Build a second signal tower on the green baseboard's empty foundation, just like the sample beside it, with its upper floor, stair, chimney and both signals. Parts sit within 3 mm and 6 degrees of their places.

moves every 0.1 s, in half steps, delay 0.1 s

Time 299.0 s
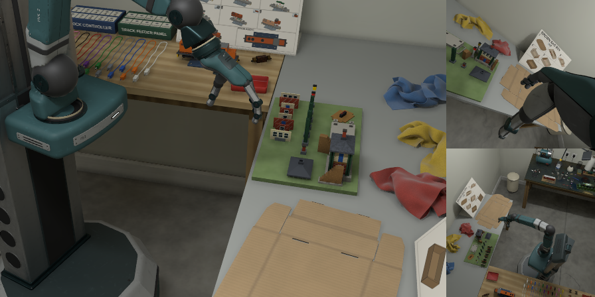C535 R510676538500600501587500451096t515488623i521606624m504606625e407603590

hold
Rm500498500
Ri498500500m500481499
Ri496500500m500456485
Ri495500500m501444462
Rm502458456
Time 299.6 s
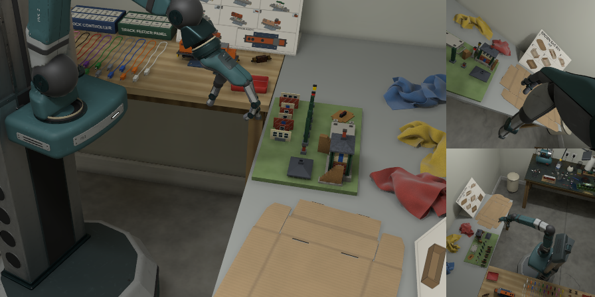C535 R510676538500600501587500451086t515488623i518605624m504573618e407603590

Ri498500500m502481468
hold
Rm501499493
Rm500500495
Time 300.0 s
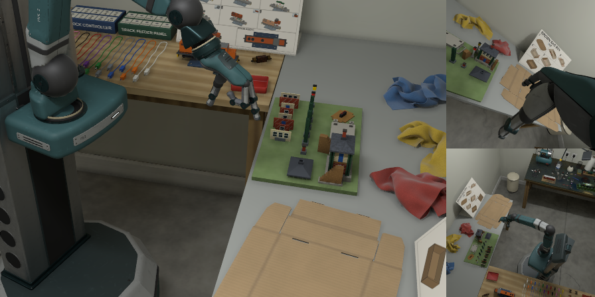C535 R510676538500600501587500451071t515488623i516605624m506543579e407603590

R500496500
R500484500e500486500
R500470500e500468500
R500458500e500456500
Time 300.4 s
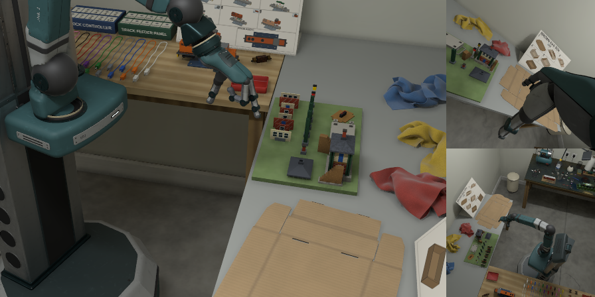C535 R510673538500600501587500451072t515488623i516605624m506544574e407602590

R500450500e498456501
R500448500e498458501
R500454500e498458501
R500456500e500458500
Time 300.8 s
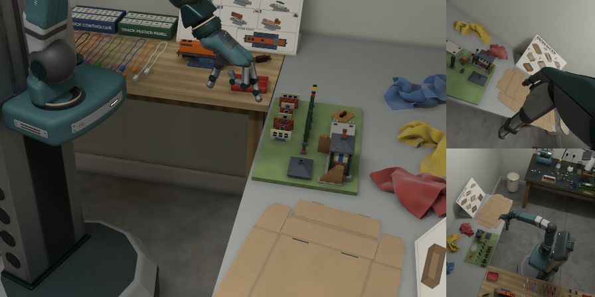C535 R510662538500600501587500451072t515488623i516605624m506544574e407591590

R500458500e500458500
R500460500e500458500
R500460500e500458500
R500458500e500458500
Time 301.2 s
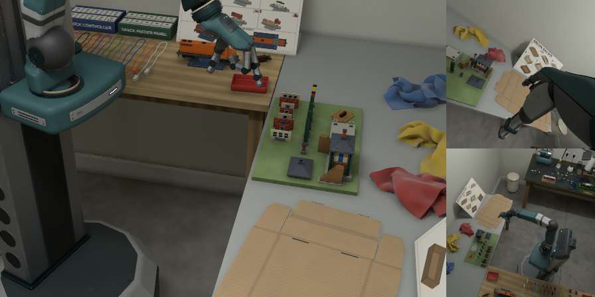C535 R510654538500600501587500451072t515488623i516605624m506544574e407584590

R500458500e500458500
R500464500e502458499
R500476500e504462499
hold
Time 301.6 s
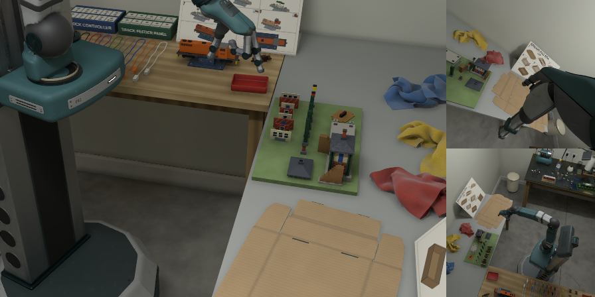C535 R510646538501600501587500451072t515488623i516605624m506544574e407575590

R500498500
hold
hold
hold
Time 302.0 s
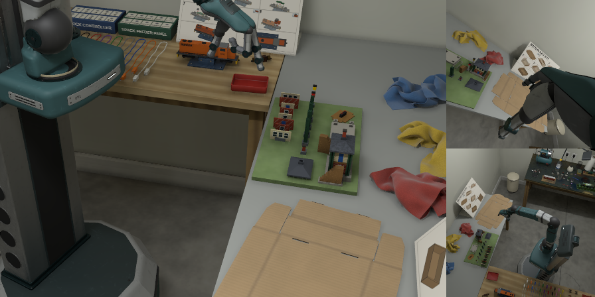C535 R510645538500600501587500451072t515488623i516605624m506544574e408573590

R481502492500504500500t500505501i499495501
R461506483500508500500t500512501i499489501
R433512472501514502500t500513501i500487501
R411520461501518502500t500513500i500487500
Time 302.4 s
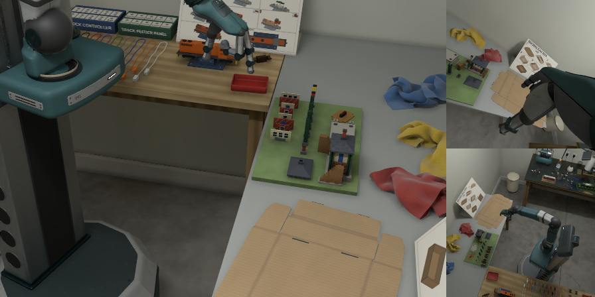C535 R503647535500600501584500446056t515498624i515595625m506544574e403572591

R388528451501524502500t500512500i500487500
R371534443501530502500t500513500i500487500
R363538437501534504500t500513500i500487500
R361540435501536504500t500512500i500488500
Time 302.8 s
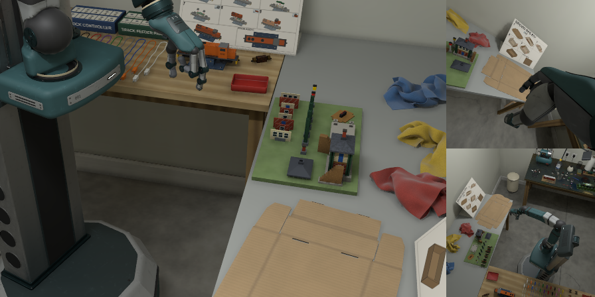C535 R482653526500600502574501433036t515511624i515581625m506544574e396572596

R359540436501538504500t500510500i500488500
R360538438501540502500t500509500i500490500
R358538438501542502500t500509500i500495500
R356538440499542502500t500501499i500496499
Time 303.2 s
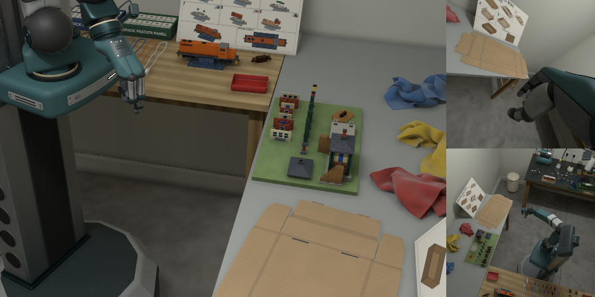C535 R454661514500600503552503415017t515523624i515567625m506543574e392572603

R355538443499542502500t501513497i502485496m500500498
R351536446499542502500t500503499i500496499m500501500
R350532446499542502500t501514497i502488497m500500498
R348530449499544502500t500497501i499508502m500500501
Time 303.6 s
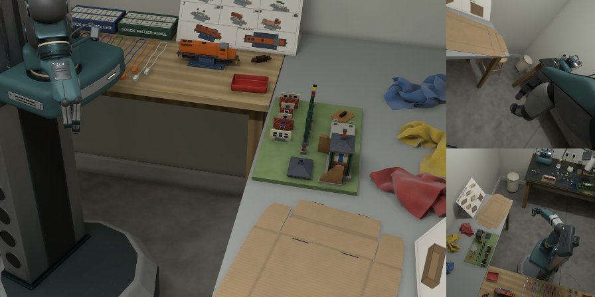C535 R423669502501600503520503402003t516533623i516558623m506544573e396572603

R347530451497542503500t500503500i500498500m500499500
R345528454497542503500t499493502i498509502m500500502
R344528458495540503500m500500501
R343528461495538503500
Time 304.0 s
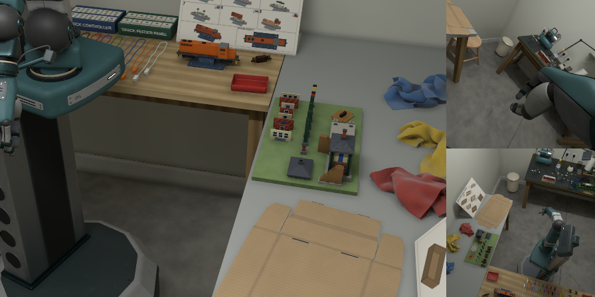C535 R394675493501600501490501400008t515530624i515563625m506544574e398572593

R343530460495536503500
R345532462495534503500
R359530467493530504500
R379526474493524504500
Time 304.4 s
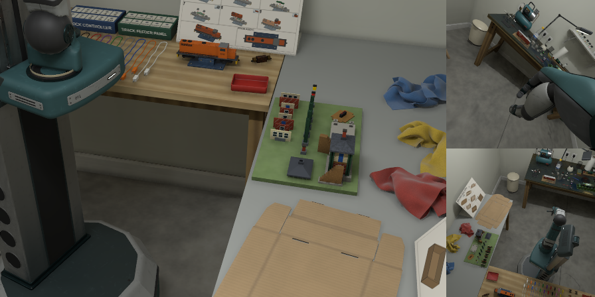C535 R368681485500600498469498405010t515529624i515565625m506544574e394573582

R409522483495516505500
R437516488497510505500
R465508495
hold
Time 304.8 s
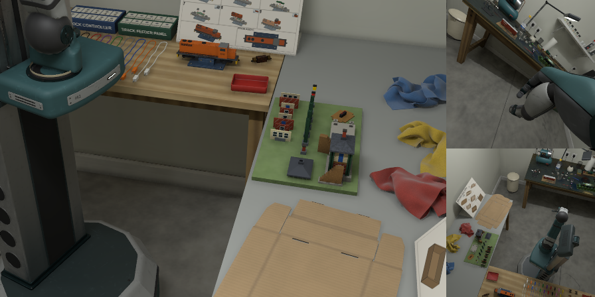C535 R352685481498600496459495409010t515529624i515565625m506544574e388575572

hold
hold
R498500499
B502500505
B505500515
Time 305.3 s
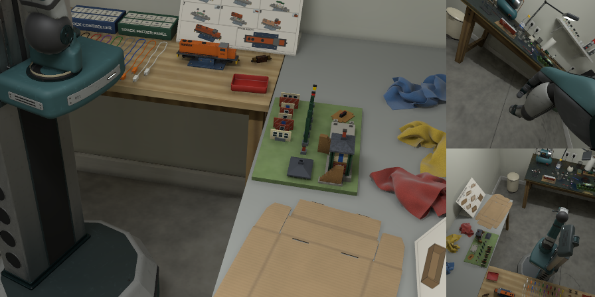C535 R351685481498600495459495409010t515529624i515565625m506544574e387576572

B509500526
B513500536
R502500500 B516501546
R502500500500500500500 B519501555
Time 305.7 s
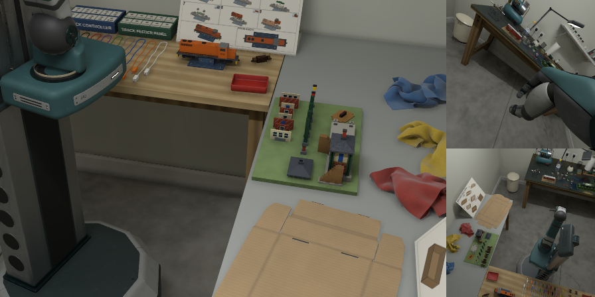C535 R362685478498600495465495406010t515529624i515565625m506544574e392576570

R502500502 B522501562
B525502569
B527502575
B528502578
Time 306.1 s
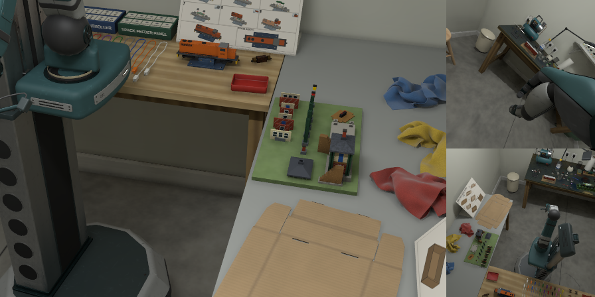C535 R393685472499600495483495402010t515529624i515565625m506544574e406576568

B529502580
R502498500 B529502582
B529502582
B528502580
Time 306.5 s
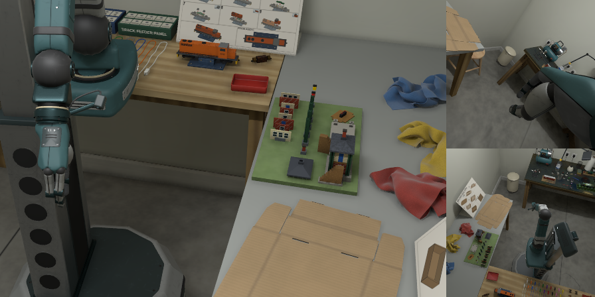C535 R440685473500600495509495401010t515529624i515565625m506544574e429576571

R500500500 B528502577
B526502572
R500500500 B524502566
B521502559
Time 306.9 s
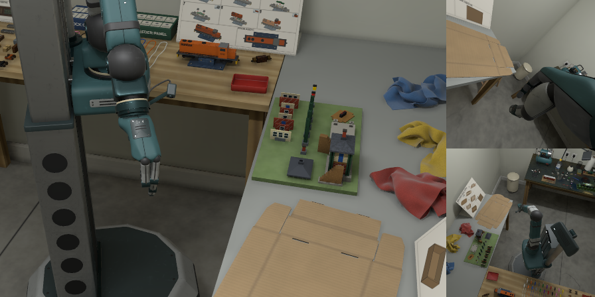C535 R474685483501600495529495404010t515529624i515565625m506544574e442576575

B518501551
R500500500 B515501541
B512501532
B508501523
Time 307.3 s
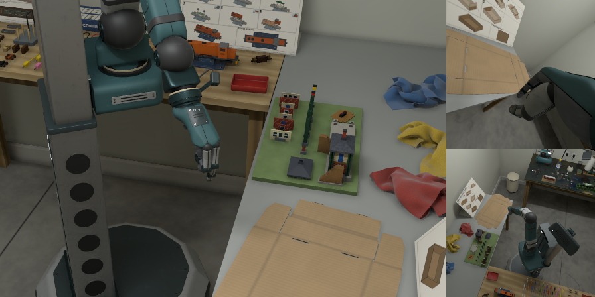C535 R498685494502600495543495410010t515529624i515565625m506544574e453576581

R500500500 B504501512
R497500498 B501501506
R498500499 B501501510
B502501521
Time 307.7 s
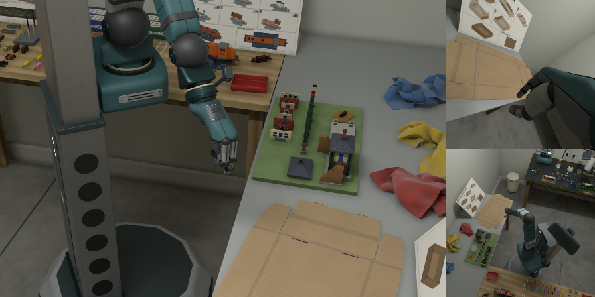C535 R505685498502600495547495412010t515529624i515565625m506544574e456576583

B503501532
R502500501 B503501541
B504501550
B505501558
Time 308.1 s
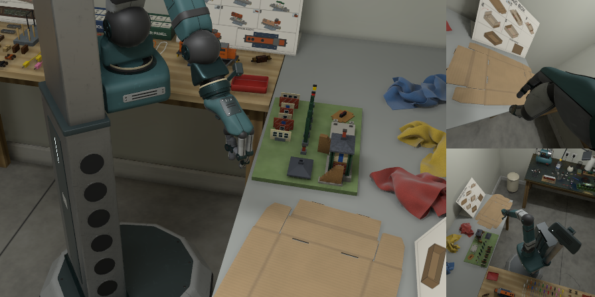C535 R514685506503600495554495416010t515529624i515565625m506544574e458576585

R501500501 B506501565
B506501571
B506501576
B507501579
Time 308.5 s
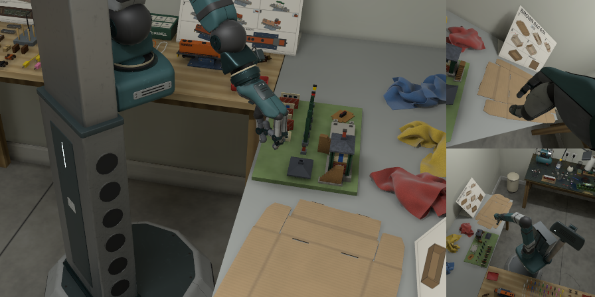C535 R532685524504600496569495428010t515529624i515565625m506544574e462576592

R501500502 B507501581
B507501581
B507501581
B506501579
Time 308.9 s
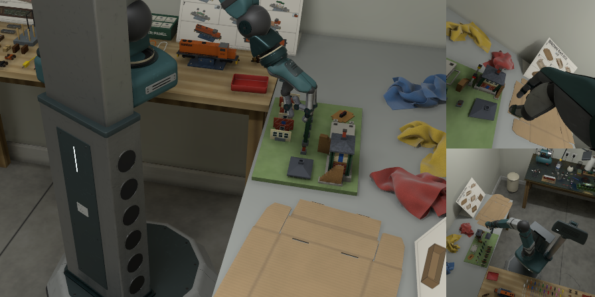C535 R550685553504600497584495446010t515529624i515565625m506544574e466576602

B506501576
B506501571
B505501564
B504501557
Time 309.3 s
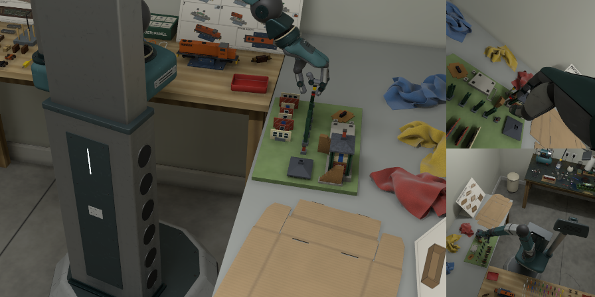C535 R561685585505600498595495469010t515529624i515565625m506544574e467576613

B504501549
R500498500 B503501540
R500500500 B502501530
R500500498 B501501521
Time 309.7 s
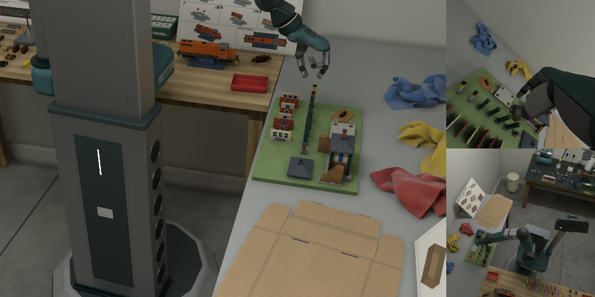C535 R563685602505600499598495481010t515529624i515565625m506544574e467576617

B500501510
R500500500
hold
hold
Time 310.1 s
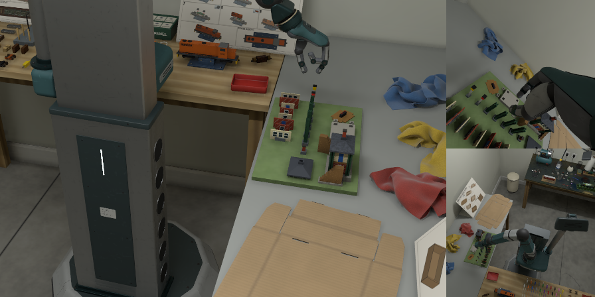C535 R563685607505600499599495484010t515529624i515565625m506544574e466576618

hold
R504520504502502500500 B500500500
R508542506504502500500
R512568510504504500500
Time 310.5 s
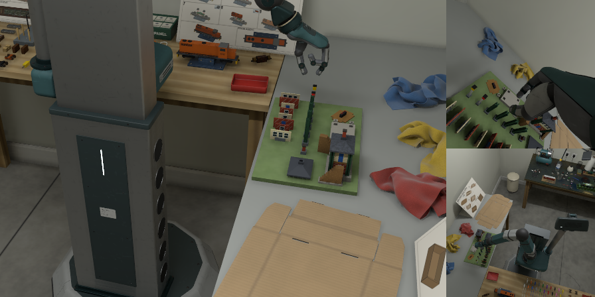C535 R563688607505600500599495484010t515529624i515565625m506544574e467576618

R516578512506504498500
R512568512506504498500
R508546508
R504524504
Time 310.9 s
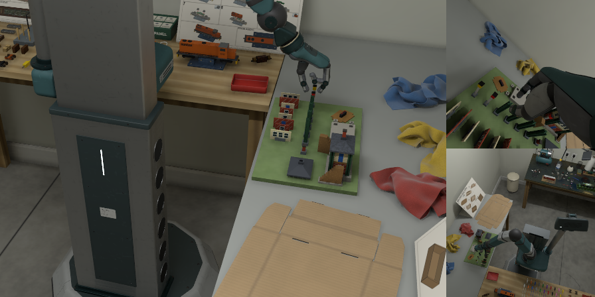C535 R566702610506600503598495481011t515529624i515565625m506544574e480581617

hold
hold
hold
R498508500
R498518500502502500500
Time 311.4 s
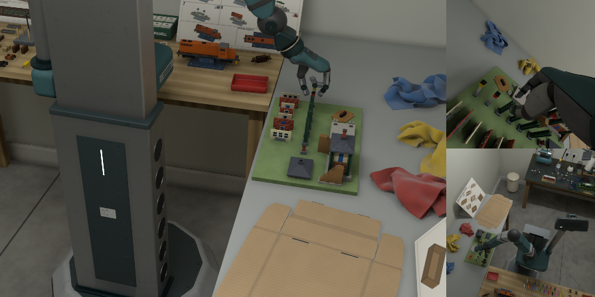C535 R567704610506600504598495481011t515529624i515565625m506544574e482583617

R500522500
R500518500500500500500t500505500i500497500
R500514500
R500510500i500497500
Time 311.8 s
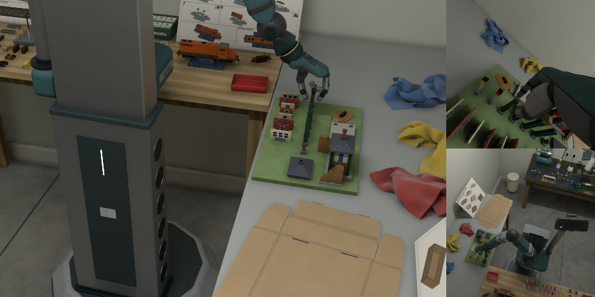C535 R566708610506600504598495480010t515529624i515564625m506544574e485584616

R500506500t500504500i500496500
Rt500504500
Ri500496500
Rt500504500i501496500
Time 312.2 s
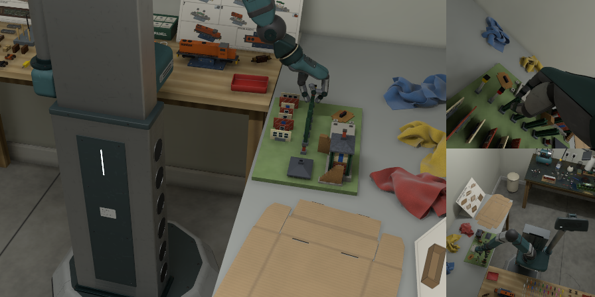C535 R566710610506600504598495480002t515535624i516560625m506543574e486585616

Rt500502500i500498500
Rt500503499i500497499m500500499
Rt501507497i501494497m500500497
Rt501510496i502491496
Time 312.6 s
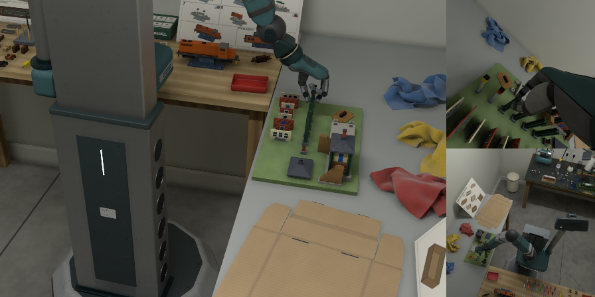C535 R566709610506600504598495480000t515536625i516559626m506544574e486585616

Rm500500497
Rm500500497
Ri501492498m500500497
Rm500500497
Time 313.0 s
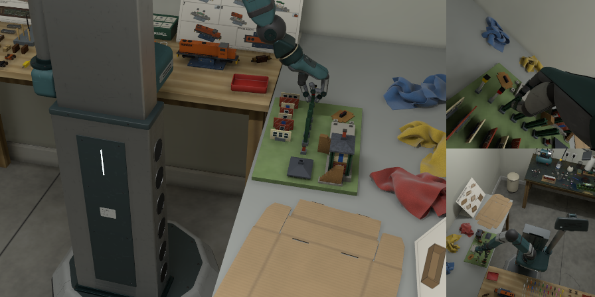C535 R566710610506600504598495480000t515538624i517558625m506544570e486585616

Rt501508498m500500497
R500498500
R500484500i501491497m500500497
R502466500
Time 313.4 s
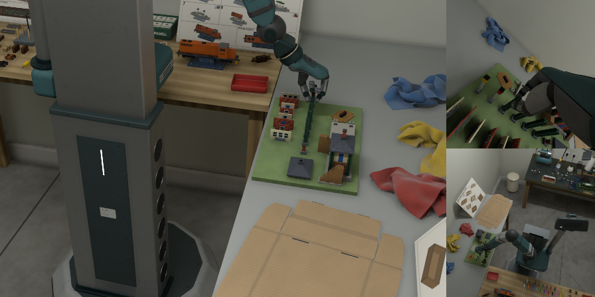C535 R566709610506600504598495480000t515538624i516558625m506544567e486585616

R516452494m500500497
R536452484500502500500
R566470471500504500500
R590494461500506498500t501509497m500501499
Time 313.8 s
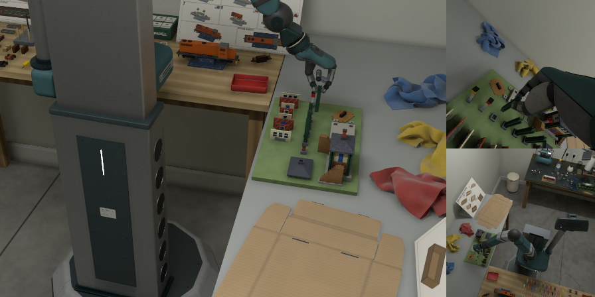C535 R574700607506600504598495479000t515537624i516557625m507544564e484583616

R598506457500506498500
R590510461500504498500
R560518473
R530526484500502498500
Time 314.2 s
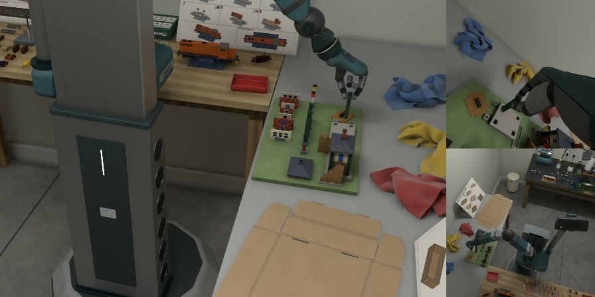C535 R591701600506600504597495476000t515538624i516558625m507545563e493590613

R510520494
hold
hold
R498500500500500498500
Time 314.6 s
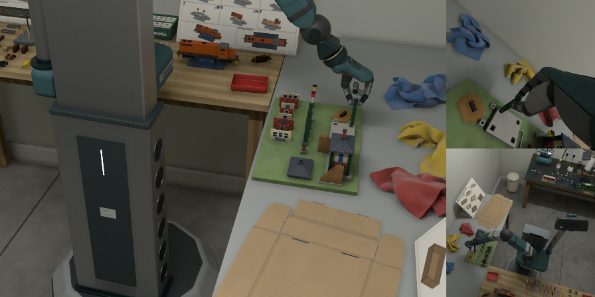C535 R593705599507600504597494475000t515538624i516558625m507545563e497594612

hold
hold
R500502500498498500500
R500506500
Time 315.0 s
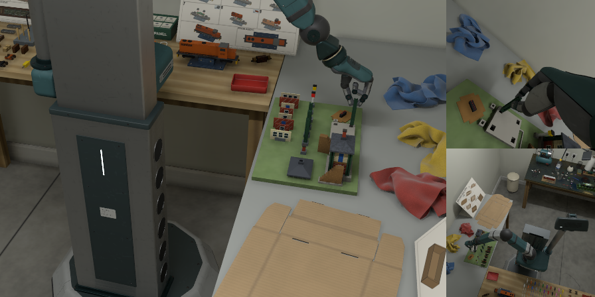C535 R593705598508600504597493475000t515538624i516558625m507545563e497594612

R500508502
hold
R498504500
R498506500
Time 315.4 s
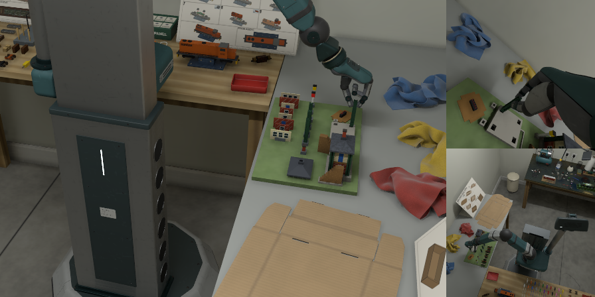C535 R593706599508600503597493476000t515538624i516558625m507545563e498594612

R500506500
R500506500
R500504500
hold
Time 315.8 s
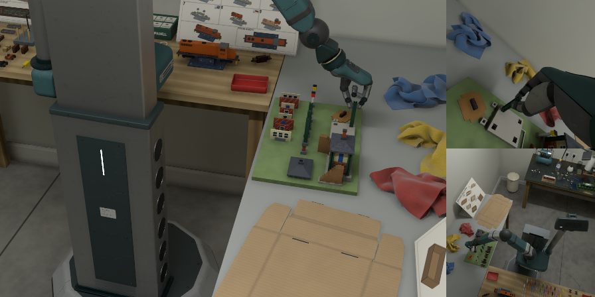C535 R593707599508600503597493476000t515538624i516558625m507545563e498595612

hold
R500508500
R500514498t501506498i501494498
R500514498t500502499i500498499
R500508500t500499500i500501500
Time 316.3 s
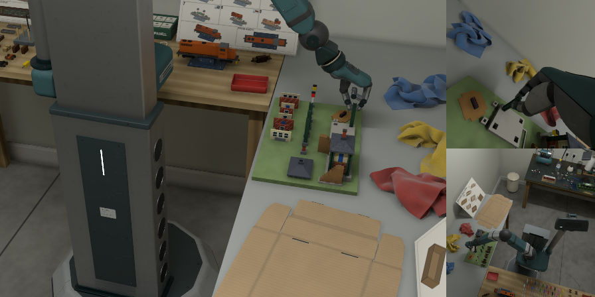C535 R593709598508600503597493476000t515537624i516558625m507545563e499596612

R500504500t500497500i500503500
Rt500495500i499505500
Rt500492500i499507500m500498503
Rt500494500i499505500m500497505
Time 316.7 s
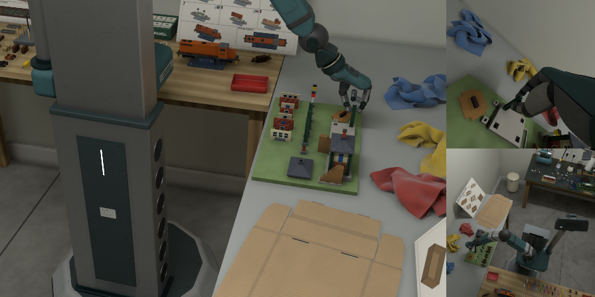C535 R593710598508600503597493476005t515533624i516562625m507545563e500596611

R500496500m500499507
R496478500
R488460498m500500504
R462448490498500502500m500500502
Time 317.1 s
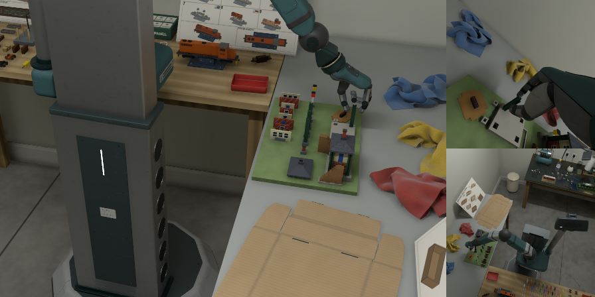C535 R593709598508600503597493476011t515529624i515566625m507543569e499595612

R432450483496500504500m500500502
R408462477494500504500m500500502
R396480473494502504500
R400500473494502504500m499501502
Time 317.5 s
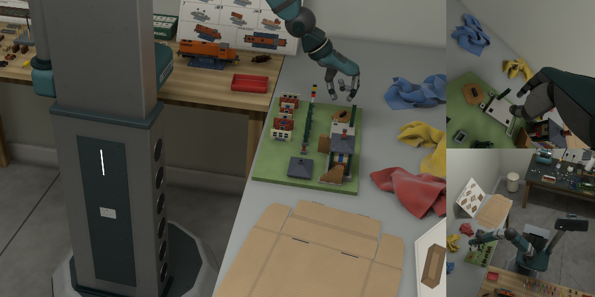C535 R580699595506600500597494476011t515529624i515566625m507543572e487586612

R414516477494502504500
R446530486
R478534492
R494524496
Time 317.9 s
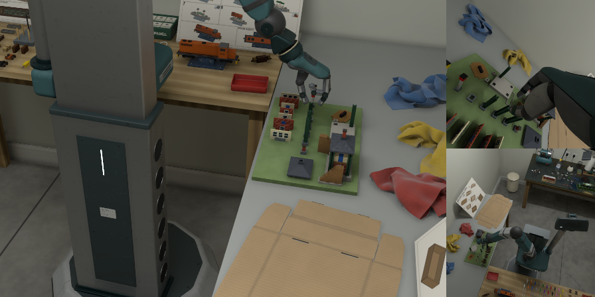C535 R563701591505600496597494475011t515528624i515566625m506543574e479581612

hold
hold
R500500500
R502504500
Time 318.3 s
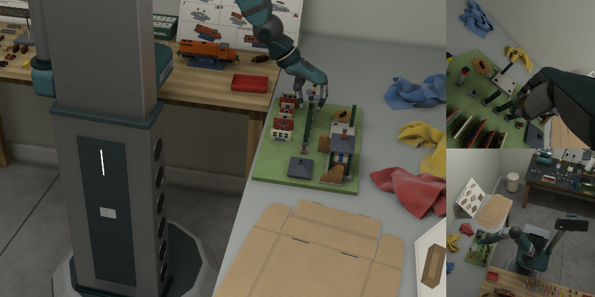C535 R562704590504600496597495475011t515528624i515566625m506543574e480582611

R500510500
R498518500
R500520500
R500518500t500504500i500496500
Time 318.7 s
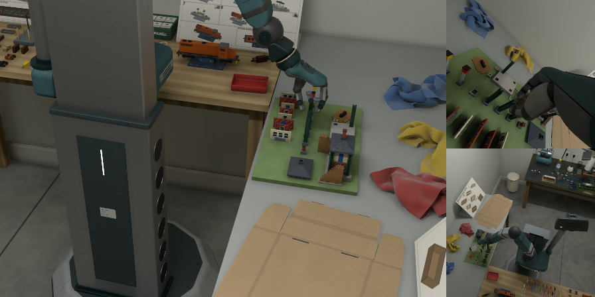C535 R562706590504600496597495475011t515528624i515566625m506543574e482583610

R500514500
R500510500i500496500
R500506500t500503500i501496500
Rt500503500i501496500
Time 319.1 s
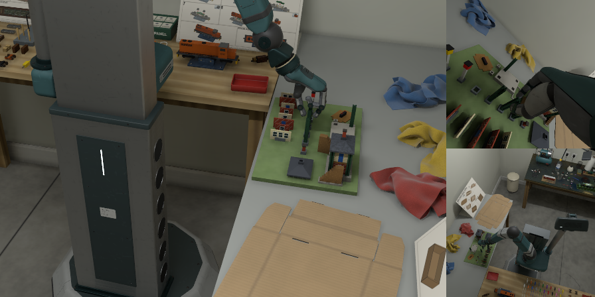C535 R562709590504600496597495475005t515532624i515562625m506543574e484585610

Ri500496500
Rt500503500i500496500
Rt500503500i500496500
Rt500501500
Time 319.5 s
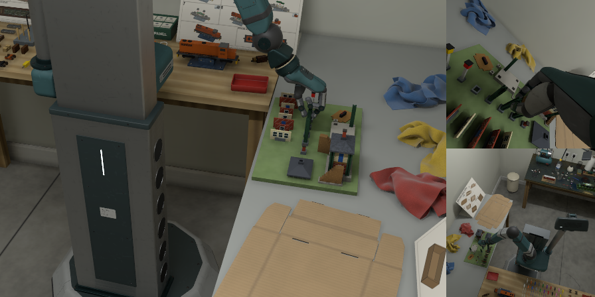C535 R562710590504600496597495475001t515535624i516558625m506543574e485585610

Rt500502499i500497499
Rt500506498i501493497m500500497
Rt501510497i502491496
Rm500500497
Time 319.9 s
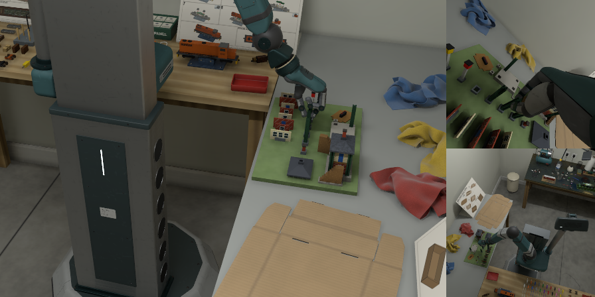C535 R562709590504600496597495475000t515535624i516556625m506544573e484585610

Rt501510497m500500497
Rm500500497
Rm500500497
R500496500m500500497
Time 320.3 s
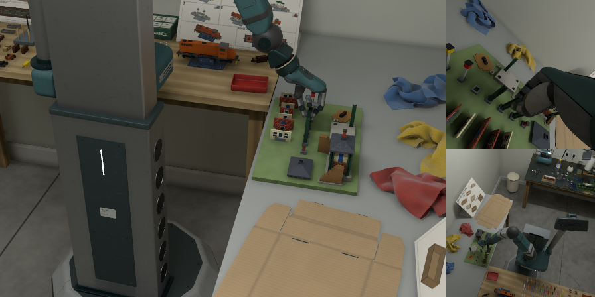C535 R562710590504600496597495475000t515536624i517556625m506544569e484585610

R500484500
R504468500m500500497
R516454496
R536450492t502509497m500500497
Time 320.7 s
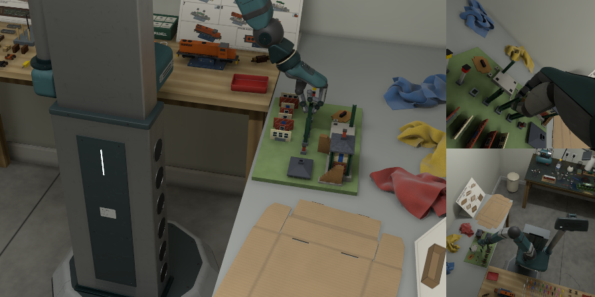C535 R563704590504600496597495475000t515536624i517556625m506544565e481583611

R568470485
R594494477500498500500
R604508475500498498500m500501499
R594510477
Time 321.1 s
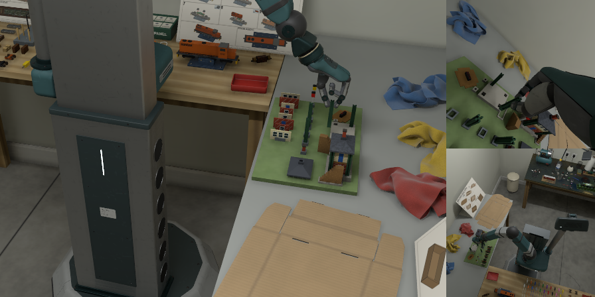C535 R578700587504600496597495476000t516536624i517556625m506544564e486585610

R562518485
R530526492
R510520498
hold
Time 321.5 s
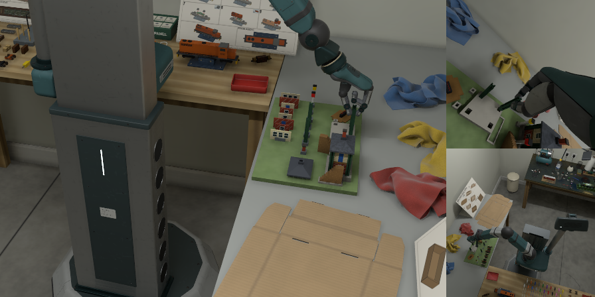C535 R590704584505600496597495476000t516536624i517556625m506545563e495593607

hold
R500500500500500498500
hold
hold
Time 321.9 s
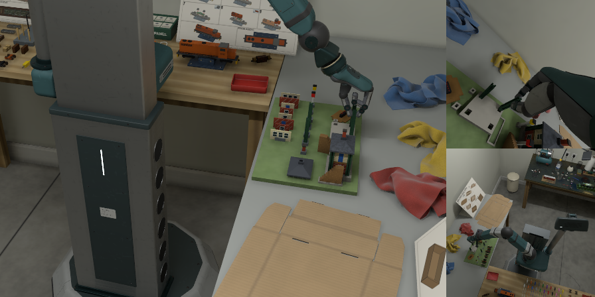C535 R590705584506600496597494476000t516536624i517556625m506545563e496594607

R500502498500500502500
R500506496502500504500
R500506496
R500506500500500502500
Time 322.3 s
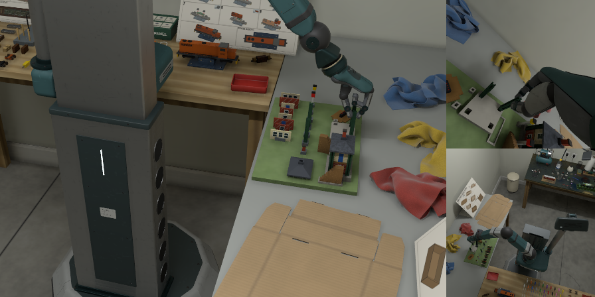C535 R590706583504600497597495475000t516536624i517556625m506545563e497594607

R500504500
R500506500
R500506500
R498506500
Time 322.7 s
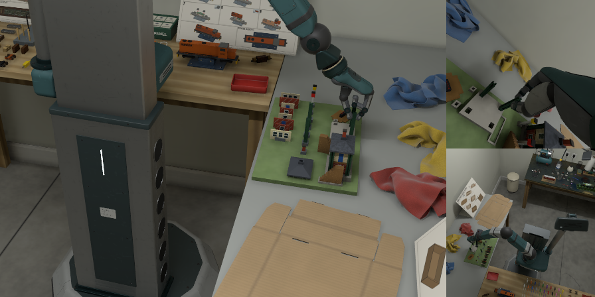C535 R590707583503600497597496476000t516536624i517556625m506545563e497595606

hold
R500502500
hold
hold
R500506502
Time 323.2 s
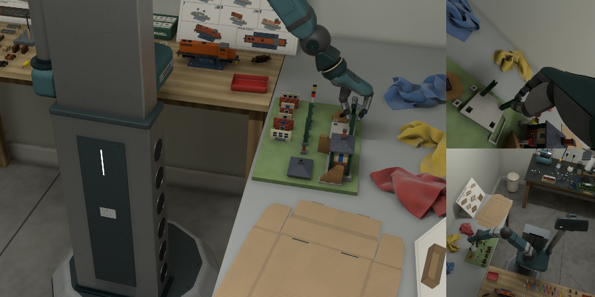C535 R590707583503600497597496476000t516536624i517556625m506545563e498595606

R500512502t501507498i500494498
R500512502t500502499i500498499
R500508500t500499500i500501500
R500504500t500497500i500503500
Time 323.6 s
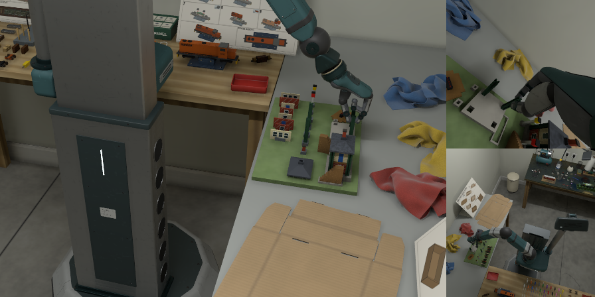C535 R590709584503600497597496476000t516536624i516557625m506545563e499596606

R500502500t500495500i500505500
Rt500493500i499507500m500498503
Rt500495500m500499504
R500496500m500499508
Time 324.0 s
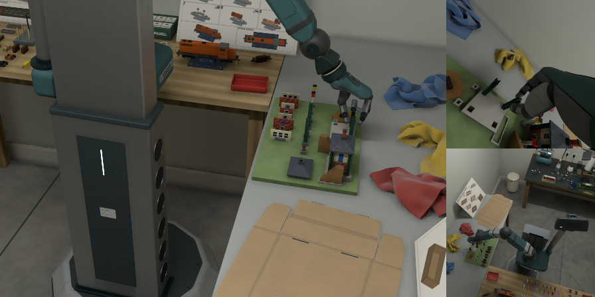C535 R590710584503600497597496476007t516531624i516562625m506545563e499597606

R498480502t500499501
R490460506m500500503
R468448520502502498500m500500502
R442450536504502498500m500500502
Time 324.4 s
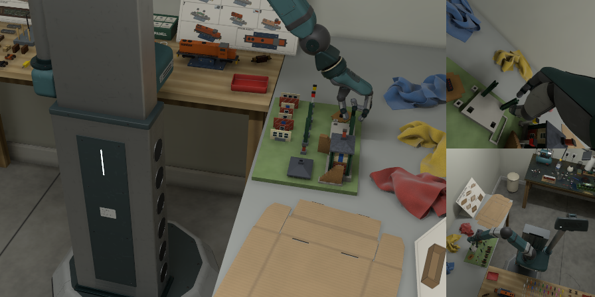C535 R588704585504600497597496476011t515528625i516565625m506543571e494592608

R422462549506502498500
R414480555508504498500m500500502
R416502553508504498500m500500502
R428518547506502500500
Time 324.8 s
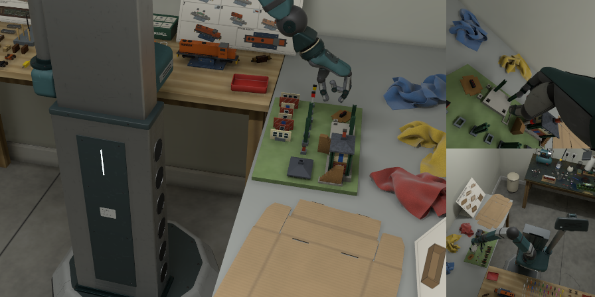C535 R574698593506600500596494473011t515528625i516565625m506543573e483584612

R456530530
R484534514502500502500
R498524504
R500508502500500500500
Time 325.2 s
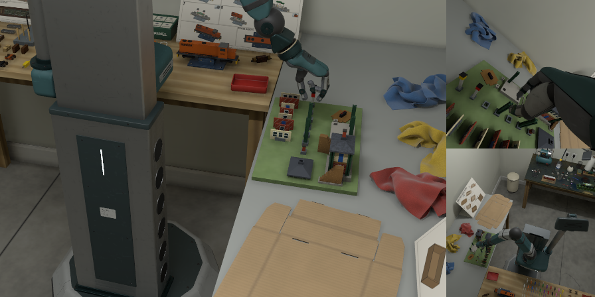C535 R564704600506600504596495472011t515528625i516565625m506543574e481582614

hold
hold
R502510500
R500518500
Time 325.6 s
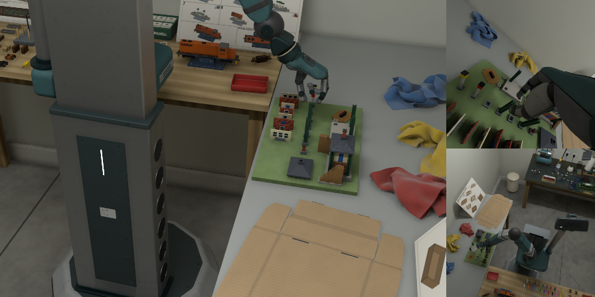C535 R564704600506600504596495473011t515528625i516565625m506543574e481582614

R500520500
R500518500t500506500i500497501
R500516500
R500512500t500506499i500496500
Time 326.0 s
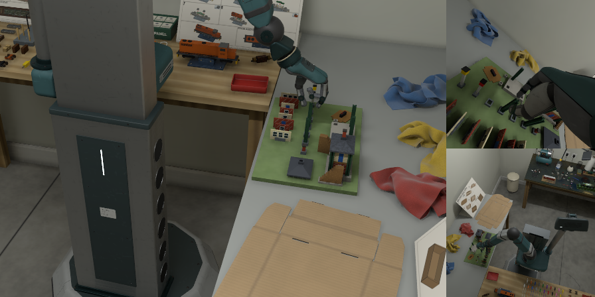C535 R564708600506600504596495473010t515529625i516565625m506543574e484584613

Rt500506500i501493500
Ri501493500
Rt499504500i500494500
Rt500501499i500497499
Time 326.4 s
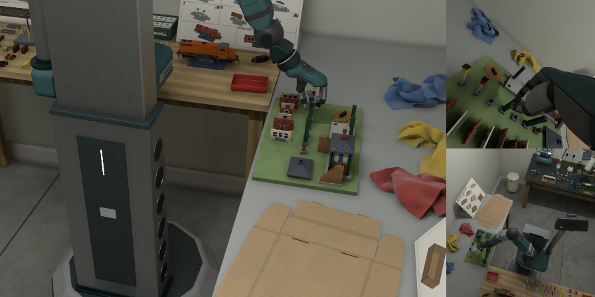C535 R564709600506600504596495473000t516536625i516559626m506543574e485585613

Rt500506498i500494498m500500499
Rt501510496i502490496m500500497
R500498500t501512496i502489496
R500486500m500500497
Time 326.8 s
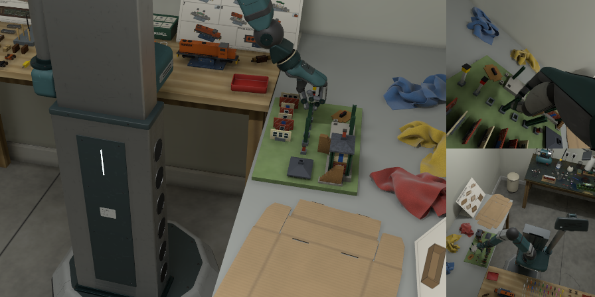C535 R564709600506600504596495473000t515537624i516557626m506543573e485585613

R500472500m500500497
R504460500m500500497
R514458500m500500497
R544468502500498500500
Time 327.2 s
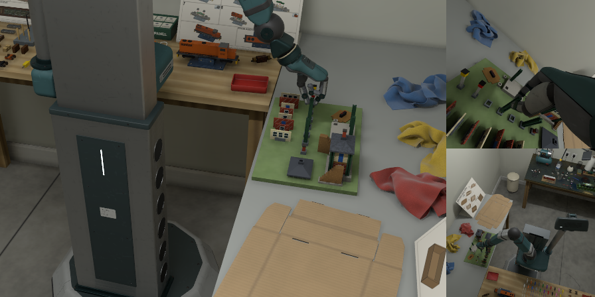C535 R564704600506600504596495473000t515537624i516557626m506543569e482583614

R570484503500496500500m500500497
R580502503500496498500
R572512503
R544520502500498498500m500500497
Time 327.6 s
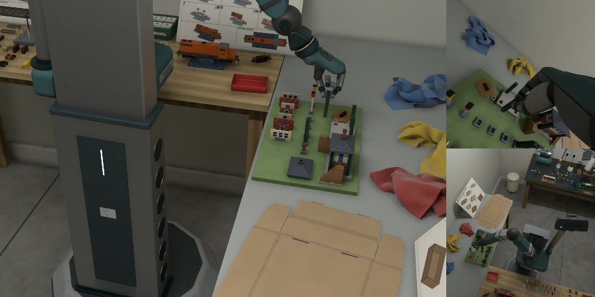C535 R577700600506600504597495475000t515537624i516557626m506543566e486585614

R518522502
R504516500
Rt502511497m500501499
hold
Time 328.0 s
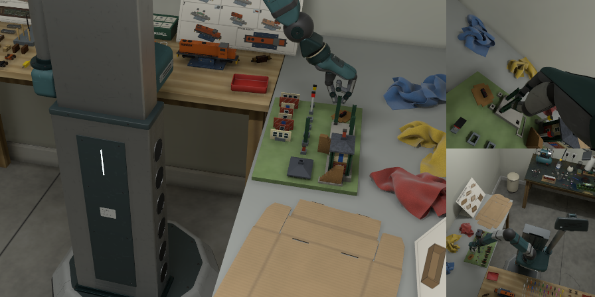C535 R583704601507600504597494475000t515537624i516557626m507544563e492589613

hold
R498502500502502498500
R498506500502504498500
R500508498
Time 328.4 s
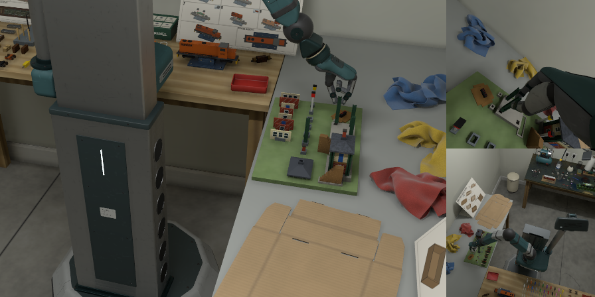C535 R583705601508600504597494475000t516537624i516557626m507545563e492589613

R500506500
R500504500
R498506500
R500506500
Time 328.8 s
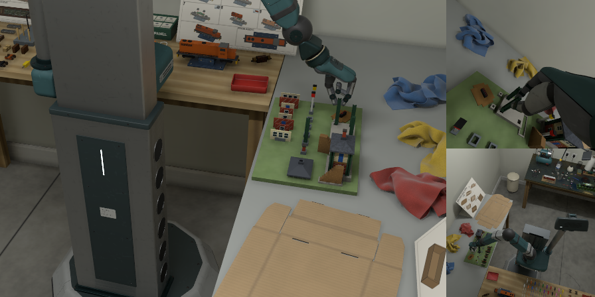C535 R583706601508600505596493474000t516537624i516557626m507545563e492590613

R500508500
hold
hold
R498496500
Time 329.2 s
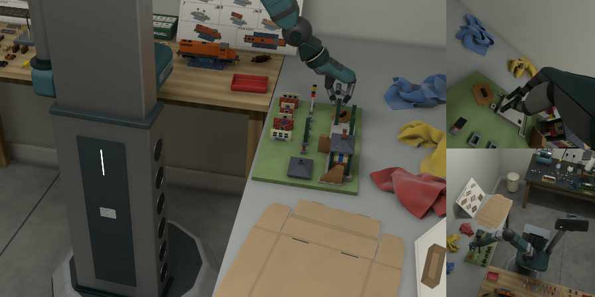C535 R583706600508600505596493474000t516537624i516557625m507545563e493590613

R498488500
R500488500
hold
hold
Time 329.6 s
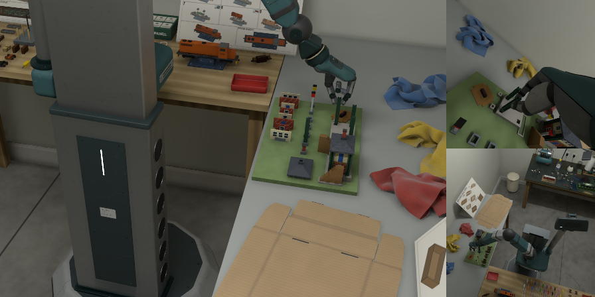C535 R583705600508600505596493474000t516537624i516557626m507545563e492589613

hold
R502504502498498504500
R502506502498496506500
R502506502498496504500
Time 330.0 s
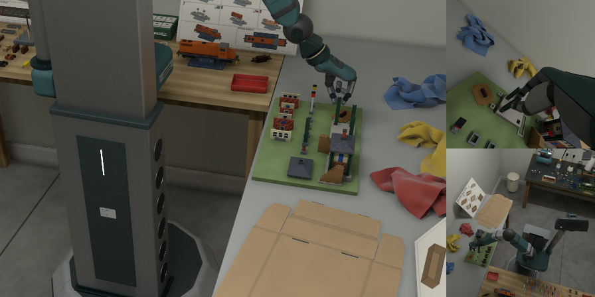C535 R583705601506600504597495475000t516537624i516557625m507545563e492589613

R500504500
R500504500
R500506500
R500506500
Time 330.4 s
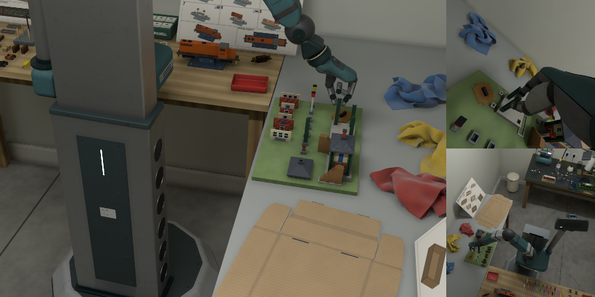C535 R583706601505600503597496476000t516537624i516557626m507545563e493590613

R498506500
hold
R500502500
hold
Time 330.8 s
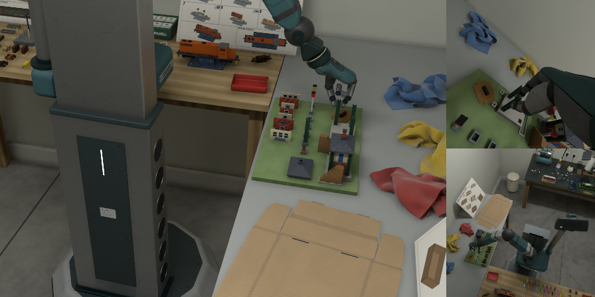C535 R583707601505600503597496476000t516537624i516557625m507545563e493590613

hold
R500506500
R500512500t501508497i501493497
R500512500t500503499i500497499
R500510500t500499500i500501500
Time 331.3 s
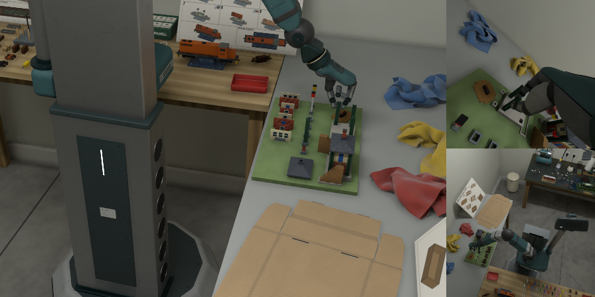C535 R583709601505600504597496476000t516537624i516557625m507545563e495591613

Rt500497500i500503500
Rt500495500i500505500
Rt500491500i499508500m500501503
Rt500493500i499506500m500499504
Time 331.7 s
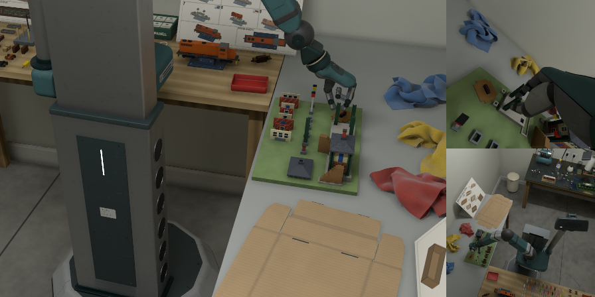C535 R583710601505600504597496476005t515533624i516561625m507545563e495592612

Rt500496500m500499508
R500498500m500500505
R498484498m500501504
R494466494t500501500i500499500m500500502
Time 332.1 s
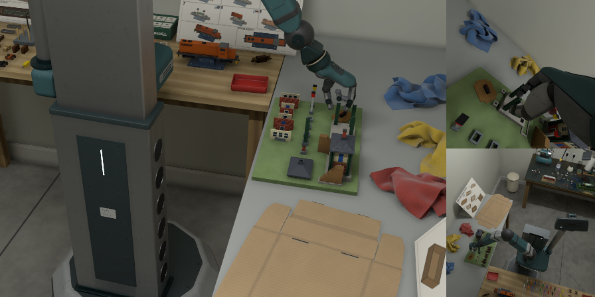C535 R583709601505600504597496476012t515528624i515566625m507544570e495592613

R474454480498502500500m500500502
R454452462496504500500m500500502
R436468445492504500500m500500502
R427490435492506502500
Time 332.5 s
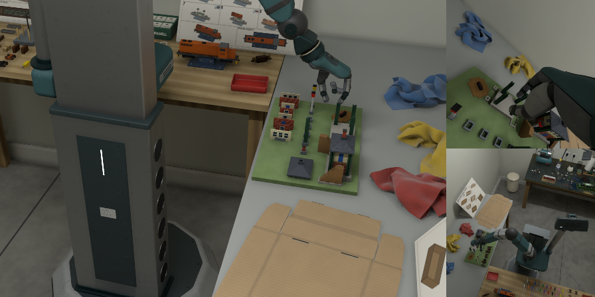C535 R576700595506600501596495474011t515528624i515565626m507544572e487586612

R427502435492508504500m499500502
R433506439492506504500
R454516458494504502500
R478524478
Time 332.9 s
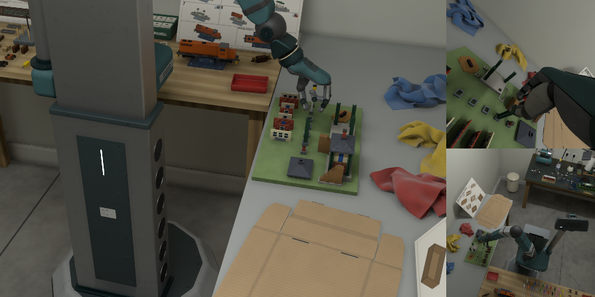C535 R562701583504600495595495470011t515529624i515565626m506544574e479582609

R492520490
hold
hold
hold
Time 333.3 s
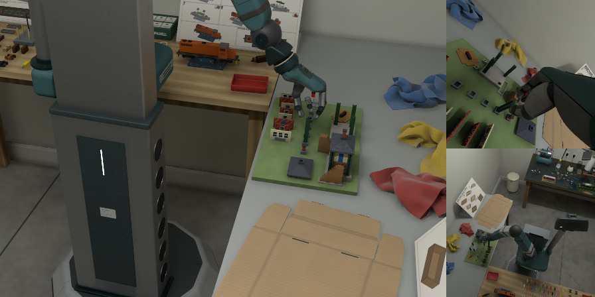C535 R560704581504600494595495470011t515529624i515565626m506544574e480583608

R500510498
R500520498
R500522500
R500518500500500500500t500505500i500495500
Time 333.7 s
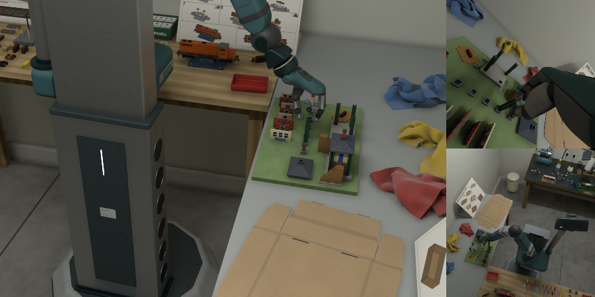C535 R560707581504600494595495470011t515529624i515565626m506544574e481583607

R500514500
R500510500t500505500i501494500
Rt500505500i501494500
R500502500t500504500i501494500
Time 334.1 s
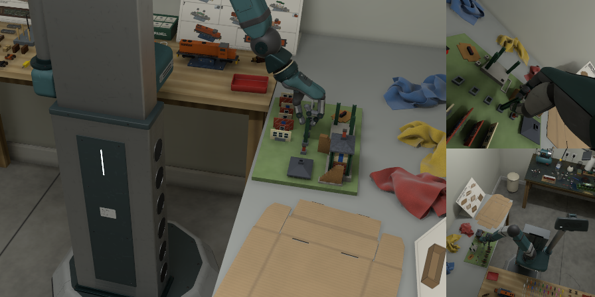C535 R560709581504600494595495470003t516533624i516560626m506544575e484585606

Rt499505500i500494500
Rt500502499i500497499
Rt501506498i501494497m501500498
Rt502510496i502490495m501500497
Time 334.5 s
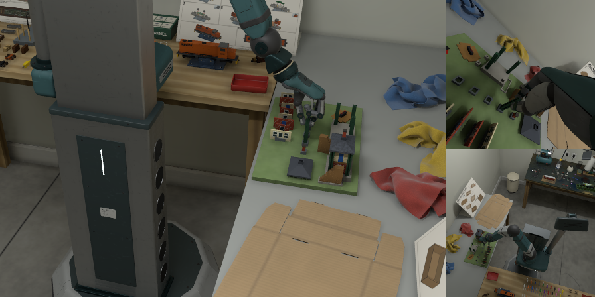C535 R560709581504600494595495470000t515535625i516557626m506544575e484585606

R500498500t501511496
R500486500m500500497
R500472500m500500497
R506460502m500500497
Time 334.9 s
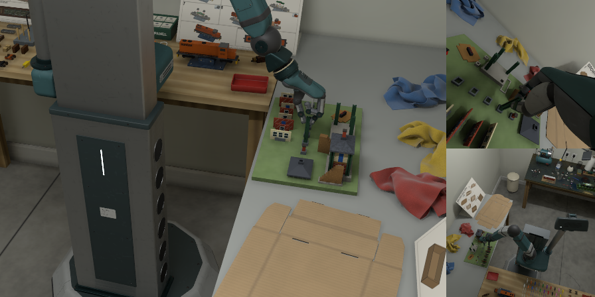C535 R560708581504600494595495470000t515536624i516556625m507544571e483585607

R516454504500498500500i502490497m500500497
R546468512500496500500
R572486521502492498500i501490497m500500497
R584502523502492498500
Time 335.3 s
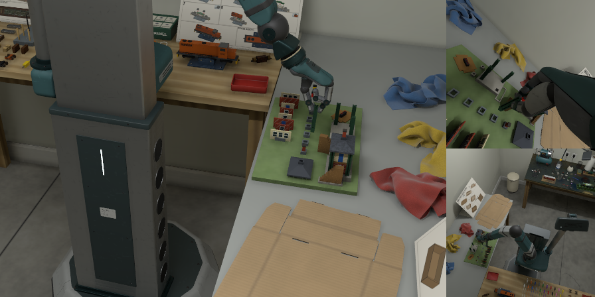C535 R569700583504600495596494473000t515537624i517556625m507544567e482584609

R576510521500494498500m500500497
R546518514500496498500
R520524508500498498500m500500497
R506516504
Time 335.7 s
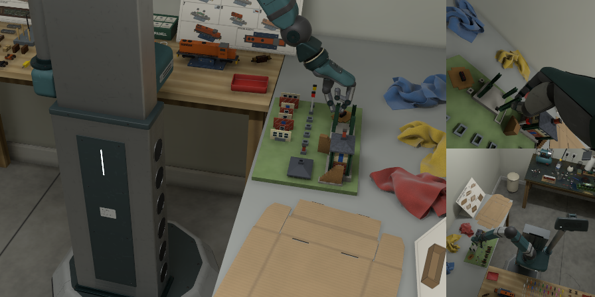C535 R579703586505600495597494476000t515537624i516556625m507544565e489588608

hold
hold
R498500500
hold
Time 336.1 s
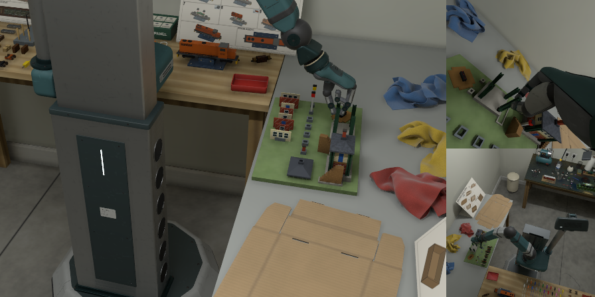C535 R580704586505600495597494476000t515537624i516556625m507544563e490589608

R500504500500500498500
R500508502500500496500
R498508502
R498506500
hold
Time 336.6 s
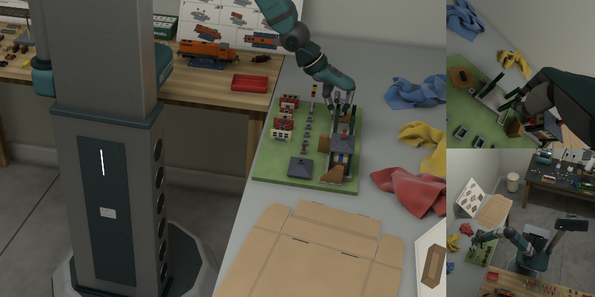C535 R579706586507600495597492476000t515537624i516556625m507544563e491589608

R500504500
R500506500
R500508500
hold
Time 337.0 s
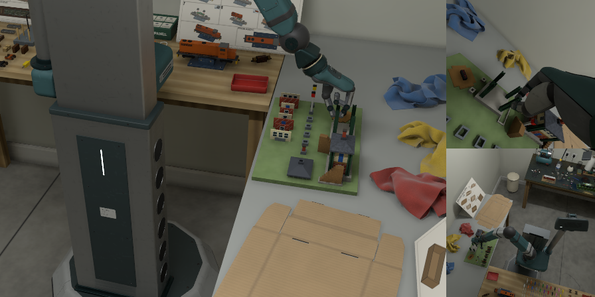C535 R579707586507600495597492476000t515537624i516556625m507544563e492590608

hold
hold
R500506500
R500512502t501507498i501492497
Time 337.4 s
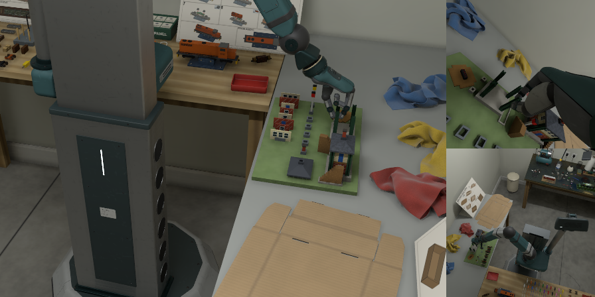C535 R579707586507600495597492476000t515537624i516556625m507544563e492590608

R500514502t500502499i500497499
R500510500t500499500i500501500
Rt500497500i500503500
Rt500496500i499505500
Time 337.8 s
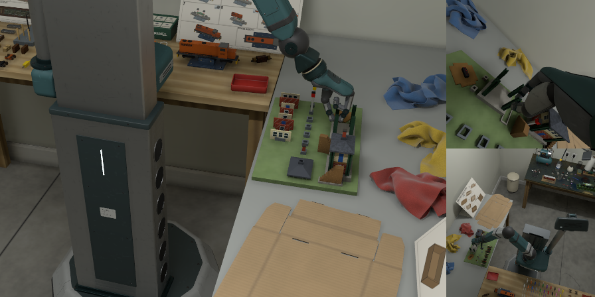C535 R580710586507600495597492476001t515535624i516557626m507544563e493591607

Rt500492500i499509500m500501504
Rt500495500i499507500m500499504
Ri500504500m500499508
R500496502m499500505
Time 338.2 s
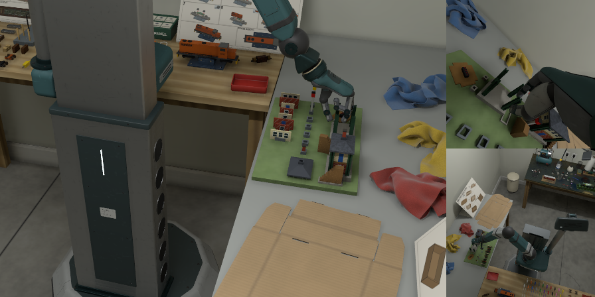C535 R580710586507600495597492476011t515529624i515566625m507544567e493591607

R502480506500498500500m499501504
R504464514498494500500t500505500i500495500m500500504
R508456540494484498500t500504500i500496499
R513458568490474498500i500495500
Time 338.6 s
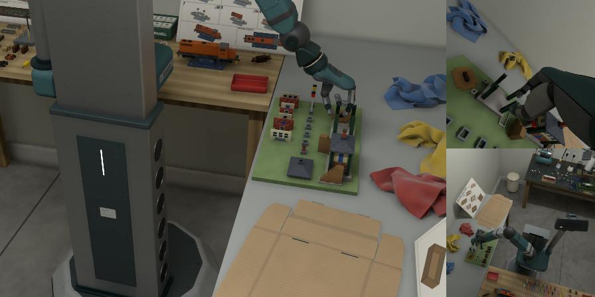C535 R580705588508600494597491479008t515530624i515564626m506544572e491590609

R517464588486468498500t500502500i500496499
R519470594486466496500t501505499i501494499m500500498
R519472596486466496500t500501500i500498500m499500500
R519472598486466496500t500504499i500496499m500500499
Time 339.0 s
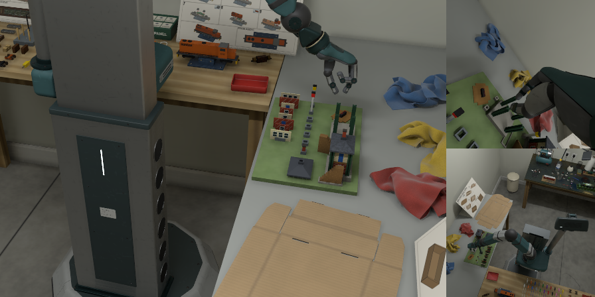C535 R584697606512598486599488503001t515535624i516558625m507543573e488586615

R519470598486466494500t500499500i500501500m500500501
R517472598486466494500t500498501i500503501m500500501
R517474594488468494500
R515476586490472494500
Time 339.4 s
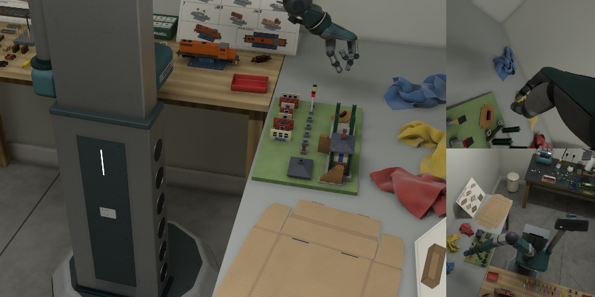C535 R588691625520596480595486528002t515534624i516559625m506543574e486585622

R511482566492480496500
R508488544494486498500
R504494522
hold
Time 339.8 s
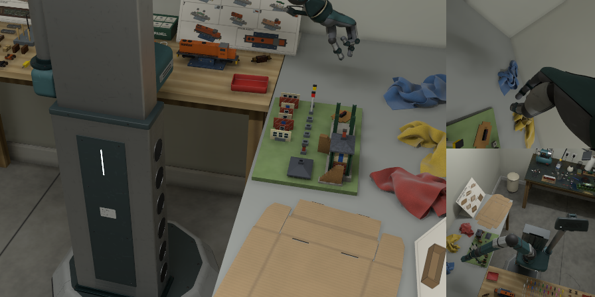C535 R591688637525594477590486542004t515533625i516560626m506543574e486584627

hold
R500500502
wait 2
B498500501
B493500502
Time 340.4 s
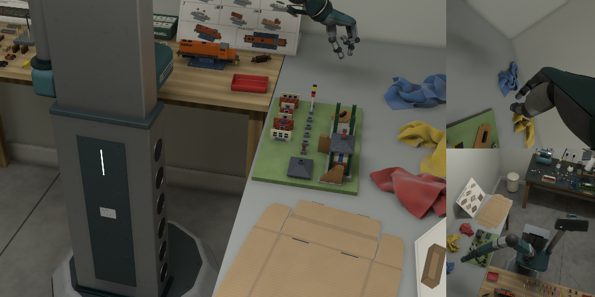C535 R591688637525594477590486542004t515533625i516560626m506543574e486584627

B485500504
B477500507
B470500510
B464500512
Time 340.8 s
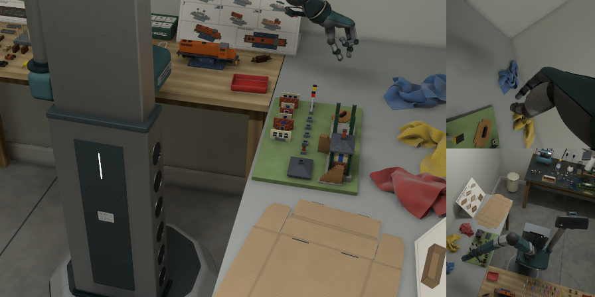C535 R589688633526594478589486543004t515533625i516560626m506543574e484584622

B457499514
B451499516
B445499516
B440499517
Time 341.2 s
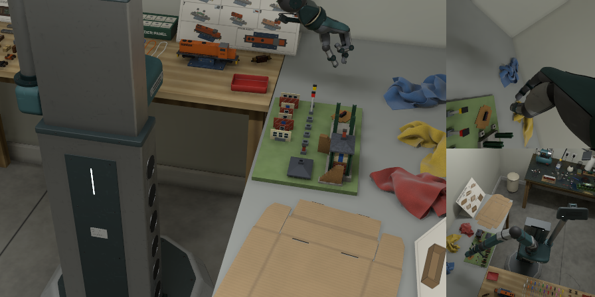C535 R583688620527594479587486547004t515533625i516560626m506543574e478584601

B436499520
B433499521
R500500502 B430498522
R500500502 B427498523
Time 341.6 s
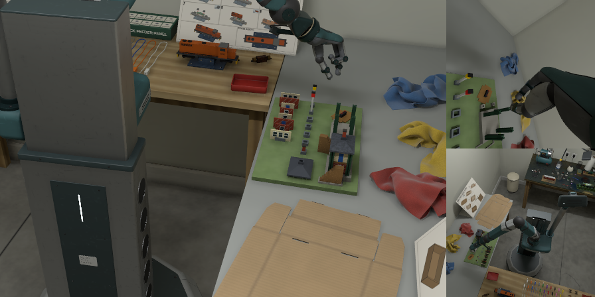C535 R576688602528594480584486552004t515533625i516560626m506543574e472584577

B426498522
B426499521
B426498522
B427498523
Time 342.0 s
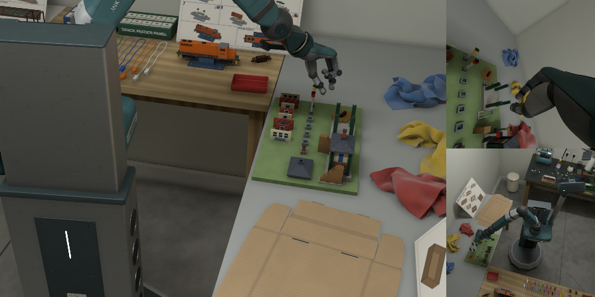C535 R570688584529594482581486557004t515533625i516560626m506543574e468584555

B429498522
B432499520
B435499519
B439499519
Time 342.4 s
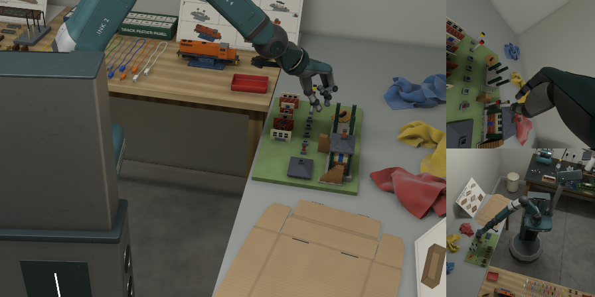C535 R564688561530594484577486563004t515533625i516560626m506543574e465584522

R500500500 B444499518
B450499516
B455499514
B462499511
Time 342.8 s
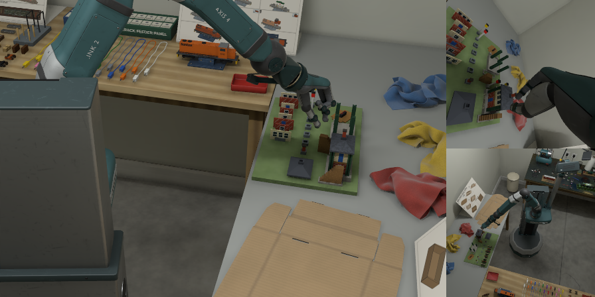C535 R561688546531594486574486566004t515533625i516560626m506543574e464584506

B468499509
B475500506
B483500504
B491500503
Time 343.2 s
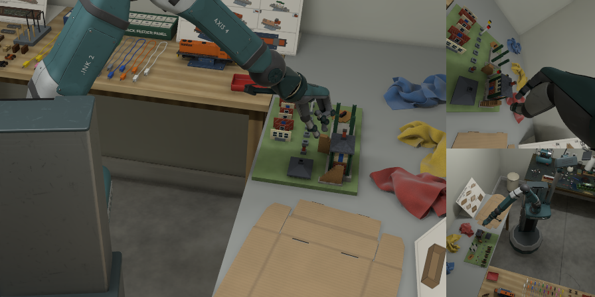C535 R560688536531594487572486568004t515533625i516560626m506543574e464584493

hold
hold
hold
hold
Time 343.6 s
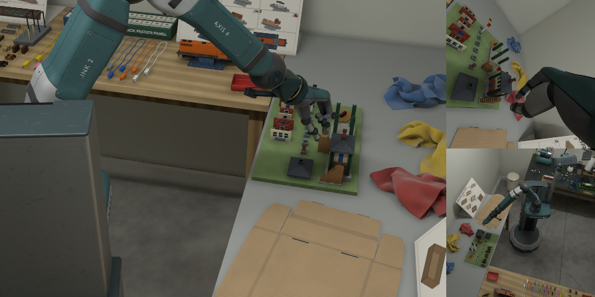C535 R560688535531594487571486569004t515533625i516560626m506543574e464584491

R498506518499494497500 B500500500
R494512540496486494500
R490520564492478493500
R487526585491474490500
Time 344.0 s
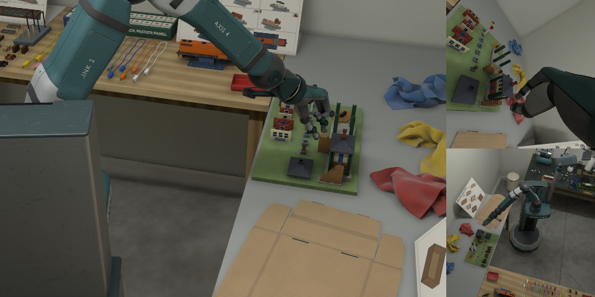C535 R559689539534593487568485572004t515533625i516560626m506543574e464585493

R485528597490470486500
R485530603490468486500
R483532604490468486500
R483532604490470486500
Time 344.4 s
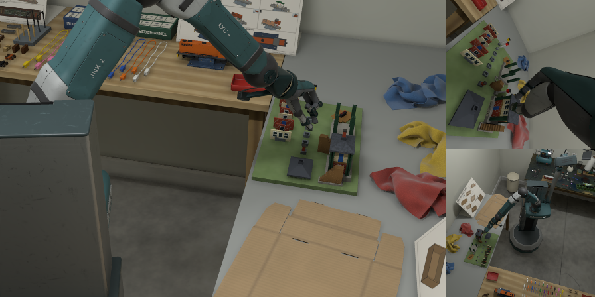C535 R558694557544589488550486586004t515533625i516560626m506543574e468591502

R483530604493470485500
R483530604493472485500
R483532604493472483500
R483532604491472482500
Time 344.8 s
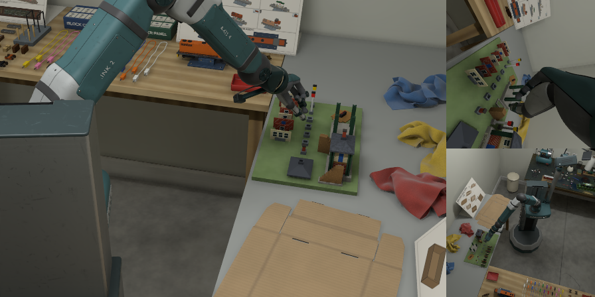C535 R555701579555583493529489595004t515533625i516560626m506543574e471599512

R483532602491472482500
R483530602493474483500
R483530598495476483500
R485530586495480485500
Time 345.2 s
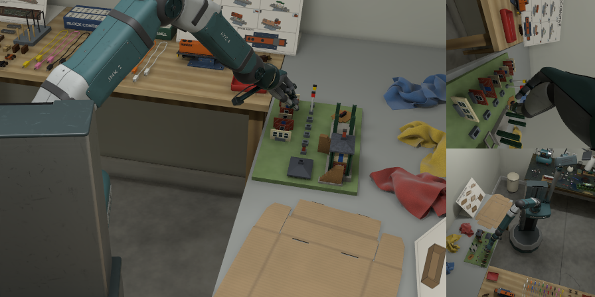C535 R553707600566575500508493599004t515533625i516560626m506543574e472609523

R489532556497486490500
R493530525499494496500
R495520507
R497508503
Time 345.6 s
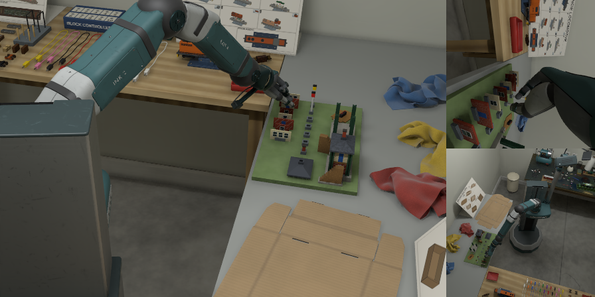C535 R551714613571570505498495600004t515533625i516560626m506543574e473618530

hold
hold
R500508500
R500518500
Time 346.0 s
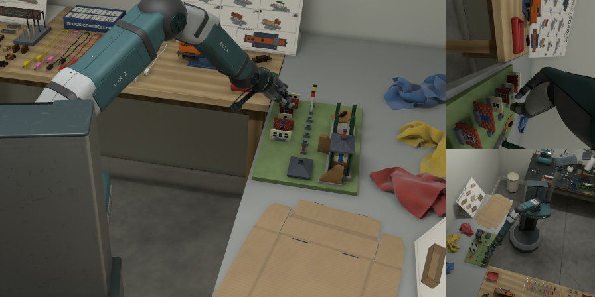C535 R551715613571570505498495600004t515533625i516560626m506543574e473619531

R499522502
R499518502t500506500i500494500
R498514499
R500510500t500506500i501493500
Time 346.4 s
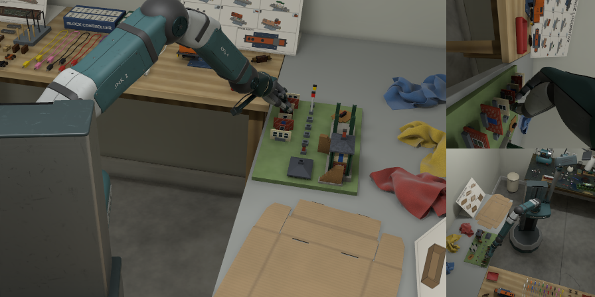C535 R551719613571570505498495600003t515534625i516560626m506543574e474622532

R500506500t500505500i501494500
Rt500505500
Rt500504498i500494498
Rt501505497i501494497m500500497
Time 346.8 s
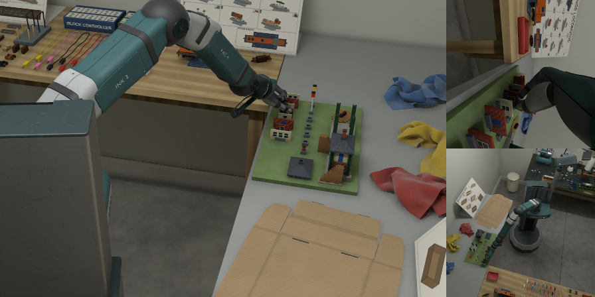C535 R551720613571570505498495600000t515539625i517554626m506543574e474623532

R500498500
R500486500i500497499m500500497
R500470500t500507498i500498499m500500497
R503452499
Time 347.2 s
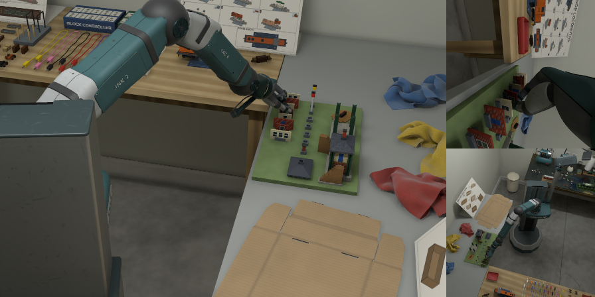C535 R551719613571570505498495600000t516537624i517550625m506544571e474622532

R510442495500502500500m500500497
R534438487503506499500
R560442479504512499500
R582454471506514500500
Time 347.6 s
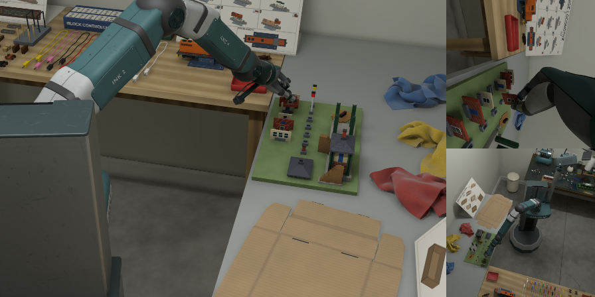C535 R554708612572570505499494600000t515537625i517550625m506544568e473616528

R590466468508516501500
R592472467509516499500
R595472465509516499500
R590474468507514498500
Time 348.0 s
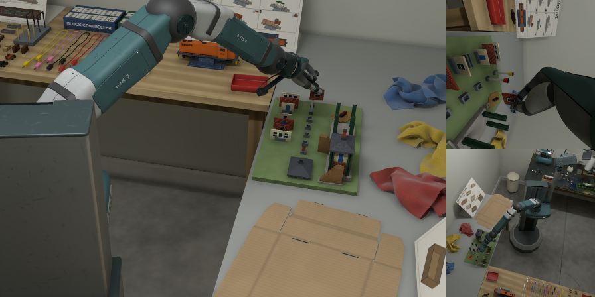C535 R572699606572570500511489599000t515537625i517550625m506544567e478618525

R578482470507512498500
R552500480505508498500
R525516490503504499500
R508516496
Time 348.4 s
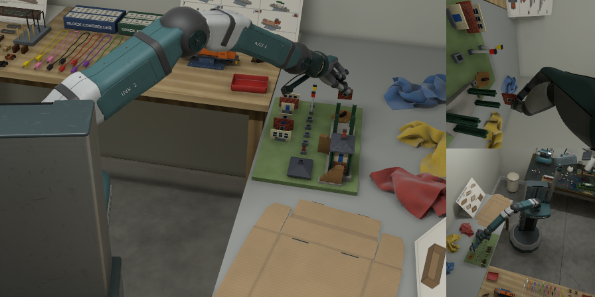C535 R588697600572569497520484597000t515537625i517550625m506544567e485626522

hold
hold
hold
R503500503500502506500t502508498i500500499m500501499
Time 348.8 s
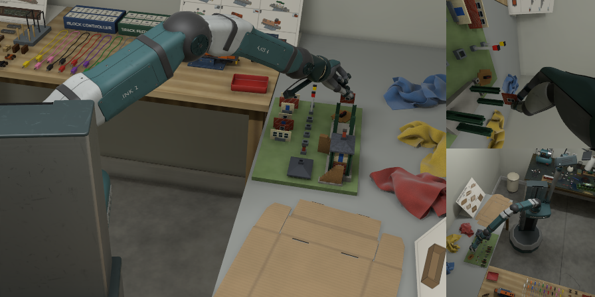C535 R588698599572569497520484597000t515537625i517550625m506544567e485626522

R505500504499504510500
R506502502496504511500
R504502501496502511500
R501502503
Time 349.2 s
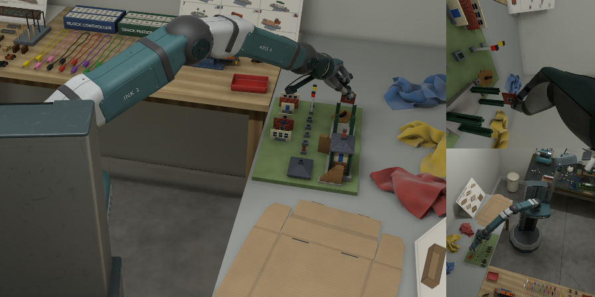C535 R589699600566575494523488597000t515537625i517550625m506545566e486629523

hold
hold
R498502499
R500504500
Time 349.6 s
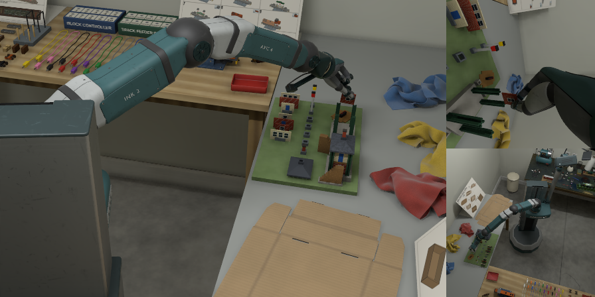C535 R589699600566575494523488597000t515537625i517550625m506545566e486630523

R500504500
R500504500
R502506501
R502508501
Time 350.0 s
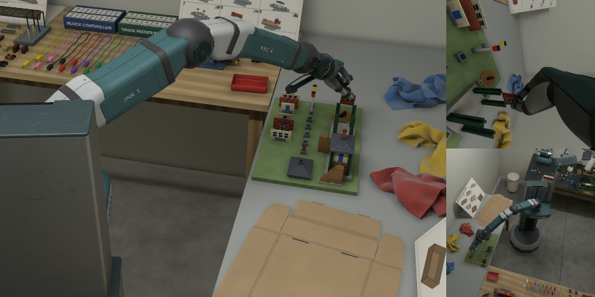C535 R589700600566575494523488597000t515537625i517550625m506545566e486630523

R500508500
hold
hold
hold
R498510499
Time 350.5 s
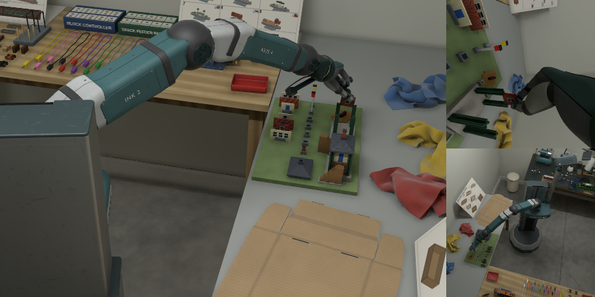C535 R589701600566575494523488597000t515537625i517550625m506545566e487631523

R496520501
R496534501501502503500
R499540502502504505500
R502542501503506510500
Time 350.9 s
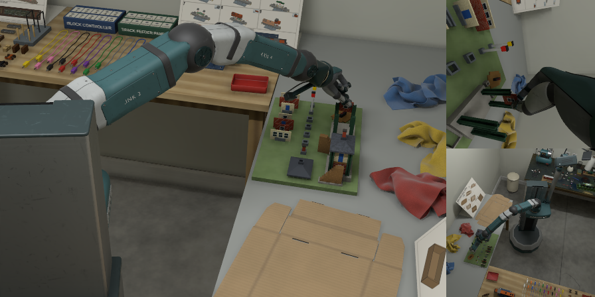C535 R589706600565576494524488596000t515537625i517550625m506545566e487633524

R502540501502508513500
R500532500502508511500
R500524500503506510500t501506499
R500514500t501502499
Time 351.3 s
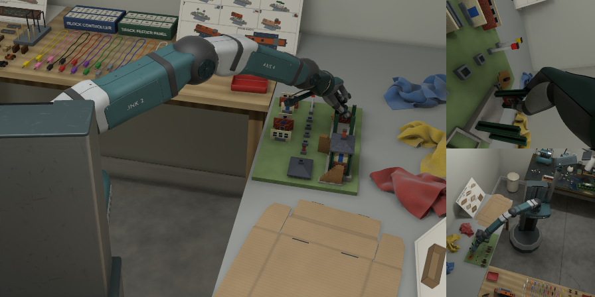C535 R589714600558581492530488595000t515537625i517550625m506545566e488640525

R500510500t500499500i500501501
Rt500497500i499503501
Rt500495500i499506502
Rt500492500i498514501m500499503
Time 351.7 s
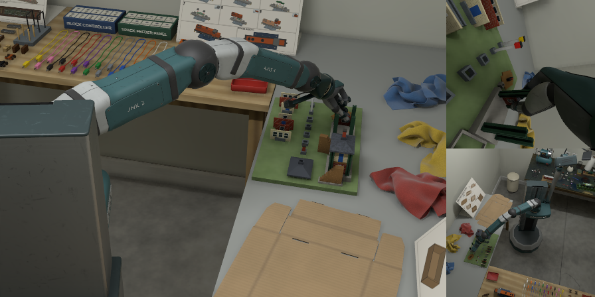C535 R589716600556582492531488594000t515535625i516553626m506545566e489642525

Rt500496500i499509500m500499505
Rt500501500i499505499m500500506
Ri500500499m500500502
R500496500m500500502
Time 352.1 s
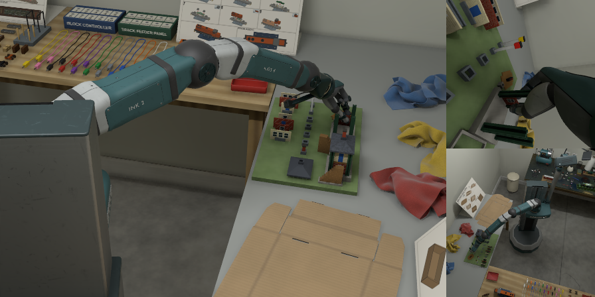C535 R589716600556582492531488594006t515532625i515561626m506544572e489642525

R500480500m500500502
R494462500
R480440497499496497500
R462434493498492495500
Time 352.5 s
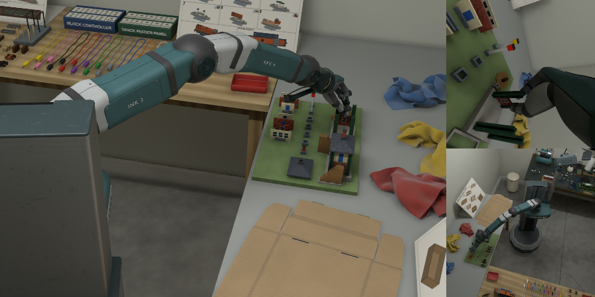C535 R588711600557582492530488594005t515533625i515561626m506544574e488639525

R437450486495488490500
R416480481493484489500
R405508480492484487500
R403524481492482487500
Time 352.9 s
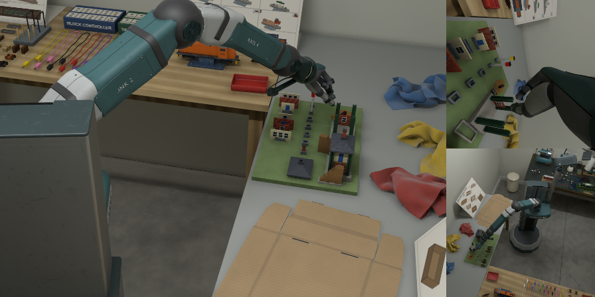C535 R574702597564577495521489597005t515533625i515561626m506544574e481619522

R404532479492482487500
R405532481492482487500
R413532482494484487500
R427534485493486489500
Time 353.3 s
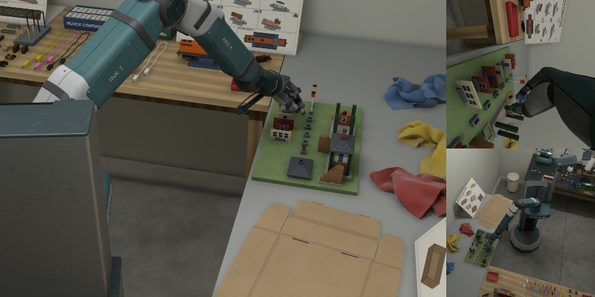C535 R554708593572569500507493600005t515533625i515561626m506544574e474608521

R455534490496492494500
R480530495
R496520499
R500506500500500500500
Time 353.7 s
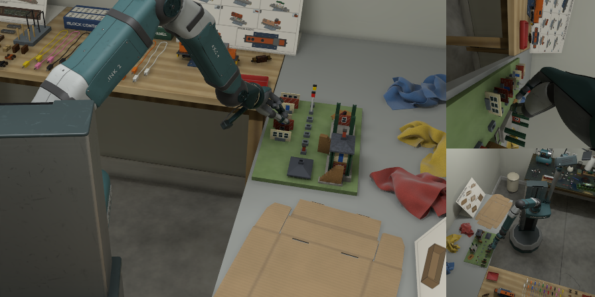C535 R546714592574567502501495600005t515533625i515561626m506544574e471608523

hold
hold
R499510502
R499518502
R500522500
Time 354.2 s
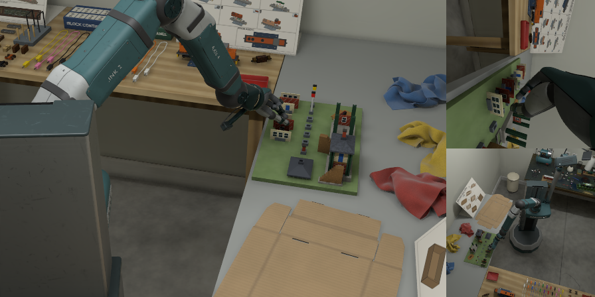C535 R546716592574567503501495600005t515533625i515561626m506544574e472609523

R500518500t501507500i501494500
R500514500
R500510500t500507500i501493500
R500506500t500506499i501494499
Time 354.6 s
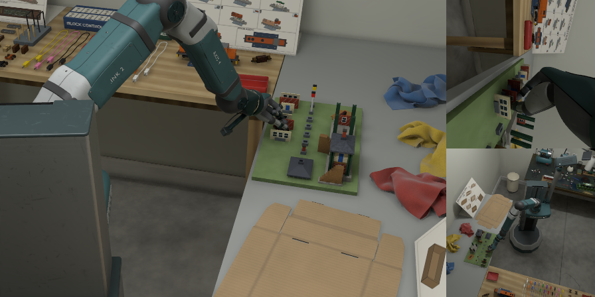C535 R546719592574567503501495600000t515537625i516557626m506544574e473611524

Rt500505498i501494498m500500499
Rt501506498i501493498m500500497
hold
R500498500i501494498m500500497
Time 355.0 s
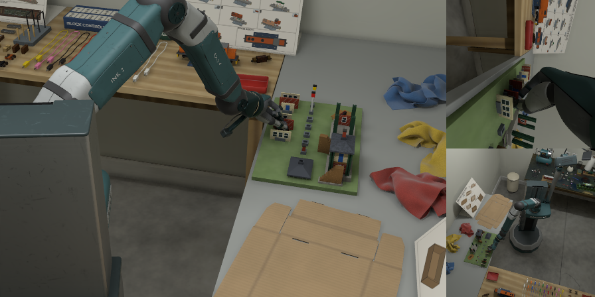C535 R546720592574567503501495600000t515540625i516554626m506544572e473612525

R500486500m500500497
R500472500m500500497
R503454499
R510444497m500500497
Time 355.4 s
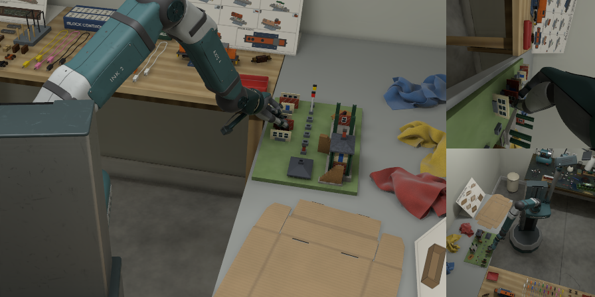C535 R546717592575567503501495600000t516540625i517553626m506544569e472610524

R534440493501504498500
R561440490505510498500
R583452487507512498500
R593464484506514496500
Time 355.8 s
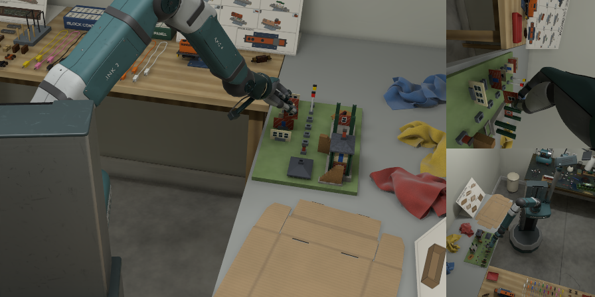C535 R553705591575566501505493600000t515540625i517553626m506544566e471605519

R597472483506514494500
R597472483508512494500
R591476483506512496500
R580480483506510496500
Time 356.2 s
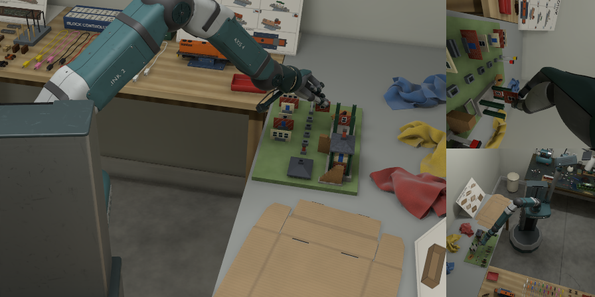C535 R573698587577564497514488598000t515540625i517553626m506544566e478609517

R552498491
R525516494503504497500
R507516498
hold
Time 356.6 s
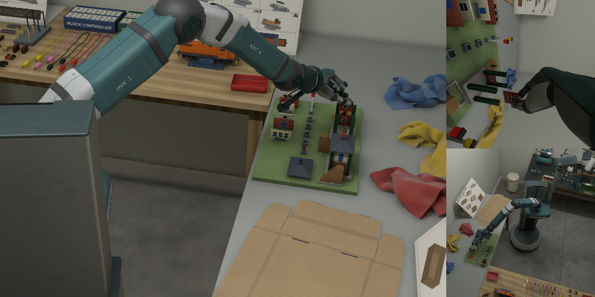C535 R585697585578562495519485597000t515540625i517553626m506544566e483615516

hold
R500502500496498501500
R499504502491496501500
R501504503489496502500
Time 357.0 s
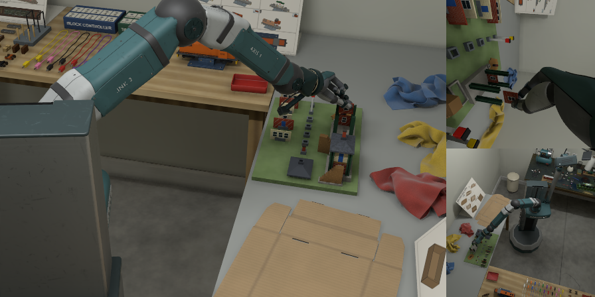C535 R585698585578562494518487597000t515540625i517553626m506544566e483615517

R502502501491496501500
R500502500496498501500
R500504500
R500506500
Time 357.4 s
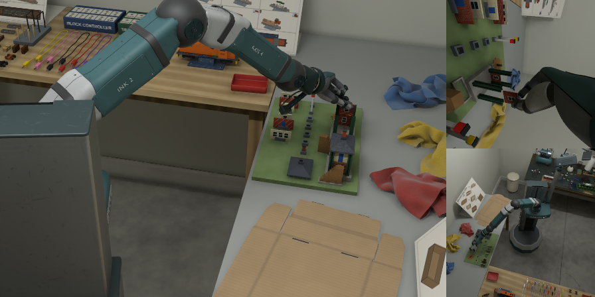C535 R585699585578562492516492598000t515540625i517553626m506544566e483616517

R500506500
R498504499
R498504499
R500506500
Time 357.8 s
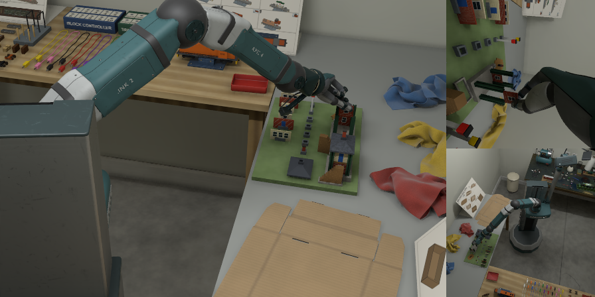C535 R585700585578562492516492598000t515540625i517553626m506544566e483616517

hold
R500502500
R500500500
hold
hold
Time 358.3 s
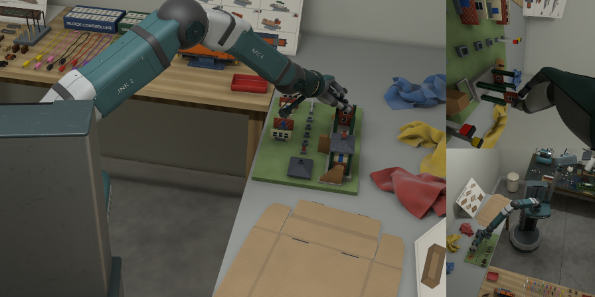C535 R585701585578562492516492598000t515540625i517553626m506544566e484617517

R500514500
R501528498499500502500
R503536499502504507500
R504536501504506514500
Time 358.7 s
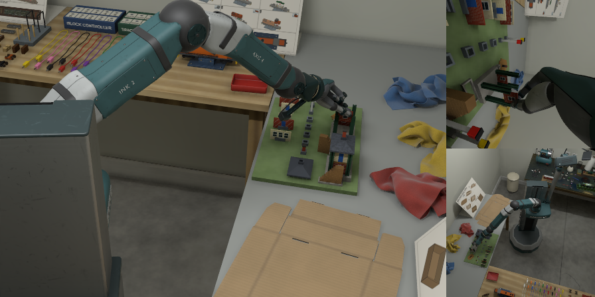C535 R585705585577563492517492598000t515540625i517553626m506544566e484619518

R502530501504508518500
R502524501504510518500
R502520501506510519500
R502520501505512521500
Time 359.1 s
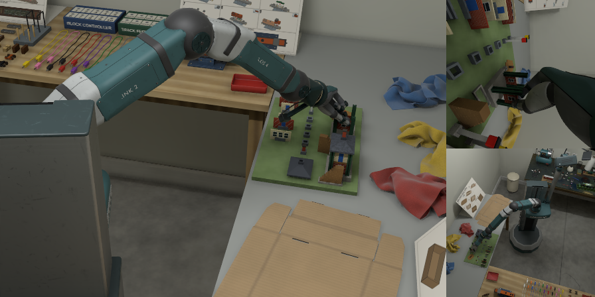C535 R585711585568573490524491597000t515540625i517553626m506544566e486623519

R502516501504510518500t502506498i500496498
R502512501504508514500t501505499i500497499
R500510500t500502500i500499500
R500508500t500499500i500501500
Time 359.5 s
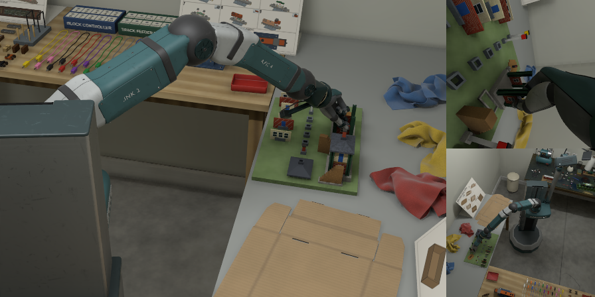C535 R586715585558581487532492595000t515540625i516554626m506544566e488626519

R500504500t500496500i500502500
Rt500494500i500504500
Rt500493500i499507500m500499503
Rt500496500i499505500m500499505
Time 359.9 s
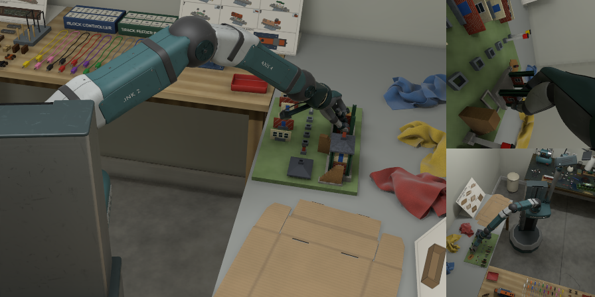C535 R586716585558581487532492594000t515536625i516557626m506544566e488627519

Rm500500505
R500496500m500500505
R499480502m500500502
R495460502501502503500m500500502
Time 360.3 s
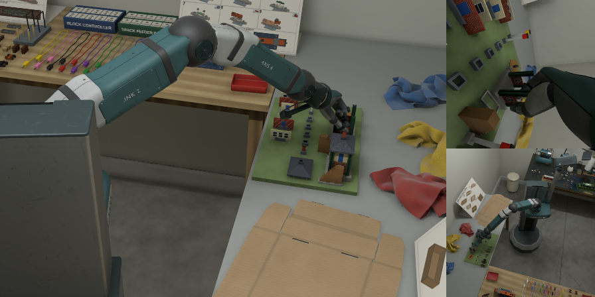C535 R586715585558581487532492595004t515533625i515561626m506543572e488627519

R483440505506506508500
R471434509510510514500t500497500i500503500m500500501
R461448514514514520500m500500501
R454472518517518525500
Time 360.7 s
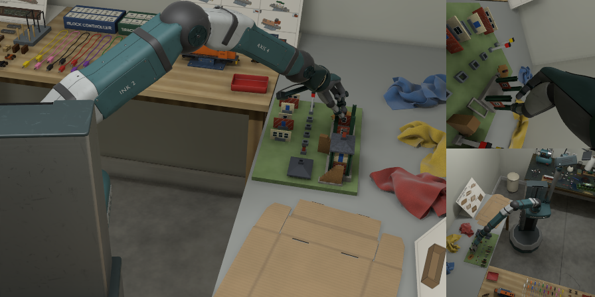C535 R581703586552585489537489592006t515532625i515562626m506543574e485619518

R451494519518520527500
R451506519516520527500
R450512521517520525500
R450516521517520525500
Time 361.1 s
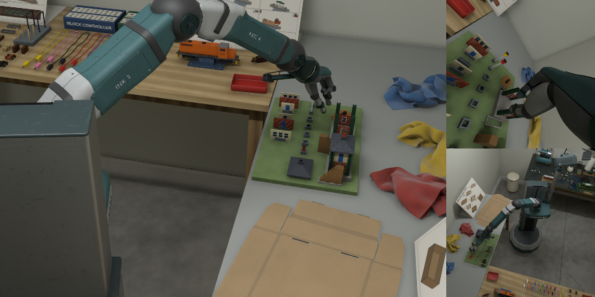C535 R570703590533594495552487584008t515530625i515564626m507543574e481614518

R449518518515520524500
R449518518514520526500
R448518520514522526500
R450518521513522524500
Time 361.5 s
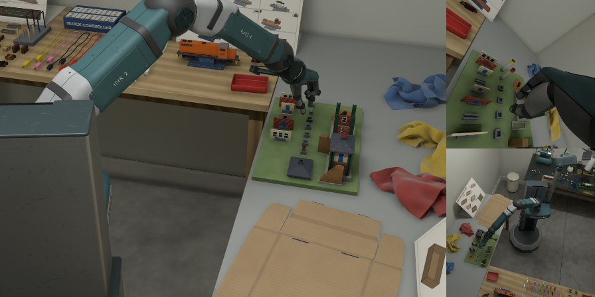C535 R559707595515599502567488574008t515530625i515564626m507543574e478612520

R452520517511520523500
R459522515510518520500
R473526512506512513500
R487528506504506506500
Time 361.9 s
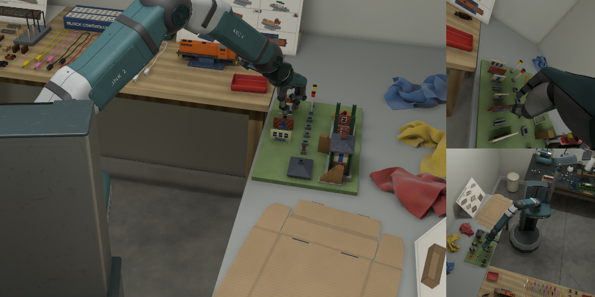C535 R549711598501600509578494563008t515530625i515564626m507543574e476612522

R495518502501502503500
hold
hold
hold
R500510500
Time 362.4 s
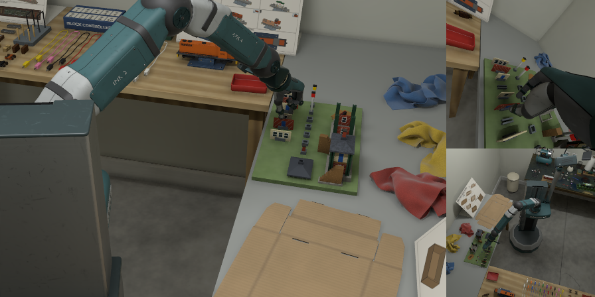C535 R548714599499600509579495561008t515530625i515564626m507543574e476613523

R500518500
R500522500
R500518500t500507500i500494500
R500514500
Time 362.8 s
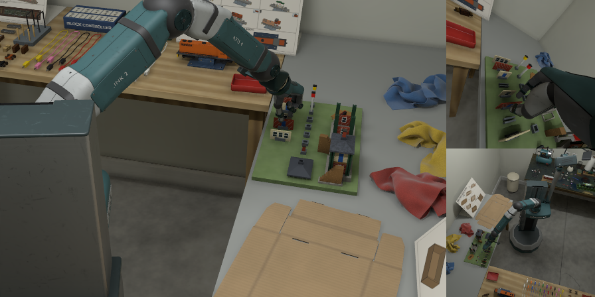C535 R548718599499600509579495561008t515530625i515564626m507543574e477615524

R500510500t500507500i500493500
R500506500t500506500i501493500
Rt500506500i501493500
Rt501502499i501496499
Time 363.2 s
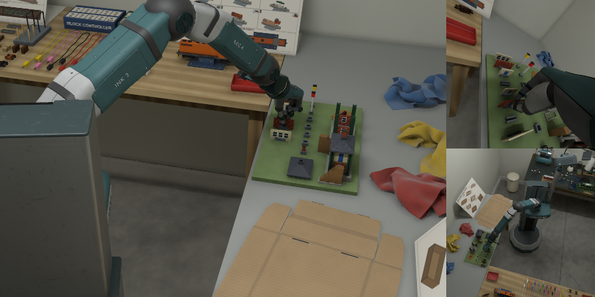C535 R548719599499600509579495561000t515537625i516557626m506543574e477616524

Rt501506497i501494497m500500498
Ri501495497m500500497
Rt502508497i500498498m500500497
Rt502507498m500500497
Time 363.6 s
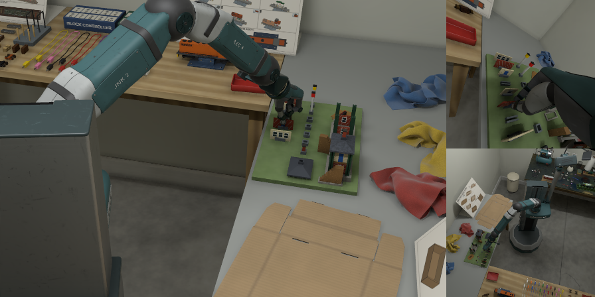C535 R548720599499600509579495562000t514538624i516553626m507543572e477616524

Ri501496499m500500497
R500498500
R500484500t502504499i501494498m500500497
R501468498
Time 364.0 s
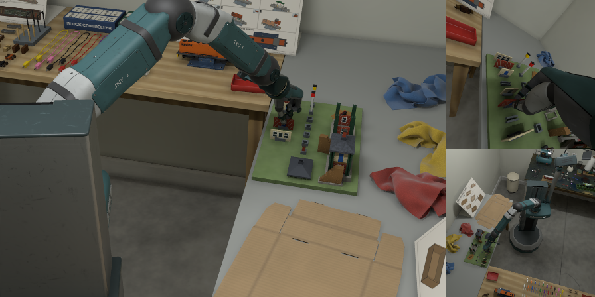C535 R548720599499600509579495562000t514539624i517555626m507543569e477616524

R501452490500502500500
R502442475500504500500
R504444446500508500500
R506452417500510500500
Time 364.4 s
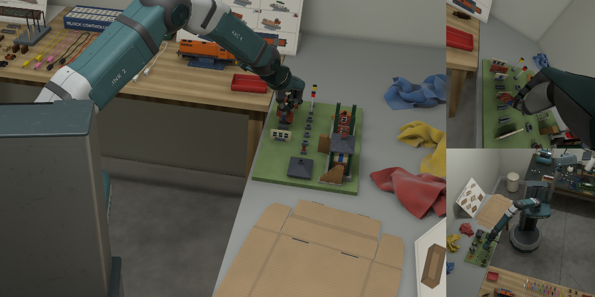C535 R548711597499600510579495561000t516539624i517553625m507543567e475610521

R507458401500512500500
R508460399500514500500
R508462399499514502500
R508462397497514501500
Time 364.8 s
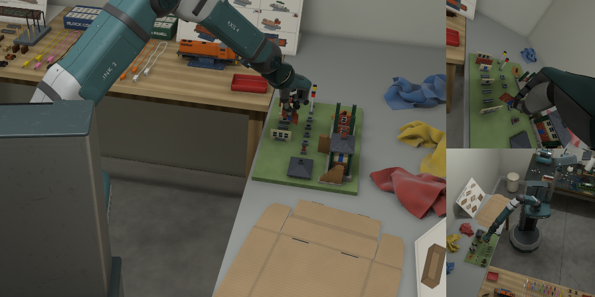C535 R549701578501599510584494553000t516539624i517553625m507543567e471598511

R509462395497516501500
R509462395499516502500
R510464400500516500500
R509466408498514499500
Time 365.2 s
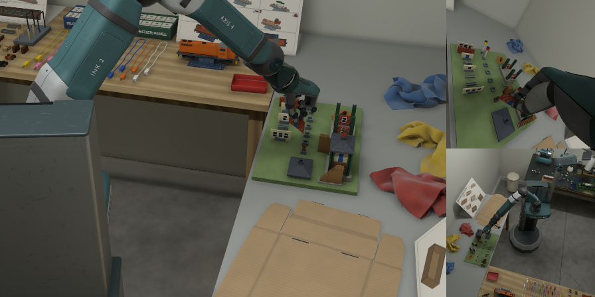C535 R551693557501600510590495543000t516539624i517553625m507543567e466589499

R508474429497512501500
R506484453499508502500
R504494476
hold
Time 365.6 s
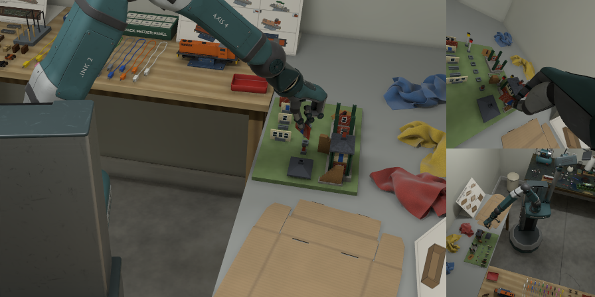C535 R552687542502600510594495535000t516539624i517553625m507543567e462584492

R501500496
R501500498500500500500
hold
B504500498
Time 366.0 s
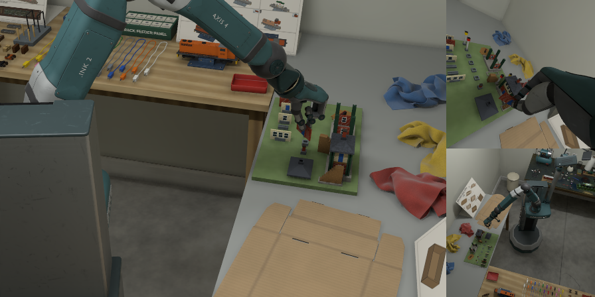C535 R552687541502600509594495535000t516539624i517553625m507543567e462584492

B510500496
B518500493
B526500489
B533500486
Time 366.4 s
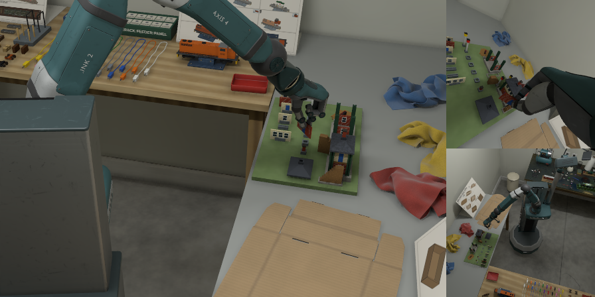C535 R553687544502600509594495533000t516539624i517553625m507543567e462584495

B540499483
Rt500505498i500497499m500501499 B546499481
B552499480
B558499478
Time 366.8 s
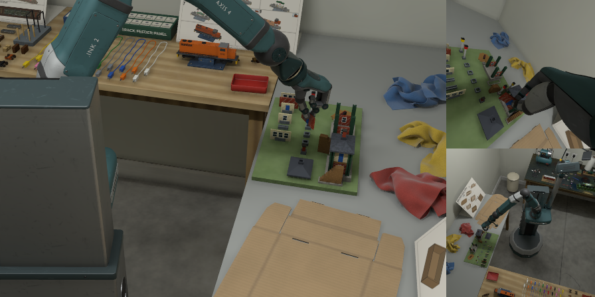C535 R557687557503600509596495528000t515540624i516554625m507544566e463584515

R500500500 B562499475
B566498473
B569498472
B572498472
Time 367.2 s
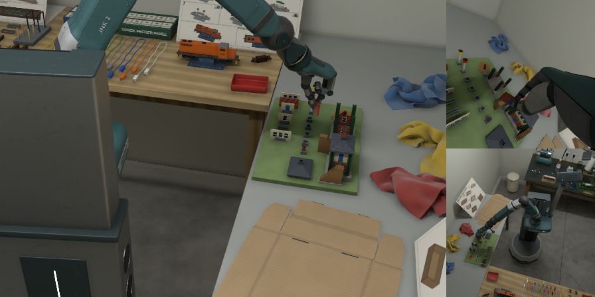C535 R563687573504600509598495520000t515540624i516554625m507544566e467584539

B573498472
B574498470
B574498470
R502500500 B573498471
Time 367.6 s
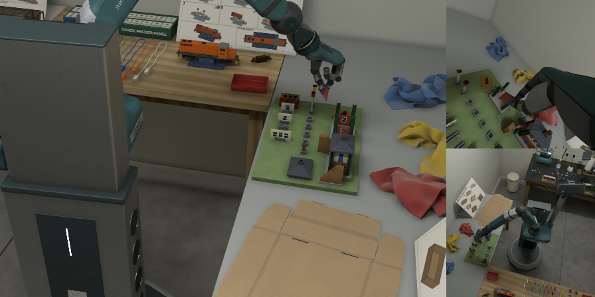C535 R570687590504600509599495513000t515540624i516554625m507544566e471584559

B572498472
B569498473
B566498474
B562498475
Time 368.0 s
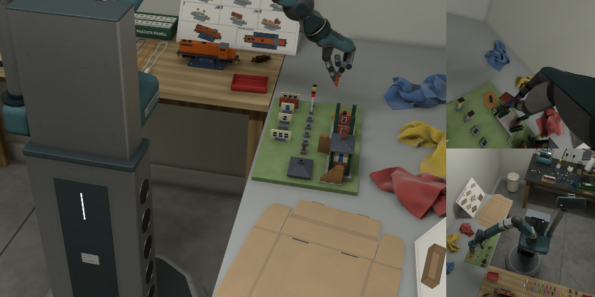C535 R580687607505600508600495504000t515540624i516554625m507544566e478584585

B558499478
B552499481
B546499482
R498500500 B539499483
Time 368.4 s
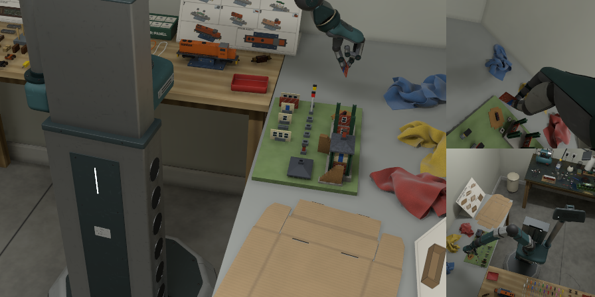C535 R589687621505600508600495498000t515540624i516554625m507544566e486584606

B533499487
B525499491
B518500494
R500498498 B510500497
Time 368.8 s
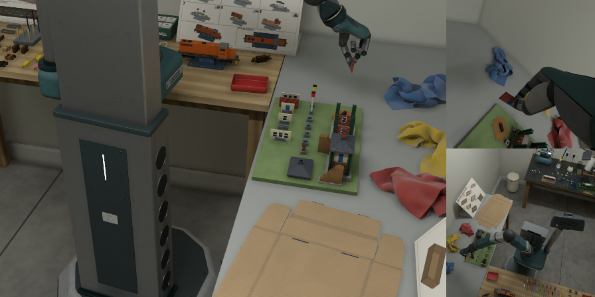C535 R594687628506600507600495494000t515540624i516554625m507544566e491584618

hold
hold
hold
hold
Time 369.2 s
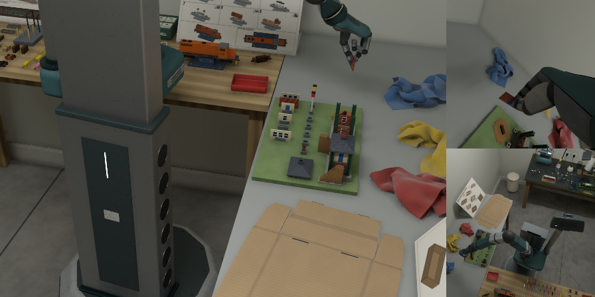C535 R594687628506600508600495494000t515540624i516554625m507544566e492584620

hold
hold
R492504481500504500500
R485508459500508498500
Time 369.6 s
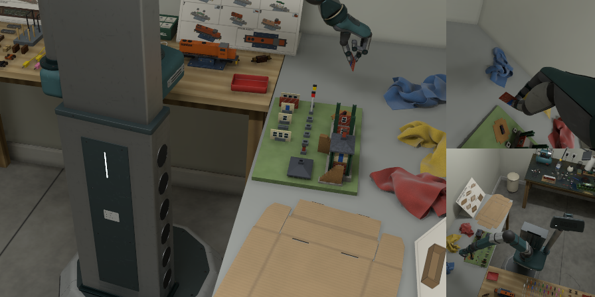C535 R594687628506600508600495494000t515540624i516554625m507544566e492584620

R475512434502514496500
R467516414502518496500
R462518403500522496500
R462520399500522496500
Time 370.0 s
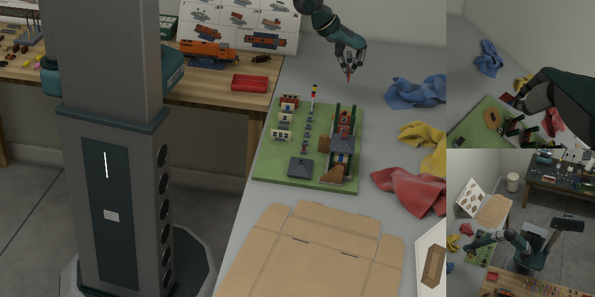C535 R589690613509599508598492483000t515540624i516554625m507544566e489582616

R462522401500522496500
R467522410500520496500
R477526438500514496500
R487530469
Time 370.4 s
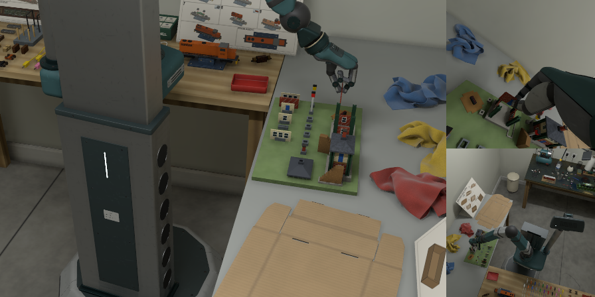C535 R582695595513599506594489468000t515540624i516554625m507544566e487582610

R497520486498502500500
R500508494t501503500i501495499
hold
hold
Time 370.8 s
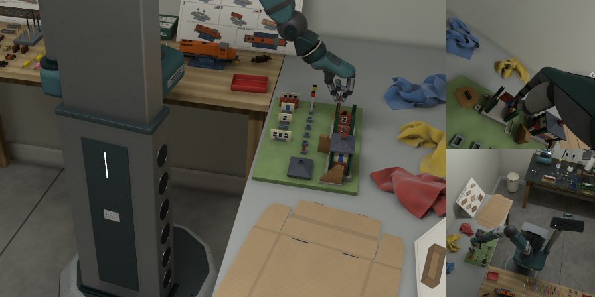C535 R581698592514599506594489467000t516539624i517553626m507544566e490583609

R498502498496498504500t501505498
R498506498496494506500
R500506500496496504500
R502504500
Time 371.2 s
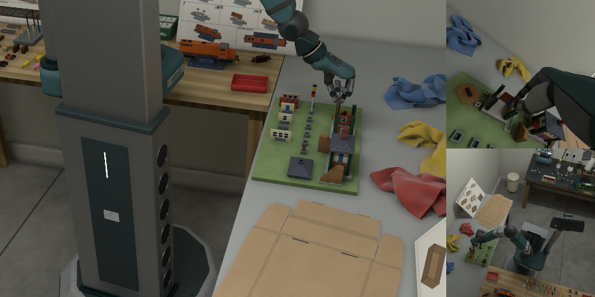C535 R581699592511599504595491469000t516540624i517553626m507544566e490583608

R500504500
R500506500
R500506500
R500506500
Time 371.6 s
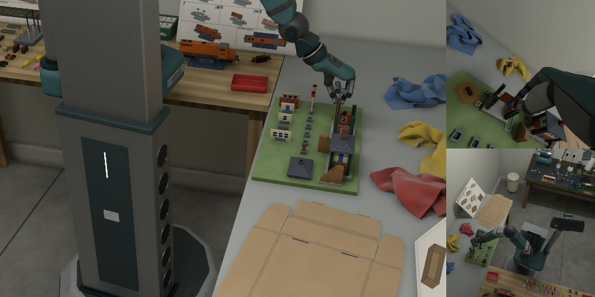C535 R581700592511599504595491469000t516540624i517553626m507544566e491584608

R500506500
R500506500
hold
hold
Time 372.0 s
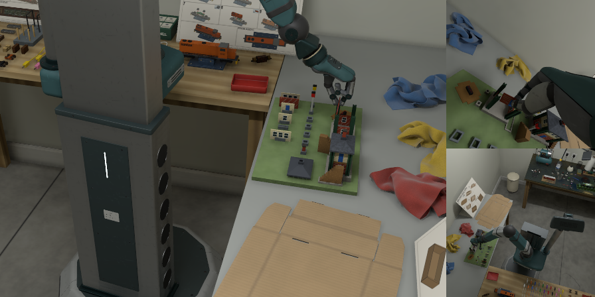C535 R581701592511599504595491469000t516540624i517553626m507544566e491584608

hold
R500490500
R500480500t499505499i500494498
R500482500
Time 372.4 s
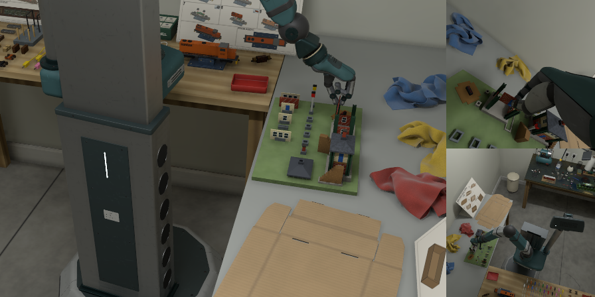C535 R581699592511599504595491469000t516540624i516553626m507544566e490583608

hold
hold
hold
R500500504498498498500
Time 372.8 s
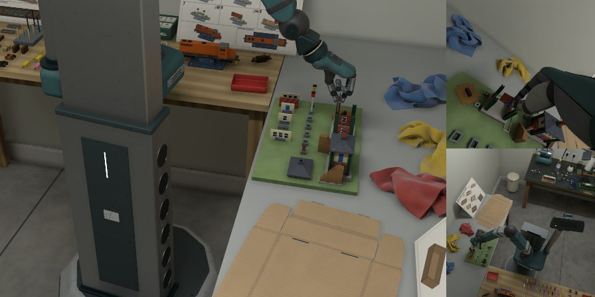C535 R581698592511599504595491469000t515540624i516553626m507544566e490583608

R501500508498496498500
hold
R500502502
R500504500
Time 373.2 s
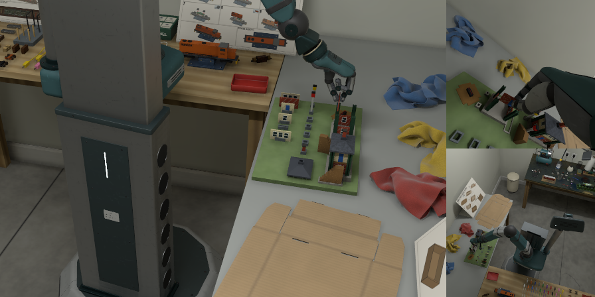C535 R581699593512599503595490471000t515540624i516553626m507544566e490583609

R500506500
R502506502
R500506502
R500508502
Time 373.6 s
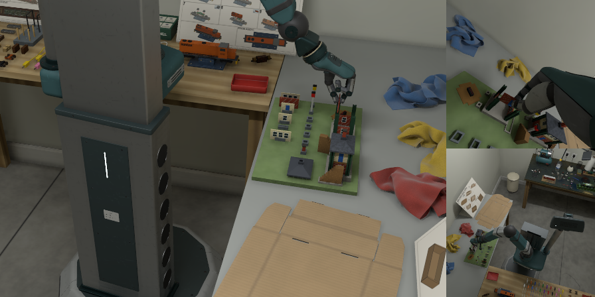C535 R581700593512599503595490471000t515540624i516553626m507544566e490583609

R500508500
R500508500
R500506500
R500504500
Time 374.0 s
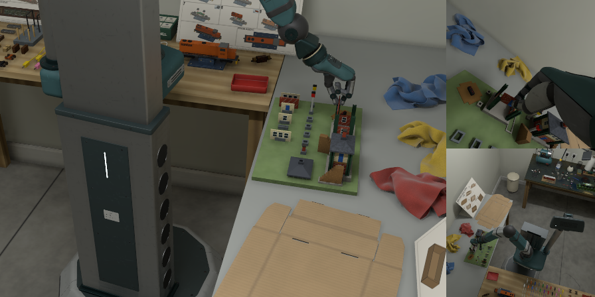C535 R581701593512599503595490471000t515540624i516553626m507544566e492584608

hold
hold
R498510496
R498524494498500500500
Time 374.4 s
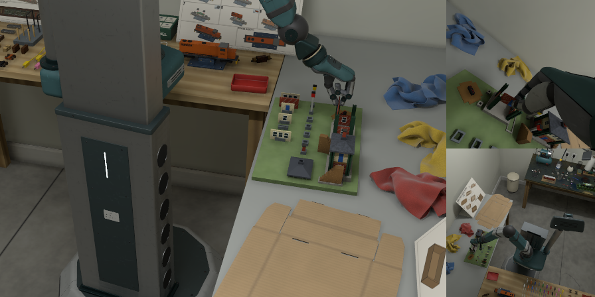C535 R581702593512599503595490471000t515540624i516553626m507544566e492585608

R498538496496498500500
R500544498494494500500
R500542500490488501500
R500536502488486503500
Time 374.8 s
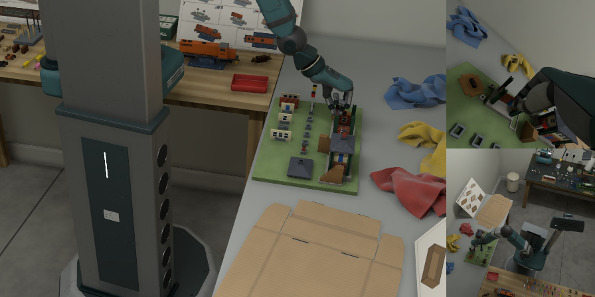C535 R581711592511599499596489476000t515540624i516553626m507544566e498589607

R500528502490488503500
R500522502492490503500t501503499i501496498
R500516502t500501500i500498500
R500510500498498500500t500499500i500501500
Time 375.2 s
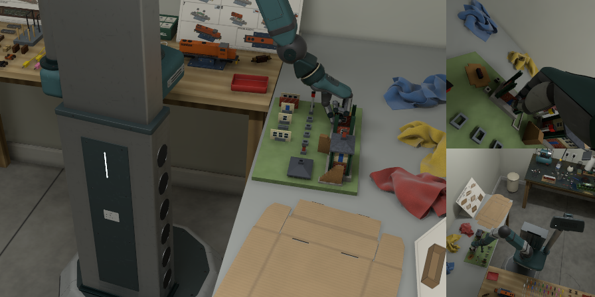C535 R581715592509599494598490483000t516540624i516553625m507544566e501591606

Rt500497500i500503500
Rt500495500i500505499
Rt500494500i499512500m500499504
Ri499509499m500499505
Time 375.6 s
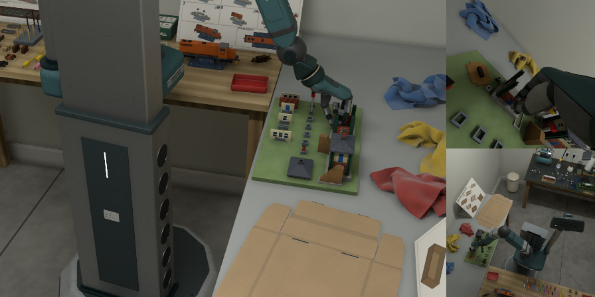C535 R581716592510599494598489484000t516536624i516556626m507544566e502592606

Rt499498500i499504499m500499505
Ri500499500m500499503
R500490500i500498500m500500502
R500474500498496500500m500500502
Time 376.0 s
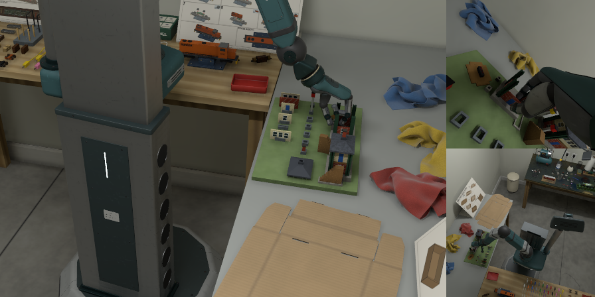C535 R581716592510599494598490484005t515533624i516562626m507543572e502592606

R500460502491488507500
R500454504481474514500
R502456504473462518500m500501501
R502464504470456521500
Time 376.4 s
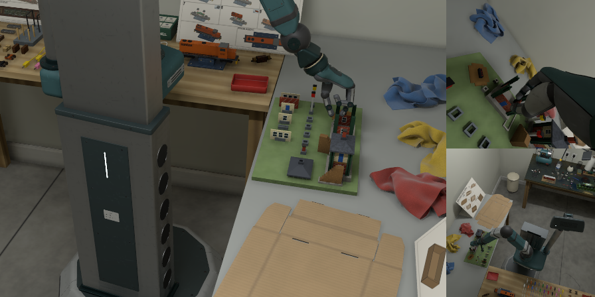C535 R580708592505599485600495498004t515533624i516561625m507543573e497588608

R500468504470454523500
R500470506472454520500
R500470506474452520500t500488500i499512500
R498470504474450520500t500485500i499515500
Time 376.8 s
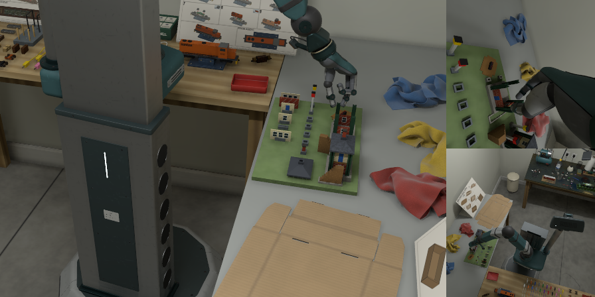C535 R580701592499593465594512530005t515533624i516561625m507544574e494585610

R498470504474450520500
R498470504476450520500i500507500
R498472504477452518500
R498474502479454518500
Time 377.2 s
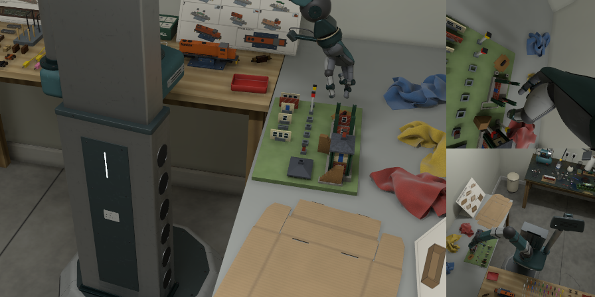C535 R580694593502585448575533558026t514518624i515576626m507544574e492584611

R496478500485462515500
R498484500489474509500
R498492500494484504500
hold
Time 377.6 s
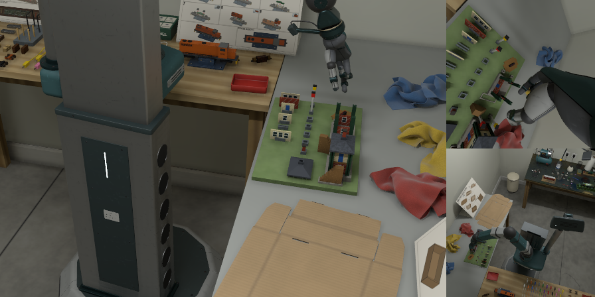C535 R580690593510580440554546570027t514518624i515576626m507544574e490583612

hold
hold
R500500498 B496500502
B485500507
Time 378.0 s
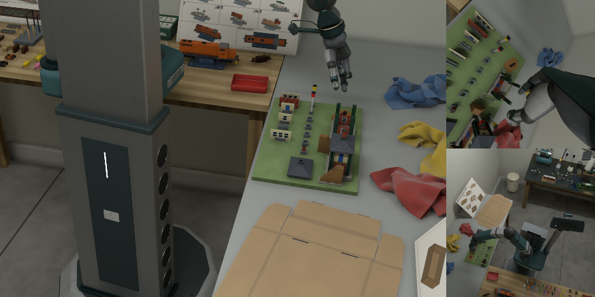C535 R580690593510579440554546570027t514518624i515576626m507544574e490583612

B469500514
B455499520
B447499524
B445499525
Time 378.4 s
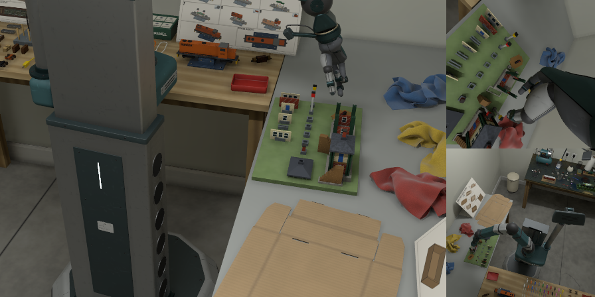C535 R576690585512579441551546573027t514518624i515576626m507544574e486583603

B450499522
B461499518
B476500510
hold
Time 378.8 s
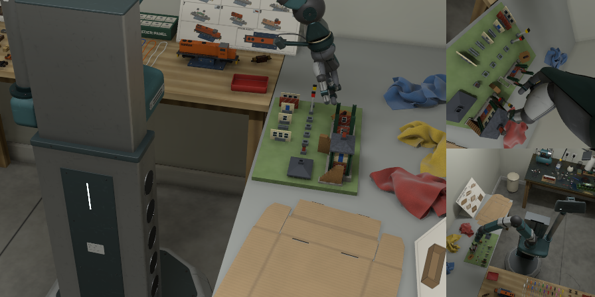C535 R571690575516580442546546576027t514518624i515576626m507544574e480583586

hold
hold
hold
hold
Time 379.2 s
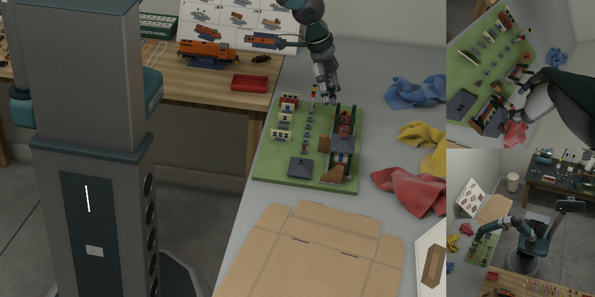C535 R571690574516579441546546576027t514518624i515576626m507544574e480583584

hold
R500506502496490504500
R498512500492476508500
R498518500486462510500
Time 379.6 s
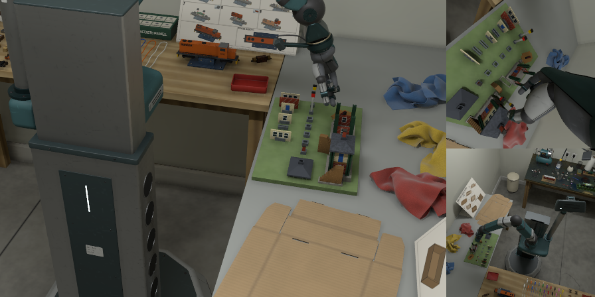C535 R570691574517579441542549577027t514518624i515576626m507544574e480583584

R496522500482452514500
R494526500482444516500
R496528500482442518500
R496530500484440518500
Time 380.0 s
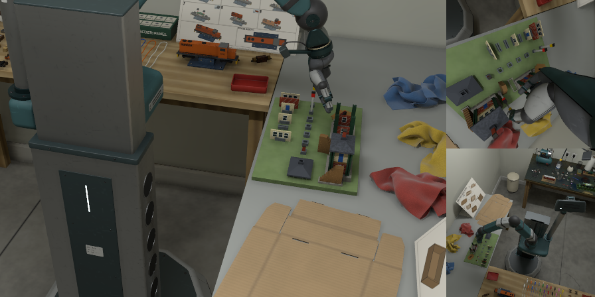C535 R570695574532573440507561579027t514518624i515576626m507544574e483585585

R496528498486440518500
R494526498488440518500
R496526496490440518500
R496528496492440518500
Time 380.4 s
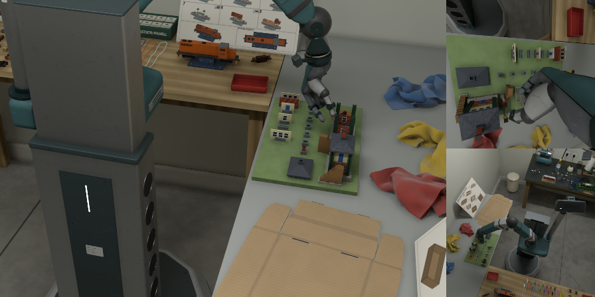C535 R570702574549573452462567563027t514518624i515576626m507544574e489589585

R498526494494440518500
R496526494496442516500
R498524496498446514500
R498518496500458512500
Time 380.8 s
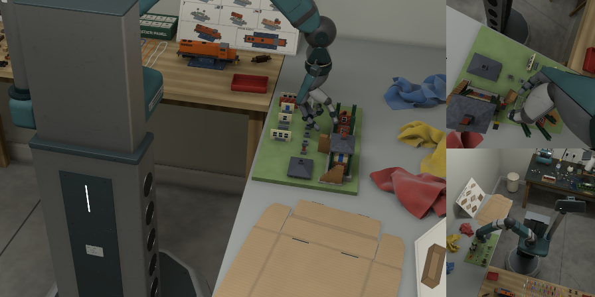C535 R570707574556577469435564541027t514518624i515576626m507544574e492592584

R500512498500472508500
hold
R500500500
R500498500500500500500
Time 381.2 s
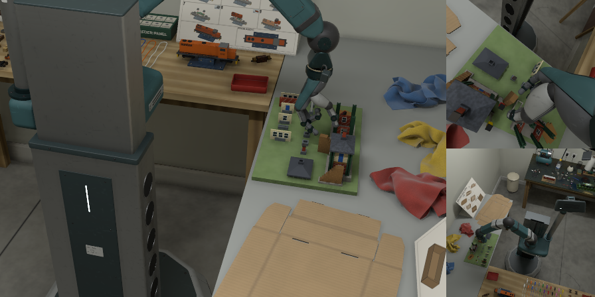C535 R570709574556580478426560529027t514518624i515576626m507544574e495594583

hold
R500504500
R500520500
R500536500
R500542500
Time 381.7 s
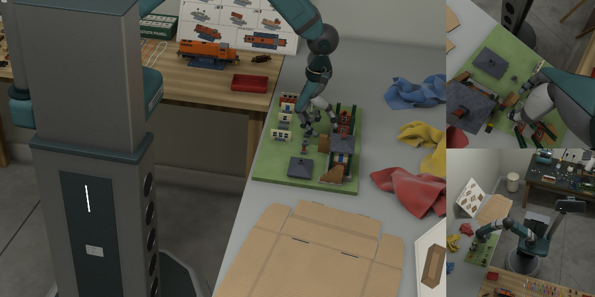C535 R570712574556580479426560528027t514518624i515576626m507544574e495595583

R500538500t500506500i500494500
R498526500
R500514500i500494500
R500506500t500505500i500494500
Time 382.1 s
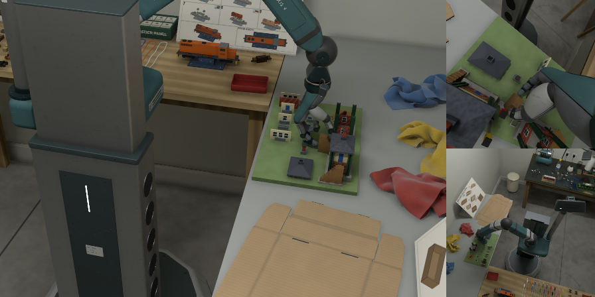C535 R570719574556580479425560528020t515522624i515571626m507544574e499598583

Rt501500500i500494500
Rt500501499i500498499
Rt501506499i501495499m500500498
Rt501509498i501495498m500500497
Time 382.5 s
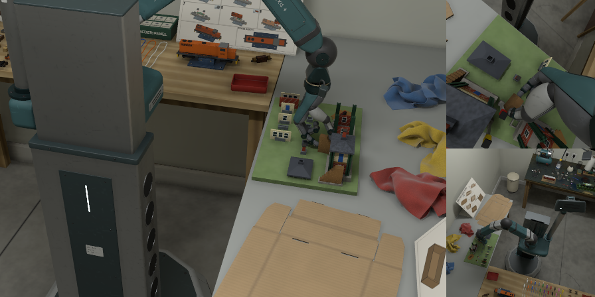C535 R570719574556580479425560528019t515522624i515568625m507544574e499599583

Ri501494499m500500497
Rm500500497
Rt500507499m500500497
Rm500500497
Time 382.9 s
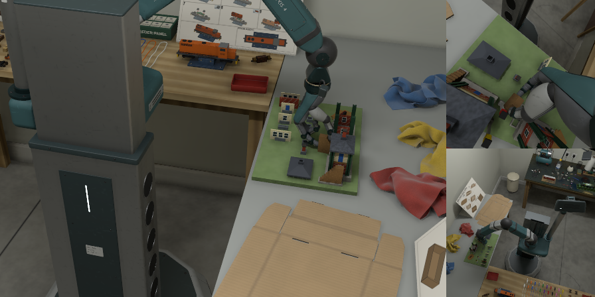C535 R570719574556580479426560528017t515524624i515568625m507544570e499599583

Rm500500497
R500498500
R500480502500498500500m500500497
R500458504
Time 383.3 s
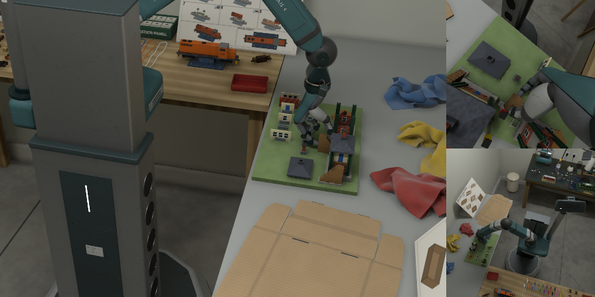C535 R569719574556580479425560528017t515524624i515568625m507544567e499599583

R502436506t500506499i500494499m500500498
R502422508i500495499
R504410508500506500500t500504499
R506410508500518498500t501505499i501495499
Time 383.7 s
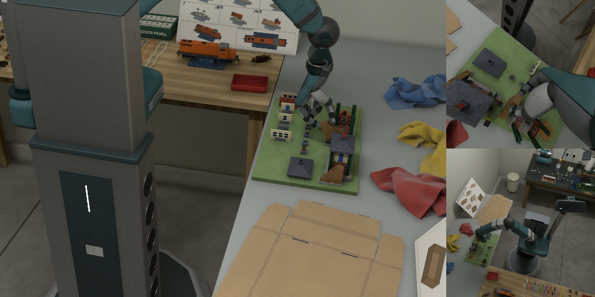C535 R570702576556580478426560529012t515528624i515564625m507544565e491591584

R510442508500538496500
R512478508502556494500
R514498508502564492500
R514500508502564492500
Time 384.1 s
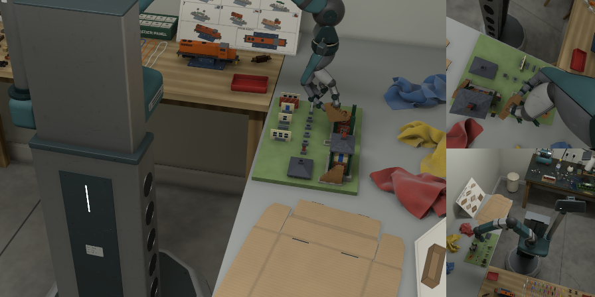C535 R572694577548578460443563553011t515528624i516564625m507544565e489590585

R514500506504564492500
R514502506504564492500
R516500506506564492500
R514500504506564494500
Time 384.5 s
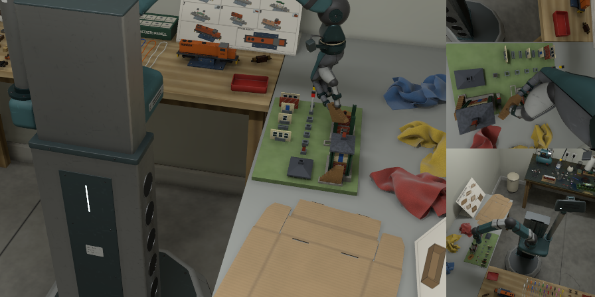C535 R574695577532577445473563573011t515528624i516564625m507544565e491591586

R514500504508564494500
R514500504508564492500
R514498502508564492500
R514498502510564492500
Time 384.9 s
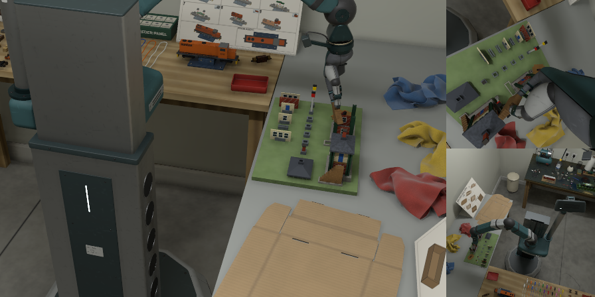C535 R576694578505580440518558579011t515528624i516564625m507544565e494593586

R516498500510564492500
R514498500510564492500
R514498500512564492500
R512500500512562494500
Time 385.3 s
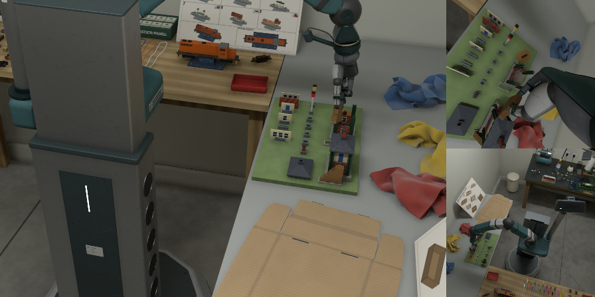C535 R578694578485584448551551569011t515528624i516564625m507544565e495594585

R512500498512562494500
R512498498514562492500
R512498498514562492500
R510498496514562492500
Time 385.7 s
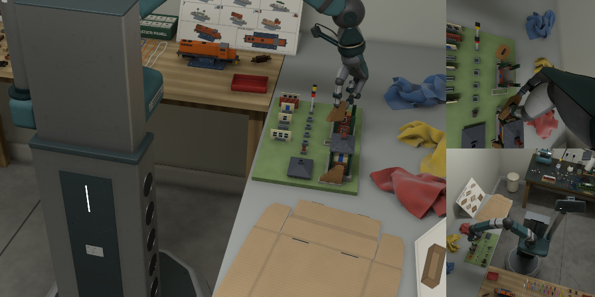C535 R580694579469589467580543542011t515528624i516564625m507544565e496595584

R510500496516562492500
R510500496516562492500
R508506496516562492500
R506518496516560492500
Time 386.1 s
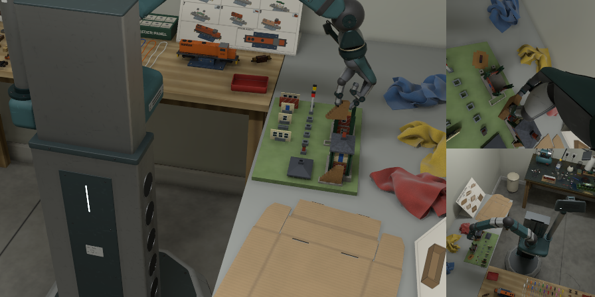C535 R582695579465593493593536507011t515528624i516564625m507544565e496595582

R504548496512544492500
R504574498508526496500
R502572500504512498500
R500548500
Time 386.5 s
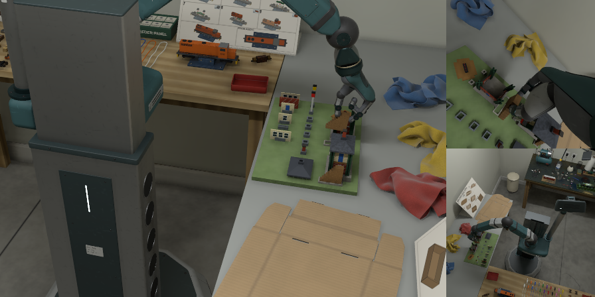C535 R583706579468594510593533483011t515528624i516564625m507544565e498597581

R498522500
hold
R500502500
hold
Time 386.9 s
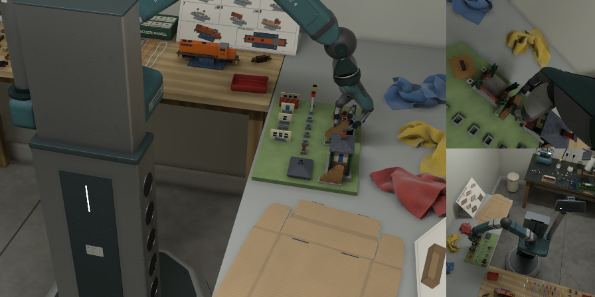C535 R583710579469595510593532482011t515528624i516564625m507544565e500600581

hold
R498496500500500494500
R498494500500502488500
R496494502500504482500
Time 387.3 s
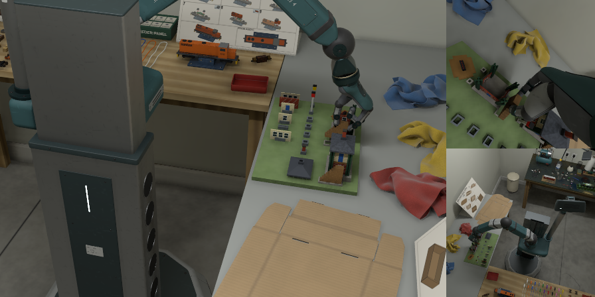C535 R583710579473596510594528482011t515528624i516564625m507544565e499598581

R494496502501504480500
R494494502500504482500
R496496500500504486500
R498498500
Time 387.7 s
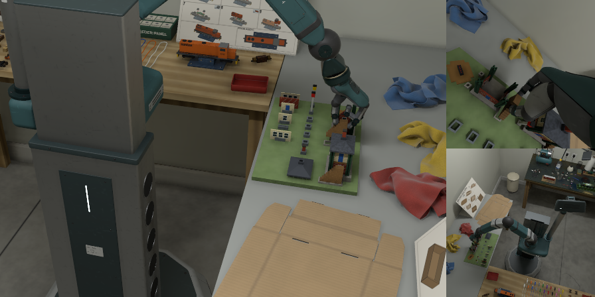C535 R583709579485598511596517479011t515528624i516564625m507544565e496595581

hold
hold
R500510500
R500520500
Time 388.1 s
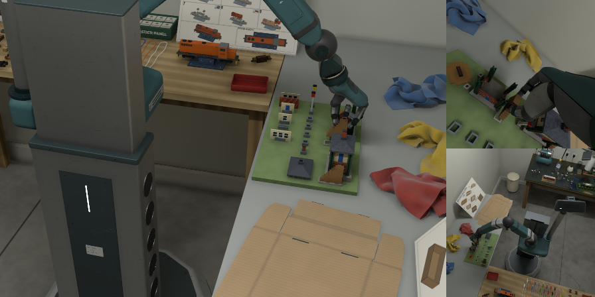C535 R583710579487598511596516479011t515528624i516564625m507544565e496595581

R500524500
R500518500
R498512500
R500508500
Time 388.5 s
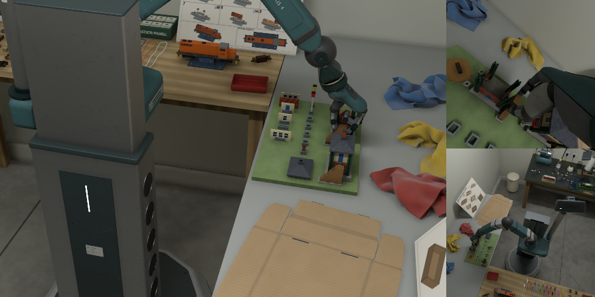C535 R583714579487598511596516479011t515528624i516564625m507544565e497597581

R500506500
R500506500
hold
R498502502
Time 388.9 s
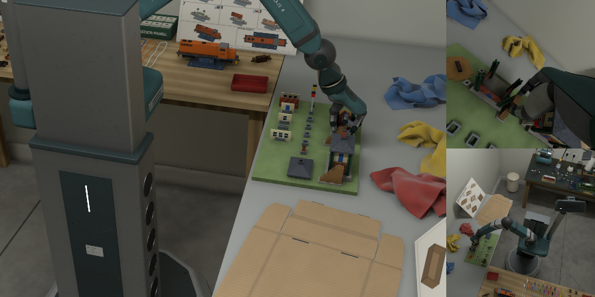C535 R583715579487598511596516479011t515528624i516564625m507544565e498597581

hold
R500500500500500502500
R502502500500500506500
R504504500502500510500
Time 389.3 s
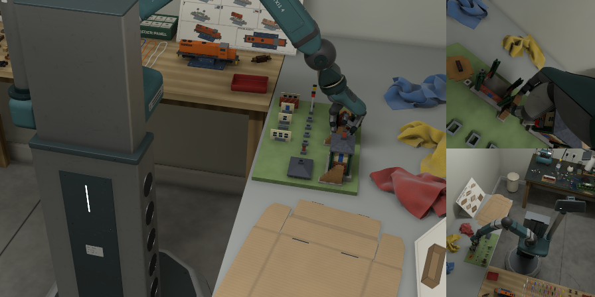C535 R583715580486598512596517479011t515528624i516564625m507544565e498598581

R504506500502500510500
R504506500502500510500
hold
hold
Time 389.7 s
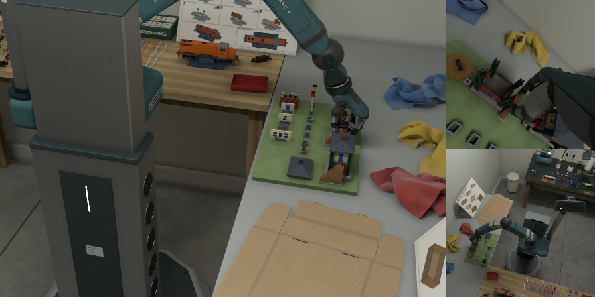C535 R583716580479597512595524479011t515528624i516564625m507544565e500600581

R500500500
hold
R500500500500500500500t500504499i500496499
R500500498t500501500i500499500
R502502496t500499500i500501500
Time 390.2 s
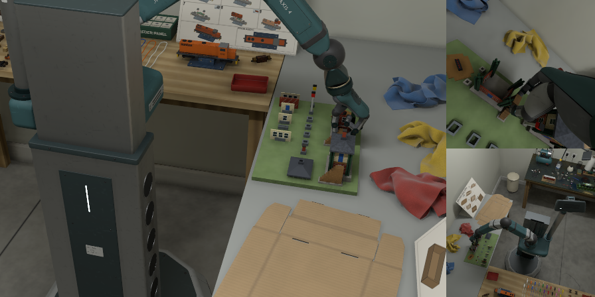C535 R583716580479597512595524479011t515528624i515564625m507544565e501600581

Rt500497500i500503500
Rt500496500i500505500
Ri500504500
Ri500503500
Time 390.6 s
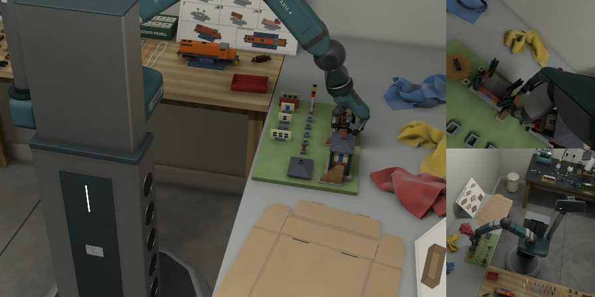C535 R584717579478597512595524479016t515525624i515567625m507544565e501601581

R498496500i500502500m500499505
R498478500t500499500i500502500m500500506
R500456502m499500506
R502428504t500499500m499500505
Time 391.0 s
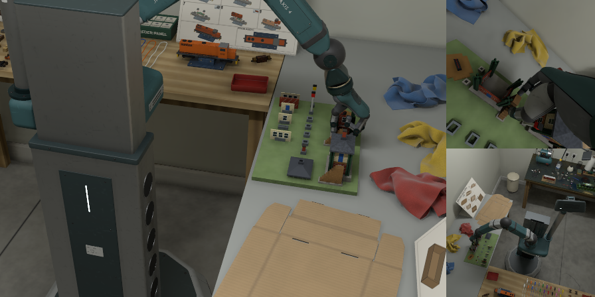C535 R583714579479597512595524479019t515523624i515571625m507544570e499598581

R502408512500498500500
R507402532500494498500m500500502
R513410556500490496500t500504500i499496500m500500501
R518432580500486494500
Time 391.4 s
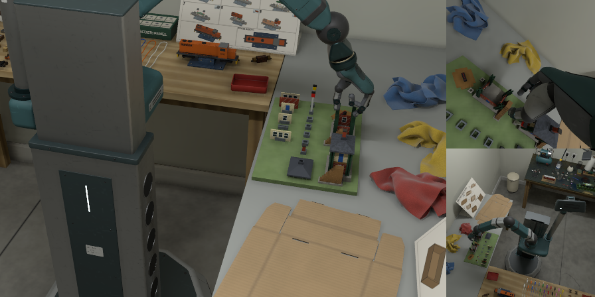C535 R584698582479597512595523480020t515523624i516572625m506543573e493592582

R520452597500482492500i500496500
R519466601500482492500t500503500i500495500
R520476595500484492500i500495500
R514498568500488494500t500503500
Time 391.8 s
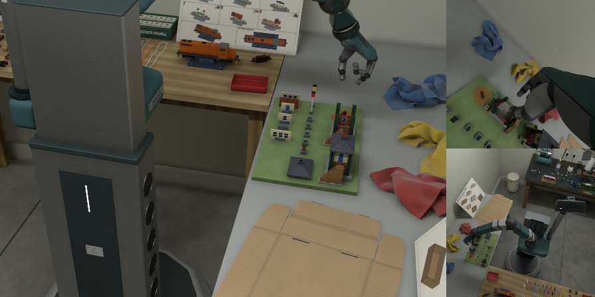C535 R588686600483598510598518492014t515527624i515568625m506543574e490590589

R507516538t500501500
R502516516t500505499i501494498m500500498
R500508506500500500500t500501500i500498500m500500501
Rt501504499i501495499m500500499
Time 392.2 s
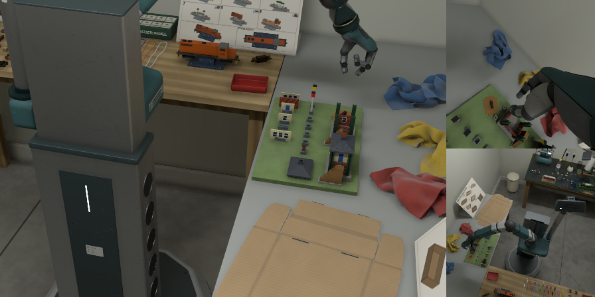C535 R590687609485598509599515498009t515529624i515563625m506543573e491591592

Rt500503499i500496499m500500497
Rt500499501i500503501m500501501
Ri499505501 B495500502
Rm500500502 B486500506
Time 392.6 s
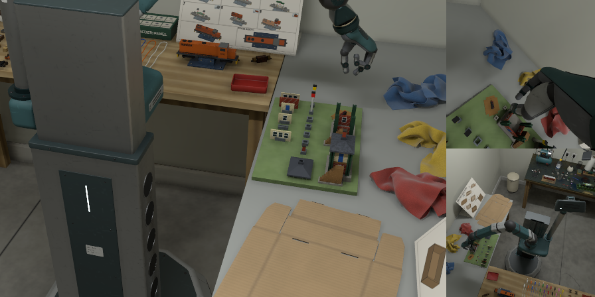C535 R590687610485598509599515498004t516532623i516559624m506543571e491591592

Rm500500501 B476500512
R498498496 B467499519
B458499525
B450498527
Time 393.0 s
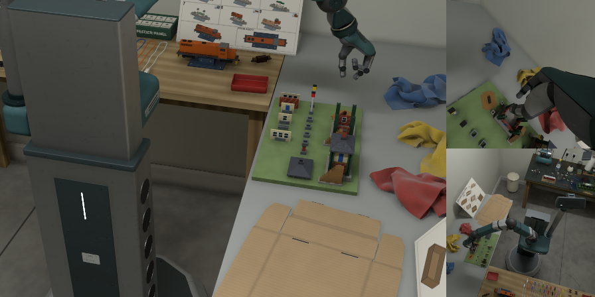C535 R587687604485598509599515500009t515530625i515564625m506544574e489591585

B443498529
R498500500 B437498530
B433498531
R500500502 B431497533
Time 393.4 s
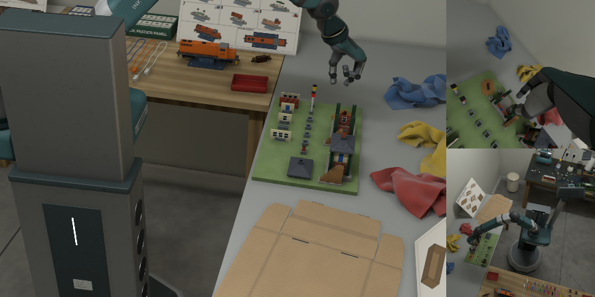C535 R579687593484598507599515508009t515530625i515564625m506544574e483591566

B430497534
R500500502500500500500 B429497532
B430497531
B434497529
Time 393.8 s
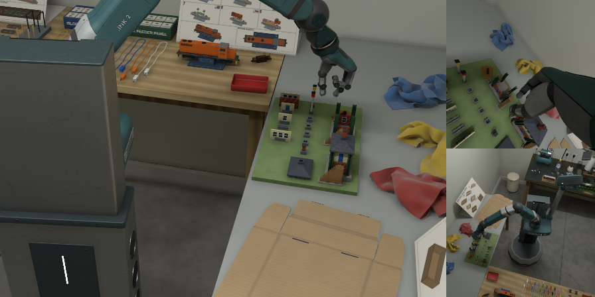C535 R570687577484598506597515518009t515530625i515564625m506544574e476591536

B438498526
B444498523
R502500499 B451498521
B459499518
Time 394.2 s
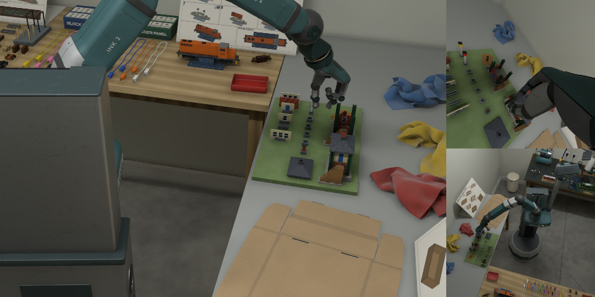C535 R565687564483598505596515525009t515530625i515564625m506544574e474591520

B467499512
B477499509
B487499505
hold
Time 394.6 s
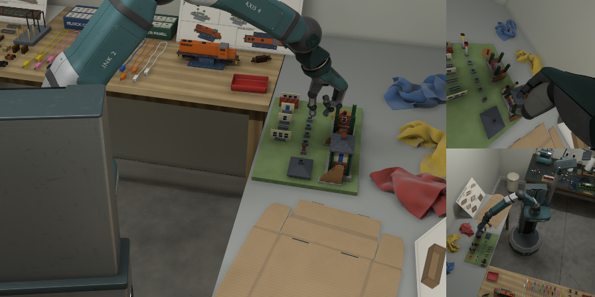C535 R562687556483598504594515530009t515530625i515564625m506544574e474591508

hold
R500500500
hold
hold
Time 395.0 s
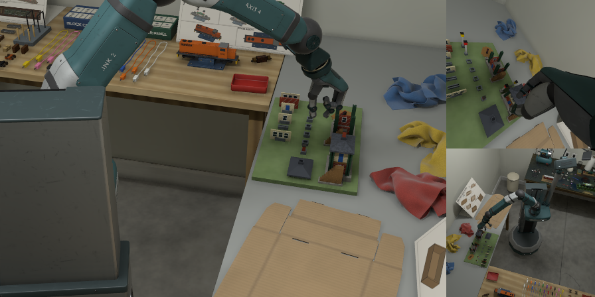C535 R562687555483598504594515530009t515530625i515564625m506544574e474591506

hold
R497506520501496498500 B500500500
R495514543501492496500
R493522572502488494500
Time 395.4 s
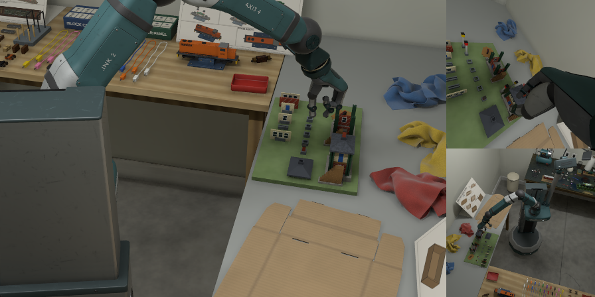C535 R562688556483599504594515531009t515530625i515564625m506544574e474592507

R489528592503484492500
R487534604505482493500
R486534608505482493500
R485534610505484491500
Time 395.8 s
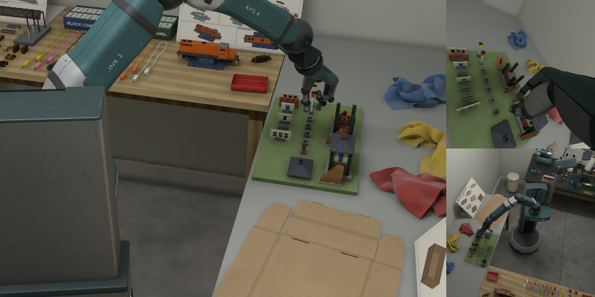C535 R560694574487599504591510541009t515530625i515564625m506544574e476597515

R485534610505484491500
R487534610505484491500
R487534610507484492500
R485534610507486492500
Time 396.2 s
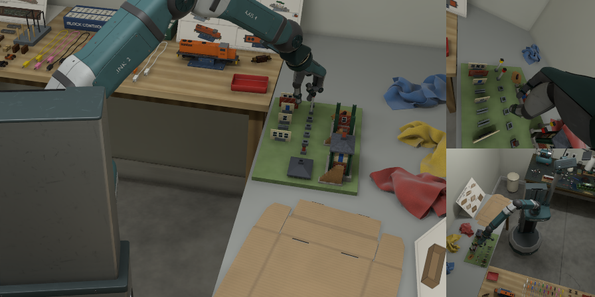C535 R558701596492599506585504552009t515530625i515564625m506544574e479607526

R486534608507486492500
R487534604507486494500
R487534593507488494500
R490534562
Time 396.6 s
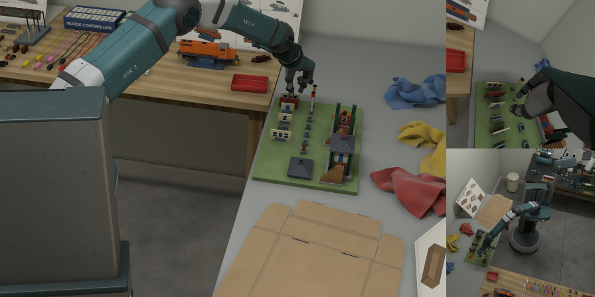C535 R556708619496600509580498561009t515530625i515564625m506544574e480620537

R495532530503496497500
R498520510
hold
hold
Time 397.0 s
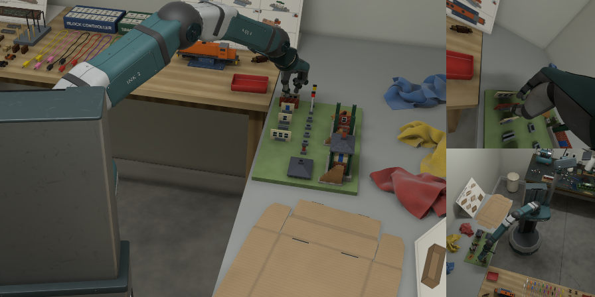C535 R555714627497599511577495564009t515530625i515564625m506544574e480629541

hold
R500510500
R500518500
R500522500
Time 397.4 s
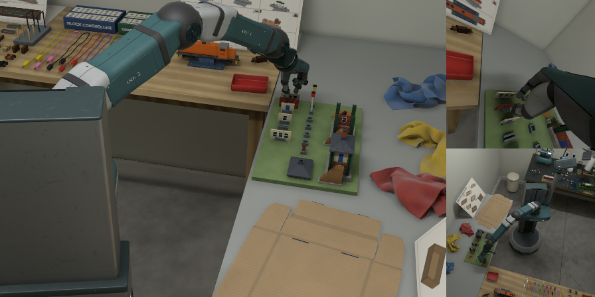C535 R554715627497599511577495563009t515530625i515564625m506544574e480629541

R500518500t500506500i500496500
R500514500
R500510500t500506500i501495500
R500506500t500505500i501495500
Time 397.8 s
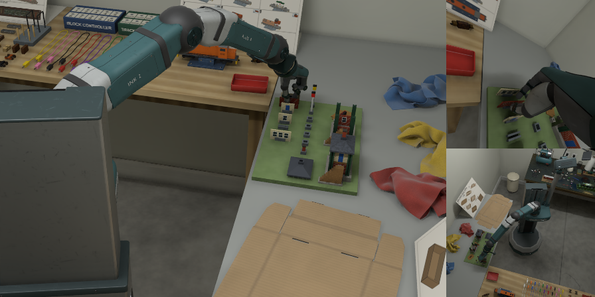C535 R554719627497599511577495563004t515533625i515561625m506544574e481632542

Rt500505500i501495500
Rt500505500i500495500
Rt500502500i500495500
Rt500504498i500496498m500500499
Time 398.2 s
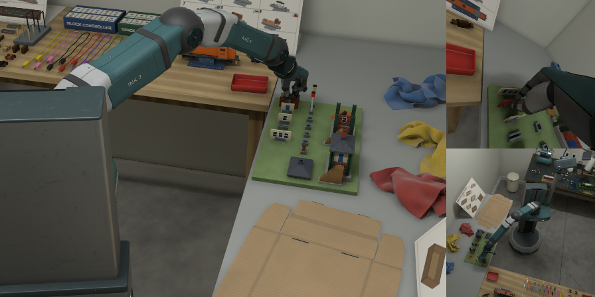C535 R554720627497599511577495563000t515538625i516556626m506544574e481632542

Rt501506498i501495498m500500497
hold
Rt501508498i501494499m500500497
R500496500m500500497
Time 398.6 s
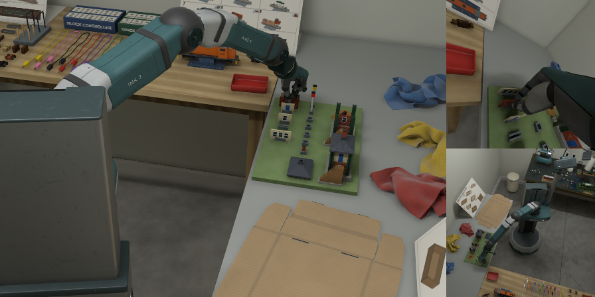C535 R554720627497599511577495564000t515539625i516555625m506544572e481632542

R500484500i501493498m500500497
R501468498
R500452487500502500500m500500497
R501444473500504500500
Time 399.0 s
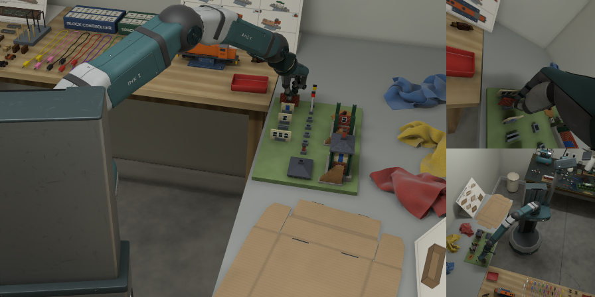C535 R554715627498599511577495563000t515540624i516554626m506544568e480628541

R506450443500506500500
R510460414500510500500
R512468398500512500500
R512470393499514502500
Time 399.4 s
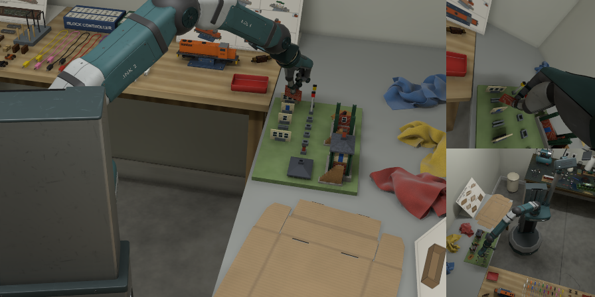C535 R556706616498599512580494560000t515540624i516554626m506544566e479616535

R512472393497514501500
R514472392497514501500
R514474392497514501500
R514472392500516500500
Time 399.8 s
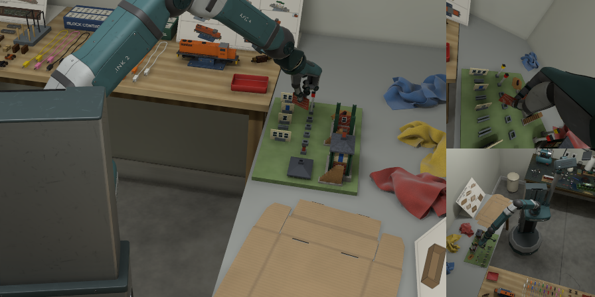C535 R558699591500599512586494550000t515540624i516554626m506544566e476600521

R514472392500516500500
R514472392497516501500
R514474392497516501500
R514472392499518502500
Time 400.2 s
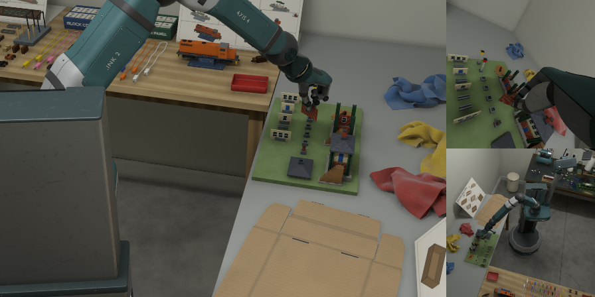C535 R560694572501599512591494541000t515540624i516554626m506544566e474594513

R512472398500518500500
R511476406498516499500
R510482427497512501500
R508488450497508501500
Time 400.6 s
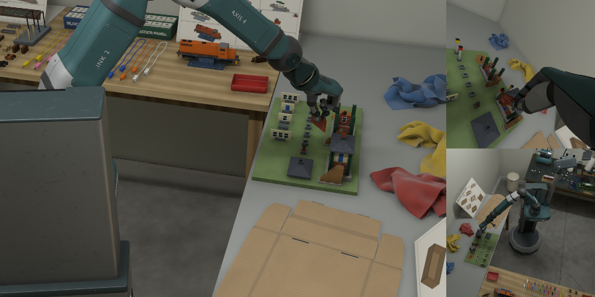C535 R563688549503599512596494528000t515540624i516554626m506544566e469587502

R505494474
hold
hold
hold
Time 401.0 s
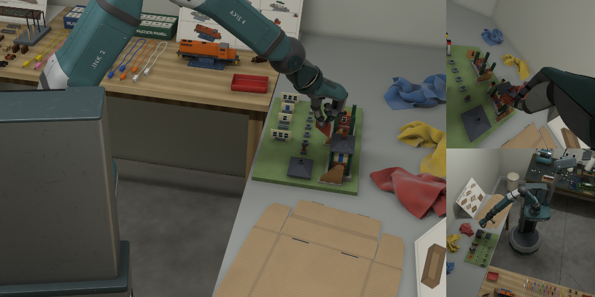C535 R564687545502599511596495526000t515540624i516554626m506544566e469586501

hold
hold
B504500498
B511500495
B519500491
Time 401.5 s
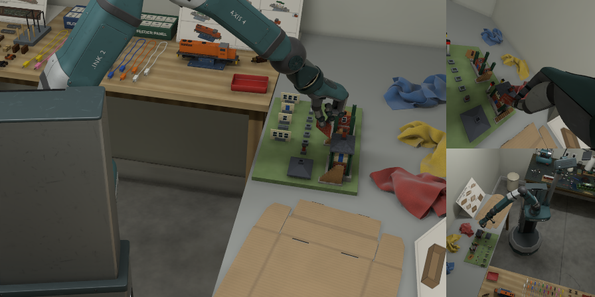C535 R564687545503599511597495526000t515540624i516554626m506544566e469586502

B527500488
B535500485
B542499482
B549499478
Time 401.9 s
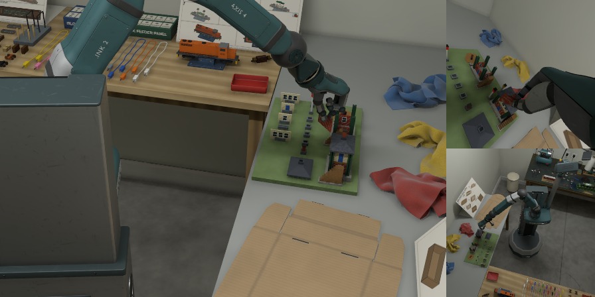C535 R566687552503599511597495522000t515540624i516554626m506544566e469586510

R501500498 B554499477
B559499475
Rt502506498 B564498471
B568498469
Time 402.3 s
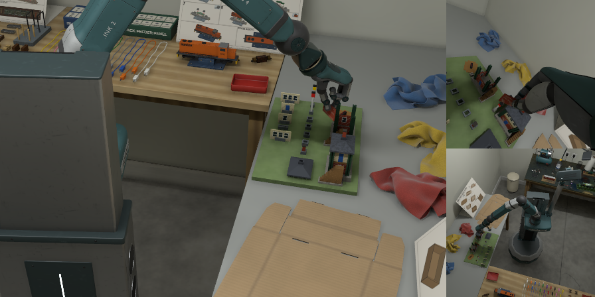C535 R570687565504599510599495515000t515540624i516554626m506544566e471586529

B571498469
B572498469
B573498468
B574498467
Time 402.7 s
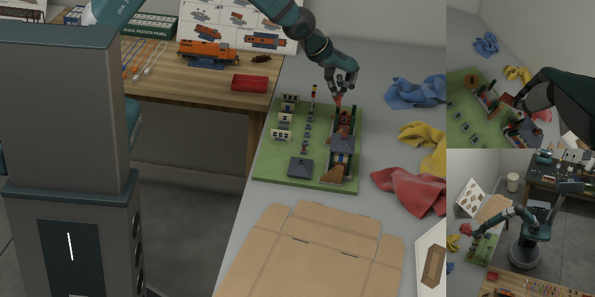C535 R577687581505599510600495506000t516541624i516554626m506544566e475586555

B573498467
B571498468
B568498470
B565498471
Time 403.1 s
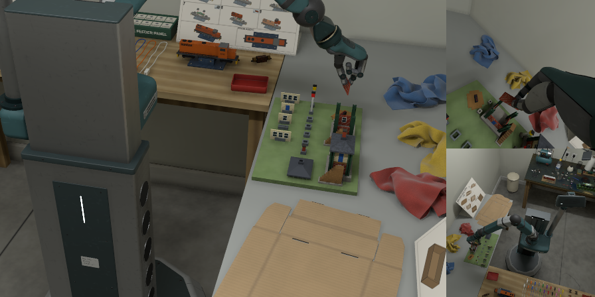C535 R587687598506599509600495495000t516541624i516554626m506544566e483586586

B561498473
B555499476
B549499479
B543499481
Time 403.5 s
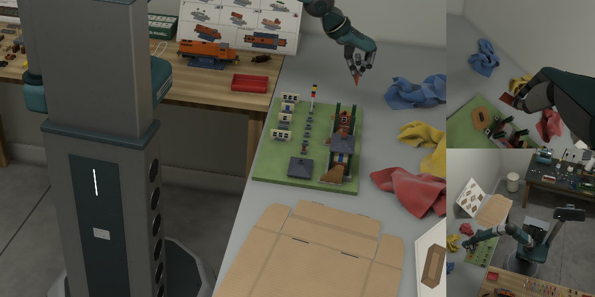C535 R594687609506599509599495489000t516541624i516554626m506544566e489586601

R500500500 B536499484
B529499488
B521500492
Rt500505499 B513500495
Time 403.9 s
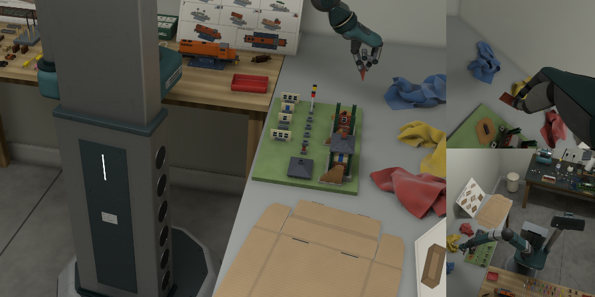C535 R600687616507599509599495484000t516541624i516554626m506544566e495586616

hold
hold
hold
hold
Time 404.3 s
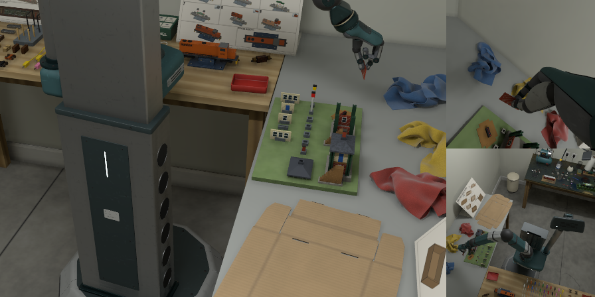C535 R600687617507599509598495484000t516540625i516554626m506544566e496586617

hold
hold
R492504481500504498500
R485512457500508498500
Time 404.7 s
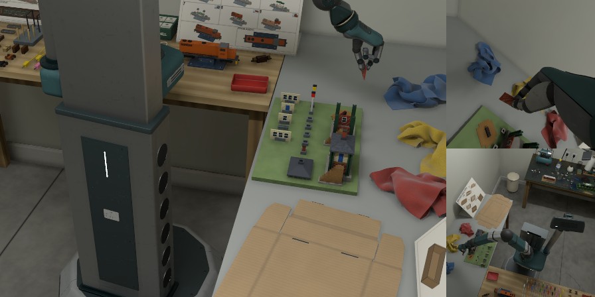C535 R600687616507599509598495483000t516540625i516554626m506544566e496586617

R476518430500512496500
R469524412498516494500
R466526404498518494500
R468528408498516494500
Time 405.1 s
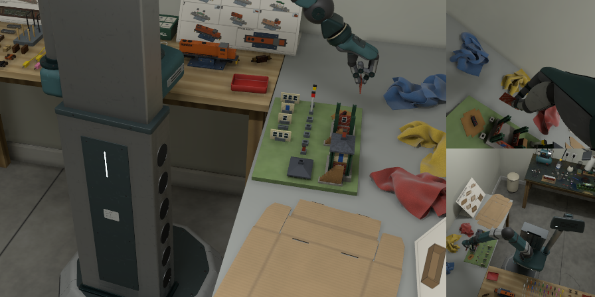C535 R595692601511599507596491474000t516540625i516554626m506544566e494585613

R479532436498512496500
R487534469
R495520490
R498508496
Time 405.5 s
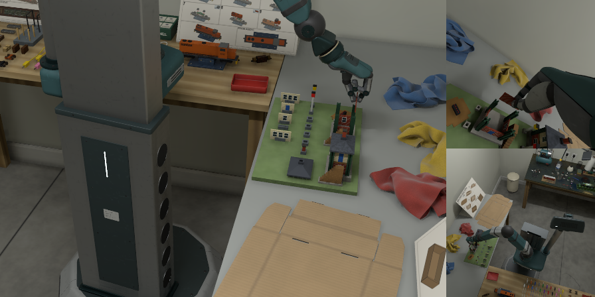C535 R591698591514599505594489467000t516540625i516554626m506544566e495587608

R500500496
R500500496
hold
hold
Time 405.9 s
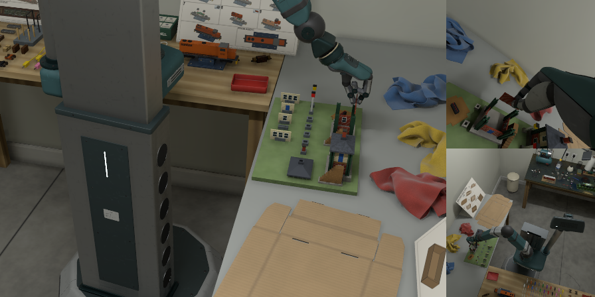C535 R591698590514599505594489467000t516540625i516554626m506544566e496587608

R500500502500498504500
R500500502498496506500
R502500502499496508500
R500500502499496508500
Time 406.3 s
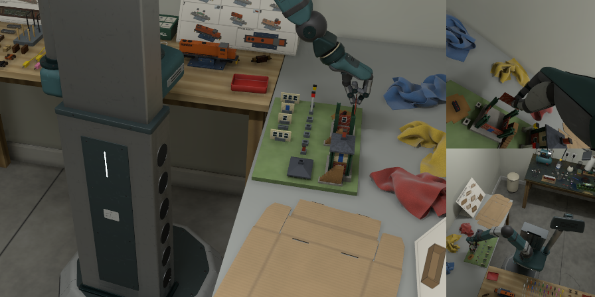C535 R591698590511599504595491469000t516540625i516554626m506544566e496587608

R500502500
R500504498
R500504500
R500506500
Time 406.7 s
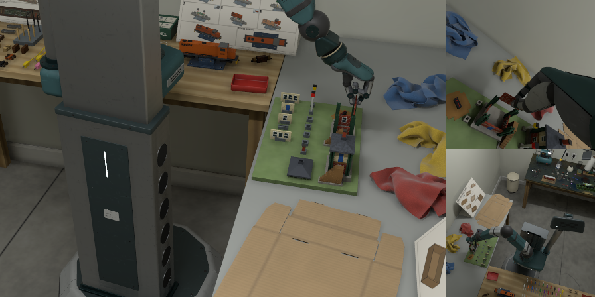C535 R591699590508600504595494470000t516540625i516554626m506544566e496588608

R500506502
R500506502
R500506500
R500506500
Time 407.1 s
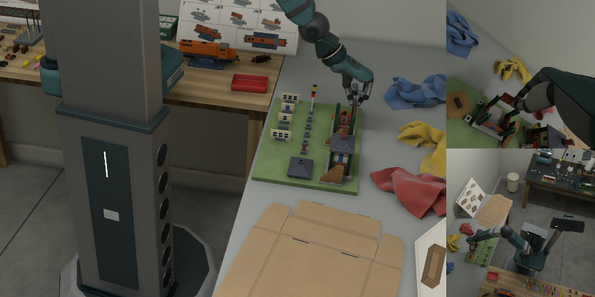C535 R591700590508600504595494470000t516540625i516554626m506544566e497588607

R500504500
R500502500
hold
hold
R500514500
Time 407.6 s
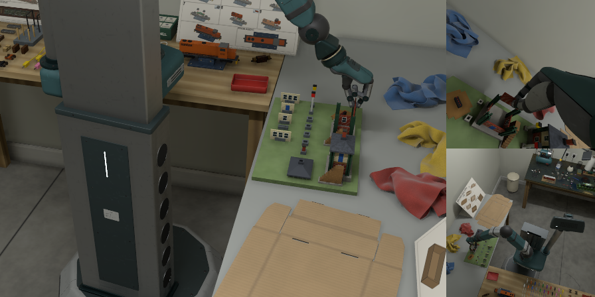C535 R591701590508600504595494470000t516540625i516554626m506544566e498588607

R498528498
R498544498498498500500
R500554500494494500500
R500552502494490502500
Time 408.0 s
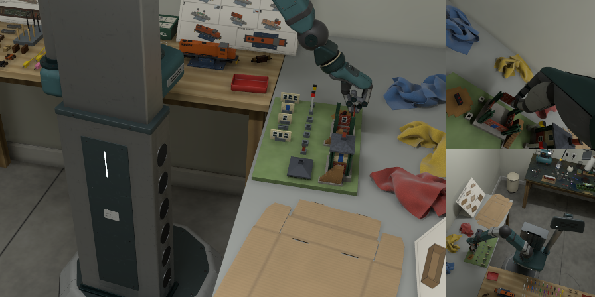C535 R591706590508600504595494470000t516540625i516554626m506544566e500591607

R500542502494492502500t500504499i501496499
R500526500496494500500t500501500i500499500
R500514500t500499500i500501500
Rt500497500i499503500
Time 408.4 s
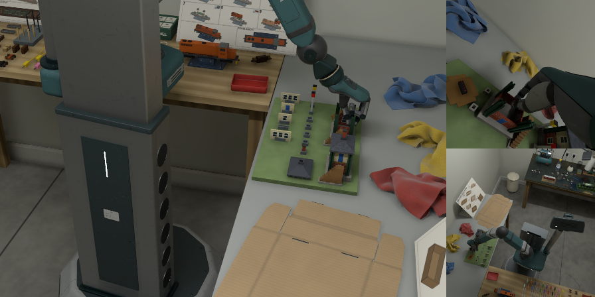C535 R591715590506600500597494476000t516540625i517554626m506544566e506595606

Rt500495500i499505500
Rt500493499i499507499m500500502
Ri500504500m500501504
Rt500497500i500502500
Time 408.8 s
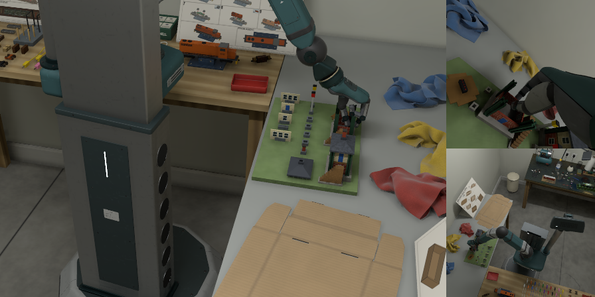C535 R591716590506600500597494476001t515535625i516559626m506544567e506596606

R500496500m500501503
R500480500m500500502
R498458504t500501500m500500502
R499434514500496500500m500500502
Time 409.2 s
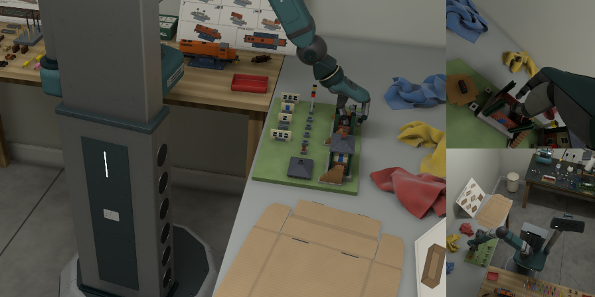C535 R591714590506600500597494476005t515532625i516561626m506545571e505595606

R501430532498490502500t499493500i499507500
R499454562494480502500t500492500
R499488586492474503500m500499501
R500520596492470503500i500503500
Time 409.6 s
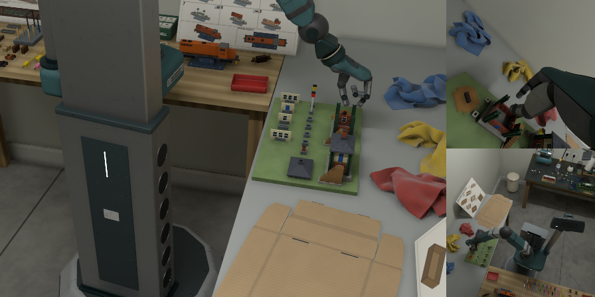C535 R591702597506600498598494484012t515528625i515565626m506545573e498588610

R499542588492472503500m500499501
R500560568494480500500
R500564544498488500500
R500554524
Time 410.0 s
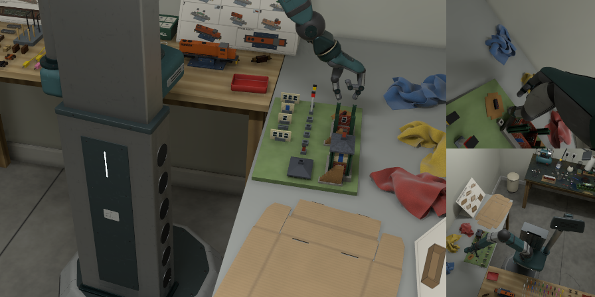C535 R590710613505600493600495503016t515525625i515568626m506544574e502591616

R501536508
R500516504
hold
hold
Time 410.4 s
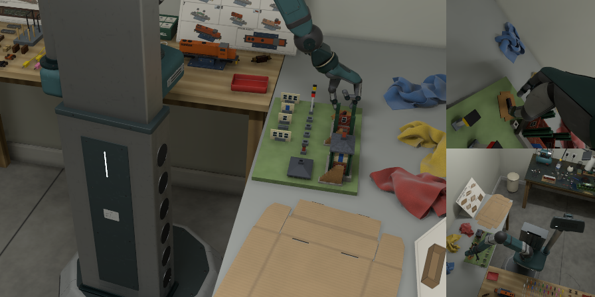C535 R590718616505600493600495505016t515525625i515568626m506544574e507596617

hold
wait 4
R500510500
R500520500
R500522500
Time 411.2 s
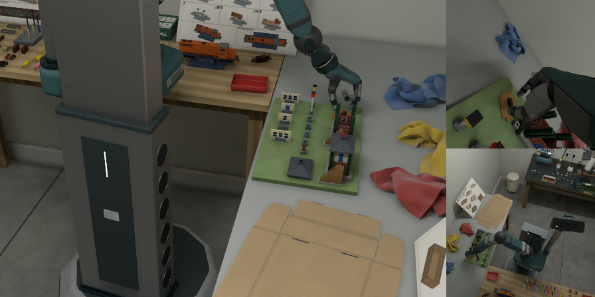C535 R590719617505600493600495505016t515525625i515568626m506544574e508596617

R500518500t500506500i500494500
R500514500
R500510500t500506500i500494500
R500506500t500506500i501494500
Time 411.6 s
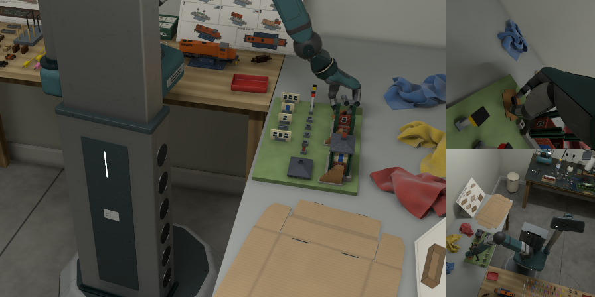C535 R591723617505600493600495505009t515530625i515563626m506544574e510598617

Rt500505500i501494500
Rt500506500i500498500
Rt500504498i500495498
Rt500506498i501493498m500500497
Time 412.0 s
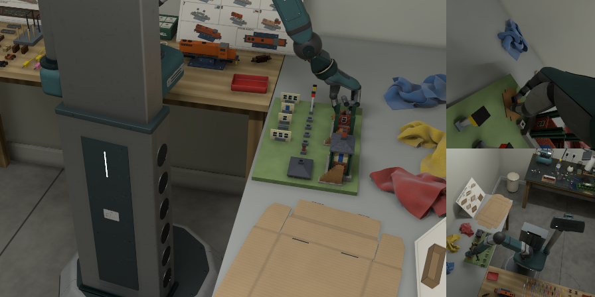C535 R591723617505600493600495505004t516533625i516561626m506544574e510599617

Ri501493498
Rm500500497
Rm500500497
Rm500500497
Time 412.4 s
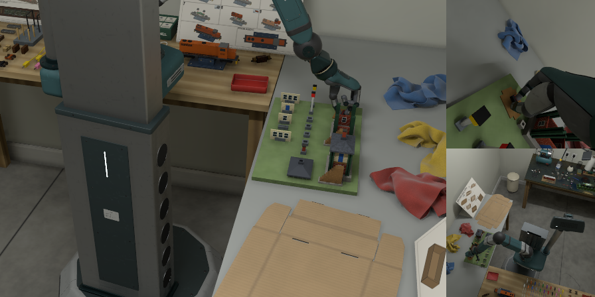C535 R591723617505600493600495505001t516535624i516557625m507544570e511599617

hold
R500498500
R500484500
R500464500
R500438500t500503499i500498500
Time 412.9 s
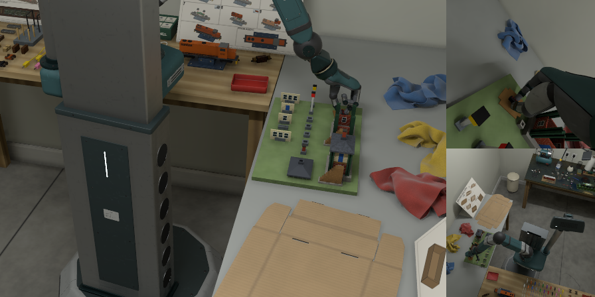C535 R591722617505600493600495505000t515536624i516556625m507544569e510598617

R500418496
R497410482500504498500
R493416464502508496500
R487442437502516496500
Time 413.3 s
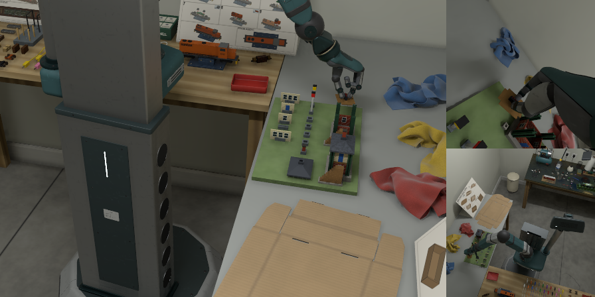C535 R590707615506600493600494504000t515536624i516556626m507544568e500590616

R483468415502520494500
R483488409502522494500
R483500419502520494500
R490514447502512496500
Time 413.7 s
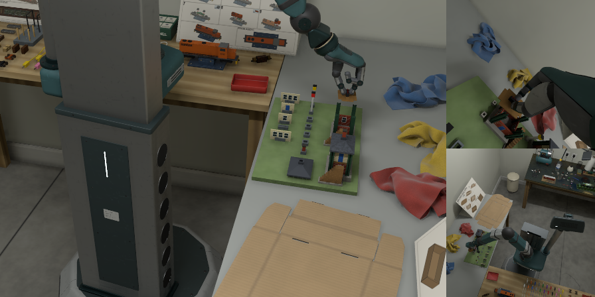C535 R587698600509599494599490491000t515536624i516556626m507544568e493585612

R496524472500506498500
R499520488
hold
R498500498
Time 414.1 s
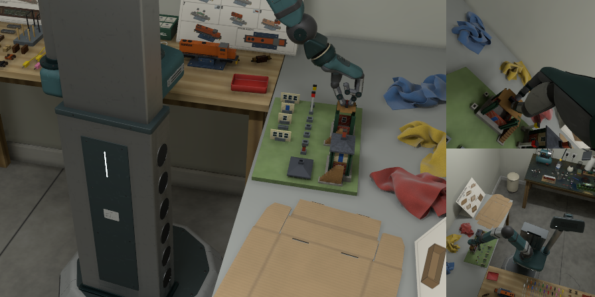C535 R586702593511599494598488485000t515536624i516556626m507544568e495586609

hold
hold
R500502496500502502500t501503500i500497499
R500504494502504502500
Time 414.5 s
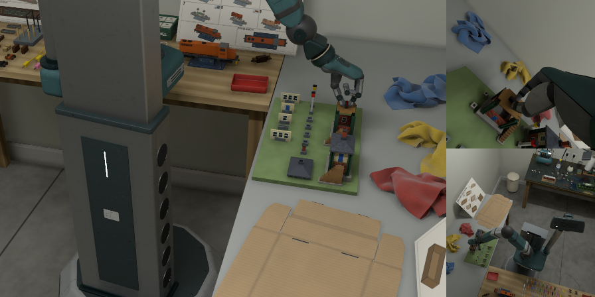C535 R586702593511599494598488485000t515536624i516556626m507544568e495586609

R502506496502502502500
hold
R500504500t501504499i500496499
R500504500
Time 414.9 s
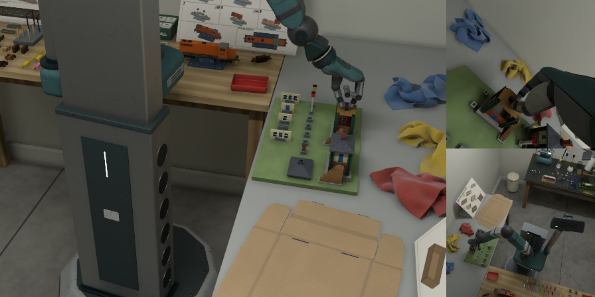C535 R586703592510599494598490483000t515536624i516556625m507544568e496587608

R500506500
R500508500
hold
hold
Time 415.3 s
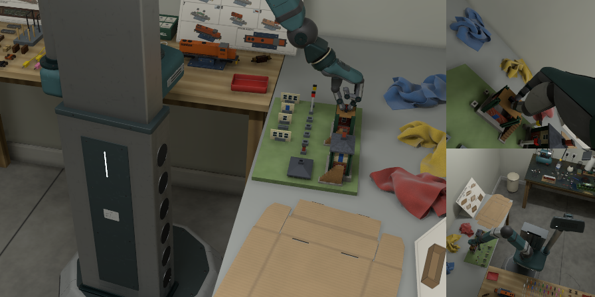C535 R586704592510599494598489483000t515536624i516556626m507544568e496587608

hold
R500512500
R500524500
R502530500
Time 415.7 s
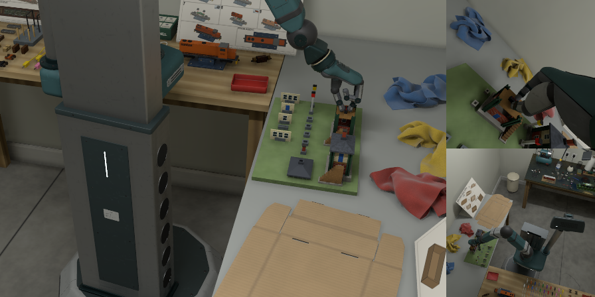C535 R586707592510599494598490483000t515536624i516556626m507544568e498589608

R502528500t501503499i500497499
R500520500t500501500i500499500
R500512500t500499500i500501500
Rt500497500i500503500
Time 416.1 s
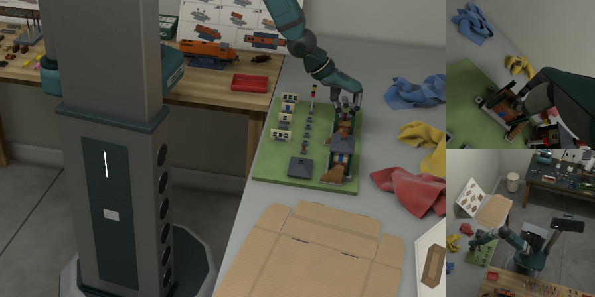C535 R586711592510599494598489483000t515536625i516557626m507544568e501591607

Rt500495500i499505500
Rt500494500i499507500m500500502
Rt500497500i499505500m500499503
Rm500499504
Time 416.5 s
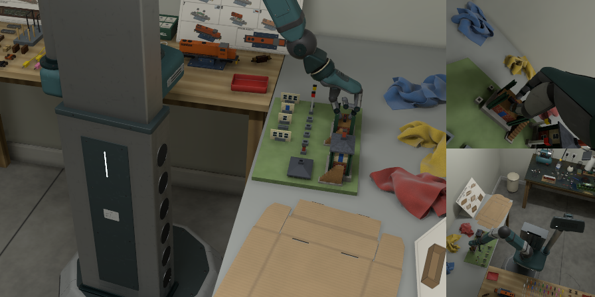C535 R586711592510599494598489483007t515531625i515562626m507544569e501591607

R500498500
R500482502m500500502
R503464510498496500500t500502500i500498500m500501502
R509452531494486498500t500506499i501494499m500501500
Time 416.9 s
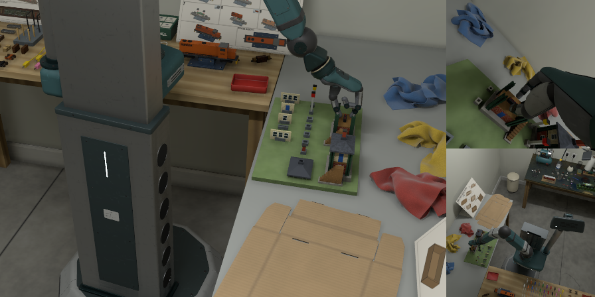C535 R587709592510599494598489483008t515530625i515563626m507543573e500590607

R516450555490478497500t500501500i500499500m499501501
R522452570486472497500t500501500i500499500
R522456578484468497500
R523460580484468495500
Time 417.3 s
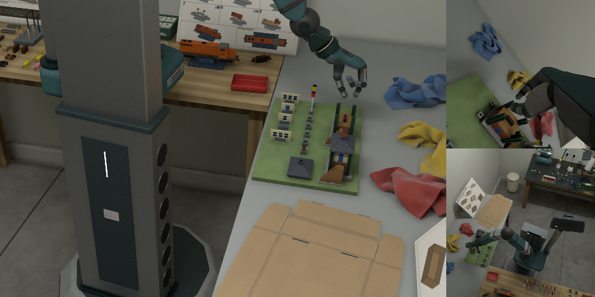C535 R590699603513598488599487502004t515533624i515561626m506544574e495586612

R525460582486468495500
R523462580486470495500
R520466573488472495500
R515474557490480497500
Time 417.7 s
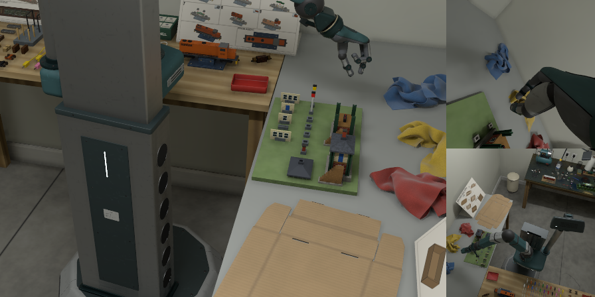C535 R595690619520596480596485526004t515533624i516560626m506544574e493584618

R511482539494486496500
R506492520
R501498508
hold
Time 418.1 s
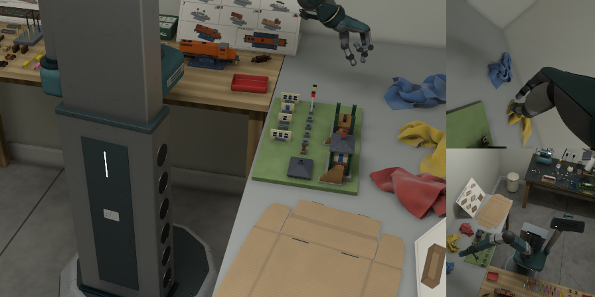C535 R597687626524595478593485534004t515533624i516560626m506544574e492584621

hold
hold
B496500502
B490500505
B482500508
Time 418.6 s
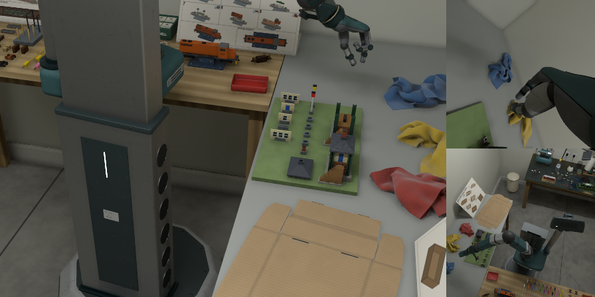C535 R597687626524595478593485534004t515533624i516560626m506544574e492584620

B474500511
B467500514
B460499517
B454499520
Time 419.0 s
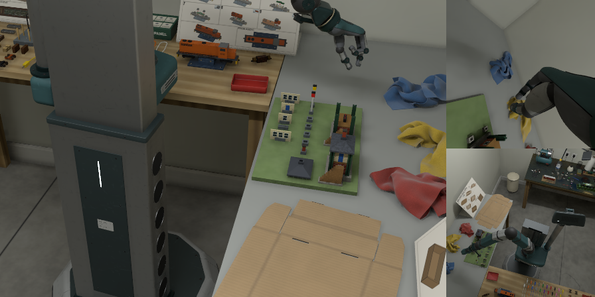C535 R592687619524595479592485537004t515533624i516560626m506544574e488584612

R500500500 B448499521
R500500500 B443499523
B438498525
B434498527
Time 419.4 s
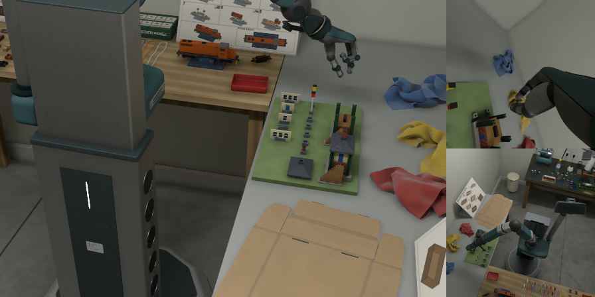C535 R584687608526595481589485543004t515533624i516560626m506544574e481584595

B431498527
R500500500 B429498527
B427498529
B426498529
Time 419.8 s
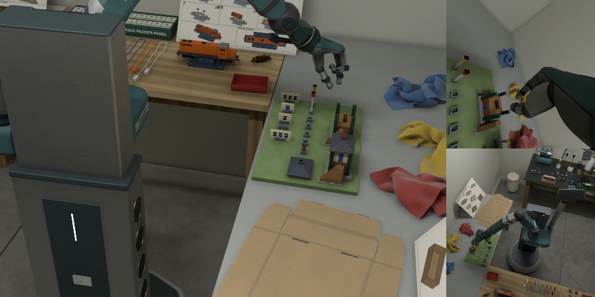C535 R575687591527595483585484550004t515533624i516560626m506544574e473584570

B426498529
B427498529
R500500502 B428498529
B431498528
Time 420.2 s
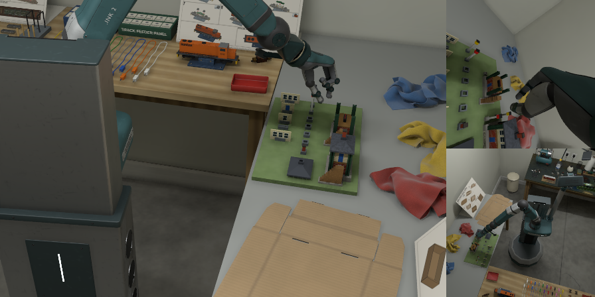C535 R566687573529595486580484558004t515533624i516560626m506544574e467584543

B434498526
B438498524
B442499522
B447499520
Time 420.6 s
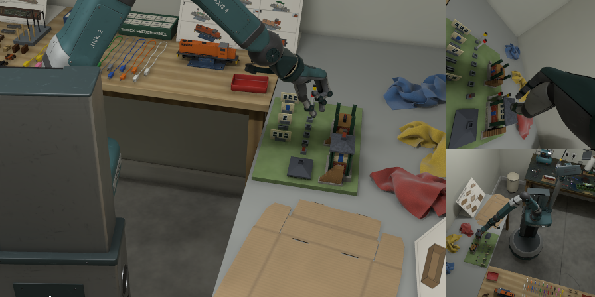C535 R560687557530595488575484564004t515533624i516560626m506544574e463584518

B453499519
B460499517
R500500500 B467499513
B474499510
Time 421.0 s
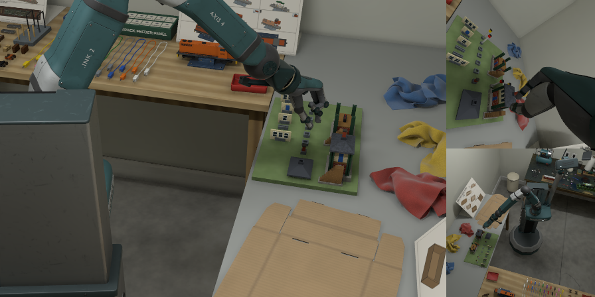C535 R557687545530595490572484568004t515533624i516560626m506544574e462584500

B481500506
B489500503
hold
hold
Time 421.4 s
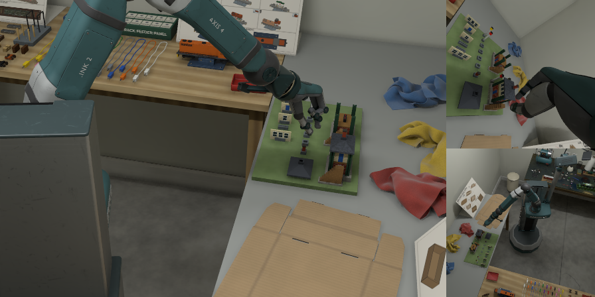C535 R556687539530595490571484569004t515533624i516560626m506544574e462584492

hold
R501500498
hold
hold
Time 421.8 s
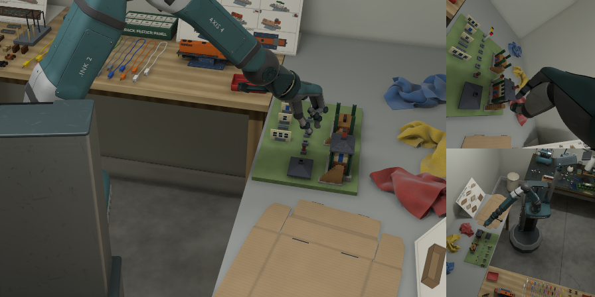C535 R556687540530595490571484569004t515533624i516560626m506544574e462584492

hold
hold
R498506516497494497500
R496514537496486494500
R491522561493478491500
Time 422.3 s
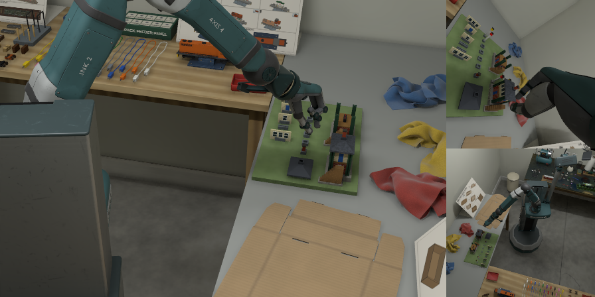C535 R556688541531594490569484570004t515533624i516560626m506544574e462584493

R489528579489472488500
R487532591488468485500
R486534595489468483500
R484534598487466483500
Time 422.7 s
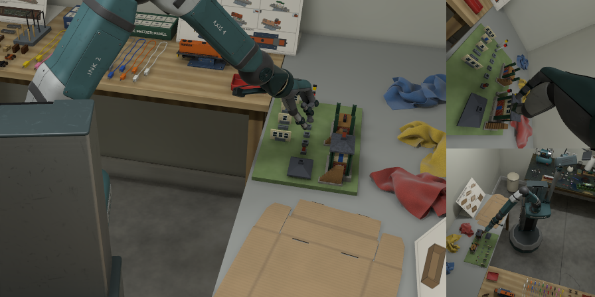C535 R554693556541591490554485583004t515533624i516560626m506544574e466589500

R484536600488466481500
R484538600490468481500
R483538602490468480500
R482536604490468480500
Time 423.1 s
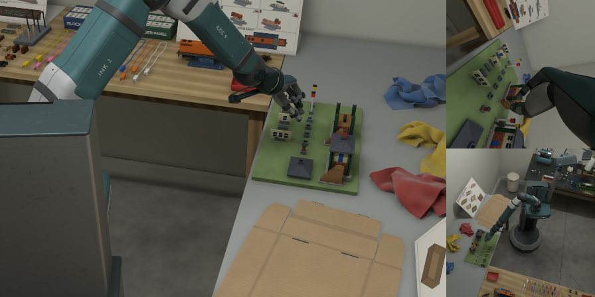C535 R552701576554584493531488594004t515533624i516560626m506544574e469597511

R482538604490470480500
R484538598490472480500
R486538588492474480500
R488536559496484488500
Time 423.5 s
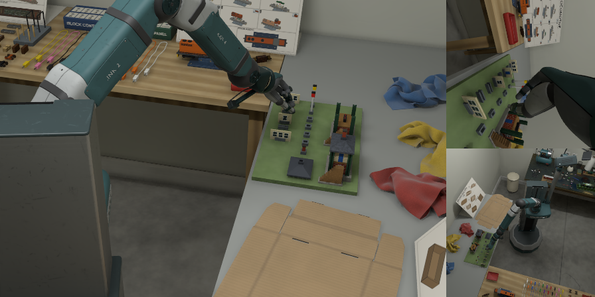C535 R550708598567574500508493599004t515533624i516560626m506544574e471607523

R492534529498492493500
R496520511
hold
hold
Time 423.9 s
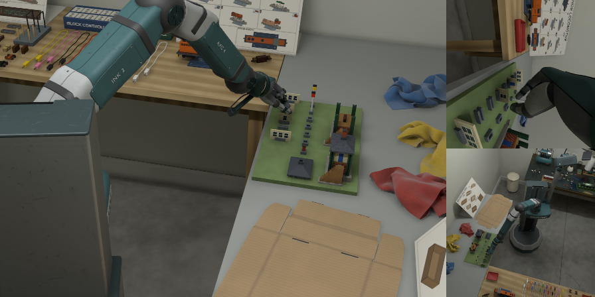C535 R549715606571570504499495600004t515533624i516560626m506544574e472615528

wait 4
R501500498
hold
hold
hold
R500510500
R498518499
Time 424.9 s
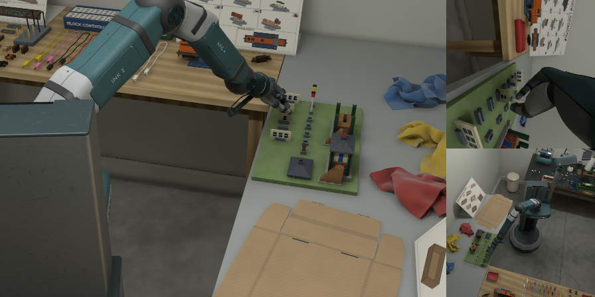C535 R549715606571570504499495600004t515533624i516560626m506544574e472615528

R498520499
R500518500t500505500i501495500
R500516500
R500512500t500505500i501494500
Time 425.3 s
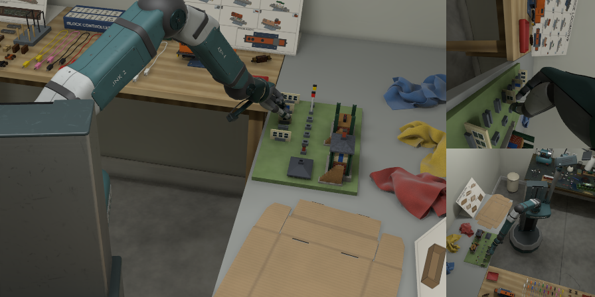C535 R549719606571570504499495600000t515536624i516557626m506544574e473618529

Rt500505500i501494500
Rt500504500i500495500
R500500500t500501499i500498499
Rt500504498i500494498m501500499
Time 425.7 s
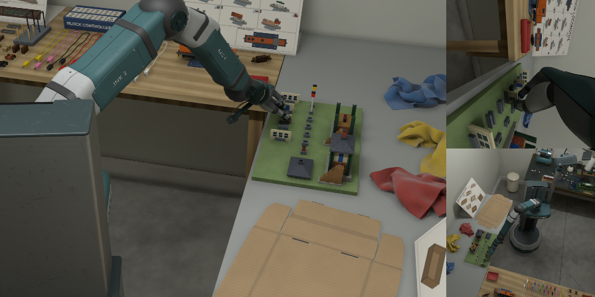C535 R549720606571570504499495600000t515539625i516554626m506544574e474618529

R500498500t500505498i501494498m501500497
R500486500t500506498
R500470500m500500497
R503454499m500500497
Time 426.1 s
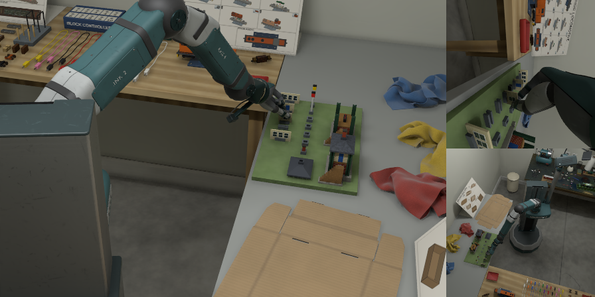C535 R549718606571570504499495600000t515539624i516553626m507544571e473617529

R511442498500502500500m500500497
R536438494502506501500
R563440489504512501500t501505499m500500497
R585452488506514502500
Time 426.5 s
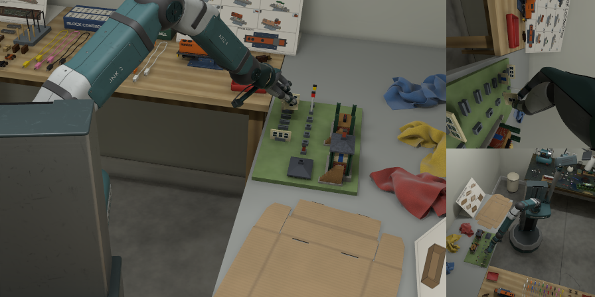C535 R554706605571570503502494600000t515540624i516553626m507544568e472612526

R595466485508516501500
R597472483509516499500
R597472483507514498500
R593474484507514498500
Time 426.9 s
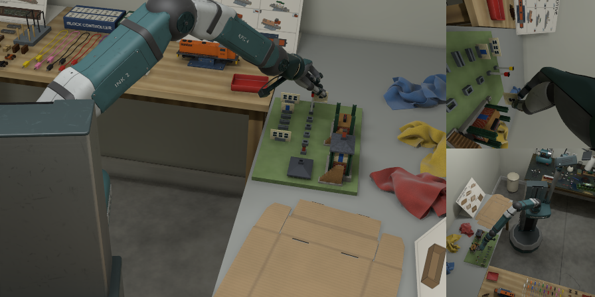C535 R576698601571571498515488598000t515540624i516553626m507544566e480618523

R584482485507512498500
R555500490504508499500
R525516494
R506516500
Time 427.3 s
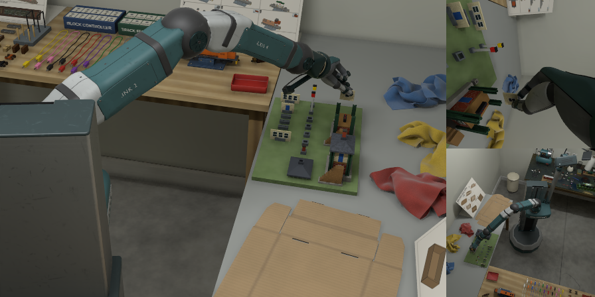C535 R588698599570571496521485597000t515540624i516553626m507544566e485625522

R502506501501500498500
hold
hold
R497500501499498496500
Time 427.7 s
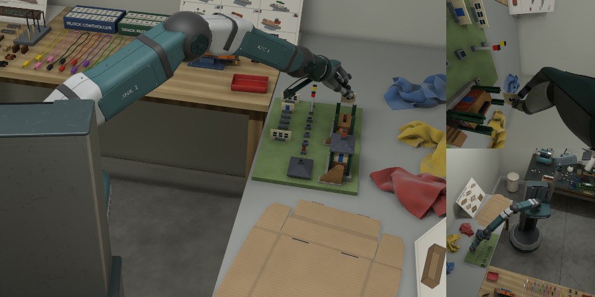C535 R588698599571570496521485597000t515540624i516553626m507544566e485626522

R497502503498496493500
R497504503498496493500
R497506501
R499504502499498497500
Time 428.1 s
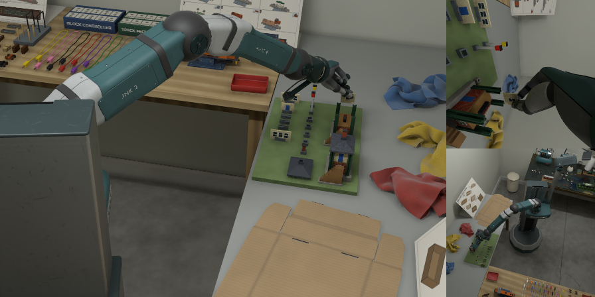C535 R588699600574567497518485597000t515540624i516553626m507544566e485626523

R500504500
R500504500
R500506500
R500504500t502505498
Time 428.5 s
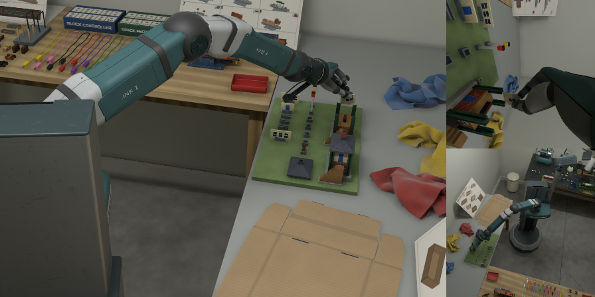C535 R588700600574567497517486597000t515540624i516553626m507544566e485627523

R498504499
R498504499
R500504500
R502504501
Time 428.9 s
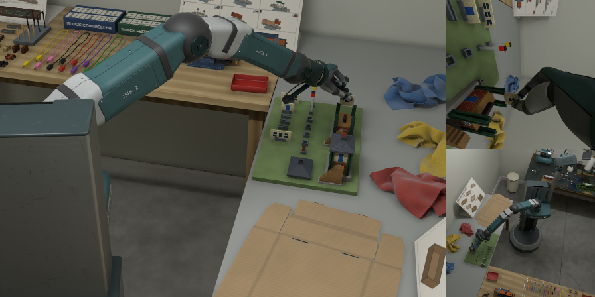C535 R588701600574567497517486597000t515540624i516553626m507544566e485627523

hold
hold
hold
R500510500
R500522500
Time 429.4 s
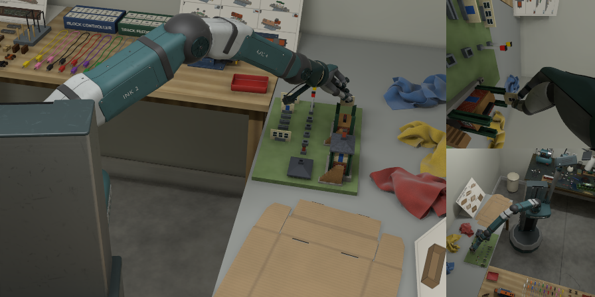C535 R588701600574567497517486597000t515540624i516553626m507544566e485628523

R500528500
R500526500t501503499i500496498
R500518500t500501500i500499500
R500512500t500499500i500501500
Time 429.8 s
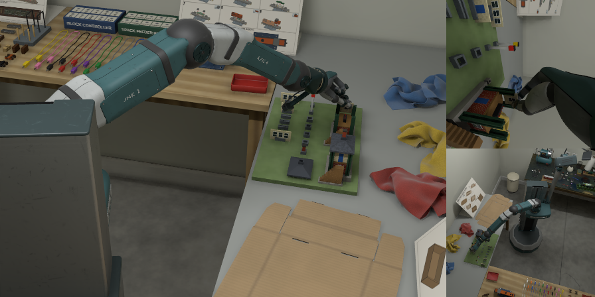C535 R588707600574567497517486597000t515539624i516553626m507544566e486631524

Rt500497500i500503500
Rt500495500i500504499
Rt500494500i498514501m500500504
Ri499510499m500500505
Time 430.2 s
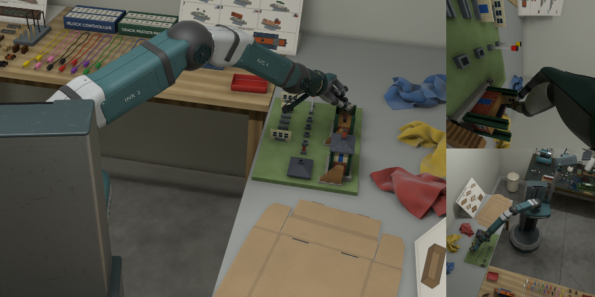C535 R588708600574567497517486597001t515534624i516557626m507544567e486632524

Rt500499500i499504499m500500502
R500496500i500498499m500500502
R497480501m500500502
R487464506500498500500
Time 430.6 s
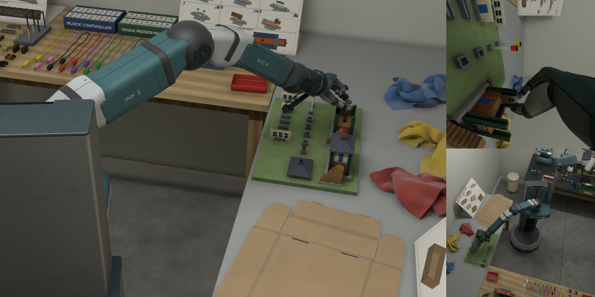C535 R588706600574567497517486597004t515533624i515561625m507544571e486631524

R461464520498494499500m499500502
R435480534496488501500m499500502
R419504543494486500500
R413524548492484499500
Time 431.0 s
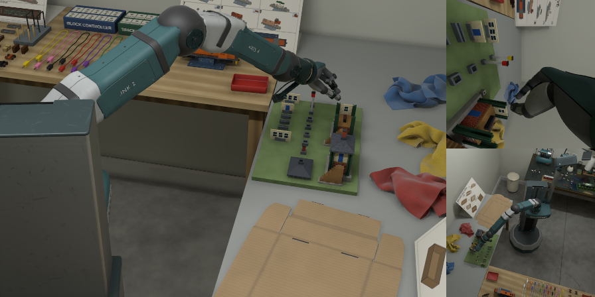C535 R578702605575567500511487599004t515533624i515561625m506544573e482624525

R411532549491482501500m500500501
R411532549494484500500
R416530547494484500500
R426532542494486500500
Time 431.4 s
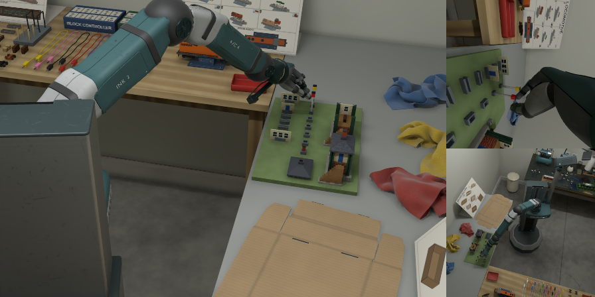C535 R560708615575566506499492600004t515533624i515561625m506544574e476621529

R452534528496490501500
R476532513
R494518504
hold
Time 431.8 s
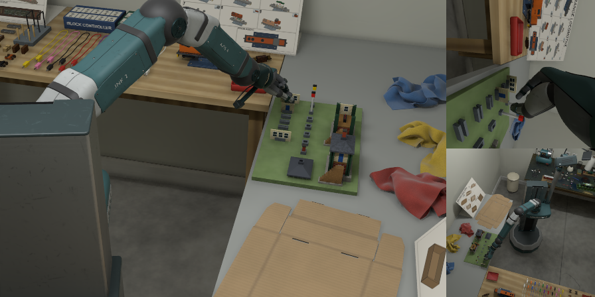C535 R552715620574567508493495600004t515533624i515561625m506544574e473624533

hold
R498500499
R500510500
R500518500
R500520500
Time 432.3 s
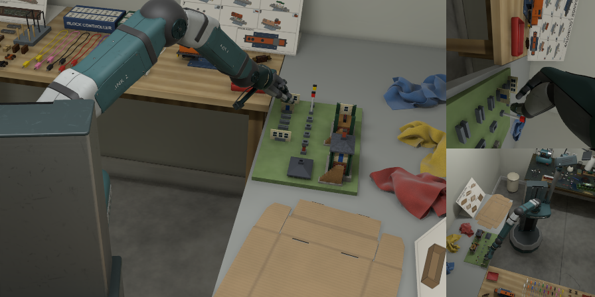C535 R551716620574567508493495600004t515533624i515561625m506544574e473625534

R500518500t500504500i500496500
R500516500
R500512500t500504500i500495500
Rt500504500i500495500
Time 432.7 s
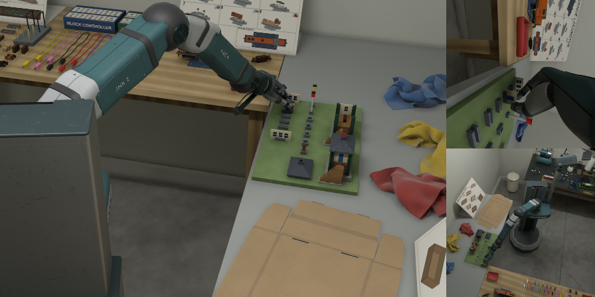C535 R552720620574567508493495600000t515536624i516558625m506544574e474627535

Rt500504500i500495500
R500500500t500504500i501495500
Rt500501499i500497499
R500498500t501505498i501494497m500500498
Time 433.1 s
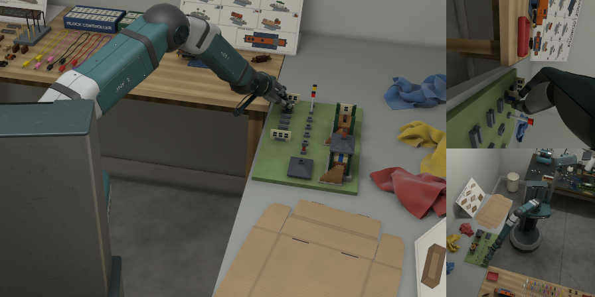C535 R552720620574567508493495600000t515539625i516555626m506544574e474627535

R500484500m500500497
R501468498t500506498i501494498
R507450492503502499500m500500497
R517442481503504499500m500500497
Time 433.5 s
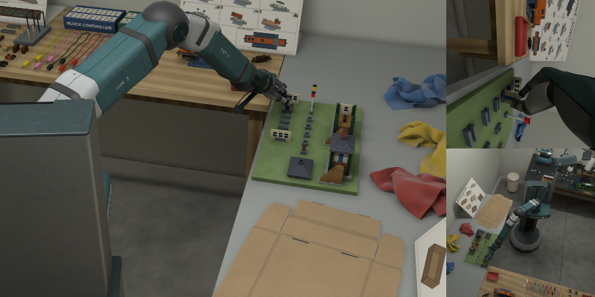C535 R552716620574566508493495600000t515539624i516553625m506544572e473623533

R541446457503510499500t501505499m500500497
R561456437503514499500
R571464425505516498500m500500497
R574466422505516498500
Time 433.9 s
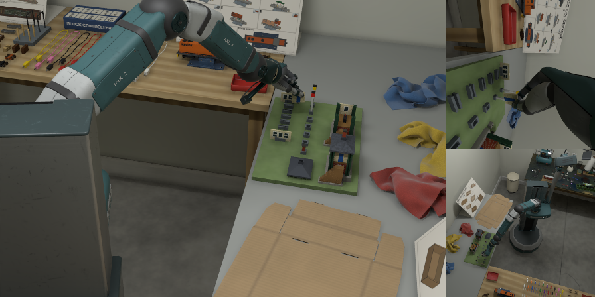C535 R561705610575566504501492600000t515539624i516553625m506544568e476617526

R574468422505518498500
R574468422505516498500
R571468425503516497500
R565474432503514497500
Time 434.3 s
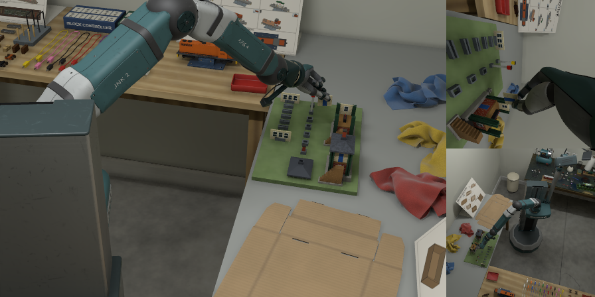C535 R576698594577564498513488598000t515539624i516553625m506544566e480614519

R545496452503510497500
R524516475
R508516488
R504506495
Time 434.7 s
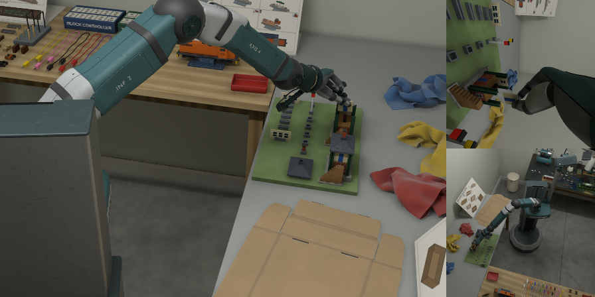C535 R584697586577563494518487597000t515539624i516553625m506544566e482615517

R501500498500500500500
hold
hold
R502500501501502503500t502506498
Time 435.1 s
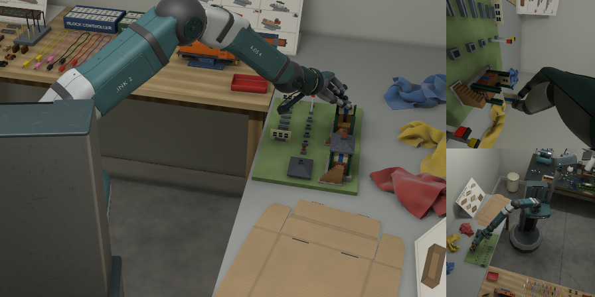C535 R584698585578563494519487597000t515539624i516553625m506544566e483615517

R502502501502502507500
R504504501502502507500
R504504501502502507500
R502504501
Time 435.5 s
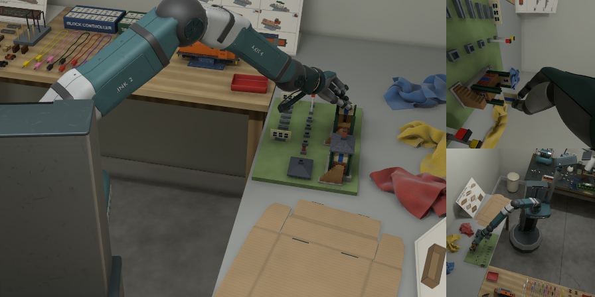C535 R585699585575566493521486597000t515540624i516553625m506544566e483616517

R500504500
R498504499500500500500
R498506499
R500506500
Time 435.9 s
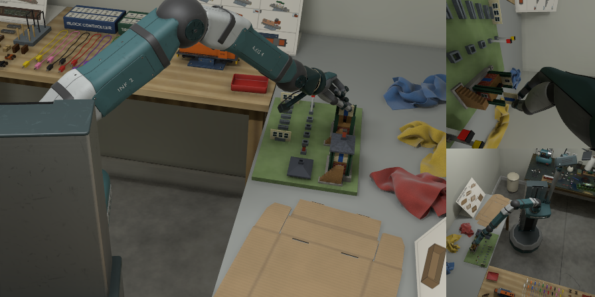C535 R585700585574567493522487597000t515540624i516553625m506544566e483616517

R500508500
hold
hold
hold
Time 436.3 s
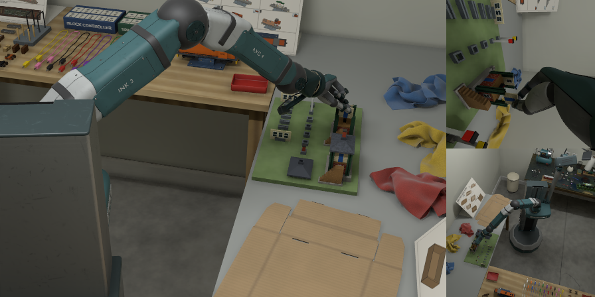C535 R585701585574567493522487597000t515540624i516553625m506544566e484617517

R500510500
R500522500
R502528501
R500526500t502504499i501496499
R500520500t500501500i500499500
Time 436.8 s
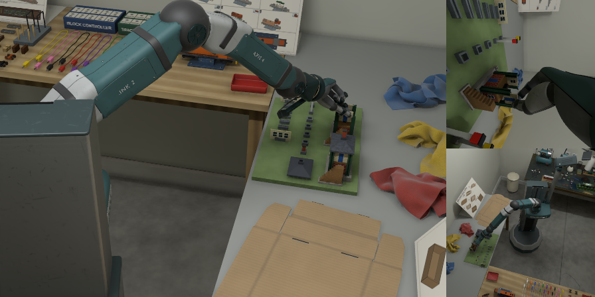C535 R585705585574567493522487597000t515540624i516553625m506544566e485619518

R499510502t500499500i500501500
R499504502t500497500i500503500
R498502499t500495500i499505500
Rt500494500i499507500m500499503
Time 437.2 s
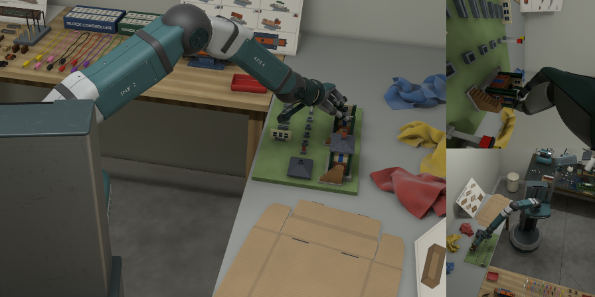C535 R585708585574567493521487597000t515538624i516554626m506544566e485621518

Rt500496500i499505500m500500505
Rm500500505
R498490499m500500505
R494474500503502503500m500500502
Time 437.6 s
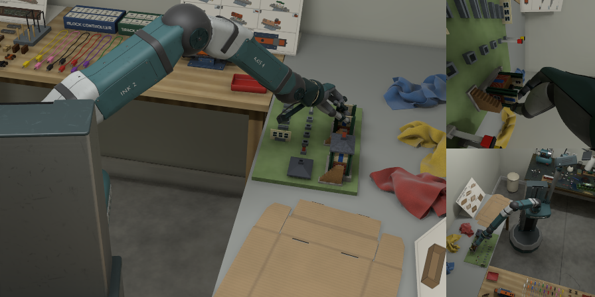C535 R585708585574567493521487597004t515533624i516560626m506544571e485621518

R477470500509508516500t500497500i499503500m500500502
R456478499516514531500
R439496498522520540500i500503500
R432506499524526545500
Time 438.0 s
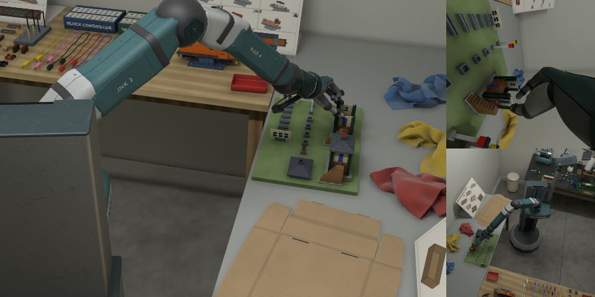C535 R580703585566575494528483594007t515531624i515562626m506544574e482615517

R430512499524528547500
R429514498522530546500
R429516498520532545500
R429516498518532545500
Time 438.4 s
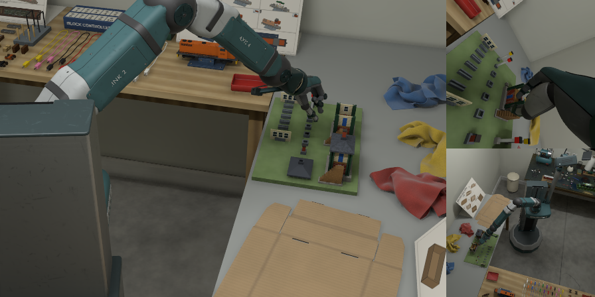C535 R564706585537593498552480583009t515530624i516564626m506544574e478608516

R430518499517532542500
R437518499514532539500
R454522499509524529500
R477526500504512514500
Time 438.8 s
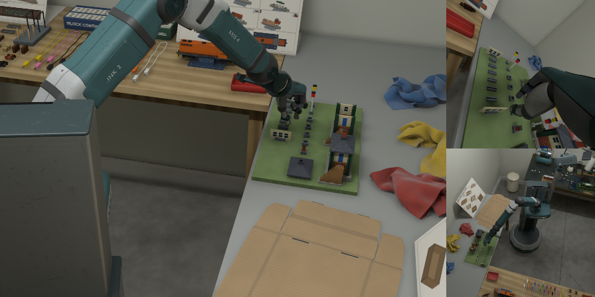C535 R548710584508600505575491566009t515530624i516564626m506544574e474604516

R491522501500504506500
R497512501
R500502500500500500500
hold
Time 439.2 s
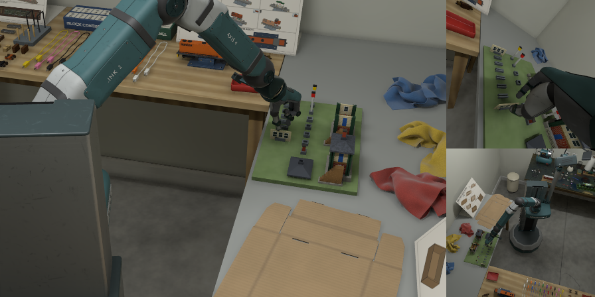C535 R545714585501600506579495561009t515530624i516564626m506544574e474605517

R500500500
R500506500
R500516500
R500520500
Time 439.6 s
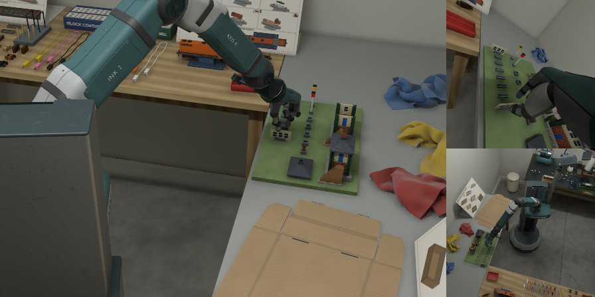C535 R545715585501600507579495561009t515530624i516564626m506544574e474605517

R500518500t501502500i500498500
R500514500t500505500i500494500
R500512500t500505500
R500508500t500505500i501494500
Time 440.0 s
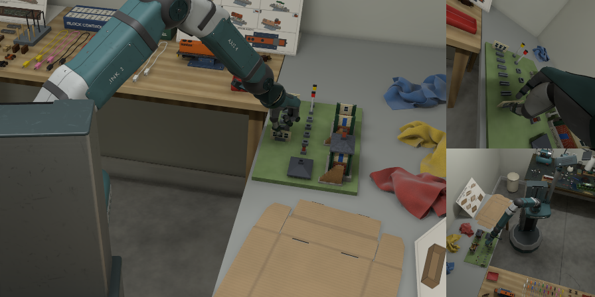C535 R545719585501600507579495561004t515533624i516560626m506544574e475607518

Rt500504500i501494500
Rt500504500i501494500
R500500500t500505500i500494499
Rt500502499i500496498
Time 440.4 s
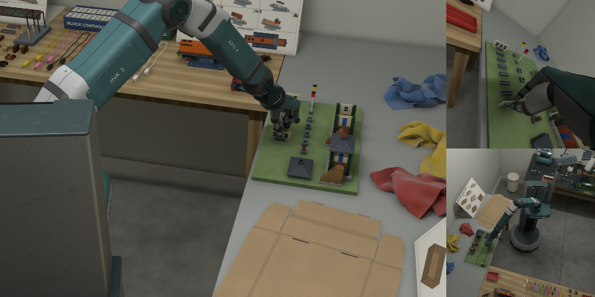C535 R545720585501600507579495561000t515537625i516555627m506544574e476608519

Rt501505498i501493497m500500498
Ri501494498m500500497
Rt502506498m500500497
Rm500500497
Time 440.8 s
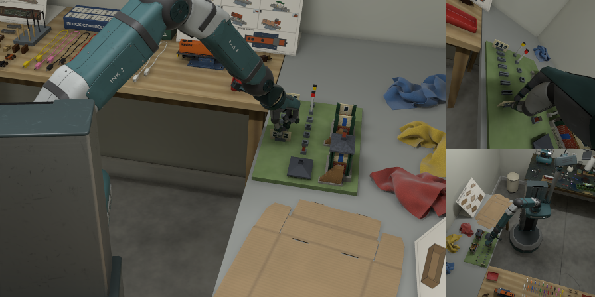C535 R545720585501600507579495561000t515537624i516554626m506544571e476608519

R500490500
R500474500i501494498m500500497
R500456494
R503444486500502500500
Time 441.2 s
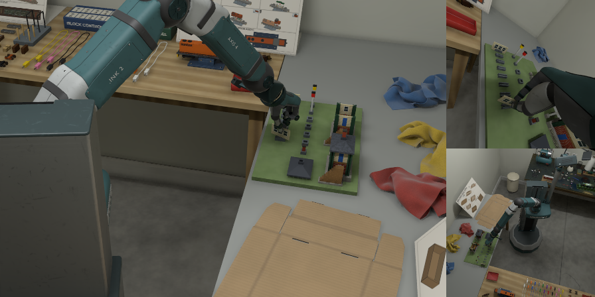C535 R545716585502600507579495561000t516538624i517552625m506544569e475607518

R509440463500506500500t500504499m500500498
R516444436500512500500
R522448414500514500500
R525450407500516500500
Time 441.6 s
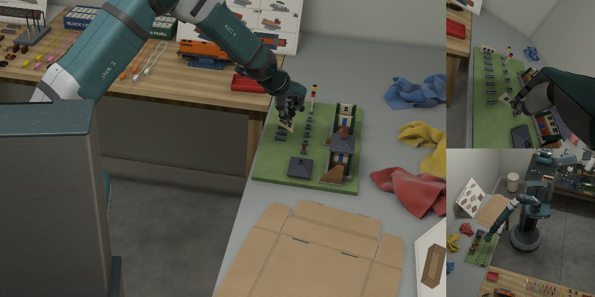C535 R547704575502600507582494556000t516538624i517552625m506544566e471598512

R525452405499516502500
R526452403499516502500
R525454405498516499500
R523456411500516500500
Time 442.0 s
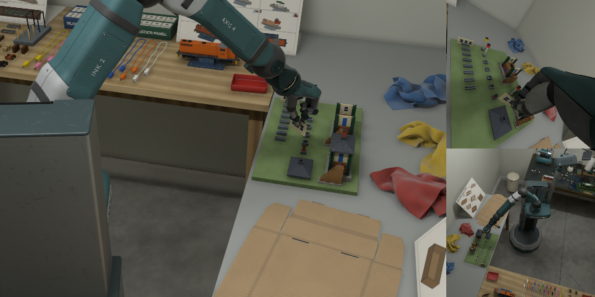C535 R553693553503600507589494545000t516538624i517552625m506544566e467588498

R519464428499514502500
R514476448497510501500
R511488470
R505494487
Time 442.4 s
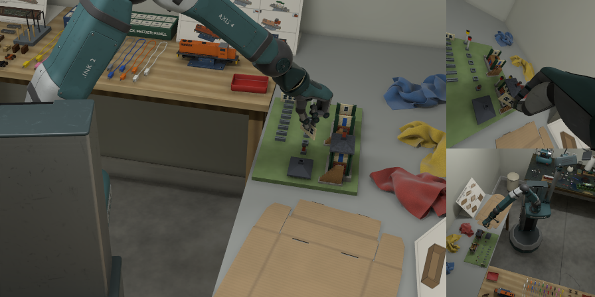C535 R556687542503600506592495538000t516538624i517552625m506544566e464585493

hold
R501500498
hold
hold
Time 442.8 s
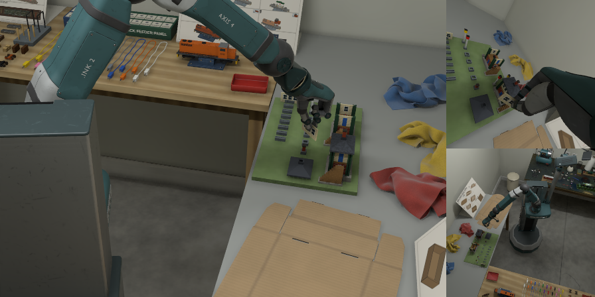C535 R556687541503600506592495538000t516538624i517552625m506544566e464585493

hold
B504500498
B511500495
B519500492
B527500489
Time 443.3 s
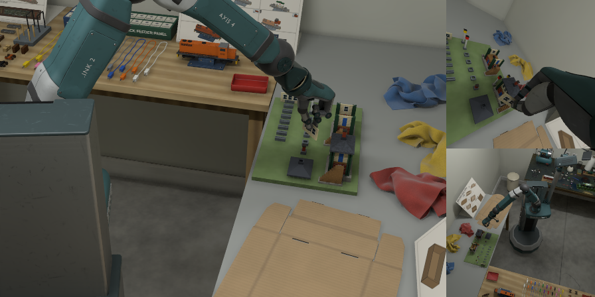C535 R556687542503600506592495538000t516538624i517552625m506544566e464585494

B534500486
B540499483
B546499480
B553499479
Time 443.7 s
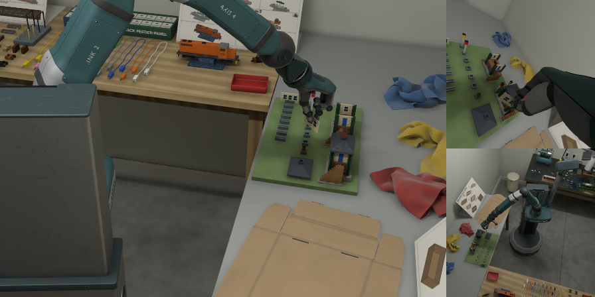C535 R559687551503600506594495534000t516538624i517552625m506544566e465585506

R500500500 B558499478
B562499475
B566498473
B570498471
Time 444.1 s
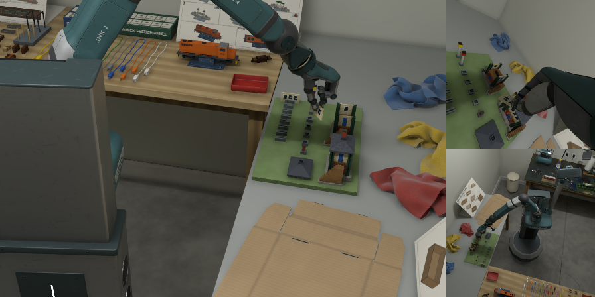C535 R563687565504600505596495528000t516538624i517552625m506544566e467585527

B572498472
B573498472
B574498470
B574498471
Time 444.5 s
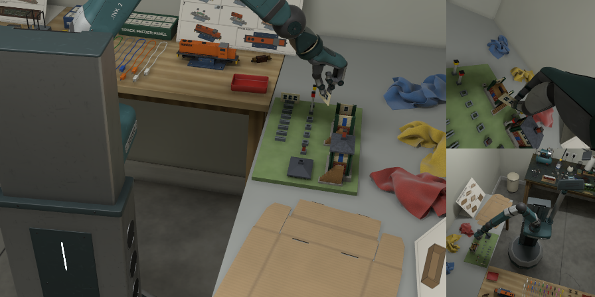C535 R571687583504600505598495520000t516538624i517552625m506544566e471585553

B574498471
B572498471
B569498472
B565498474
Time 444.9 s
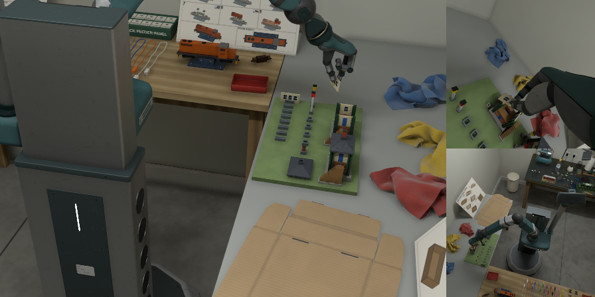C535 R581687603505600504599495510000t516538624i517552625m506544566e480585586

B562498476
B557499478
B552499481
Rt499505499 B546499482
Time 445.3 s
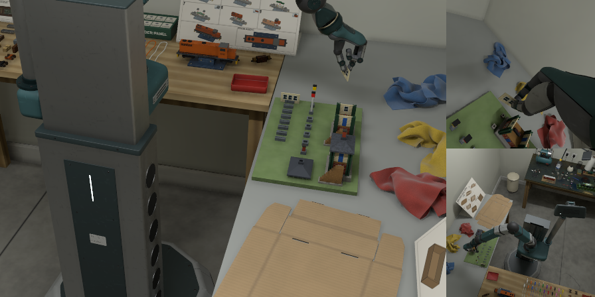C535 R589687615505600504600495504000t516538624i517552625m506544566e486585602

R500500500 B540499484
B532499487
B525499491
B518500494
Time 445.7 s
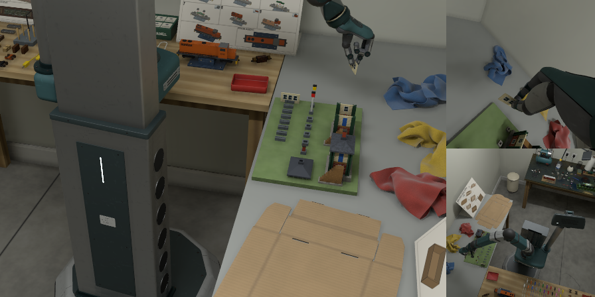C535 R596687625505600504600495499000t515539624i517552625m506544566e492585616

B511500497
hold
hold
hold
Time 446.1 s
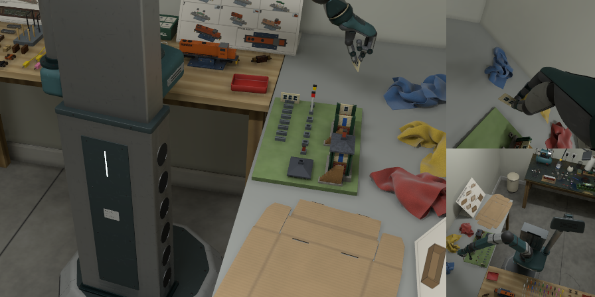C535 R598687628505600504600495498000t515539624i517552625m506544566e494585621

hold
hold
R496504480500504500500 B500500500
R493508456502510498500
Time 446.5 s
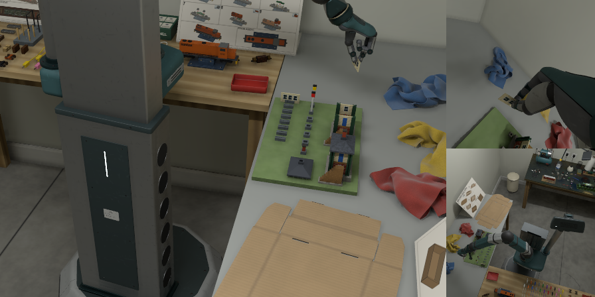C535 R597687628505600504600495498000t515539624i517552625m506544566e494585620

R486512429504516496500
R483516409504522496500
R482520397504524494500
R482520393502524494500
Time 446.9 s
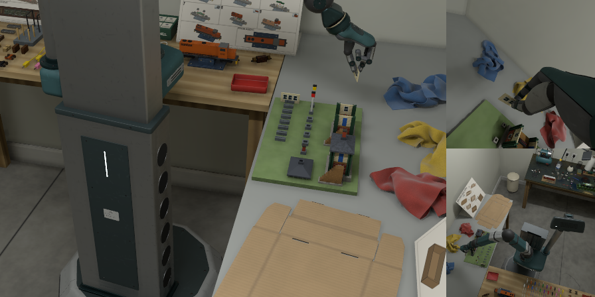C535 R595690614508600505599493486000t515539624i517552625m506544566e493585616

R480522395502524496500
R483522405502522496500
R487528435502514496500
R493528466500506498500
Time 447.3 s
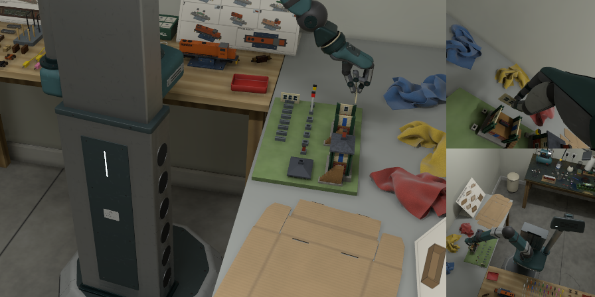C535 R592694594513599505595490469000t515539624i517552625m506544566e493585610

R497518486
hold
R498500498500500500500
R500500500
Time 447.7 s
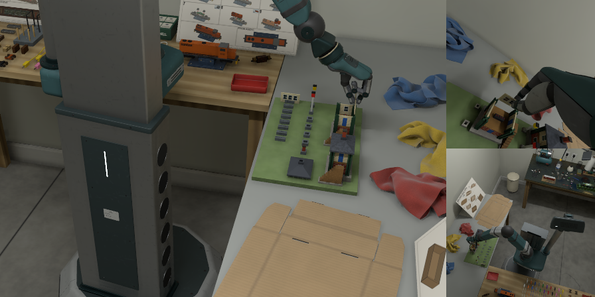C535 R591698590514599505594489467000t515539624i517552625m506544566e495587608

hold
R502500498502502502500
R502500498504504506500
R502500498504504506500
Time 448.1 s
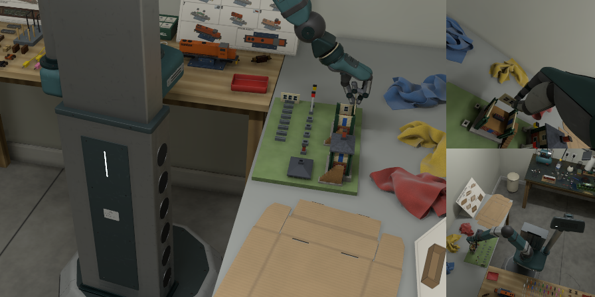C535 R591698589512599506593491465000t515539624i517552625m506544566e496587608

R500500498504504506500
R500502500
hold
R500504502
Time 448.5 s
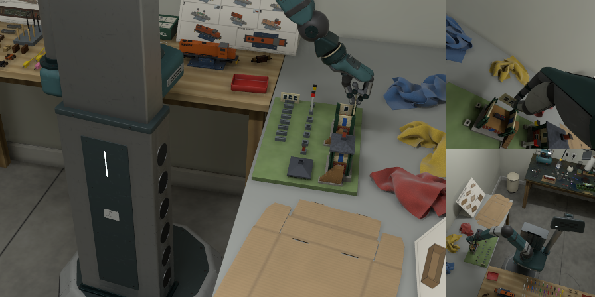C535 R591699589509599508593494463000t515539624i517552625m506544566e496588607

R500506500
R500508498
R500508498
R500510500
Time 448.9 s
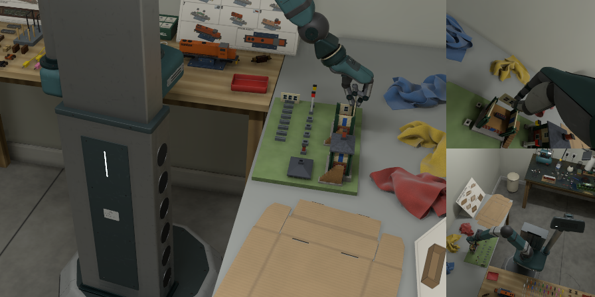C535 R591700589509599508593494463000t515539624i517552625m506544566e497588607

R500510500
hold
hold
Rt501505498i501496499
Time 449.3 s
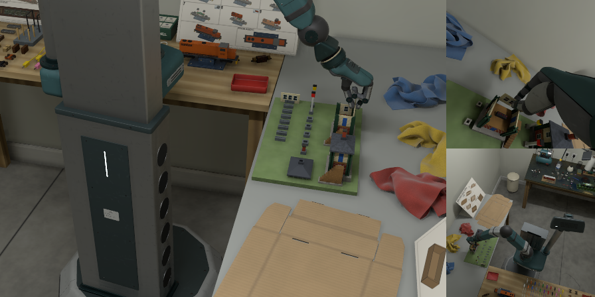C535 R591701589509599508593494463000t515539624i517552625m506544566e498589607

hold
R500502502
R500510504
R500518506500498500500
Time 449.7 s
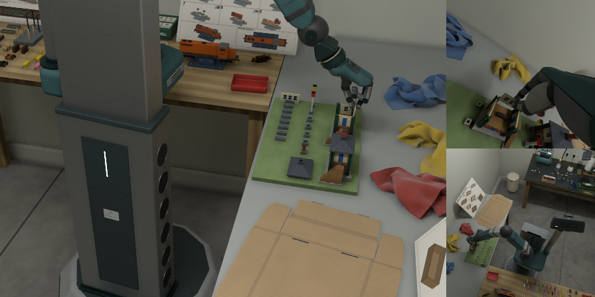C535 R591702589510599508593494463000t515539624i517553626m506544566e498589607

R500524504
R500524502t500503499i500496499
R500518500t500501500i500499500
R500510500t500499500i500501500
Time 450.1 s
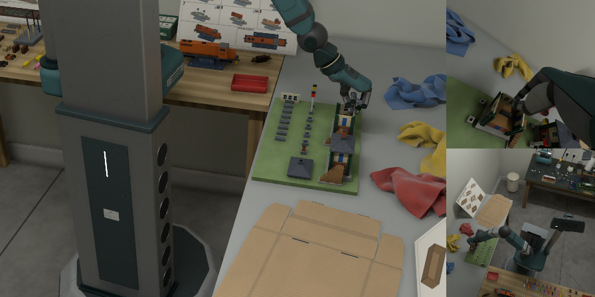C535 R591706590509599508593494464000t515539624i517553626m506544566e500591607

Rt500497500i500503500
Rt500495500i500505500
R500502500t500494500i498514501m500500504
Rt500495500i498515500m500500506
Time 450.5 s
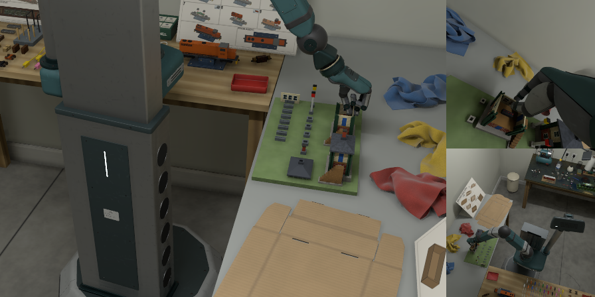C535 R591707590509599508593494464000t515535624i517553626m506544566e501591607

Rt500499500i498510500m500500506
Ri500500498m500500504
hold
R500492500i500497499m500500501
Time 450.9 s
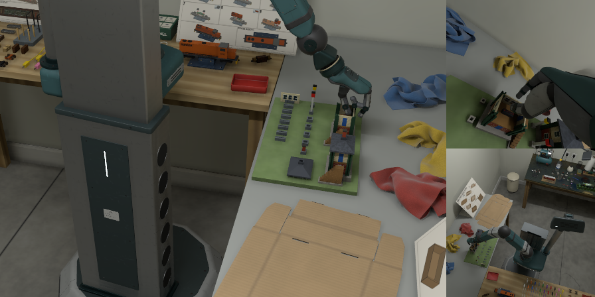C535 R591708590509599508593494464005t515533624i515562626m506544573e501592606

R500476504m500500501
R505460516500496500500t500497501i500502500
R513450539500492500500t500497500
R521448561500488500500
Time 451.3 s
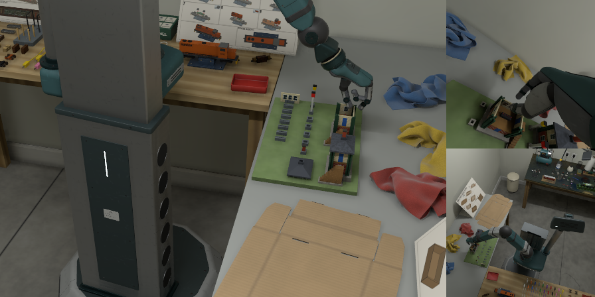C535 R592702592509599508594494466006t515532624i515562626m506544574e499589608

R526450576500484500500
R526454580500484500500
R526458576500486500500
R521466565500488500500
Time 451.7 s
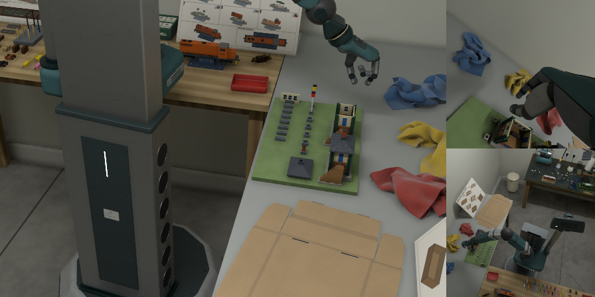C535 R598690609508599509597494477008t515530624i516563626m506544574e495586614

R516476549500490500500
R510486531
hold
R500498506
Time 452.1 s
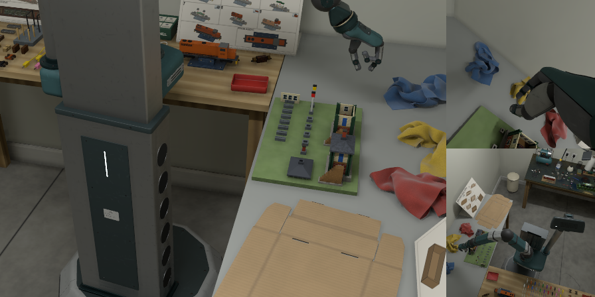C535 R600687616508599509598494482008t515530624i516563626m506544574e495586616

hold
hold
hold
hold
B496500502
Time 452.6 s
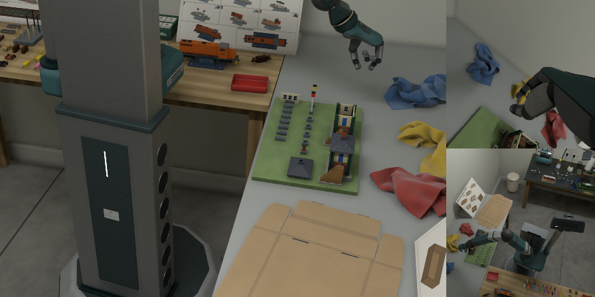C535 R600687616508599509598494482008t515530624i516563626m506544574e495586617

B490500505
B481500509
B473500513
B465499517
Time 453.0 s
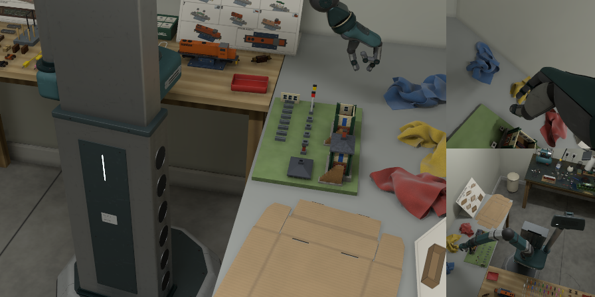C535 R598687614508599509598494483008t515530624i516563626m506544574e494586614

B457499521
B450499523
B445499525
R500500500 B440498529
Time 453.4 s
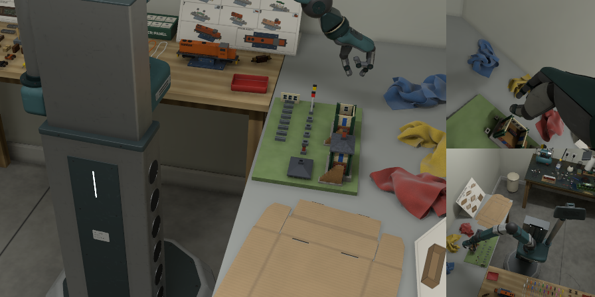C535 R591687606507599510599494490008t515530624i516563626m506544574e488586600

B435498531
B431498532
R500500498500500500500 B429498533
R500500502 B427498535
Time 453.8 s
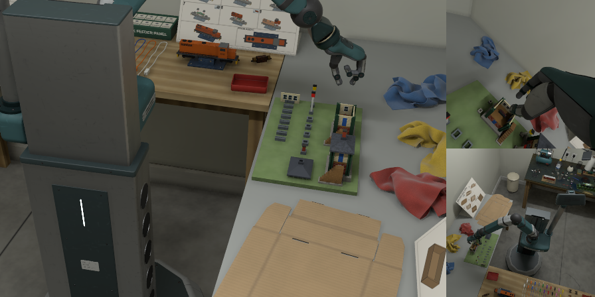C535 R583687593506599511600494499008t515530624i516563626m506544574e480586578

B427498534
B428498534
B429498534
B431498534
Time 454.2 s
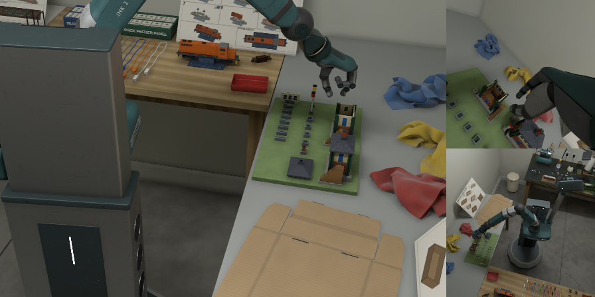C535 R575687578505599511599494509008t515530624i516563626m506544574e474586553

B434498532
B438498529
B444498526
B450499523
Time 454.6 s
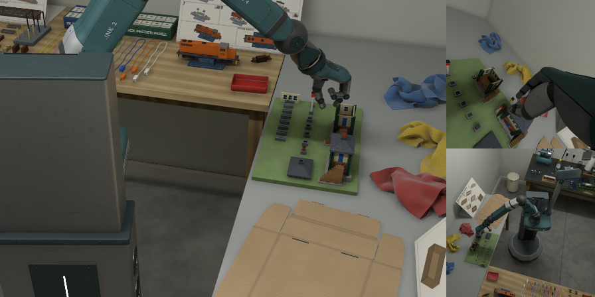C535 R568687564504599512598494518008t515530624i516563626m506544574e471586529

B456499520
B463499517
R500500500 B471499514
B480499509
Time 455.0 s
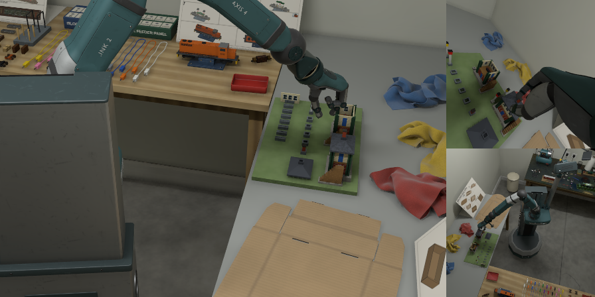C535 R565687554503599512597494524008t515530624i516563626m506544574e470586513

B488499505
hold
hold
hold
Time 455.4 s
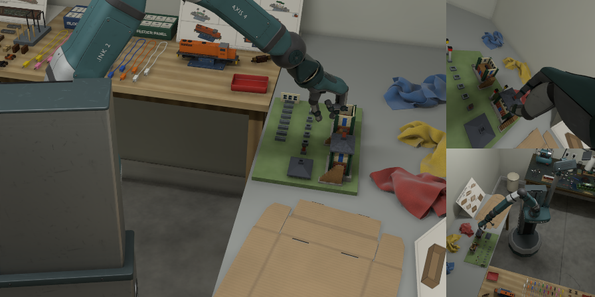C535 R565687551503599512597494525008t515530624i516563626m506544574e470586507

hold
hold
R497506520500496500500 B500500500
R495512543500492500500
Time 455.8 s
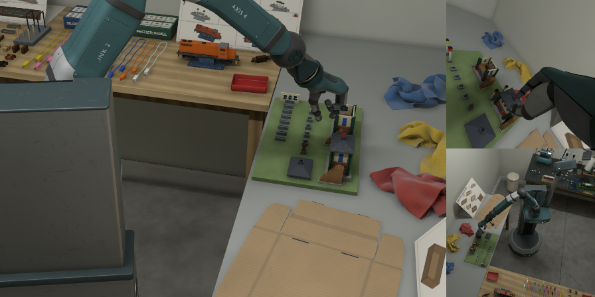C535 R565687552503599512597494525008t515530624i516563626m506544574e470586508

R493520570500488500500
R491526591500484500500
R489530603500482500500
R488530606500482500500
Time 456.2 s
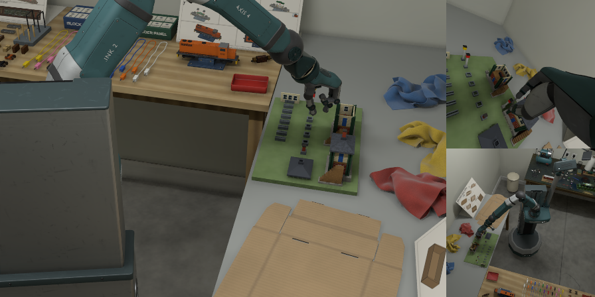C535 R563692567502599512594494535008t515530624i516563626m506544574e473589513

R487528608500484500500
R487528608502484501500
R486530610502484501500
R485532608501484498500
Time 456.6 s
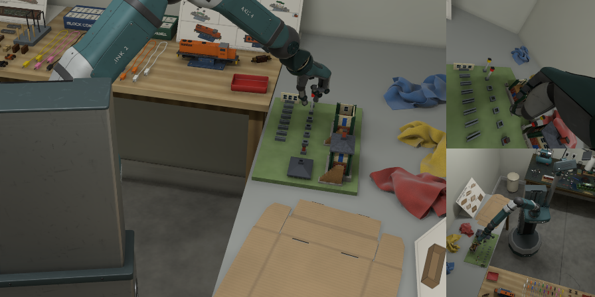C535 R561699593499599511588495547008t515530624i516563626m506544574e478600527

R485530608501484498500
R487530608500486500500
R487530608502486501500
R485530608503486499500
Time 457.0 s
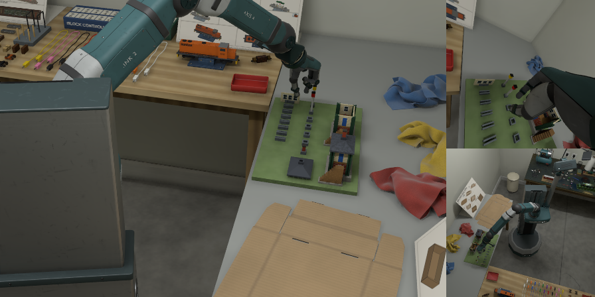C535 R558704612498599511583496556008t515530624i516563626m506544574e480609535

R486528604503488499500
R489530592500490500500
R493532559500494500500
R496532528
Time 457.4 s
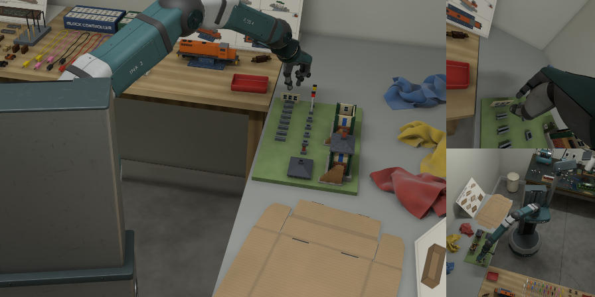C535 R556711632497599510578496563008t515530624i516563626m506544574e481624546

R499518508503500499500
hold
hold
hold
R500510500
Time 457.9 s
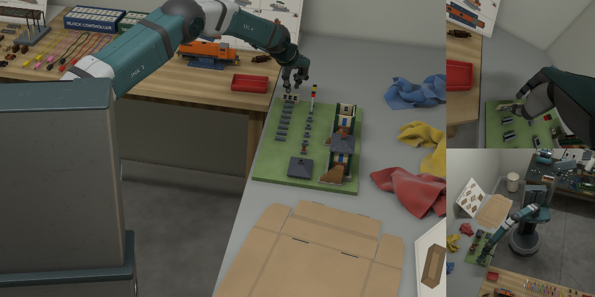C535 R556714634497599511578495563008t515530624i516563626m506544574e482629548

R500520500
R500522500
R500518500t500504501i500494500
R500516500
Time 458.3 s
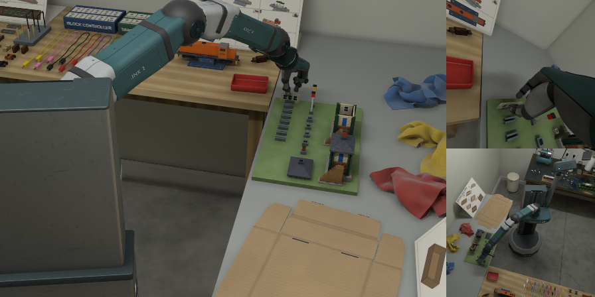C535 R556718634497599511578495563008t515530624i516563626m506544574e482631549

R500512500t500505500i500493500
Rt500506500i501493500
Rt500506500i501493500
Rt500505500
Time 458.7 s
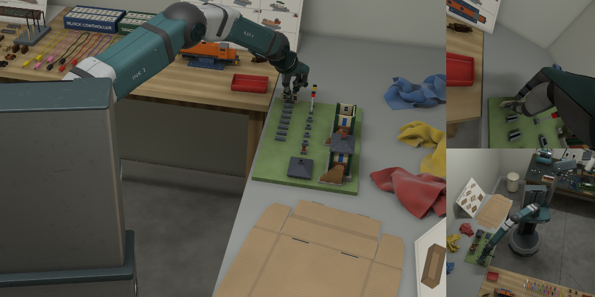C535 R556720634497599511578495563000t515535625i516556626m506544574e482632549

R500500500t501503499i501495499
Rt501506498i501493498m500500498
Rm500500497
Rt501507498i501491498m500500497
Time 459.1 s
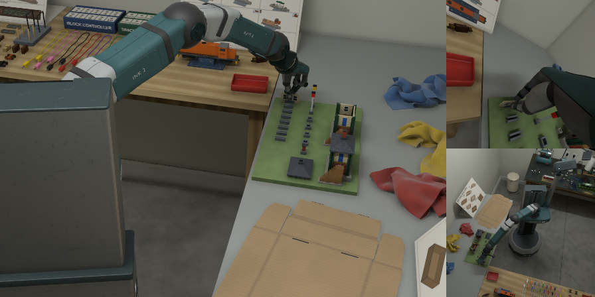C535 R556720634497599511578495563000t515537625i517554626m506544574e482632549

Rm500500497
hold
R500490500t502507498i501494498m500500497
R500476500
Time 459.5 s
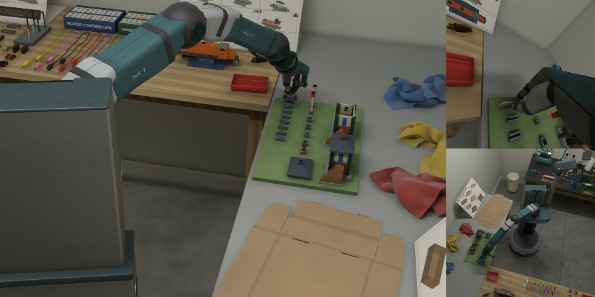C535 R556720634497599511578495563000t514537625i517552626m506544570e482632549

R499458491m500500497
R501444481
R502444456500504500500
R501456423500508500500
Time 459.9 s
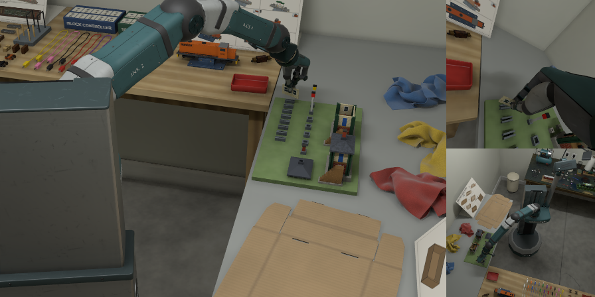C535 R556712633498599511578495563000t515537625i517550625m506544567e481626547

R501466400500512500500
R500470393500512500500
R502472394499512502500
R502472392497514501500
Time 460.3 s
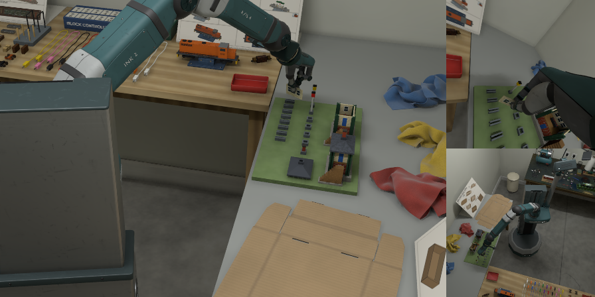C535 R556704614499599512582494557000t515537625i517550625m506544567e478609537

R502472392497514501500
R502472392497514501500
R503474390497516501500
R505472391500516500500
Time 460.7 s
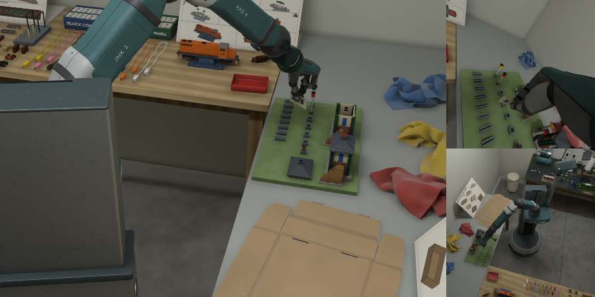C535 R556698592500599512587494548000t515537625i517550625m506544567e475597526

R505472391500516500500
R505472391497516501500
R504474393497518501500
R504474399499518502500
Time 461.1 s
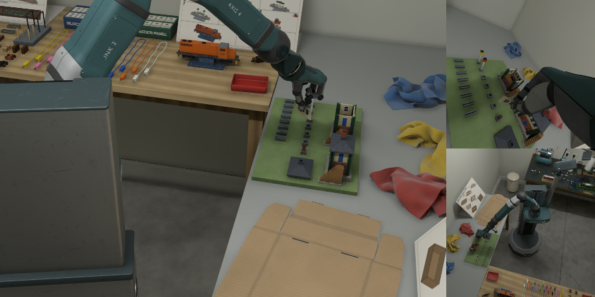C535 R556692570502599512592494538000t515537625i517550625m506544567e470588515

R503480418499514502500
R504486439497510501500
R503492465
R502496484
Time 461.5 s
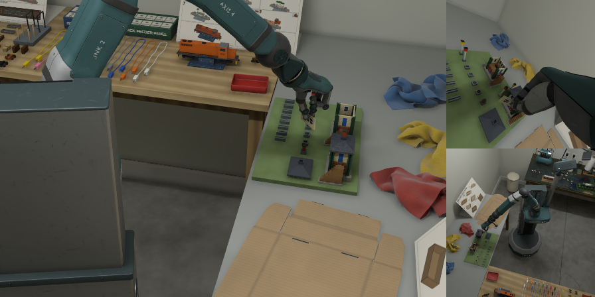C535 R557688553502599512596494528000t515537625i517550625m506544567e465583507

hold
hold
hold
hold
hold
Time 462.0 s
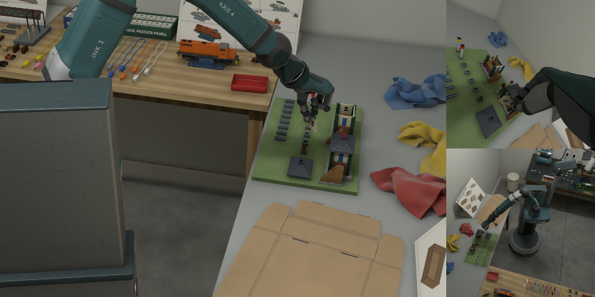C535 R557687551502599511596495527000t515537625i517550625m506544567e465583506

B505500498
B512500494
B521500490
B529500487
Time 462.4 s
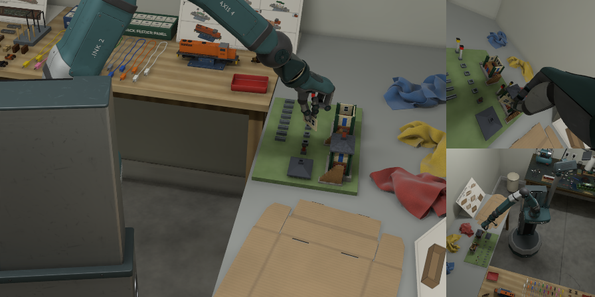C535 R557687552502599511596495526000t515537625i517550625m506544567e465583508

B537499483
B544499479
B550499477
R500500500 B556499476
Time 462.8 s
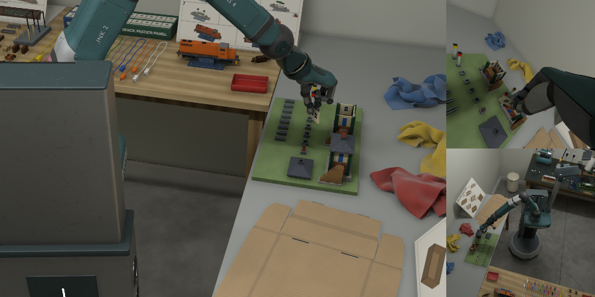C535 R561687563503599511598495520000t515537625i517550625m506544567e466583526

B561499472
B566498469
B569498466
B572498466
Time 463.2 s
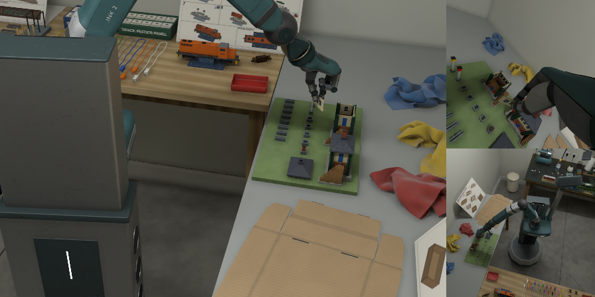C535 R566687576504599511599495512000t515537625i517550625m506544567e467583543

B573498467
B573498466
B572498466
B570498466
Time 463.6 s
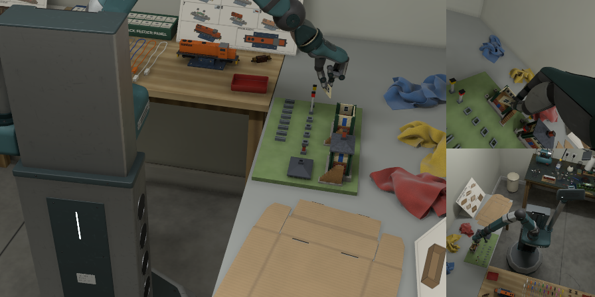C535 R573687593505599510600495503000t515537625i517550625m506544567e472583569

B568498468
B564498470
B560498472
B554498475
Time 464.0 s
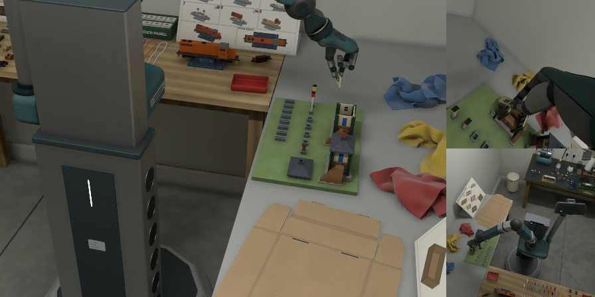C535 R583687608506599509600495492000t515537625i517550625m506544567e481583598

R500500498 B549499478
B542499482
R500500500 B534499484
B526499488
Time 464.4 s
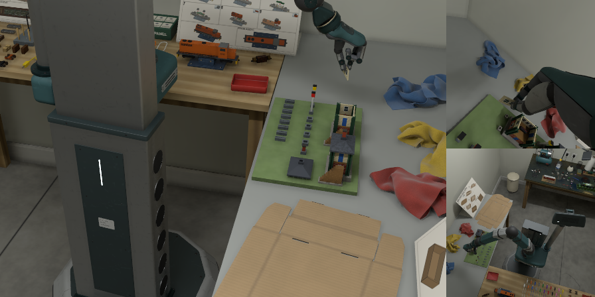C535 R589687616506599509599495487000t515537625i517550625m506544567e486583611

B518499493
B510500497
hold
hold
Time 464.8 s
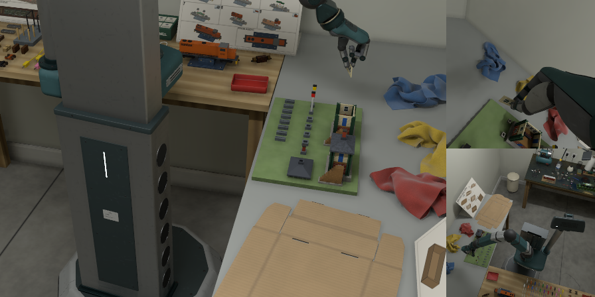C535 R592687620506599509599495485000t515537625i517550625m506544567e489583617

hold
hold
hold
R491504479500504498500 B500500500
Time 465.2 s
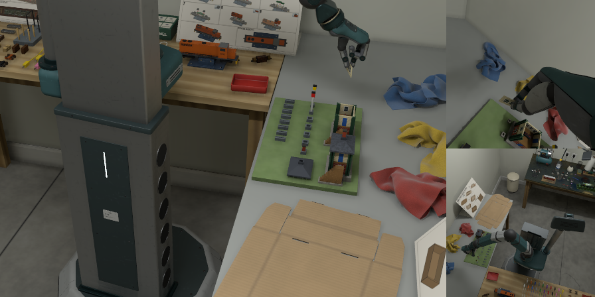C535 R592687620507599509599495485000t515537625i517550625m506544567e489583617

R481512455500508498500
R471518430500514496500
R464524412500518494500
R459526403498520494500
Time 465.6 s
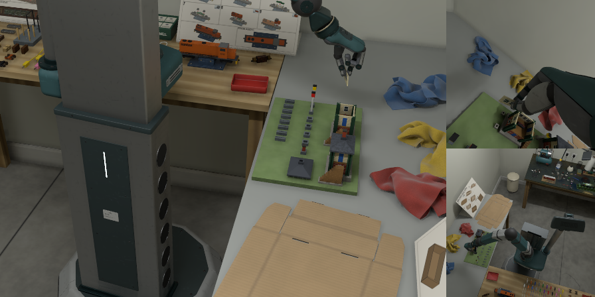C535 R587690609510599508597492477000t515537625i517550625m506544567e488582615

R462528406498518494500
R473530434498512496500
R488532465498506498500
R495522486
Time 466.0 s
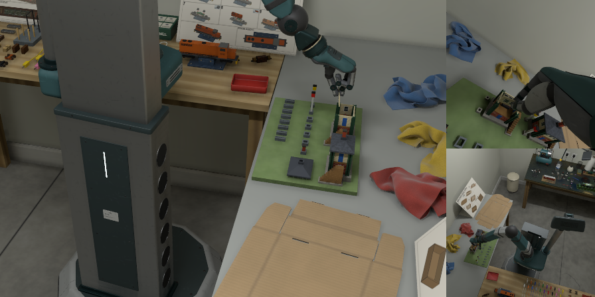C535 R581697593514599506594489467000t515537625i517550625m506544567e488583609

R498510494500502500500
hold
hold
R502500498502502504500
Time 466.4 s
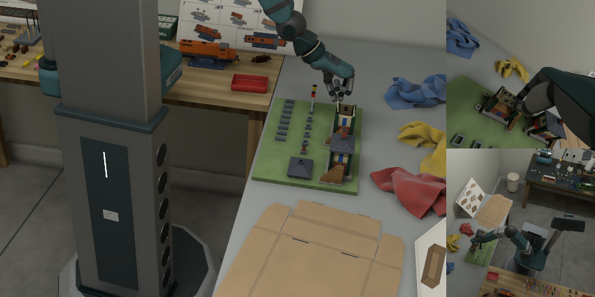C535 R580698593514599506593489466000t515537625i517550625m506544567e489583609

R504500496505504508500
R504500496507506512500
R504502498509506511500
R504502498507506510500
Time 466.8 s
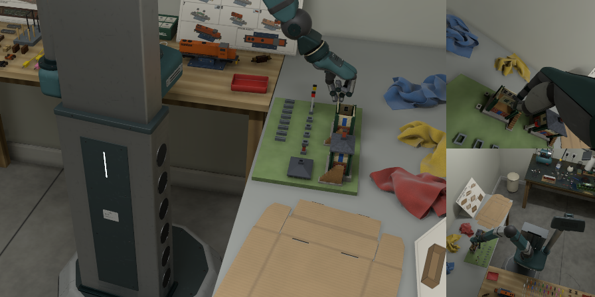C535 R581699592508599510592497462000t515537625i517550625m506544567e490584608

R504502498507506508500
R502502498504504506500
R502502500
hold
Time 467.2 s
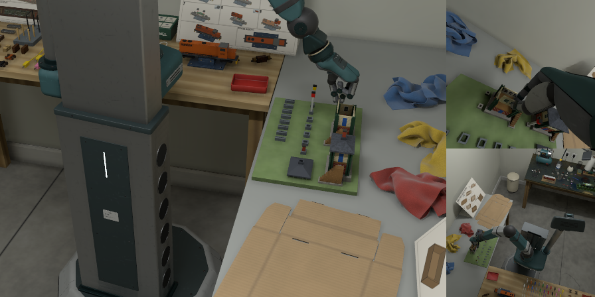C535 R581699592504599513591502459000t515537625i517550625m506544567e491584608

R500502500
R500504500
R500504500
R500504500
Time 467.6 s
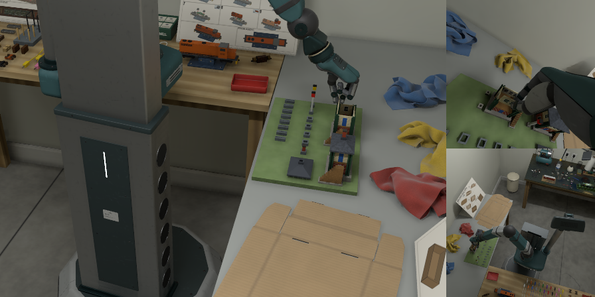C535 R582700592504599513591502460000t515537625i517550625m506544567e491585608

R500506498
R500506500
R500506500
hold
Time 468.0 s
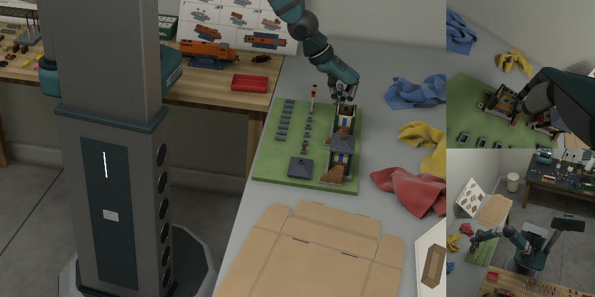C535 R582701592504599513591502460000t515537625i517550625m506544567e492585608

hold
hold
R500510502
R500522504
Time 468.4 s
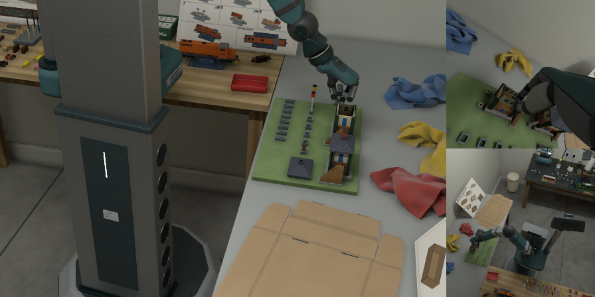C535 R581701592504599513591502460000t515537625i517550625m506544567e492585608

R502528502
R500526500t500506498i500498499
R500518500t500502500i500499500
R500512500t500499500i500501500
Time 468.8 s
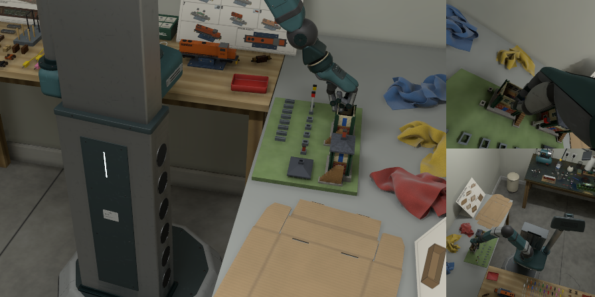C535 R582707592504599513591502460000t515536625i517550625m506544567e496588607

Rt500497500i499503501
Rt500495499i499505501
Rt500492499i497518502m500500503
Rt500495499i498512500m500500505
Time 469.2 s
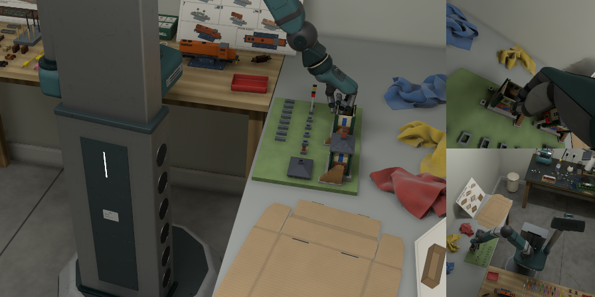C535 R582708592504599513591502460000t515532625i517552626m506544567e496588607

Rt500501500i499508500m500500506
Rt500504500i500501498m500500505
R500494502t500504500i500500499m500500502
R498480504m500500501
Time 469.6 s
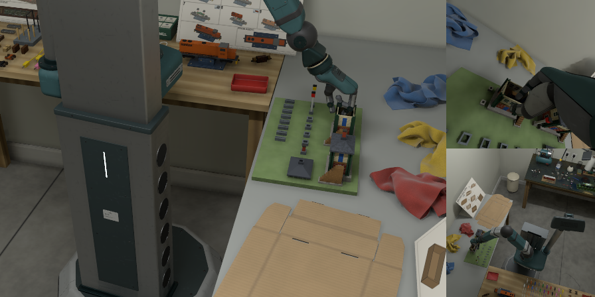C535 R582708592504599513591502460006t515531624i515561626m506544573e496588607

R495470516500496498500t500497500i500504500
R487470543500492498500m500500501
R479478568500488496500
R474490584502486494500
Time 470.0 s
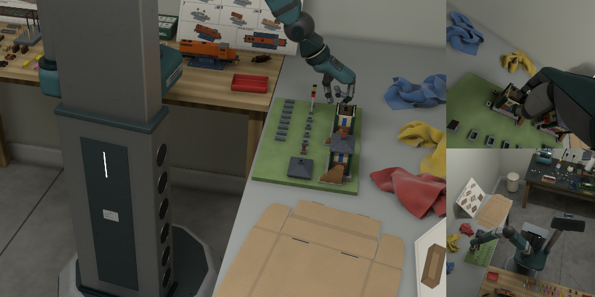C535 R580702598505599513593500463009t515530624i516563625m506544574e493585609

R472498592502484494500
R472500596502484496500
R472500596504484496500
R474504590504484496500
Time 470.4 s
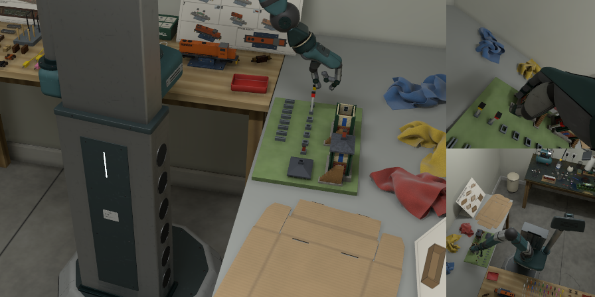C535 R574701616507599514597497474010t515529624i516564626m506544575e488582615

R479508576502486496500
R487518547502492498500
R496522522502496500500
R499516508
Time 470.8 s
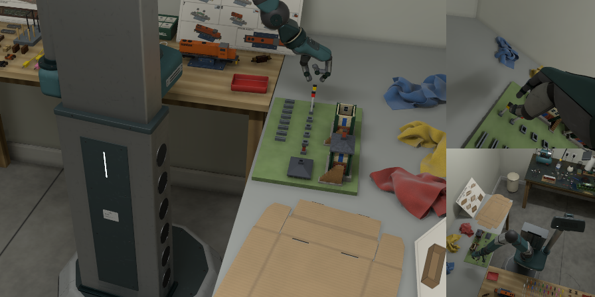C535 R570704629508598516598495482010t515529624i516564626m506544575e487581620

hold
hold
hold
R502510500
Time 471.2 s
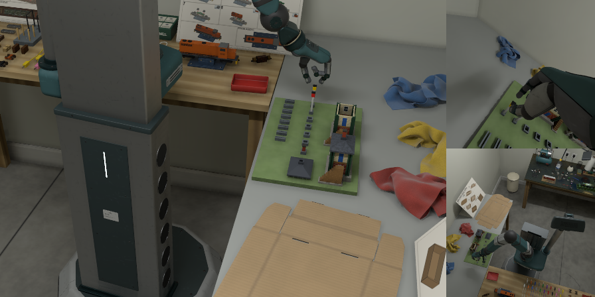C535 R570705629508598517598495482010t515529624i516564626m506544575e488582620

R502520500
R500522500
R500518500t500506500i500495500
R500514500
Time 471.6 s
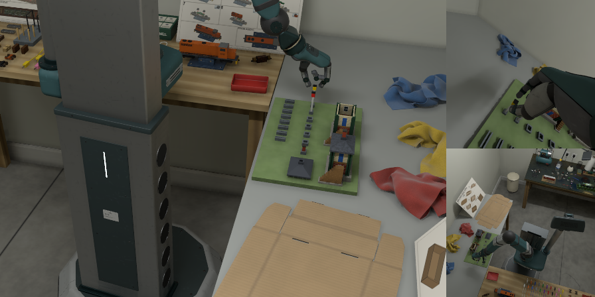C535 R570709629508598517598495482010t515529624i516564626m506544575e491584620

R500510500t500506500i500494500
R500506498t500505500i501494500
Rt500505500i501494500
Rt500501499i500498499
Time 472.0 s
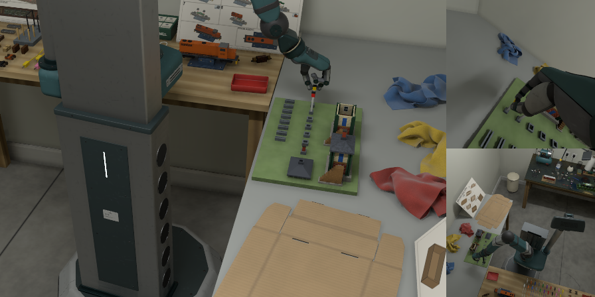C535 R571711629508598517598495482000t515535625i516558626m506544574e493585620

Rt501505498i501495498m500500499
Rt501509496i501491496m500500497
Rt501511496i502490496
Rt501510497m500500497
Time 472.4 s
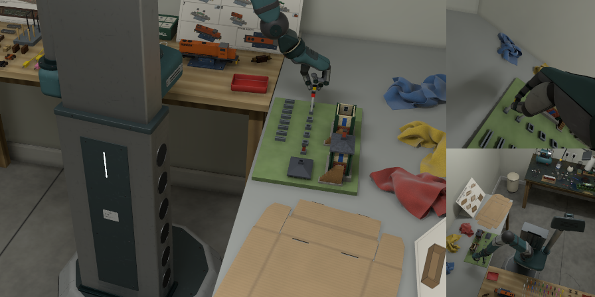C535 R571711629508598517598495482000t515536624i516557625m506544573e493585620

R500492500m500500497
R500478500m500500497
R502464498500500500500m500500497
R509452491
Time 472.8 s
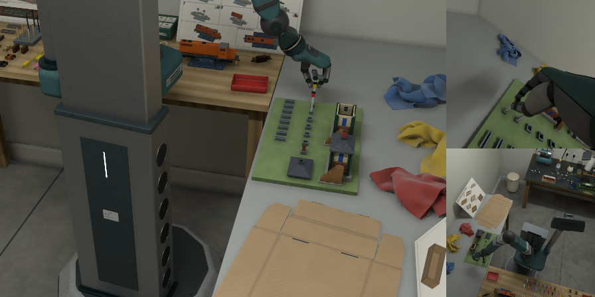C535 R571708629508598517598495482000t515536624i517556625m506544569e491584620

R526458474498504500500m500500497
R551476450496508500500
R568494433496510500500
R573502427494508500500m500500497
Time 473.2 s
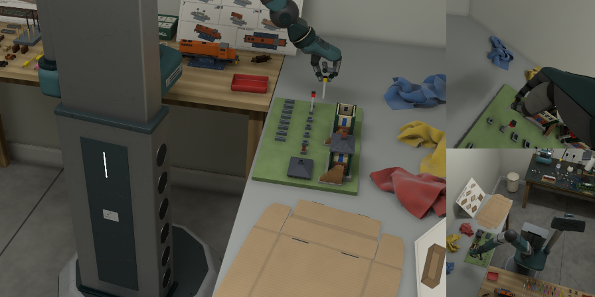C535 R578701622509599515598495479000t515536624i517556625m507544566e488582618

R569504427494508498500
R563506432496508498500
R550512446496506498500m500501498
R528522468
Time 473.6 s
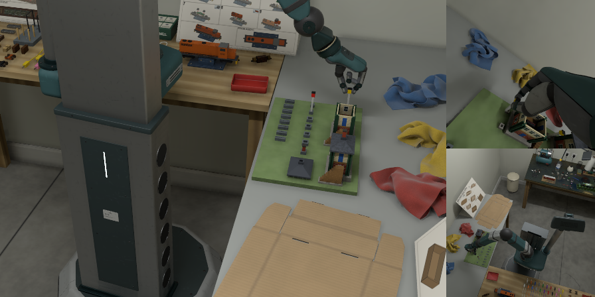C535 R592702608509599511596494473000t515536624i517556625m507544564e497588614

R509522487
hold
hold
hold
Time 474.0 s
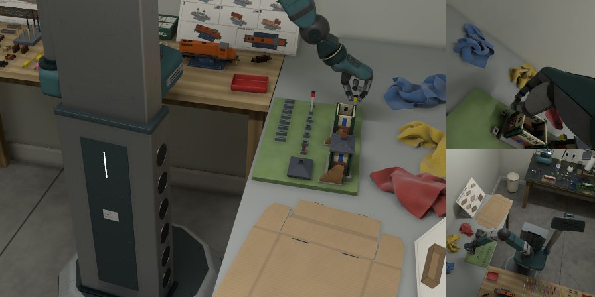C535 R595705605510599510596493473000t515536624i517556625m507545562e501591612

hold
R500508500500500502500
R500514498500502506500
R502514498
R502506500500500502500
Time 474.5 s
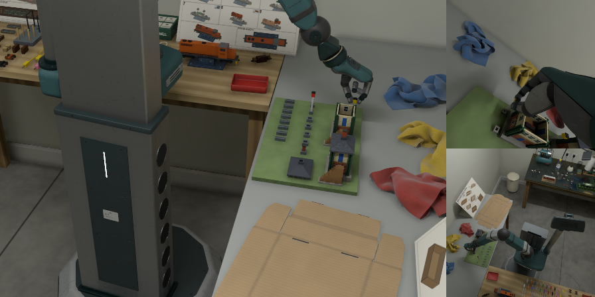C535 R595708605507599511596496472000t515536624i517556625m507545562e503592612

R500504500
R500504500
R500506500
R500506500t502510497
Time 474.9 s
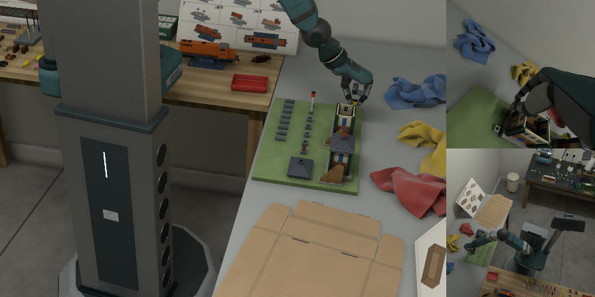C535 R595709605507599510596496473000t515536624i517556625m507545562e503593611

hold
R500502500
hold
hold
R498504498
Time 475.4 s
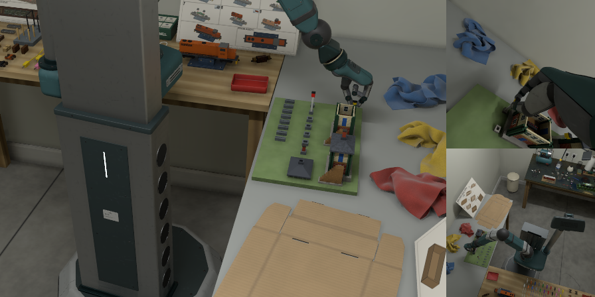C535 R595709605507599510596496473000t516536624i517556625m507545562e504593611

R498508498t502508498i501493498
R500510498t500503499i500498499
R502508498t500499500i500501500
Rt500497500i500503500
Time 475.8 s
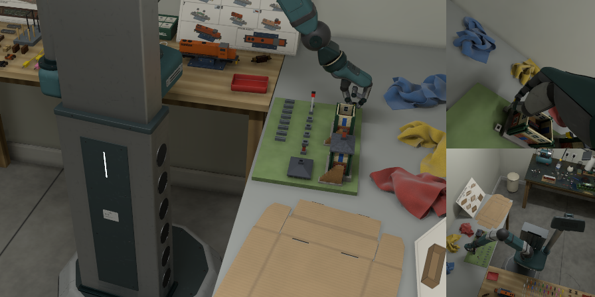C535 R595711605507599510596496473000t516536624i516557625m507545562e505594611

Rt500495500i500505500
Rt500493500i499507500m500499505
Rt500495500i499505500m500499504
Rm500499508
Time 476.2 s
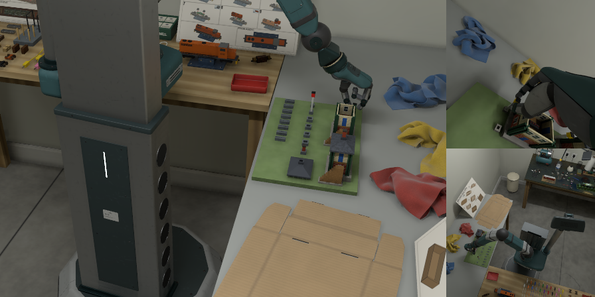C535 R595711605507599510596496473007t516531624i516562625m507545563e505594611

R498488502m500500505
R496470502m500500504
R479456511t499500500m500500502
R454452525500496500500m500500502
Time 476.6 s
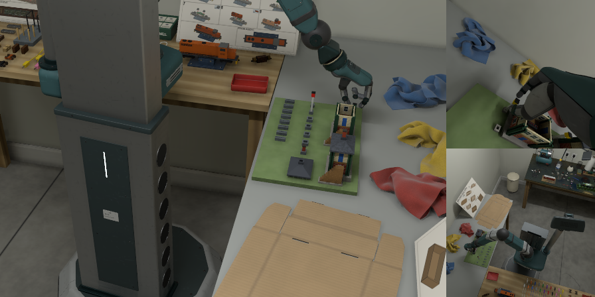C535 R594707605507599510596496473010t516529624i516565625m507544571e501591612

R430464539500492500500m500500502
R417484550500490500500m499500502
R415500552500490500500
R419504548500490500500m500500502
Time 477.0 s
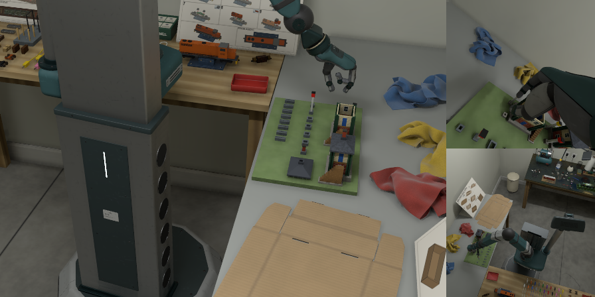C535 R581701612508599510597495477010t515529624i516565625m507544573e491584615

R438512536500492500500m500500501
R467524522
R489524511
R498512504
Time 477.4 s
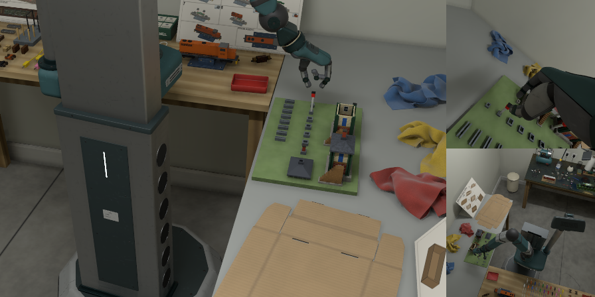C535 R569704619508599510598494482010t515529624i516565625m506543574e486581617

hold
hold
hold
hold
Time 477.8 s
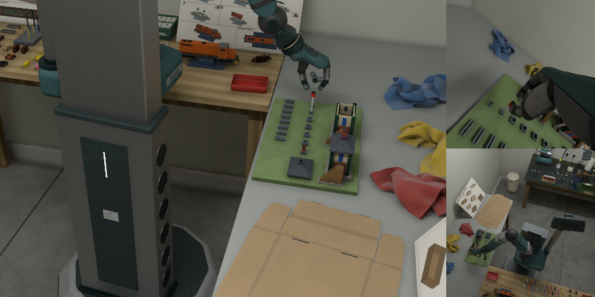C535 R568705620507599511598495482010t515529624i516565625m506543574e487582617

R500510500
R500520500
R502522500
R500518500t500504500i500496500
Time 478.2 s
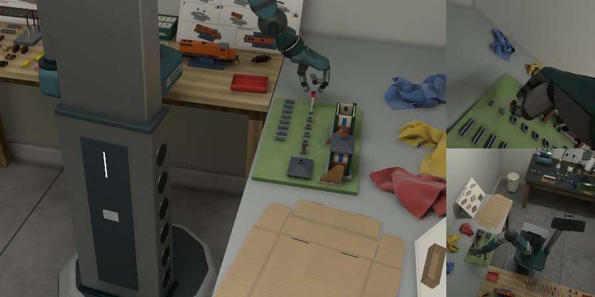C535 R568707620507599511598495482010t515529624i516565625m506543574e489583617

R500514500
R500510500t500504500i500495500
R500506500t500504500i500495500
Rt500504500i500495500
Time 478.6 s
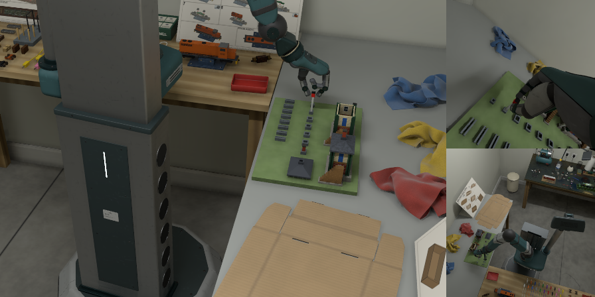C535 R568711620507599511598495482004t515533624i516561625m506543574e492584617

Rt500504500i500495500
Rt500504500i501495500
Rt501502499i501496499
Rt501506498i501493497m500500498
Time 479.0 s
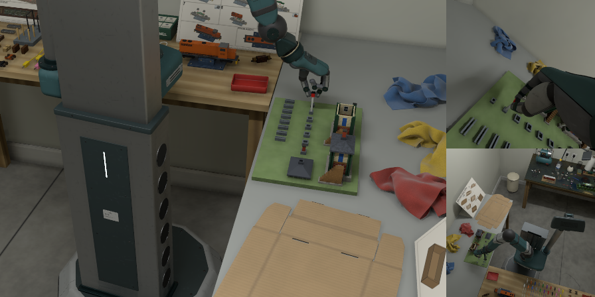C535 R568711620507599511598495482000t515535625i516557626m506543574e492584617

R500498500t501510496i501490495m500500497
R500486500i501491496m500500497
R500472500t501511497i502491497m500500497
R504460496m500500497
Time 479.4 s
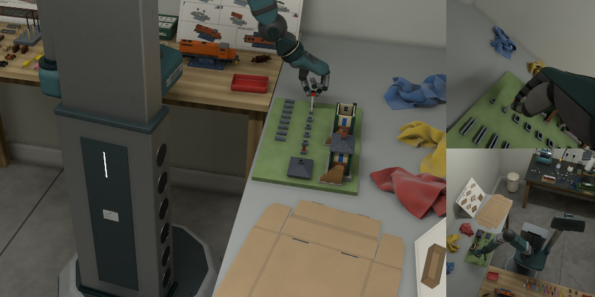C535 R568710620507599511598495482000t515536624i516556625m506544572e491584617

R513456489m500500497
R536468471500506500500
R557484454500508500500i501489496m500500497
R565500447498508500500
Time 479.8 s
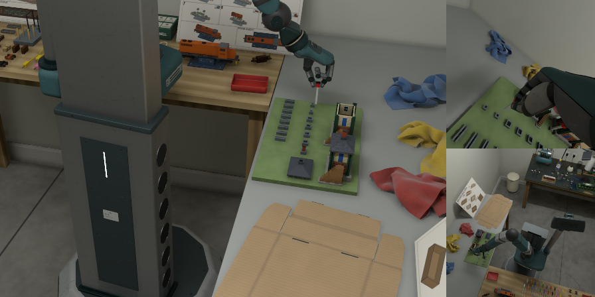C535 R573701616508599510598494479000t515536624i517557625m506544568e488582616

R559510452498508498500
R536518467m500500497
R515524485
R504516496
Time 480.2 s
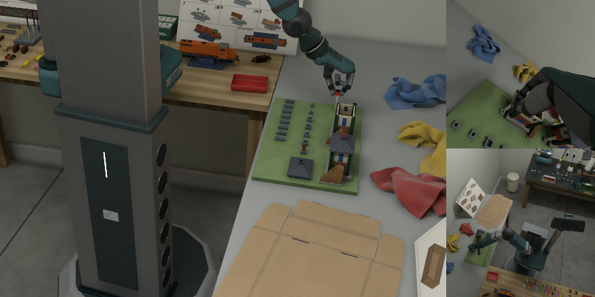C535 R583703608508599509597494475000t515536624i516556625m506544566e494586613

R500506498m500501498
hold
hold
R500506500502502502500
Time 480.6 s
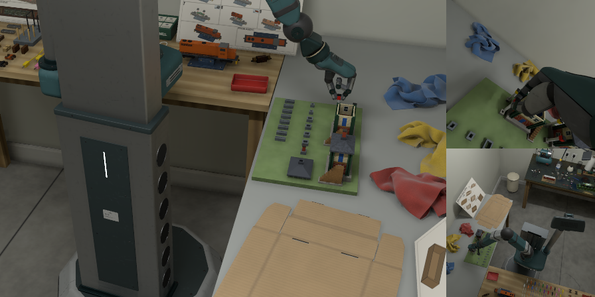C535 R584705607509599509597494475000t515536624i516556625m506545563e496587613

R500512498502502504500
R500512498
R500508500500500502500
R500504500
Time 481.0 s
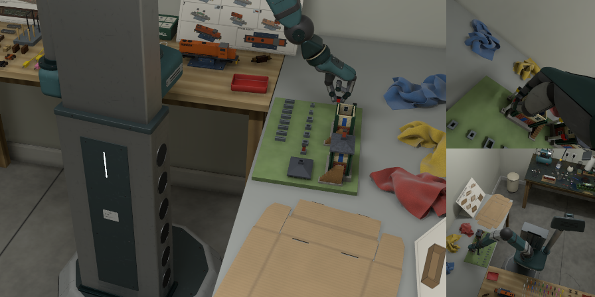C535 R584708607507599510597496474000t515536624i516556625m506545563e497588613

R500504500
R500506500
R500508500
hold
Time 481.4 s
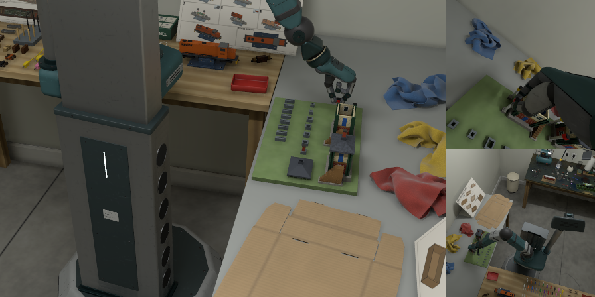C535 R584709607506599510597496474000t515536624i516556625m506545563e498589612

hold
hold
R500502500
R500506500t501507498i501492498
R500508500t500503499i500497499
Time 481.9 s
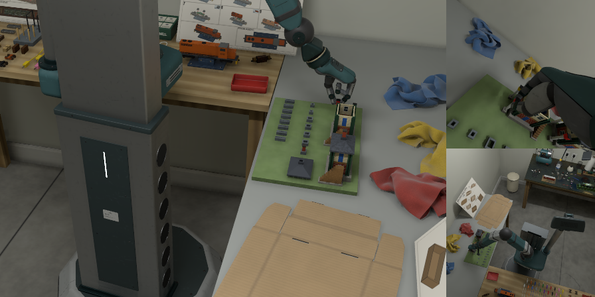C535 R584709607506599510597496474000t515536624i516556625m506545563e498589612

R500508500t500499500i500501500
Rt500497500i500503500
Rt500495500i499505500
Rt500493500i499508500m500499505
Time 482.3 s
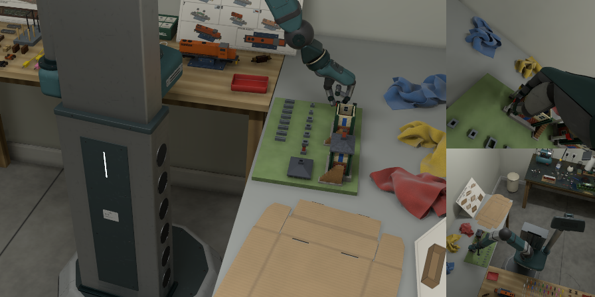C535 R584711607507599510597496474003t515534624i516558626m506545563e499590612

Rt500495500i499506500m500499504
Rt500498500m500499508
Rm500500505
hold
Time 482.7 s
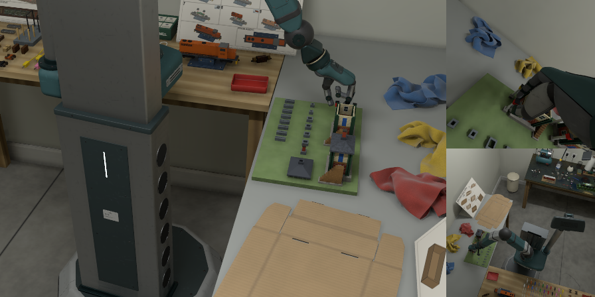C535 R584711607506599510597496474011t515529624i515565626m506543569e499590612

R500496500m500500502
R500478498m500500502
R495460492498500500500m500500502
R484446473494500500500m500500502
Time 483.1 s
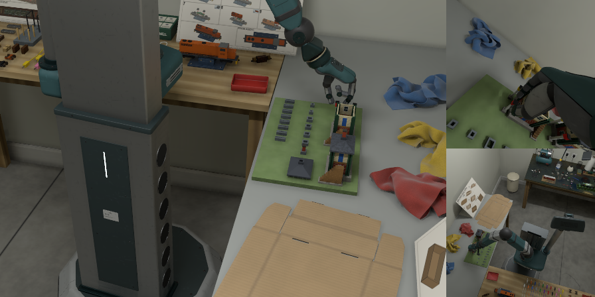C535 R584707606507599509597496474011t515529624i515565626m506544572e496587612

R471448450490498501500t500498500i500501500m500500502
R459474429486498501500
R452502415482498501500
R450518409480498503500
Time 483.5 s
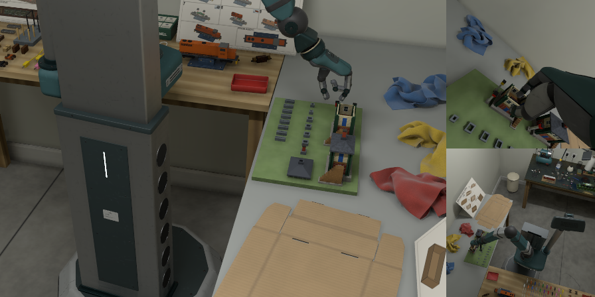C535 R577700595506600501597494476012t515527624i515566626m507543574e489583610

R450522407480500503500
R448524407480500503500
R447524405480500505500
R447522405480500507500
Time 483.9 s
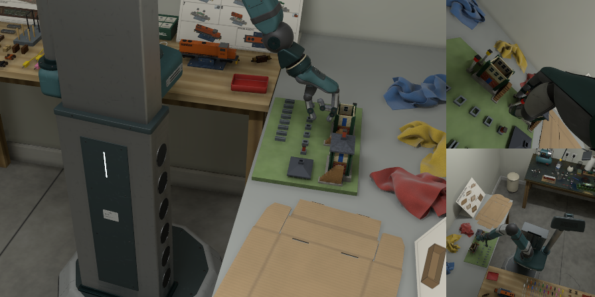C535 R566705576504599488597493477013t515527624i515566626m507543574e487583604

R450522407482500505500
R452524413482502505500
R457526423484502507500
R471528450490500505500
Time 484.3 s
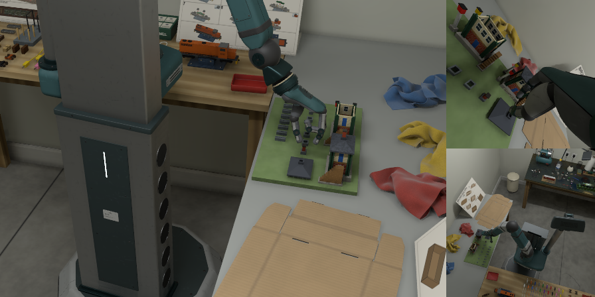C535 R556710558500597475597494478013t515527624i515566626m507543574e487584597

R486528477
R495518490498500500500
hold
hold
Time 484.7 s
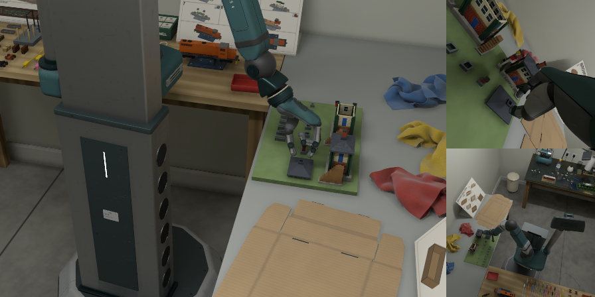C535 R554714553498596472597495478013t515527624i515566626m507543574e489587593

hold
R500508500
R500518500
R500522500
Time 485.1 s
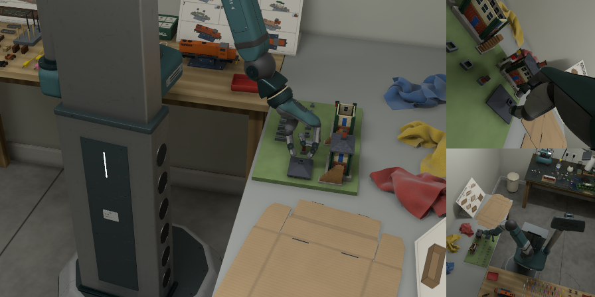C535 R554715553499596472597495478013t515527624i515566626m507543574e489588593

R500520500t500506500i500494500
R500514500
R500510500i500493500
R500506500t500505500i501493500
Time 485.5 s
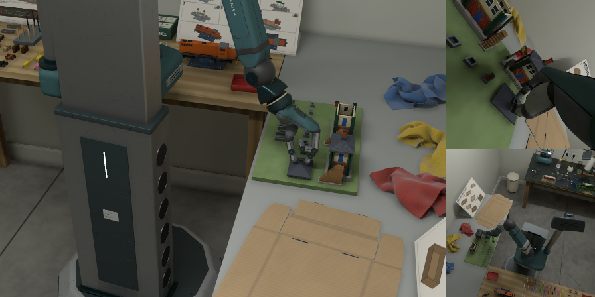C535 R554719553499596472597495478006t515532624i515562626m507544574e492590591

Rt500504500i501493500
Rt500504500i500499499
Rt501502499i501495498m500500499
Rm500500498
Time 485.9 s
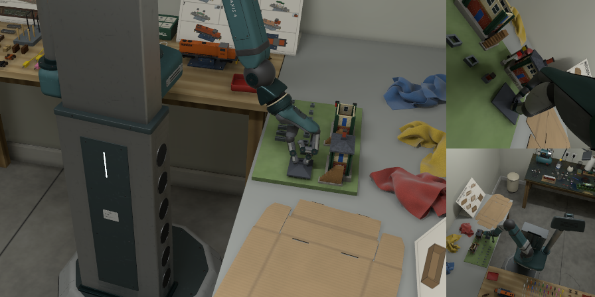C535 R554720553499596472597495478002t515534625i516559626m507544574e493590591

R500500500504504500500m500500497
R498498500510512497500t500502499
R498498498516518495500
R500498496518524493500
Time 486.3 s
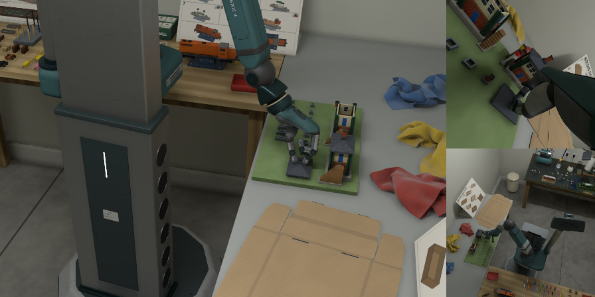C535 R553720553498597477596495472003t515533624i516557626m507544571e492590590

R500498494519528491500
R500498494521530491500
R498498496521530491500
R498498496519530489500
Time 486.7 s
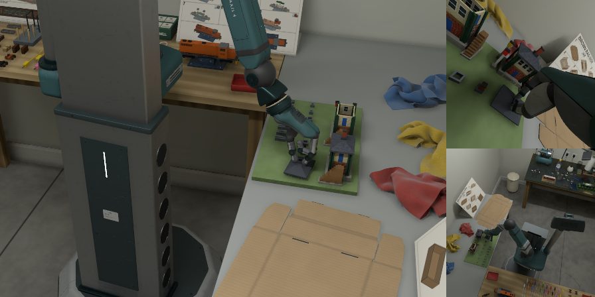C535 R554719552502600493586495450003t515532624i516557626m507544571e491590590

R496500496517528487500
R498500498515526489500
R498500498513520491500
R498500498508514493500
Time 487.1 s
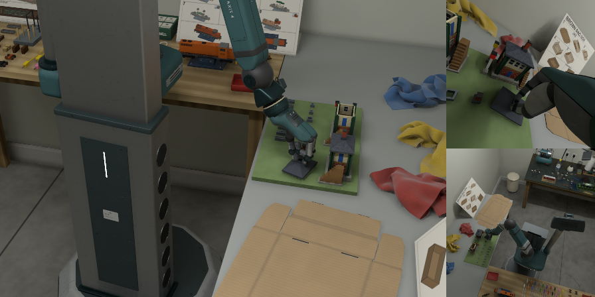C535 R553719552509600503576495435003t515532624i516557626m507544571e491590589

R498500498
hold
R500500500500500500500
hold
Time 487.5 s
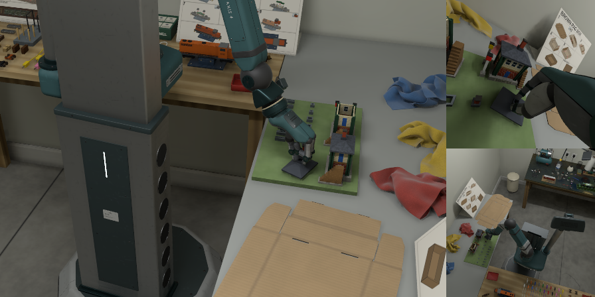C535 R553719552512599505573495432003t515532624i516557626m507544571e491590589

Rt501505499m500500499
R500486500t502509498i501493498m500500498
R500468500t502512497i502490497m500500497
R504444506500498500500m500500497
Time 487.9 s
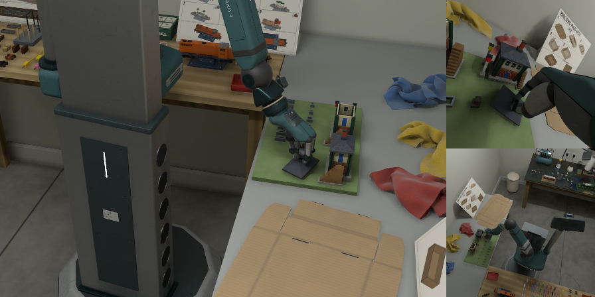C535 R553718552512599505573495432002t516534624i516557626m507544570e490590589

R511424513500496500500i502489496m500500497
R522416529500490502500t501510497m500500497
R535420544498484502500m500500497
R550438559498478502500
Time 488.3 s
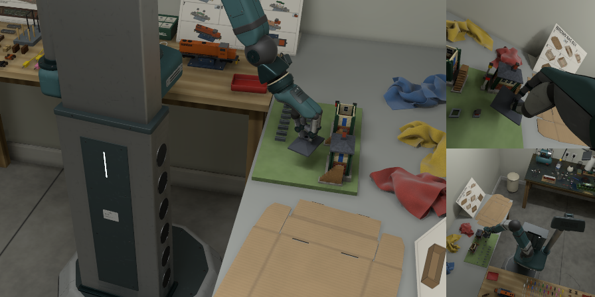C535 R556702556511599505577495436001t516534624i517557626m507544566e482582596

R559458570498476502500m500501497
R563478578498474502500
R568490584496472502500
R568498586496472502500
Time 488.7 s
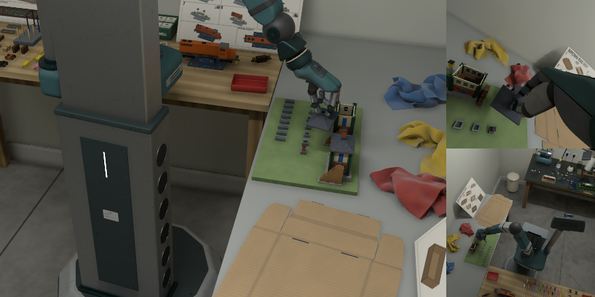C535 R568694570508600505587495450002t516534624i517557626m507545563e480580603

R568500586498474502500
R564502582498476500500
R559504576498478500500
R542512555498484500500
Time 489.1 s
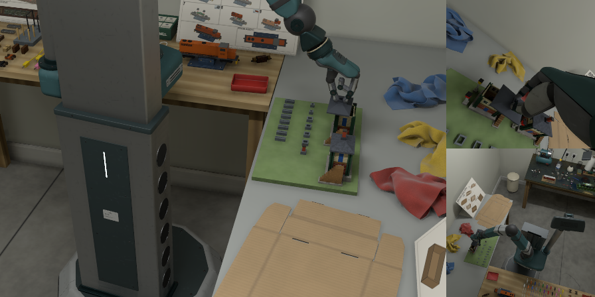C535 R582694587506600503595496468002t516534624i517557626m507545563e487583607

R522522531
R507520514
hold
R500502502500500498500
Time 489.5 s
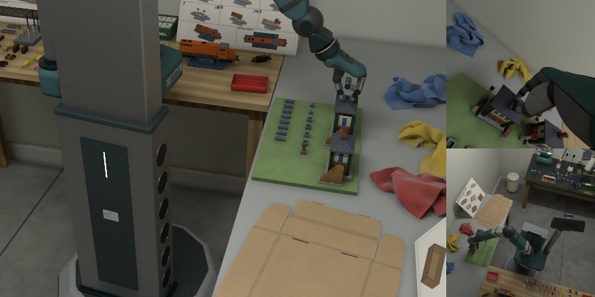C535 R586698592505600503596496473002t516534624i517557626m507545563e493585608

hold
hold
R502500496500500502500
R502500494
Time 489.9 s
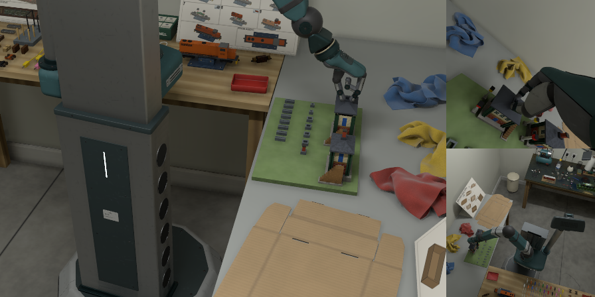C535 R586698592506600503596495473002t516534624i517557626m507545563e493586609

R502502496
R500504500
R500504500500498500500
R500504500
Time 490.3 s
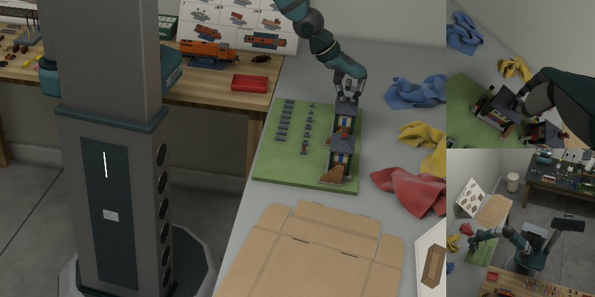C535 R586699592505600503596496473002t516534624i517557626m507545563e493586608

R500506498500500500500
R500510498
R500510498
R500510500
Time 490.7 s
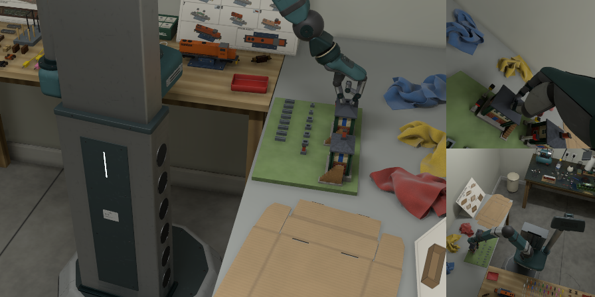C535 R586700591505600503596496473002t516534624i517557626m507545563e494587608

hold
hold
hold
R500502502t501508498i500492498
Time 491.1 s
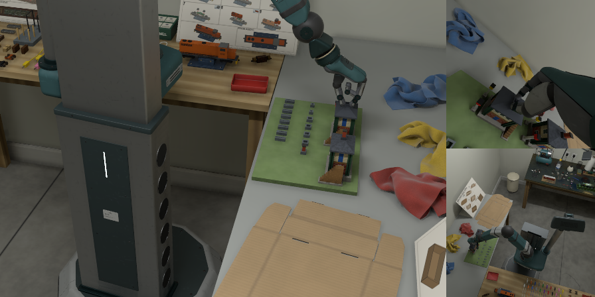C535 R586701591505600503596496473002t516534624i517557626m507545563e495587608

R500502506t500503499i500497499
Rt500499500i500501500
Rt500497500i500503500
Rt500495500i500505500
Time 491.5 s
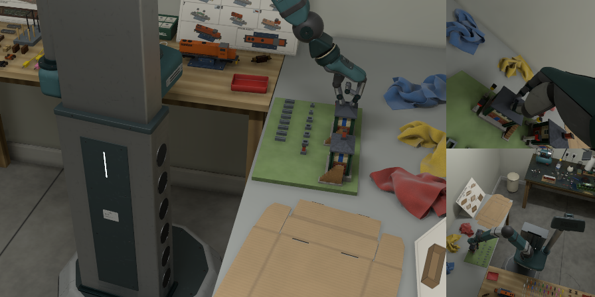C535 R587701592505600503596496473004t515533624i516559626m507545563e495587608

Rt500491500i499510499m500499505
Ri499509499m500499504
Rt500497500i499505500m500499508
Rm500500506
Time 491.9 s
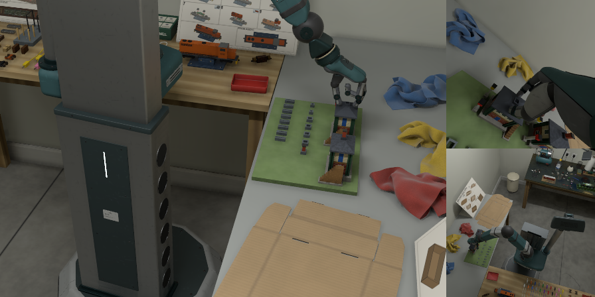C535 R586702592505600503596496473016t515525624i516568625m507544567e495587608

R498490498i500499500m500500503
R494474494498500500500t500502500m499500504
R475478482496500502500t500503500i500497500
R450498465494500502500t500507499i500494499m500500501
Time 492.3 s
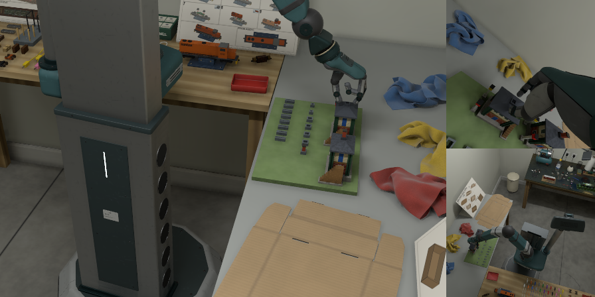C535 R584698590505600502596496473013t515527624i515567625m506543573e492585608

R435518452492502501500t500502500i500499500m500500501
R428528447490504501500t500505499i500495499m500500499
R424536445490504503500t499500500i500499500m500500501
R424538443490504505500t500504499i500495499m500500499
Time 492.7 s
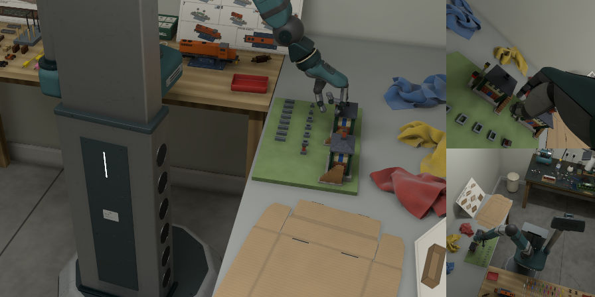C535 R572702581504600496596495472007t515531624i516563625m506543573e488583606

R432542448492504503500t500498501i500502501m500500501
R445550458492504503500t500502500i500498500m500501500
R464550470t500498501i500502501m500500501
R483542485498502502500
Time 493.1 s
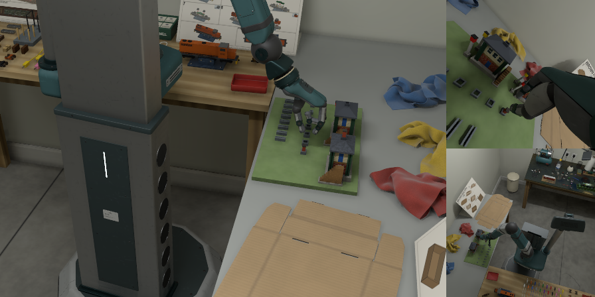C535 R559712572502600490595495469006t515532624i516562625m506543574e488584601

R496526494m500500501
R500512498
Rt500499500
hold
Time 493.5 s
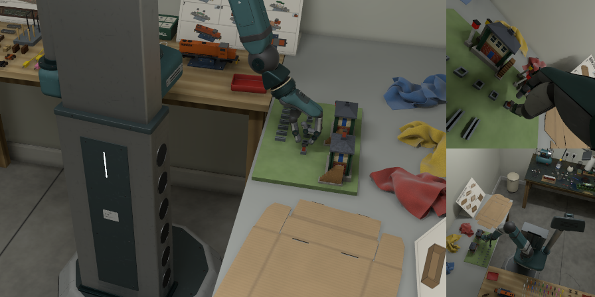C535 R558717571502599490595495469008t515531624i516564626m506543574e492587598

hold
R500504500
R500514500
R500520500
R500520500t500502500i500498500
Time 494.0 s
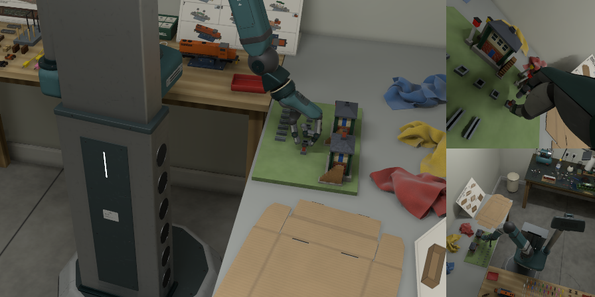C535 R558719571502599490595495469009t515530624i516564626m506543574e493588598

R498516500t500505500i500495500
R500512500t500505500i500494500
R500508500t500505500i500494500
Rt500505500i501494500
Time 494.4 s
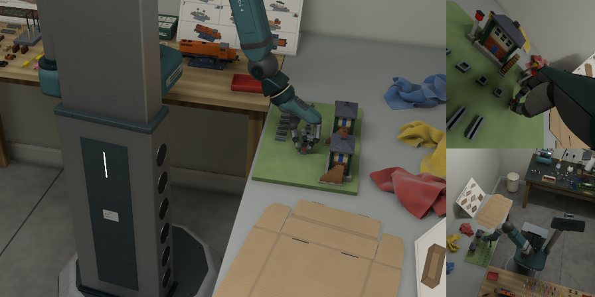C535 R558722571502599490595495469002t515534624i516559626m506543574e495590597

Rt500505500i501494500
Rt500501499i500497499
Rt501504498i501494497m500500499
Rt501508497i502490496m500500497
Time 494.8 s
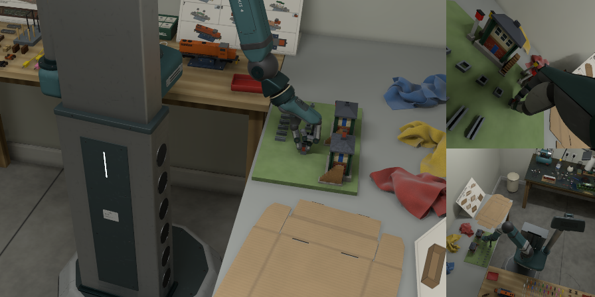C535 R558722571502599490595495469000t515536625i516556626m506544574e495590597

Rt501511497i502489496
R498496500m500500497
R498480500m500500497
R502462504m500500497
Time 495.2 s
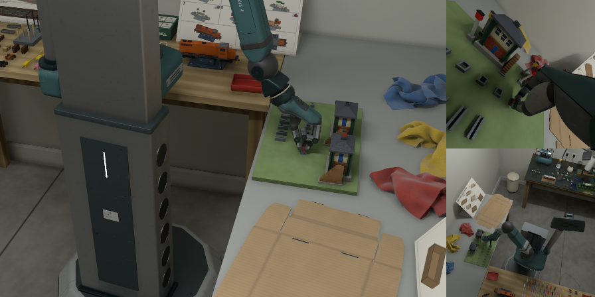C535 R558721571502599490595495469000t515537624i516556626m506544571e495590597

R511444509500498498500m500500497
R527434520502496498500
R551434537504494498500m500500497
R570438551506492498500
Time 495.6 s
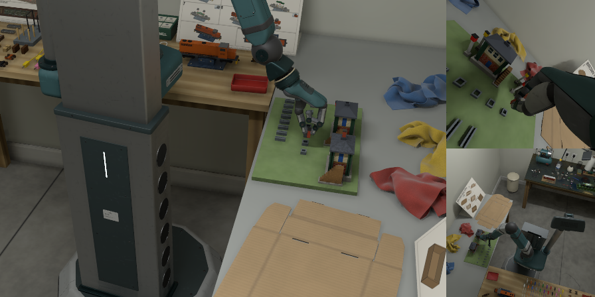C535 R563708575503600491596494471000t515537624i516555626m506544567e487583603

R580440559508492497500
R580440561508492497500m500500497
R576444559508494497500
R568456553506494498500
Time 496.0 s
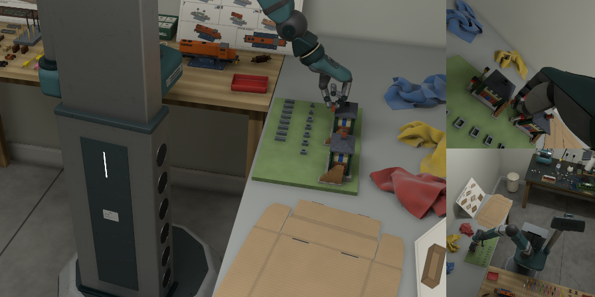C535 R578697585505600496597494476000t515537624i516555626m506544565e487582607

R547486537504496498500m500501498
R523508520
R509510509502500500500
R502504504
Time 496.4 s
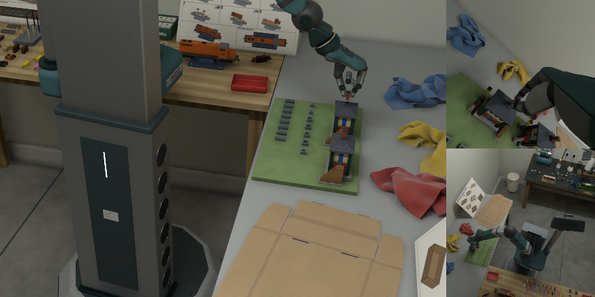C535 R586694592506600499597494478000t515537624i516555626m507545562e491584609

hold
R500500500500500498500
hold
hold
R500504498502502500500
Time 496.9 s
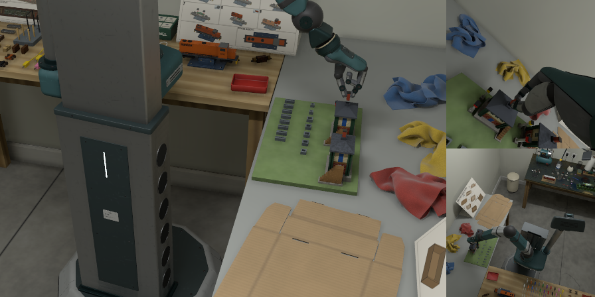C535 R586694592506600499597494478000t515537624i516555626m507545562e491584609

R500508498504504500500
R500508498
R500506500502502500500
R500504500
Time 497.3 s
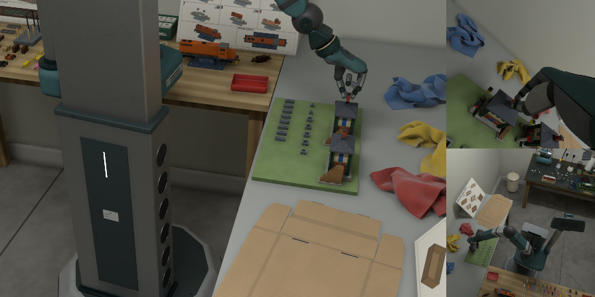C535 R586696592506600500597494476000t515537624i516555626m507545562e491585609

R500504500
R500506500
R500508500
R500506500
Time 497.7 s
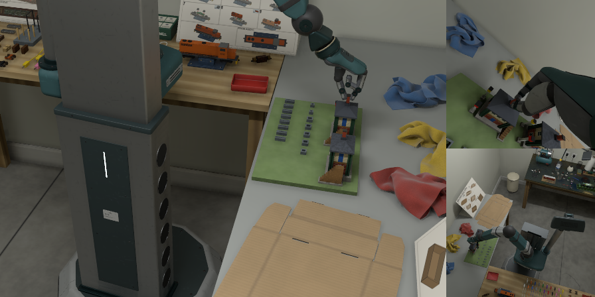C535 R586697592506600501597494475000t515537624i516555626m507545562e492585609

hold
hold
R500504500t501507497i501492497
R500506502t500502499i500497499
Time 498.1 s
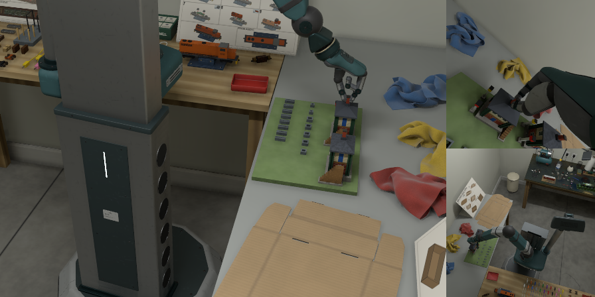C535 R586697592506600501597494475000t515537624i516555626m507545562e492585609

Rt500499500i500501500
Rt500497500i500503500
R500500500t500495500i500505500
Rt500492500i499509499m500499505
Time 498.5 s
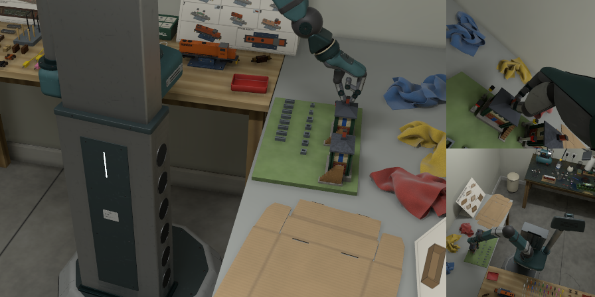C535 R586698592506600501597494475000t515535624i516557626m507545562e493586609

Rt500495500i499507500m500499504
Ri499504500m500499508
R498494500m500500504
R494478498
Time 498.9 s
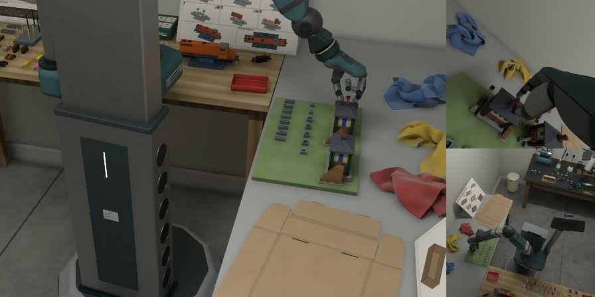C535 R586698592506600501597494475010t515529624i515565625m507543569e493585609

R480464495t500495500i500504500m500500502
R449462489498502502500
R421468483498506502500m500500502
R404476480498508500500m500500502
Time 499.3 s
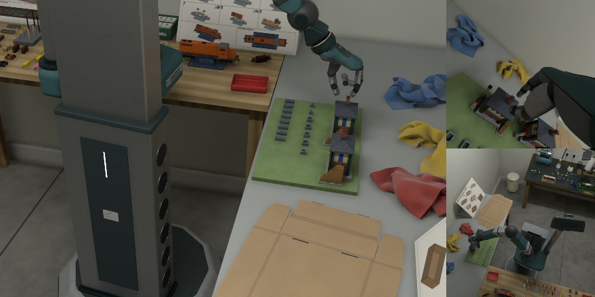C535 R579691590506600500597494474015t515525624i515568625m507543571e482580610

R400482481498508502500i500501500m500500502
R402484481498508502500m500500502
R413486482498508502500
R435490484500508502500
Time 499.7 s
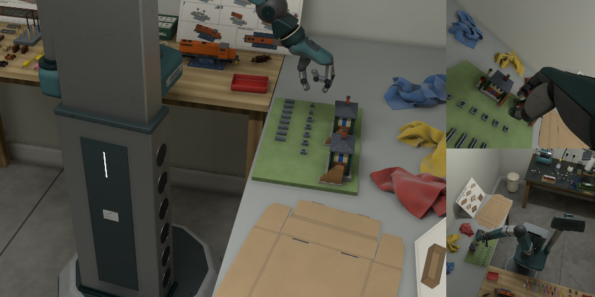C535 R561688587506600499595494470017t515525624i515569625m507543573e470575612

R459496489
R481498493
R494500496500500502500
hold
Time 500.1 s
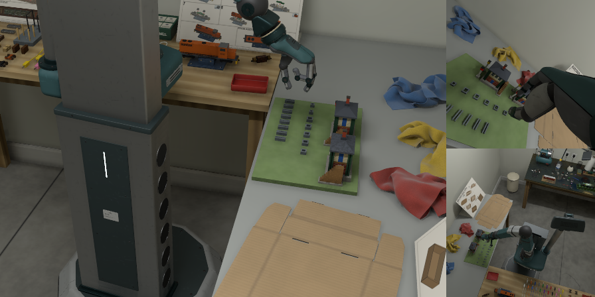C535 R551686585505600498594494466017t515524624i515570625m507543574e462573613

hold
hold
hold
hold
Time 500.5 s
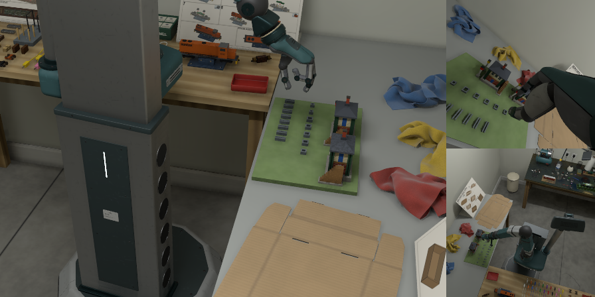C535 R551686585505600498594495466017t515524624i515570625m507543574e462573613

hold
hold
hold
hold
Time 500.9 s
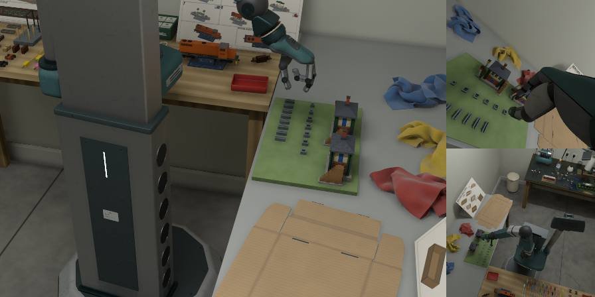C535 R551686585505600498594495466017t515524624i515570625m507543574e462573613

hold
hold
hold
hold
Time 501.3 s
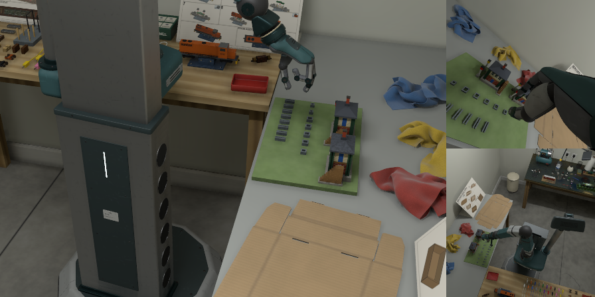C535 R551686585505600498594495466017t515524624i515570625m507543574e462573613

done
